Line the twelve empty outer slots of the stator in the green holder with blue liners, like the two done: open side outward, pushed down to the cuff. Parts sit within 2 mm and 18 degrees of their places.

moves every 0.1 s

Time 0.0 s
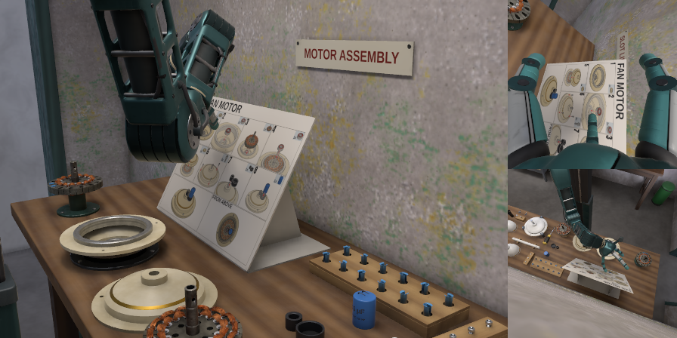C515 R460542533491552585589466530148t500416653i573542653m427542653e468537433

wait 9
R501500499
R506502493497503500500t500506500i495497500m505497500
R513505485493506501500t500512500i490494500m510494500
R522509476489510501500t500511500i490494500m510494500
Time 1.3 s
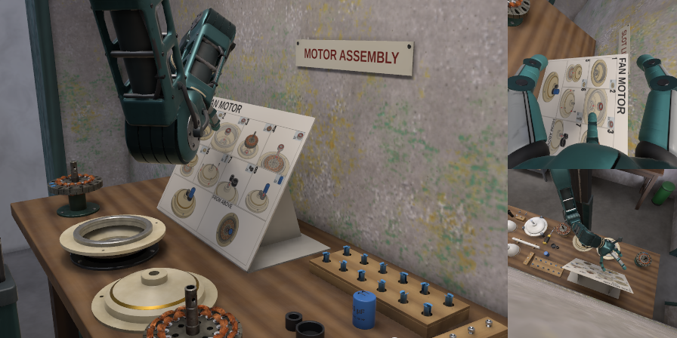C515 R462543530494556583590468528139t500422653i568539653m432539653e468538431

R529511468487513502500t500509500i491495500m509495500
R535513460486516502500t500506500i491495500m509495500
R540513454486518503500t500505500i491495500m509495500
R542512451488520503500t500505500i491495500m509495500
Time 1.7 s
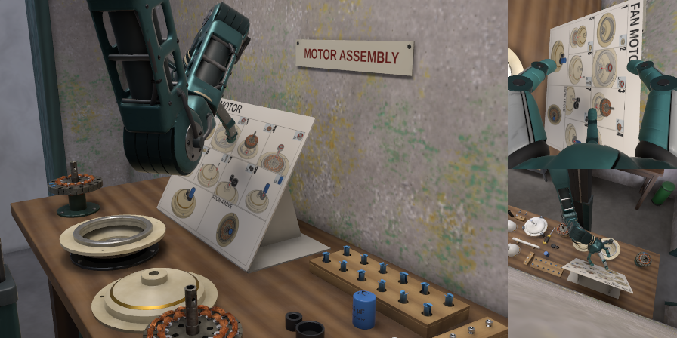C515 R477548514508570571596475514115t500432653i556532653m444532653e469540424

R542511450491520504500t500507500i491495500m509495500
R542509449495520503500t500508500i491495500m509495500
R542507448497520503500t500508500i490494500m510494500
R541506447499521502500t500508500i490494500m510494500
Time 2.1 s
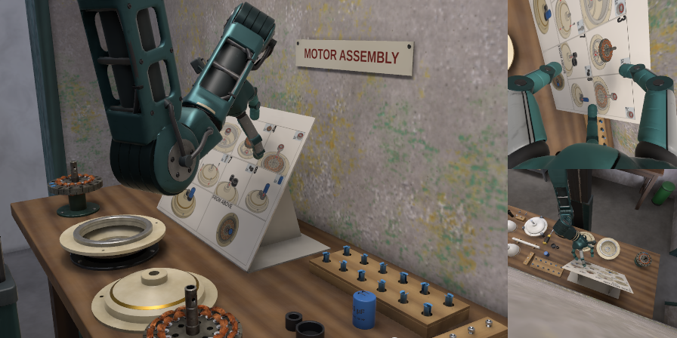C515 R495552492523577560597481488093t500441653i545526653m455526653e467542412

R540505446500522502500t500508500i490494500m510494500
R538505446501522501500t500508500i490494500m510494500
R538505445501523501500t500508500i489494500m511494500
R537505445500524501500t500511500i489494500m511494500
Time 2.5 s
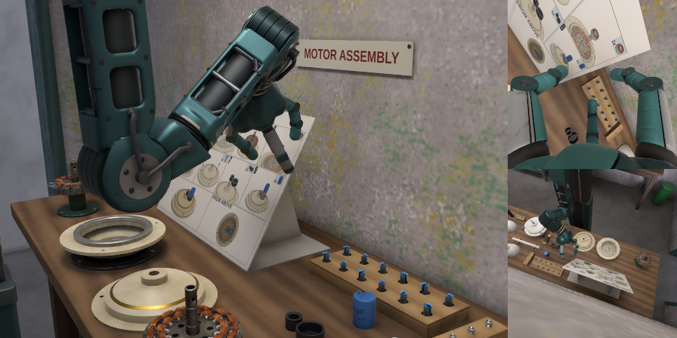C515 R511555469538577551589484458068t500451653i534519653m467519653e459543401

R536505444500525501500t500512500i489493500m511493500
R534506443499526501500t500513500i489493500m511493500
R533506442499527501500t500513499i488493499m512493499
R532506442498526502500t500513499i494497499m506497499
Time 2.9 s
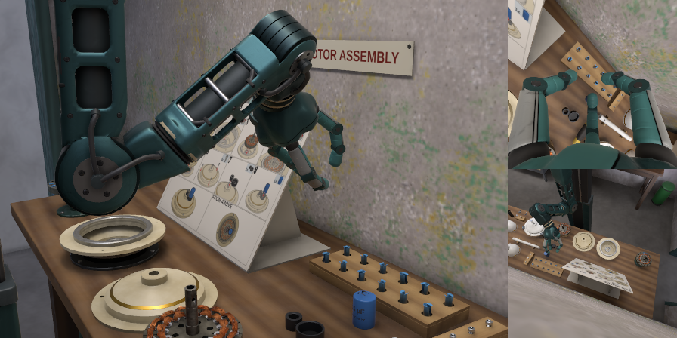C515 R526557445551579534569486429037t500466653i520512653m480512653e453543400

R531507441498526503500t500513500i495497500m505497500
R530507440498526503500t500512500
R529507439498525503500t500503498i492495497m508495497
R528507438499524503500t500516491i476486485m524486485
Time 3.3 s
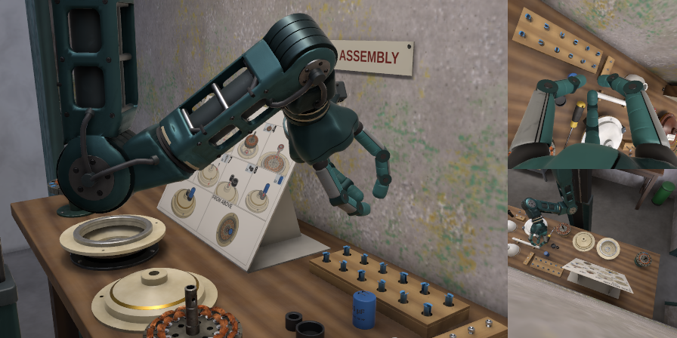C515 R538560420556582514541487409019t500480652i515509652m485509652e456543403

R527506438499524502500t500502499i497498498m503498498
R526505437500524500500t500513495i488493492m512493492
R525504437500523498500t500518491i478487482m522487482
R523502439500521496500t500522487i474485478m526485478
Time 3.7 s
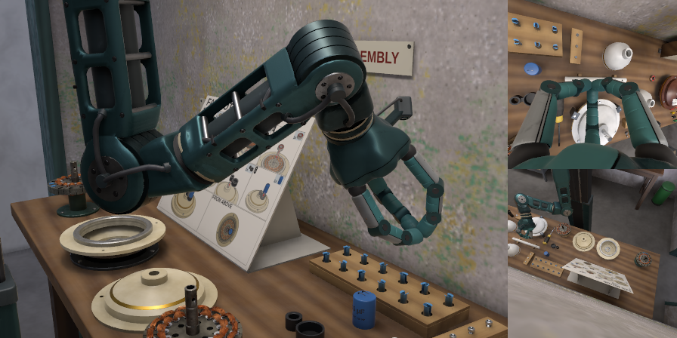C515 R548562393556583496509489401000t500492647i506503647m494503647e463543401

R520501444499519495500t500491505i510506505m490506505
R517500452499516494500t500489506
R514500461499513494500i510506505m489506505
R511501471499509495500
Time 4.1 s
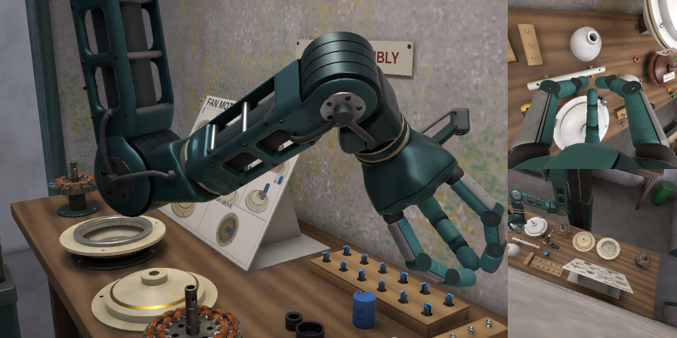C515 R555562372559579482485489402016t500483652i514508652m486508652e468543398

R507502480499506497500m498501501
R504502490499504498500
hold
R500500500
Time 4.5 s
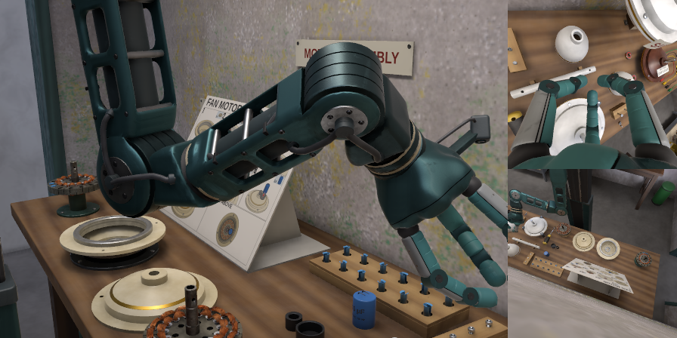C515 R557563367560577478478489403020t500482653i516509653m484509653e468543397

Rt500501500i499500500
B499500500
B493500500
Rm501500500 B482500500
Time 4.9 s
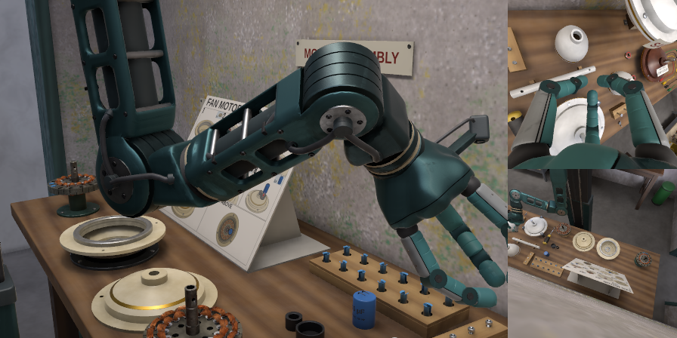C515 R556563366560577477478489403019t500483653i515509653m484509653e467543396

B468500499
B456500499
B446500499
B439500499
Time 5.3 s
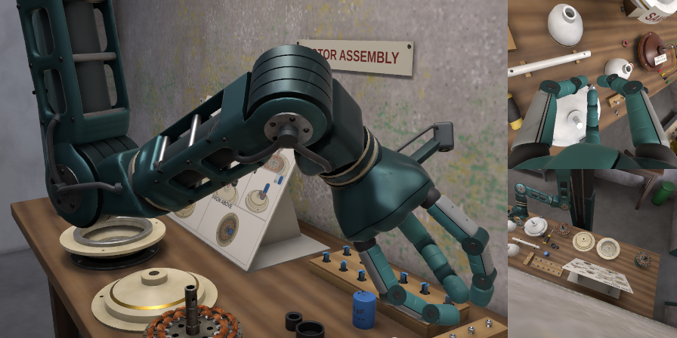C515 R542563357560577477478488403018t500483653i515509652m485509653e453543388

B435500499
B434500498
B437500498
B442500499
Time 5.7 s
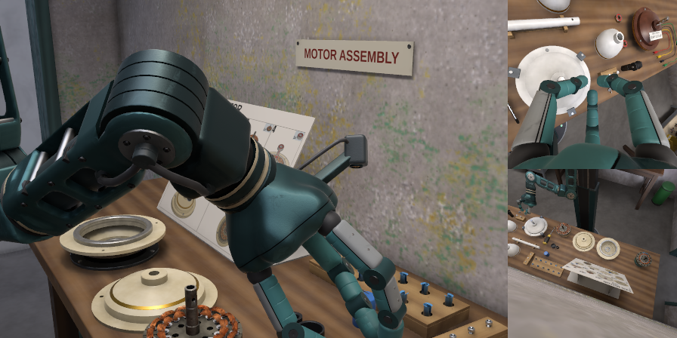C515 R519563342560576477478489403018t500483653i515509652m485509653e430543373

B450500499
B460500499
B473500499
B486500500
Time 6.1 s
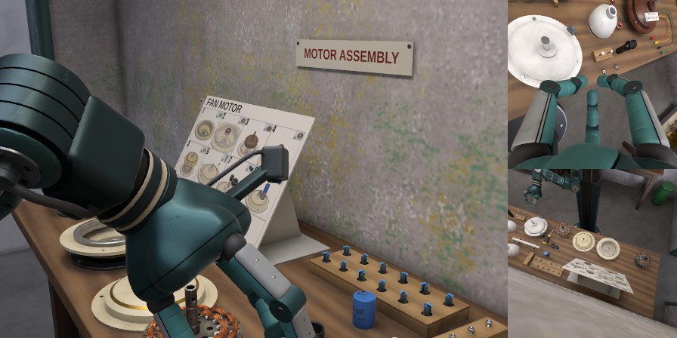C515 R503562332561576477478489403018t500483653i515509652m485509653e415543364

B497500504
B501500514
B501500527
R500500501 B500500540
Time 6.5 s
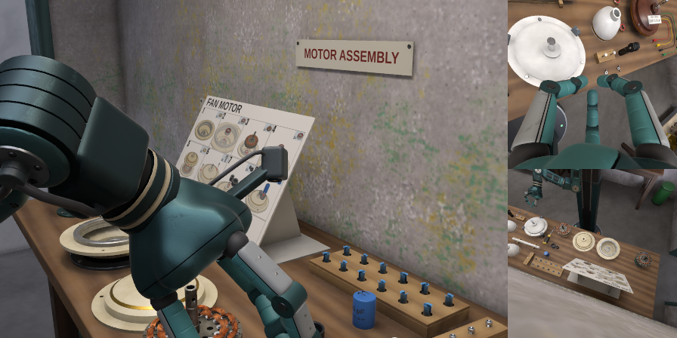C515 R505563337561577479481489402018t500483653i515509652m485509653e415543364

B500500551
R498499500 B500500561
R500500501 B500500569
R501501502 B500500575
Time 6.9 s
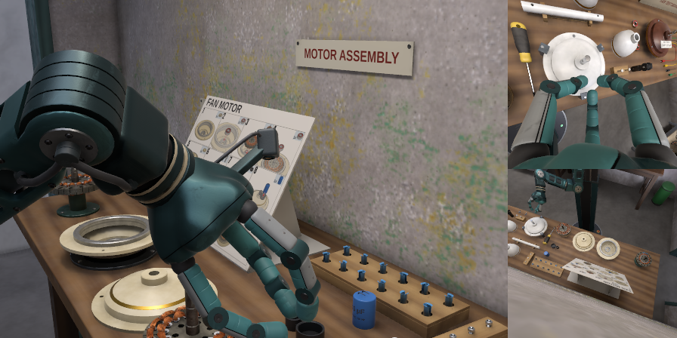C515 R506563356564576490498489401018t500483653i515509652m485509653e413543368

B500500579
B500500580
R499499500500499500500 B500500580
B500500578
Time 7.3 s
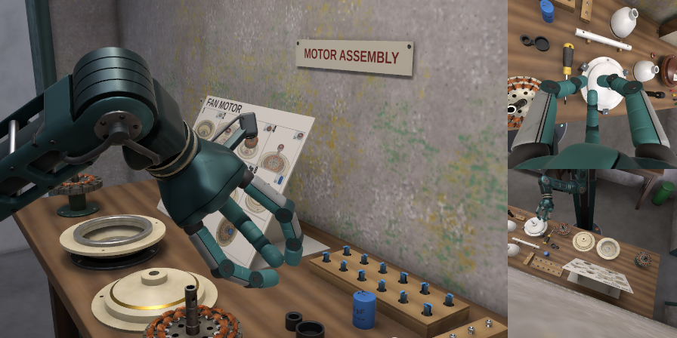C515 R503563383564577505521489403018t500483653i515509652m485509653e410543373

B500500574
B500500567
B500500558
R500500499 B500500548
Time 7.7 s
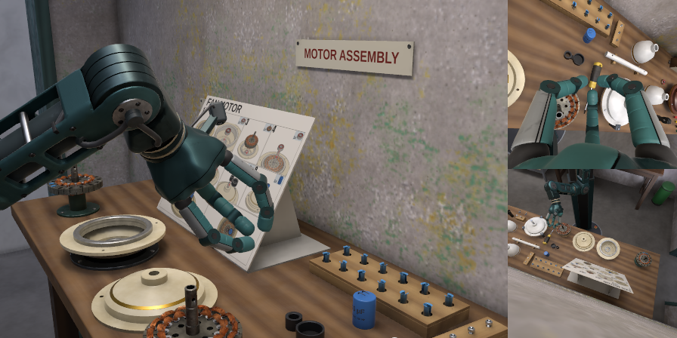C515 R496563405562577517540489409018t500483653i515509652m485509653e407543377

B500500537
R500500499 B500500524
R501500499 B500500511
R501500499500501500500 B505500498
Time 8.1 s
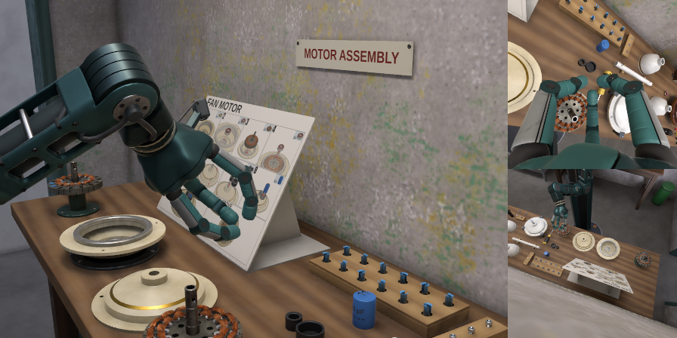C515 R492563413560577522547489412018t500483653i515509652m485509653e405543378

B514500487
B527500476
B539499467
R502502504 B549498458
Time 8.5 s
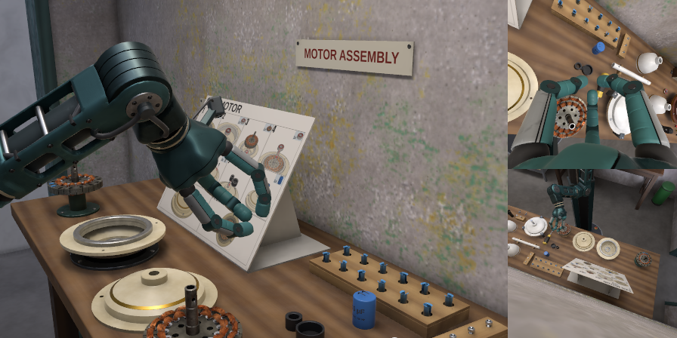C515 R498562415562576519541489409018t500483653i515509652m485509653e410543386

B557498452
B563497448
B567497444
R501500499 B568496442
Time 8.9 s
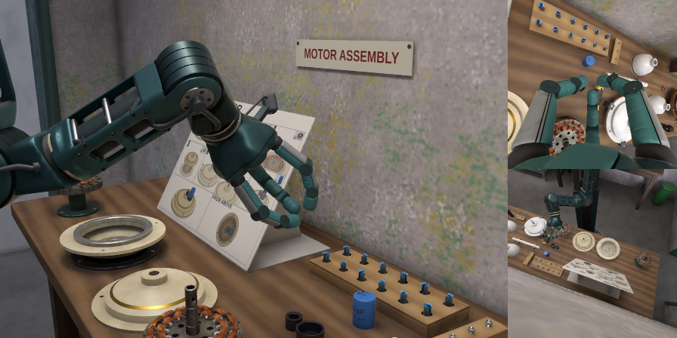C515 R515563422564576509527489404018t500483653i515509652m485509653e423543407

B566497445
B563497448
B557497453
B549498458
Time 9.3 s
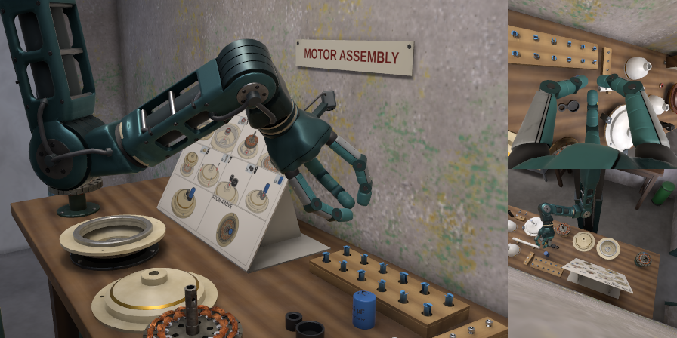C515 R534563427564577499512488401018t500483653i515509652m485509653e440543426

B539498468
B528499477
R498499498 B516499487
R498499499
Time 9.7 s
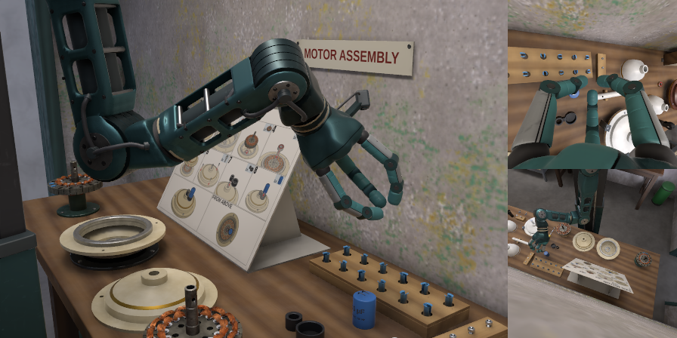C515 R543563428564577494505488401018t500483653i515509652m485509653e449543434

hold
hold
R499499500
hold
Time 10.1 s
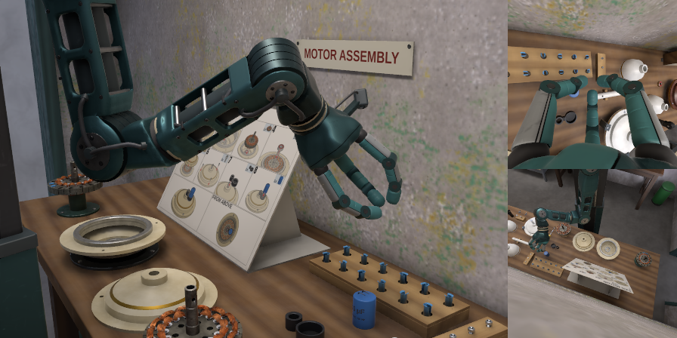C515 R542563428564576494505489401018t500483653i515509652m485509653e449543434

hold
hold
hold
hold
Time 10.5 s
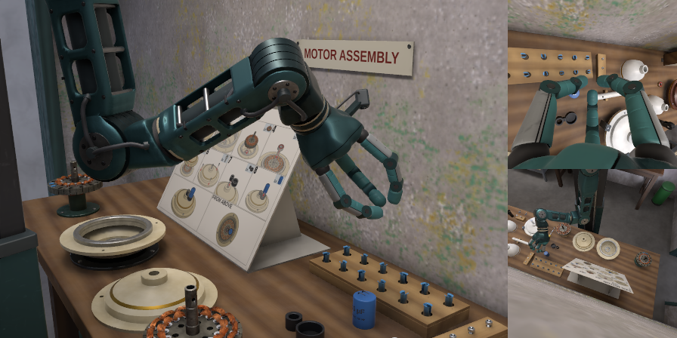C515 R543563428564577494505488401018t500483653i515509652m485509653e449543434

B500500500
hold
hold
hold
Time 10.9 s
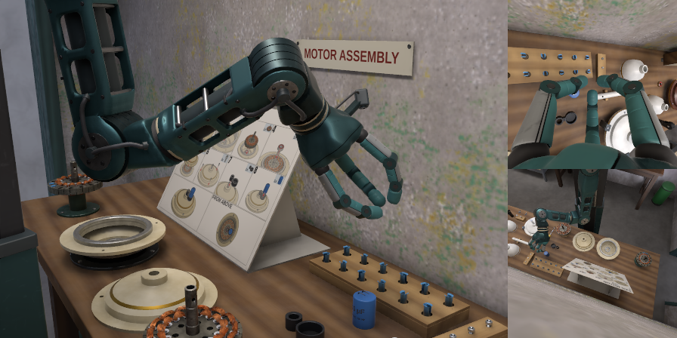C515 R543563428564577494505489401018t500483653i515509652m485509653e449543434

R499503501501501505500
R499506502502501510500
R499511504503502516500
R498515506504503521500
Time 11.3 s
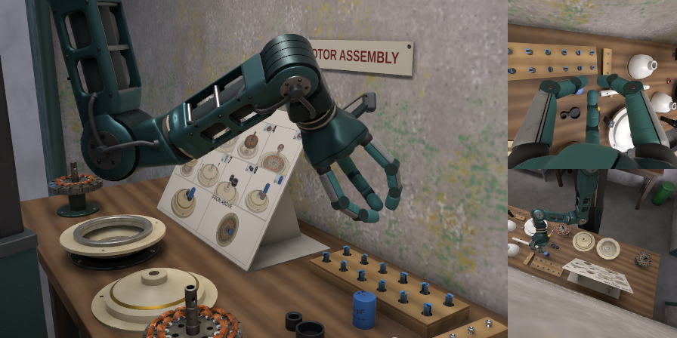C515 R542566429554584495504492400018t500483653i515509652m485509653e454542433

R498519508505504526500
R498522510504505530500
R498525515504505531500
R499526521503504529500
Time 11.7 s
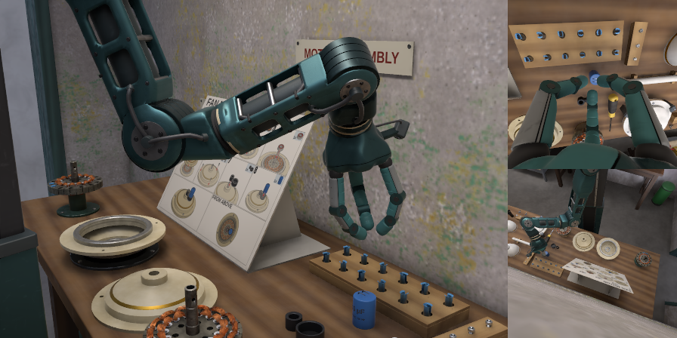C515 R540575434516599499499499400018t500483653i515509652m485509653e469538430

R501526530502497518500
R503525535500491506500
R503528529500492500500
R503528519
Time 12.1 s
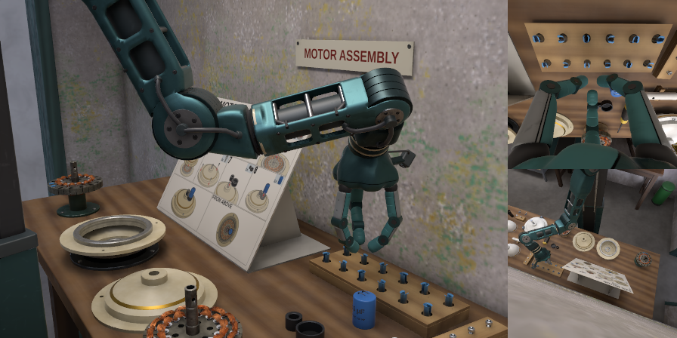C515 R541587446499600500507500400018t500483653i515509652m485509653e477535434

R502525509501499499500
R501519503
R501510500
hold
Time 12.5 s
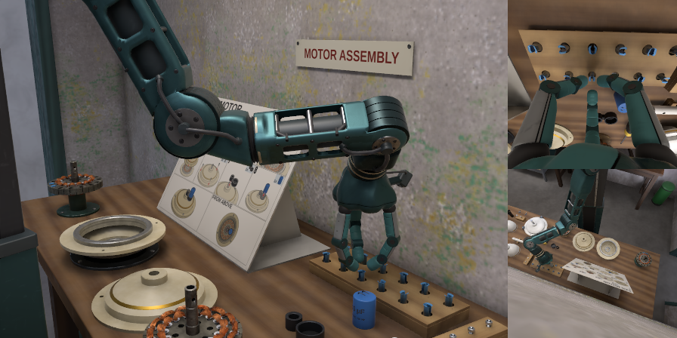C515 R541595448500600500508500400018t500483653i515509652m485509653e477535435

R500500500
hold
hold
R500500500
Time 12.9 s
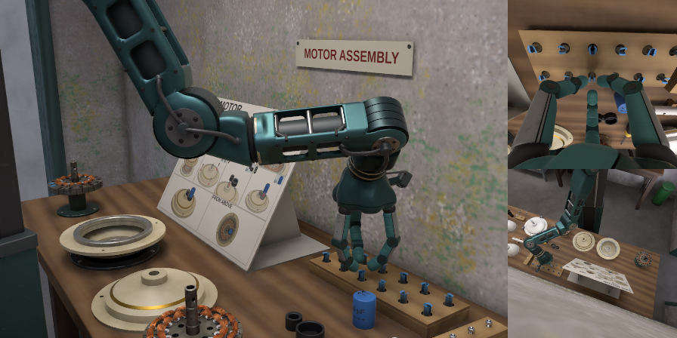C515 R541595449500600500508500400018t500483653i515509652m485509653e477535435

hold
hold
R500506501
R499512501
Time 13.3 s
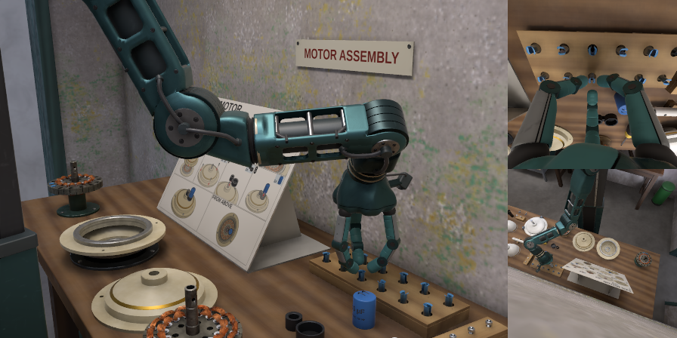C515 R541596449500600500507500400018t500483653i515509652m485509653e477535435

R499512501
R500509501
R500505500
R500502500
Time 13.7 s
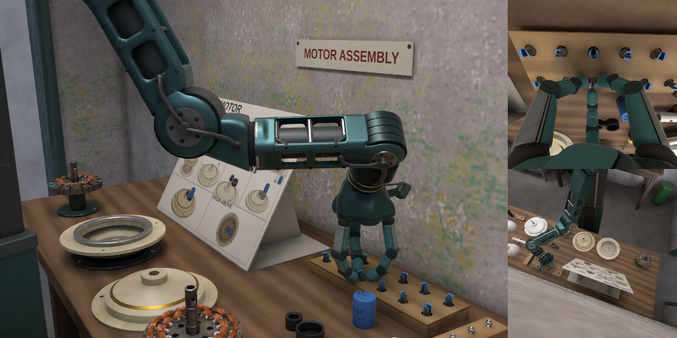C515 R541600449500600500508500400018t500483653i515509652m485509653e477535435

hold
Rt500503500i498499500m503499500
Rt500505500i496497500m504497500
Rt500505500
Rt500505500i495497500m505497500
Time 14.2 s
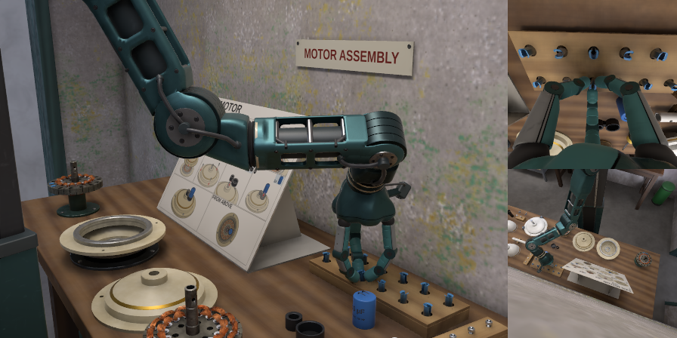C515 R541600449500600500508500400009t500488653i512507653m489507653e477535435

Rt500505500i495497500m505497500
Rt500505500i495497500m505497500
Rt500503499i497498498m503498498
Rt500504497i494496496m506497496
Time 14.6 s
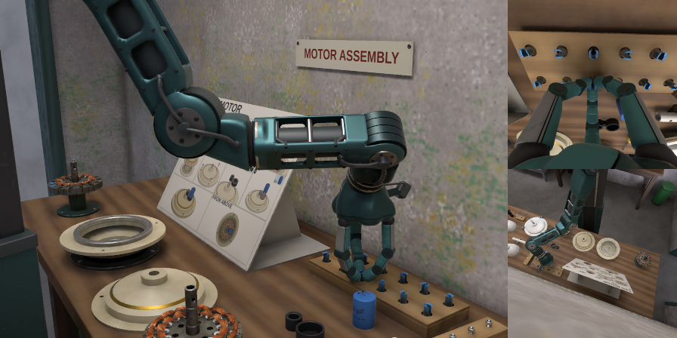C515 R541600449500600500508500400005t500490654i510506653m490506653e477535435

Ri494496495
hold
Ri495497497
hold
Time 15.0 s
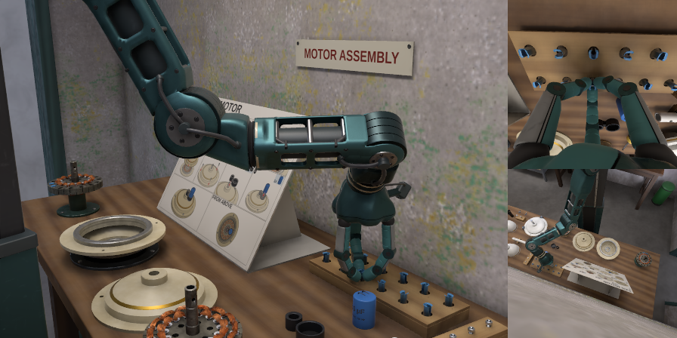C515 R541600449500600500508500400004t500490652i509505652m491505652e477535435

hold
R499490500500500499500
R496480501
R489469503501498496500
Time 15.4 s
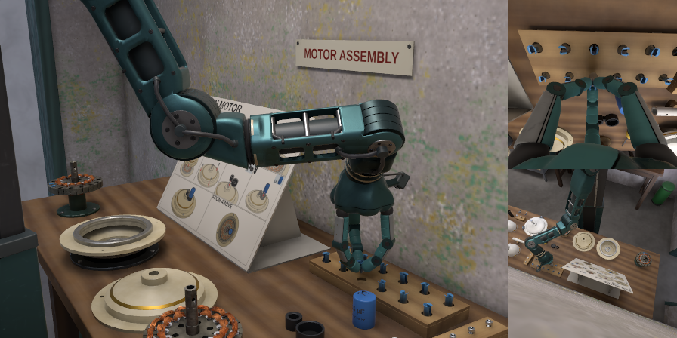C515 R540594449502600501508500400005t500490652i509505652m491505652e475536435

R481462506502497493500
R471457511503495489500
R462455516503494486500
R456456522505492484500
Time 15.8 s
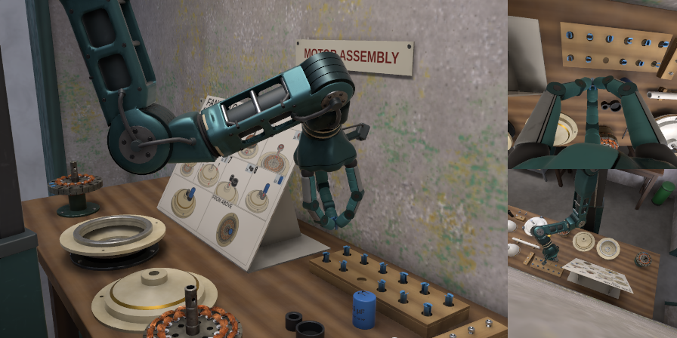C515 R528576454519598505515502401005t500490652i509505652m491505652e460541436

R454459527506490484500
R455464533507489485500
R457468538508488487500
R461472543510487489500
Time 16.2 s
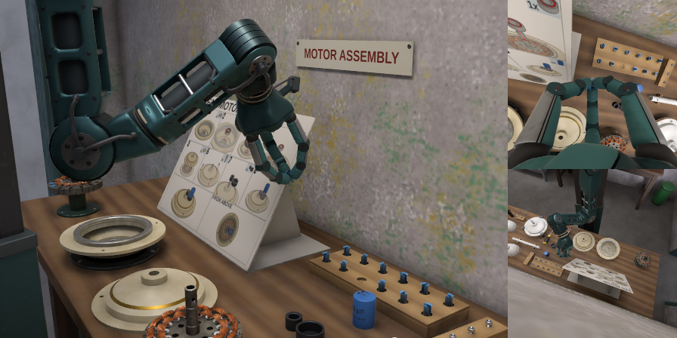C515 R510561469537591520532507406005t500490652i509505652m491505652e440543437

R463475547511486491500
R465479550511486494500
R465483551511487496500
R464486552511487499500
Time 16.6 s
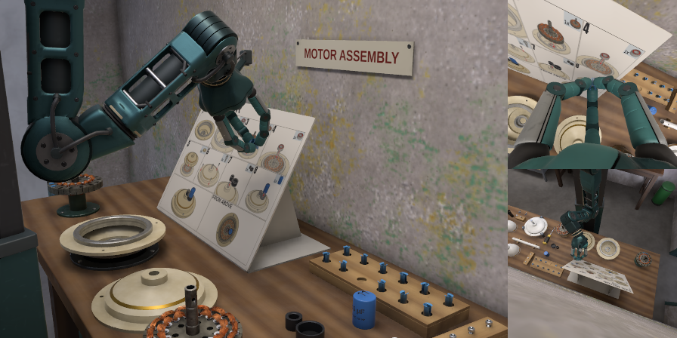C515 R496553490539583539550517415005t500490652i509505652m491505652e430542433

R462489552511487501500
R459492550510488503500
R456495547508489505500
R453498544506489506500
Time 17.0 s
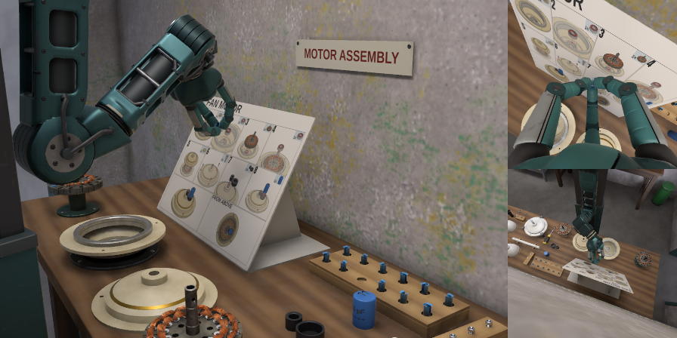C515 R478549511528579555562529427005t500490652i509505652m491505652e430542428

R450501542504489507500
R448505539501490508500
R446508536499491509500i496496497
R444510532496492509500i496496497
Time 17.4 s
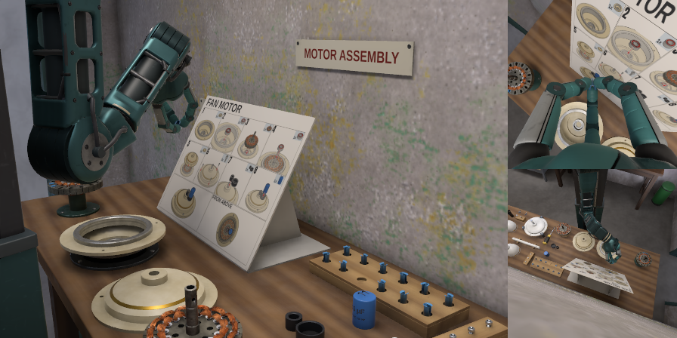C515 R456551526512581558567536436005t500490652i510506652m491505652e436543428

R442513528494493509500i496496497m504497497
R440516525491494509500i495496497
R440518522489495508500i495496497
R439519519486497506500i495496498
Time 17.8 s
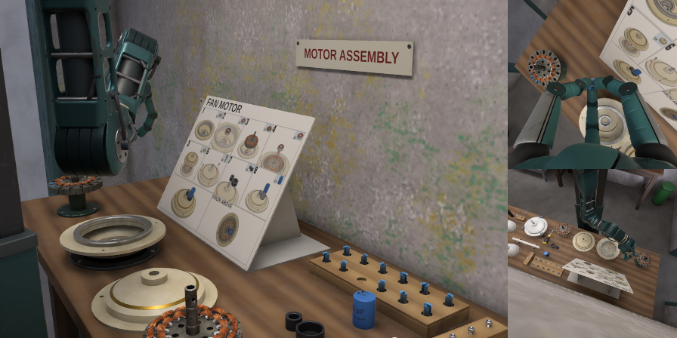C515 R434557535499588548568536436005t500490652i510506652m491505652e441543437

R439520516484498505500i495496498
R438521513483499504500i495496498
R439521510482500502500i495496497
R442521508481502499500t500504498i495496497
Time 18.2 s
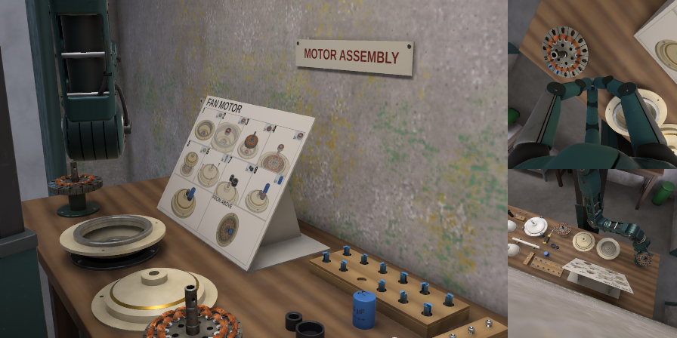C515 R408566540494597525568522430005t500490652i510506653m491505652e437541454

R448521506482503498500i495495497
R457521504486502497500i496496497m504497498
R467520502489502497500i496496497
R480516501493501498500i496496497
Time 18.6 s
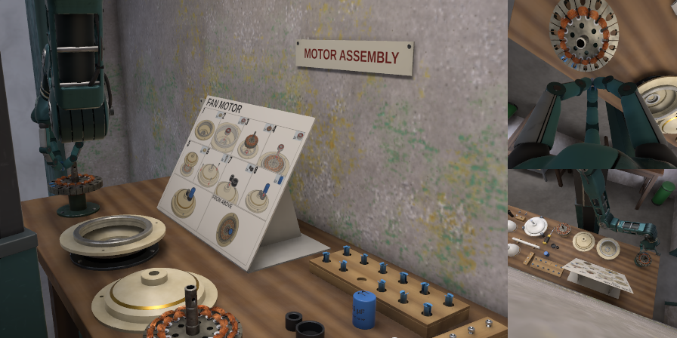C515 R389576541500600502565502424005t500490652i509505652m491505652e427536467

R490513500496501499500i495495497
R496509499i495495497
R499504500i495495497
Ri496496497
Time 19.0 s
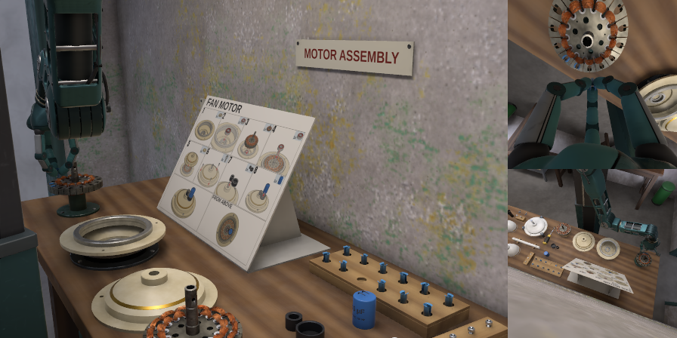C515 R387579541501600500565500424005t500490652i509505652m491505652e425535469

R500500500i496495497
Ri496495497
R500500500i495495497
Ri496495497m504497498
Ri496495497
Ri496495497
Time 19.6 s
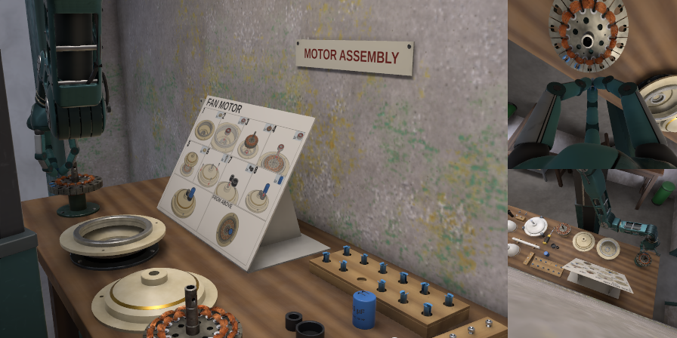C515 R387579541500600500565500424005t500490652i509505652m491505652e426535469

Ri496495498
Ri496495498
Ri496495497
R500499500i495495497
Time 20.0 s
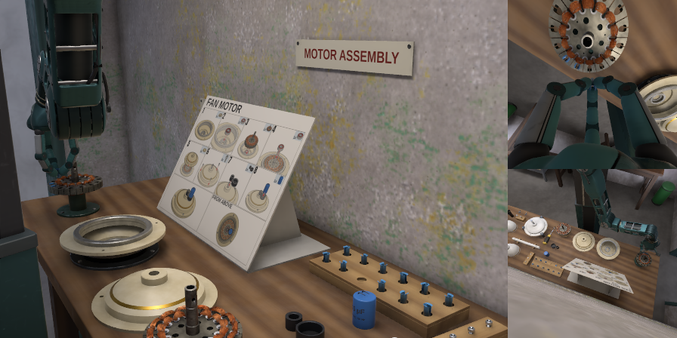C515 R387579541500600500565500424005t500490652i510506652m491505652e426535469

R500493500i495495497
R500488501i496495497
R499492504i496495497m504497498
R498502506i496495497
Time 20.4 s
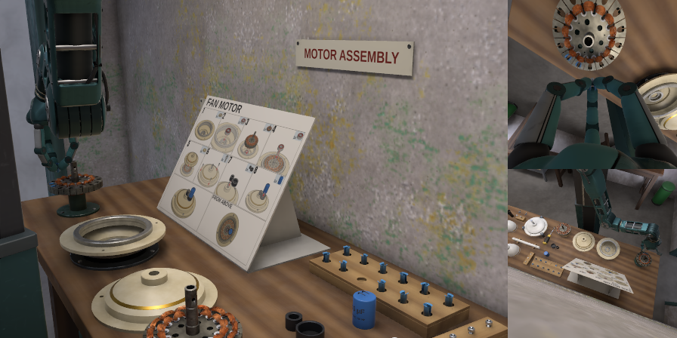C515 R387576542500600500565500424005t500490652i509505652m491505652e425535470

R498514506500499500500i496495497
R499520504i496495497
R500519502i496495497m504497498
R500513500i496495497m504497498
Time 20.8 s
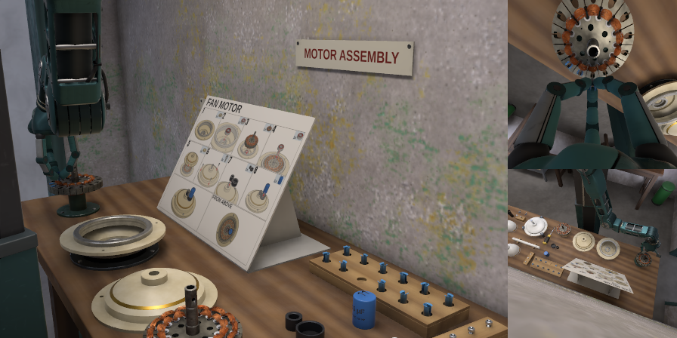C515 R386582544501600500566500425005t500490652i509505652m491505652e425535471

R500507500i496495497m504497498
R500504500i496495497
Ri496495498
Ri496495498
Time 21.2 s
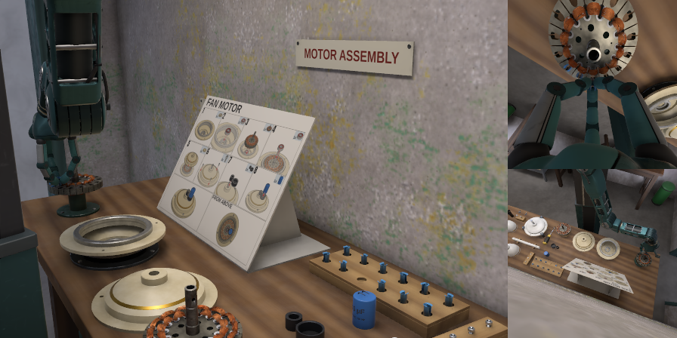C515 R386585544500600500566500425005t500490652i509505652m491505652e425535471

Rt500505498i496495497
Ri495495497m504497498
Ri495495497m504497498
Rt500504498i496495497
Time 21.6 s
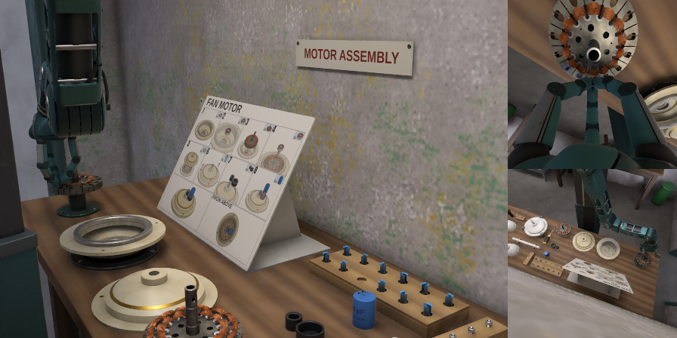C515 R386585544500600500566500425005t500490652i509505652m491505652e425535471

Ri496495497
Ri495495497
Ri496495497m504497498
Ri496495497
Ri496495497
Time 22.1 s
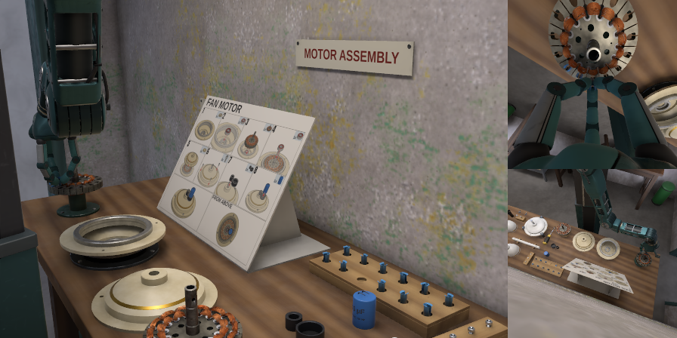C515 R386585544500600500566500425005t500490652i509505652m491505652e425535471

R501501500i496495497
R501503501i496495497
R501504501i496495497
R500503500i496495497
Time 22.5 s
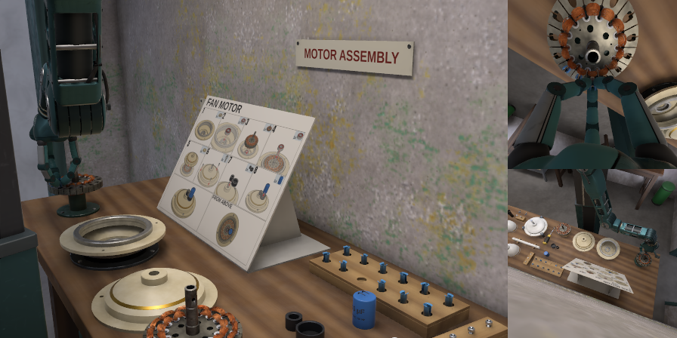C515 R386586544500600500566500425005t500490652i509505652m491505652e425535471

R500502499i496495497
R499502499i496495498
R500502499i496495498
R500502500i496495497
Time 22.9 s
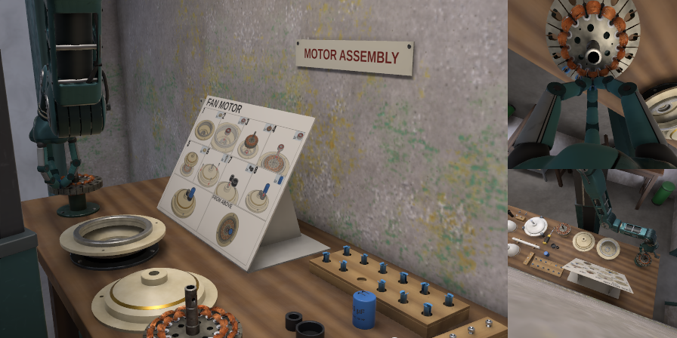C515 R386586544500600500566500425005t500490652i510506653m491505652e425535470

Ri495495497m504497498
Ri495495497m504497498
Ri496495497m504497498
Ri496495497m504497498
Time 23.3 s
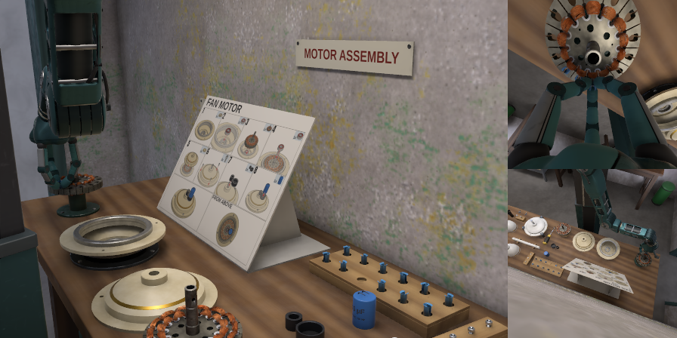C515 R386587544500600500566500425005t500490652i510505652m491505652e425535470

Rt500503498i497496497m503498498
Rt500501499i499499499m501499499
R500500500500499500500t500499500i501500500m499500500
Rt500499500i501501500m499501500
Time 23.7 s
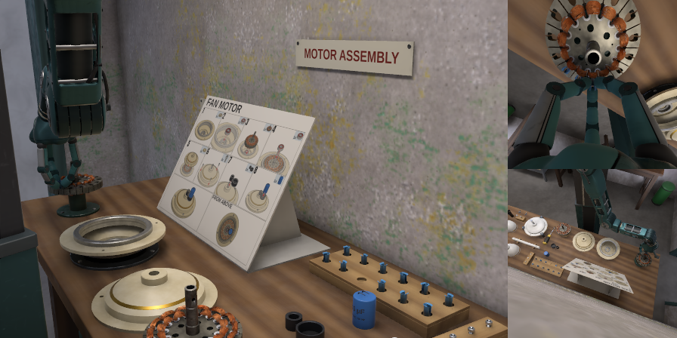C515 R386587544500600500566500425006t500489652i510506652m490506652e425535470

hold
R500499500t500499500i501501500m499501500
R500498500t500497500i503502500m498501500
R500498500t500494500i505503500m495503500
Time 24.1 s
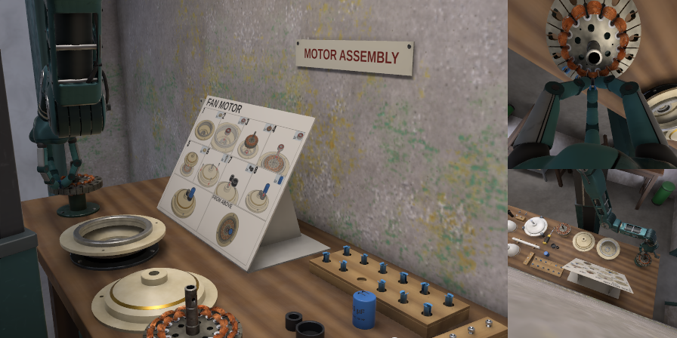C515 R386587544500600500566500425009t500487652i512507652m489506652e425535470

Rt500495500i503502500m496502500
R500499500
hold
R500499500
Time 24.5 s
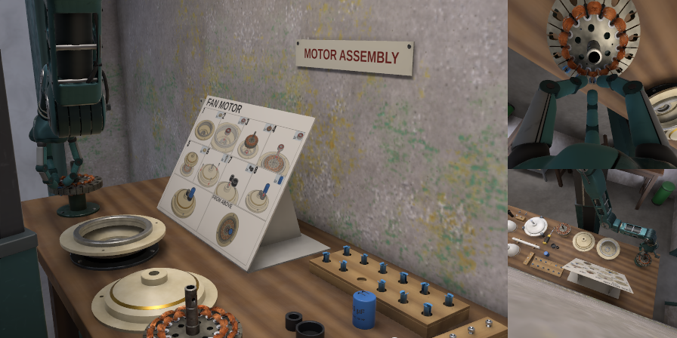C515 R386586544500600500566500425018t500483652i515508652m485509653e425535470

hold
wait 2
R504499498498500499500
R507499495497500498500
R507499495497500497500
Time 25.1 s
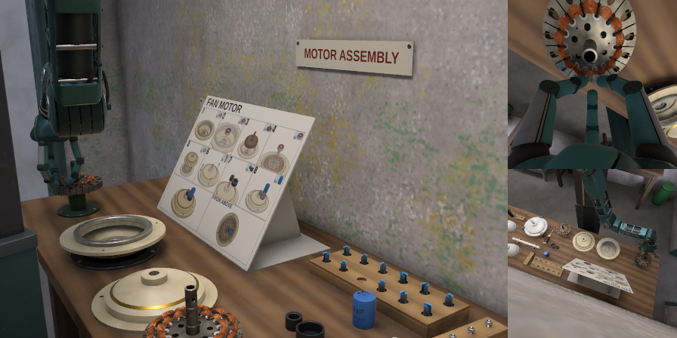C515 R388586543502600498566498425018t500482652i515508652m485509653e425535471

R506502495497500497500
R503503497
R501504499499500499500
hold
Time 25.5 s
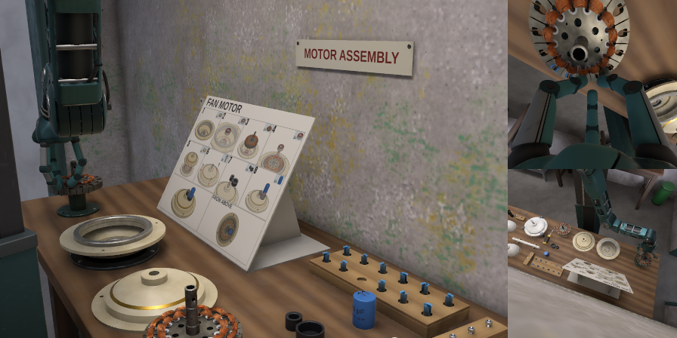C515 R389587541505600495566494425018t500483652i515508652m485509653e425535471

hold
hold
R505493499501500501500
R512484499504500502500t500499501
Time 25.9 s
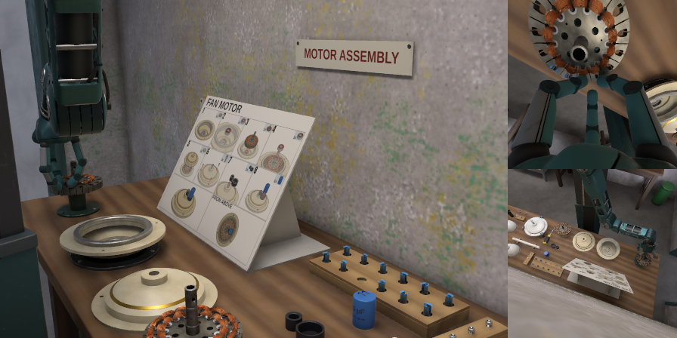C515 R390586541504600496566494425018t500483652i515508652m485509653e426535470

R525476499509501504500
R537473499513502505500
R550472497517503505500
R559473495519504505500
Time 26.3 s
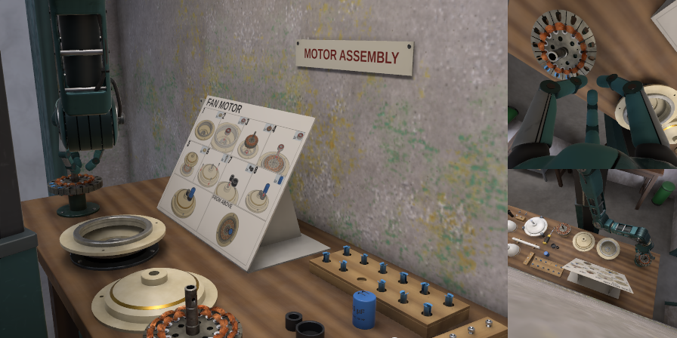C515 R404575541498599513564512424018t500482653i515508652m485509653e434540460

R563474493520505503500
R563474492519506501500
R562475490518508499500
R562476488516509497500
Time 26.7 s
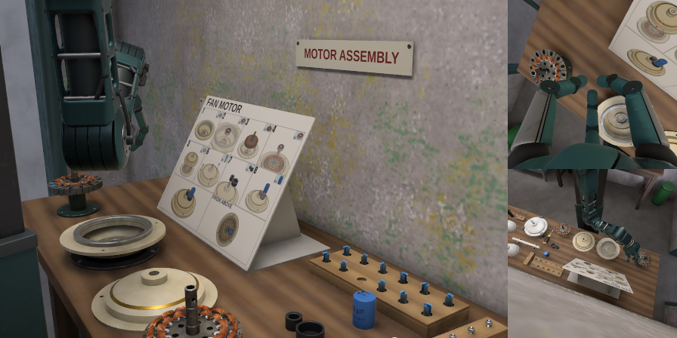C515 R430564538497592540557534425018t500482653i515508652m485509653e441543441

R562477485513510496500
R562477482511511496500
R561479478510512495500
R559481475508513495500
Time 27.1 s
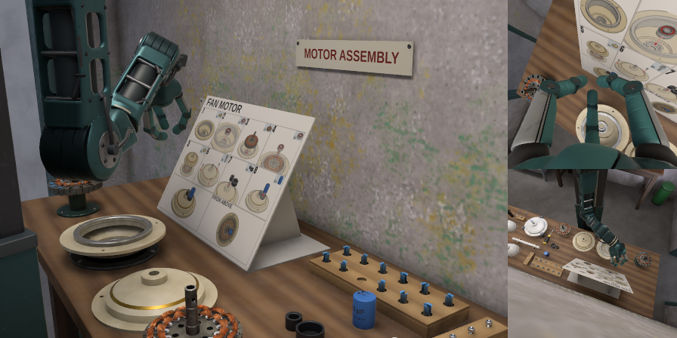C515 R455554531509583555548545424018t500482653i515508652m485509653e438543430

R558484471505515496500
R557487468503515497500
R555491463501516497500
R553494459500517498500
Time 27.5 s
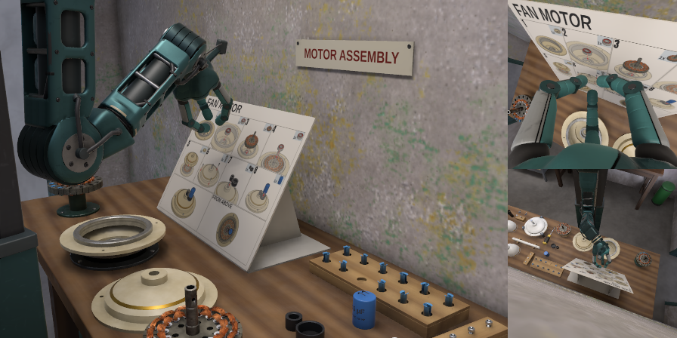C515 R479548518524579556534548419018t500482653i515508652m485509653e432542428

R550498454498518500500
R546501450497519502500
R541505447496521503500
R537508444495523504500
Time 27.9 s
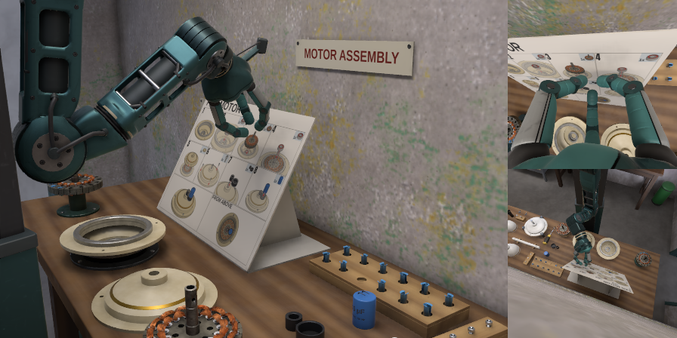C515 R497548500535580548514546412018t500482653i515508652m485509653e427542431

R533511443494524506500
R531515442493526508500
R533520444493528511500
R537525449494529513500
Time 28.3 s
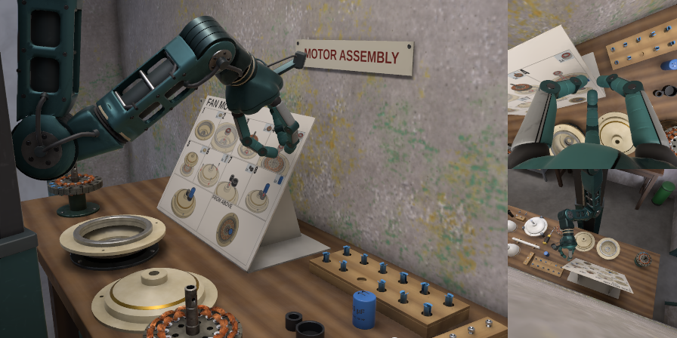C515 R512554473540588526473538411018t500482653i515508652m485509653e427542435

R543531457495529516500
R548536466495528517500
R552540477496525518500
R554542486496522518500
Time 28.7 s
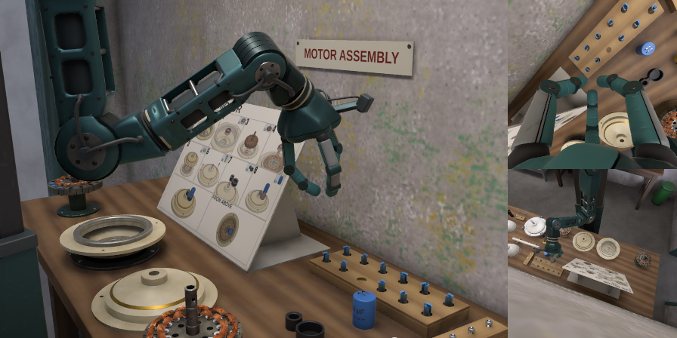C515 R530568458524597508435522428018t500482653i515508652m485509653e445543437

R551542493497518516500
R545542497497515514500
R534539500498512511500
R524534501498508507500
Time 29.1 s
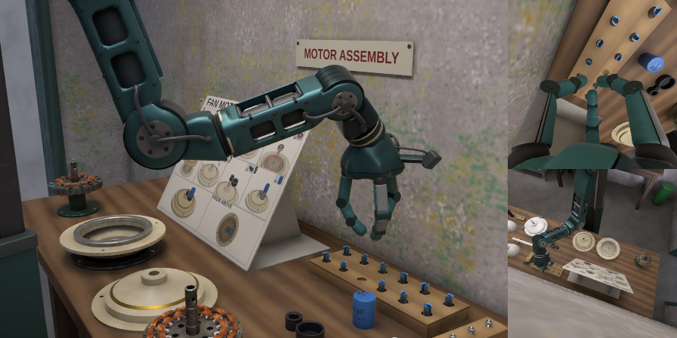C515 R548585455504600501418504444018t500482653i515508652m485509653e466539439

R514528501499504504500
R506521501499502501500
R502511501
hold
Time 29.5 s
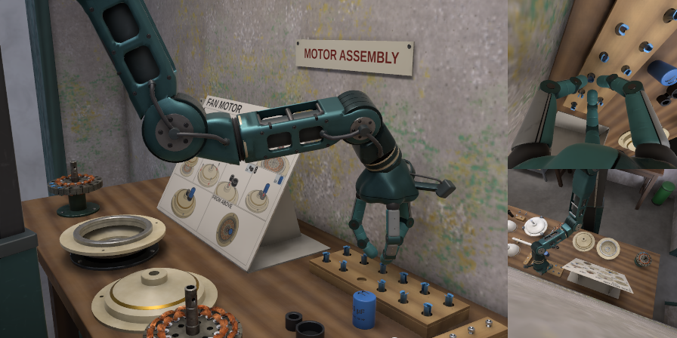C515 R552594455500600500415500447018t500482653i515508652m485509653e471538440

R500500501500500500500
hold
hold
R500500500
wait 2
R501506501500497500500
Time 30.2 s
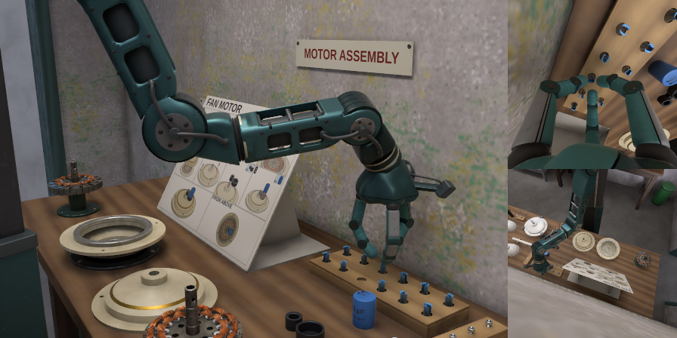C515 R552594456500600500415500447018t500482653i515508652m485509653e471538440

R502512502500494500500
R502513501500495500500
R502510500
hold
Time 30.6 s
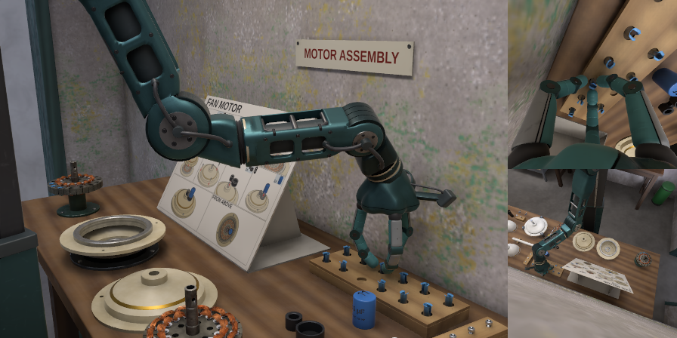C515 R552599456500600500418500442018t500482653i515508652m485509653e472537440

hold
hold
R499500500t500506499i496498500m504497500
hold
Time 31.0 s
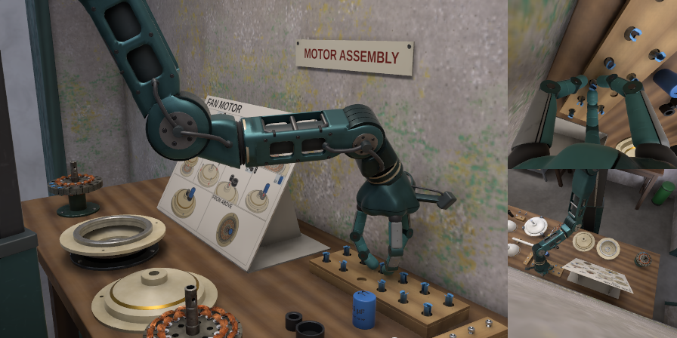C515 R552599456500600500418500442017t500483653i514508652m486508653e472537440

Rt500506500i496498500m505497500
Rt500505500i496498500m505497500
Rt500504500i496498500m505497500
Rt500500499i498499500m501499500
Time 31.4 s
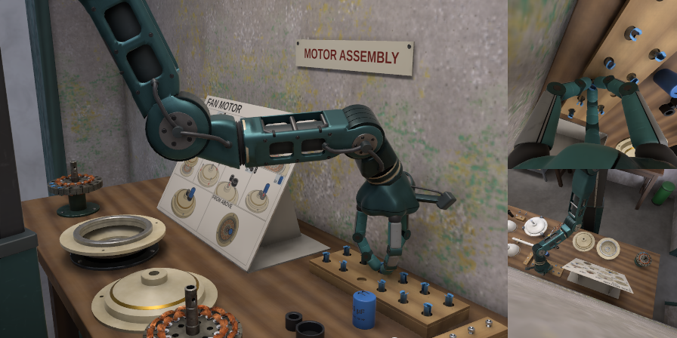C515 R552599456500600500418500442006t500489653i511506653m490506654e472537440

Rt500503498i496498497m505497496
Rt500505497i494497496m507496495
Rt500505498m506496496
Rm505497497
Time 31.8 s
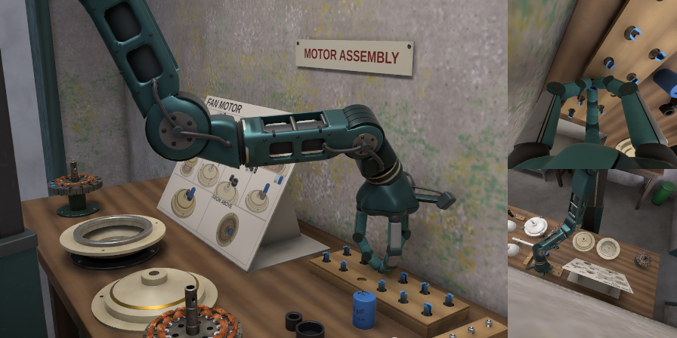C515 R552599456500600500418500442004t500490652i510506652m491505652e472537440

hold
hold
R498491500500499499500
R495480500
R487469499501497496500
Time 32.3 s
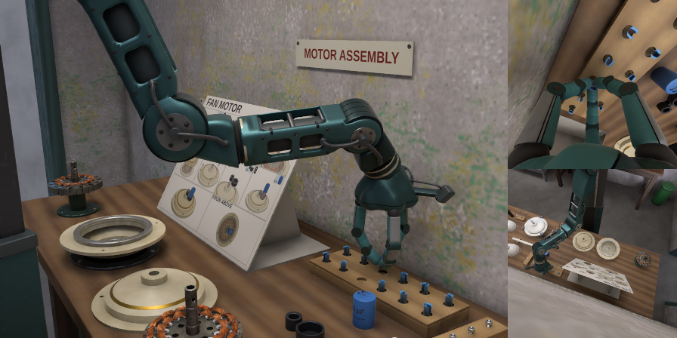C515 R551596456501600500419501441004t500490652i510506652m491505652e471538440

R478462499502494494500
R466457499502490490500
R457454500502487487500
R451454505502484485500
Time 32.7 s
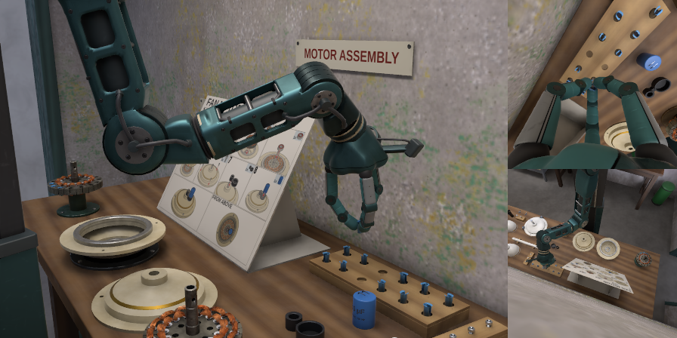C515 R539578456515599504428514432004t500490652i510506652m491505652e454542438

R450456510502482485500
R450459518503480485500
R453462526503478485500
R458467537504476486500
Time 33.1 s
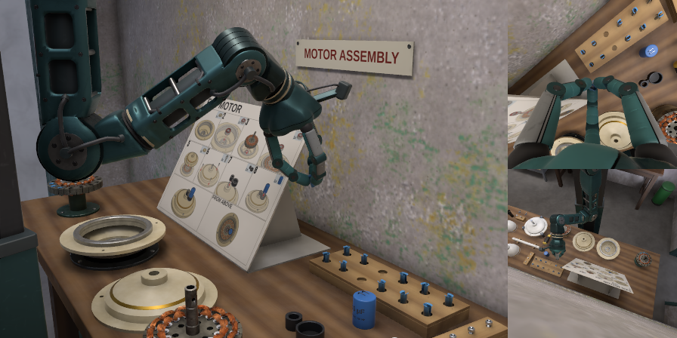C515 R520561463535593514454530416004t500490652i510506652m491505652e433543436

R463473546506474488500
R467479553507474491500
R470483556507476493500
R471488558506478495500
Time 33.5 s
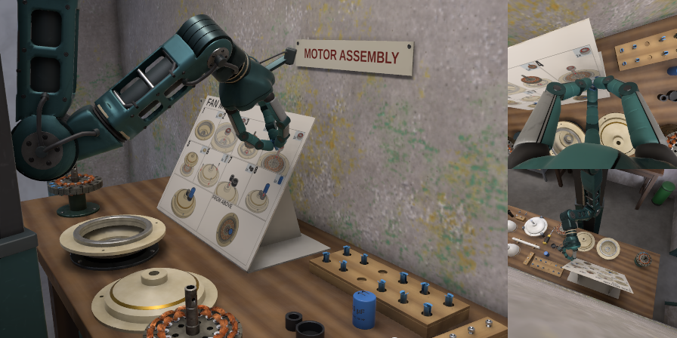C515 R506551484540585534491541409004t500490652i510506652m491505652e426542433

R469491558506479496500
R465494557506480497500
R462496555506482498500
R458499553505483500500
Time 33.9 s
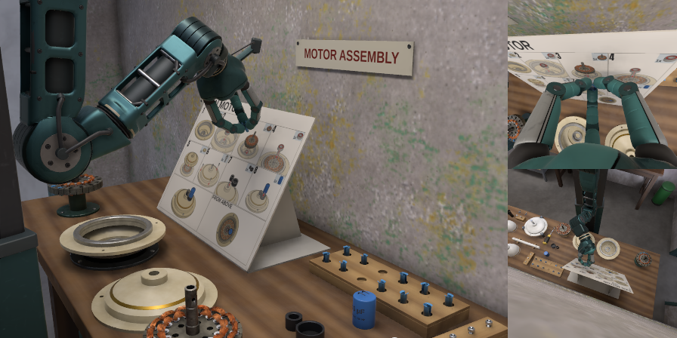C515 R492548508532580550517547413004t500490652i510506652m491505652e430542429

R456501551504484501500
R453504548503485501500
R451505546502486502500
R449507544500487503500
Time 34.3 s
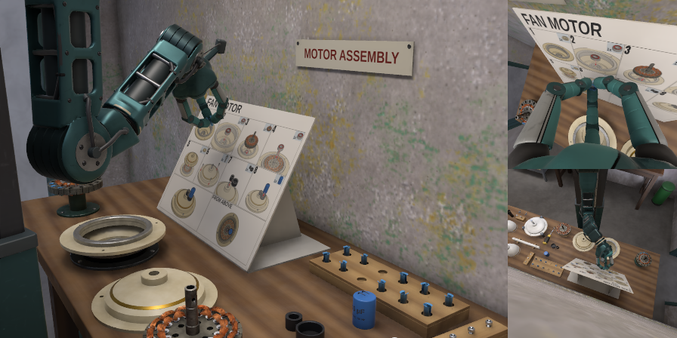C515 R472549527520579558534550420004t500490652i510506652m491505652e436543430

R447509543498487504500
R446511540497488504500
R445512538495489504500
R443513535493490504500
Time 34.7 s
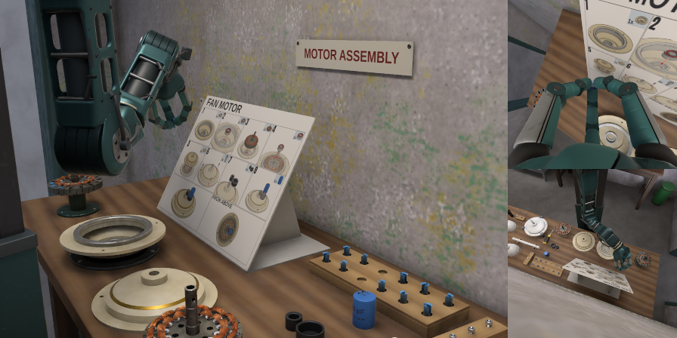C515 R453552542508581557544549424004t500490652i510506652m491505652e441543440

R442514534492491504500
R442516531490492504500
R441517529488493504500
R440518526486494503500
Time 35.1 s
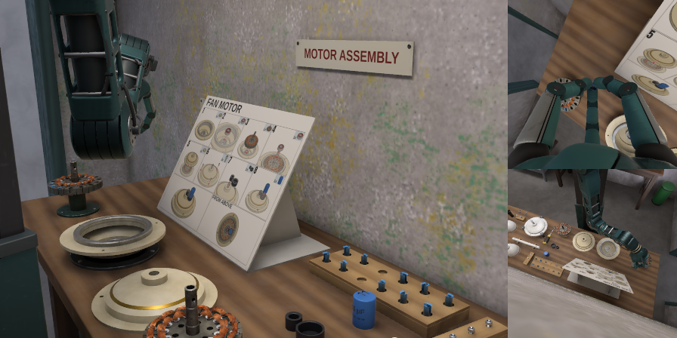C515 R426559557497590544551540424004t500490652i510506652m491505652e440541457

R439519524485495501500
R439521522483496500500
R440522519482497499500
R444524516483498497500
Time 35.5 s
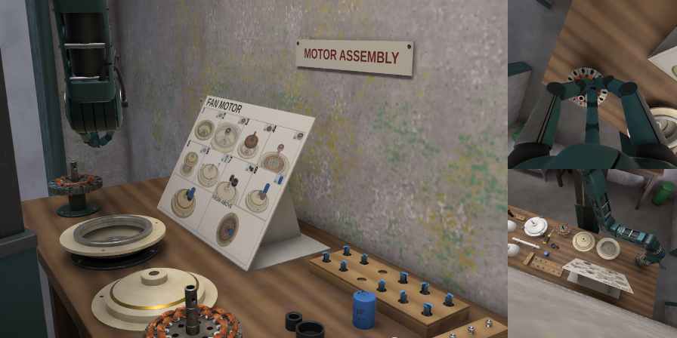C515 R401568565495598521555520419004t500490652i510506652m491505652e430532477

R451527512484498496500
R463527507488499497500
R475526504491500498500
R487522502495500499500
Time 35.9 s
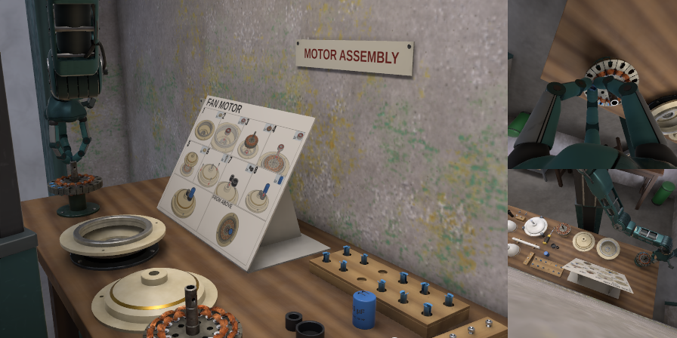C515 R385580568500600502557502418004t500490652i510506652m491505652e419520491

R495516501
R499510500
R500505500
hold
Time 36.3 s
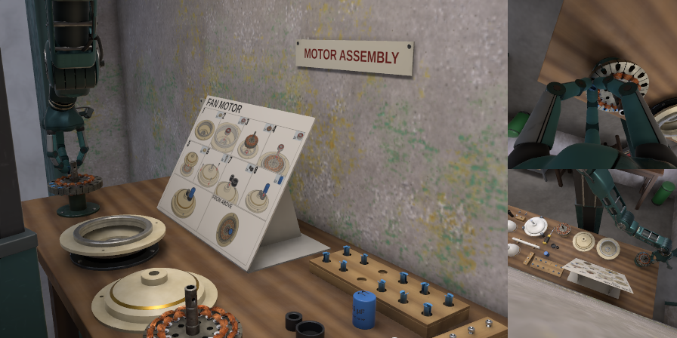C515 R383584569500600500557500418004t500490652i510506652m491505652e418518493

R500500500500500500500
hold
R500500500
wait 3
R501502500
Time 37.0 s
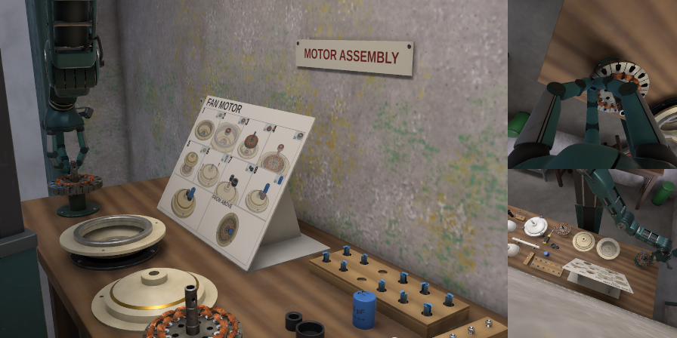C515 R383585569500600500557500418004t500490652i510506652m491505652e418518493

R501503500
R501504500
R500503500
R500502501
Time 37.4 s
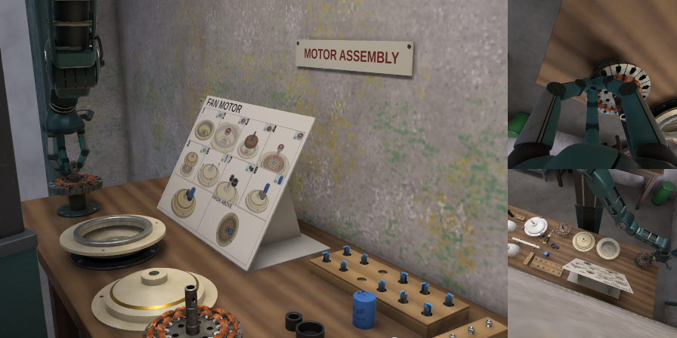C515 R383586569500600500557500418004t500490652i510506652m491505652e418517494

R499502501
R500502500
R500502500t500503499i494496497m505498498
hold
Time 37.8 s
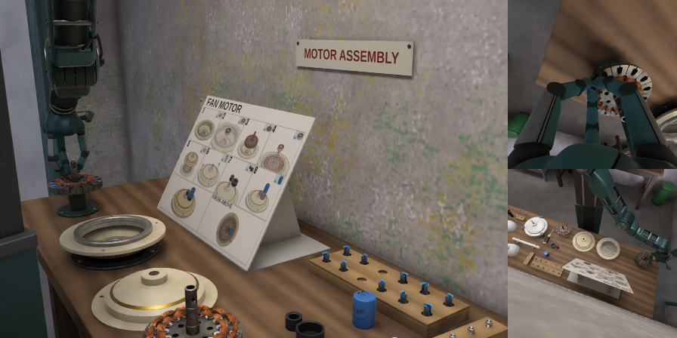C515 R383587569500600500557500418005t500490652i510506652m491505652e418517494

hold
hold
R500500500500499500500t500502499i497498498m503499498
Rt500500499i500500499m501500500
R500500500500499500500t500499500i501501500m499500500
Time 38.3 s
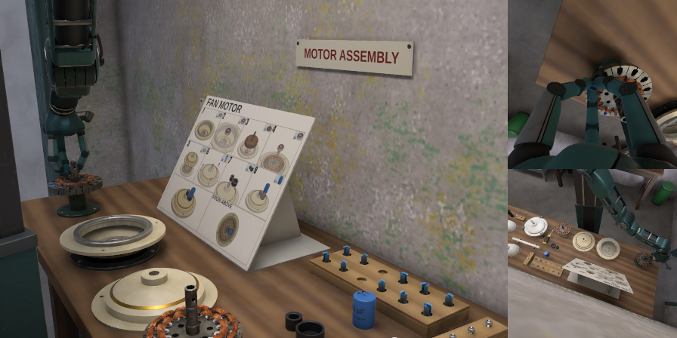C515 R383587569500600500558500419005t500490652i510506652m490506653e418517494

hold
R500499500t500499500m499501500
R500498500
R500498500t500494500i505503500m495503500
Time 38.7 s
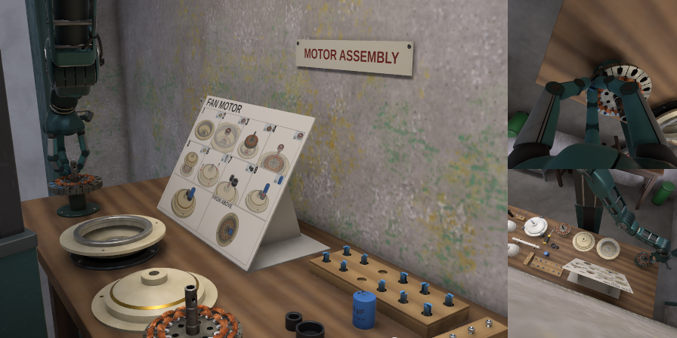C515 R383587569500600500558500419008t500488652i511506652m489506653e418517494

R501498499
Ri504502500
R500499500
hold
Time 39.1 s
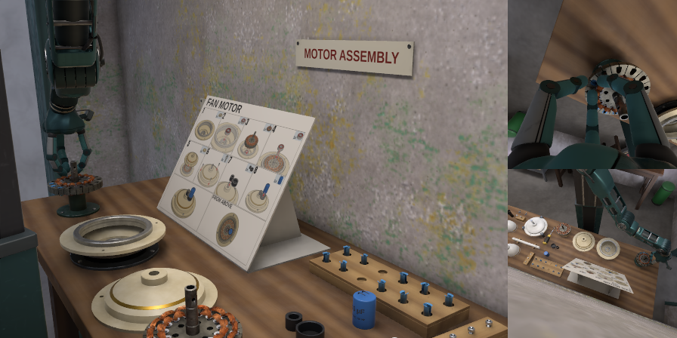C515 R383586569500600500558500419018t500483652i515509652m485509653e418517494

hold
hold
R502499503502500499500
R505498506503500498500
R506499507504500498500
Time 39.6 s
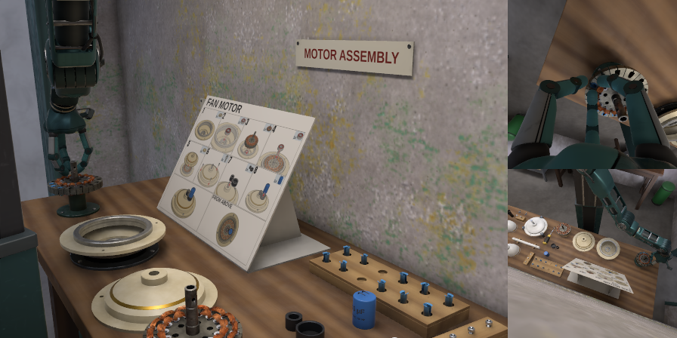C515 R385586571502600503558501419019t500483652i515509652m485509653e418517494

R505501506504500499500
R503504503503500499500
R501504501
R500503500
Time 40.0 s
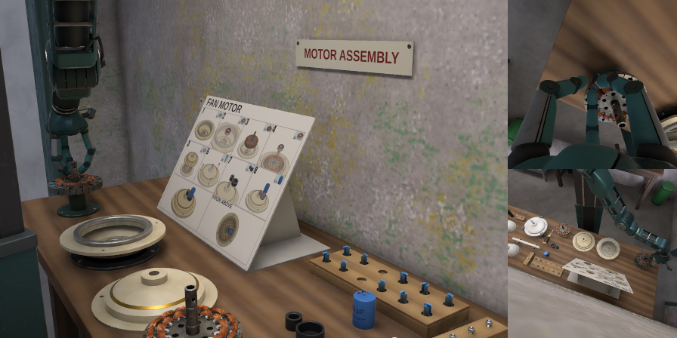C515 R386587572503600507558504419018t500483652i515509652m485509652e418518494

hold
hold
R502492500501500500500
R506481500502500501500
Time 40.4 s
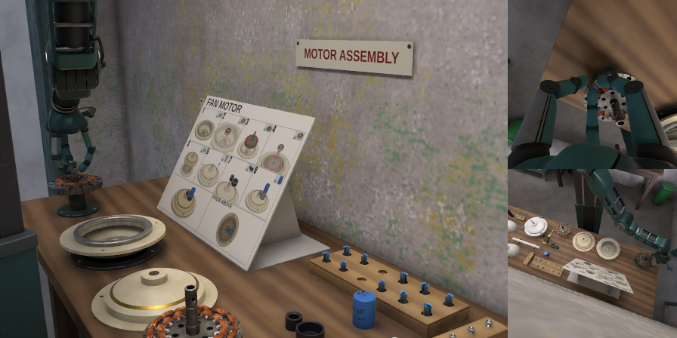C515 R386585572503600507558504419018t500483652i515509652m485509653e418518493

R516471498505501503500
R528466495508501504500
R544466490512501505500
R555467487516502505500
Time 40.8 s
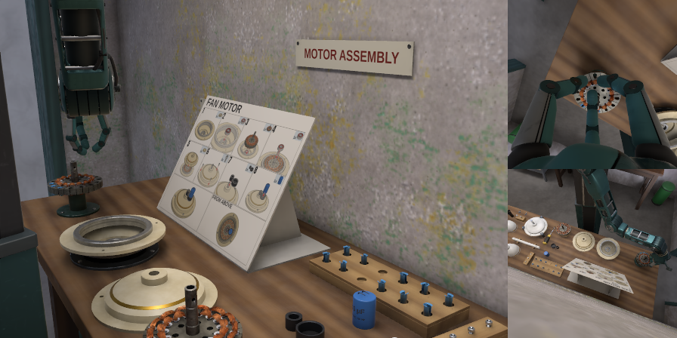C515 R399571570497598521556519420018t500483652i515509652m485509653e427528483

R561472483517503504500
R562476481516504502500
R562479478514505500500
R561481475513506499500
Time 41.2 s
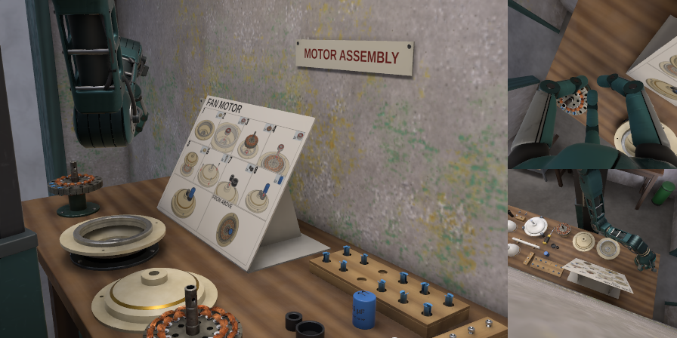C515 R425561562496590543551539423018t500483652i515509652m485509653e438538465

R560484471512507498500
R560485468510507497500
R559486466508508497500
R557487464507509496500
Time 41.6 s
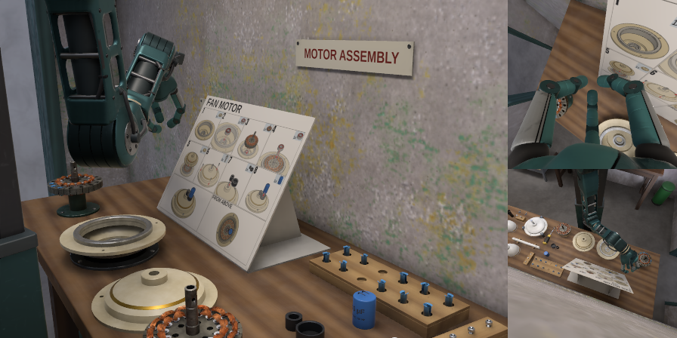C515 R449554549504583555544548424018t500483652i515509652m485509653e442542447

R555489462506510496500
R554490460504511496500
R552491457503512497500
R550491454502513498500
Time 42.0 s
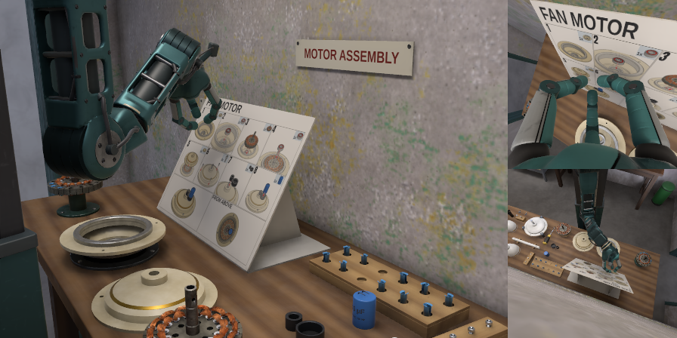C515 R471550532517579559534551421018t500483652i515509652m485509653e439543434

R547493451500514499500
R545494449499515499500
R543497448498516500500
R541499446497517501500
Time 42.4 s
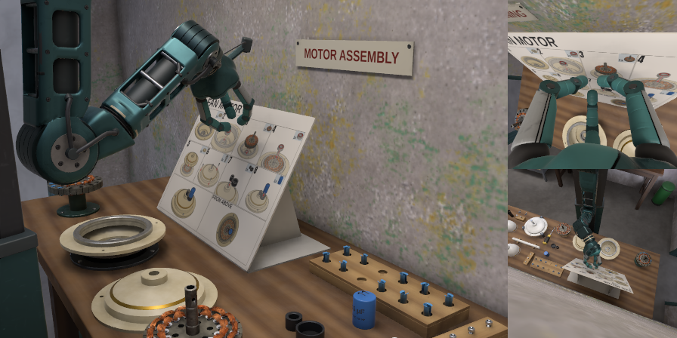C515 R490547510529579554517551416018t500483652i515509652m485509653e431542429

R540501444497519503500
R539503443497521503500
R537506443496522504500
R536509443495524504500
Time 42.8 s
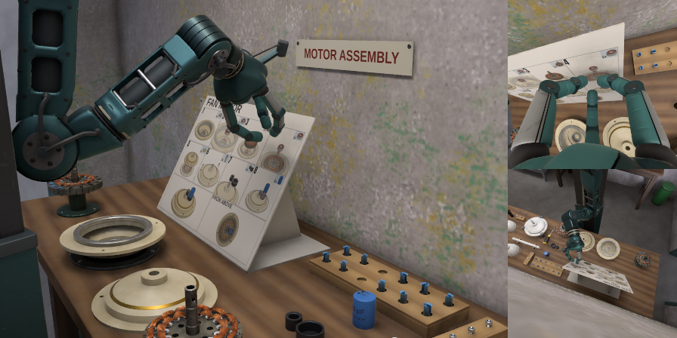C515 R505548486538583541490548413018t500483652i515509652m485509653e426542432

R537512444495525505500
R538515444495527506500
R539518445495527508500
R541520448496527509500
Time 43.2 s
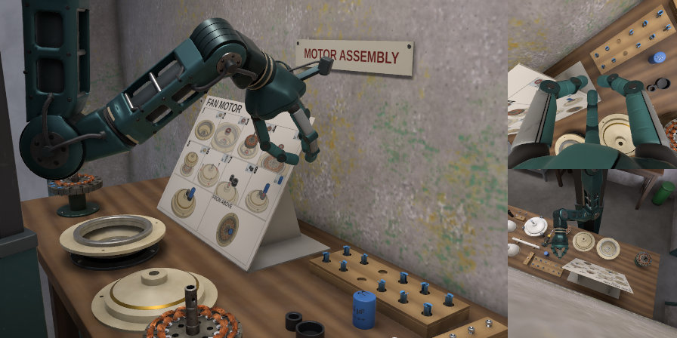C515 R519554466542588523459541419018t500483652i515509652m485509653e430542437

R544523451496527510500
R547525453497527511500
R549528457498526513500
R551530462500526514500
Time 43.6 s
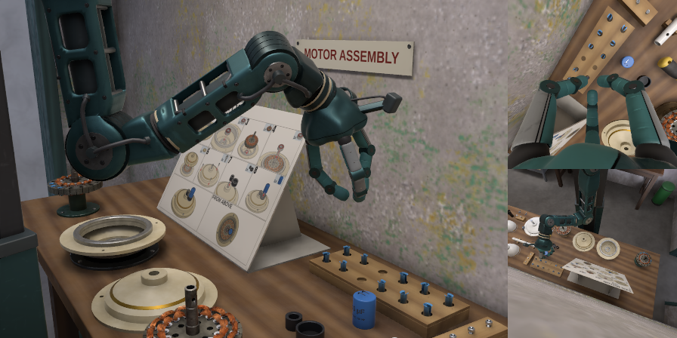C515 R539566444530595505423527442018t500483652i515509652m485509653e446543436

R553532467500525514500
R554535471501523515500
R552536475501521514500
R547537479501519513500
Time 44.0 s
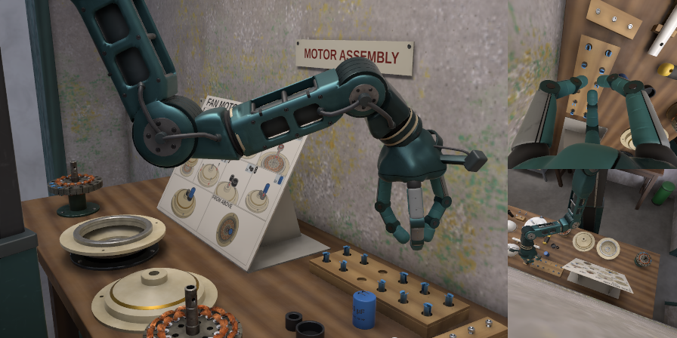C515 R560580432510600500405510470018t500483652i515509652m485509653e470538434

R536535485500515510500
R526532491500510507500
R516526496500506504500
R508519498
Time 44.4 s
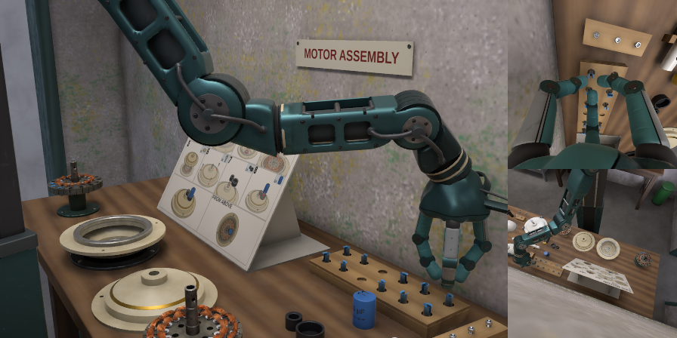C515 R569593428500600500401500483018t500483652i515509652m485509653e486530432

R502511500499501500500
hold
hold
R500500500
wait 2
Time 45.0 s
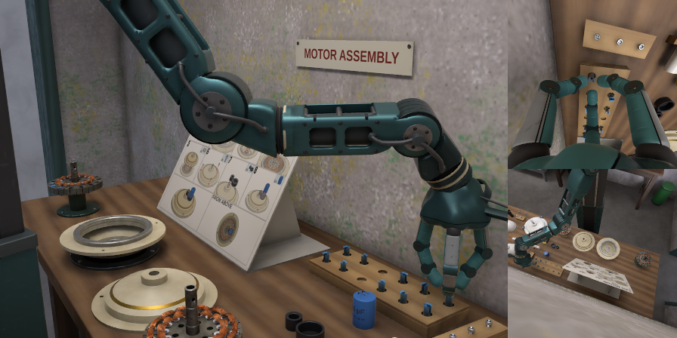C515 R569594428500600500401500483018t500483652i515509652m485509653e487530432

R501506500
R501513500
R501514501
R500509501
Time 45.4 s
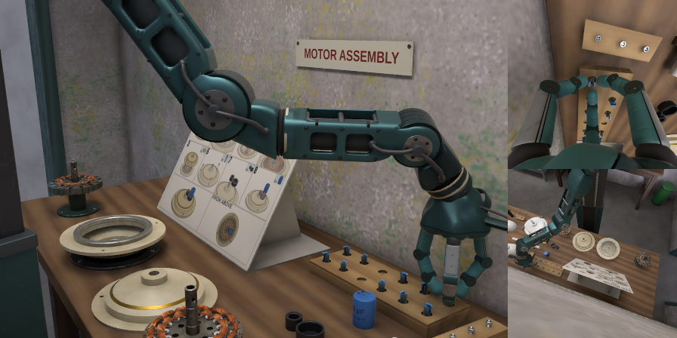C515 R570598428500600499401500483018t500483652i515509652m485509653e488529432

R500504500
hold
R500500500
Rt500503500i498499500m503498500
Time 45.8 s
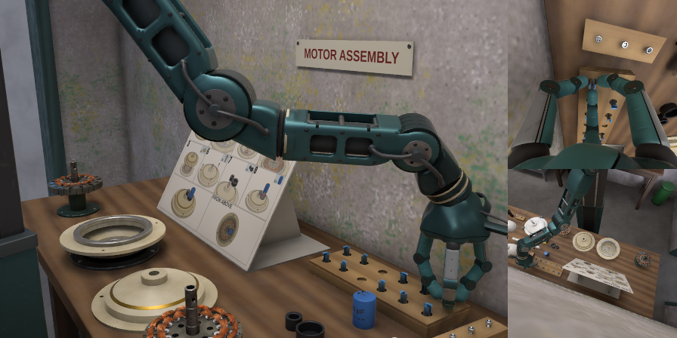C515 R570599428500600500401500483018t500483652i515509652m485509653e488529432

Rt500505500i497498500m505497500
Rt500505500
Rt500505500i496498500m505497499
Rt500505500i496498500m505497500
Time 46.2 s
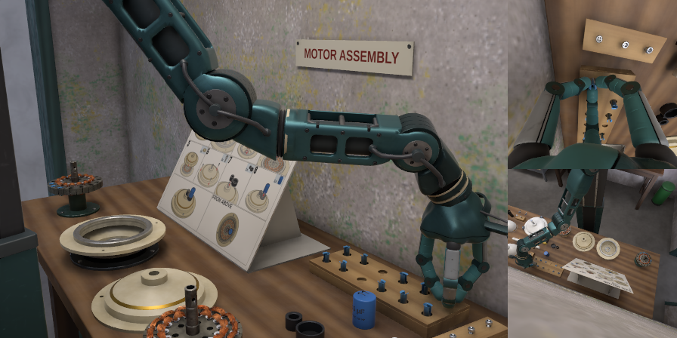C515 R570599428500600500401500483008t500489653i512507652m490506652e488529432

Rt500505500i496498500
Rt500501499i499499499m502499499
Rt500504498i495497497m506497496
Rt500504497i494497496
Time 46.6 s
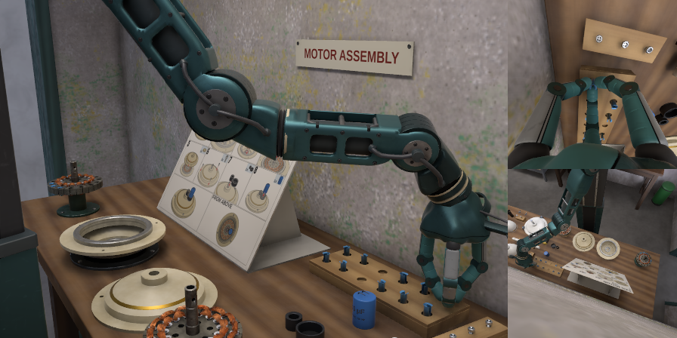C515 R570599428500600500401500483005t500490653i511506652m491505652e488529432

Ri495497497
hold
hold
R497491501500499499500
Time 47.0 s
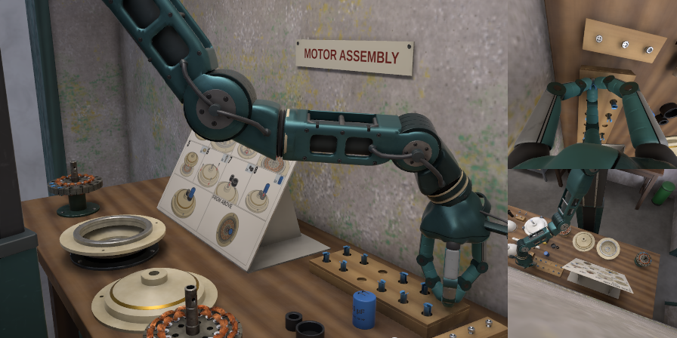C515 R570599428500600500401500483004t500490652i511506652m492505652e488529432

R493482504500497497500
R484474509499492493500
R474469515499487489500
R463464522498481485500
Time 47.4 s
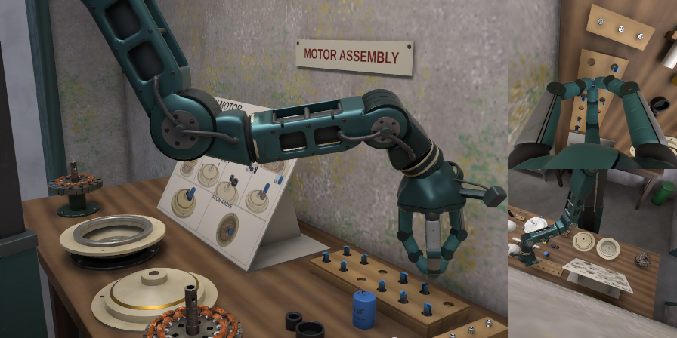C515 R562588433512599499405512470004t500490652i511506652m492505652e476536434

R456462527497477483500
R452462530496474482500
R452462532496473482500
R453462534497472483500
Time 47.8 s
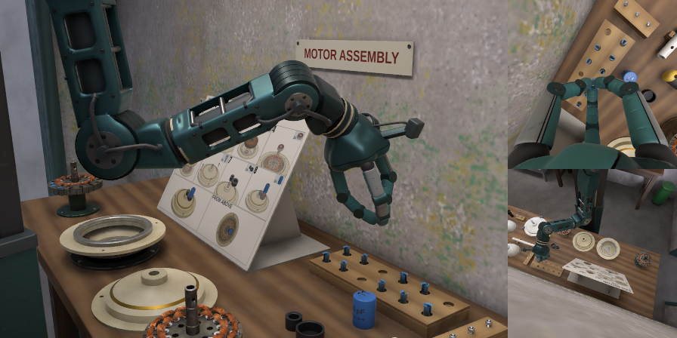C515 R544571445538593503428531438004t500490652i511506652m492505652e449543436

R453463535497472485500
R454464538497472486500
R455466540498471488500
R456470543499470489500
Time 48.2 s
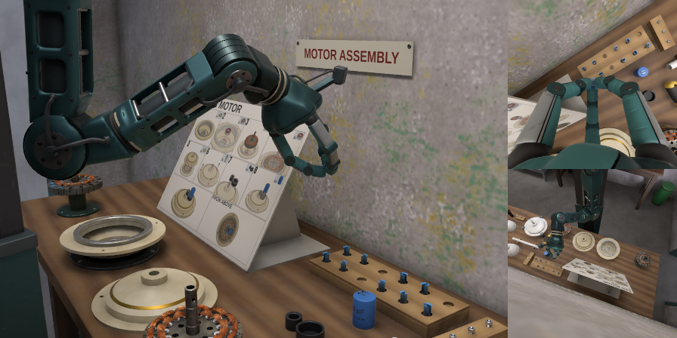C515 R525556462551584517465538414004t500490652i511506652m492505652e431543437

R457474546499469491500
R458481550498468492500
R459486552498467493500
R459494554498468495500
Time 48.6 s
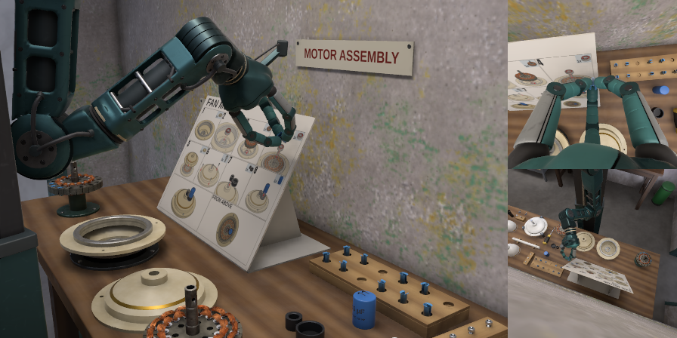C515 R508549483549579537510537408004t500490652i511506652m492505652e425542434

R459499555498469497500
R457505554498471499500
R455509552497473500500
R452512548496475501500
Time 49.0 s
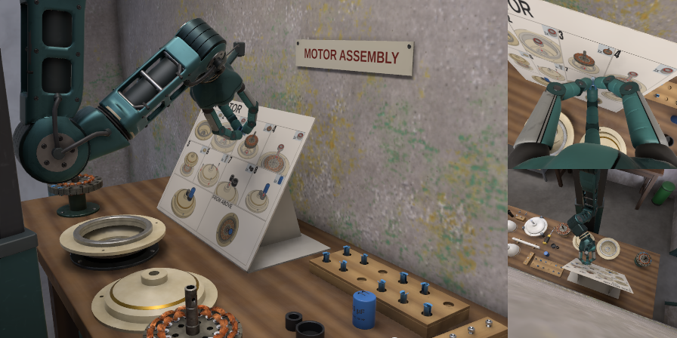C515 R489551505534580549546532417004t500490652i511506652m492505652e429542430

R449514545496477502500
R446516541495479503500
R444516538494480504500
R441517534493481504500
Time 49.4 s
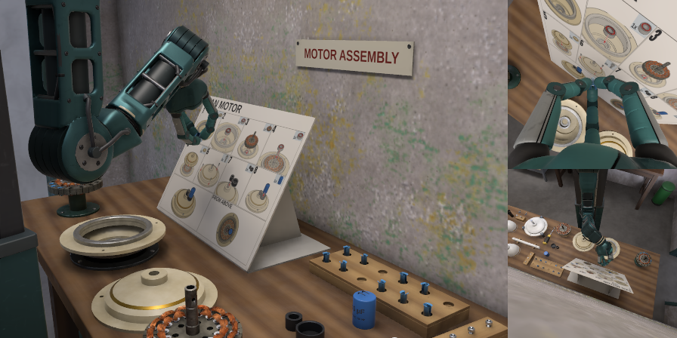C515 R466557521516585550567527431004t500490652i511506652m492505652e436543430

R440518531492483504500
R438518528491484504500
R437518526489485503500
R436519524488486503500
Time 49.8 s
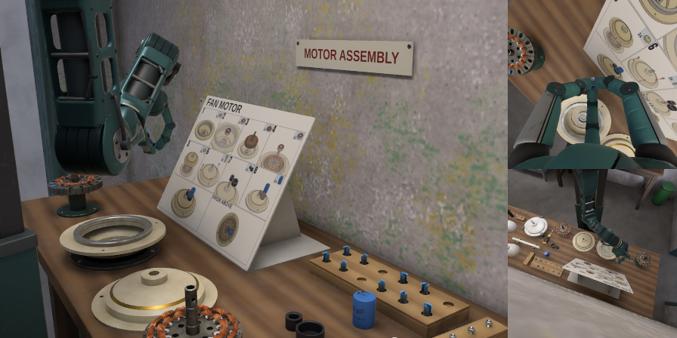C515 R441565532503592539580521444004t500490652i511506652m492505652e441543439

R435519522487487502500
R435519520486489502500
R434519518485490501500
R437520516485491500500
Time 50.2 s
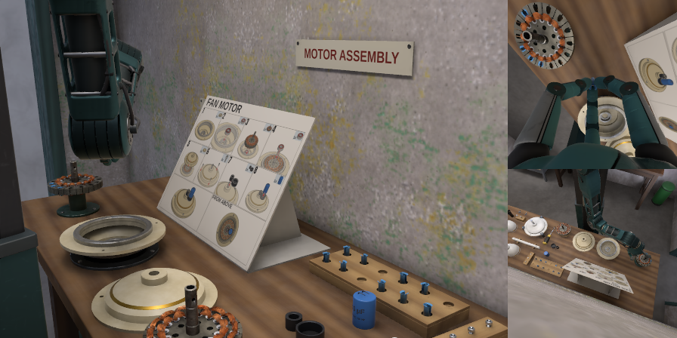C515 R414573539497598519588512454004t500490652i511506652m492505652e439541455

R441520514486492498500
R450520511488494498500
R460519508490496498500
R474517505493497499500
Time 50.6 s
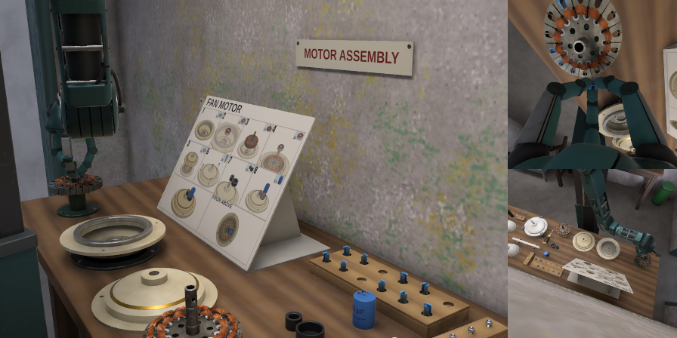C515 R395581543500600502591501460004t500490652i511506652m492505652e431536471

R486514503496498500500
R494510501
R498505500
hold
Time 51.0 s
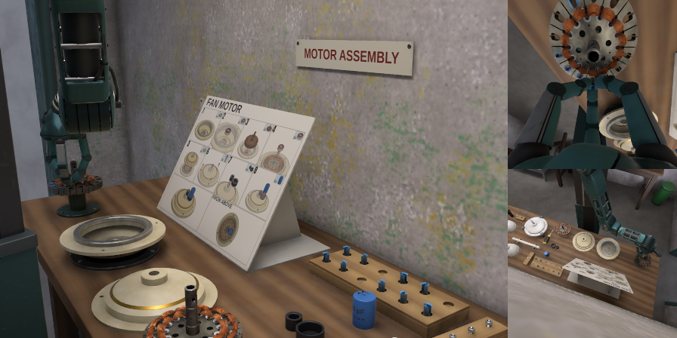C515 R392585543500600500592500461004t500490652i511506652m492505652e429534474

hold
hold
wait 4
R500501500
R500503500
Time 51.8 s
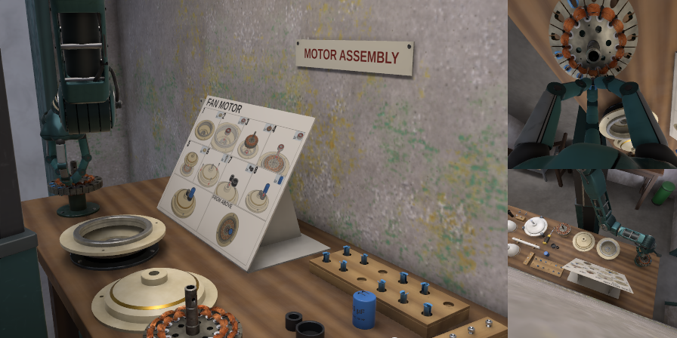C515 R392585543500600500592500461004t500490652i511506652m492505652e429534473

R501504500
R501503499
R500502499
R500502499
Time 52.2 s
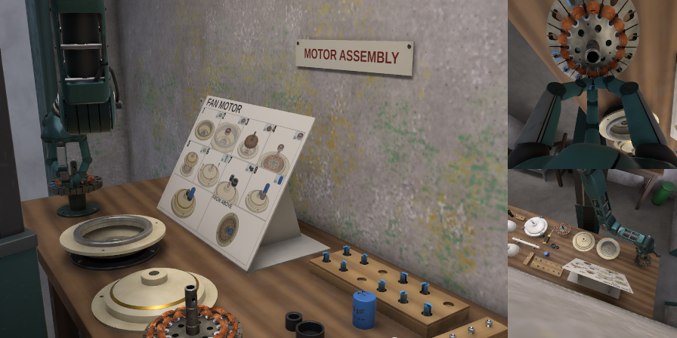C515 R393586543500600500592500461004t500490652i511506652m492505652e429534473

R500503499
R500503500
hold
R500500500
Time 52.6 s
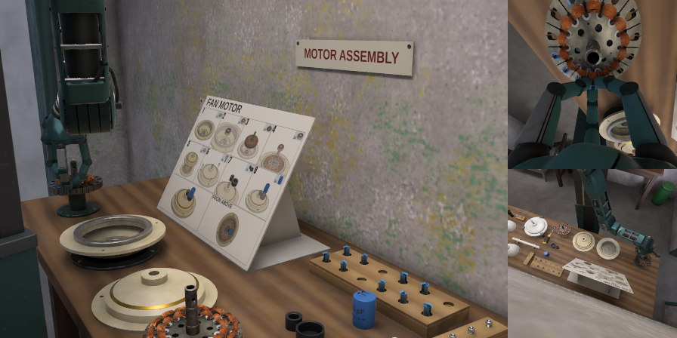C515 R393587543500600500592500461004t500490652i511506652m492505652e429534473

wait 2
R500500500500501500500t500502499i497497499
Rt500501499i499499499m501499499
Rt500499500i501500500m499500500
hold
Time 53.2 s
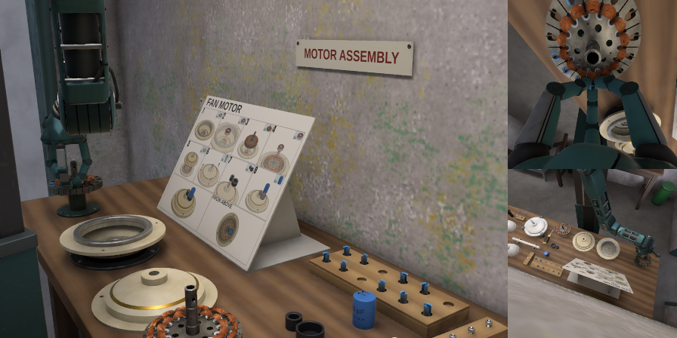C515 R393587543500600500592501460006t500489652i511506652m491505652e429534473

R500499500t500499500i501500500m499500500
R500498500
R500498500t500497500i503502500m497502500
R500498500t500495500i504503500m495503500
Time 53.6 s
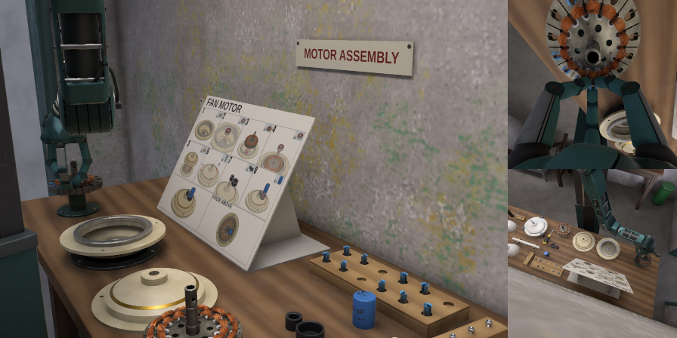C515 R392587543500600500592500460009t500488652i512507652m490506652e429534473

Rt500495500m495503500
R500499500i501501500
hold
R501499500
hold
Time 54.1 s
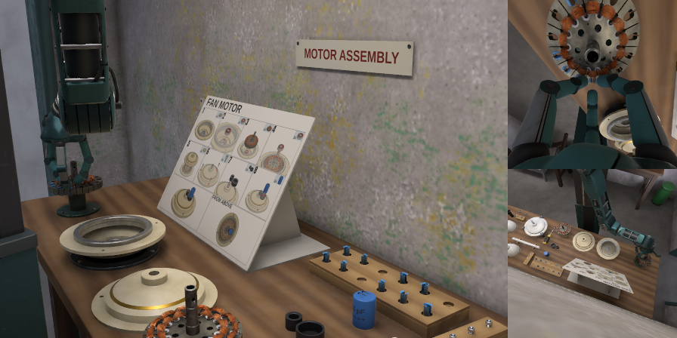C515 R393586543500600500592500460018t500483652i515509652m485509652e429534473

hold
hold
R503500499499501498500
R507499499498501496500
R508499499498500495500
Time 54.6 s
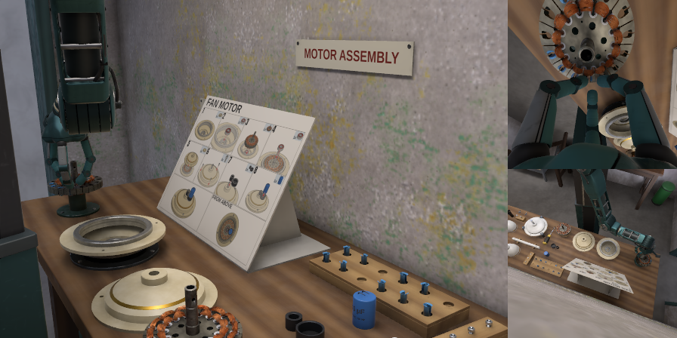C515 R395586542503600498591497459018t500483652i515509652m485509652e429534473

R507501499498499496500
R504503500499500497500
R502504500
hold
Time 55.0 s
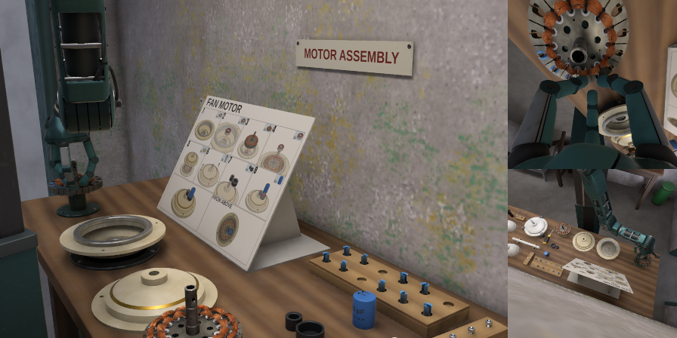C515 R396587542507600497591493459018t500483652i515509652m485509652e429534474

hold
Rt500499501
R501500499500499500500
R505493499502497500500
R511485498504494500500t500499500
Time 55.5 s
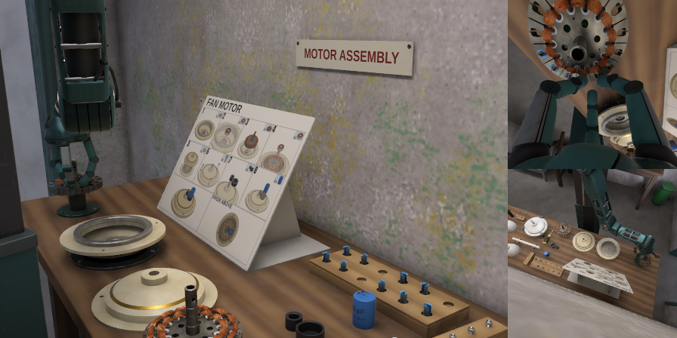C515 R397586542507600498592493461018t500483653i515509652m485509652e429534473

R523478497508488500500
R535476495512482499500
R546477492516476497500
R552480490518473494500
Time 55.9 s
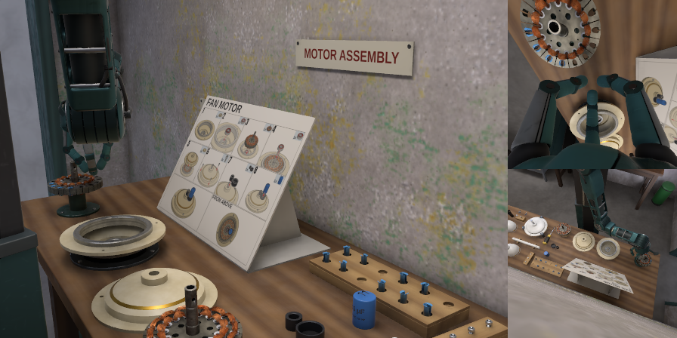C515 R410576541506598517599497483018t500482652i515509652m485509652e435538466

R554485489518472490500
R554489489517472487500
R554493487516473484500
R554496485516474482500
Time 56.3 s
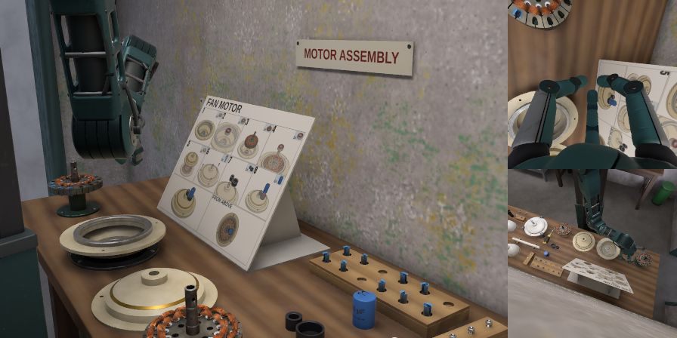C515 R433571536510589544596480520018t500482652i515509652m485509652e441541454

R553498483514475479500
R552498482513476476500
R550498480510478474500
R549498477508480472500
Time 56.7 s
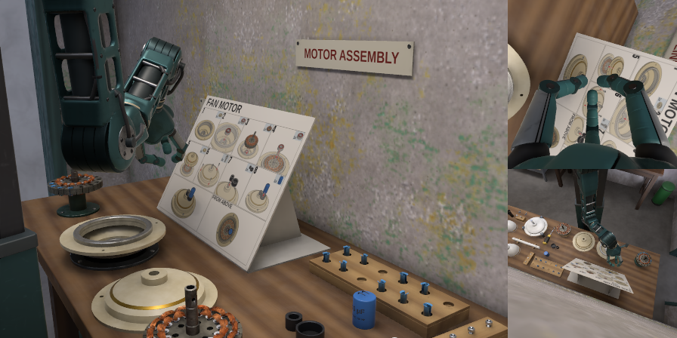C515 R454569529516574565573447543018t500482652i515509652m485509652e442543441

R547497475504481470500
R545494473501482468500
R543490470497483468500
R541486467493484469500
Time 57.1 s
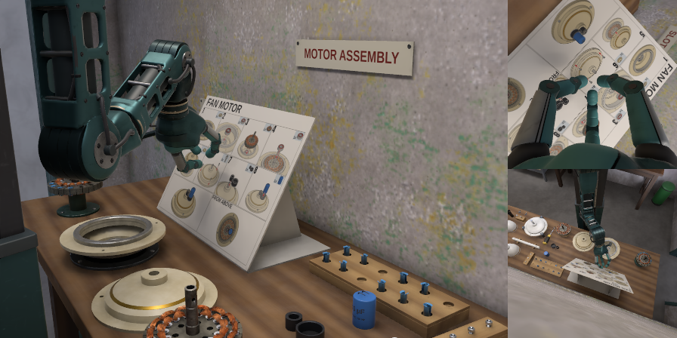C515 R473566518527563573530423556018t500482652i515509652m485509652e438543431

R540483463488485470500
R539482458484486471500
R539484453480488474500
R539488448477491477500
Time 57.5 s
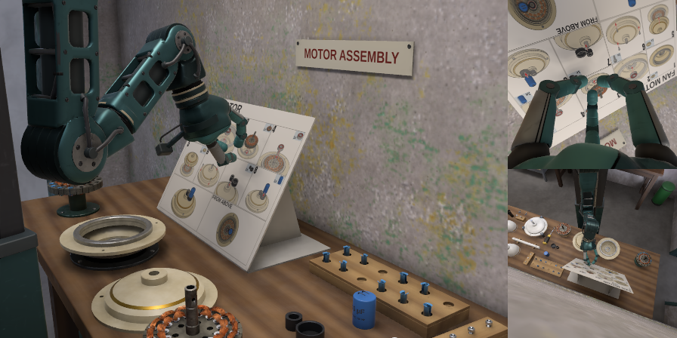C515 R489559501537565566487433573018t500482652i515509652m485509652e434542427

R539494445475495482500
R539502445475499487500
R539510446475502493500
R538516447476504497500
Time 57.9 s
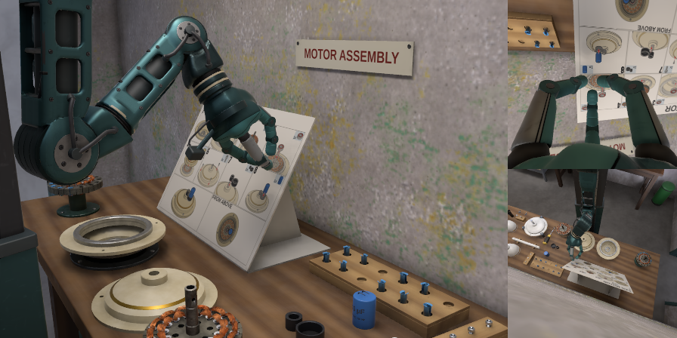C515 R504560477547577544474465590018t500482652i515509652m485509652e432542428

R539520448478507501500
R540524450481509505500
R542527452484510510500
R544530455486512514500
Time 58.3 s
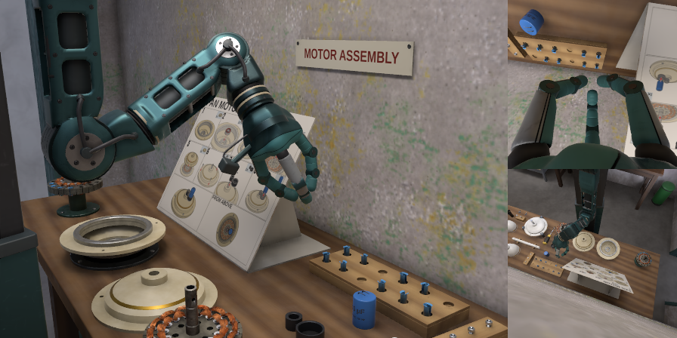C515 R520570456543589517485489598018t500482652i515509652m485509652e439543436

R546532462491516518500
R547533469495519521500
R544530478498520520500
R537526486499520518500
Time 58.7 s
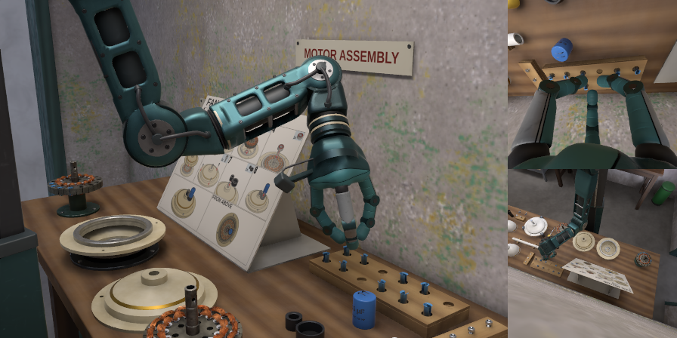C515 R538583442518598502511496599018t500482652i515509652m485509652e466539443

R527522494500518514500
R519519498500515511500
R511517500500510507500
R507515500500506504500
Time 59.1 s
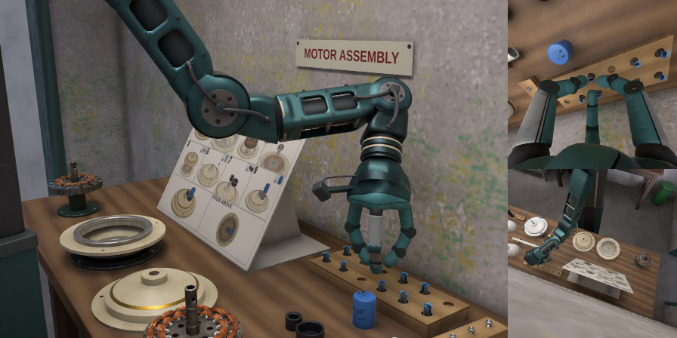C515 R546592440501600500533499595018t500482652i515509652m485509652e486530445

R503510500500503502500
R501504500
hold
hold
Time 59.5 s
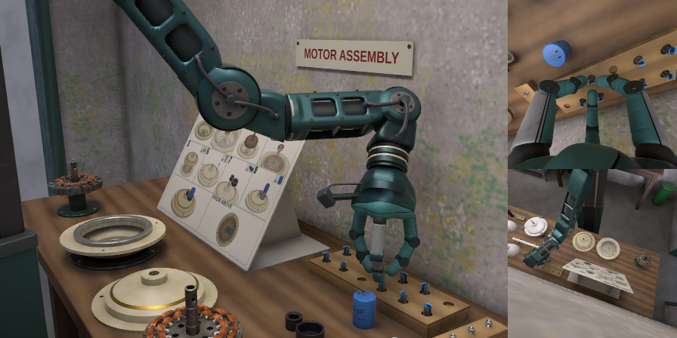C515 R547594440500600500535500594018t500482652i515509652m485509652e489528445

hold
R500507500
R501513500
R501513500
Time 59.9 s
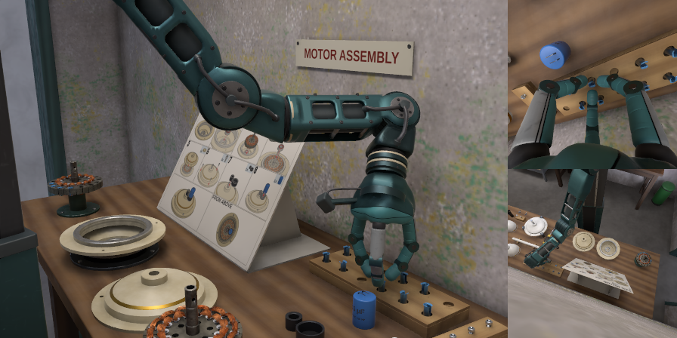C515 R547596440500600500535500594018t500482652i515509652m485509652e489527445

R501509500
hold
hold
hold
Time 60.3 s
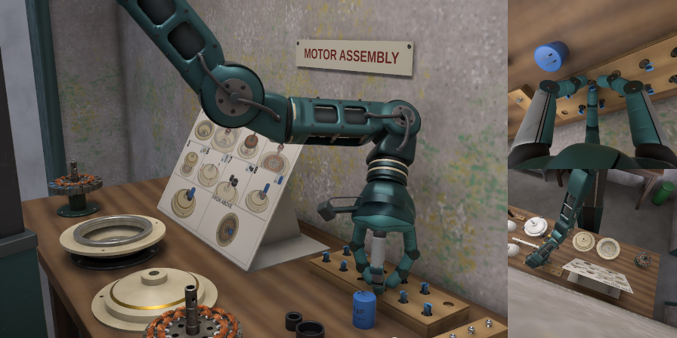C515 R547599440500600500535500594018t500482652i515509652m485509652e490527446

Rt500505500i497498500m504498500
hold
Rt500505500i496498500m504498500
Rt500505500i496498500m504497500
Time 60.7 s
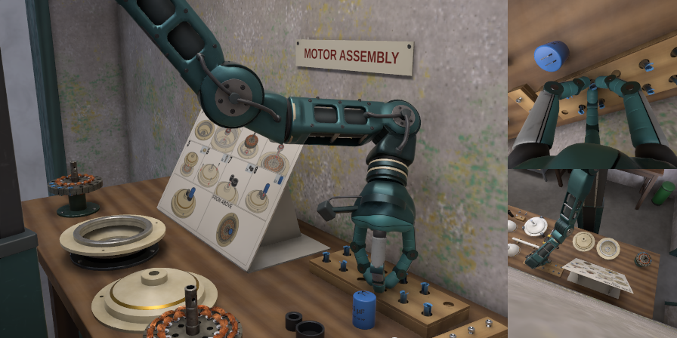C515 R547599440500600500535500594010t500487652i512507652m489507653e490527446

Rt500505500i496498500m504497500
Rt500505500i496498500m505497500
Rt500502499i498499499m503498498
Rt500504497i494497496m506496495
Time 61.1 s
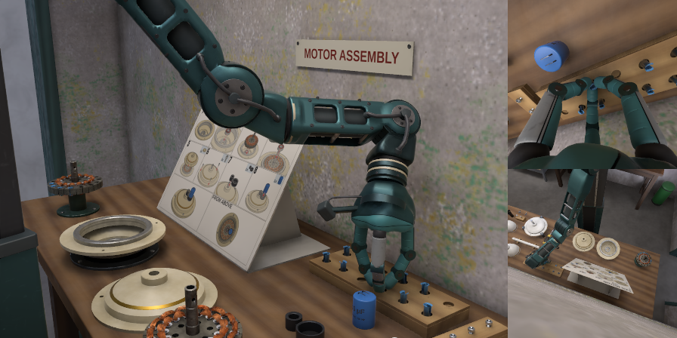C515 R547599440500600500535500594006t500489653i511506653m490506653e490527446

hold
Ri495497497m505497497
Ri496498498
hold
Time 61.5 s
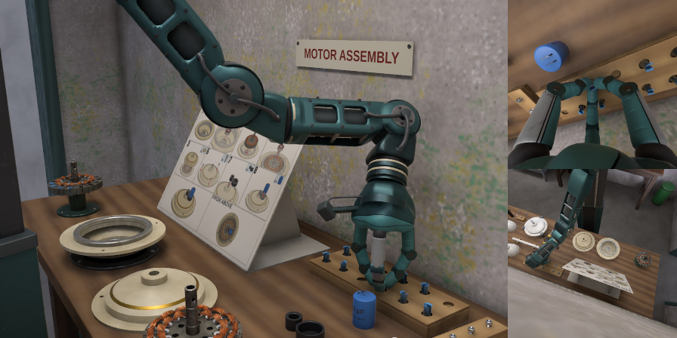C515 R547599440500600500535500594005t500490652i510506652m490505652e490527446

hold
R498493500500499499500
R494486501500497497500
R487479502500493495500
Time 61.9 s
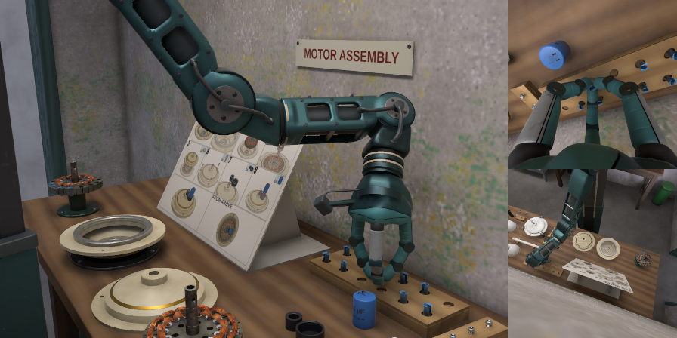C515 R546596440503600500532499595005t500490652i510506652m490505652e487529445

R480474504500490492500
R473470508500487489500
R468468511500485487500
R463467515500483485500
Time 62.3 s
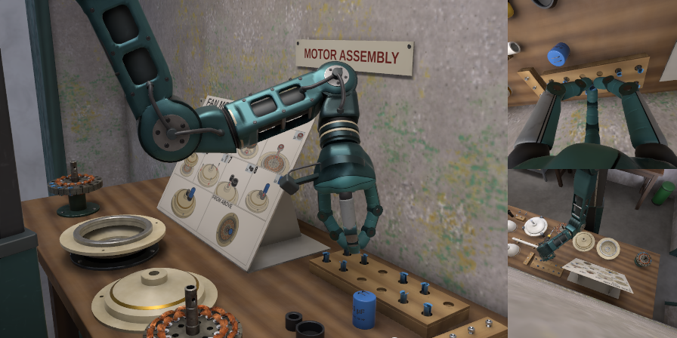C515 R535583444519598502513495599005t500490652i510506652m491505652e467539444

R457464522502482482500
R453464531505482481500
R453467539508484482500
R456472545512486484500
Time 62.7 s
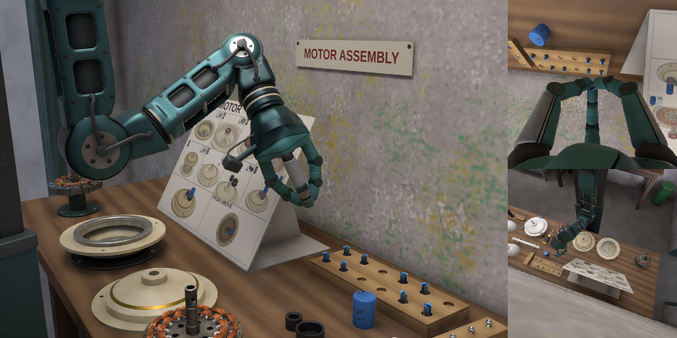C515 R517568458542589516487488598005t500490652i510506652m491505652e442543437

R460476550516488488500
R463481553519490493500
R464486556522493498500
R464491557523495502500
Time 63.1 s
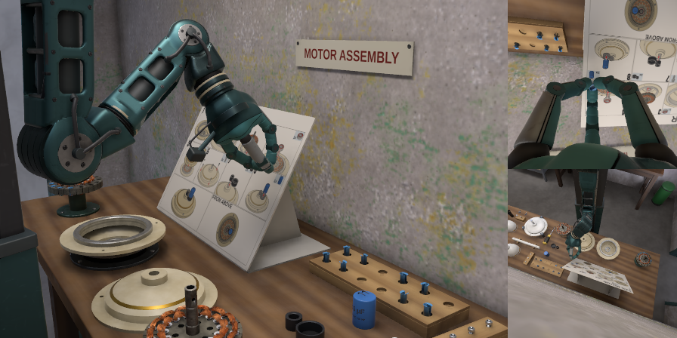C515 R502560481546577544474464590005t500490652i510506652m491505652e433542428

R463496558524497507500
R463501558524500512500
R462506558523503516500
R461510557521506520500
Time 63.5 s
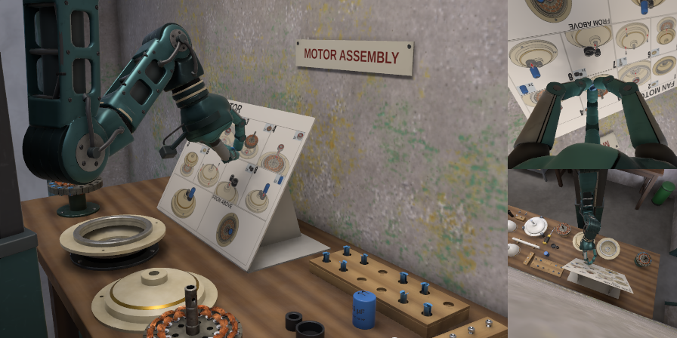C515 R486561505536566566484434574005t500490652i510506652m491505652e435542427

R459514556518508525500
R458515554515511528500
R456515552511513531500
R455513550506515532500
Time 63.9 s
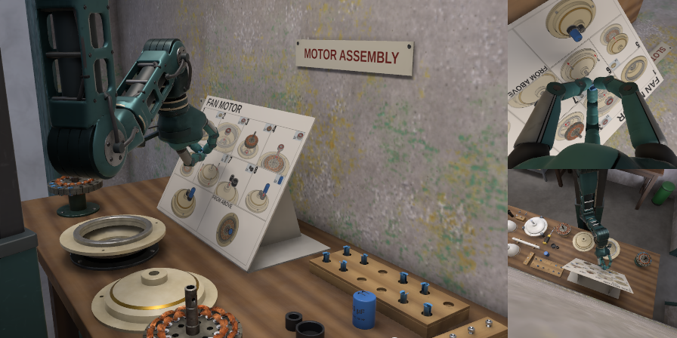C515 R468566527523563574524423559005t500490652i510506652m491505652e440543435

R454511547500517532500
R454508545496518532500
R454505542492519530500
R454503539488521528500
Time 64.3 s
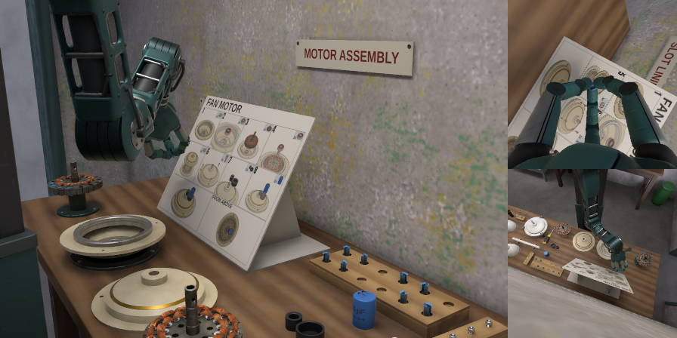C515 R449570544513575564568446550005t500490652i510506652m491505652e444542453

R453502536485523526500
R453502534484524523500
R452503531483525520500
R451505527482526518500
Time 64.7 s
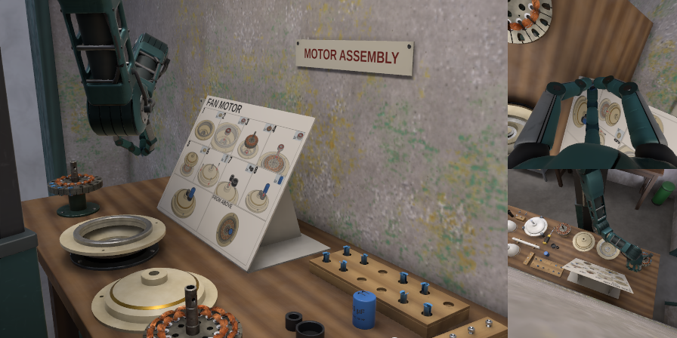C515 R430571557506591542593480529005t500490652i510506652m491505652e442535472

R451508524481527515500
R452510521480527513500
R454513518481527510500
R458516515483525507500m505496497
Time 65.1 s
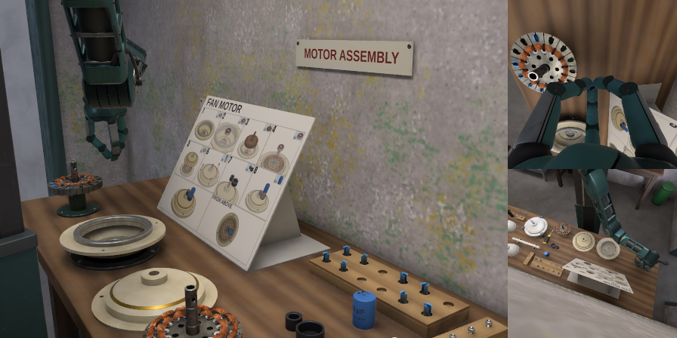C515 R413575564502598517600498499005t500490652i510506652m491505652e436526488

R464518511486521504500m505496497
R474517507490515503500m505496497
R484516504494510502500m505496497
R492512502497505501500m505496497
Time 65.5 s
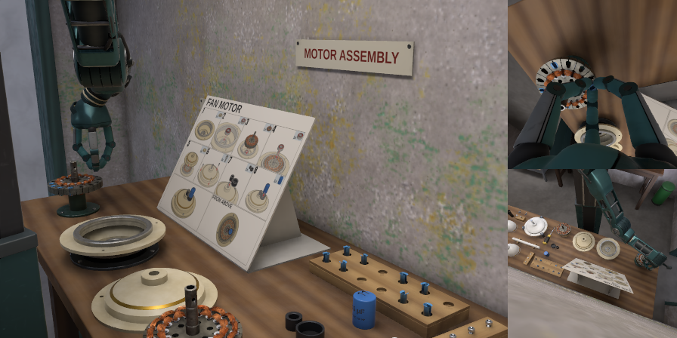C515 R401583567500600501597500475005t500490652i510506652m491505652e430517497

R497507501m505496497
Ri497498498m505496497
R500501500m505496497
Rm504496497
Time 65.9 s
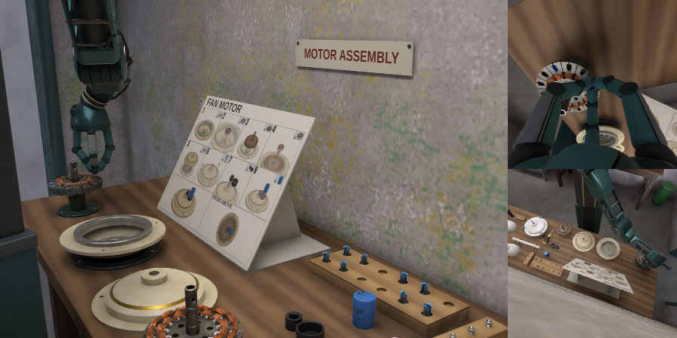C515 R401585567500600500597500475005t500490652i510506652m491505652e429516498

Rm504496498
Rm504496498
Rt500504498m504496498
Rm505496497
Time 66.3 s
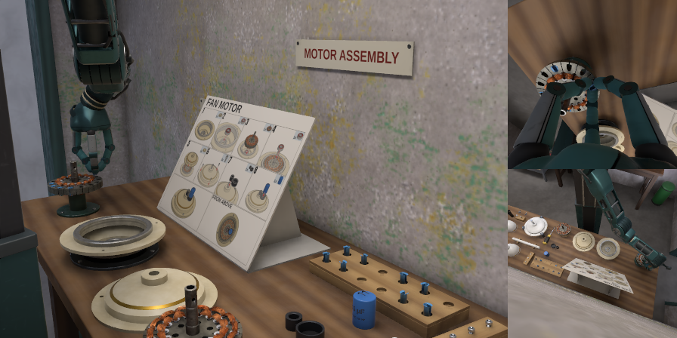C515 R401585567500600501597500475005t500490652i510506652m491505652e429516498

Rm505496497
Rm505496497
Rm505496497
Rm505496497
R500501499499500501500m505496497
R501502499498500502500m504496498
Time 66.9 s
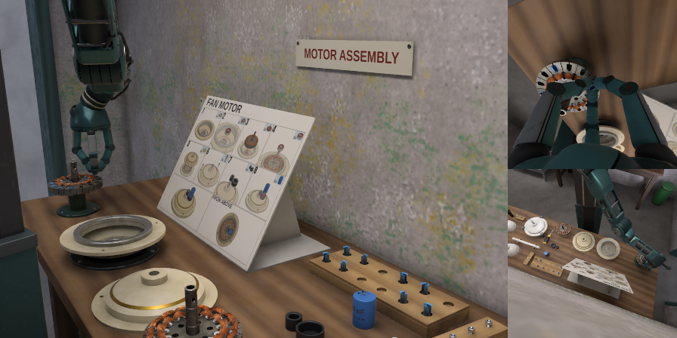C515 R401585567500600500597500475005t500490652i510506652m491505652e429516498

R501503499498500502500m504496498
R501503500m504496498
R501503500m505496497
R501502501m505496497
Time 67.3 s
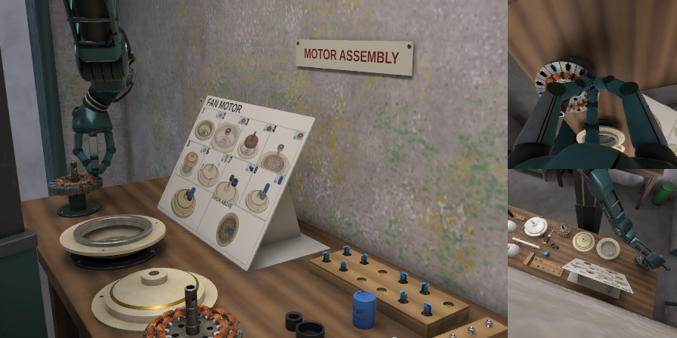C515 R401586567498600498597502475005t500490652i510506652m491505652e430515500

R501502501m505496497
R500502501m505496497
Rm505496497
R500501500m505496497
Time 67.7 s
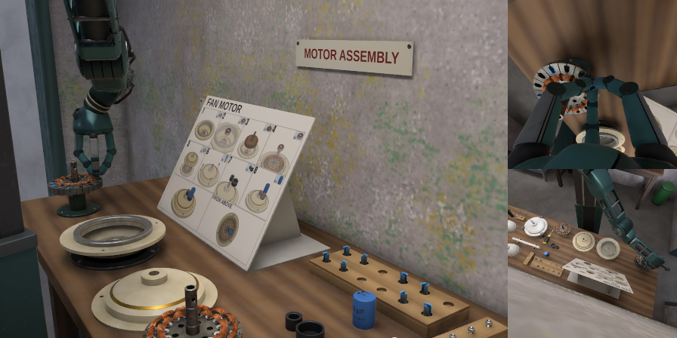C515 R401587567498600498597502475005t500490652i510506652m491505652e430514500

Ri497498499m505496497
Rm505496497
Rm505496497
R500500499500501500500t500502499i498499499m502498499
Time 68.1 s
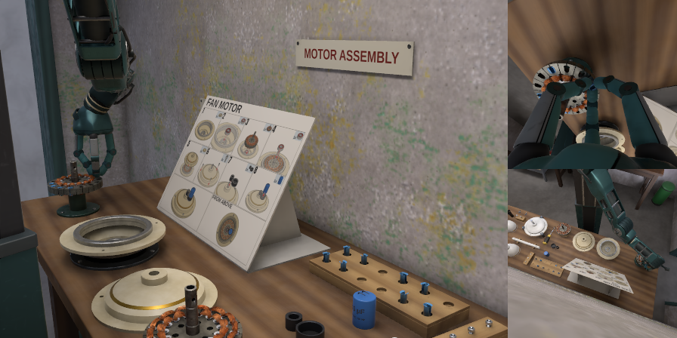C515 R401587567498600498597502475005t500490652i510506652m491505652e430514500

Rt500501500i500500499m501500500
R500500500500501500500t500499500i501500500m499500500
Rt500498500i501501500m499501500
R500499500t500500499i500500499m500500499
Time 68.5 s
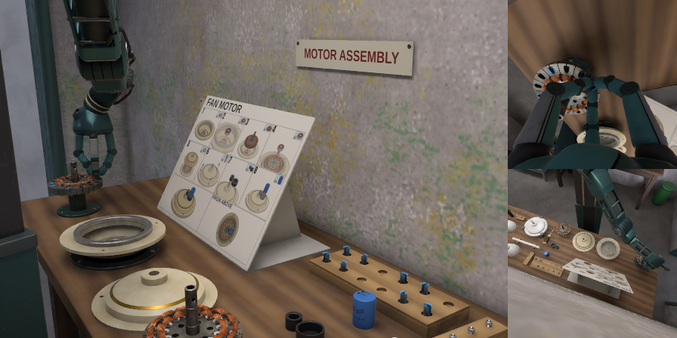C515 R401587567498600498596502474008t500488652i511506652m490506653e430515500

Rt500499500i501500500m499500500
R500498500t500496500i504502500m496502500
R500498500
Rt500496500
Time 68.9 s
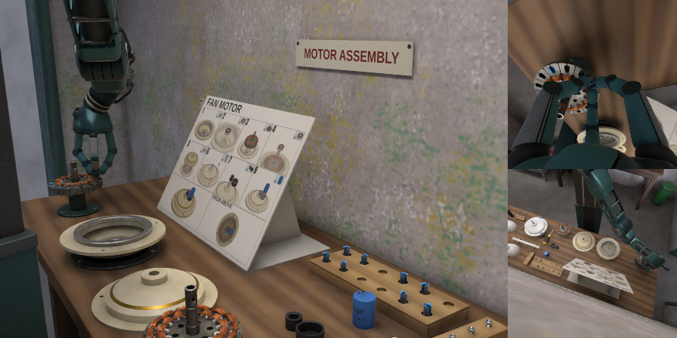C515 R401586567498600498596502474014t500485652i513508652m487507652e430515500

R500499499m498501500
hold
R500499500t500499500i500500501
hold
hold
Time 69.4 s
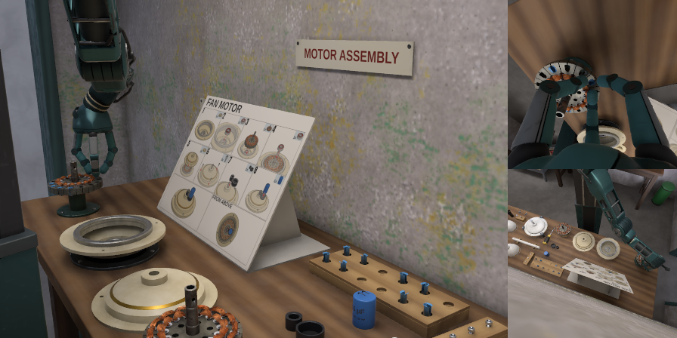C515 R401586567498600498596502474018t500483652i515509653m485509652e430515500

R503499498500500498500
R506499497500500495500
R508500496500500494500
R507501496500500494500
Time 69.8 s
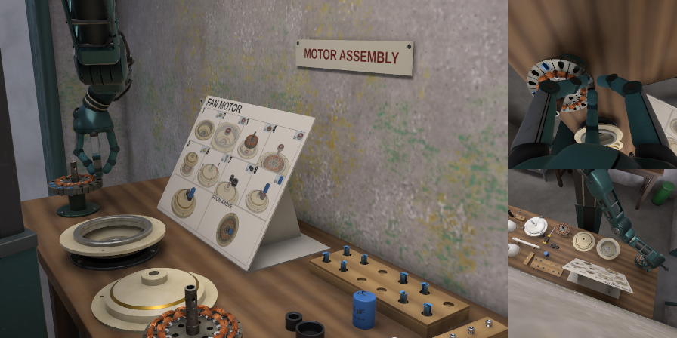C515 R403586566503600498596496474018t500483652i515509653m485509652e430516498

R504503497
R501504499
hold
hold
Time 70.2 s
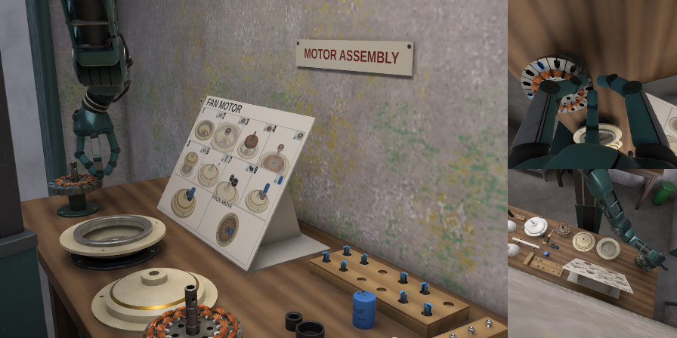C515 R404587565506600498596494474018t500483652i515509653m485509652e429517498

R504493499501498500500
R509484498503495500500
R520478495508489500500
R530476490512482500500
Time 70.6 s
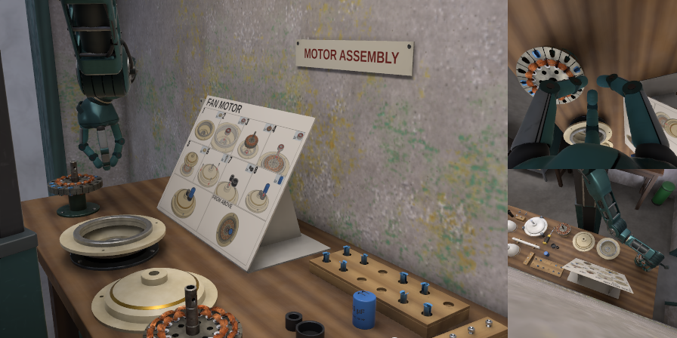C515 R408581565506600504598495481018t500483652i515509653m485509652e432521493

R540478484516476498500
R546480481519473496500
R548486479519472492500
R547489477519472489500
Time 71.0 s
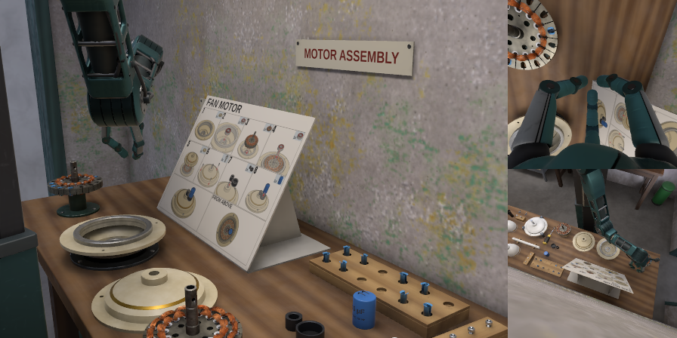C515 R428572557505593535597487520018t500483652i515509653m485509652e441532478

R545493473519473485500
R544495470518475482500
R544497466517476479500
R544498463515477477500
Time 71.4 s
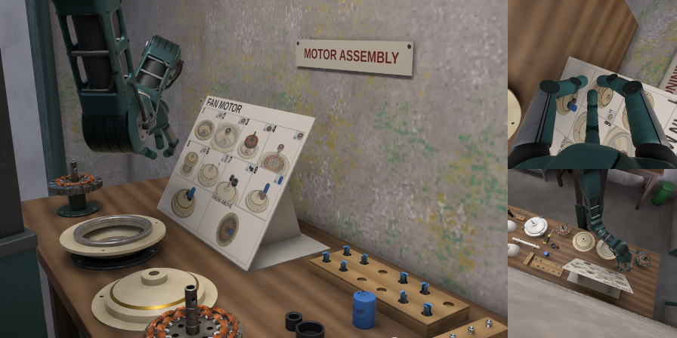C515 R447570545510579561578456545018t500483652i515509653m485509652e444540460

R544498461511479474500
R544497459508480471500
R543496457504481469500
R543494455500483468500
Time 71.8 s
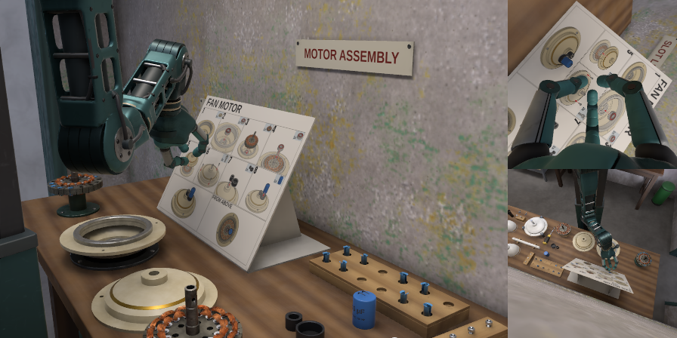C515 R465568528520566572538427556018t500483652i515509653m485509652e442543440

R544492453495484468500
R545490451490486469500
R544489450485488471500
R543489449482490473500
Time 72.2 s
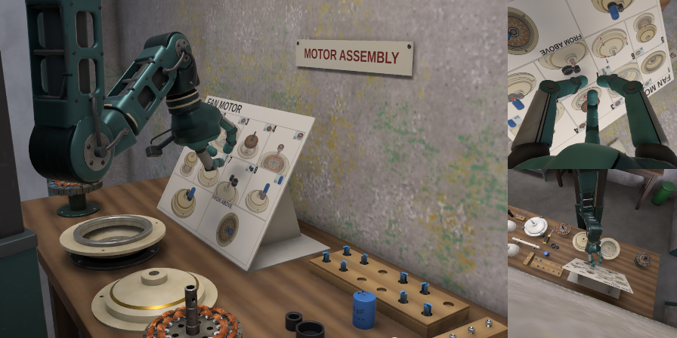C515 R483563507533566568494430571018t500483652i515509653m485509652e437543429

R542491447479492477500
R540492445478494482500
R539495444477498487500
R539498444476501492500
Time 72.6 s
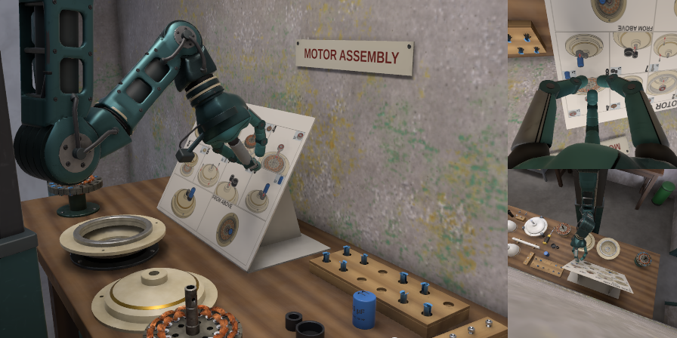C515 R499561484544575549476458587018t500483652i515509653m485509652e432542427

R539501444476503497500
R540505445477504501500
R542509447479505506500
R545513448481507510500
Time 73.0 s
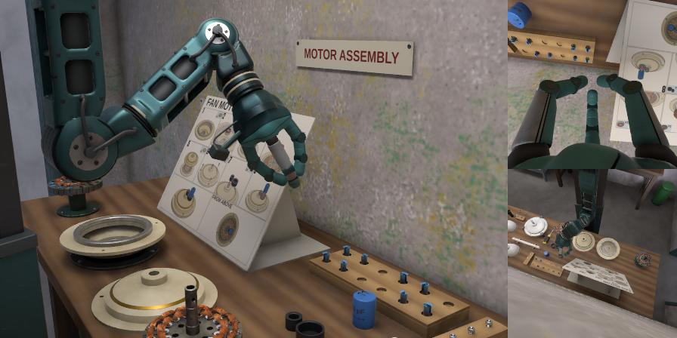C515 R516564460542588522481485597018t500483652i515509653m485509652e437543435

R548517451484507513500
R550521455488506515500
R553525459491505517500
R553529463493505517500
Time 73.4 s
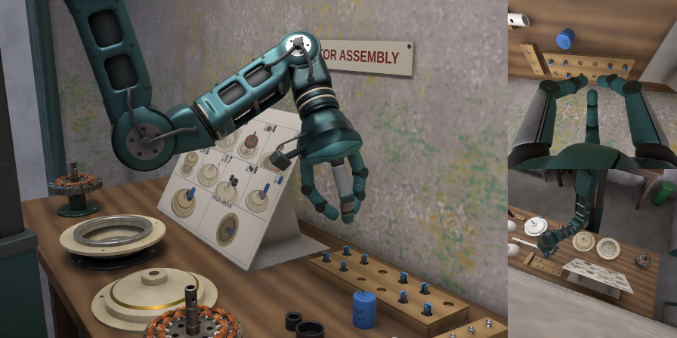C515 R533572444525597506490496599018t500483652i515509653m485509652e458541442

R549532469494504516500
R543534475496503514500
R534533481498503511500
R525532487499502507500
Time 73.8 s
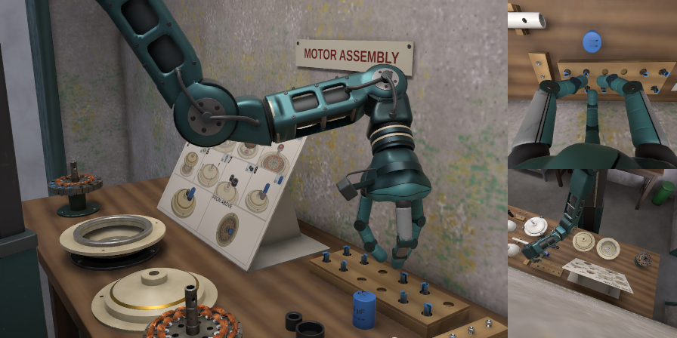C515 R551587432502600500496500600018t500483652i515509653m485509652e481533442

R515527493499501504500
R507521497
R503511499
R501504500
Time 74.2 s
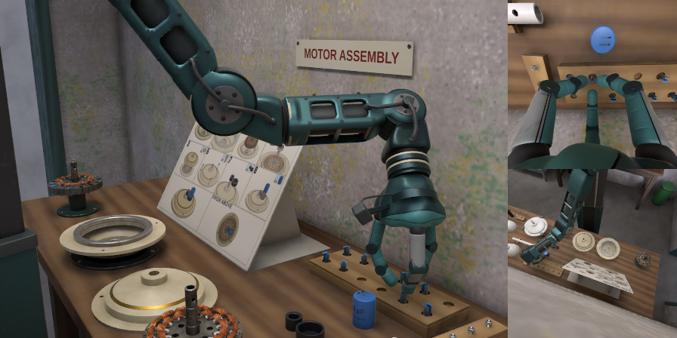C515 R554594431500600500497500600018t500483652i515509653m485509652e488529442

hold
R500500500500500500500
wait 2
R500506501500498500500
R500512501500497500500
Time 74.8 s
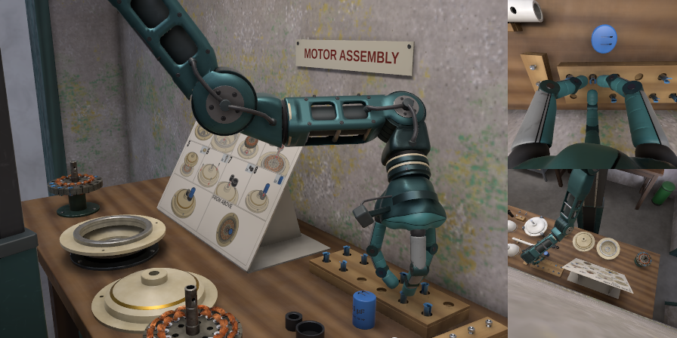C515 R554596431500600500495500600018t500483652i515509653m485509652e488529442

R500513501
R501509500500499500500
R501505500
R500502500
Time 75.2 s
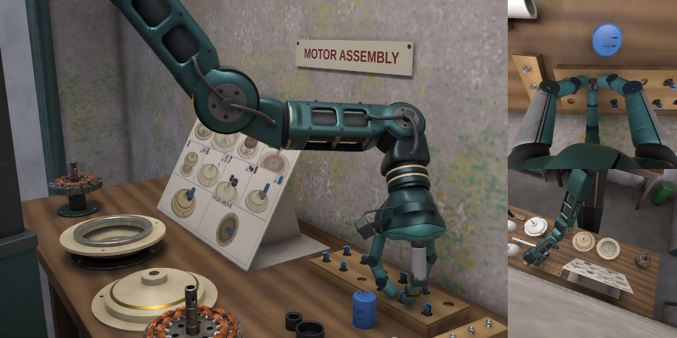C515 R554599431500600500493500600018t500483652i515509653m485509652e489528442

hold
Rt500502500i497498500m502499500
Rt500504500i495497500m504497500
Rt500504500
Rt500504500i495497500m505497500
Rt500504501i495497500m505497500
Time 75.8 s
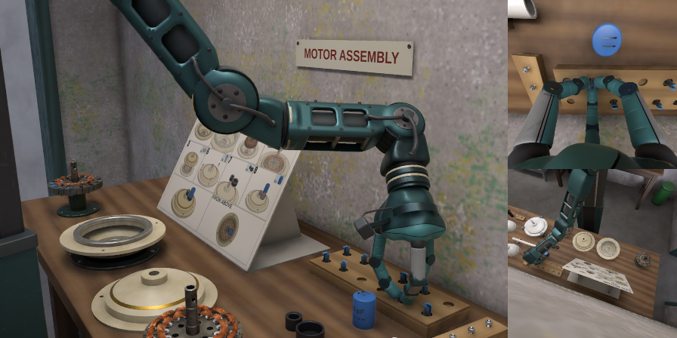C515 R554599431500600500493500600009t500487652i510506653m489506653e489528442

Rt500504500i495497499
Rt500501499i496498498m503498498
Rt500504497i493496495m507496495
hold
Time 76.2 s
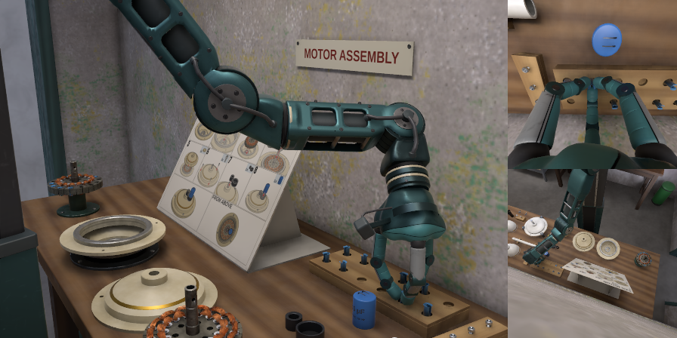C515 R554599431500600500493500600005t500488653i508505653m491505653e489528442

Rm506497497
Ri495497497m505497498
hold
Rm505497497
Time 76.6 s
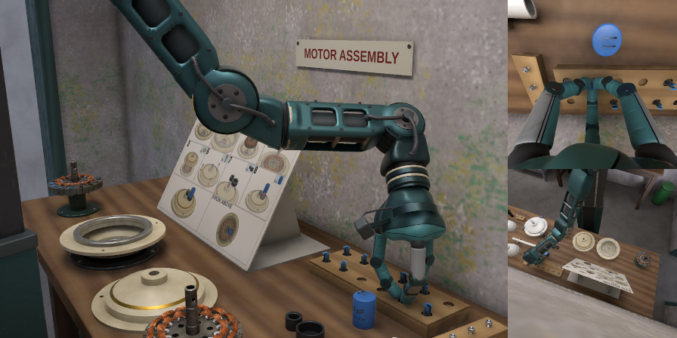C515 R554599431500600500493500600005t500488652i508505653m491505653e489528442

R499498500
R498490501500500499500
R495481503
R487471507500499496500
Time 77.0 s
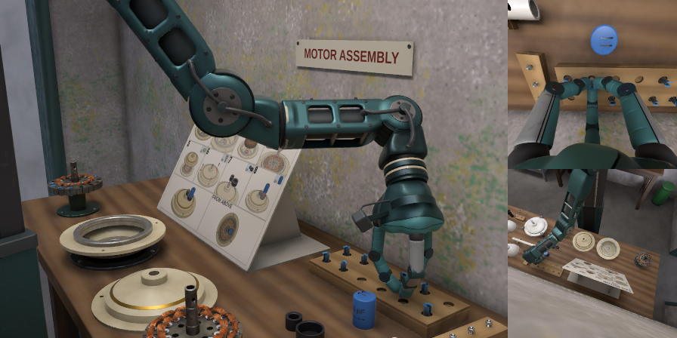C515 R553595431501600500493500600005t500488652i508505653m491505652e486530442

R477464511500499493500
R467462517501499490500
R460463522502498488500
R454466527503497487500
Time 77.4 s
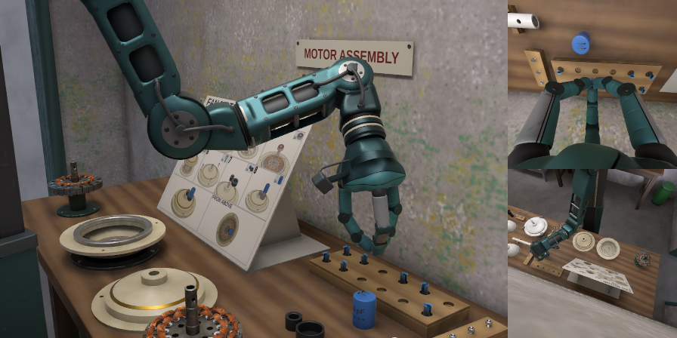C515 R542580438515599501492500600005t500488652i508505653m491505652e469538442

R451468532504496486500
R450472537507495485500
R450475541509494485500
R452480545512493486500
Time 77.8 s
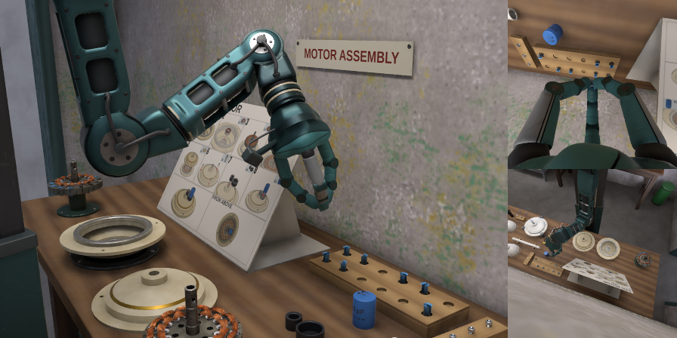C515 R522568453535593511484495599005t500488652i508505653m491505652e445543439

R454484548515493488500
R458490552518493492500
R461494555520493496500
R463498557522495500500
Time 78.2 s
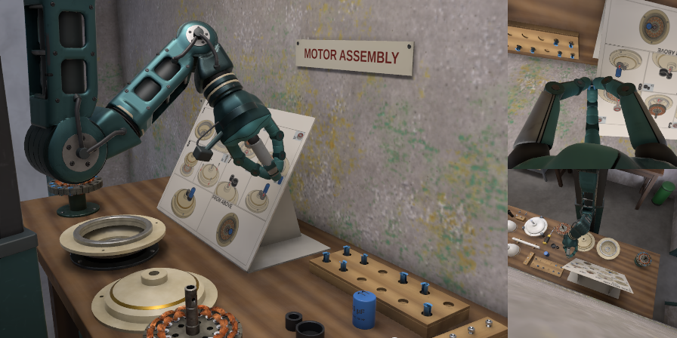C515 R504563475545582535473475593005t500488652i508505653m491505652e434542430

R463501557523497504500
R462504557523500508500
R462506557523502513500
R460508556522505518500t500504498i495496497m504497498
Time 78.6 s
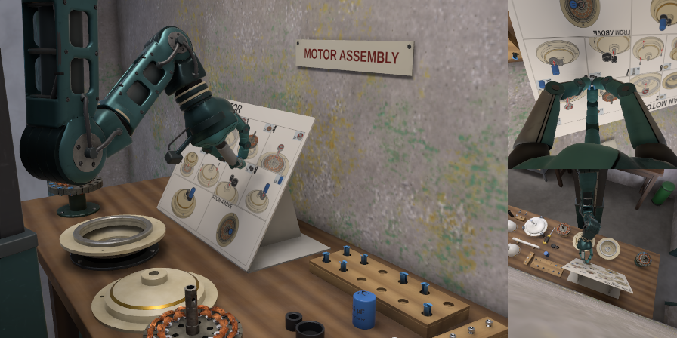C515 R489563499538571559477445580005t500488652i508505653m491505652e435542427

R459509555521507521500i495496497m504497498
R456509553518510525500i495496497m504497498
R454508552514511528500i495496497m504497498
R451508549509512530500i495496497m504497498
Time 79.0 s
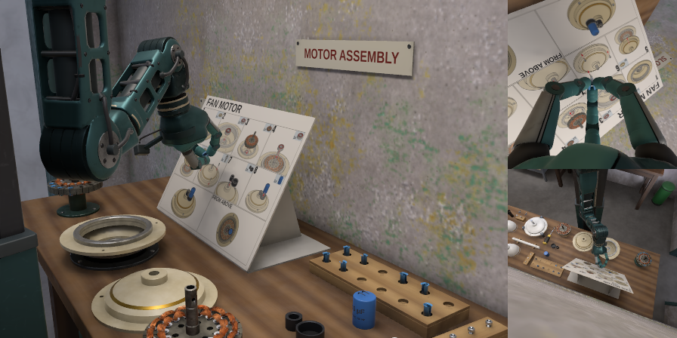C515 R471566521525564572509424564005t500488652i508505653m491505652e439543433

R449507547505513531500i495496498m504497498
R446506544500514531500i495496498m504496498
R444505541495515530500i495496497m504496498
R441505537489516528500i495495497m504496498
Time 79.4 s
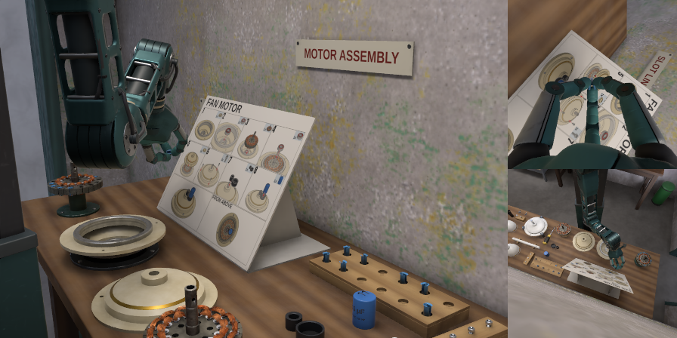C515 R448569539512571570551436557005t500488652i508505653m491505653e442542448

R439506533483517526500i495495497
R438508526478516522500i496496497m504496497
R439510520473515517500i496496497m504496497
R444512513470514511500i495496497m504496497
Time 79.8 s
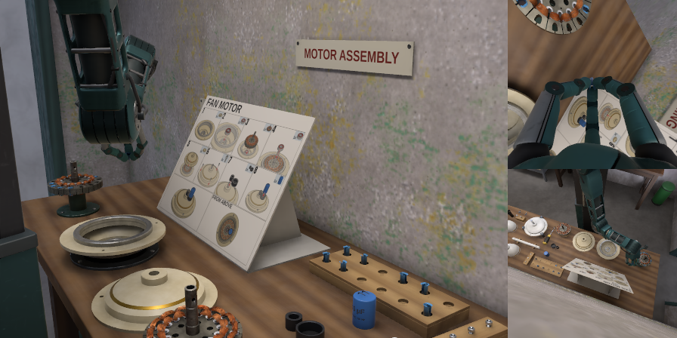C515 R423573549501590544579472554005t500488652i508505653m491505652e439536470

R450515507470512507500i495495497m504497498
R459517502474509504500i495495497m504497498
R468517500479506501500i495495497m504497498
R479516499485503500500i496495497m504496498
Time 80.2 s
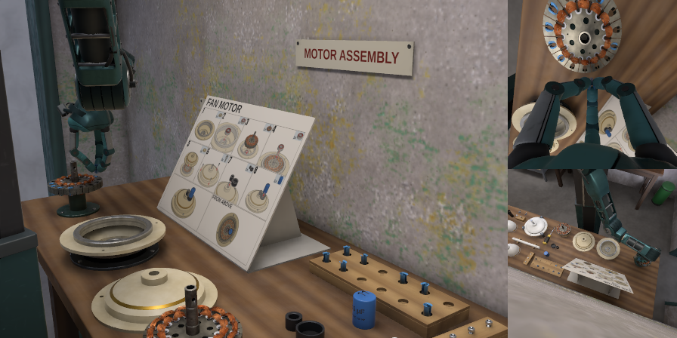C515 R407579550499599511587495549005t500488652i508505653m491505652e432525489

R489514499492502500500t500505498i496495497m504496498
R496510499497501500500i496495497m504496498
R499505499i496495497m504496497
Rt500504498i495495497m504496497
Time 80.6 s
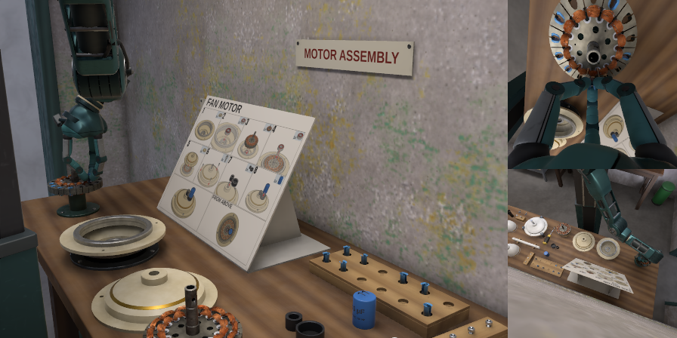C515 R403584549500600500588500547005t500489652i509505653m491505653e430521493

Ri495495497m504496497
Ri495495497m504497498
Ri495495497m504497498
Ri495495497m503497498
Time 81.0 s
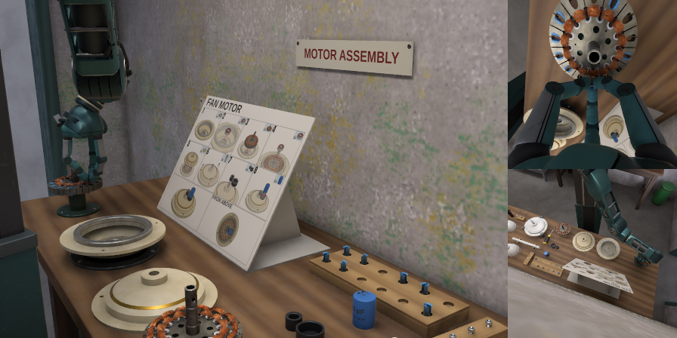C515 R403585549500600500588500547005t500489652i508505653m491505652e430522493

Ri496495497m504496498
R500500500i496495497m504496498
Ri496495497m504496498
Ri496495497m504496497
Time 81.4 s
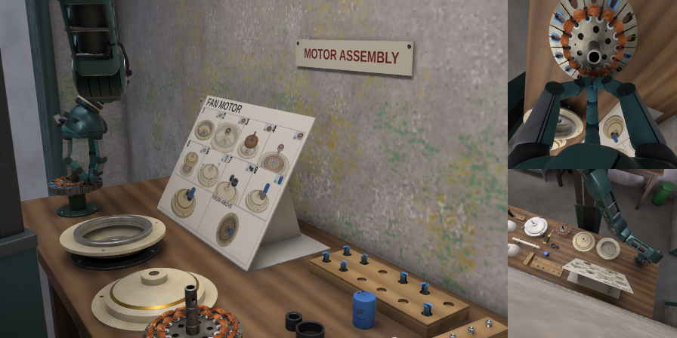C515 R403585549500600500588500547005t500489652i509505653m491505653e430522493

Ri496495497m504496497
Ri496495497m504496497
R501501500i496495497m503497498
R502503501i496495497m503497498
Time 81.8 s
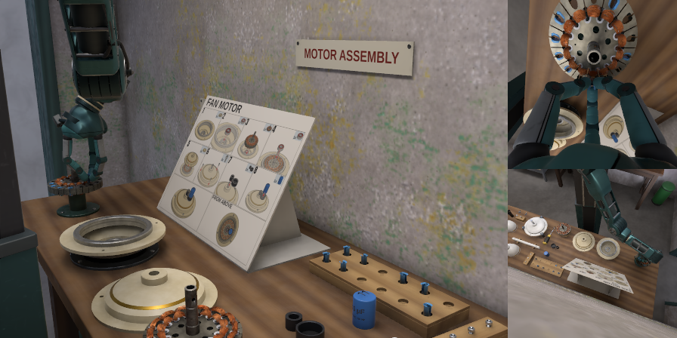C515 R403585549500600500588500547005t500489652i509505653m491505652e430522493

R502504501i496495497m503497498
R501503501i496495498m504497498
R501503500i496495498m504496498
R501502499i496495498m504496498
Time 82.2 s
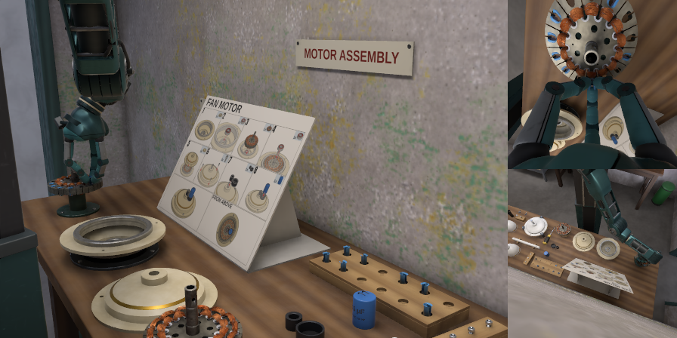C515 R403586550500600501588500547005t500489652i509505653m491505652e430521493

R501503499i495495497m504497498
Ri495495497m504497498
R500502500i495495497m504497498
Ri495495497m504497498
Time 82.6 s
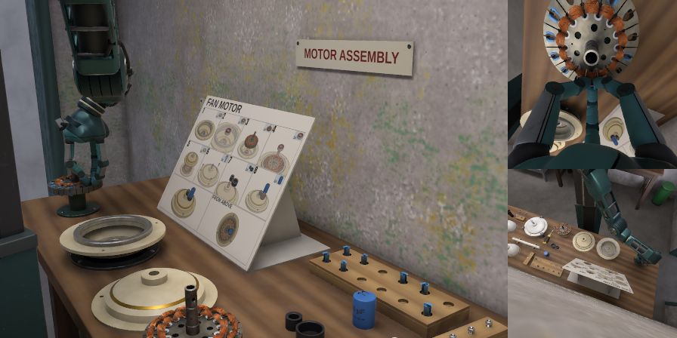C515 R403587550500600501588500547005t500489652i509505653m491505653e431521493

Ri496495497m504497498
Ri496495497m504497498
Ri496495497m504496498
Ri496495497m504496498
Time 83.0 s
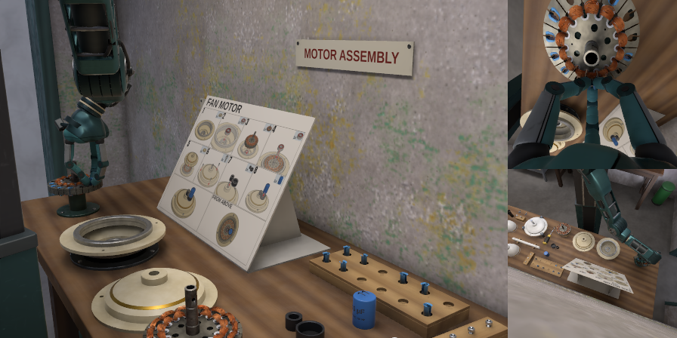C515 R403587550500600501588500547005t500489652i508505653m491505653e430521493

Ri496495497m504497498
Ri496495497m504497497
Ri496495497m504497497
Ri496495497m503497497
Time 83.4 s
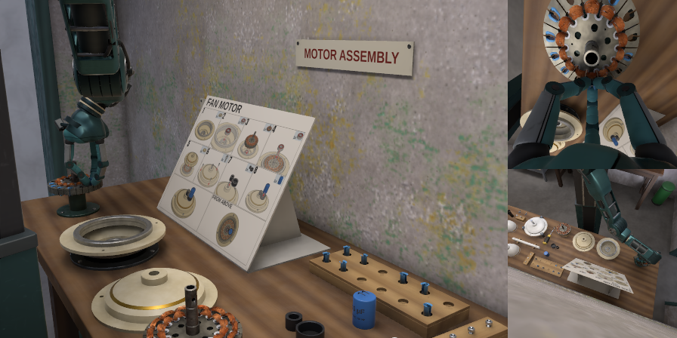C515 R403587550500600501588500547005t500489652i508505653m491505652e430521493

Rt500503498i497496498m503497498
Rt500501499i499499499m501499499
R500500500499501500500t500499500i501500500m500500501
Rt500499500i501501500m499501500
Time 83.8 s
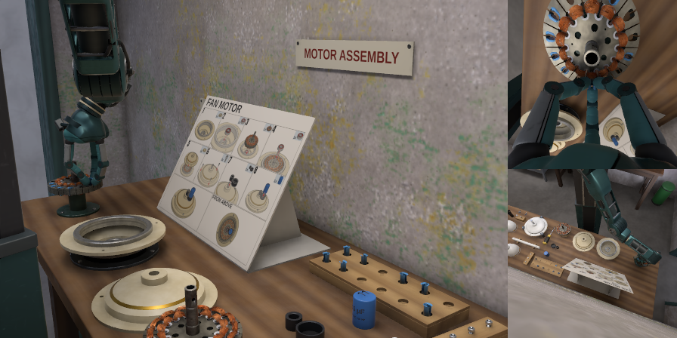C515 R403587549500600500588500547006t500488652i509505653m490506652e430521493

hold
R500499500t500499500i501501500m499501500
R500498500t500498500i502501500m498501500
R500498500t500495500i506504500m495503500
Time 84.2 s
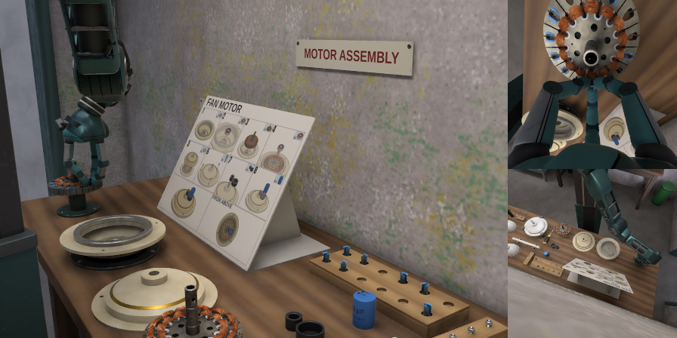C515 R403587550500600500589500546009t500486652i510506653m489506653e430521493

R500498500t500496500i505503500
Rt500498500m497502500
hold
hold
R500499500
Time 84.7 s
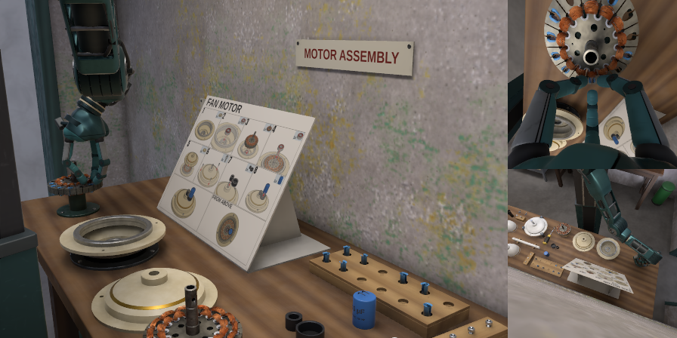C515 R403586550500600500589500546018t500483652i515509653m485509652e430521493

hold
hold
hold
R499500496499500500500
R498499492497500501500
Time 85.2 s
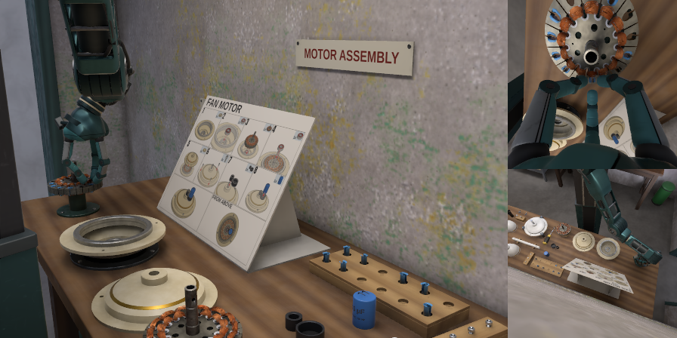C515 R403586549500600499589500546018t500483652i515509653m485509652e430521493

R497500491495500501500
R497501492495500500500
R498502495
R499504498499500500500
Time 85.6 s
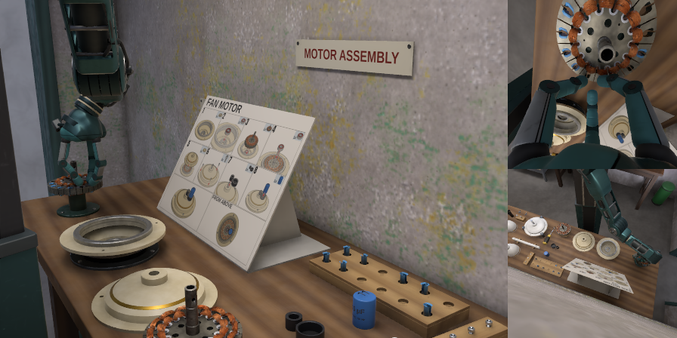C515 R402586546500600493589503546018t500483652i515509653m485509652e430521493

hold
hold
hold
R503494499501501500500
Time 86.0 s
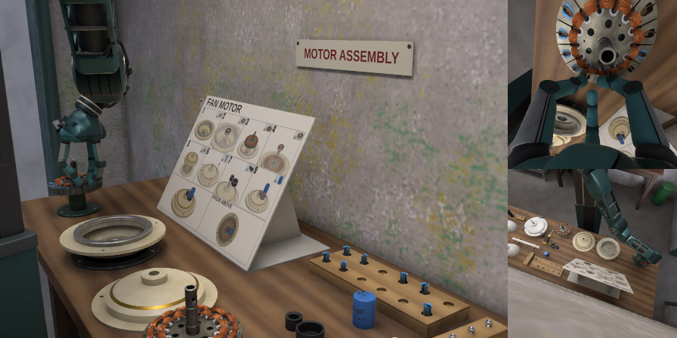C515 R402587546500600493589503546018t500483652i514508652m485509652e430521494

R508486498503502501500
R518480496508503502500
R528478493513505503500
R539479488517507503500
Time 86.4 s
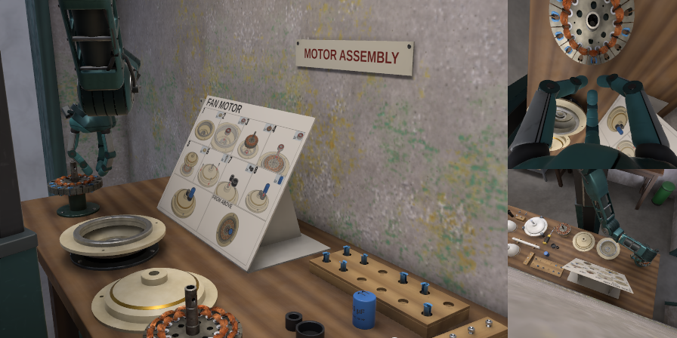C515 R410579544496600507591500541018t500483652i515509652m485509652e435529484

R547481485520509503500
R554482481521511502500
R558483477521513501500
R559483473520515500500
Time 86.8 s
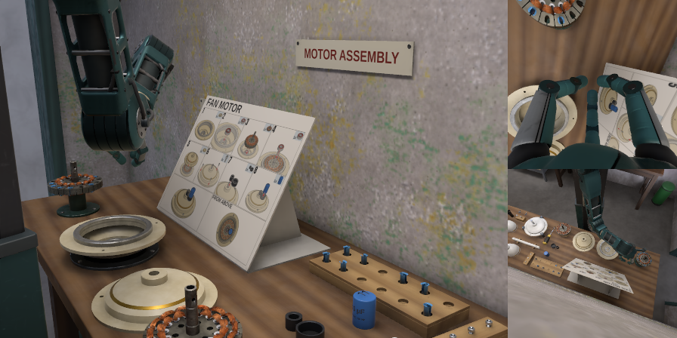C515 R433571537497593537597493525018t500483652i515509652m485509652e443539462

R559483470518516499500
R558483467515517498500
R556484465512518498500
R554486462510519497500
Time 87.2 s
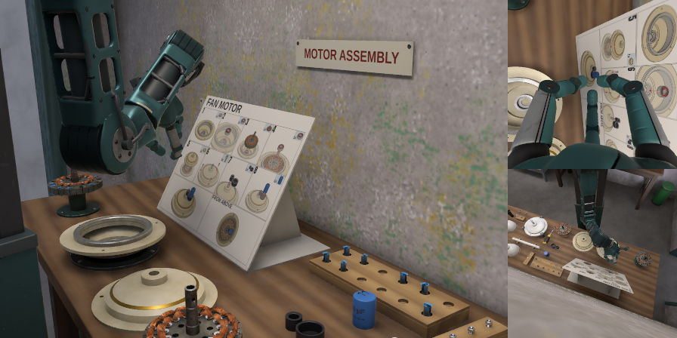C515 R457564523510584554599489499018t500483652i515509652m485509652e442543441

R553487459508520497500
R550488456506521497500
R548489454504522497500
R546492452502523497500
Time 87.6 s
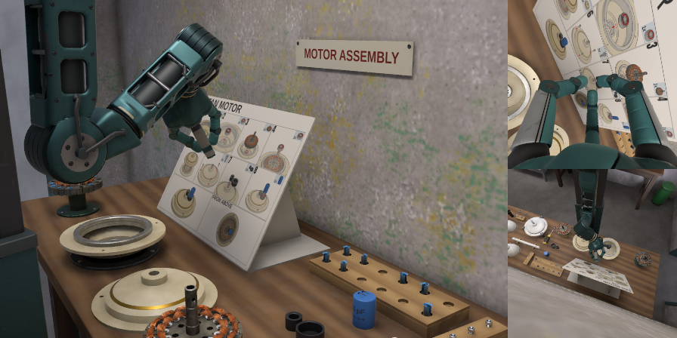C515 R477559504529578555594487469018t500483652i515509652m485509652e434543431

R545495450500524497500
R544500449498525499500
R543506448497526501500
R543513450497527502500
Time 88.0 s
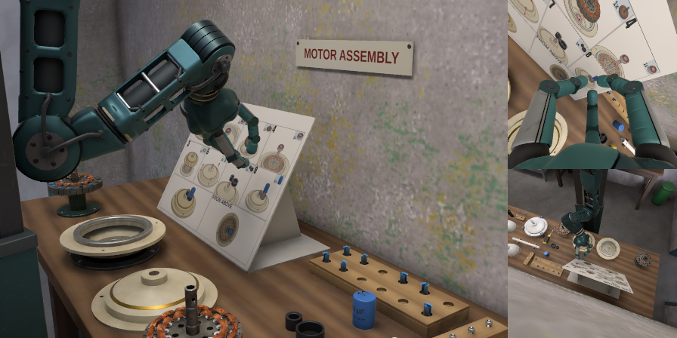C515 R495559483545579540578487439018t500483652i515509652m485509652e427542432

R543520451497527503500
R543527454497526506500
R544533457496525508500
R545537464495522512500
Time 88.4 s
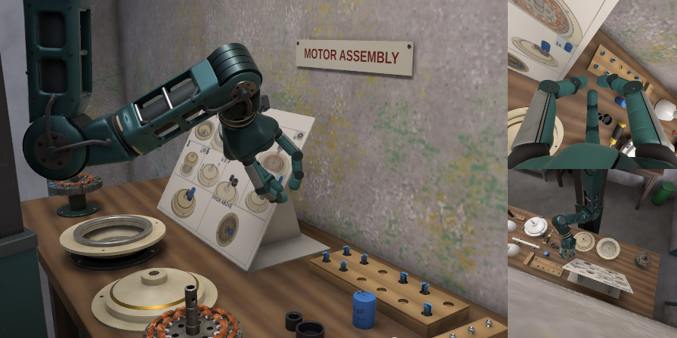C515 R513571464548585520553490416018t500483652i515509652m485509652e431543437

R548540470494518517500
R547539480493512522500
R544533492492506526500
R535525501492501525500
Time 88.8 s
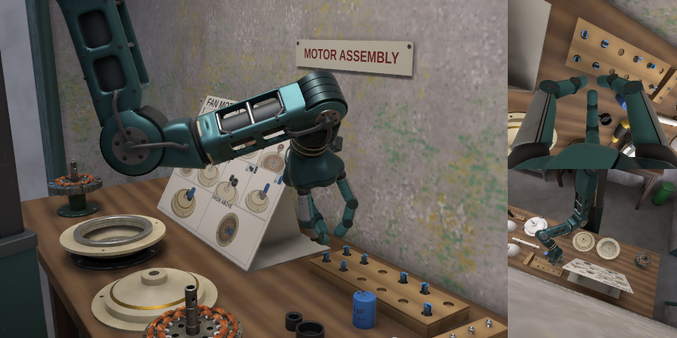C515 R531587457520598505543496410018t500483652i515509652m485509652e457541437

R525520505494498521500
R513517506496497515500
R506515505498498508500
R502511503499499503500
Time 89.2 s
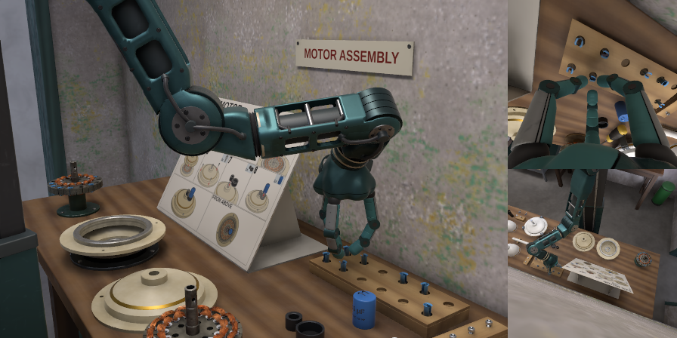C515 R536594459500600500546500411018t500483652i515509652m485509652e477535439

hold
R500501499500500500500
hold
hold
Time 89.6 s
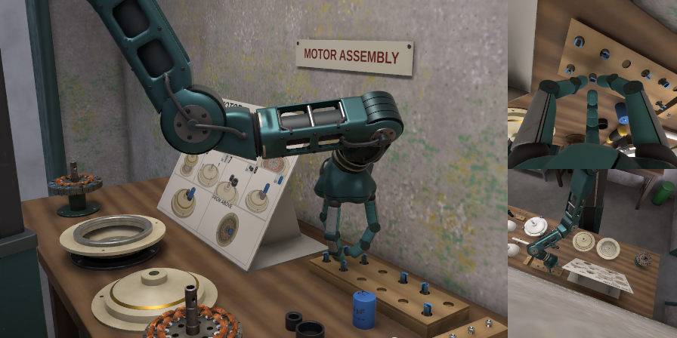C515 R536594459500600500546500411018t500483652i515509652m485509652e478535439

R499501500
R499506500
R499512500
R500513500
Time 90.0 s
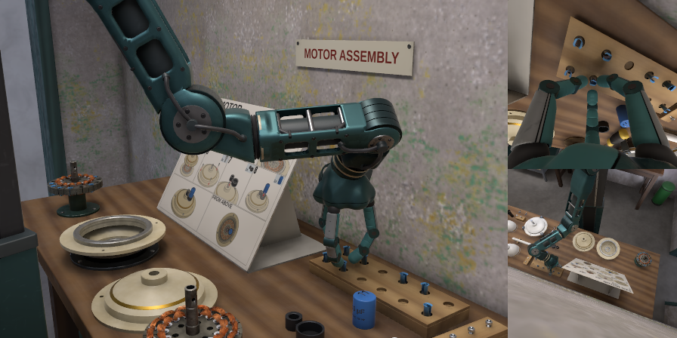C515 R535598459500600500546500411018t500483652i515509652m485509652e478535439

R500510500
R500505500
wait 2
Rt500502500i498499500m502499500
Rt500504500i496498500m504498500
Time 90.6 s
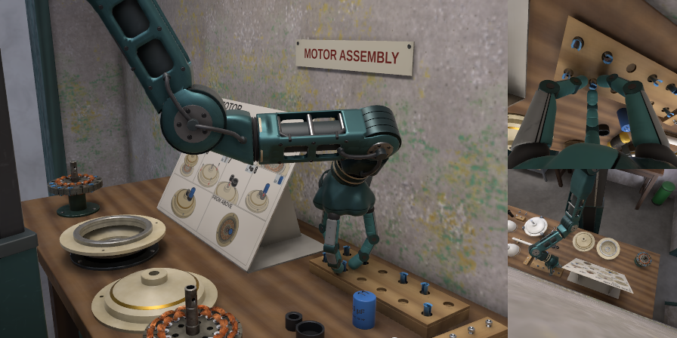C515 R535599459500600500546500411018t500483652i515509652m485509652e478535439

Rt500504500
Rt500504500i496497500m504497500
Rt500504500i496497500m504497500
Rt500504500i496497500m504497500
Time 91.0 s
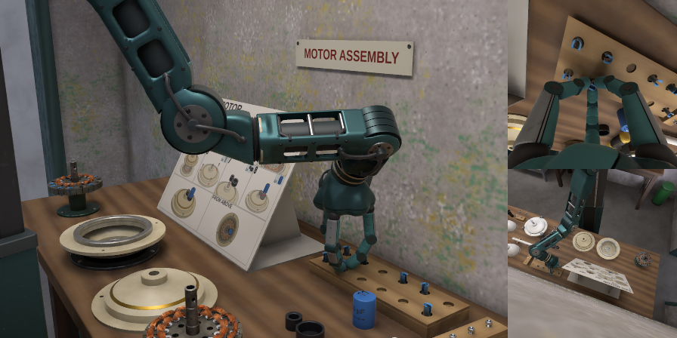C515 R535599459500600500546500411008t500488652i510506653m490506653e478535439

Rt500502500i497499500m503499500
Rt500502498i495497497m505497497
Rt500504498i494496496m506496496
hold
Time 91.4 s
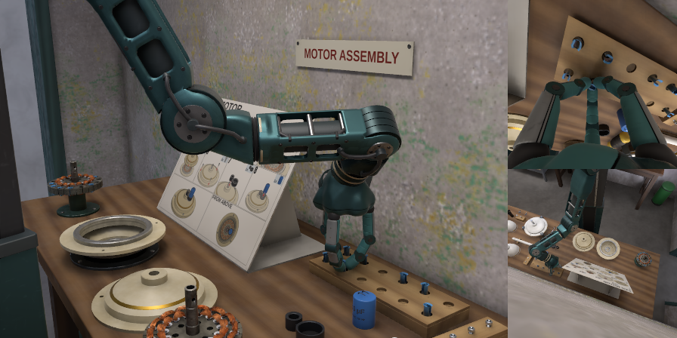C515 R535599459500600500546500411005t500489652i509505653m491505653e478535439

hold
R498492499501500499500t500503498
R494483498501501496500
R487476496502502492500
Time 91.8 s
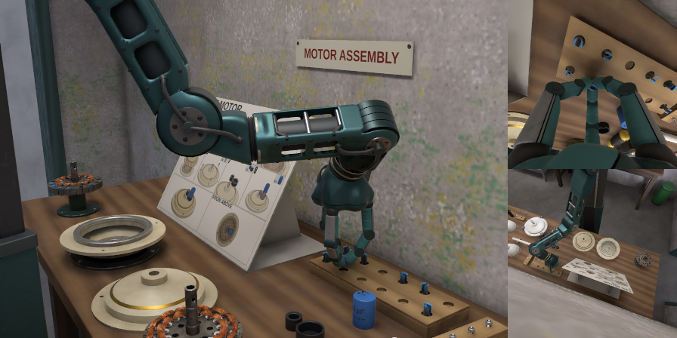C515 R535596458503600501545500411005t500489652i509505653m491505653e475536439

R479471495504503488500
R469466497506502484500
R462462500508502481500
R458461510509500480500
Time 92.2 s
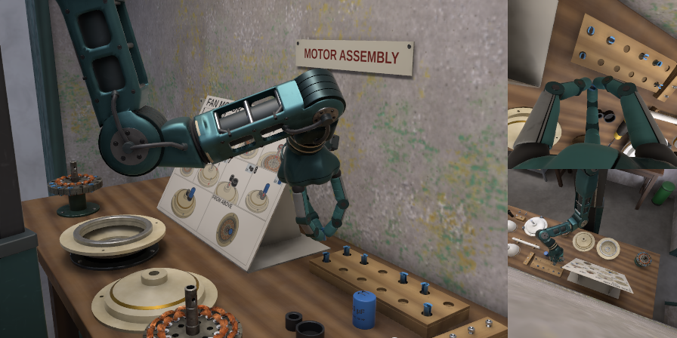C515 R524582457524597509542498409005t500489652i509505653m491505653e453542437

R457460521509497482500
R459462531509493486500
R462465539509490490500
R464469545509488493500
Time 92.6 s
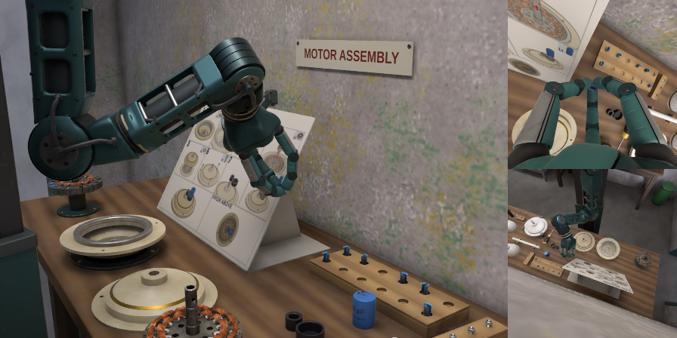C515 R507566469543587523549499413005t500489652i509505653m491505653e431543436

R465473547509486496500
R465477548509486499500
R464480549508485500500
R462483550508485502500
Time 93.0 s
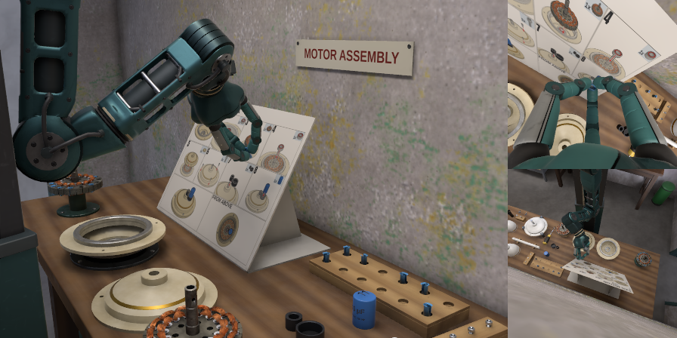C515 R492556490540582541565506424005t500489652i509505653m491505653e427542432

R460486550508486503500
R458490549507487504500
R456493547507487505500
R454497546506487507500
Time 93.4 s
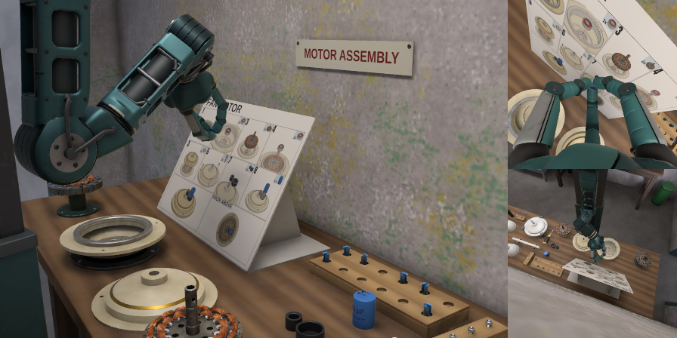C515 R475551510527579555577516439005t500489652i509505653m491505653e432542428

R452500545504488508500
R450502544502489508500
R449504542500490508500
R448505540499491508500
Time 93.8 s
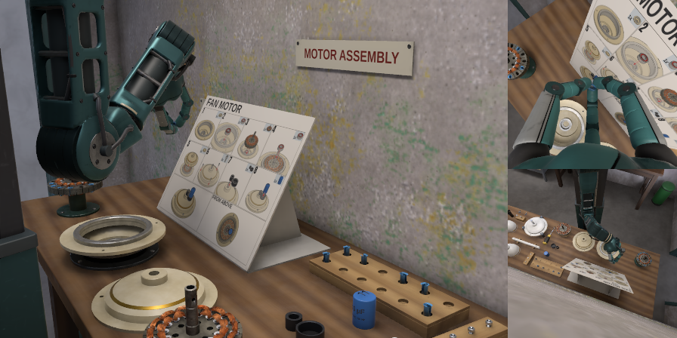C515 R454552528510579560583526452005t500489652i509505653m491505653e439543433

R447506539497492507500
R446508538495493506500
R445509537493494506500
R444511535490495505500
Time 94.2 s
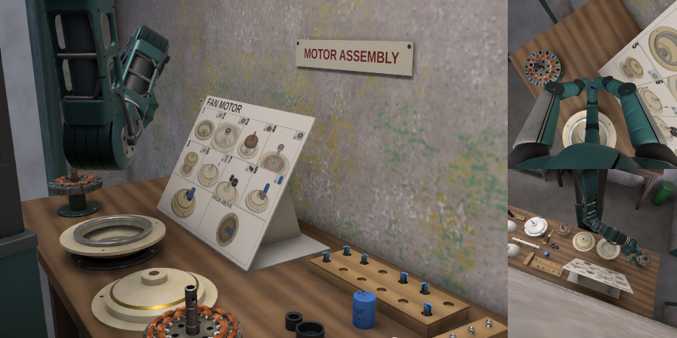C515 R431555543497584555585531458005t500489652i509505653m491505653e442543446

R443512534489496504500
R442514532487497503500
R442517530485498502500
R442520527482500500500
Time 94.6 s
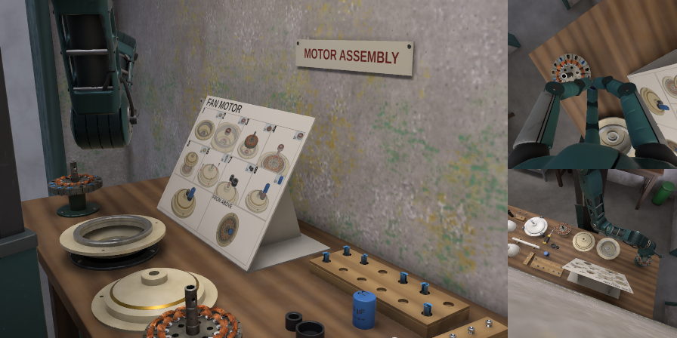C515 R408561556491592538586526456005t500489652i509505653m491505653e436538466

R442524523480501498500
R447527519480502497500
R454530515482502496500
R466531510486502496500
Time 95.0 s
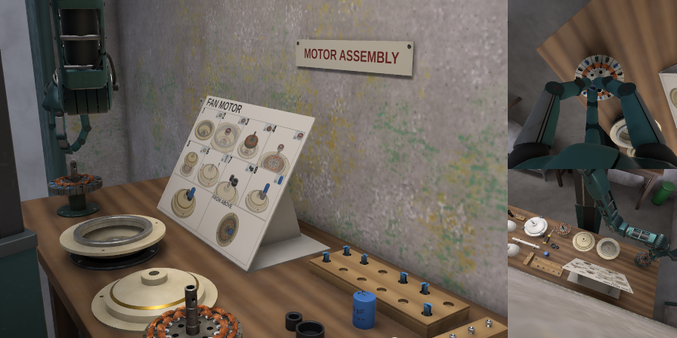C515 R386572563496599511586509449005t500489652i509505653m491505653e424526486

R477530505490501496500
R488526502494501497500
R494519501497501499500
R498512501
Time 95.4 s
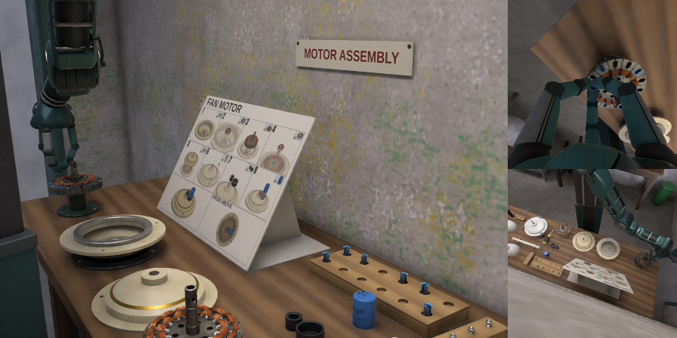C515 R379583564500600500585500447005t500489652i509505653m491505653e418517494

R500507500
hold
hold
hold
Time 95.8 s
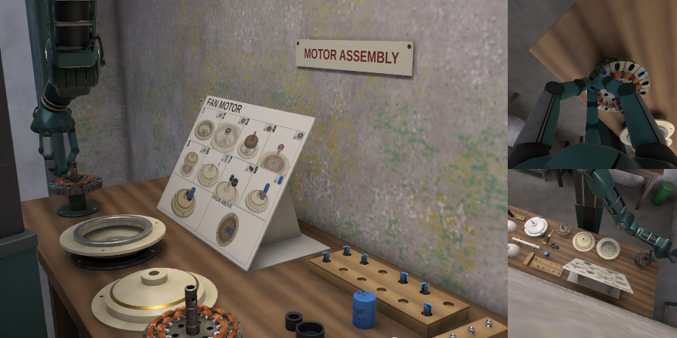C515 R379585564500600500585500447005t500489652i509505653m491505653e418517494

R500500500
hold
hold
Rt500502499i495496496m505496496
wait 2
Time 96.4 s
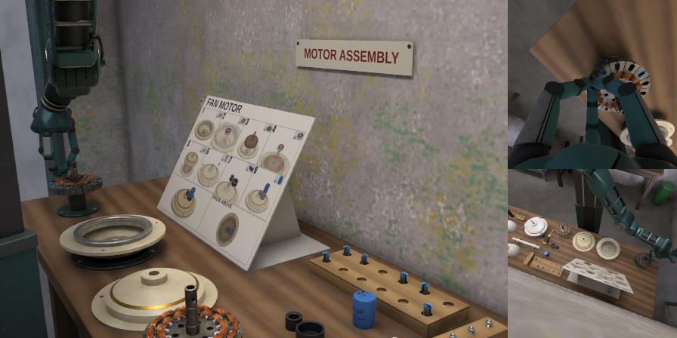C515 R379585564500600500585500447005t500489652i509505652m491505652e418517494

Ri495496497m505496497
Ri495496497m505496497
R500501501499500498500i495496497m505496497
R501503501497500495500i496496497m505496497
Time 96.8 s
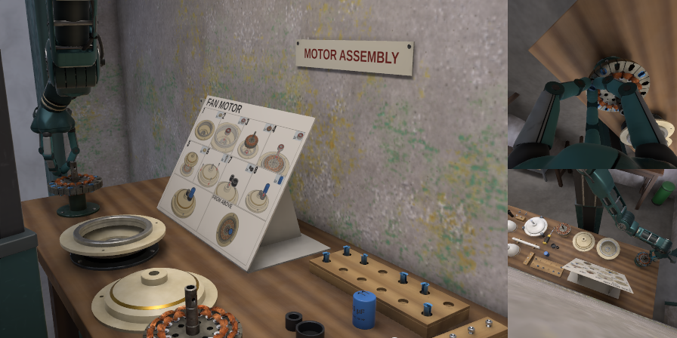C515 R379585564500600500585500447005t500489652i509505652m491505652e418517495

R500503501497500495500i496496498m504496498
R499503500498500497500i496496498m504496498
R499502500i495496497m504496497
R500501501i495496497m505496497
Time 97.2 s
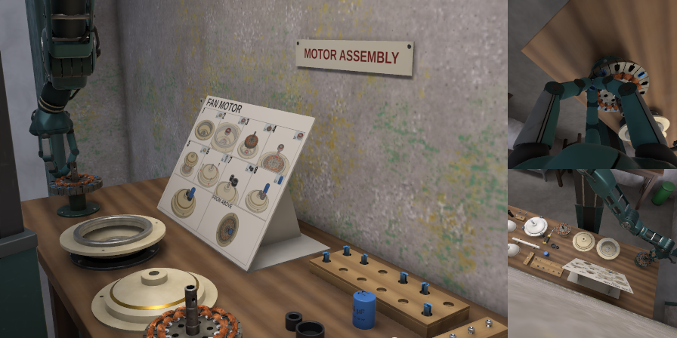C515 R379586565506600497585493447005t500489652i509505652m491505652e415512498

R500502500i495496497m505496497
R500502500i496496497m504496497
Ri496496497m504496497
R500501500i496496497m504496497
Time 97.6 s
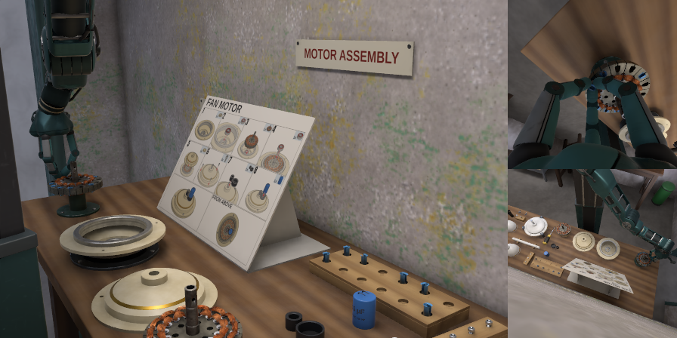C515 R379587565506600497585494447005t500489652i509505652m491505652e415512498

Rt500503499i496496498m504496498
Ri496496498m504496498
Ri496496498m504496498
Rt500501500i498498499m502498499
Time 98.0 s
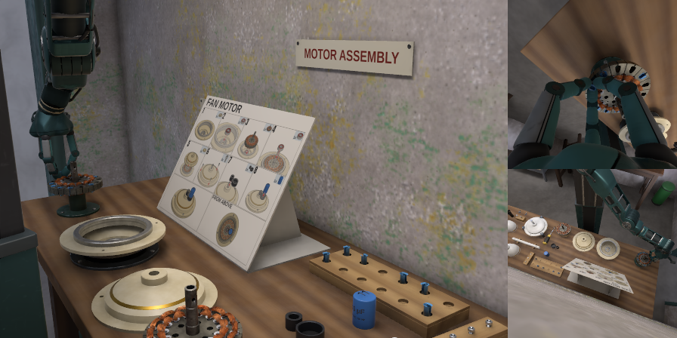C515 R379587565506600497585494447005t500489652i509505652m491505652e415512498

R500500500500501500500t500499500i500500499m500500499
Rt500499500i501500500m499500500
Rt500501499i499499499m501499499
R501499500t500500499i499500500m501500500
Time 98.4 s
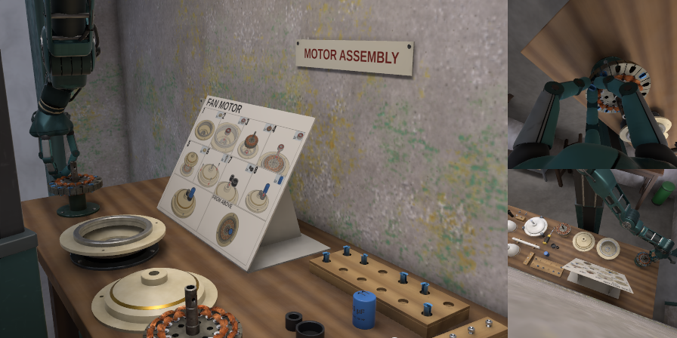C515 R379587565506600497584494446007t500488652i510506652m490506652e415512498

R501498500
Rt500495500i504502500m496502500
R500498500t500495500
Rt500497500
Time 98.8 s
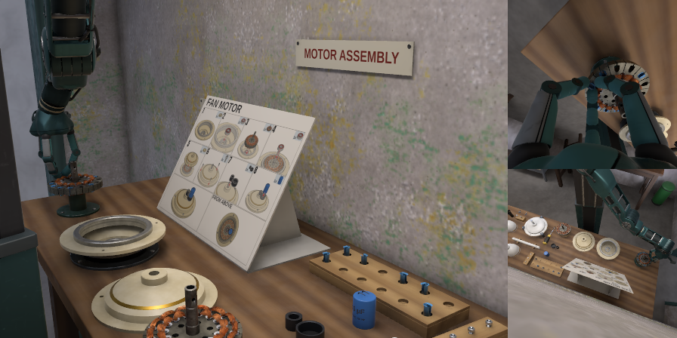C515 R379586565506600497584493446013t500485651i512507652m488507652e415512498

Rt500499501i502501500m498501500
R500499500t500499501
Ri501501500m499501500
hold
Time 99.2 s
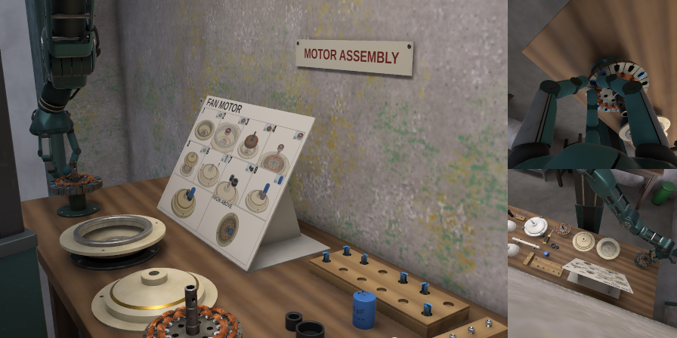C515 R379586565506600497584493446017t500483652i514508652m486508652e415512498

hold
R497499497500500503500
R494499494500500507500
R494500493500500508500
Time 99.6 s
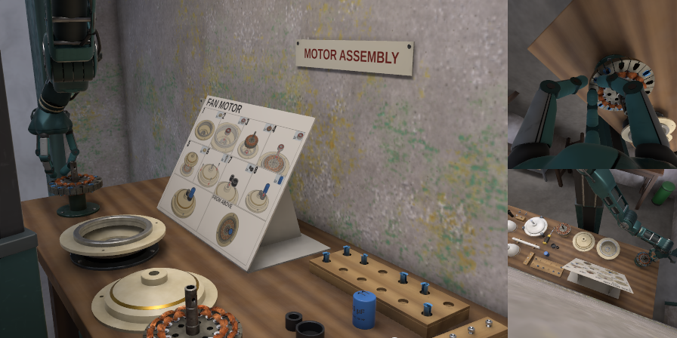C515 R377586563500600497584499446018t500483652i515509652m485509652e416514496

R495501494500500508500
R496503496
R499504499
R499503500
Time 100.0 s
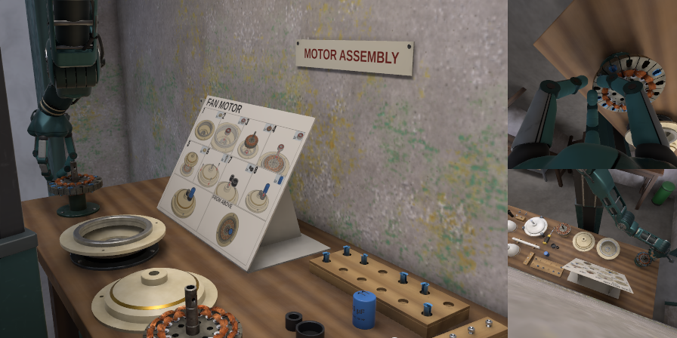C515 R376587562494600497584503446017t500483652i514508652m485509652e418517494

hold
Ri501501501
hold
R501499500
R502491499
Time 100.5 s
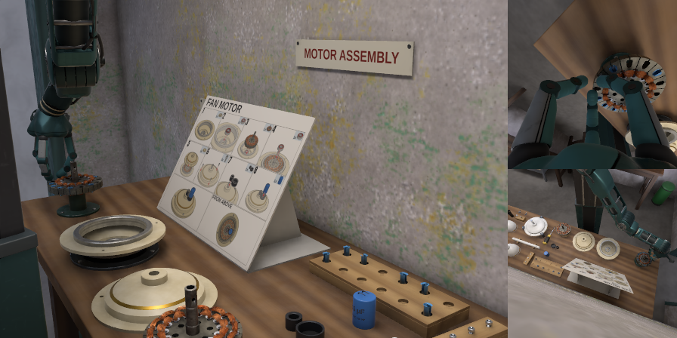C515 R376587562494600497584503446018t500483652i515508652m485509652e418517494

R504481498501499500500i501501501
R512471495504495500500
R523465491507491499500
R538465484510485498500
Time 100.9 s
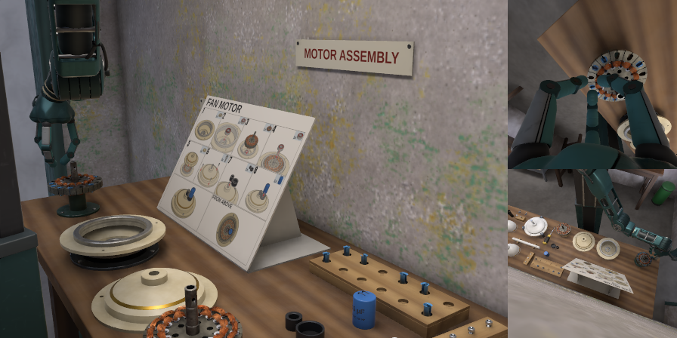C515 R381576560495600502588506452018t500483652i516509653m485509652e422523489

R550468479513480497500
R558476476515477494500i499500499
R560484475516476492500
R561491473516476489500
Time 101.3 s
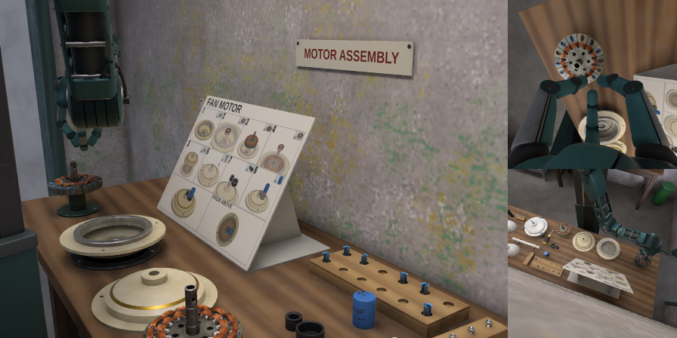C515 R403565551498597522598506482018t500483652i515509652m485509652e433534475

R562495473517475487500
R561499472517475485500
R560503471516475482500
R558506471515476479500
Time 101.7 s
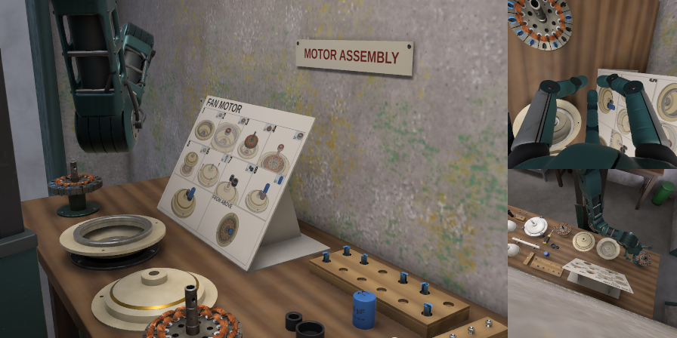C515 R428564540505589546598486516018t500483652i515509652m485509652e441540458

R556508472514477477500
R553509473512479475500
R550509472509479474500
R547508472506480472500
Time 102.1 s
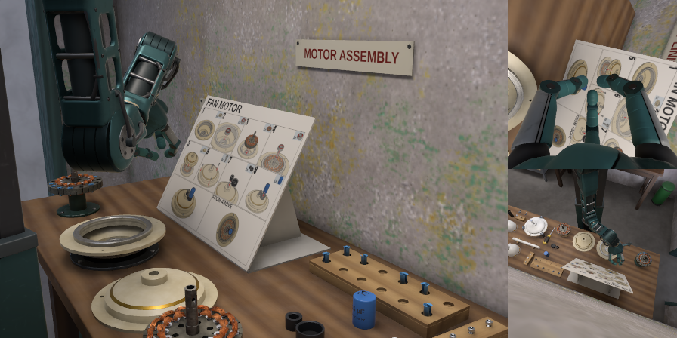C515 R448567531514577563581455536018t500483652i515509652m485509652e442543441

R545507472503480471500
R543504472499481470500
R541500471496481470500
R539497470493482470500
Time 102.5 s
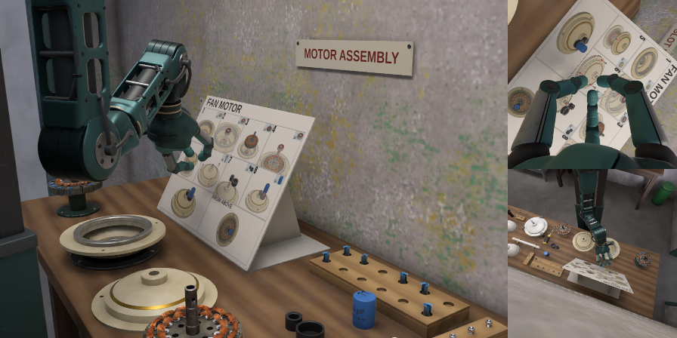C515 R467568519524567570544428553018t500483652i515509652m485509652e438543430

R537495469489482471500
R536494467485483472500
R537492463482484474500
R538491458479485477500
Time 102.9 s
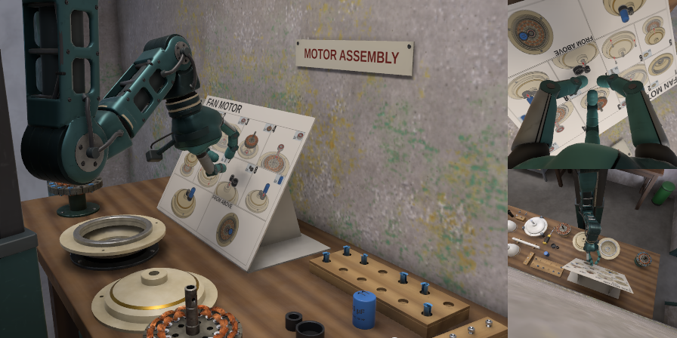C515 R484565503534568566494432573018t500483652i515509652m485509652e435542426

R538491453476486480500
R538493449473489485500
R538495447473492490500
R539498446474495496500
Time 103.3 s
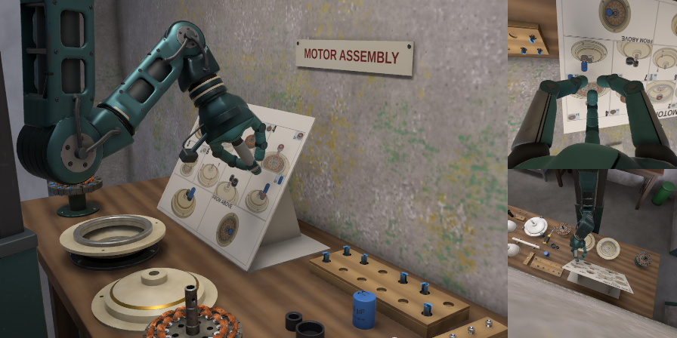C515 R499562482539580546469465588018t500483652i515509652m485509652e433542428

R540501446475497500500
R541505448477498504500
R543508449479498506500
R546511450482497508500
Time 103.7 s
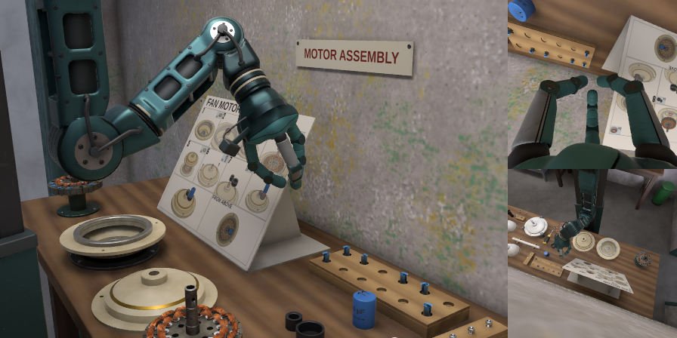C515 R516564460534592521465492593018t500483652i515509652m485509652e440543437

R548514452485496509500
R549518454488496510500
R549521456490495511500
R550524459492493511500
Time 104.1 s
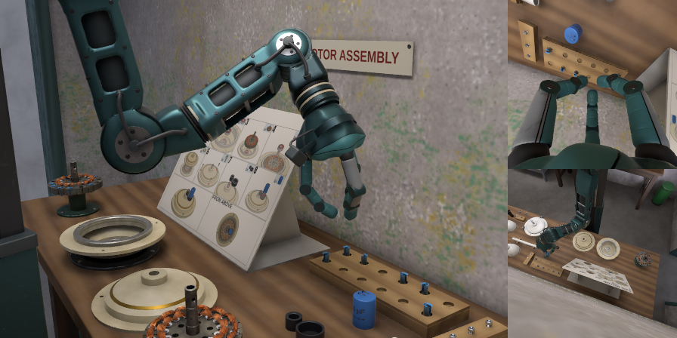C515 R535571440519598506460502592018t500483652i515509652m485509652e457541440

R550527461494492510500
R546529465495492509500
R541531469497493508500
R532531476498494506500
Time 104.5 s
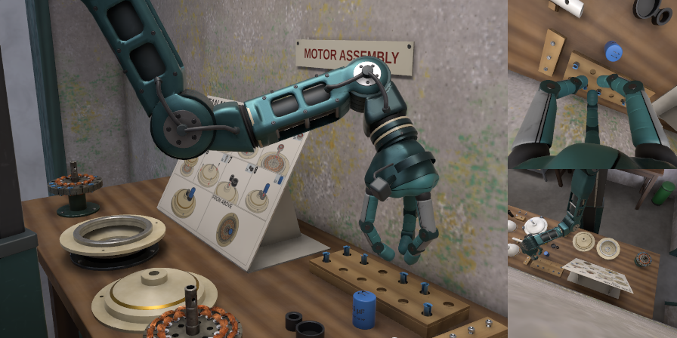C515 R553583426504600501450501587018t500483652i515509652m485509652e476535438

R523529483499496504500
R514524491499497502500
R507519496
R502511498
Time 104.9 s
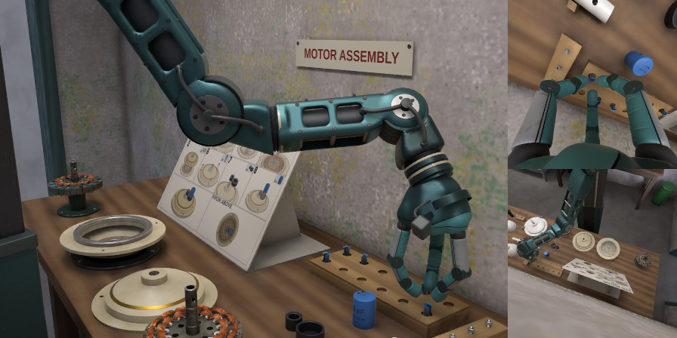C515 R559593421499600500446499584018t500483652i515509652m485509652e484531436

hold
hold
hold
hold
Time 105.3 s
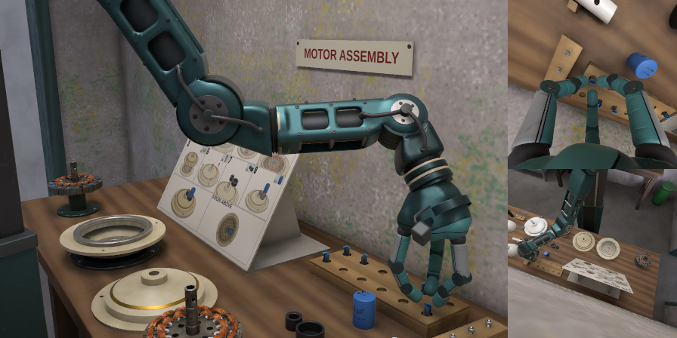C515 R560594420500600500447500585018t500483652i515509652m485509652e484531436

R501507501500497500500
R502513502500494500500
R501513501500495500500
R501509500
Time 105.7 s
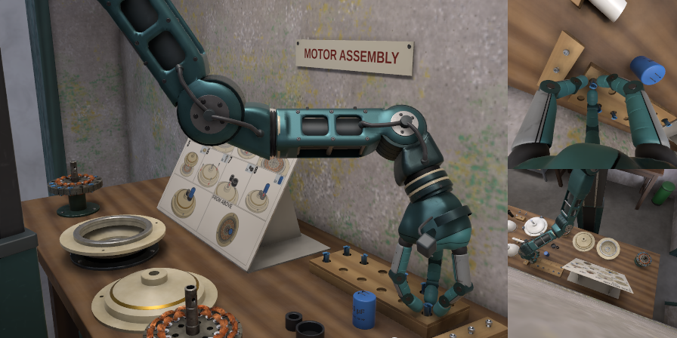C515 R560599421500600500442500581018t500483652i515509652m485509652e485531436

R500505500
hold
hold
Rt500503500i499499500m502499500
Rt500505500i497498500m503498500
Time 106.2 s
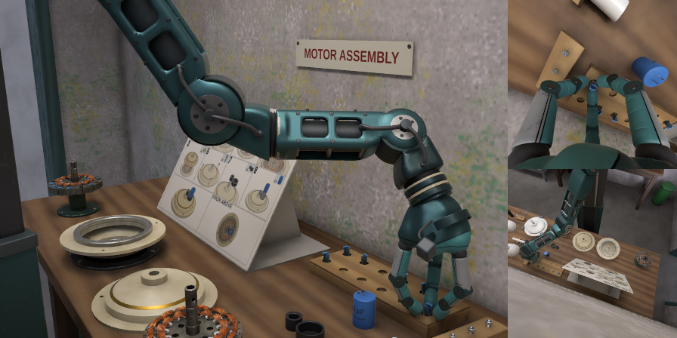C515 R560599421500600500442500581016t500484652i514508652m486508652e485531436

Rt500505500
Rt500505500i496498500m504498500
Rt500505500i496498500m504498500
Rt500505500
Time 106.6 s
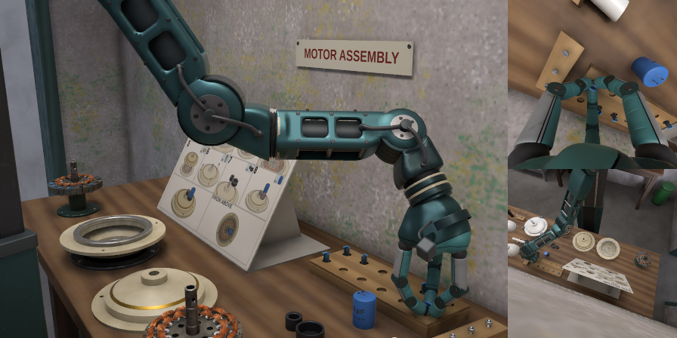C515 R560599421500600500442500581006t500490653i511506652m490506652e485531436

Rt500505500i496498500m504498500
Rt500502498i496498498m504498498
Rt500503497i494497496m506497496
hold
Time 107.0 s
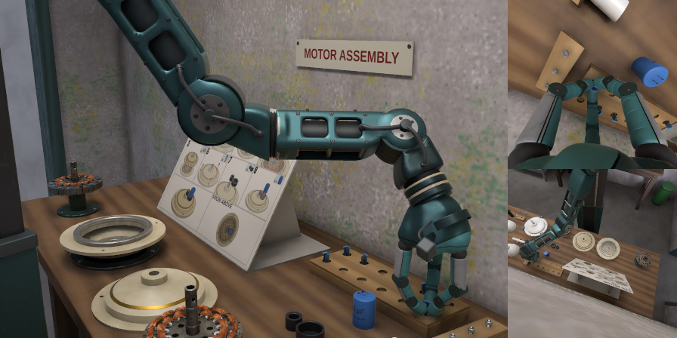C515 R560599421500600500442500581003t500492651i510506652m491505652e485531436

Rt500502499
hold
hold
R499491501
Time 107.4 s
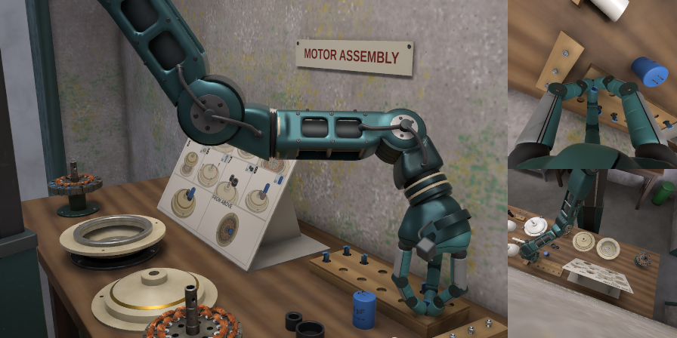C515 R560599421500600500442500581003t500492652i510506652m491505652e485531436

R496480503500499499500i495498498
R490470508499499496500
R482463514499498494500
R471459523499496491500i495498497m505498497
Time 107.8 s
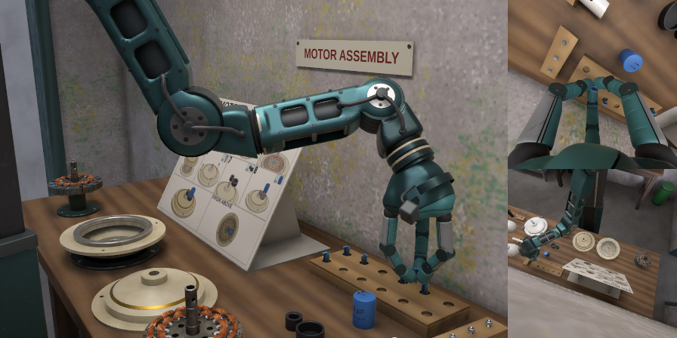C515 R555586425507600499440505580003t500492652i510506652m491505652e477535438

R464458530499494489500i495498497
R459461535500493487500i495498497
R458464538501492487500i495498498m505498498
R457468540501490487500i495498498m505498498
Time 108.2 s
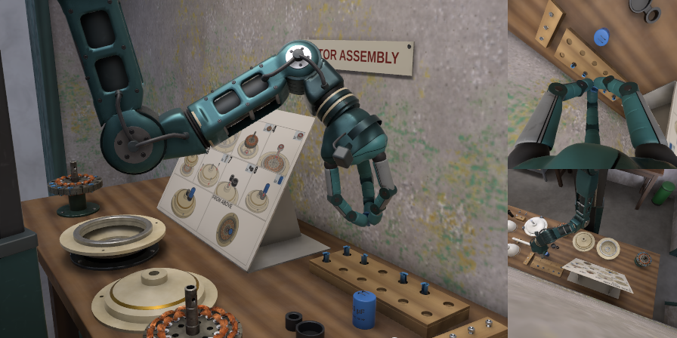C515 R539570440525597500434517573003t500492652i510506652m490506652e456542440

R458470543501489488500i495498498m505498498
R459473545502488488500i494498497m506498497
R460475547503486489500i494498497m506498497
R461478550504484491500i494498497m506498497
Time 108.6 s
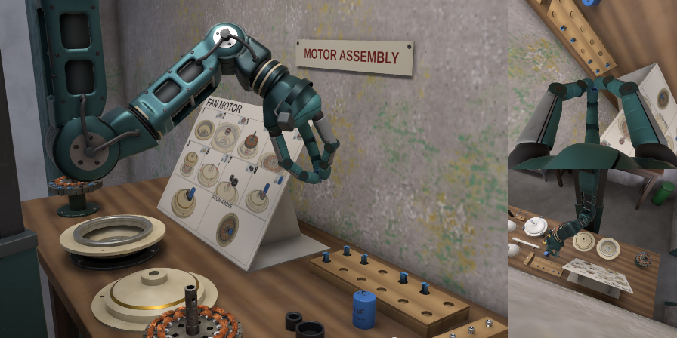C515 R522558459541591509426528561003t500492652i510506652m490505652e438543435

R462481551505482492500t500501499i494498497m506498497
R463484552505481493500i494498497m506498497
R464486553505480493500i494498497m506498497
R463489554505478494500i494498498m506498498
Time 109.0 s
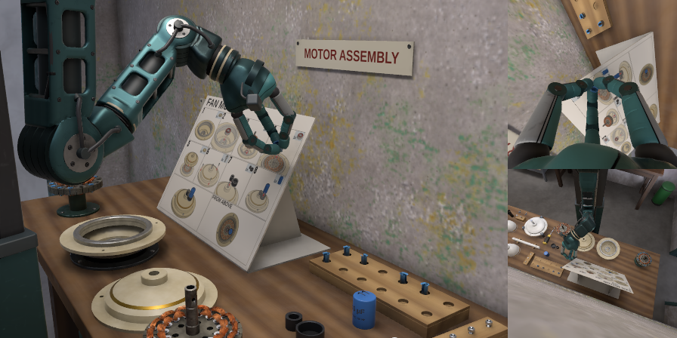C515 R507552481546585526415533541003t500492651i510506652m491505652e433542427

R463492555505476495500i494498498m506498498
R461495554505475496500i494498498m506498498
R460498554504475496500t500501500i494498497m506498497
R459501553503474497500i494498497m506498497
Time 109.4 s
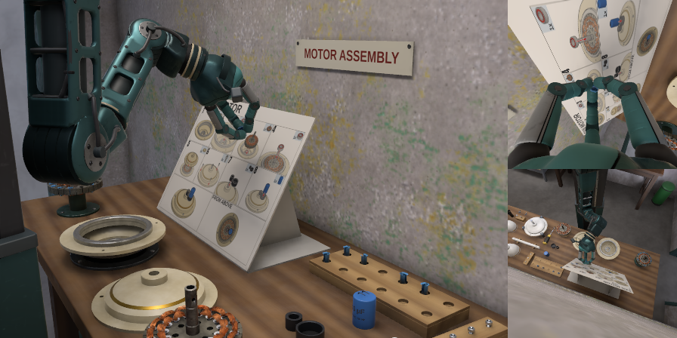C515 R491550503539581545408538512003t500492652i510506652m491505652e436542424

R457503552503473497500i494498497m506498497
R455506550502473497500i494499497m506499497
R454508549501473497500i494499497m506499497
R453509547499474497500i494499497m506499497
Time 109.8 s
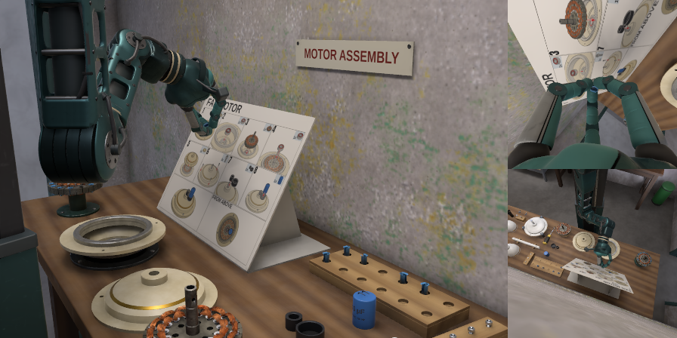C515 R472552524523579557412542478003t500492652i510506652m491505652e440542426

R451511545498474497500i494499497m506499497
R449513544497474497500i494499497m506499497
R448514542495475496500i494499497m506499497
R447515540493476496500i494499497m506499497
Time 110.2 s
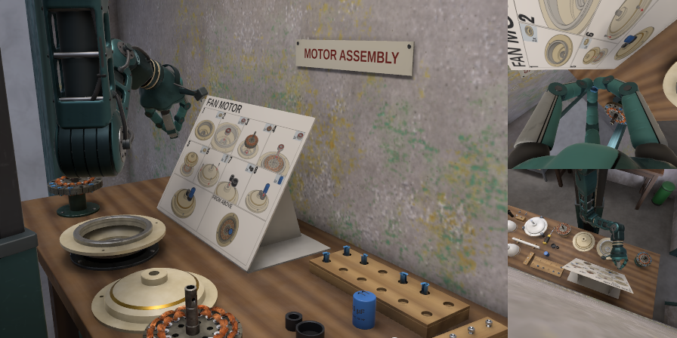C515 R451557541508582557427544447003t500492652i510506652m491505652e441543436

R446516538492476496500i494499497m506499497
R445517537491477496500i494499497m506499497
R444517535489477495500i494499497m506499497
R443517533487476494500i494499497m506499497
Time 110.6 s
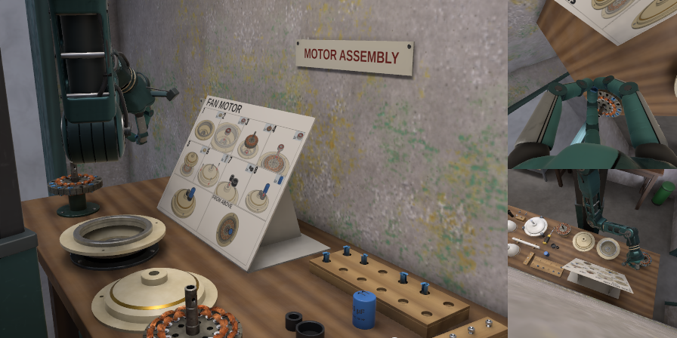C515 R429564555497589545452538421003t500492652i510506651m491505651e437542452

R442518531486476494500i494499498m506499498
R441520529484475493500i494499498m506499498
R441520526482475492500i494499497m506499497
R445521523482476492500i493498497m507498497
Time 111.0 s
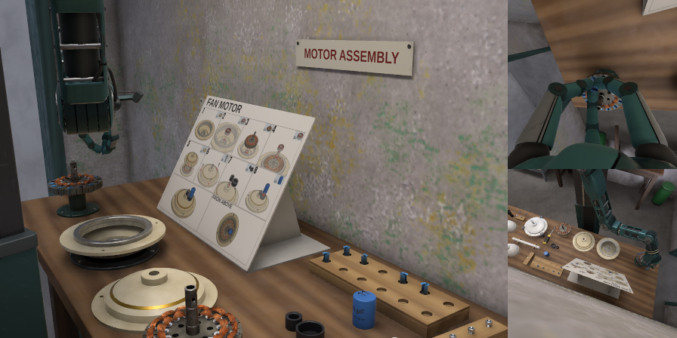C515 R405573566495598521486520403003t500492652i510506652m491505652e428534473

R450522519483478493500i493498497m506498497
R462522514486482495500i494499498m506499498
R474519509490487497500i494499497m506499497
R485517504494493499500i494499497m506499497
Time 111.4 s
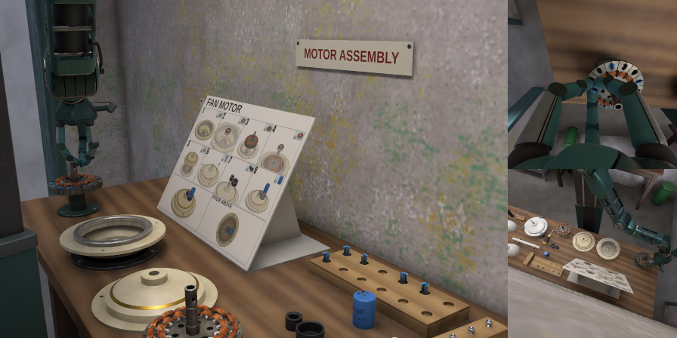C515 R390581571500600502510502401003t500492652i510506652m491505652e418521490

R493513501497496500500i493499497m507498497
R498508500i494499497m506499497
R499504500i494499497m506499497
R500502500500500500500i494499497m506499497
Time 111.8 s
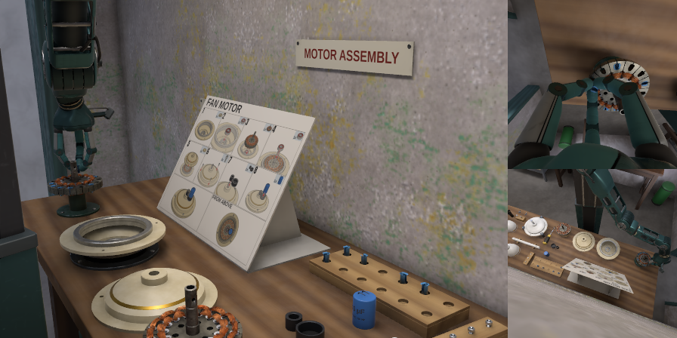C515 R389585571500600500512500401003t500492652i510506652m491505651e417518493

Ri494499498m506499498
Ri494499498m506499498
Ri493499497m506499497
Ri493499497m507498497
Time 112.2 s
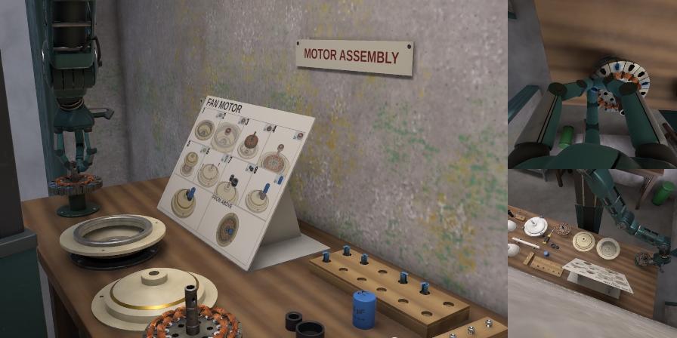C515 R389585571500600500512500401003t500492652i510506652m491505652e417518493

Ri493499497m507499497
Ri494499497m506499497
Ri494499497m506499497
Ri494499497m506499497
Ri494499497m506499497
R500500500i494499497m506499497
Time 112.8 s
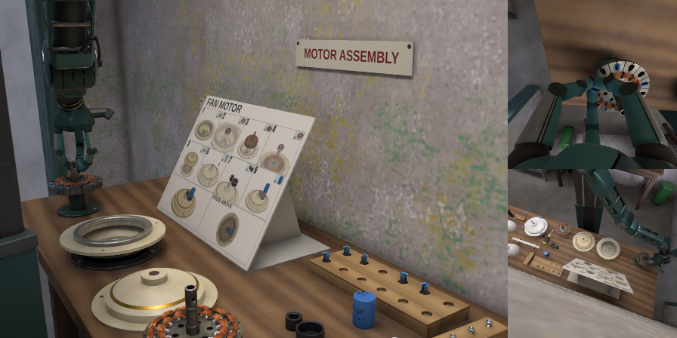C515 R389585571500600500512500401003t500492652i510506652m491505651e417518493

R500502501i494499497m506499497
R500503502i494499498m506499498
R501504502i494499498m506499498
R500503501i493499497m507499497
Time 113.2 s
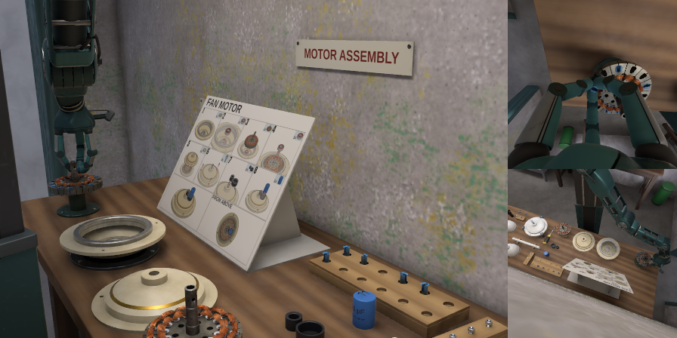C515 R389586571500600500512500401004t500492652i510506652m491505652e417517494

R500502500i493498497m507499497
R500501500i493499497m507499497
R500502500i494499497m506499497
R500502500i494499497m506499497
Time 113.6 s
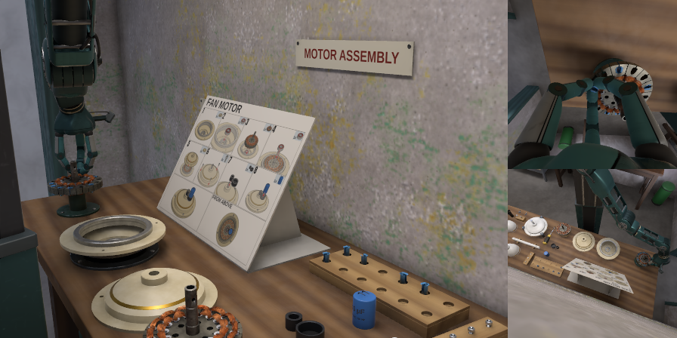C515 R389587571500600500512500401003t500492652i510506652m491505652e417517494

Ri494499497m506499497
Ri494499497m506499497
Ri494499497m506499497
R500500500i494499498m506499498
Ri494499498m506499498
Ri493499497m507499497
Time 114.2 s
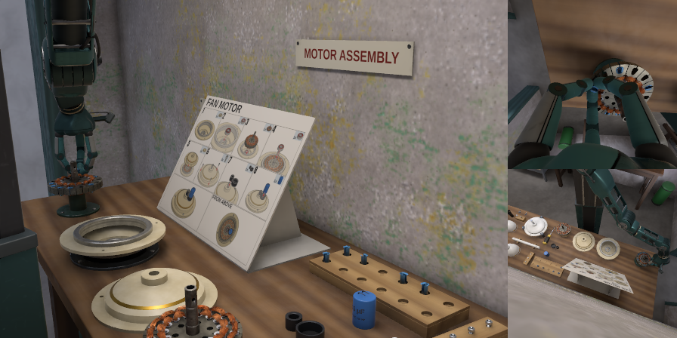C515 R389587571500600500512500401004t500492652i510506652m490505652e417516494

Rt500501500i495499498m505499498
R500500500500501500500t500501500i498500499m502500499
Rt500499500i501500500m499500500
R500500500500501500500t500498500i501501500m499501500
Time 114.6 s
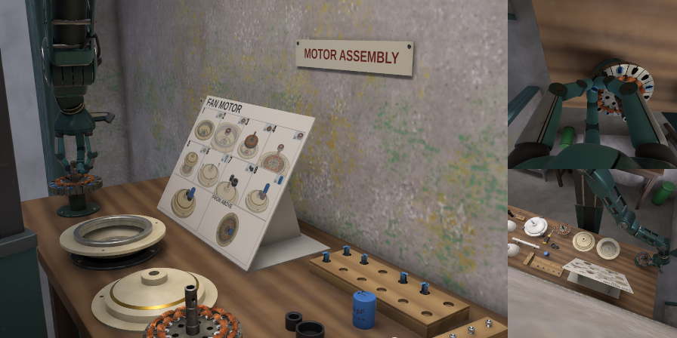C515 R389587572500600500511500401005t500492652i510506652m490506652e416516494

Rt500500499i499500500m501500500
R500499500t500499500i500500499m500500499
R500498500t500498500i502501500m498501500
R500498500t500492501i506503500m494503500
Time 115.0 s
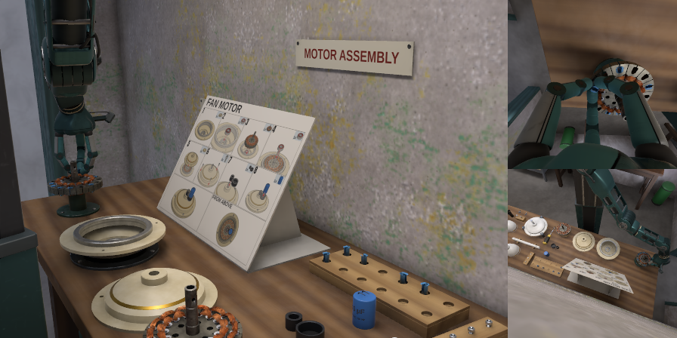C515 R389587572500600500511500401007t500490652i511506652m489506652e416516494

hold
R500499499i503502500m497502500
Rt500498500
R500499500t500499500i499500500
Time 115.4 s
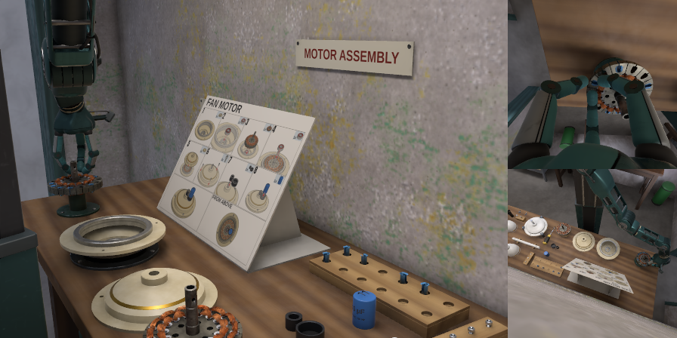C515 R389586571500600500511500401019t500483653i516509652m484509652e416517494

hold
hold
hold
R504499501501500498500m500500501
R507499502502500497500
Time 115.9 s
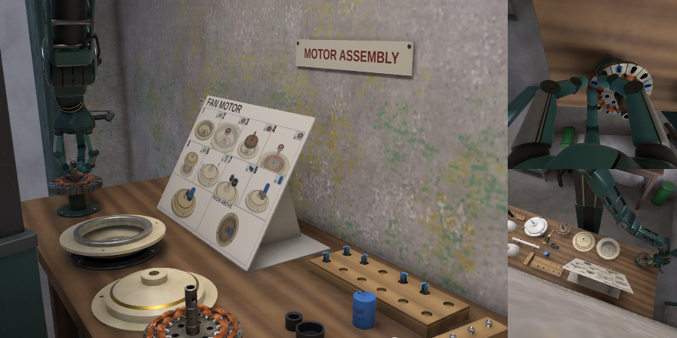C515 R390586572501600501511500401019t500483653i515509652m484509652e416517494

R508499502503500496500
R508500502503500496500
R504502501
R502504501
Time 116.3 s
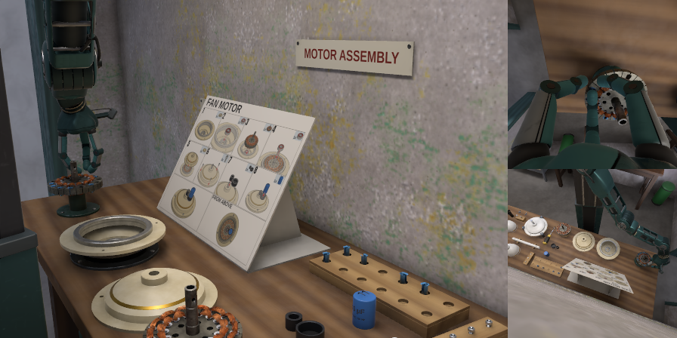C515 R393586573506600504511503401019t500483653i515509652m484509653e417518493

R500503500
hold
hold
hold
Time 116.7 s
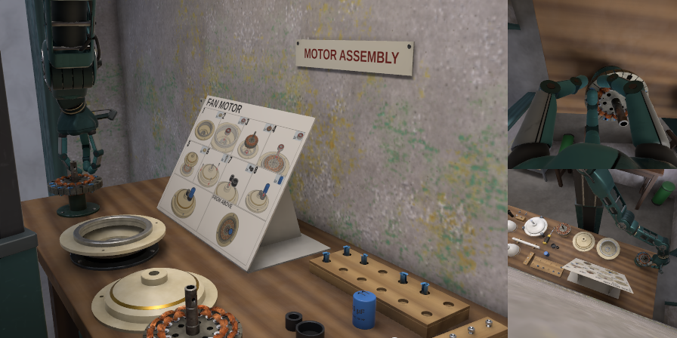C515 R393587573506600504511503401018t500483653i515509652m485509652e417518493

R503494499501501500500
R507487498503503501500
R515481496507506504500
R525479492511510506500
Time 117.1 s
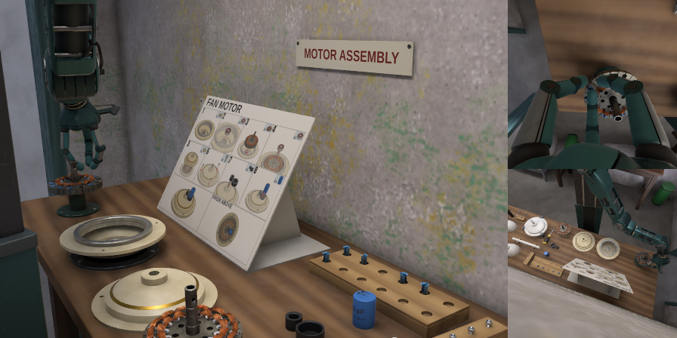C515 R395582572504600509506508401018t500483653i515509652m485509653e420523488

R537477486515514509500
R546476481519518510500
R552476475520519511500
R554476471519519510500
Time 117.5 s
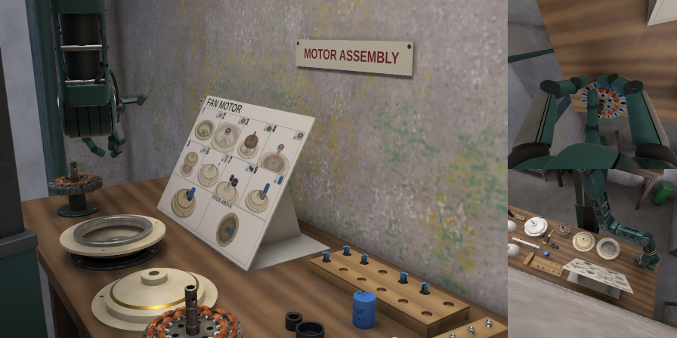C515 R413572565495594533481532407018t500483653i515509652m485509653e431537468

R553476468517519509500
R552477467515519507500
R552478466513520506500
R552479465511520505500
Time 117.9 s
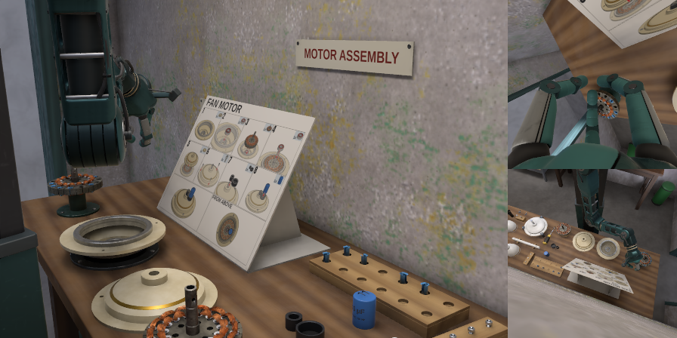C515 R435562552496584554453547425018t500483653i515509652m485509653e439543445

R552481464508520504500
R551483463506521503500
R552486463504523503500
R552489463501524503500
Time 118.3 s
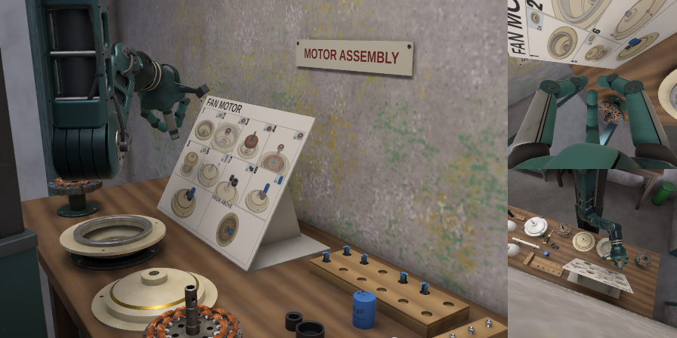C515 R456555537509578562431550447018t500483653i515509652m485509653e441543431

R552492462499525502500
R551495461497525502500
R550497458495524503500
R548498456494523503500
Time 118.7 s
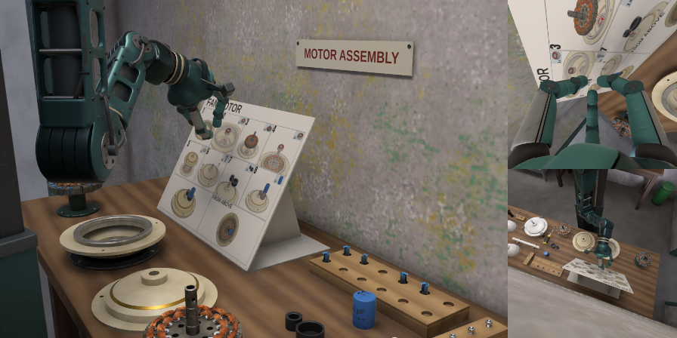C515 R478552520525581553415545472018t500483653i515509652m485509653e439542426

R545500452492522502500
R541501450491521502500
R538502447491520503500
R535503445491518503500
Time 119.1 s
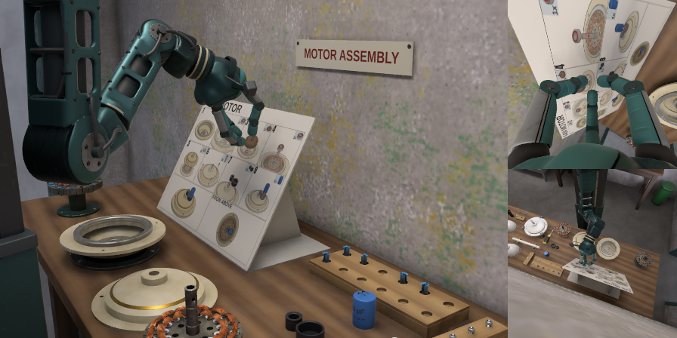C515 R495552499535587535408539494018t500483653i515509652m485509653e435542425

R534505444490516504500
R534507444490516505500
R537510447490514507500
R540515450490512508500
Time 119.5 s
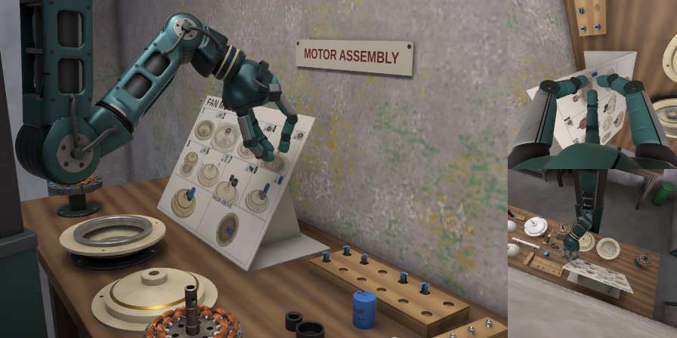C515 R509555475533593516406532509018t500483653i515509652m485509653e432542429

R546521458491508510500
R550528469492504513500
R553535483493500514500
R553540495494496513500
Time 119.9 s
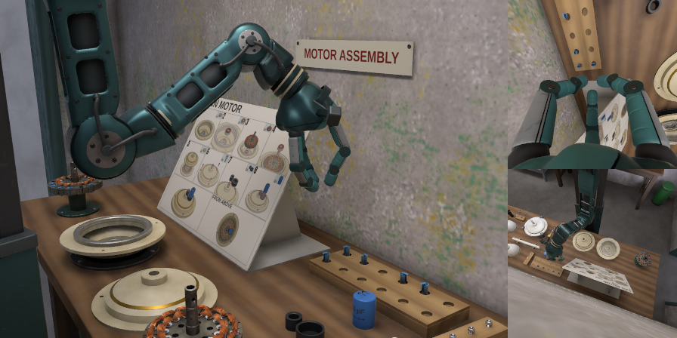C515 R528567462517599504402516513018t500483653i515509652m485509653e446543439

R546543503496495511500
R537544508497495509500
R526542509498496507500
R517538508499497504500
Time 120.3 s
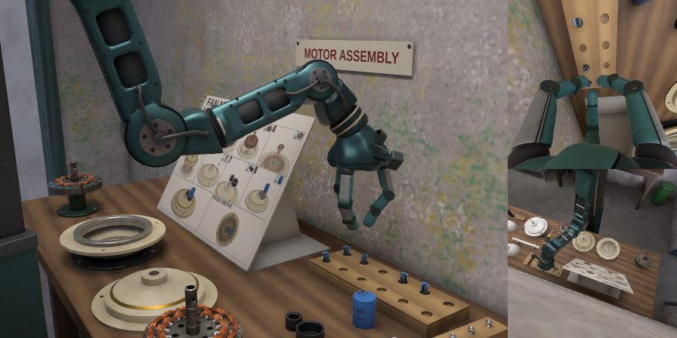C515 R543584464502600500400502506018t500483653i515509652m485509653e463540444

R510530505500498502500
R505522503
R502512501
hold
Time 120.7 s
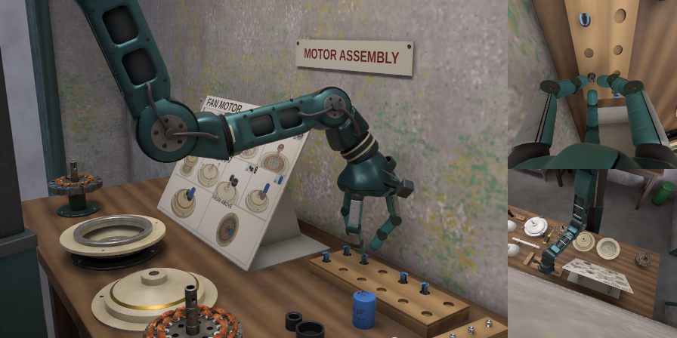C515 R546594465499600500400499504018t500483653i515509652m485509653e466539445

hold
hold
R500500500
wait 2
R500507501
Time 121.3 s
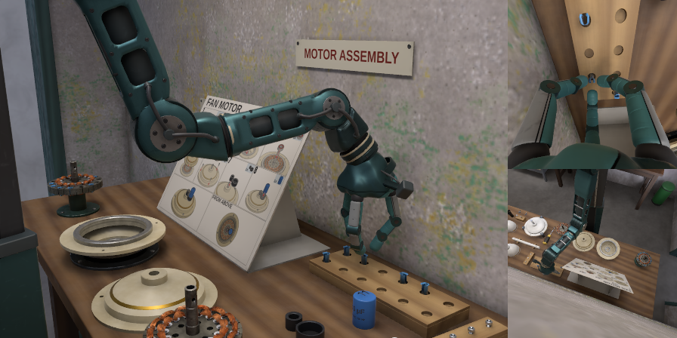C515 R546594465500600500400500504018t500483653i515509652m485509653e465539445

R500512502
R500513501
R500509500
R500505500
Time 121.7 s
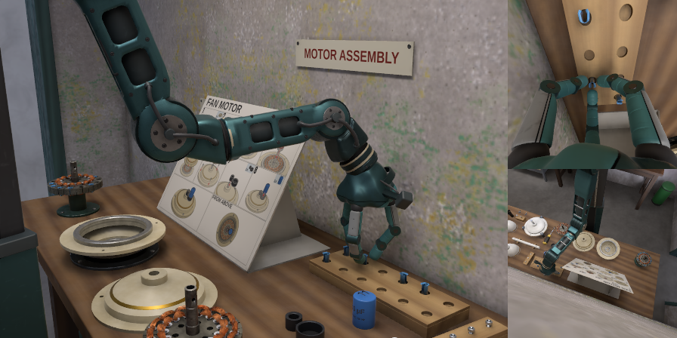C515 R546599465500600500400500504018t500483653i515509652m485509653e465539445

hold
hold
Rt500503500i499499501m503498500
Rt500505500i497498501m505497500
Rt500505500i496498500
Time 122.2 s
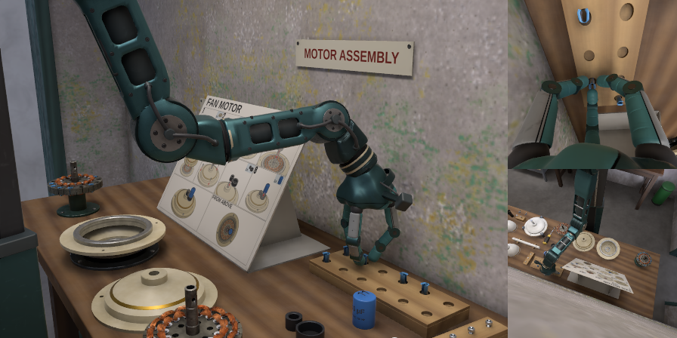C515 R546599465500600500400500504015t500485653i514508653m487508653e465539445

Rt500505500i495497500m505497500
Rt500505500i495497500m505497500
Rt500505500i495497500m505497500
Rt500502499i497498498m504498498
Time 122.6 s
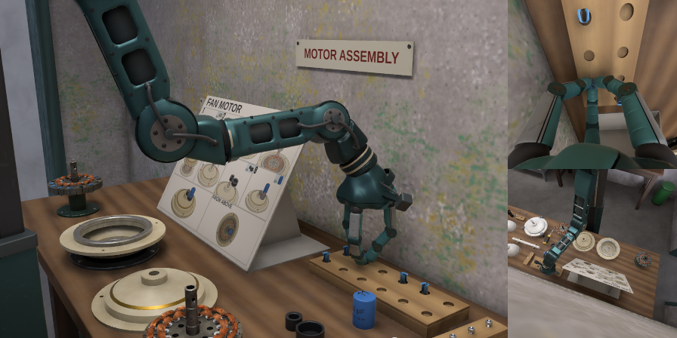C515 R546599465500600500400500504006t500490653i511506654m490505654e465539445

Rt500504497i493496495m507496495
hold
hold
Ri495497497m505497497
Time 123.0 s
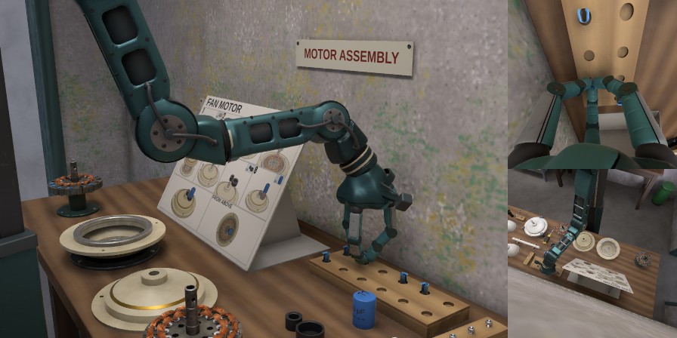C515 R546599465500600500400500504004t500490652i510506652m492505653e465539445

hold
hold
R499490499500500499500
R497479498500501498500
R490466496501503496500
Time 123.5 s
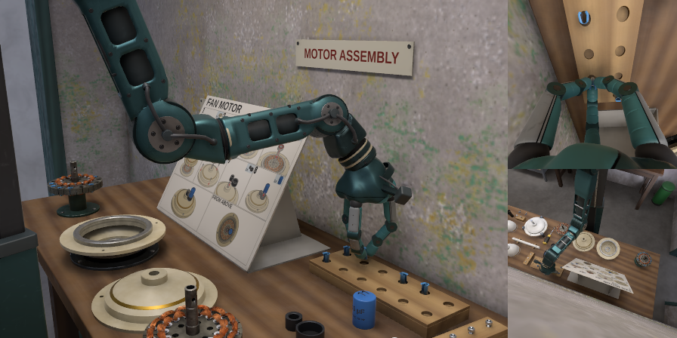C515 R545595465502600500400502505004t500490652i510506652m492505653e464539445

R482457493502505494500
R472450490503507491500
R463447490504509488500
R456447495506510485500
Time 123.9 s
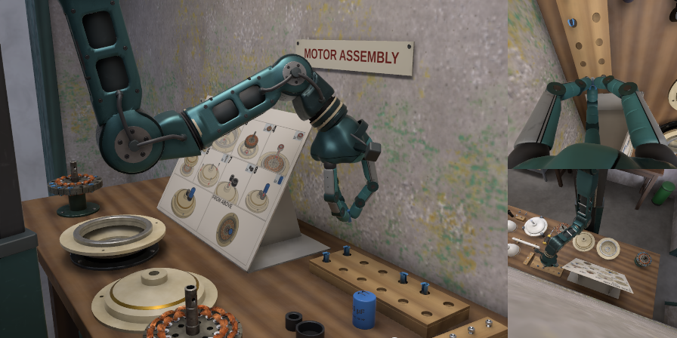C515 R535575462515599503402514515004t500490652i510506652m492505653e451542441

R452450503508510484500
R452457518510507485500
R454465532511503487500
R458474545512498490500
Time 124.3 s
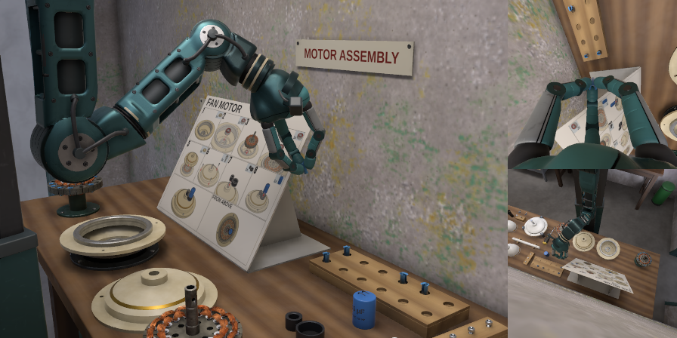C515 R516557468537592514409532527004t500490652i510506652m492505653e433543431

R462482552512494493500
R463490556512491496500
R461494557512488498500
R458497556511486500500
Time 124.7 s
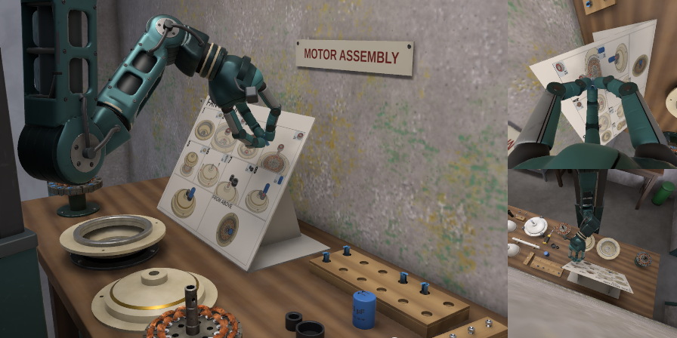C515 R500551491541585533409535523004t500490652i510506652m492505652e435542425

R455498553511485501500
R451499550509483502500
R448500547508482502500
R446502544506481503500
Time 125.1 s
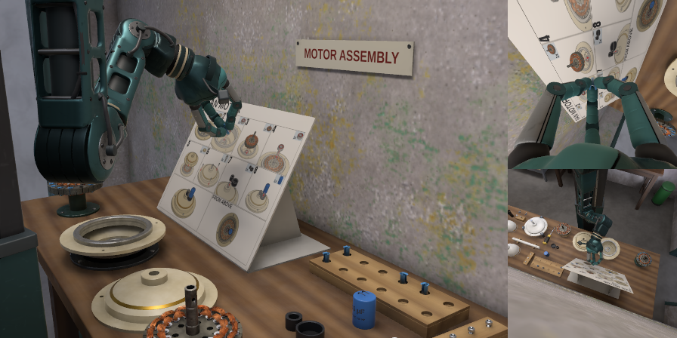C515 R481550512531580552406532506004t500490652i510506652m492505652e439542426

R445503542504481504500
R443504540502481504500
R441505538500481504500
R439506536498482503500
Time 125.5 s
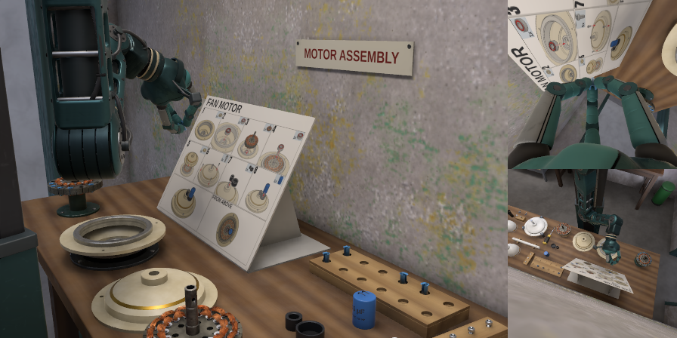C515 R457551528513579560406528483004t500490652i510506652m492505652e441543434

R438507535496482503500
R438508533494483502500
R438510531492484501500
R437511530490485500500t500504498i495496497
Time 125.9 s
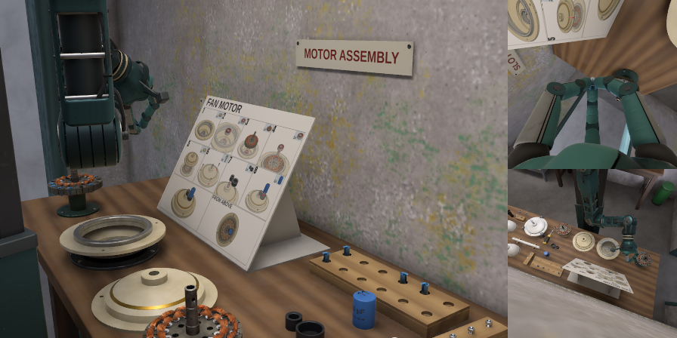C515 R431555542497584554412524459004t500490652i510506652m492505652e436542449

R437513528488486499500i495496497
R437515526486486497500i495496497
R438517523484486496500i495496497
R439520520483486495500i495496497
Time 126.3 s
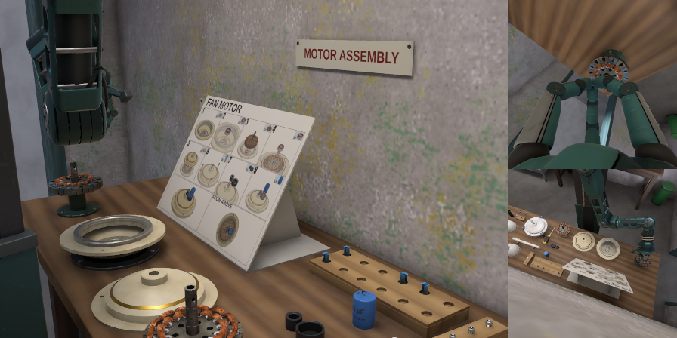C515 R405561552492593535423517438004t500490652i510506652m492505652e424536467

R441524517482486494500i495496497
R449527513483487494500i495496497
R459528509485490494500i495496497
R470528506488492495500i495496497
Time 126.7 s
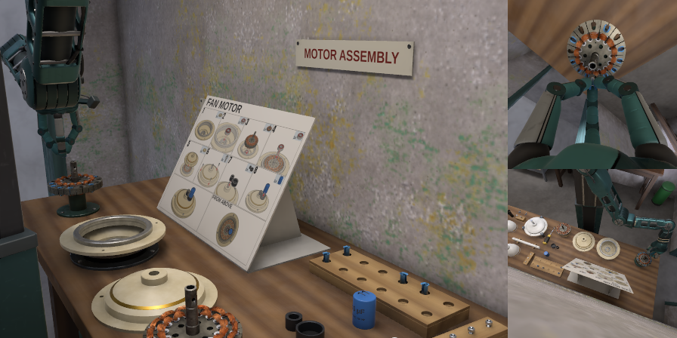C515 R383572558497599510436506423004t500490652i510506652m492505652e410523483

R479528503491494497500i495496497
R488526502494497498500i495496497
R495521500497499499500i495496497
R498513500i495495497
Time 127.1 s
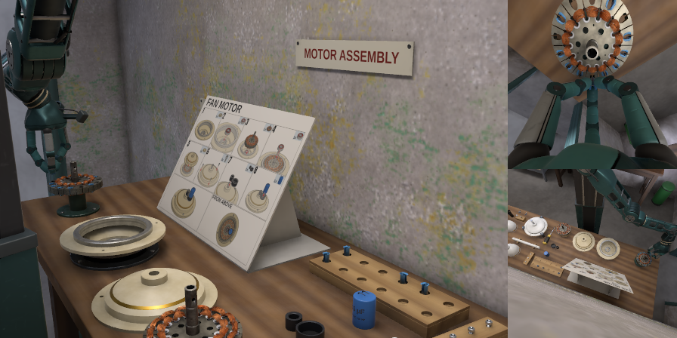C515 R377583558501600500441500419004t500490652i510506652m492505652e403513491

R500507500i495495497
R500503500i495495497
Ri495495497
Ri495495497
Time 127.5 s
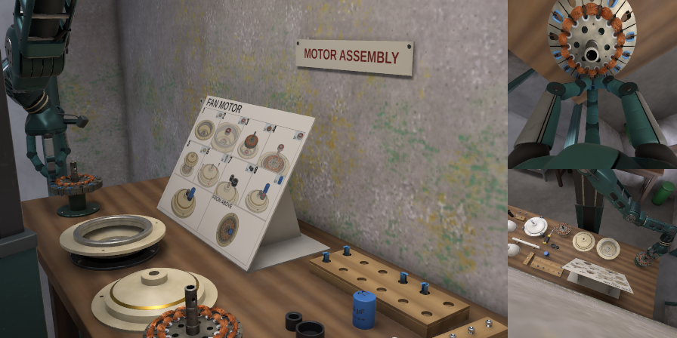C515 R377585558500600500441500419004t500490652i510506652m492505652e403512491

Ri495495497
Ri495495497
Ri495495497
Ri495495498
Ri495495498m504497498
Ri495495497
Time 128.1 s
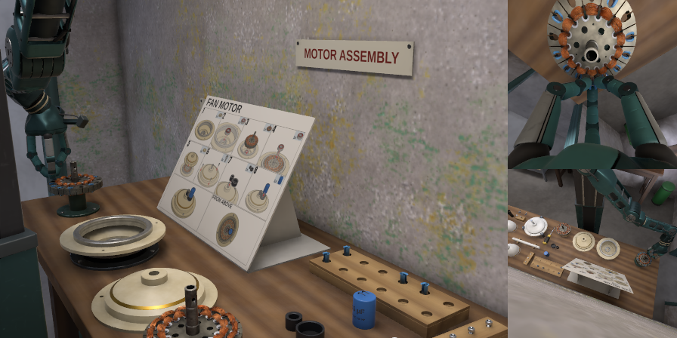C515 R377585558500600500441500419004t500490652i510506653m492505653e403512491

Ri495495497
Ri495495497
Ri495495497m505497497
R500502500i495495497
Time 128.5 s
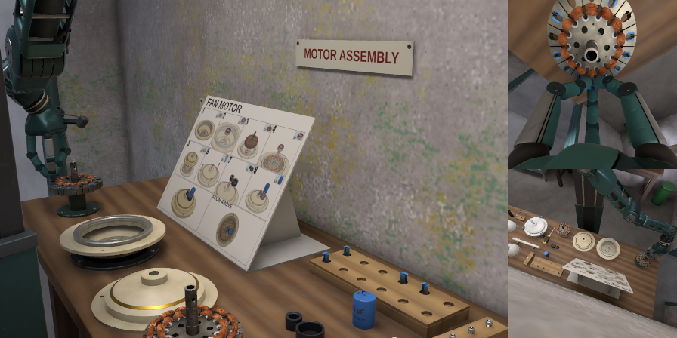C515 R377585558500600500441500419004t500490652i510506653m491505653e403512491

R500503501i495495497
R500503501i495495497m504497498
R500503500i495495497m504497498
R499502500i495495497m504497498
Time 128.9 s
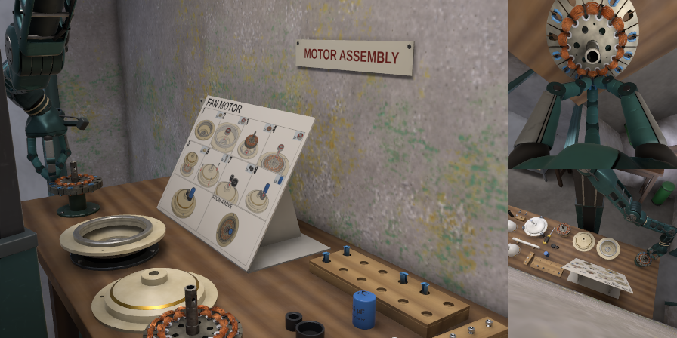C515 R377586559500600500441500419004t500490652i510506653m491505653e403511492

R499502500i495495497
R500502500i495495497
R500502500i495495497m504497498
Ri495495496m504497497
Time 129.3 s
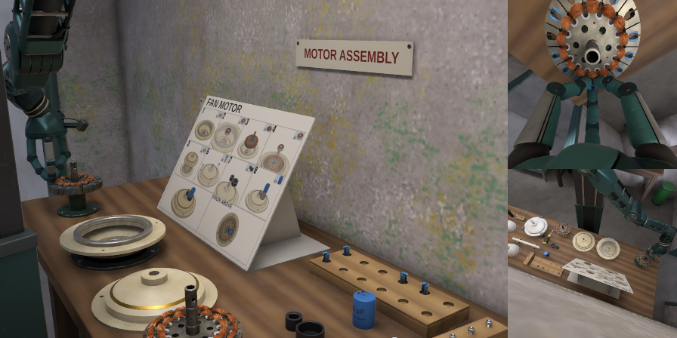C515 R377587559500600500441500419004t500490652i510506653m491505653e402510492

R500500500i495495496m504497497
Ri495495497m504497498
Ri495495497m504497498
R500500500500499500500t500502499i498497499m502498499
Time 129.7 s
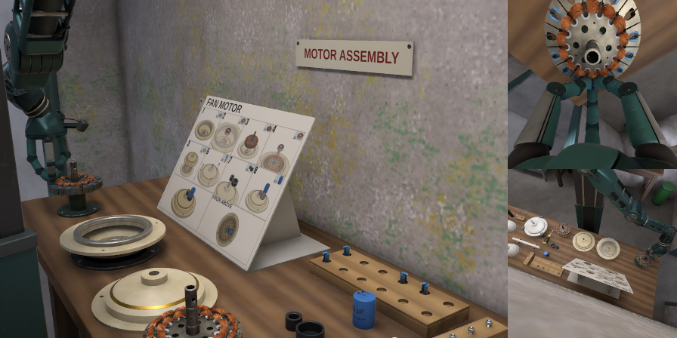C515 R377587559500600500441500419004t500490652i510506652m491505653e402510492

Rt500499500i499500500m500500499
R500500500500499500500i501500500m499500500
Rt500498500i501501500m498501500
R500499500t500500499i500500499m500500499
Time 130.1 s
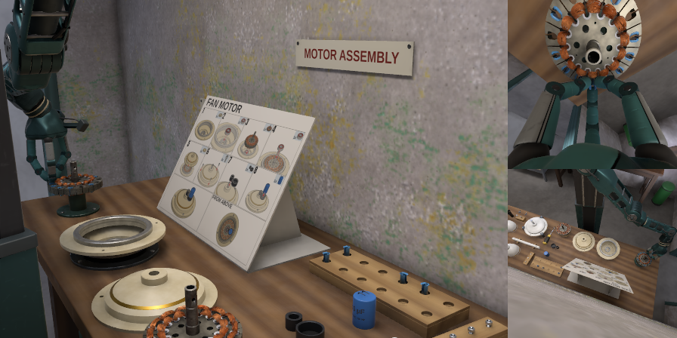C515 R377587559500600500442500419007t500489652i511506653m490506652e402510492

Rt500499500i501500500m499500500
R500498499t500495500i504502500m495503500
R500498499
hold
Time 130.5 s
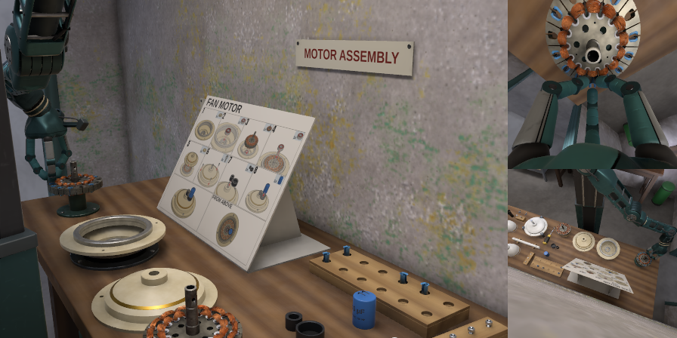C515 R376586559500600500442500419014t500484652i514508653m487508652e402511492

R501499500
hold
hold
hold
hold
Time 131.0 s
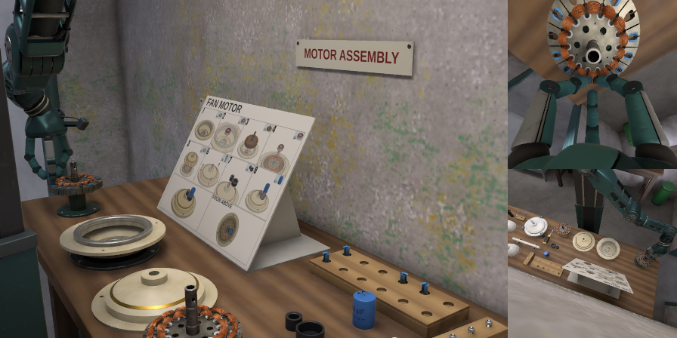C515 R377586559500600500442500419018t500483652i515509653m485509652e403511492

R498499496498500501500
R497499493497500502500
R497499492496500503500
R498501492496500503500
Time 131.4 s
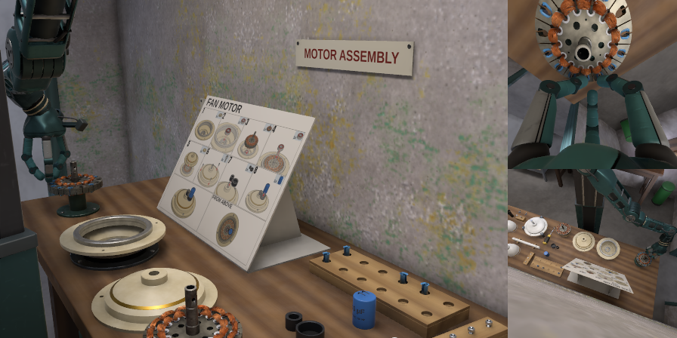C515 R376586556497600496442495419018t500483652i515509653m485509652e403512491

R499502496
R499504498
hold
R500501500
Rt500499501
hold
R500500500
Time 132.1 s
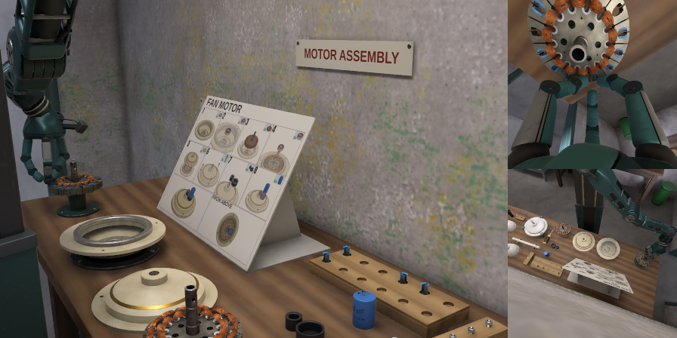C515 R375587555496600495442494419017t500484652i515509653m485509652e403513491

R501493500t500498501
R503484500501501501500
R509475499505503502500
R517471497508505502500t500500499
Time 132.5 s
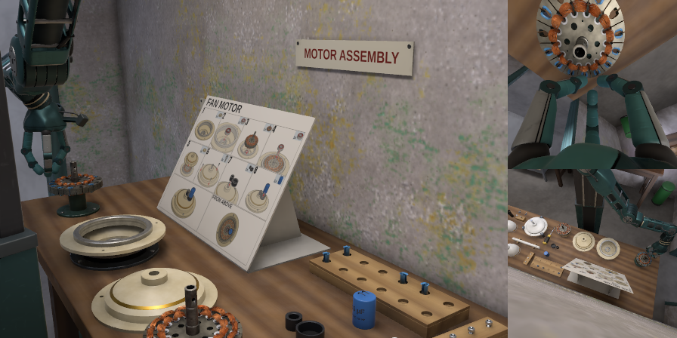C515 R376582555495600496441494419019t500482653i515509653m485509652e406517488

R527470495512507503500
R535470493515510504500
R543472490518512505500
R551473487520514506500
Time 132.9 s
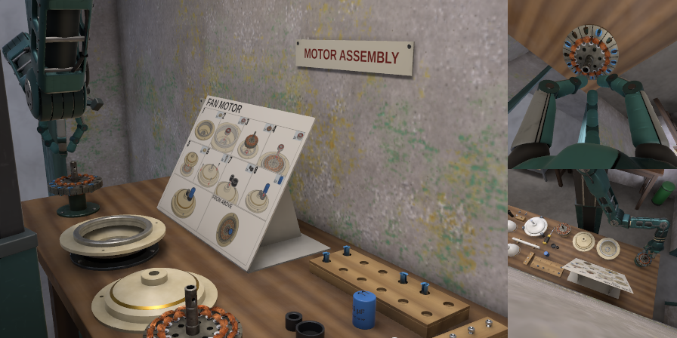C515 R390568553490598519431507428018t500482652i515509653m485509652e417530475

R558476484520515506500
R561479480518516505500
R562483478516516504500
R562486476514515503500
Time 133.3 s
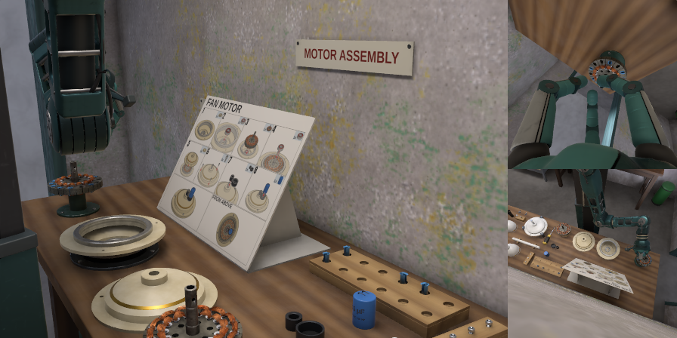C515 R411560547490589544418517446018t500482652i515509653m485509652e431540457

R561489475512515502500
R559491473510516501500
R558492472507516500500
R558493471505517499500
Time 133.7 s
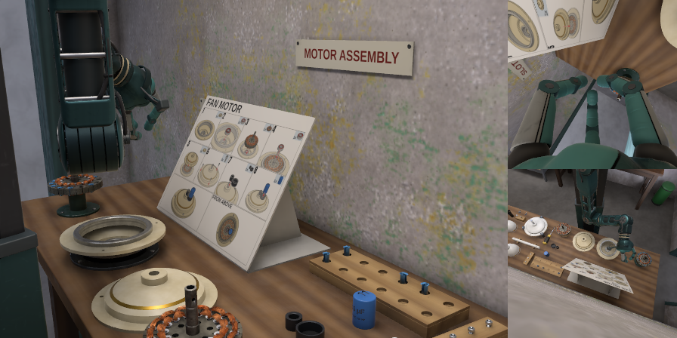C515 R439555535500580560407521471018t500482652i515509653m485509652e440543439

R557494469504518498500
R556495468502518498500
R555496466499518498500
R554498465497518498500
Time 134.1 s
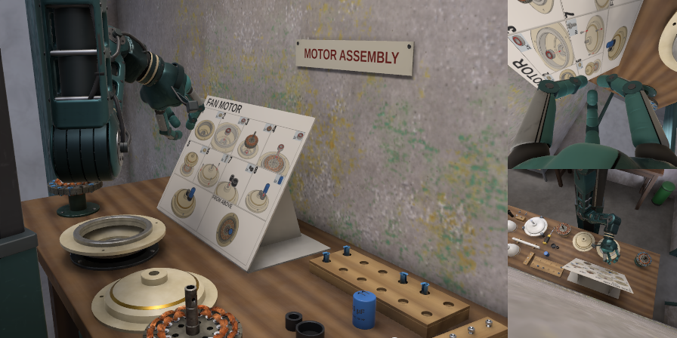C515 R463552521516578560403524496018t500482652i515509653m485509652e441543428

R552499463496519497500
R550500460494519497500
R548500458492518498500
R547501455491517499500
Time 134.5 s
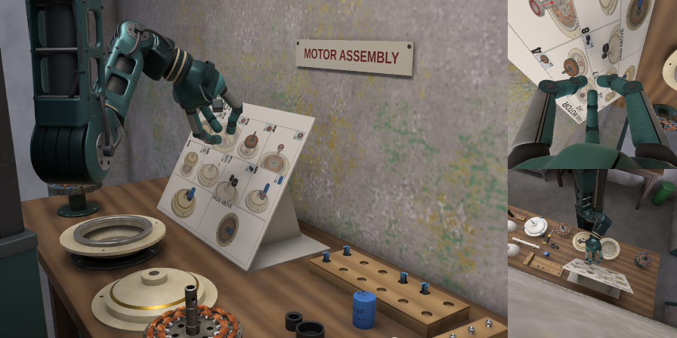C515 R485552504533581548406527519018t500482652i515509653m485509652e438542424

R545502453490516500500
R543504451490515501500
R542506451490514503500
R542508451489513504500
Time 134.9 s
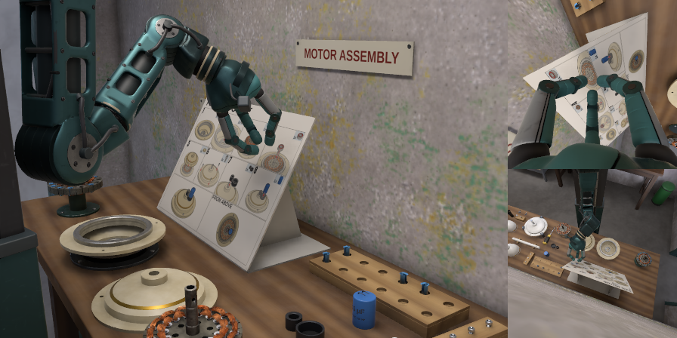C515 R501553486539587531410528533018t500482652i515509653m485509652e433542426

R543511452489511505500
R544514454490510507500
R547517456491509508500
R549519459492507510500
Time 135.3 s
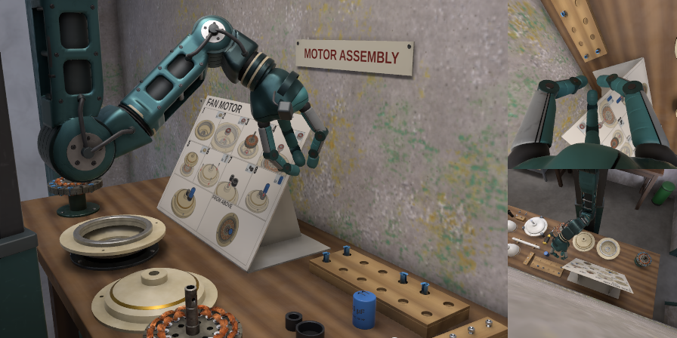C515 R518558466534593513414526544018t500482652i515509653m485509652e438543435

R551523462493504511500
R553525466494502511500
R553529469495501511500
R553531472496500511500
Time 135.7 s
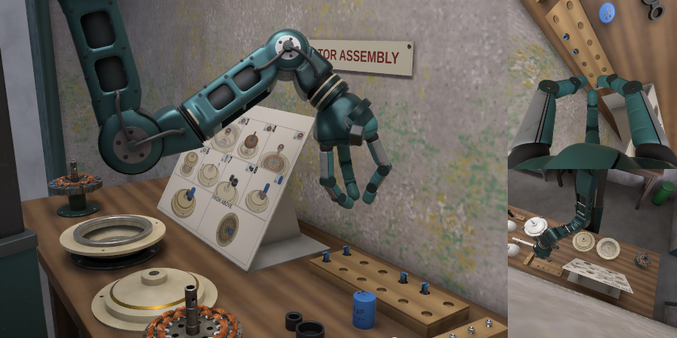C515 R541569448518598503413514547018t500482652i515509653m485509652e457542441

R550534475497499510500
R545536479498498509500
R536536484499498508500
R527533489499498506500
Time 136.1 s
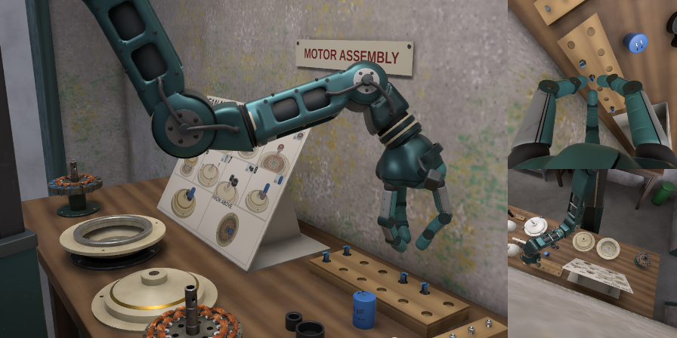C515 R559584439503600500411503545018t500482652i515509653m485509652e476535440

R517529495
R509523498500499501500
R504515500
hold
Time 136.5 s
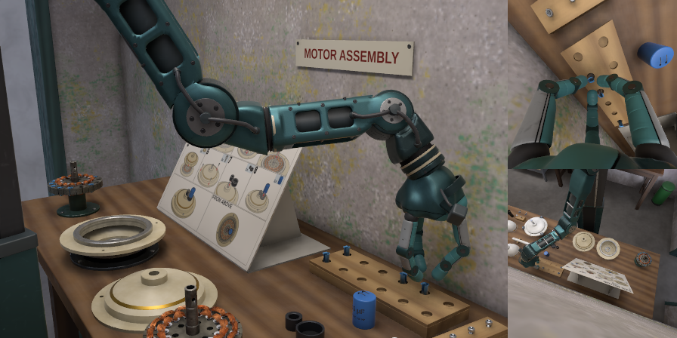C515 R563593437499600500410499544018t500482652i515509653m485509652e482532440

hold
hold
hold
hold
R500507500500503500500
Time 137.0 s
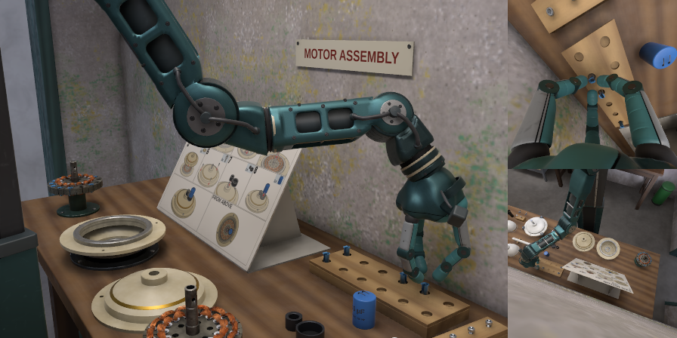C515 R564594437500600500410500544018t500482652i515509653m485509652e482532440

R500513500500505500500
R500513500
R500509500
R500505500
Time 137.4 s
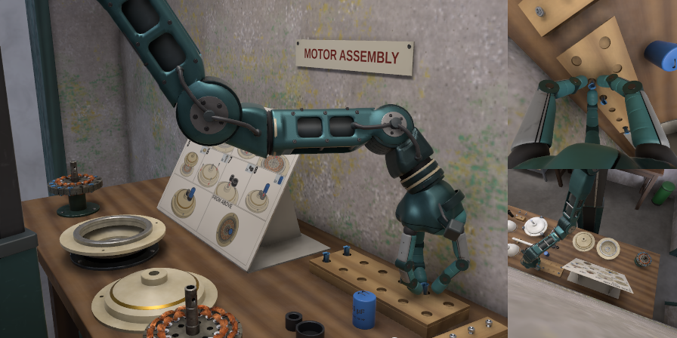C515 R564599437500600500412500548018t500482652i515509653m485509652e483532440

hold
hold
Rt500502501i497498500m502499500
Rt500504501i495497500m504498500
Rt500504500
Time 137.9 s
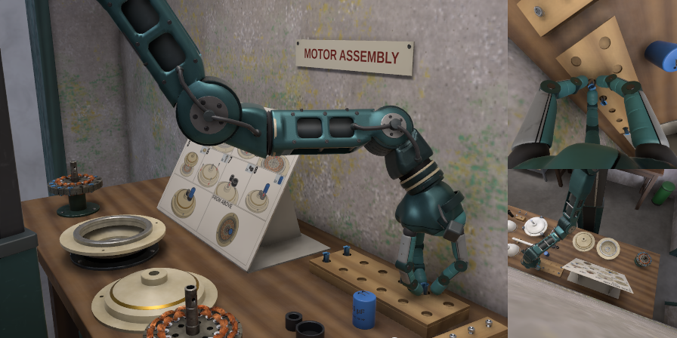C515 R564599437500600500412500548017t500483653i514508653m486508652e483532440

Rt500506500i495497500m504498500
Rt500506500i495497500m504497500
Rt500505500i495497500m504497500
Rt500502499i498499499m501499499
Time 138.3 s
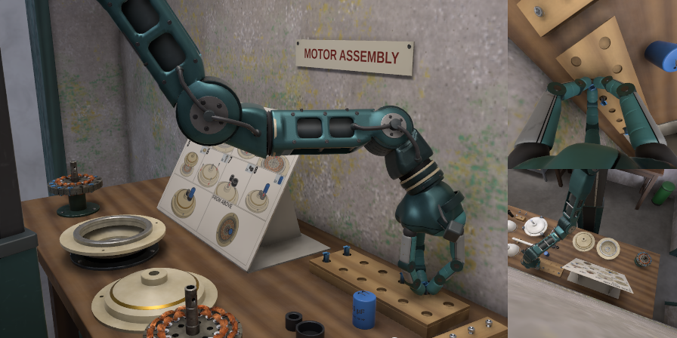C515 R563599437500600500412500548006t500489654i509505654m489506653e483532440

Rt500504497i493496495m506497496
Rt500505497m506496496
hold
hold
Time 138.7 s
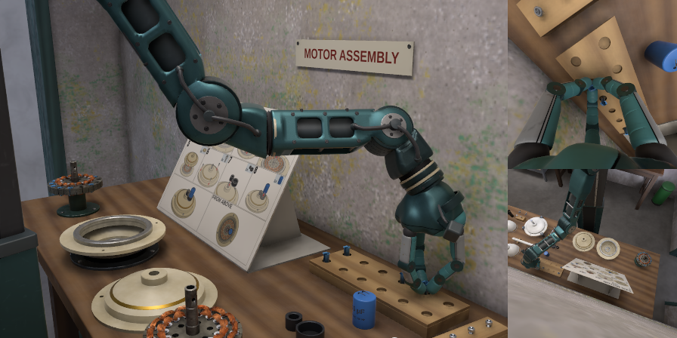C515 R563599437500600500412500548004t500489652i508505652m490506652e483532440

R498490501500501500500
R495479502500502499500
R486469504501505498500
R476463507502508496500
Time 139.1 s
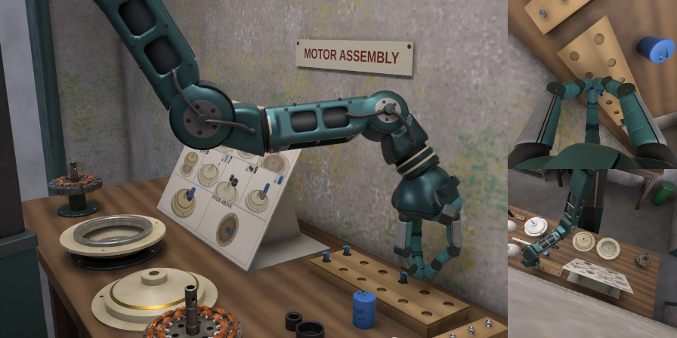C515 R562594438501600500413501550004t500490652i508505652m490506652e479534440

R464458513503512494500
R454458518504515493500
R447461522506517492500
R445465525508518492500
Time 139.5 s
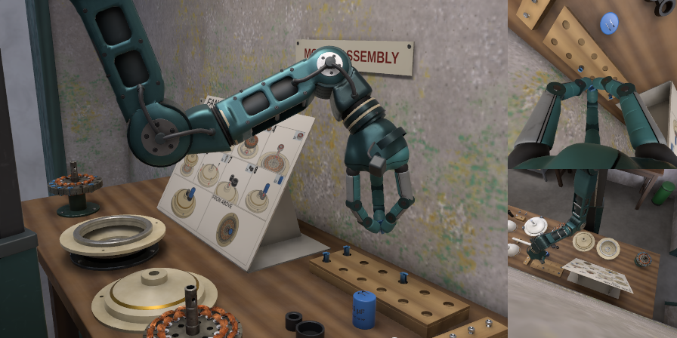C515 R544575445513599505426506567004t500490652i508505652m490506652e462540441

R444470528510518491500
R445474531513518491500
R446479536516516492500
R448484541519515493500
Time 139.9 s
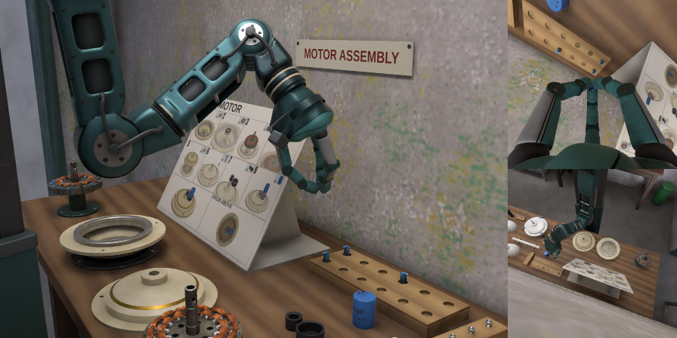C515 R524564456528595515443504582004t500490652i508505652m490506652e444543439

R451490546523514494500
R454496550526513497500
R458501553528513501500
R460505554530513506500
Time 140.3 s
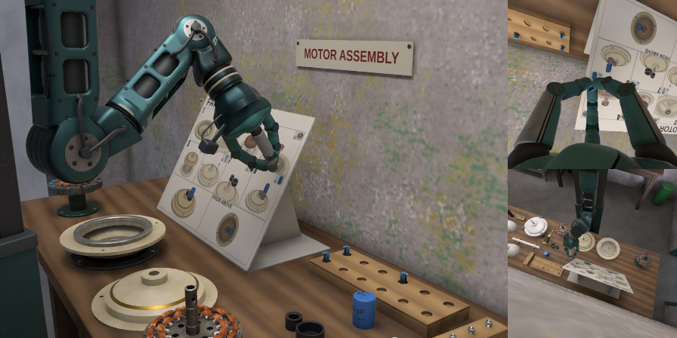C515 R503560479541582541462474589004t500490652i508505652m490506652e434543430

R463509552530514511500i495497498
R465511549529515516500
R467511544526516520500
R467511540523517523500
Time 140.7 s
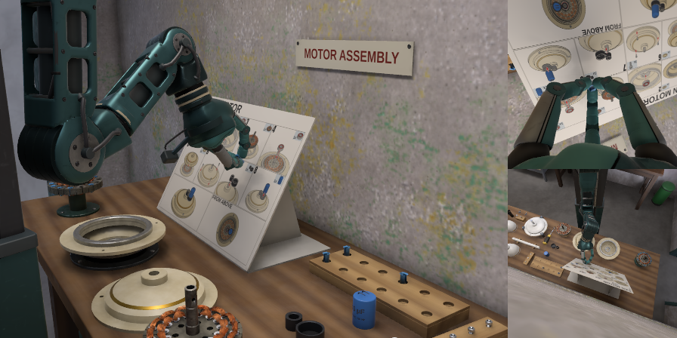C515 R488564499538568562490436576004t500490652i508505653m490506652e434542426

R468511536519517525500
R469510533516517527500
R470508531513518529500
R470507530510519529500
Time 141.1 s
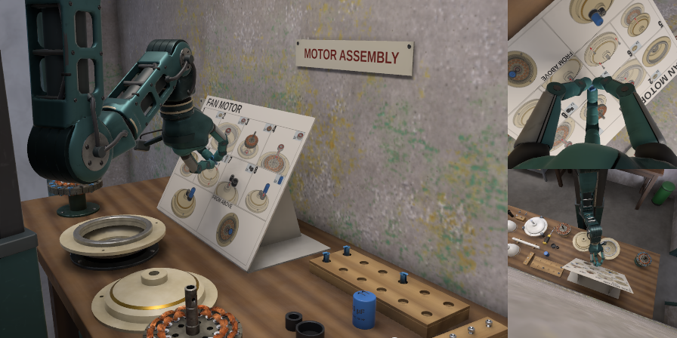C515 R477567512532565569527424559004t500490652i508505653m490506652e437543429

R469506528507520529500
R469505527504521530500
R469503526501522530500
R469502526498522529500
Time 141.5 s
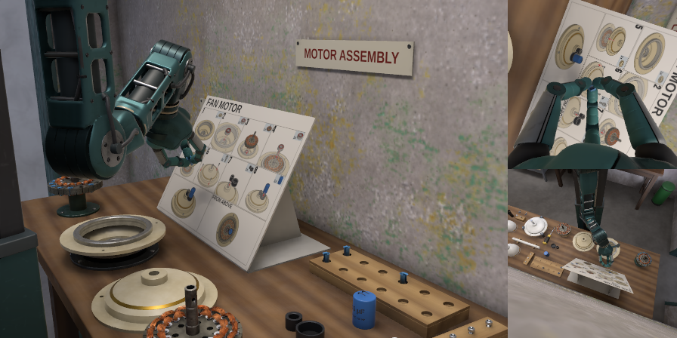C515 R462569524524572565575444535004t500490652i508505653m490506652e440543436

R468501526495523527500
R467501526493524526500
R466501525492525524500
R466501523491527522500
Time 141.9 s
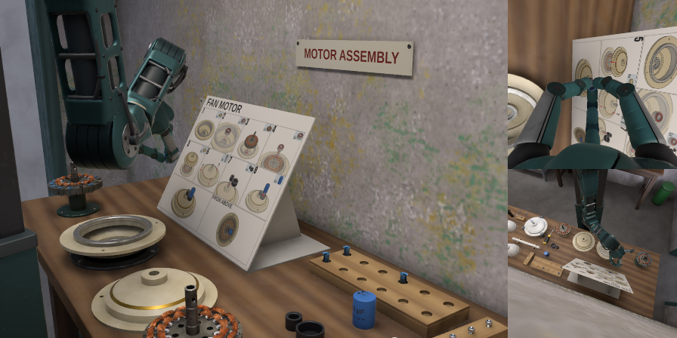C515 R449570534516584551597477507004t500490652i508505653m490506652e443543447

R465501522490528520500
R464502522489528518500
R463504522489529516500
R462505521489530515500
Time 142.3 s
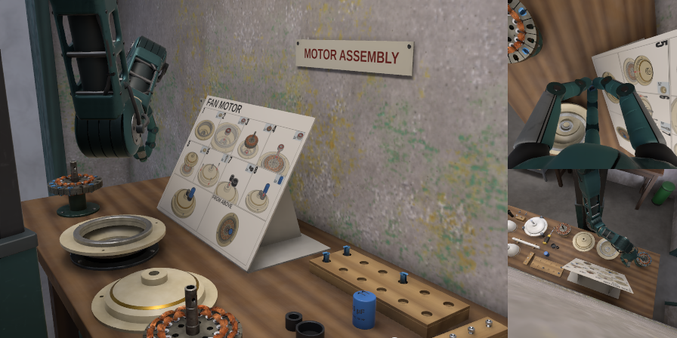C515 R434571543510594532595501469004t500490652i508505653m490506652e442541458

R461507520489531513500
R460509519488532511500
R461512518489531509500
R463514516490529508500
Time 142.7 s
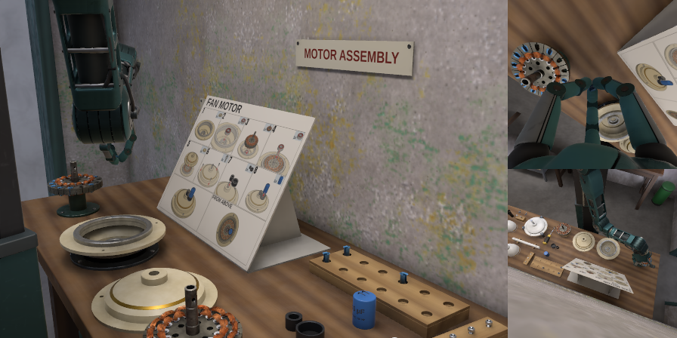C515 R417575551504599512571505430004t500490652i508505653m490506652e436537469

R468516513492524506500
R474517511493520504500
R483516507496514502500
R491513503498508501500
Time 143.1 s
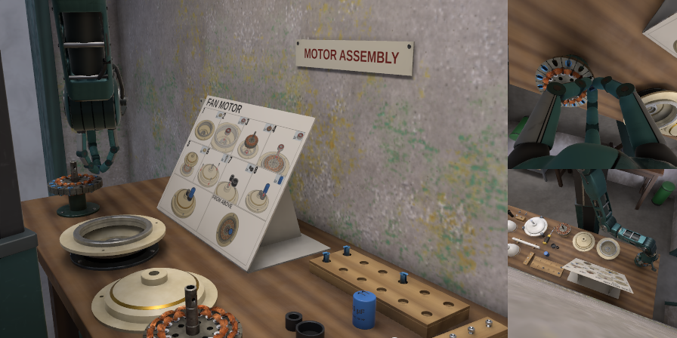C515 R406582556500600501547501412004t500490652i508505653m490506652e430533476

R497509500
R499504500500501500500
R500502500
hold
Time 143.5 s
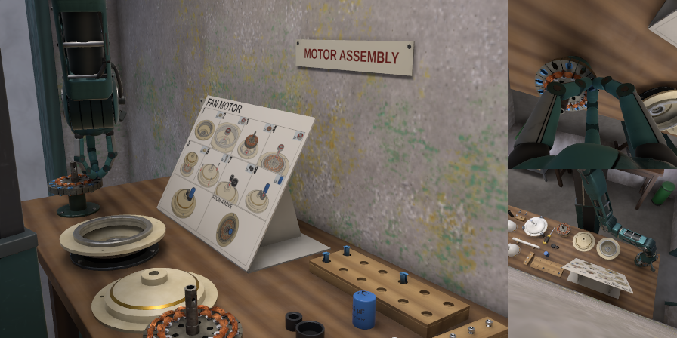C515 R405585556500600500544500410004t500490652i508505653m490506652e430533476

hold
hold
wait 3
R501501500
R501503499
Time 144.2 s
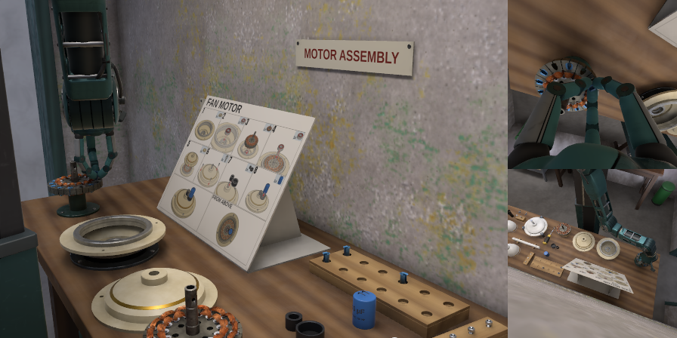C515 R405585556500600500545500411004t500490652i508505653m490506652e430533476

R501504499
R501503499
R502502500
R502502500
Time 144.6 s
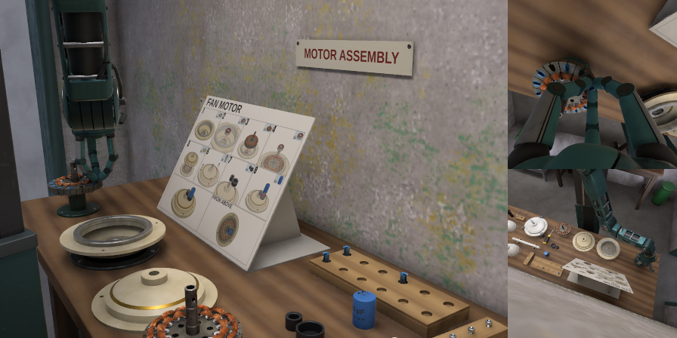C515 R405586556500600500545500411004t500490652i508505653m490506652e430533476

R500503500
hold
R500502500
R500501500
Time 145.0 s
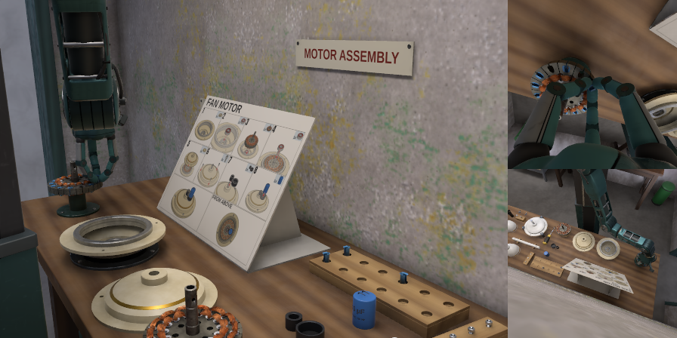C515 R405587556500600500545500411004t500490652i508505653m490506652e430533476

hold
hold
hold
hold
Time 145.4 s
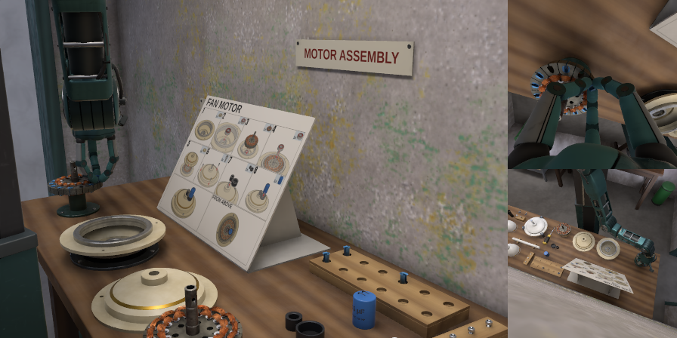C515 R405587556500600500545500410004t500490652i508505653m490506652e430533476

hold
hold
hold
Rt500504498i494498497m505496497
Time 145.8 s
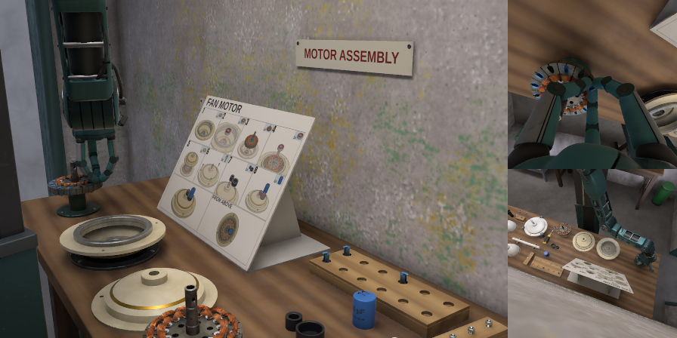C515 R405587556500600500545500410004t500490652i508505653m490506652e430533476

Rt500502499i497499498m503498498
R500500500500499500500t500499500i501500500m499500500
hold
hold
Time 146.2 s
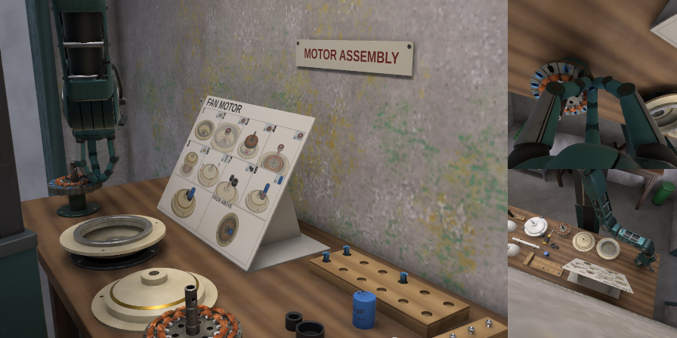C515 R405587555500600500545500411006t500489653i509505653m489506652e430533476

R500499500t500499500i501500500m499500500
R500498500
R500498500t500494500i507504500m494503500
R500498500i506504500m495503500
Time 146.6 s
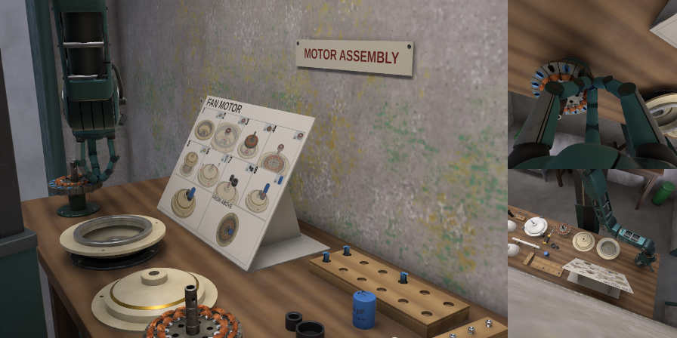C515 R405587556500600500545500411010t500487653i511506653m488507652e430533476

Rt500496500m497502500
Ri502501500
R500499500
hold
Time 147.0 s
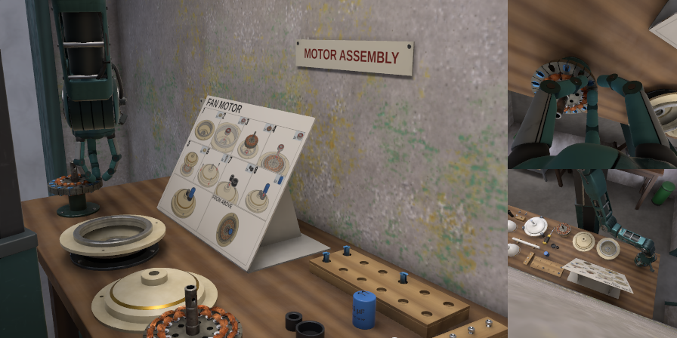C515 R405586556500600500545500411019t500483653i515509653m484509652e430533476

hold
hold
R501499503501500499500
R502499507503500498500
R502499508504500497500
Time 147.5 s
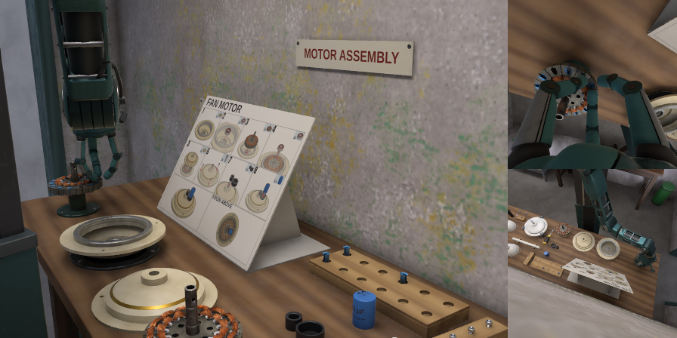C515 R406586557502600503545502411019t500483653i515509653m485509652e430533476

R502501507504500498500
R501503504503500499500
R501504502
hold
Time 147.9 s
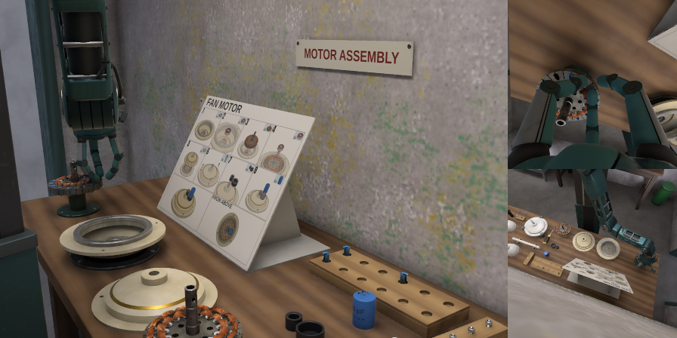C515 R406587559504600506545504411019t500483653i515509653m485509652e430533476

R500501500
hold
hold
R504492499501499500500
R510483497503499501500
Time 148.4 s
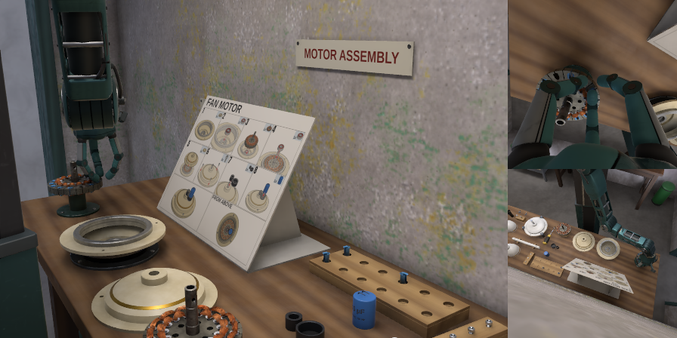C515 R406587559504600506546504411018t500483653i515509653m485509652e430533476

R521476493507498502500
R532474488511497502500
R545473483515497502500
R552473479517497501500
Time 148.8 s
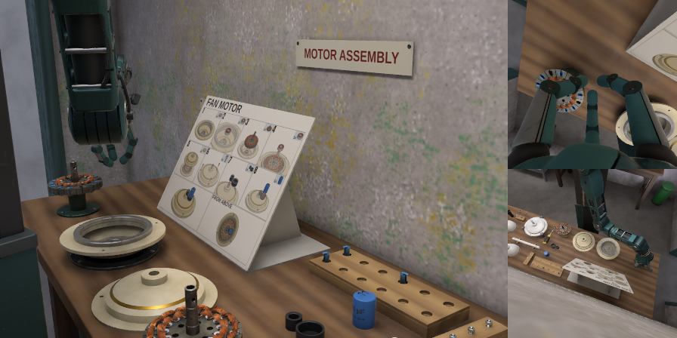C515 R419575555500598522549519415019t500483653i515509653m485509652e437539464

R556474476517497499500
R556475474516498497500
R556477472514500495500
R555478470513501493500
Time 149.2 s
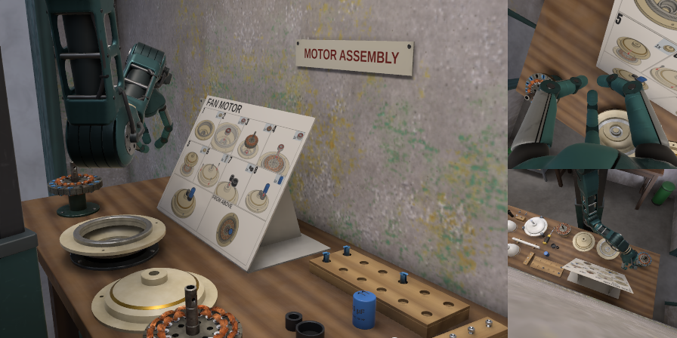C515 R442564545502590544552536423019t500483653i515509653m485509652e442543445

R553479467511502492500
R552481465509503492500
R551482463506504491500
R549483460504505490500
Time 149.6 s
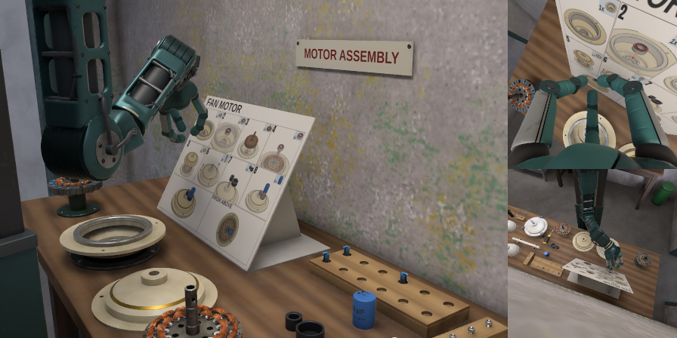C515 R464555531514582556554541426019t500483653i515509653m485509652e438543432

R547485457502506490500
R545488454500507491500
R542491451498508492500
R541495448496509493500
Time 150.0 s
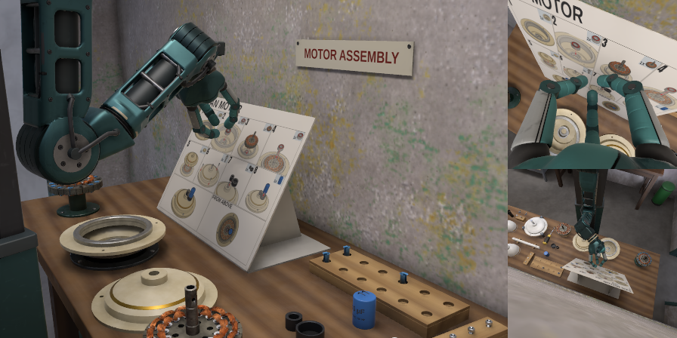C515 R483550512529578555552536422019t500483653i515509653m485509652e431542429

R539500447493510494500
R539505447492512496500
R538509448491514499500
R539513448491514501500
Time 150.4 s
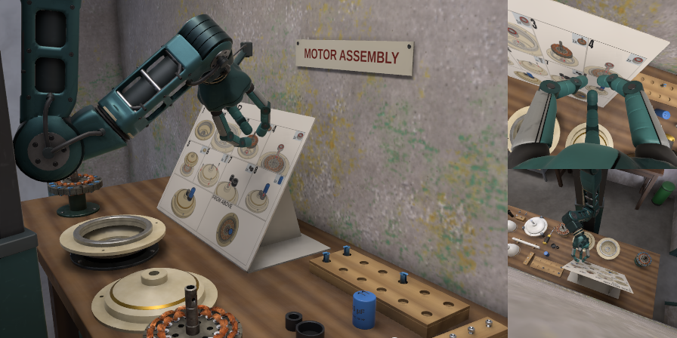C515 R499551489541581542540526412019t500483653i515509653m485509652e428542433

R540517449490514502500
R540521450490515504500
R540526452490514507500
R540531456491513511500
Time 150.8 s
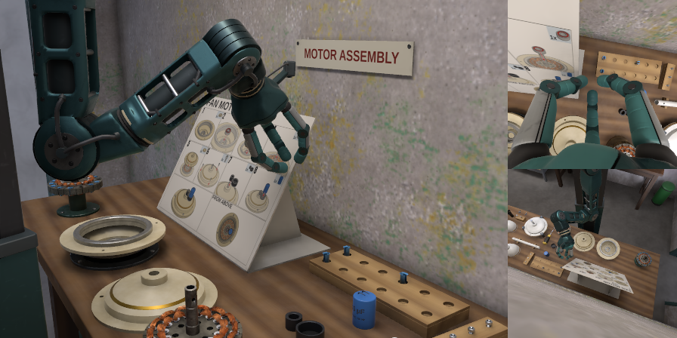C515 R515559468543587524521516404019t500483653i515509653m485509652e436543437

R540538465491511515500
R537545478491509519500
R527548498491505521500
R515547516492502521500
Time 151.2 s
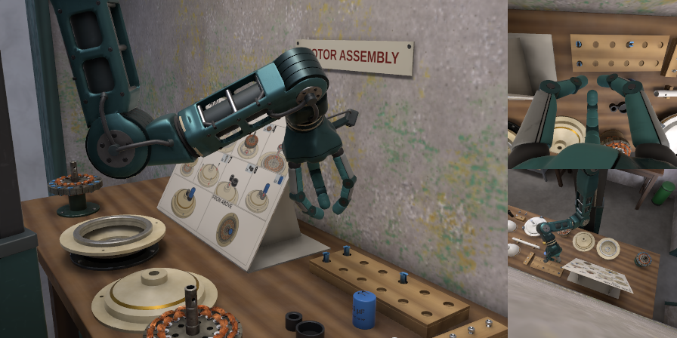C515 R529577458521597508507507400019t500483653i515509653m485509652e455542437

R506541524493500517500
R500533522495499512500
R498524515497499507500
R498517509499500504500
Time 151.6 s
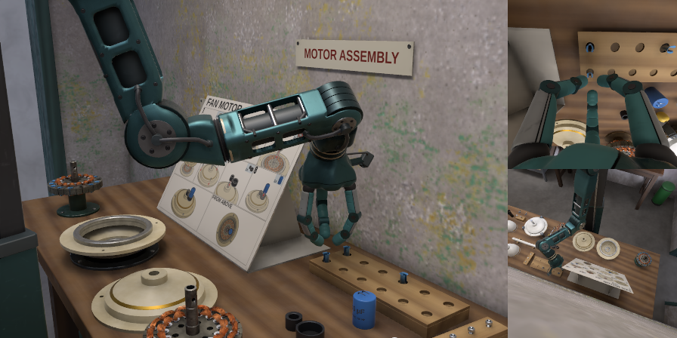C515 R530592467501600500507500400019t500483653i515509653m485509652e465540440

R500510503
R500504501500500500500
hold
hold
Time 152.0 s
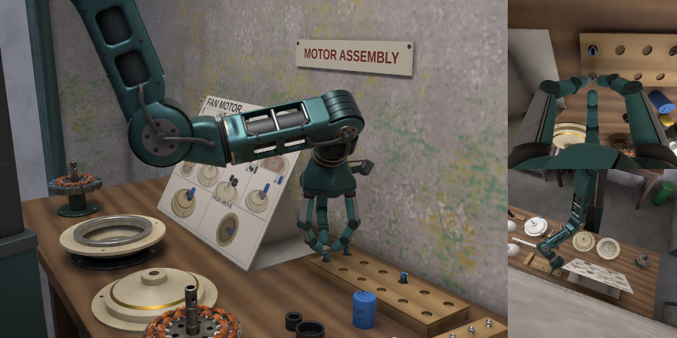C515 R529594468500600500506500400019t500483653i515509653m485509652e465539440

hold
R500506500
R501512500
R501513500
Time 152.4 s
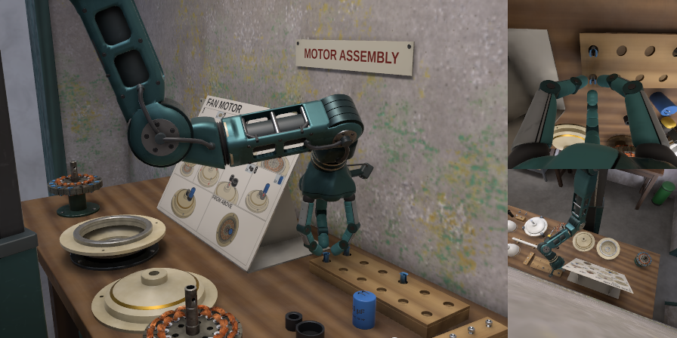C515 R529597468500600500506500400019t500483653i515509653m485509652e465539440

R501509500
R500505500
hold
hold
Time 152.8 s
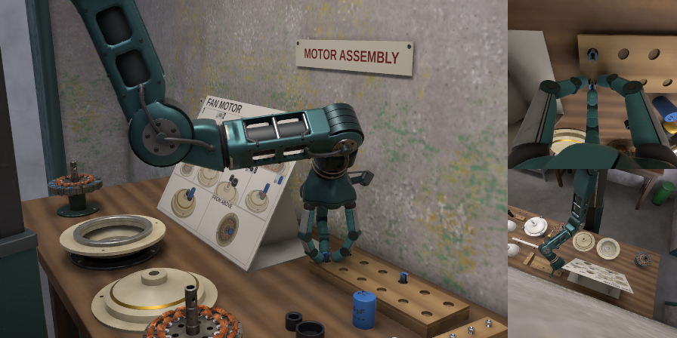C515 R530599468500600500506500400019t500483653i515509653m485509652e465539440

Rt500503500i497498500m502499500
Rt500505500i495497500m504498500
Rt500505500i495497499m504498500
Rt500505500i494497499m504497500
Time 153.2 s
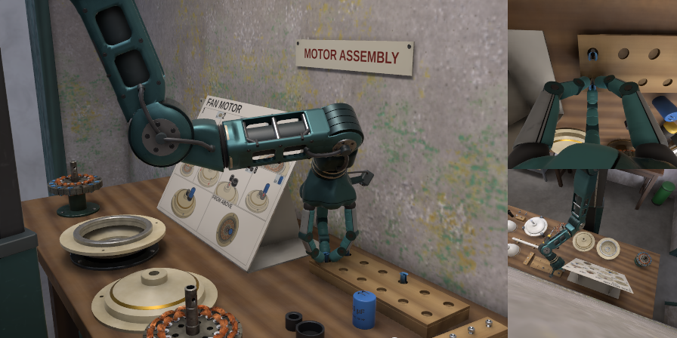C515 R530599468500600500506500400010t500488653i511506653m488507653e465539440

Rt500505500i495497500m504497500
Rt500505500m505497500
Rt500503498i497498498m503498498
Rt500504497i494496495m506497496
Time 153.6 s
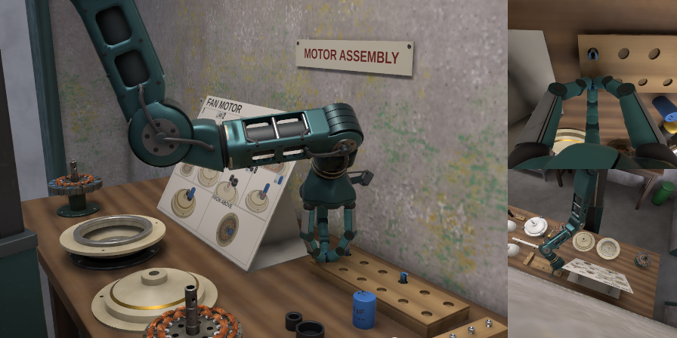C515 R530599468500600500506500400006t500490653i509505653m490506653e465539440

hold
hold
hold
R500490497501499498500
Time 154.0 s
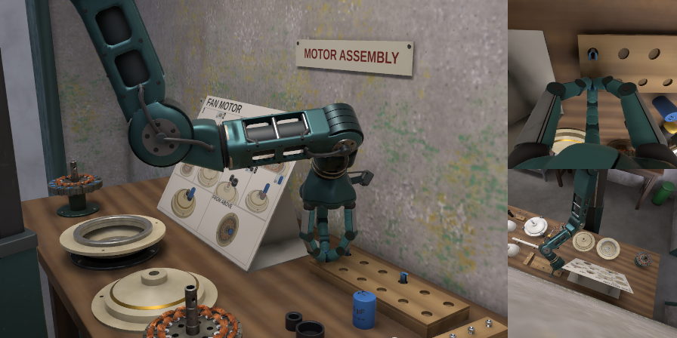C515 R530599468500600500506500400005t500490652i509505652m490506652e465539440

R499480492502498496500
R496468485503496491500
R492460480504494487500
R484451481505490481500
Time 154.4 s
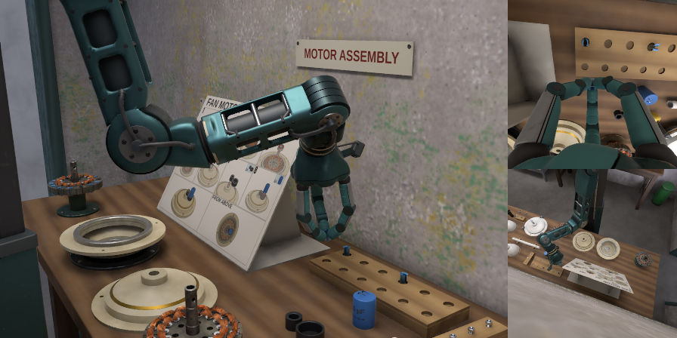C515 R528585461515599506514504401005t500490652i509505652m490506652e459541438

R475446488505486477500
R465449506505483477500
R458457524504481481500
R456466538504480485500
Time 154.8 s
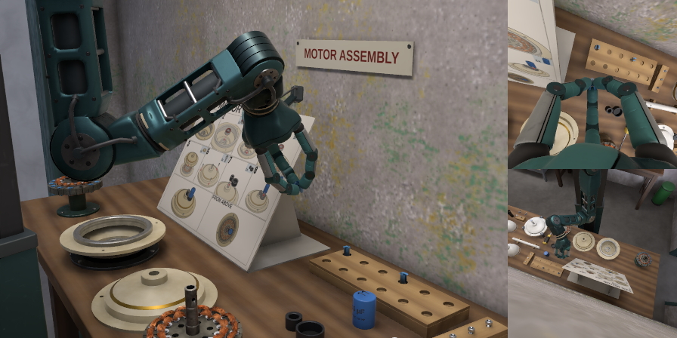C515 R514565466541589519538502408005t500490652i509505652m490506652e440543437

R456472544505479489500
R456478547506478492500
R456482548507477494500
R456486549507477496500
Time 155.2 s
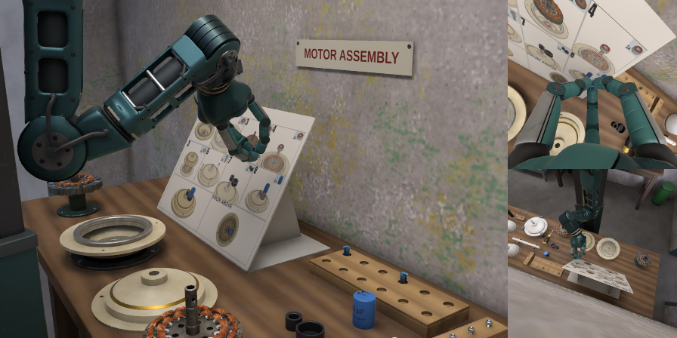C515 R496555486542582539565503424005t500490652i509505652m490506652e429542434

R454490549506477498500
R453495549505477499500
R452499549504477500500
R451503547503478502500
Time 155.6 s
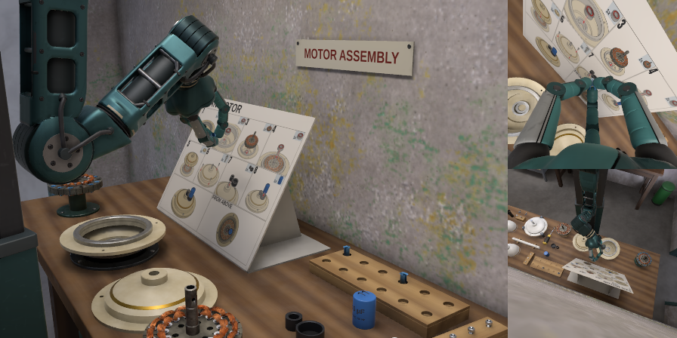C515 R476553506529578555585505448005t500490652i509505652m490506652e430542429

R449507545501479503500
R447512542498480504500
R446515540496481504500
R445518538494483504500
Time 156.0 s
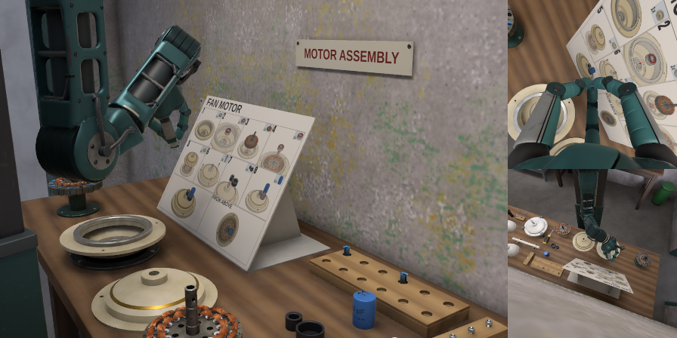C515 R454558523510582557596508473005t500490652i509505652m490506652e438543432

R443519536491484504500
R441520532488485503500
R440521530486486502500
R439522528483488502500
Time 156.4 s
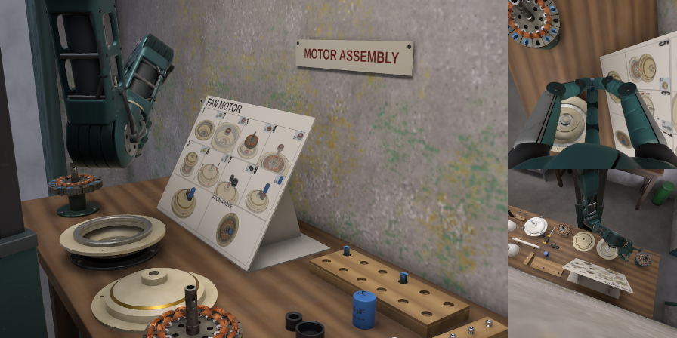C515 R430567535497591542599507491005t500490652i509505652m490506652e442543446

R439523526481489501500
R441523523479491498500i495496497m504498498
R445522519479492497500
R454521514481494496500i495496497
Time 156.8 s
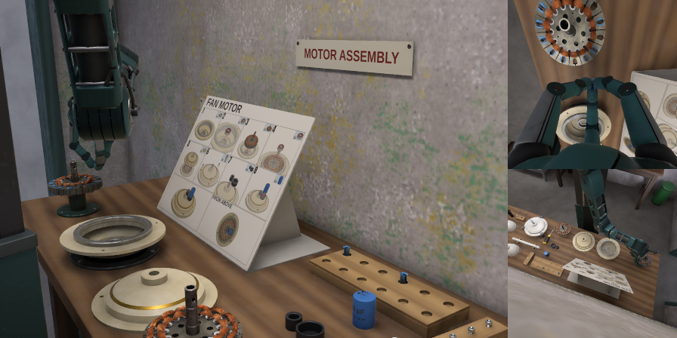C515 R407577543497599514600503501005t500490652i509505652m490506652e437537469

R464521509484496497500i495496497
R477518505490497498500i495496497
R488514502495499499500i495496497
R496509500i495496497
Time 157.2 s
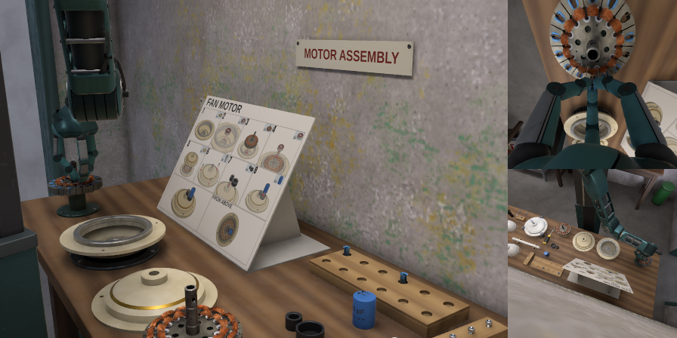C515 R398584545500600500600500504005t500490652i509505652m490506652e431530481

R499505500500500500500i495496497
R499502500i495496497
Ri495496497
Ri495496497
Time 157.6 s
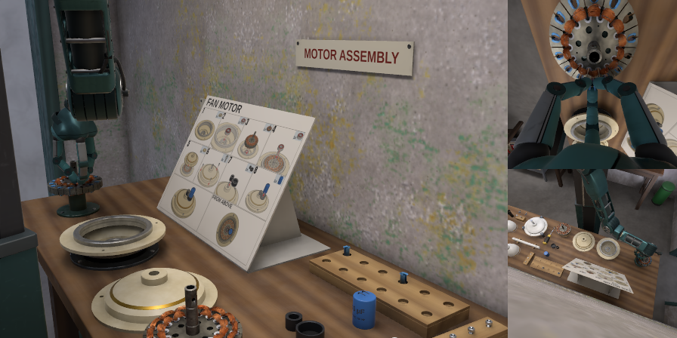C515 R398585545500600500600500504005t500490652i509505652m490506652e430530481

Ri495496497
Ri495496497
Ri495496497
Ri495496497
Ri495496497
Ri495496497
Ri495496497
Ri495496497
R501501501i495496497
R501502501i496496497
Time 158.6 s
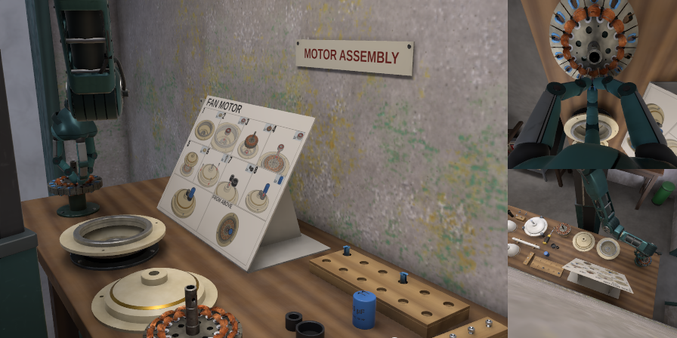C515 R398585545500600500600500504005t500490652i509505652m490506652e431530481

R501503501i496496497
R501503500i495496497
R501503499i495496497
Ri495496497
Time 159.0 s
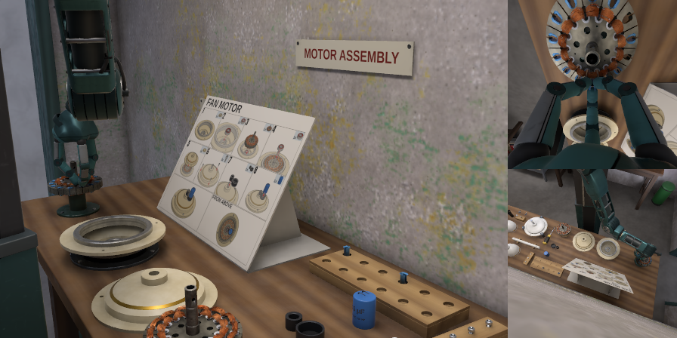C515 R398586545500600500600500504005t500490652i509505652m490506652e431530481

R500502499i495496497
R500502500i495496497
R500502500i495496497
Ri495496497
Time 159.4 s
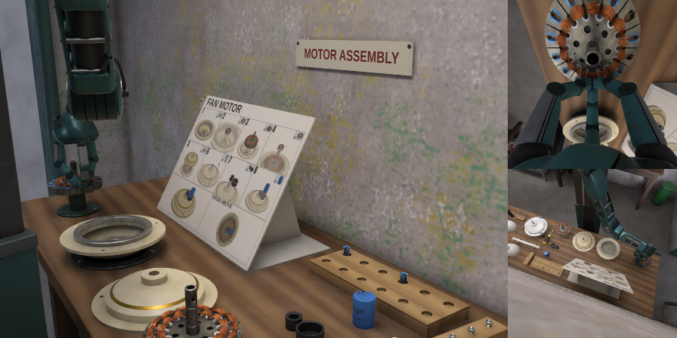C515 R398587545500600500600500504005t500490652i509505652m490506652e431530481

Ri495496497
Rt500504498i495495497
Rt500503498i497497498m503499498
Rt500501499i499499499m501499499
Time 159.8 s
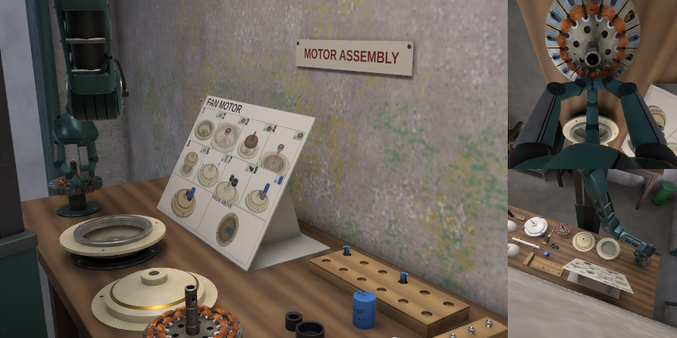C515 R398587545500600500600500504005t500490652i509505652m490506652e431530481

R500500500500501500500t500499500i501500500m499500500
Rt500499500i501501500m499501500
hold
R500499500t500499500m499501500
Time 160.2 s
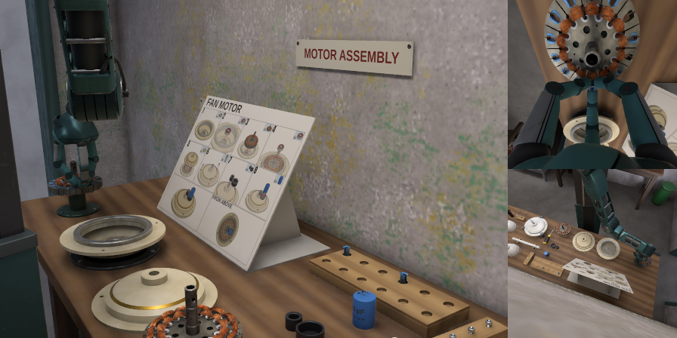C515 R398587545500600500600500503008t500488652i510506652m489507652e431530481

R500498500t500497500i502501500m498501500
R500498500t500495500i504502500m496502500
R500498500m497502500
Rt500497500i503502500
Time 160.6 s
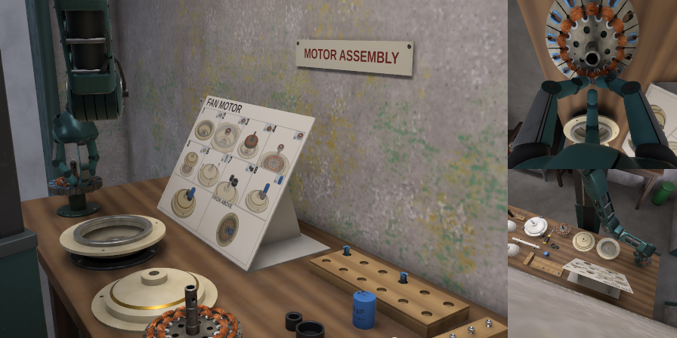C515 R398586545500600500600500503015t500484652i513508652m486508652e431530481

R500499500
hold
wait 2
R504499501500500498500
R508499501500500496500
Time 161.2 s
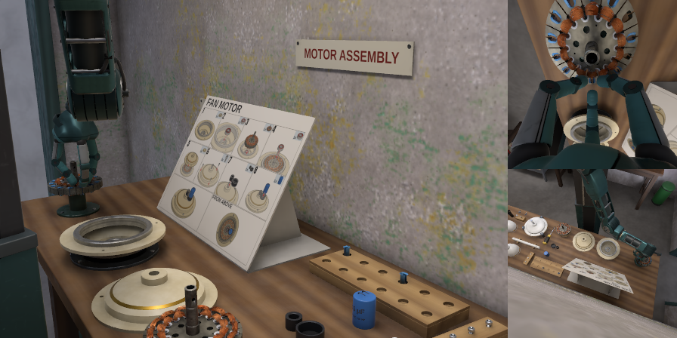C515 R399586545501600500600499503018t500483652i515509652m485509652e431530481

R509499502500500495500
R507501501500500496500
R504503501500500497500
R501504500
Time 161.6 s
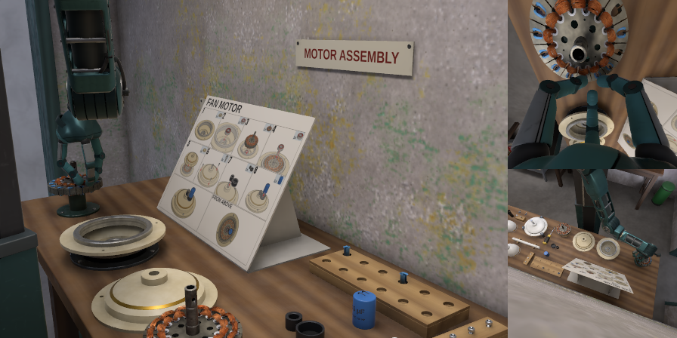C515 R402586546506600500600494503018t500483652i515509652m485509652e430530482

R500502500
hold
hold
R505492500502498501500
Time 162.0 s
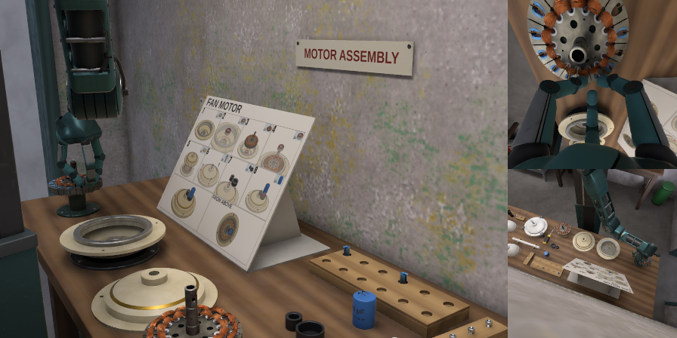C515 R402587546507600501600493504018t500483652i515509652m485509652e430530482

R511483499505496501500
R522477498511491501500
R534476496516485501500
R544478494521480499500
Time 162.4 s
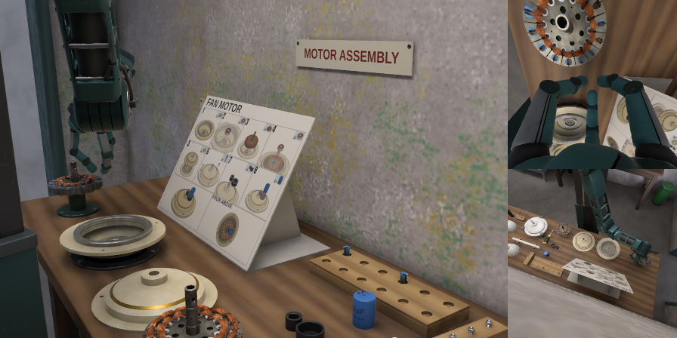C515 R413577545503598520598493518018t500483652i515509652m485509652e435534475

R551481491524478496500
R553485488524478491500
R552489485523478486500
R551493482521478481500
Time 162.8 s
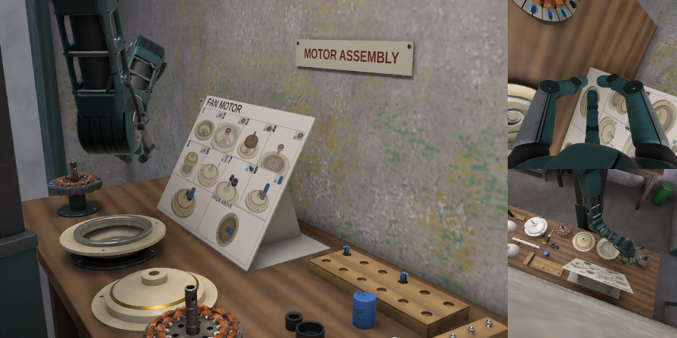C515 R434571541505585553585469542018t500483652i515509652m485509652e442540459

R551495478518479478500
R551497474514481475500
R551498470511482472500
R550497467506482469500
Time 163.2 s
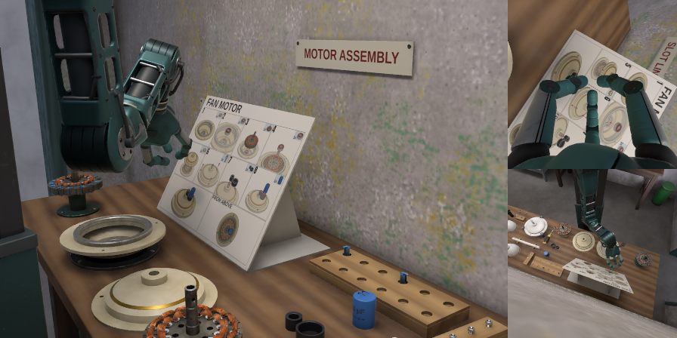C515 R456569530515569571554434553018t500483652i515509652m485509652e442543442

R548496465501483468500
R547496462496485468500
R546495460491486469500
R545493456486486470500
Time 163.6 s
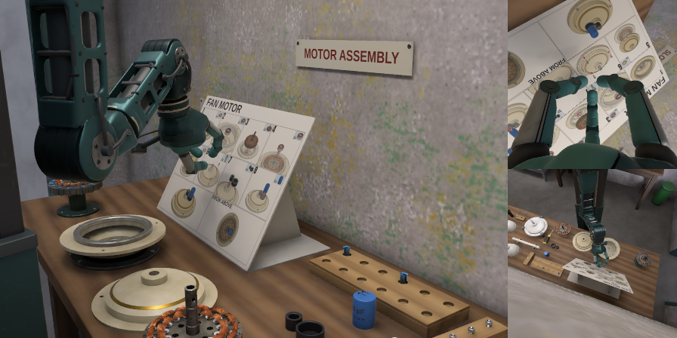C515 R473567516526565572514424564018t500483652i515509652m485509652e438543430

R545492453482487472500
R544492450479488475500
R542492448476489478500
R540492447474492484500
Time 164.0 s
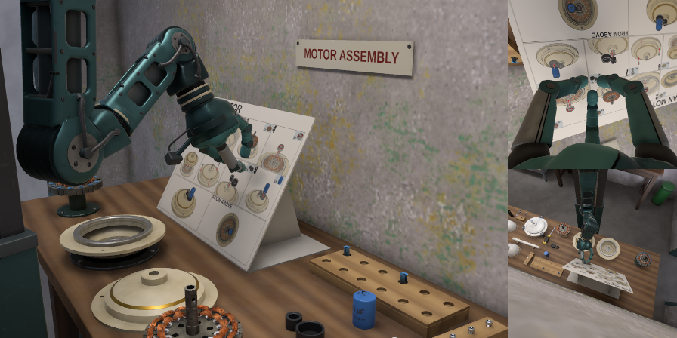C515 R492563492538574556473451583018t500483652i515509652m485509652e434542426

R539493446473494489500
R541496447473496494500
R543499448473497499500
R547504451475497504500
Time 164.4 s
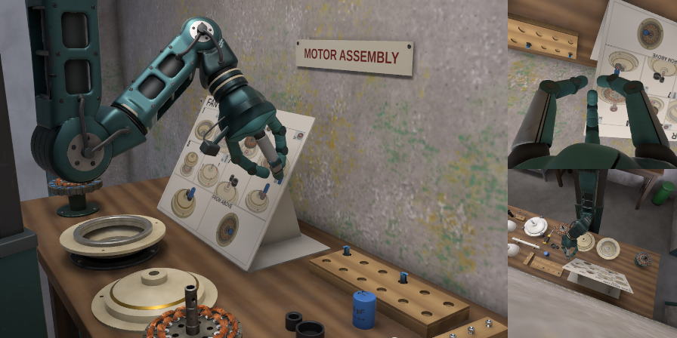C515 R509562469539588528466486593018t500483652i515509652m485509652e435543432

R551510455478496508500
R556516462481495511500
R560521468484494512500
R561527475488493513500
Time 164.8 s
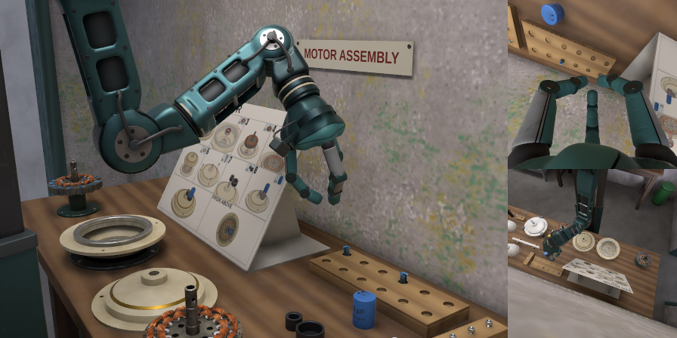C515 R528568455524596510460501592018t500483652i515509652m485509652e452542442

R560531479491492513500
R556534484493492512500
R550535488495493510500
R538534493497495507500
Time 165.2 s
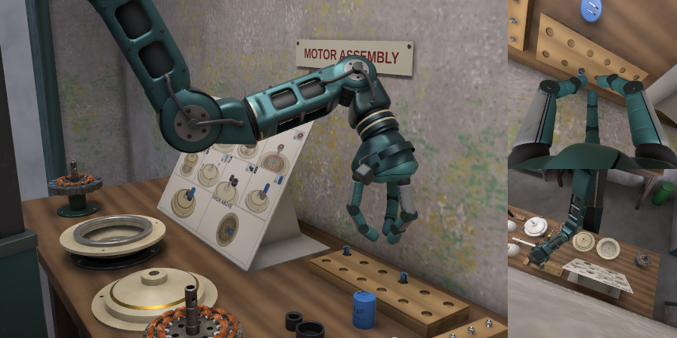C515 R552584447504600501449501586018t500483652i515509652m485509652e475536446

R527532496498496505500
R517527498
R509520500500499500500
R503511501500499500500
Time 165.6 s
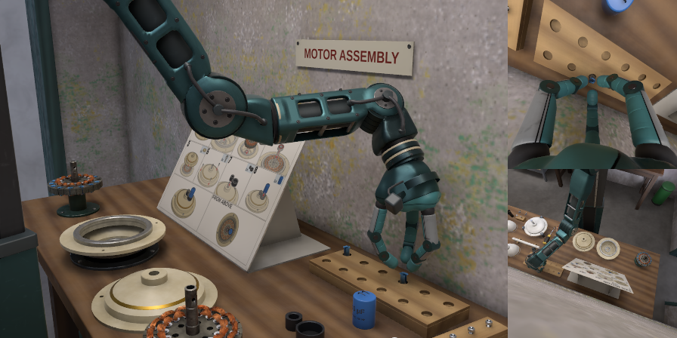C515 R558594446500600500447500584018t500483652i515509652m485509652e484531446

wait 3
R500500500
hold
hold
R501506500500497500500
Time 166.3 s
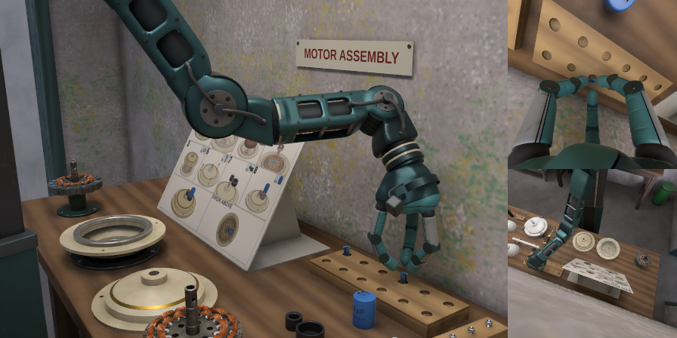C515 R558594446500600500446500584018t500483652i515509652m485509652e484531447

R502512501500494500500
R501513500500495500500
R501510500
hold
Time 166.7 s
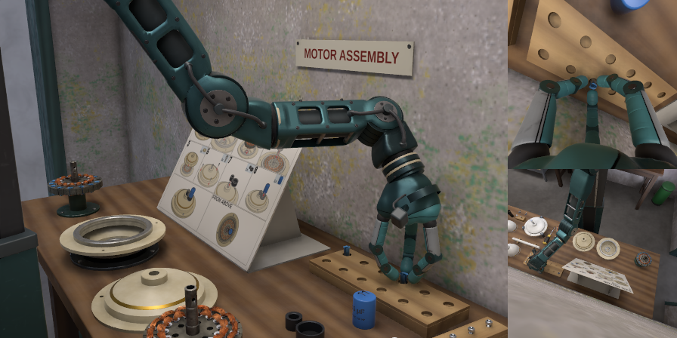C515 R558599446499600500441500581018t500483652i515509652m485509652e484531446

R500501500
hold
Rt500504500i496498500m504498500
hold
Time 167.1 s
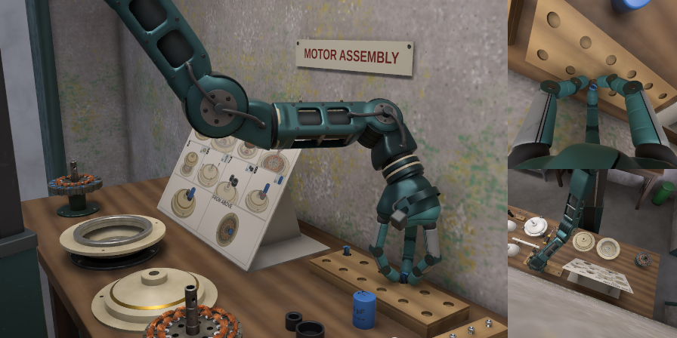C515 R558599446500600500441500581015t500485652i514508652m486508652e484531446

Rt500504500m504498500
Rt500504500i496498500m504498500
Rt500504500i496498500m504498500
Rt500504500i496498500m504498500
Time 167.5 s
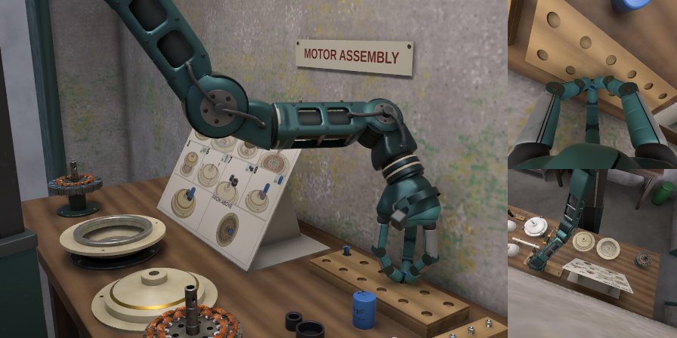C515 R558599446500600500441500581007t500489653i510506653m490506653e484531446

Rt500501499i498499499m502499499
Rt500504497i494497496m506496496
hold
Rt500504498i495497497
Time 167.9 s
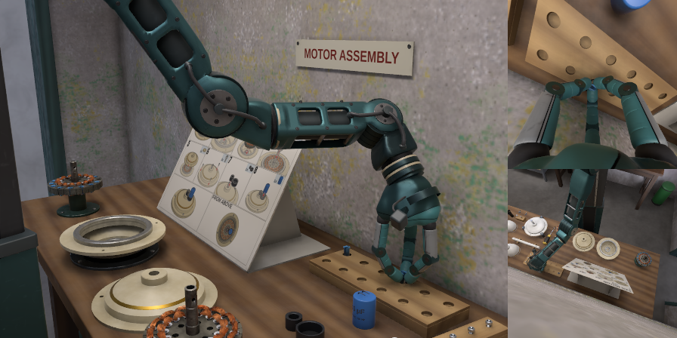C515 R558599446500600500441500581005t500490652i509505652m491505652e484531446

Rt500503499m505497497
hold
hold
R498490501500500499500
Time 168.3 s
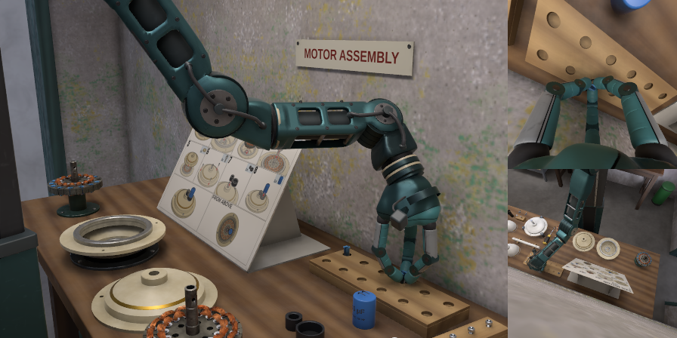C515 R558599446500600500441500581005t500489652i509505652m491505652e484531446

R495480501500500498500
R486469503500499496500
R476462505501498493500
R465459508501497490500
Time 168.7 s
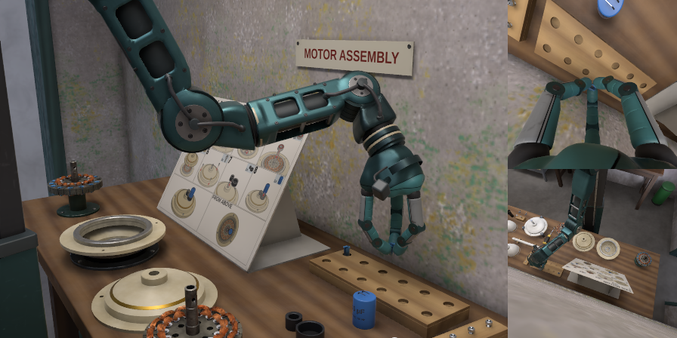C515 R551585448508600501440504580005t500489652i509505652m491505652e475535445

R458459511501496488500
R453460516502494487500
R449461519503493486500
R448463525503491485500
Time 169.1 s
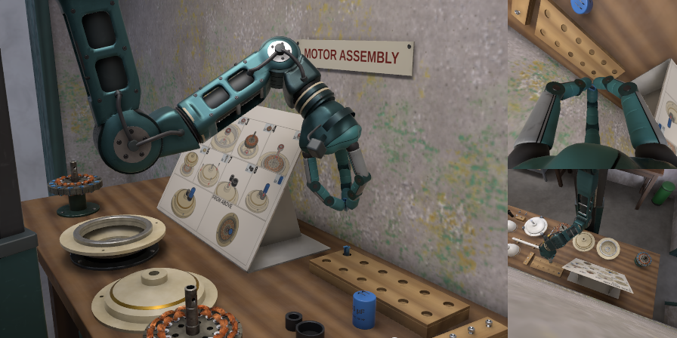C515 R532569455528596505435515575005t500489652i509505652m491505652e452542442

R449466530504489486500
R451470536505487487500
R454474541506485488500
R457479547507482490500
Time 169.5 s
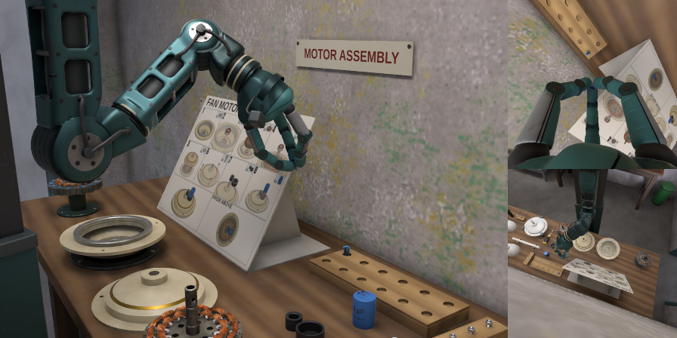C515 R513556470543588518426524563005t500489652i509505652m491505652e435543432

R459483551507480492500
R461488553507478494500
R461492554507477495500
R460496555506476496500
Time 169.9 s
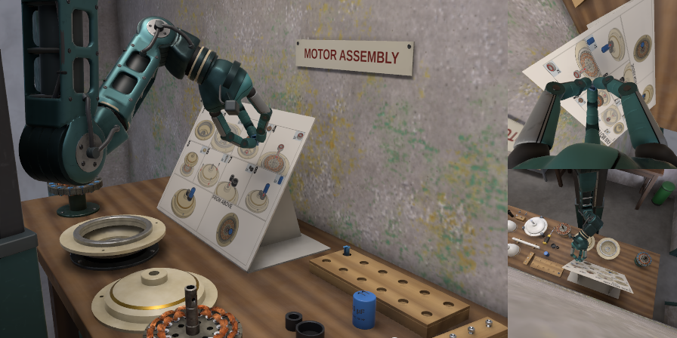C515 R497551493542582539412527540005t500489652i509505652m491505652e435542425

R459499555505475497500
R457503553504475497500
R456506552503475498500
R454509550502475498500
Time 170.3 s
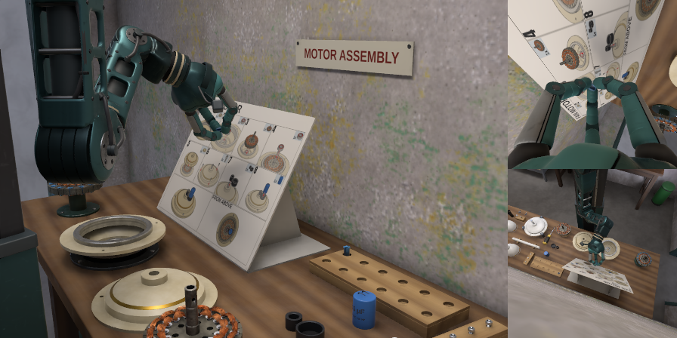C515 R479553514529578555405529509005t500489652i509505652m491505652e439542425

R453511549501475498500
R451513548499476498500
R450514547497476498500
R449515545495477498500
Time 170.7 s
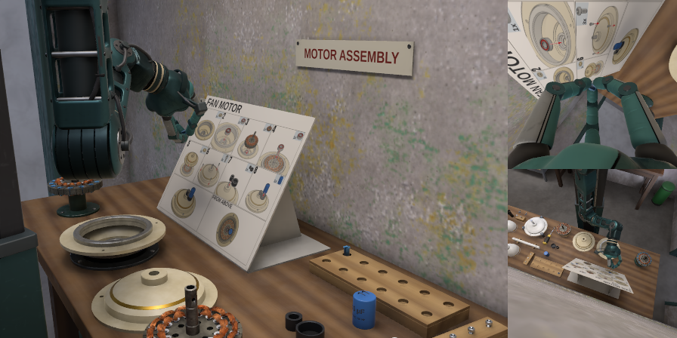C515 R458558534513579559408532476005t500489652i509505652m491505652e441543433

R448516543493478498500
R447517542491478498500
R446517540489479497500
R445518538488479496500
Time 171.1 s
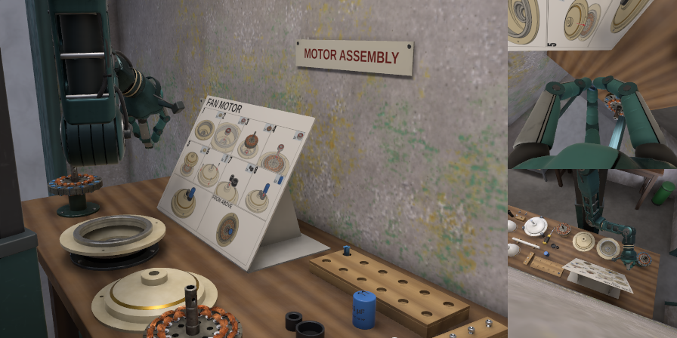C515 R436565550500587549421530446005t500489652i509505652m491505652e438542449

R444518537486479496500
R443519534483478495500
R442518532481477494500
R445519528480478494500
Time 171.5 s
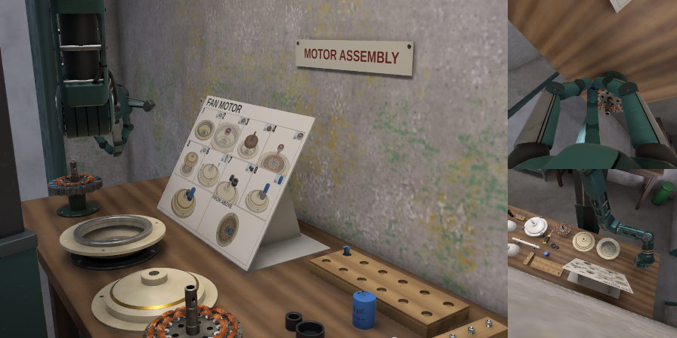C515 R412573564496597525445519419005t500489652i509505652m491505652e429535471

R449519524481479494500
R459519518484483495500
R471518512488488496500
R483516506492492497500
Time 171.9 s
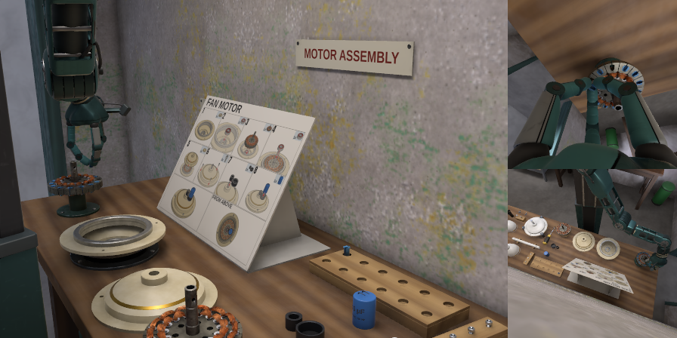C515 R397581570500600503465503406005t500489652i509505652m491505652e418521490

R491513502495495499500
R496509501
R499505500
R500502500
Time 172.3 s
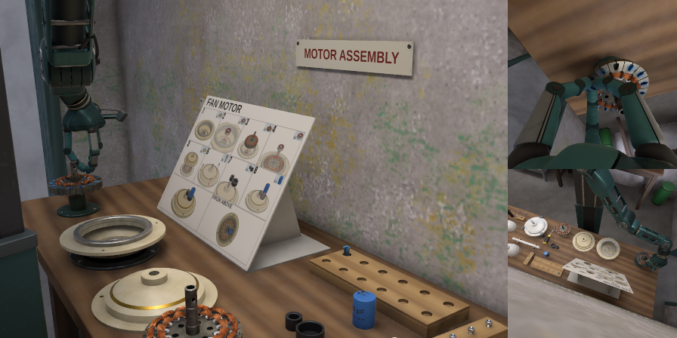C515 R396585570500600500468500405005t500489652i509505652m491505652e416517494

hold
hold
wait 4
R500501501
R500503501
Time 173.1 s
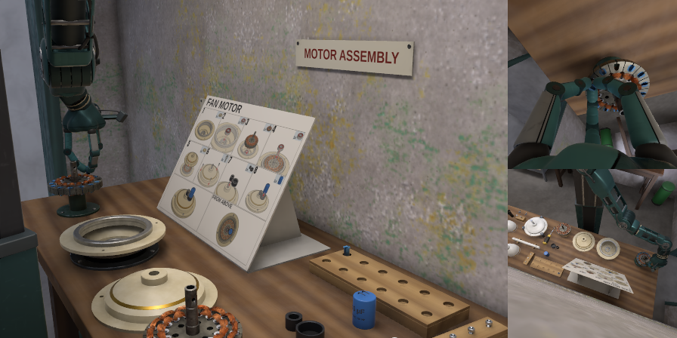C515 R395585570500600500468500405005t500489652i509505652m491505652e416517494

R501503501
R501503501
R500502502
R500502501
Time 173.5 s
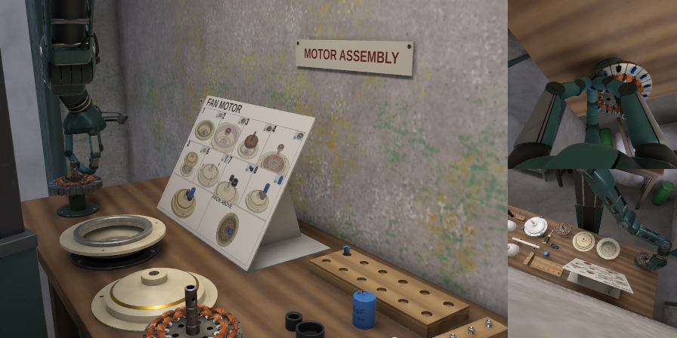C515 R396586571500600500468500405005t500489652i509505652m491505652e416516494

R500502500
R501503500
R500502500
hold
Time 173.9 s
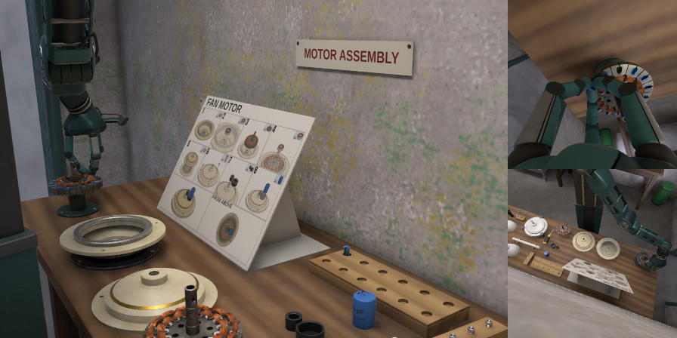C515 R396587571500600500468500405005t500490652i509505652m491505652e416515495

R500500500
hold
Rt500502499i497497498m503498498
Rt500501500i499499500m501499500
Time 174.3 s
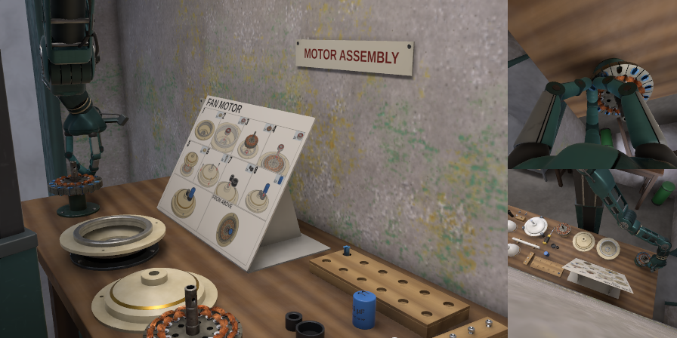C515 R396587571500600500468500405005t500489652i509505652m490506652e416516495

R500500500500499500500t500499500i501500500m499500500
Rt500499500i501501500
Rt500500499i500500499
R500499500t500500499
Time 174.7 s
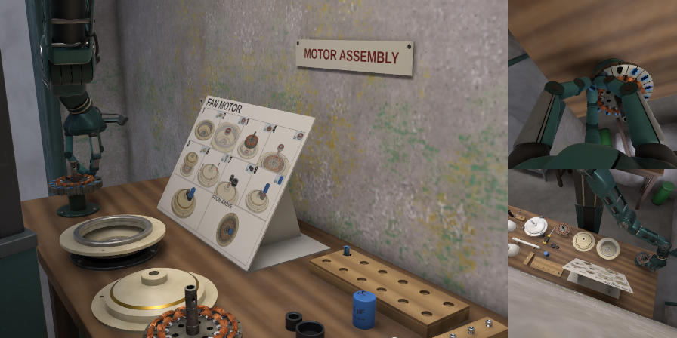C515 R396587571500600500469500405007t500488652i511506652m489506652e416516495

R500498500t500498500i502501500m498501500
R500498500t500495500i504503500m496503499
R500498499
Rt500497500m497502500
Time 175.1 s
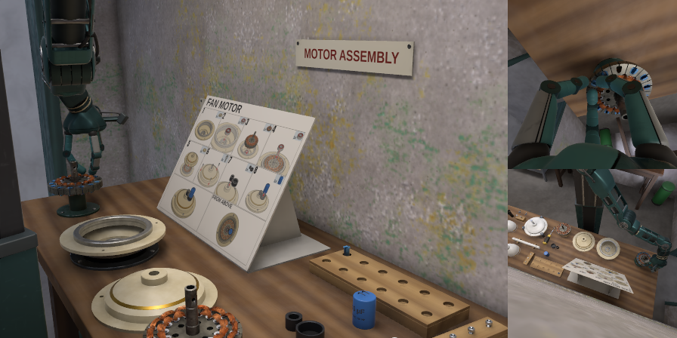C515 R396586571500600500469500405016t500484652i514508652m486508651e416516494

R500499500
Rt500499501
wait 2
R504499499500500498500
R508498499501500496500
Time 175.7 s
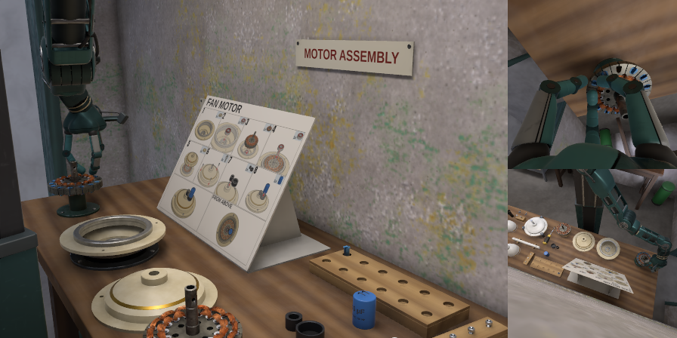C515 R396586571501600500469500405018t500483653i515508652m485509652e416516494

R509499499501500495500
R507501500501500496500i500500501
R504503500501500497500
R502504500
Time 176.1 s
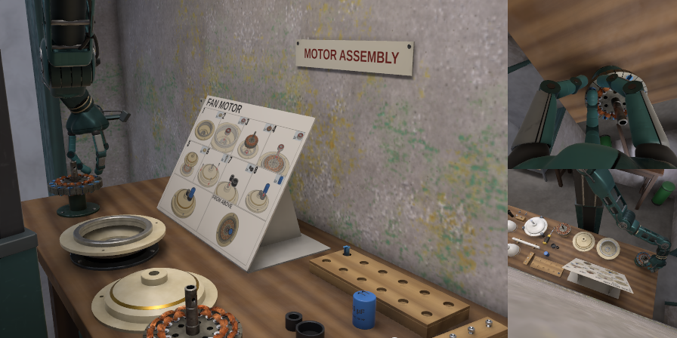C515 R399586571507600502469504405018t500483653i515509653m485509652e416517494

hold
hold
Rm499500501
hold
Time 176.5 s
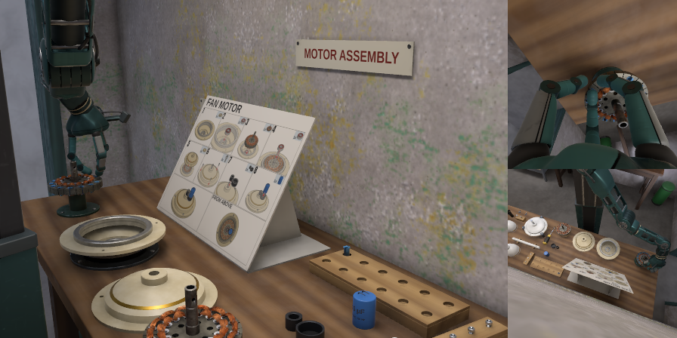C515 R399587571507600502469504405018t500483653i515509653m486508652e416517494

hold
R502492499
R506483499502501501500
R515474498506503503500
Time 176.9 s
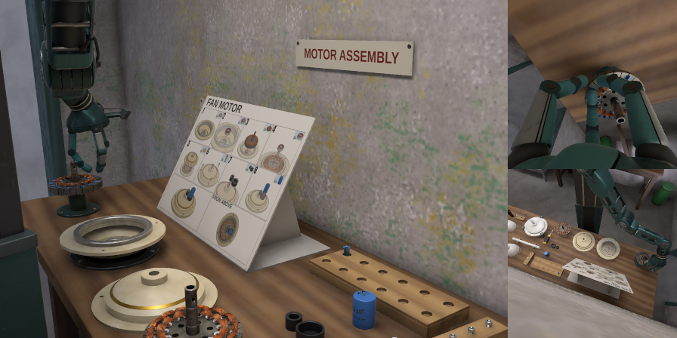C515 R400583570507600503468505405018t500483653i515509653m485509652e417519492

R526470494509505504500
R538467490513507505500
R547467487516509506500
R554468483517510506500
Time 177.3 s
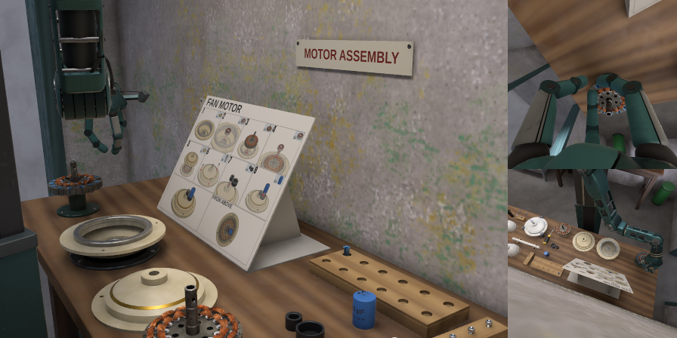C515 R414570567500598520459518411018t500483653i515509653m485509652e427531479

R557469481517511505500
R558471478516512503500
R557471476515512501500
R556471474514512500500
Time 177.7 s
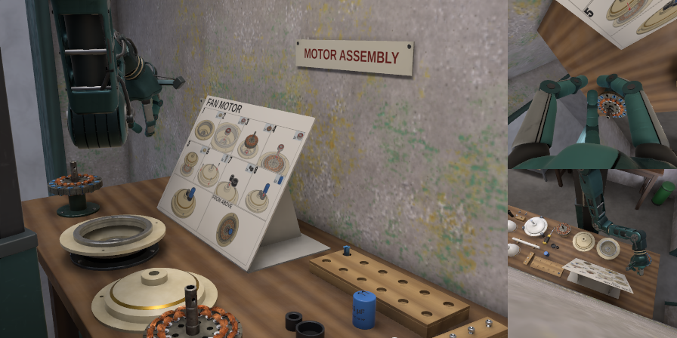C515 R438558559500591542444535425018t500483653i515509653m485509652e437539462

R555472473512513499500
R555473471510513499500
R554474470509514498500
R554475469508514497500
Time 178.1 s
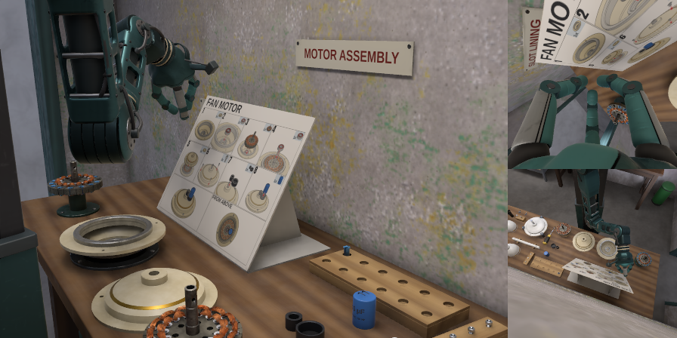C515 R461546547510583555432546443018t500483653i515509653m485509652e441542450

R553476468507515497500
R553477467505516497500
R553478466504516497500
R553480466503516497500
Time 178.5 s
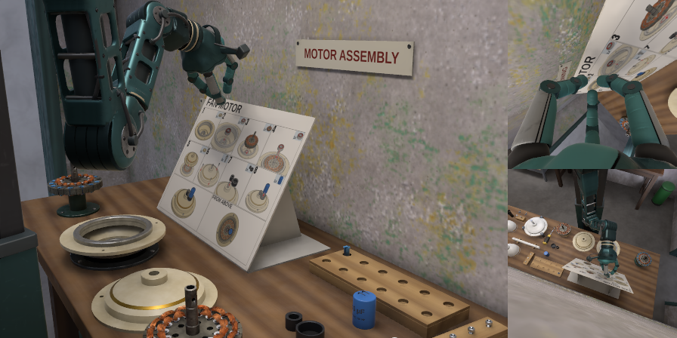C515 R483536533526577558424553463018t500483653i515509653m485509652e442543444

R553482465502517498500
R553485463501518498500
R553487461500518499500
R552491460498518500500
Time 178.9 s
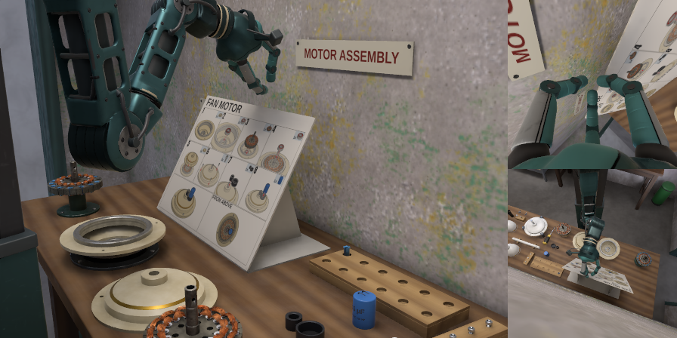C515 R506529518541575552418555484018t500483653i515509653m485509652e445543445

R551495459497518501500
R550500457496519502500
R548506455495518504500
R546512454495517506500
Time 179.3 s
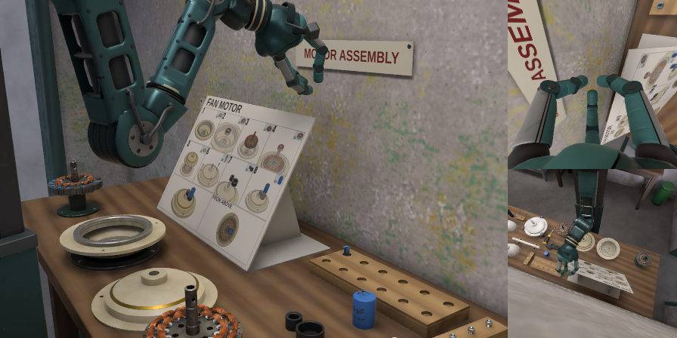C515 R527529499549579537415552503018t500483653i515509653m485509652e452542448

R544519454494517508500
R539529455494516511500
R533538458495515514500
R523548466496513518500
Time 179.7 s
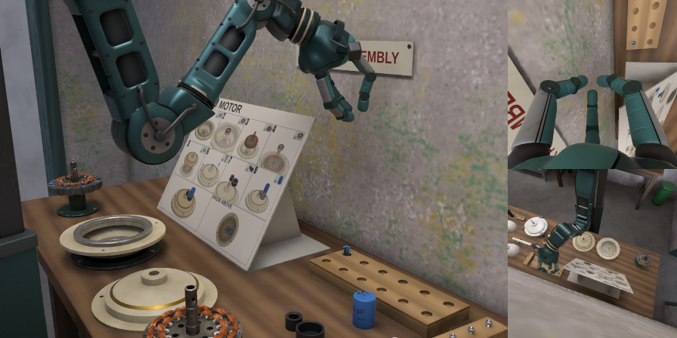C515 R543540480542588520410539519018t500483653i515509653m485509652e460540448

R513557475496510520500
R502562485497507521500
R494565494498505521500
R490563500499503518500
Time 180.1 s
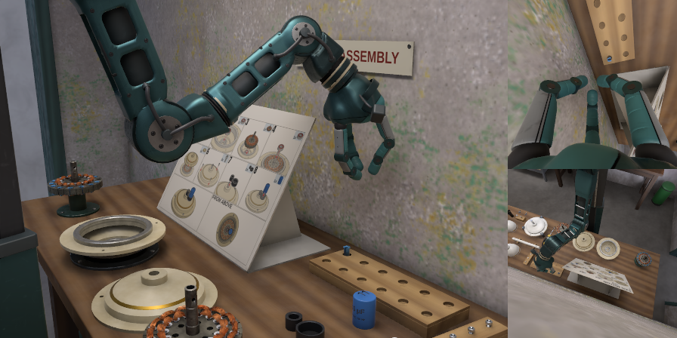C515 R544566472516598513405511529018t500483653i515509653m485509652e463539447

R489559503499502515500
R491550503499501510500
R493542503499500507500
R495532502500500504500
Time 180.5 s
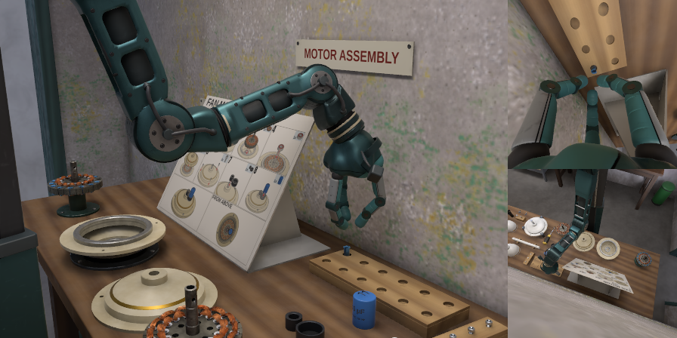C515 R540588473499599511405495530018t500483653i515509653m485509652e464539447

R498522501
R499512500
R500505500
hold
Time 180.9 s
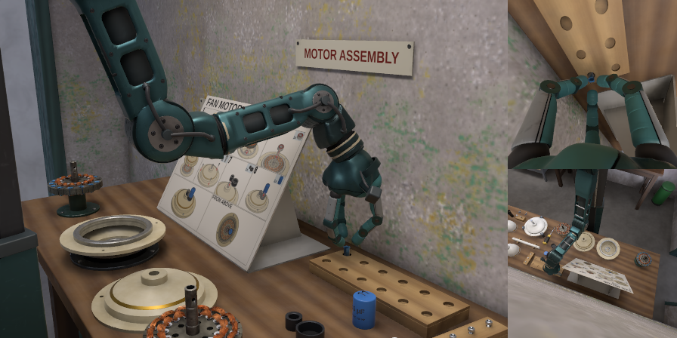C515 R539594473497599512405494530018t500483653i515509653m485509652e463539446

hold
hold
R500506500
R501511500
R501512500
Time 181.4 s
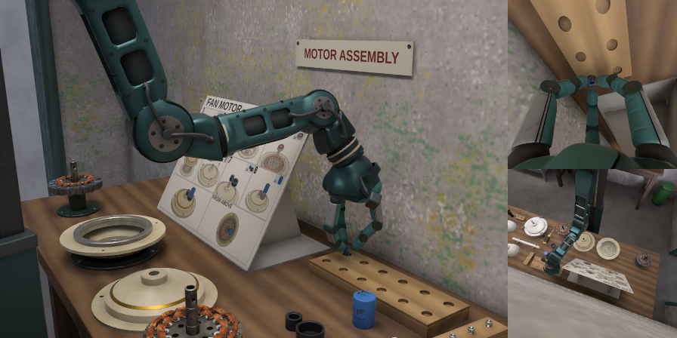C515 R540597474497599512405494530018t500483653i515509653m485509652e463539447

R501509500
hold
R500502500
hold
Rt500505500i495497500m504497500
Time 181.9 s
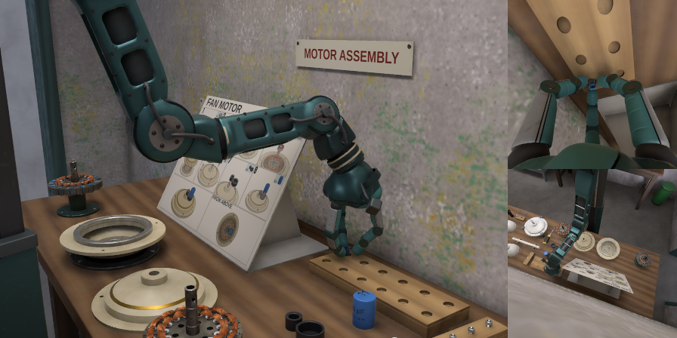C515 R540599474497599512405494530018t500483653i515509653m485509652e464539447

hold
Rt500506500i495497500m505497500
Rt500506500i494497500m505497500
Rt500506500i496498500m503498500
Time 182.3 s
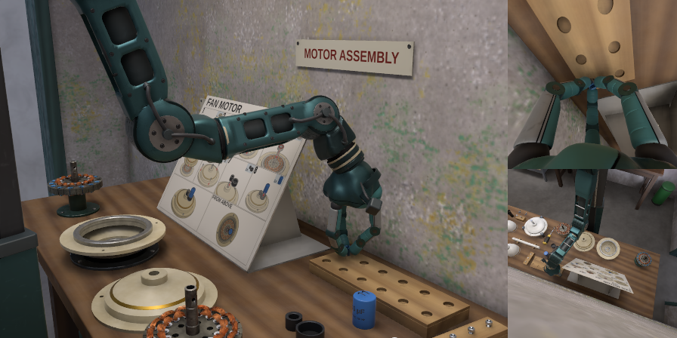C515 R540599474498599512405494530008t500489653i510506654m489506653e464539447

Rt500503498i495497497m504498497
Rt500503496i492496494m507496495
Rt500503497
R500500500i494497496m505497497
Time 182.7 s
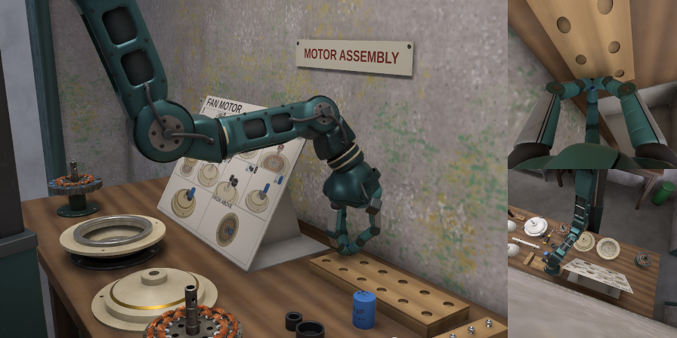C515 R540599474498599512405494530005t500489652i509505652m491505652e464539447

hold
hold
R498490498500501500500
R496480496500502499500
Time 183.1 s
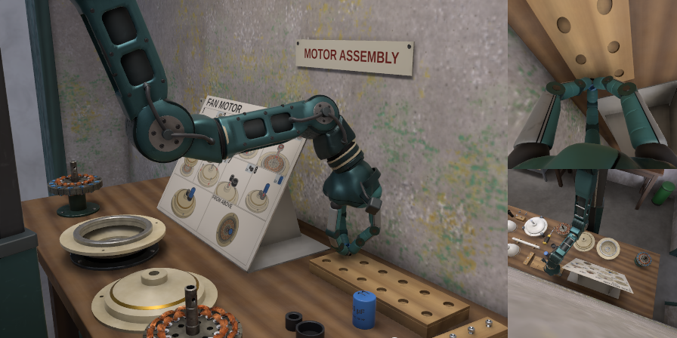C515 R540599474497599512405494531005t500489652i509505652m490506652e463539446

R492469492501506498500
R486461487501511497500
R477454482503518495500
R468451480505524493500
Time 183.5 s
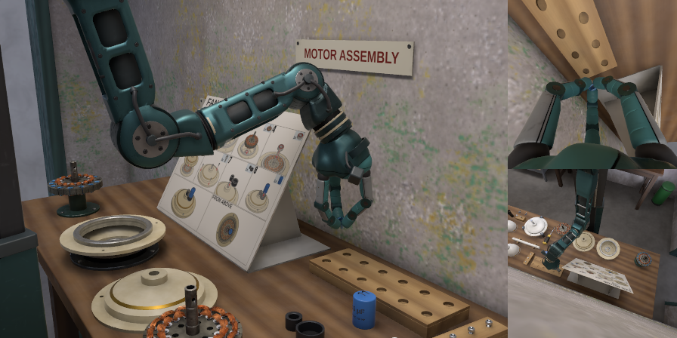C515 R534582468505599514411498545005t500489652i509505652m490506652e457541444

R461454482507528491500
R458459488509530491500
R456468502514530491500
R456477517518528492500
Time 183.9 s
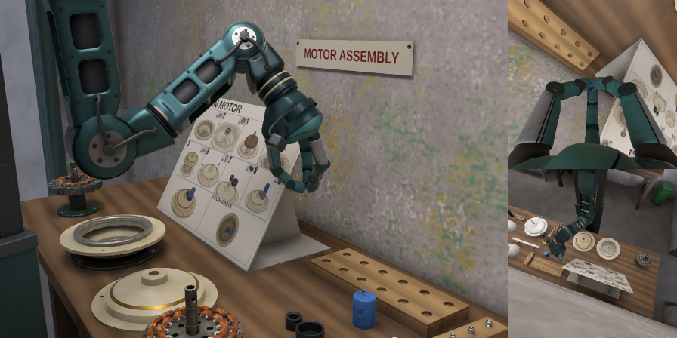C515 R518565464526594522436500577005t500489652i509505652m490506652e442543438

R456488531522524494500
R457496543526520497500
R459503550528516502500
R461507553529514507500
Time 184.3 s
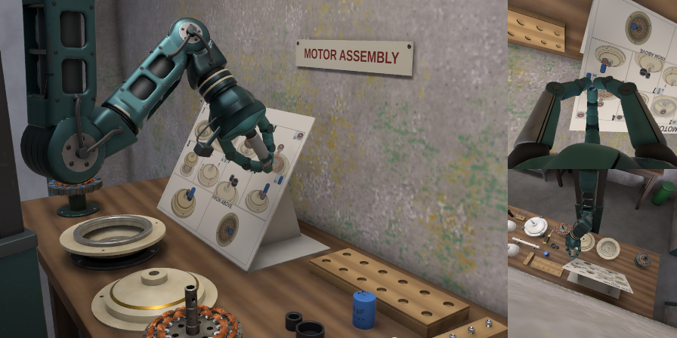C515 R501561481540581542462473588005t500489652i509505652m490506652e433542428

R463510553528513513500
R463511552527513517500
R464511548525514520500
R464510543522515523500
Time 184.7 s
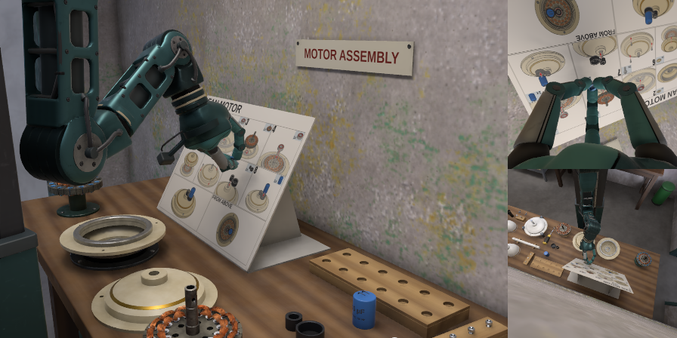C515 R485565502536569563488436576005t500489652i509505652m490506652e435542426

R464509539518516526500
R465507537515516528500
R465506536512516529500
R465505535508517530500
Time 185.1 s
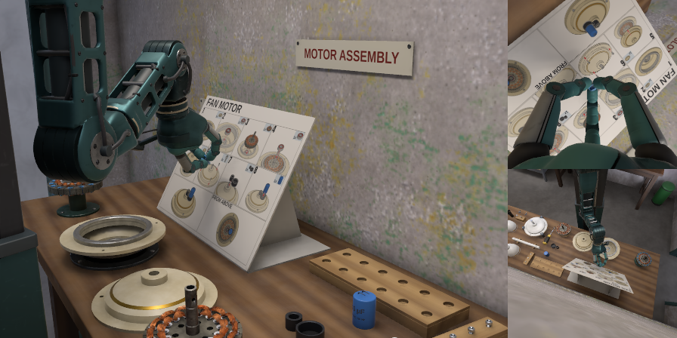C515 R471568517528565570531425558005t500489652i509505652m490506652e438543431

R464504533504518530500
R464502533501519530500
R464501533497520529500
R464501533494521528500
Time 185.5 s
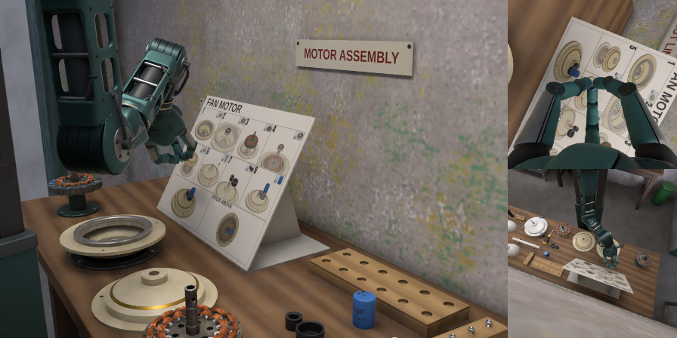C515 R456569530518573565573445541005t500489652i509505652m490506652e442543442

R464502532491522526500
R463502531489523524500
R462502530488524522500
R462503529487525520500
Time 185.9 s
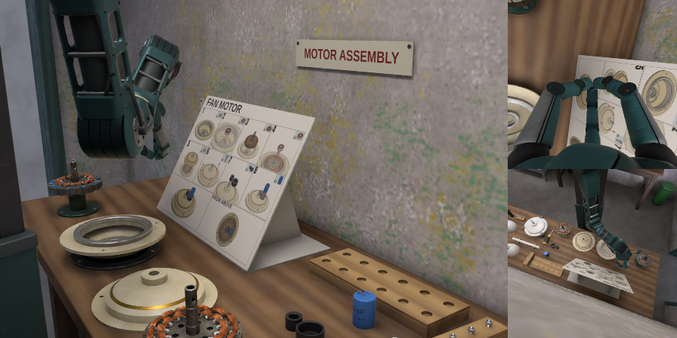C515 R441570543511587549596478518005t500489652i509505652m490506652e443541457

R461504528486527517500
R460506526486528515500
R459508525486529514500
R459511523486529512500
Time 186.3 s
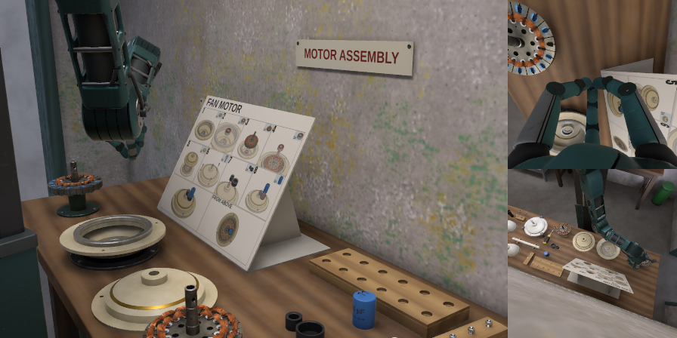C515 R425573553505596526598500481005t500489652i509505652m490506652e440536471

R460513521486528509500
R463515518487526507500
R468516515490522505500t500504498i496497498
R474516511492518503500
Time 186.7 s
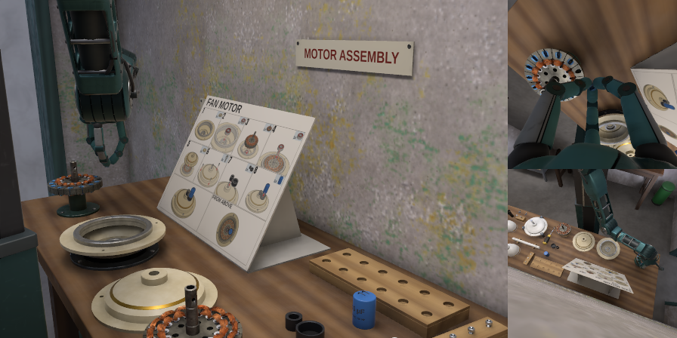C515 R409579560501600506584503446005t500489652i509505652m490506652e434530482

R483515507495513501500
R490514504497508501500
R496510501
R498504501
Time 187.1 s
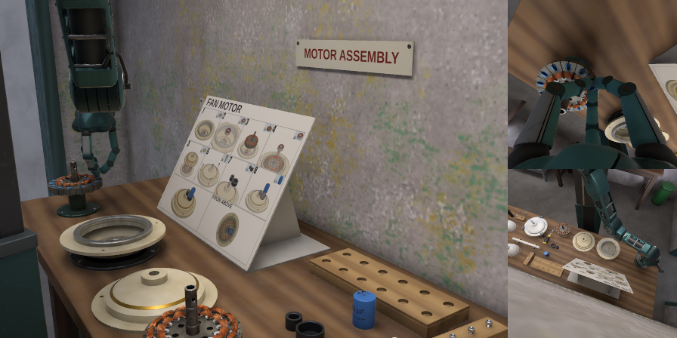C515 R404584562500600500576500435005t500490652i509505652m490506652e431527486

hold
R500500500
hold
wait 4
R500501500
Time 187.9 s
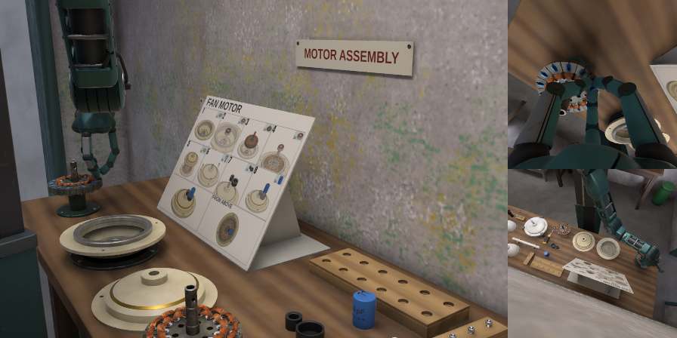C515 R404585562500600501576501435005t500490652i509505652m490506652e431527485

R501503499i495496497
R501503500
R501503500
R501502500
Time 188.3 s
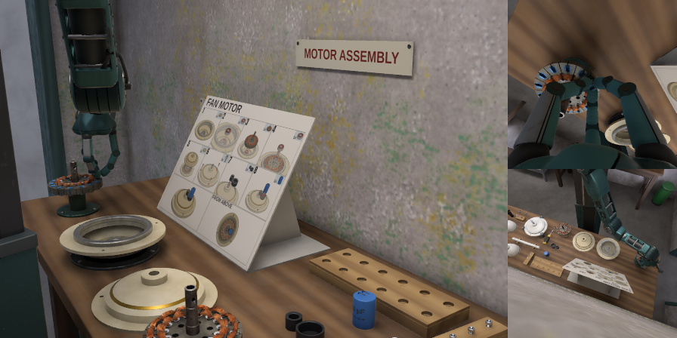C515 R404586562500600500576501435005t500490652i509505652m490506652e431527485

R502503500
R501503500
R500502500
hold
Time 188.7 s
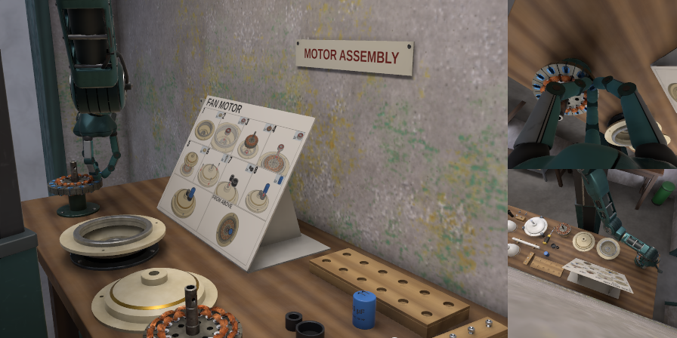C515 R405587562500600500576500435005t500490652i509505652m490506652e431527485

hold
Rt500502499i498498499m502499499
R500500500500499500500t500499500i500500501m501500500
Ri501501500m499500500
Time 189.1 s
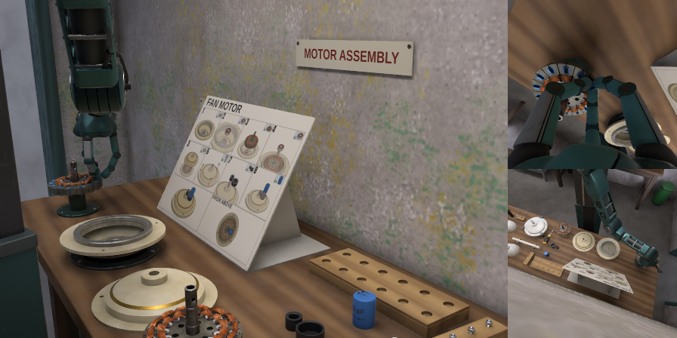C515 R405587562500600501577500436007t500489652i510506653m490506652e431527485

Ri500500499
R500499500i500500499
R500498500
R500498500t500495500i504503500m496503500
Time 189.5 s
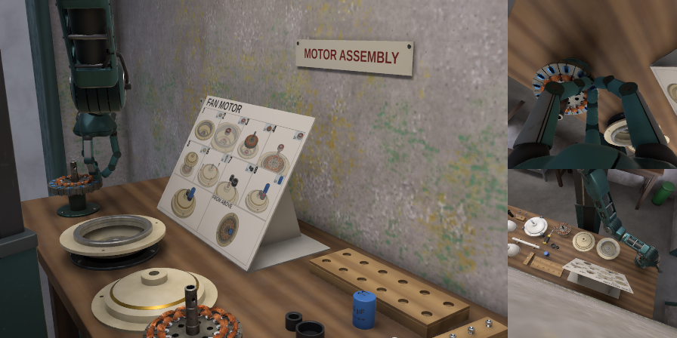C515 R405586562500600500577500436008t500488652i510506652m489506652e431527486

R500498500t500494500i505503500m495503500
Rt500495500m496502500
Rt500498500
hold
R500499500
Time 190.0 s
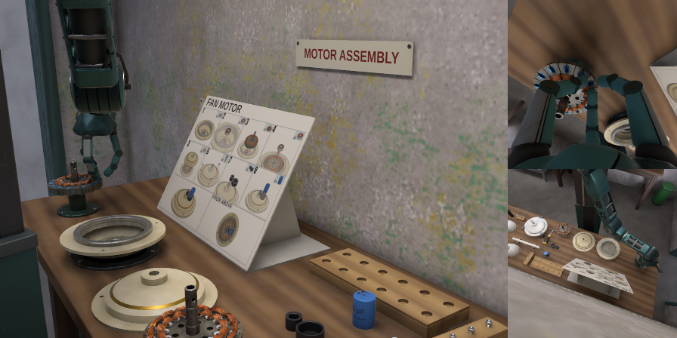C515 R405586562500600500577500436018t500483652i515509652m485509652e431527486

hold
hold
hold
R502500496498500498500
R504499493497500497500
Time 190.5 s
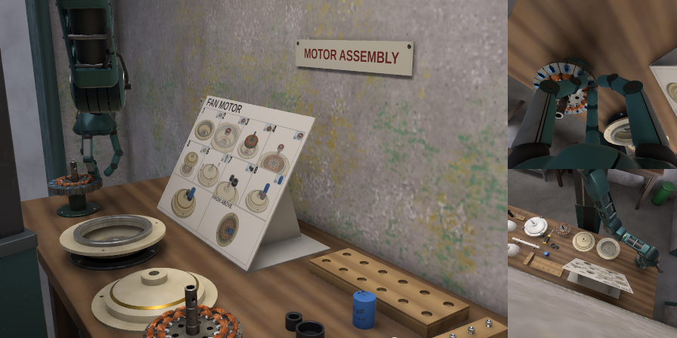C515 R405586561501600499577499436018t500483652i515509653m485509652e431527486

R505500493497500496500
R504502494497500496500
R503503496
R501503498
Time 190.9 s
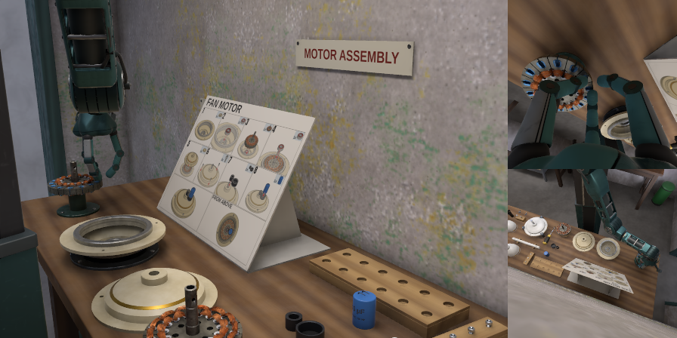C515 R406586559505600496577493436018t500483652i515509653m485509652e430527485

hold
R500502500
Rt500499501
hold
R500500500
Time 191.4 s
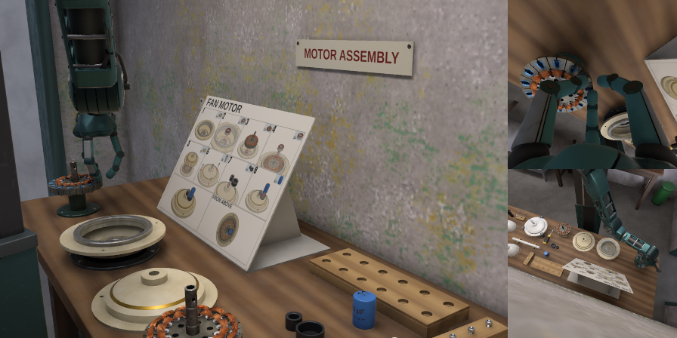C515 R406587559505600496577493436018t500484652i515509653m485509652e430527485

R501496500
R501489500
R500480500
R500474500t500497500i502501500m498501500
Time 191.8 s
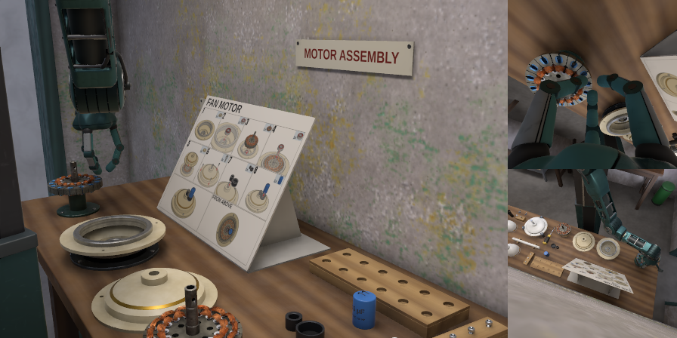C515 R407581559505600496577493436019t500482653i515509653m485509652e431527485

R500470499t500492500i507504500m493504500
R501469498502501501500t500487500i512507500m488507500
R501467495505503502500t500484500i515509500m485509500
R503466490509506503500t500482500i516509500m484509500
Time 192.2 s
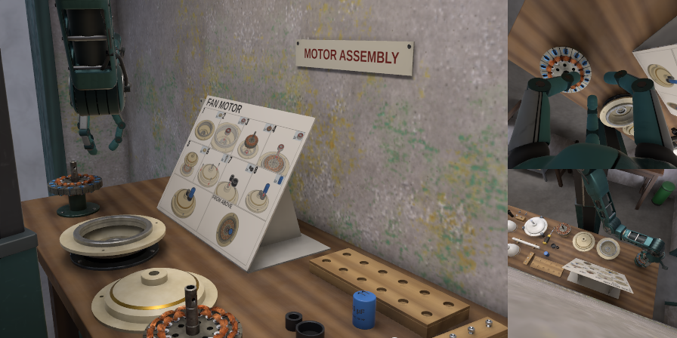C515 R407568558503600501575498434048t500467653i528516653m472516652e431528484

R505466483516509506500t500484499i515508500m485509500
R506468477521512508500
R507474474523514511500t500495500
R507480474523514512500
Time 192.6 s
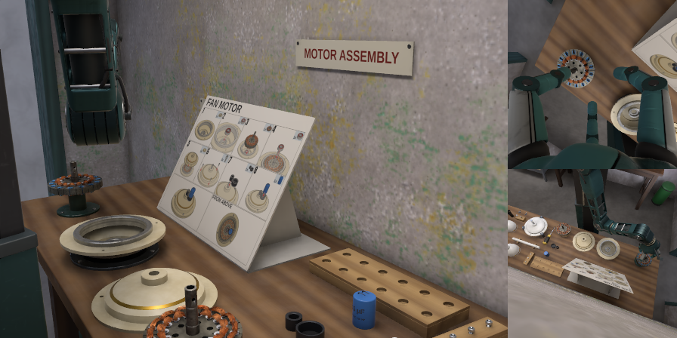C515 R409555549493595531561528426075t500454652i539523652m460523652e435538466

R507486477521512512500
R506491480519511512500
R505495484516509511500
R504498486513507509500
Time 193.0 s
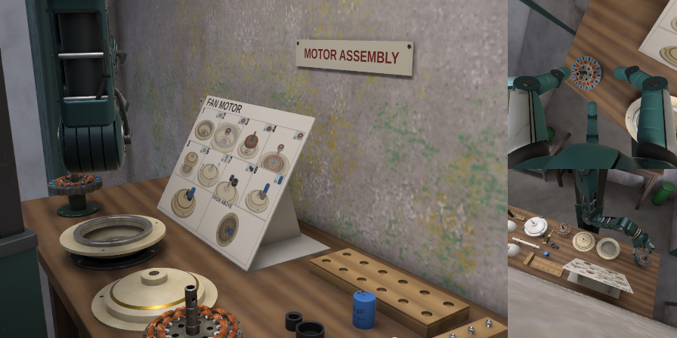C515 R411551542485582555543556429076t500453653i540523652m460523652e440543442

R503499490509505507500
R502500493506503505500
R501501497503502502500
hold
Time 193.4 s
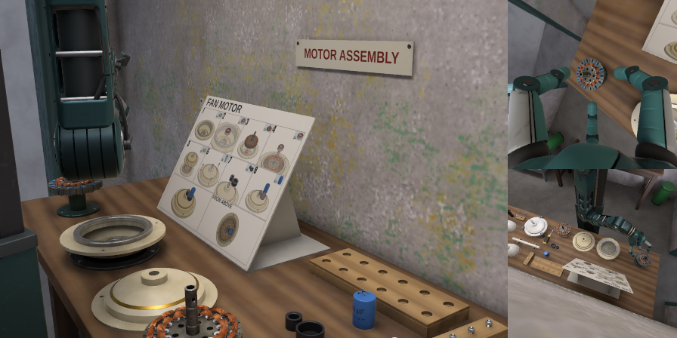C515 R412551540483577562537563432076t500453653i540523652m460523652e442543432

R500501500500500500500
hold
hold
hold
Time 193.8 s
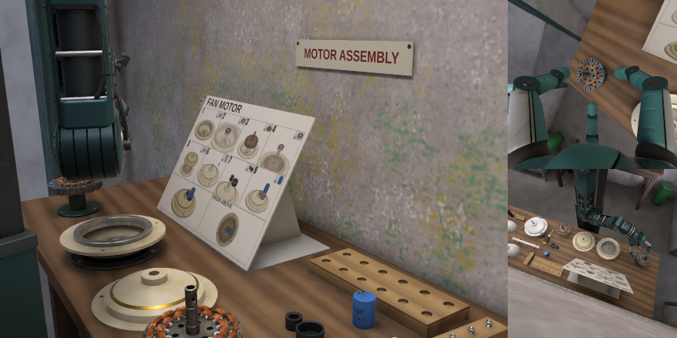C515 R412551540483577562537563432076t500453653i540523652m460523652e442543432

hold
hold
hold
hold
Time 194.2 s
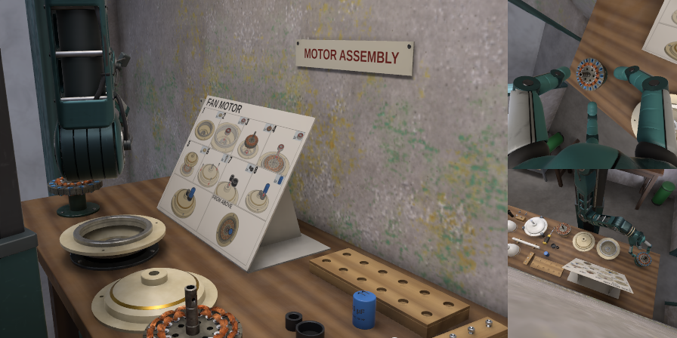C515 R412551540483577562537563432076t500453653i540523652m460523652e442543432

hold
hold
hold
hold
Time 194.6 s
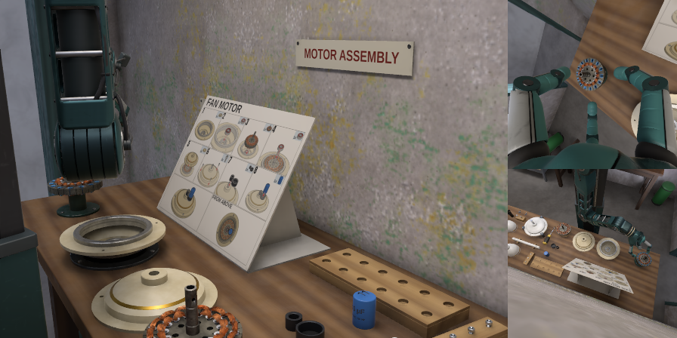C515 R412551540483577562537563432076t500453653i540523652m460523652e442543432

done
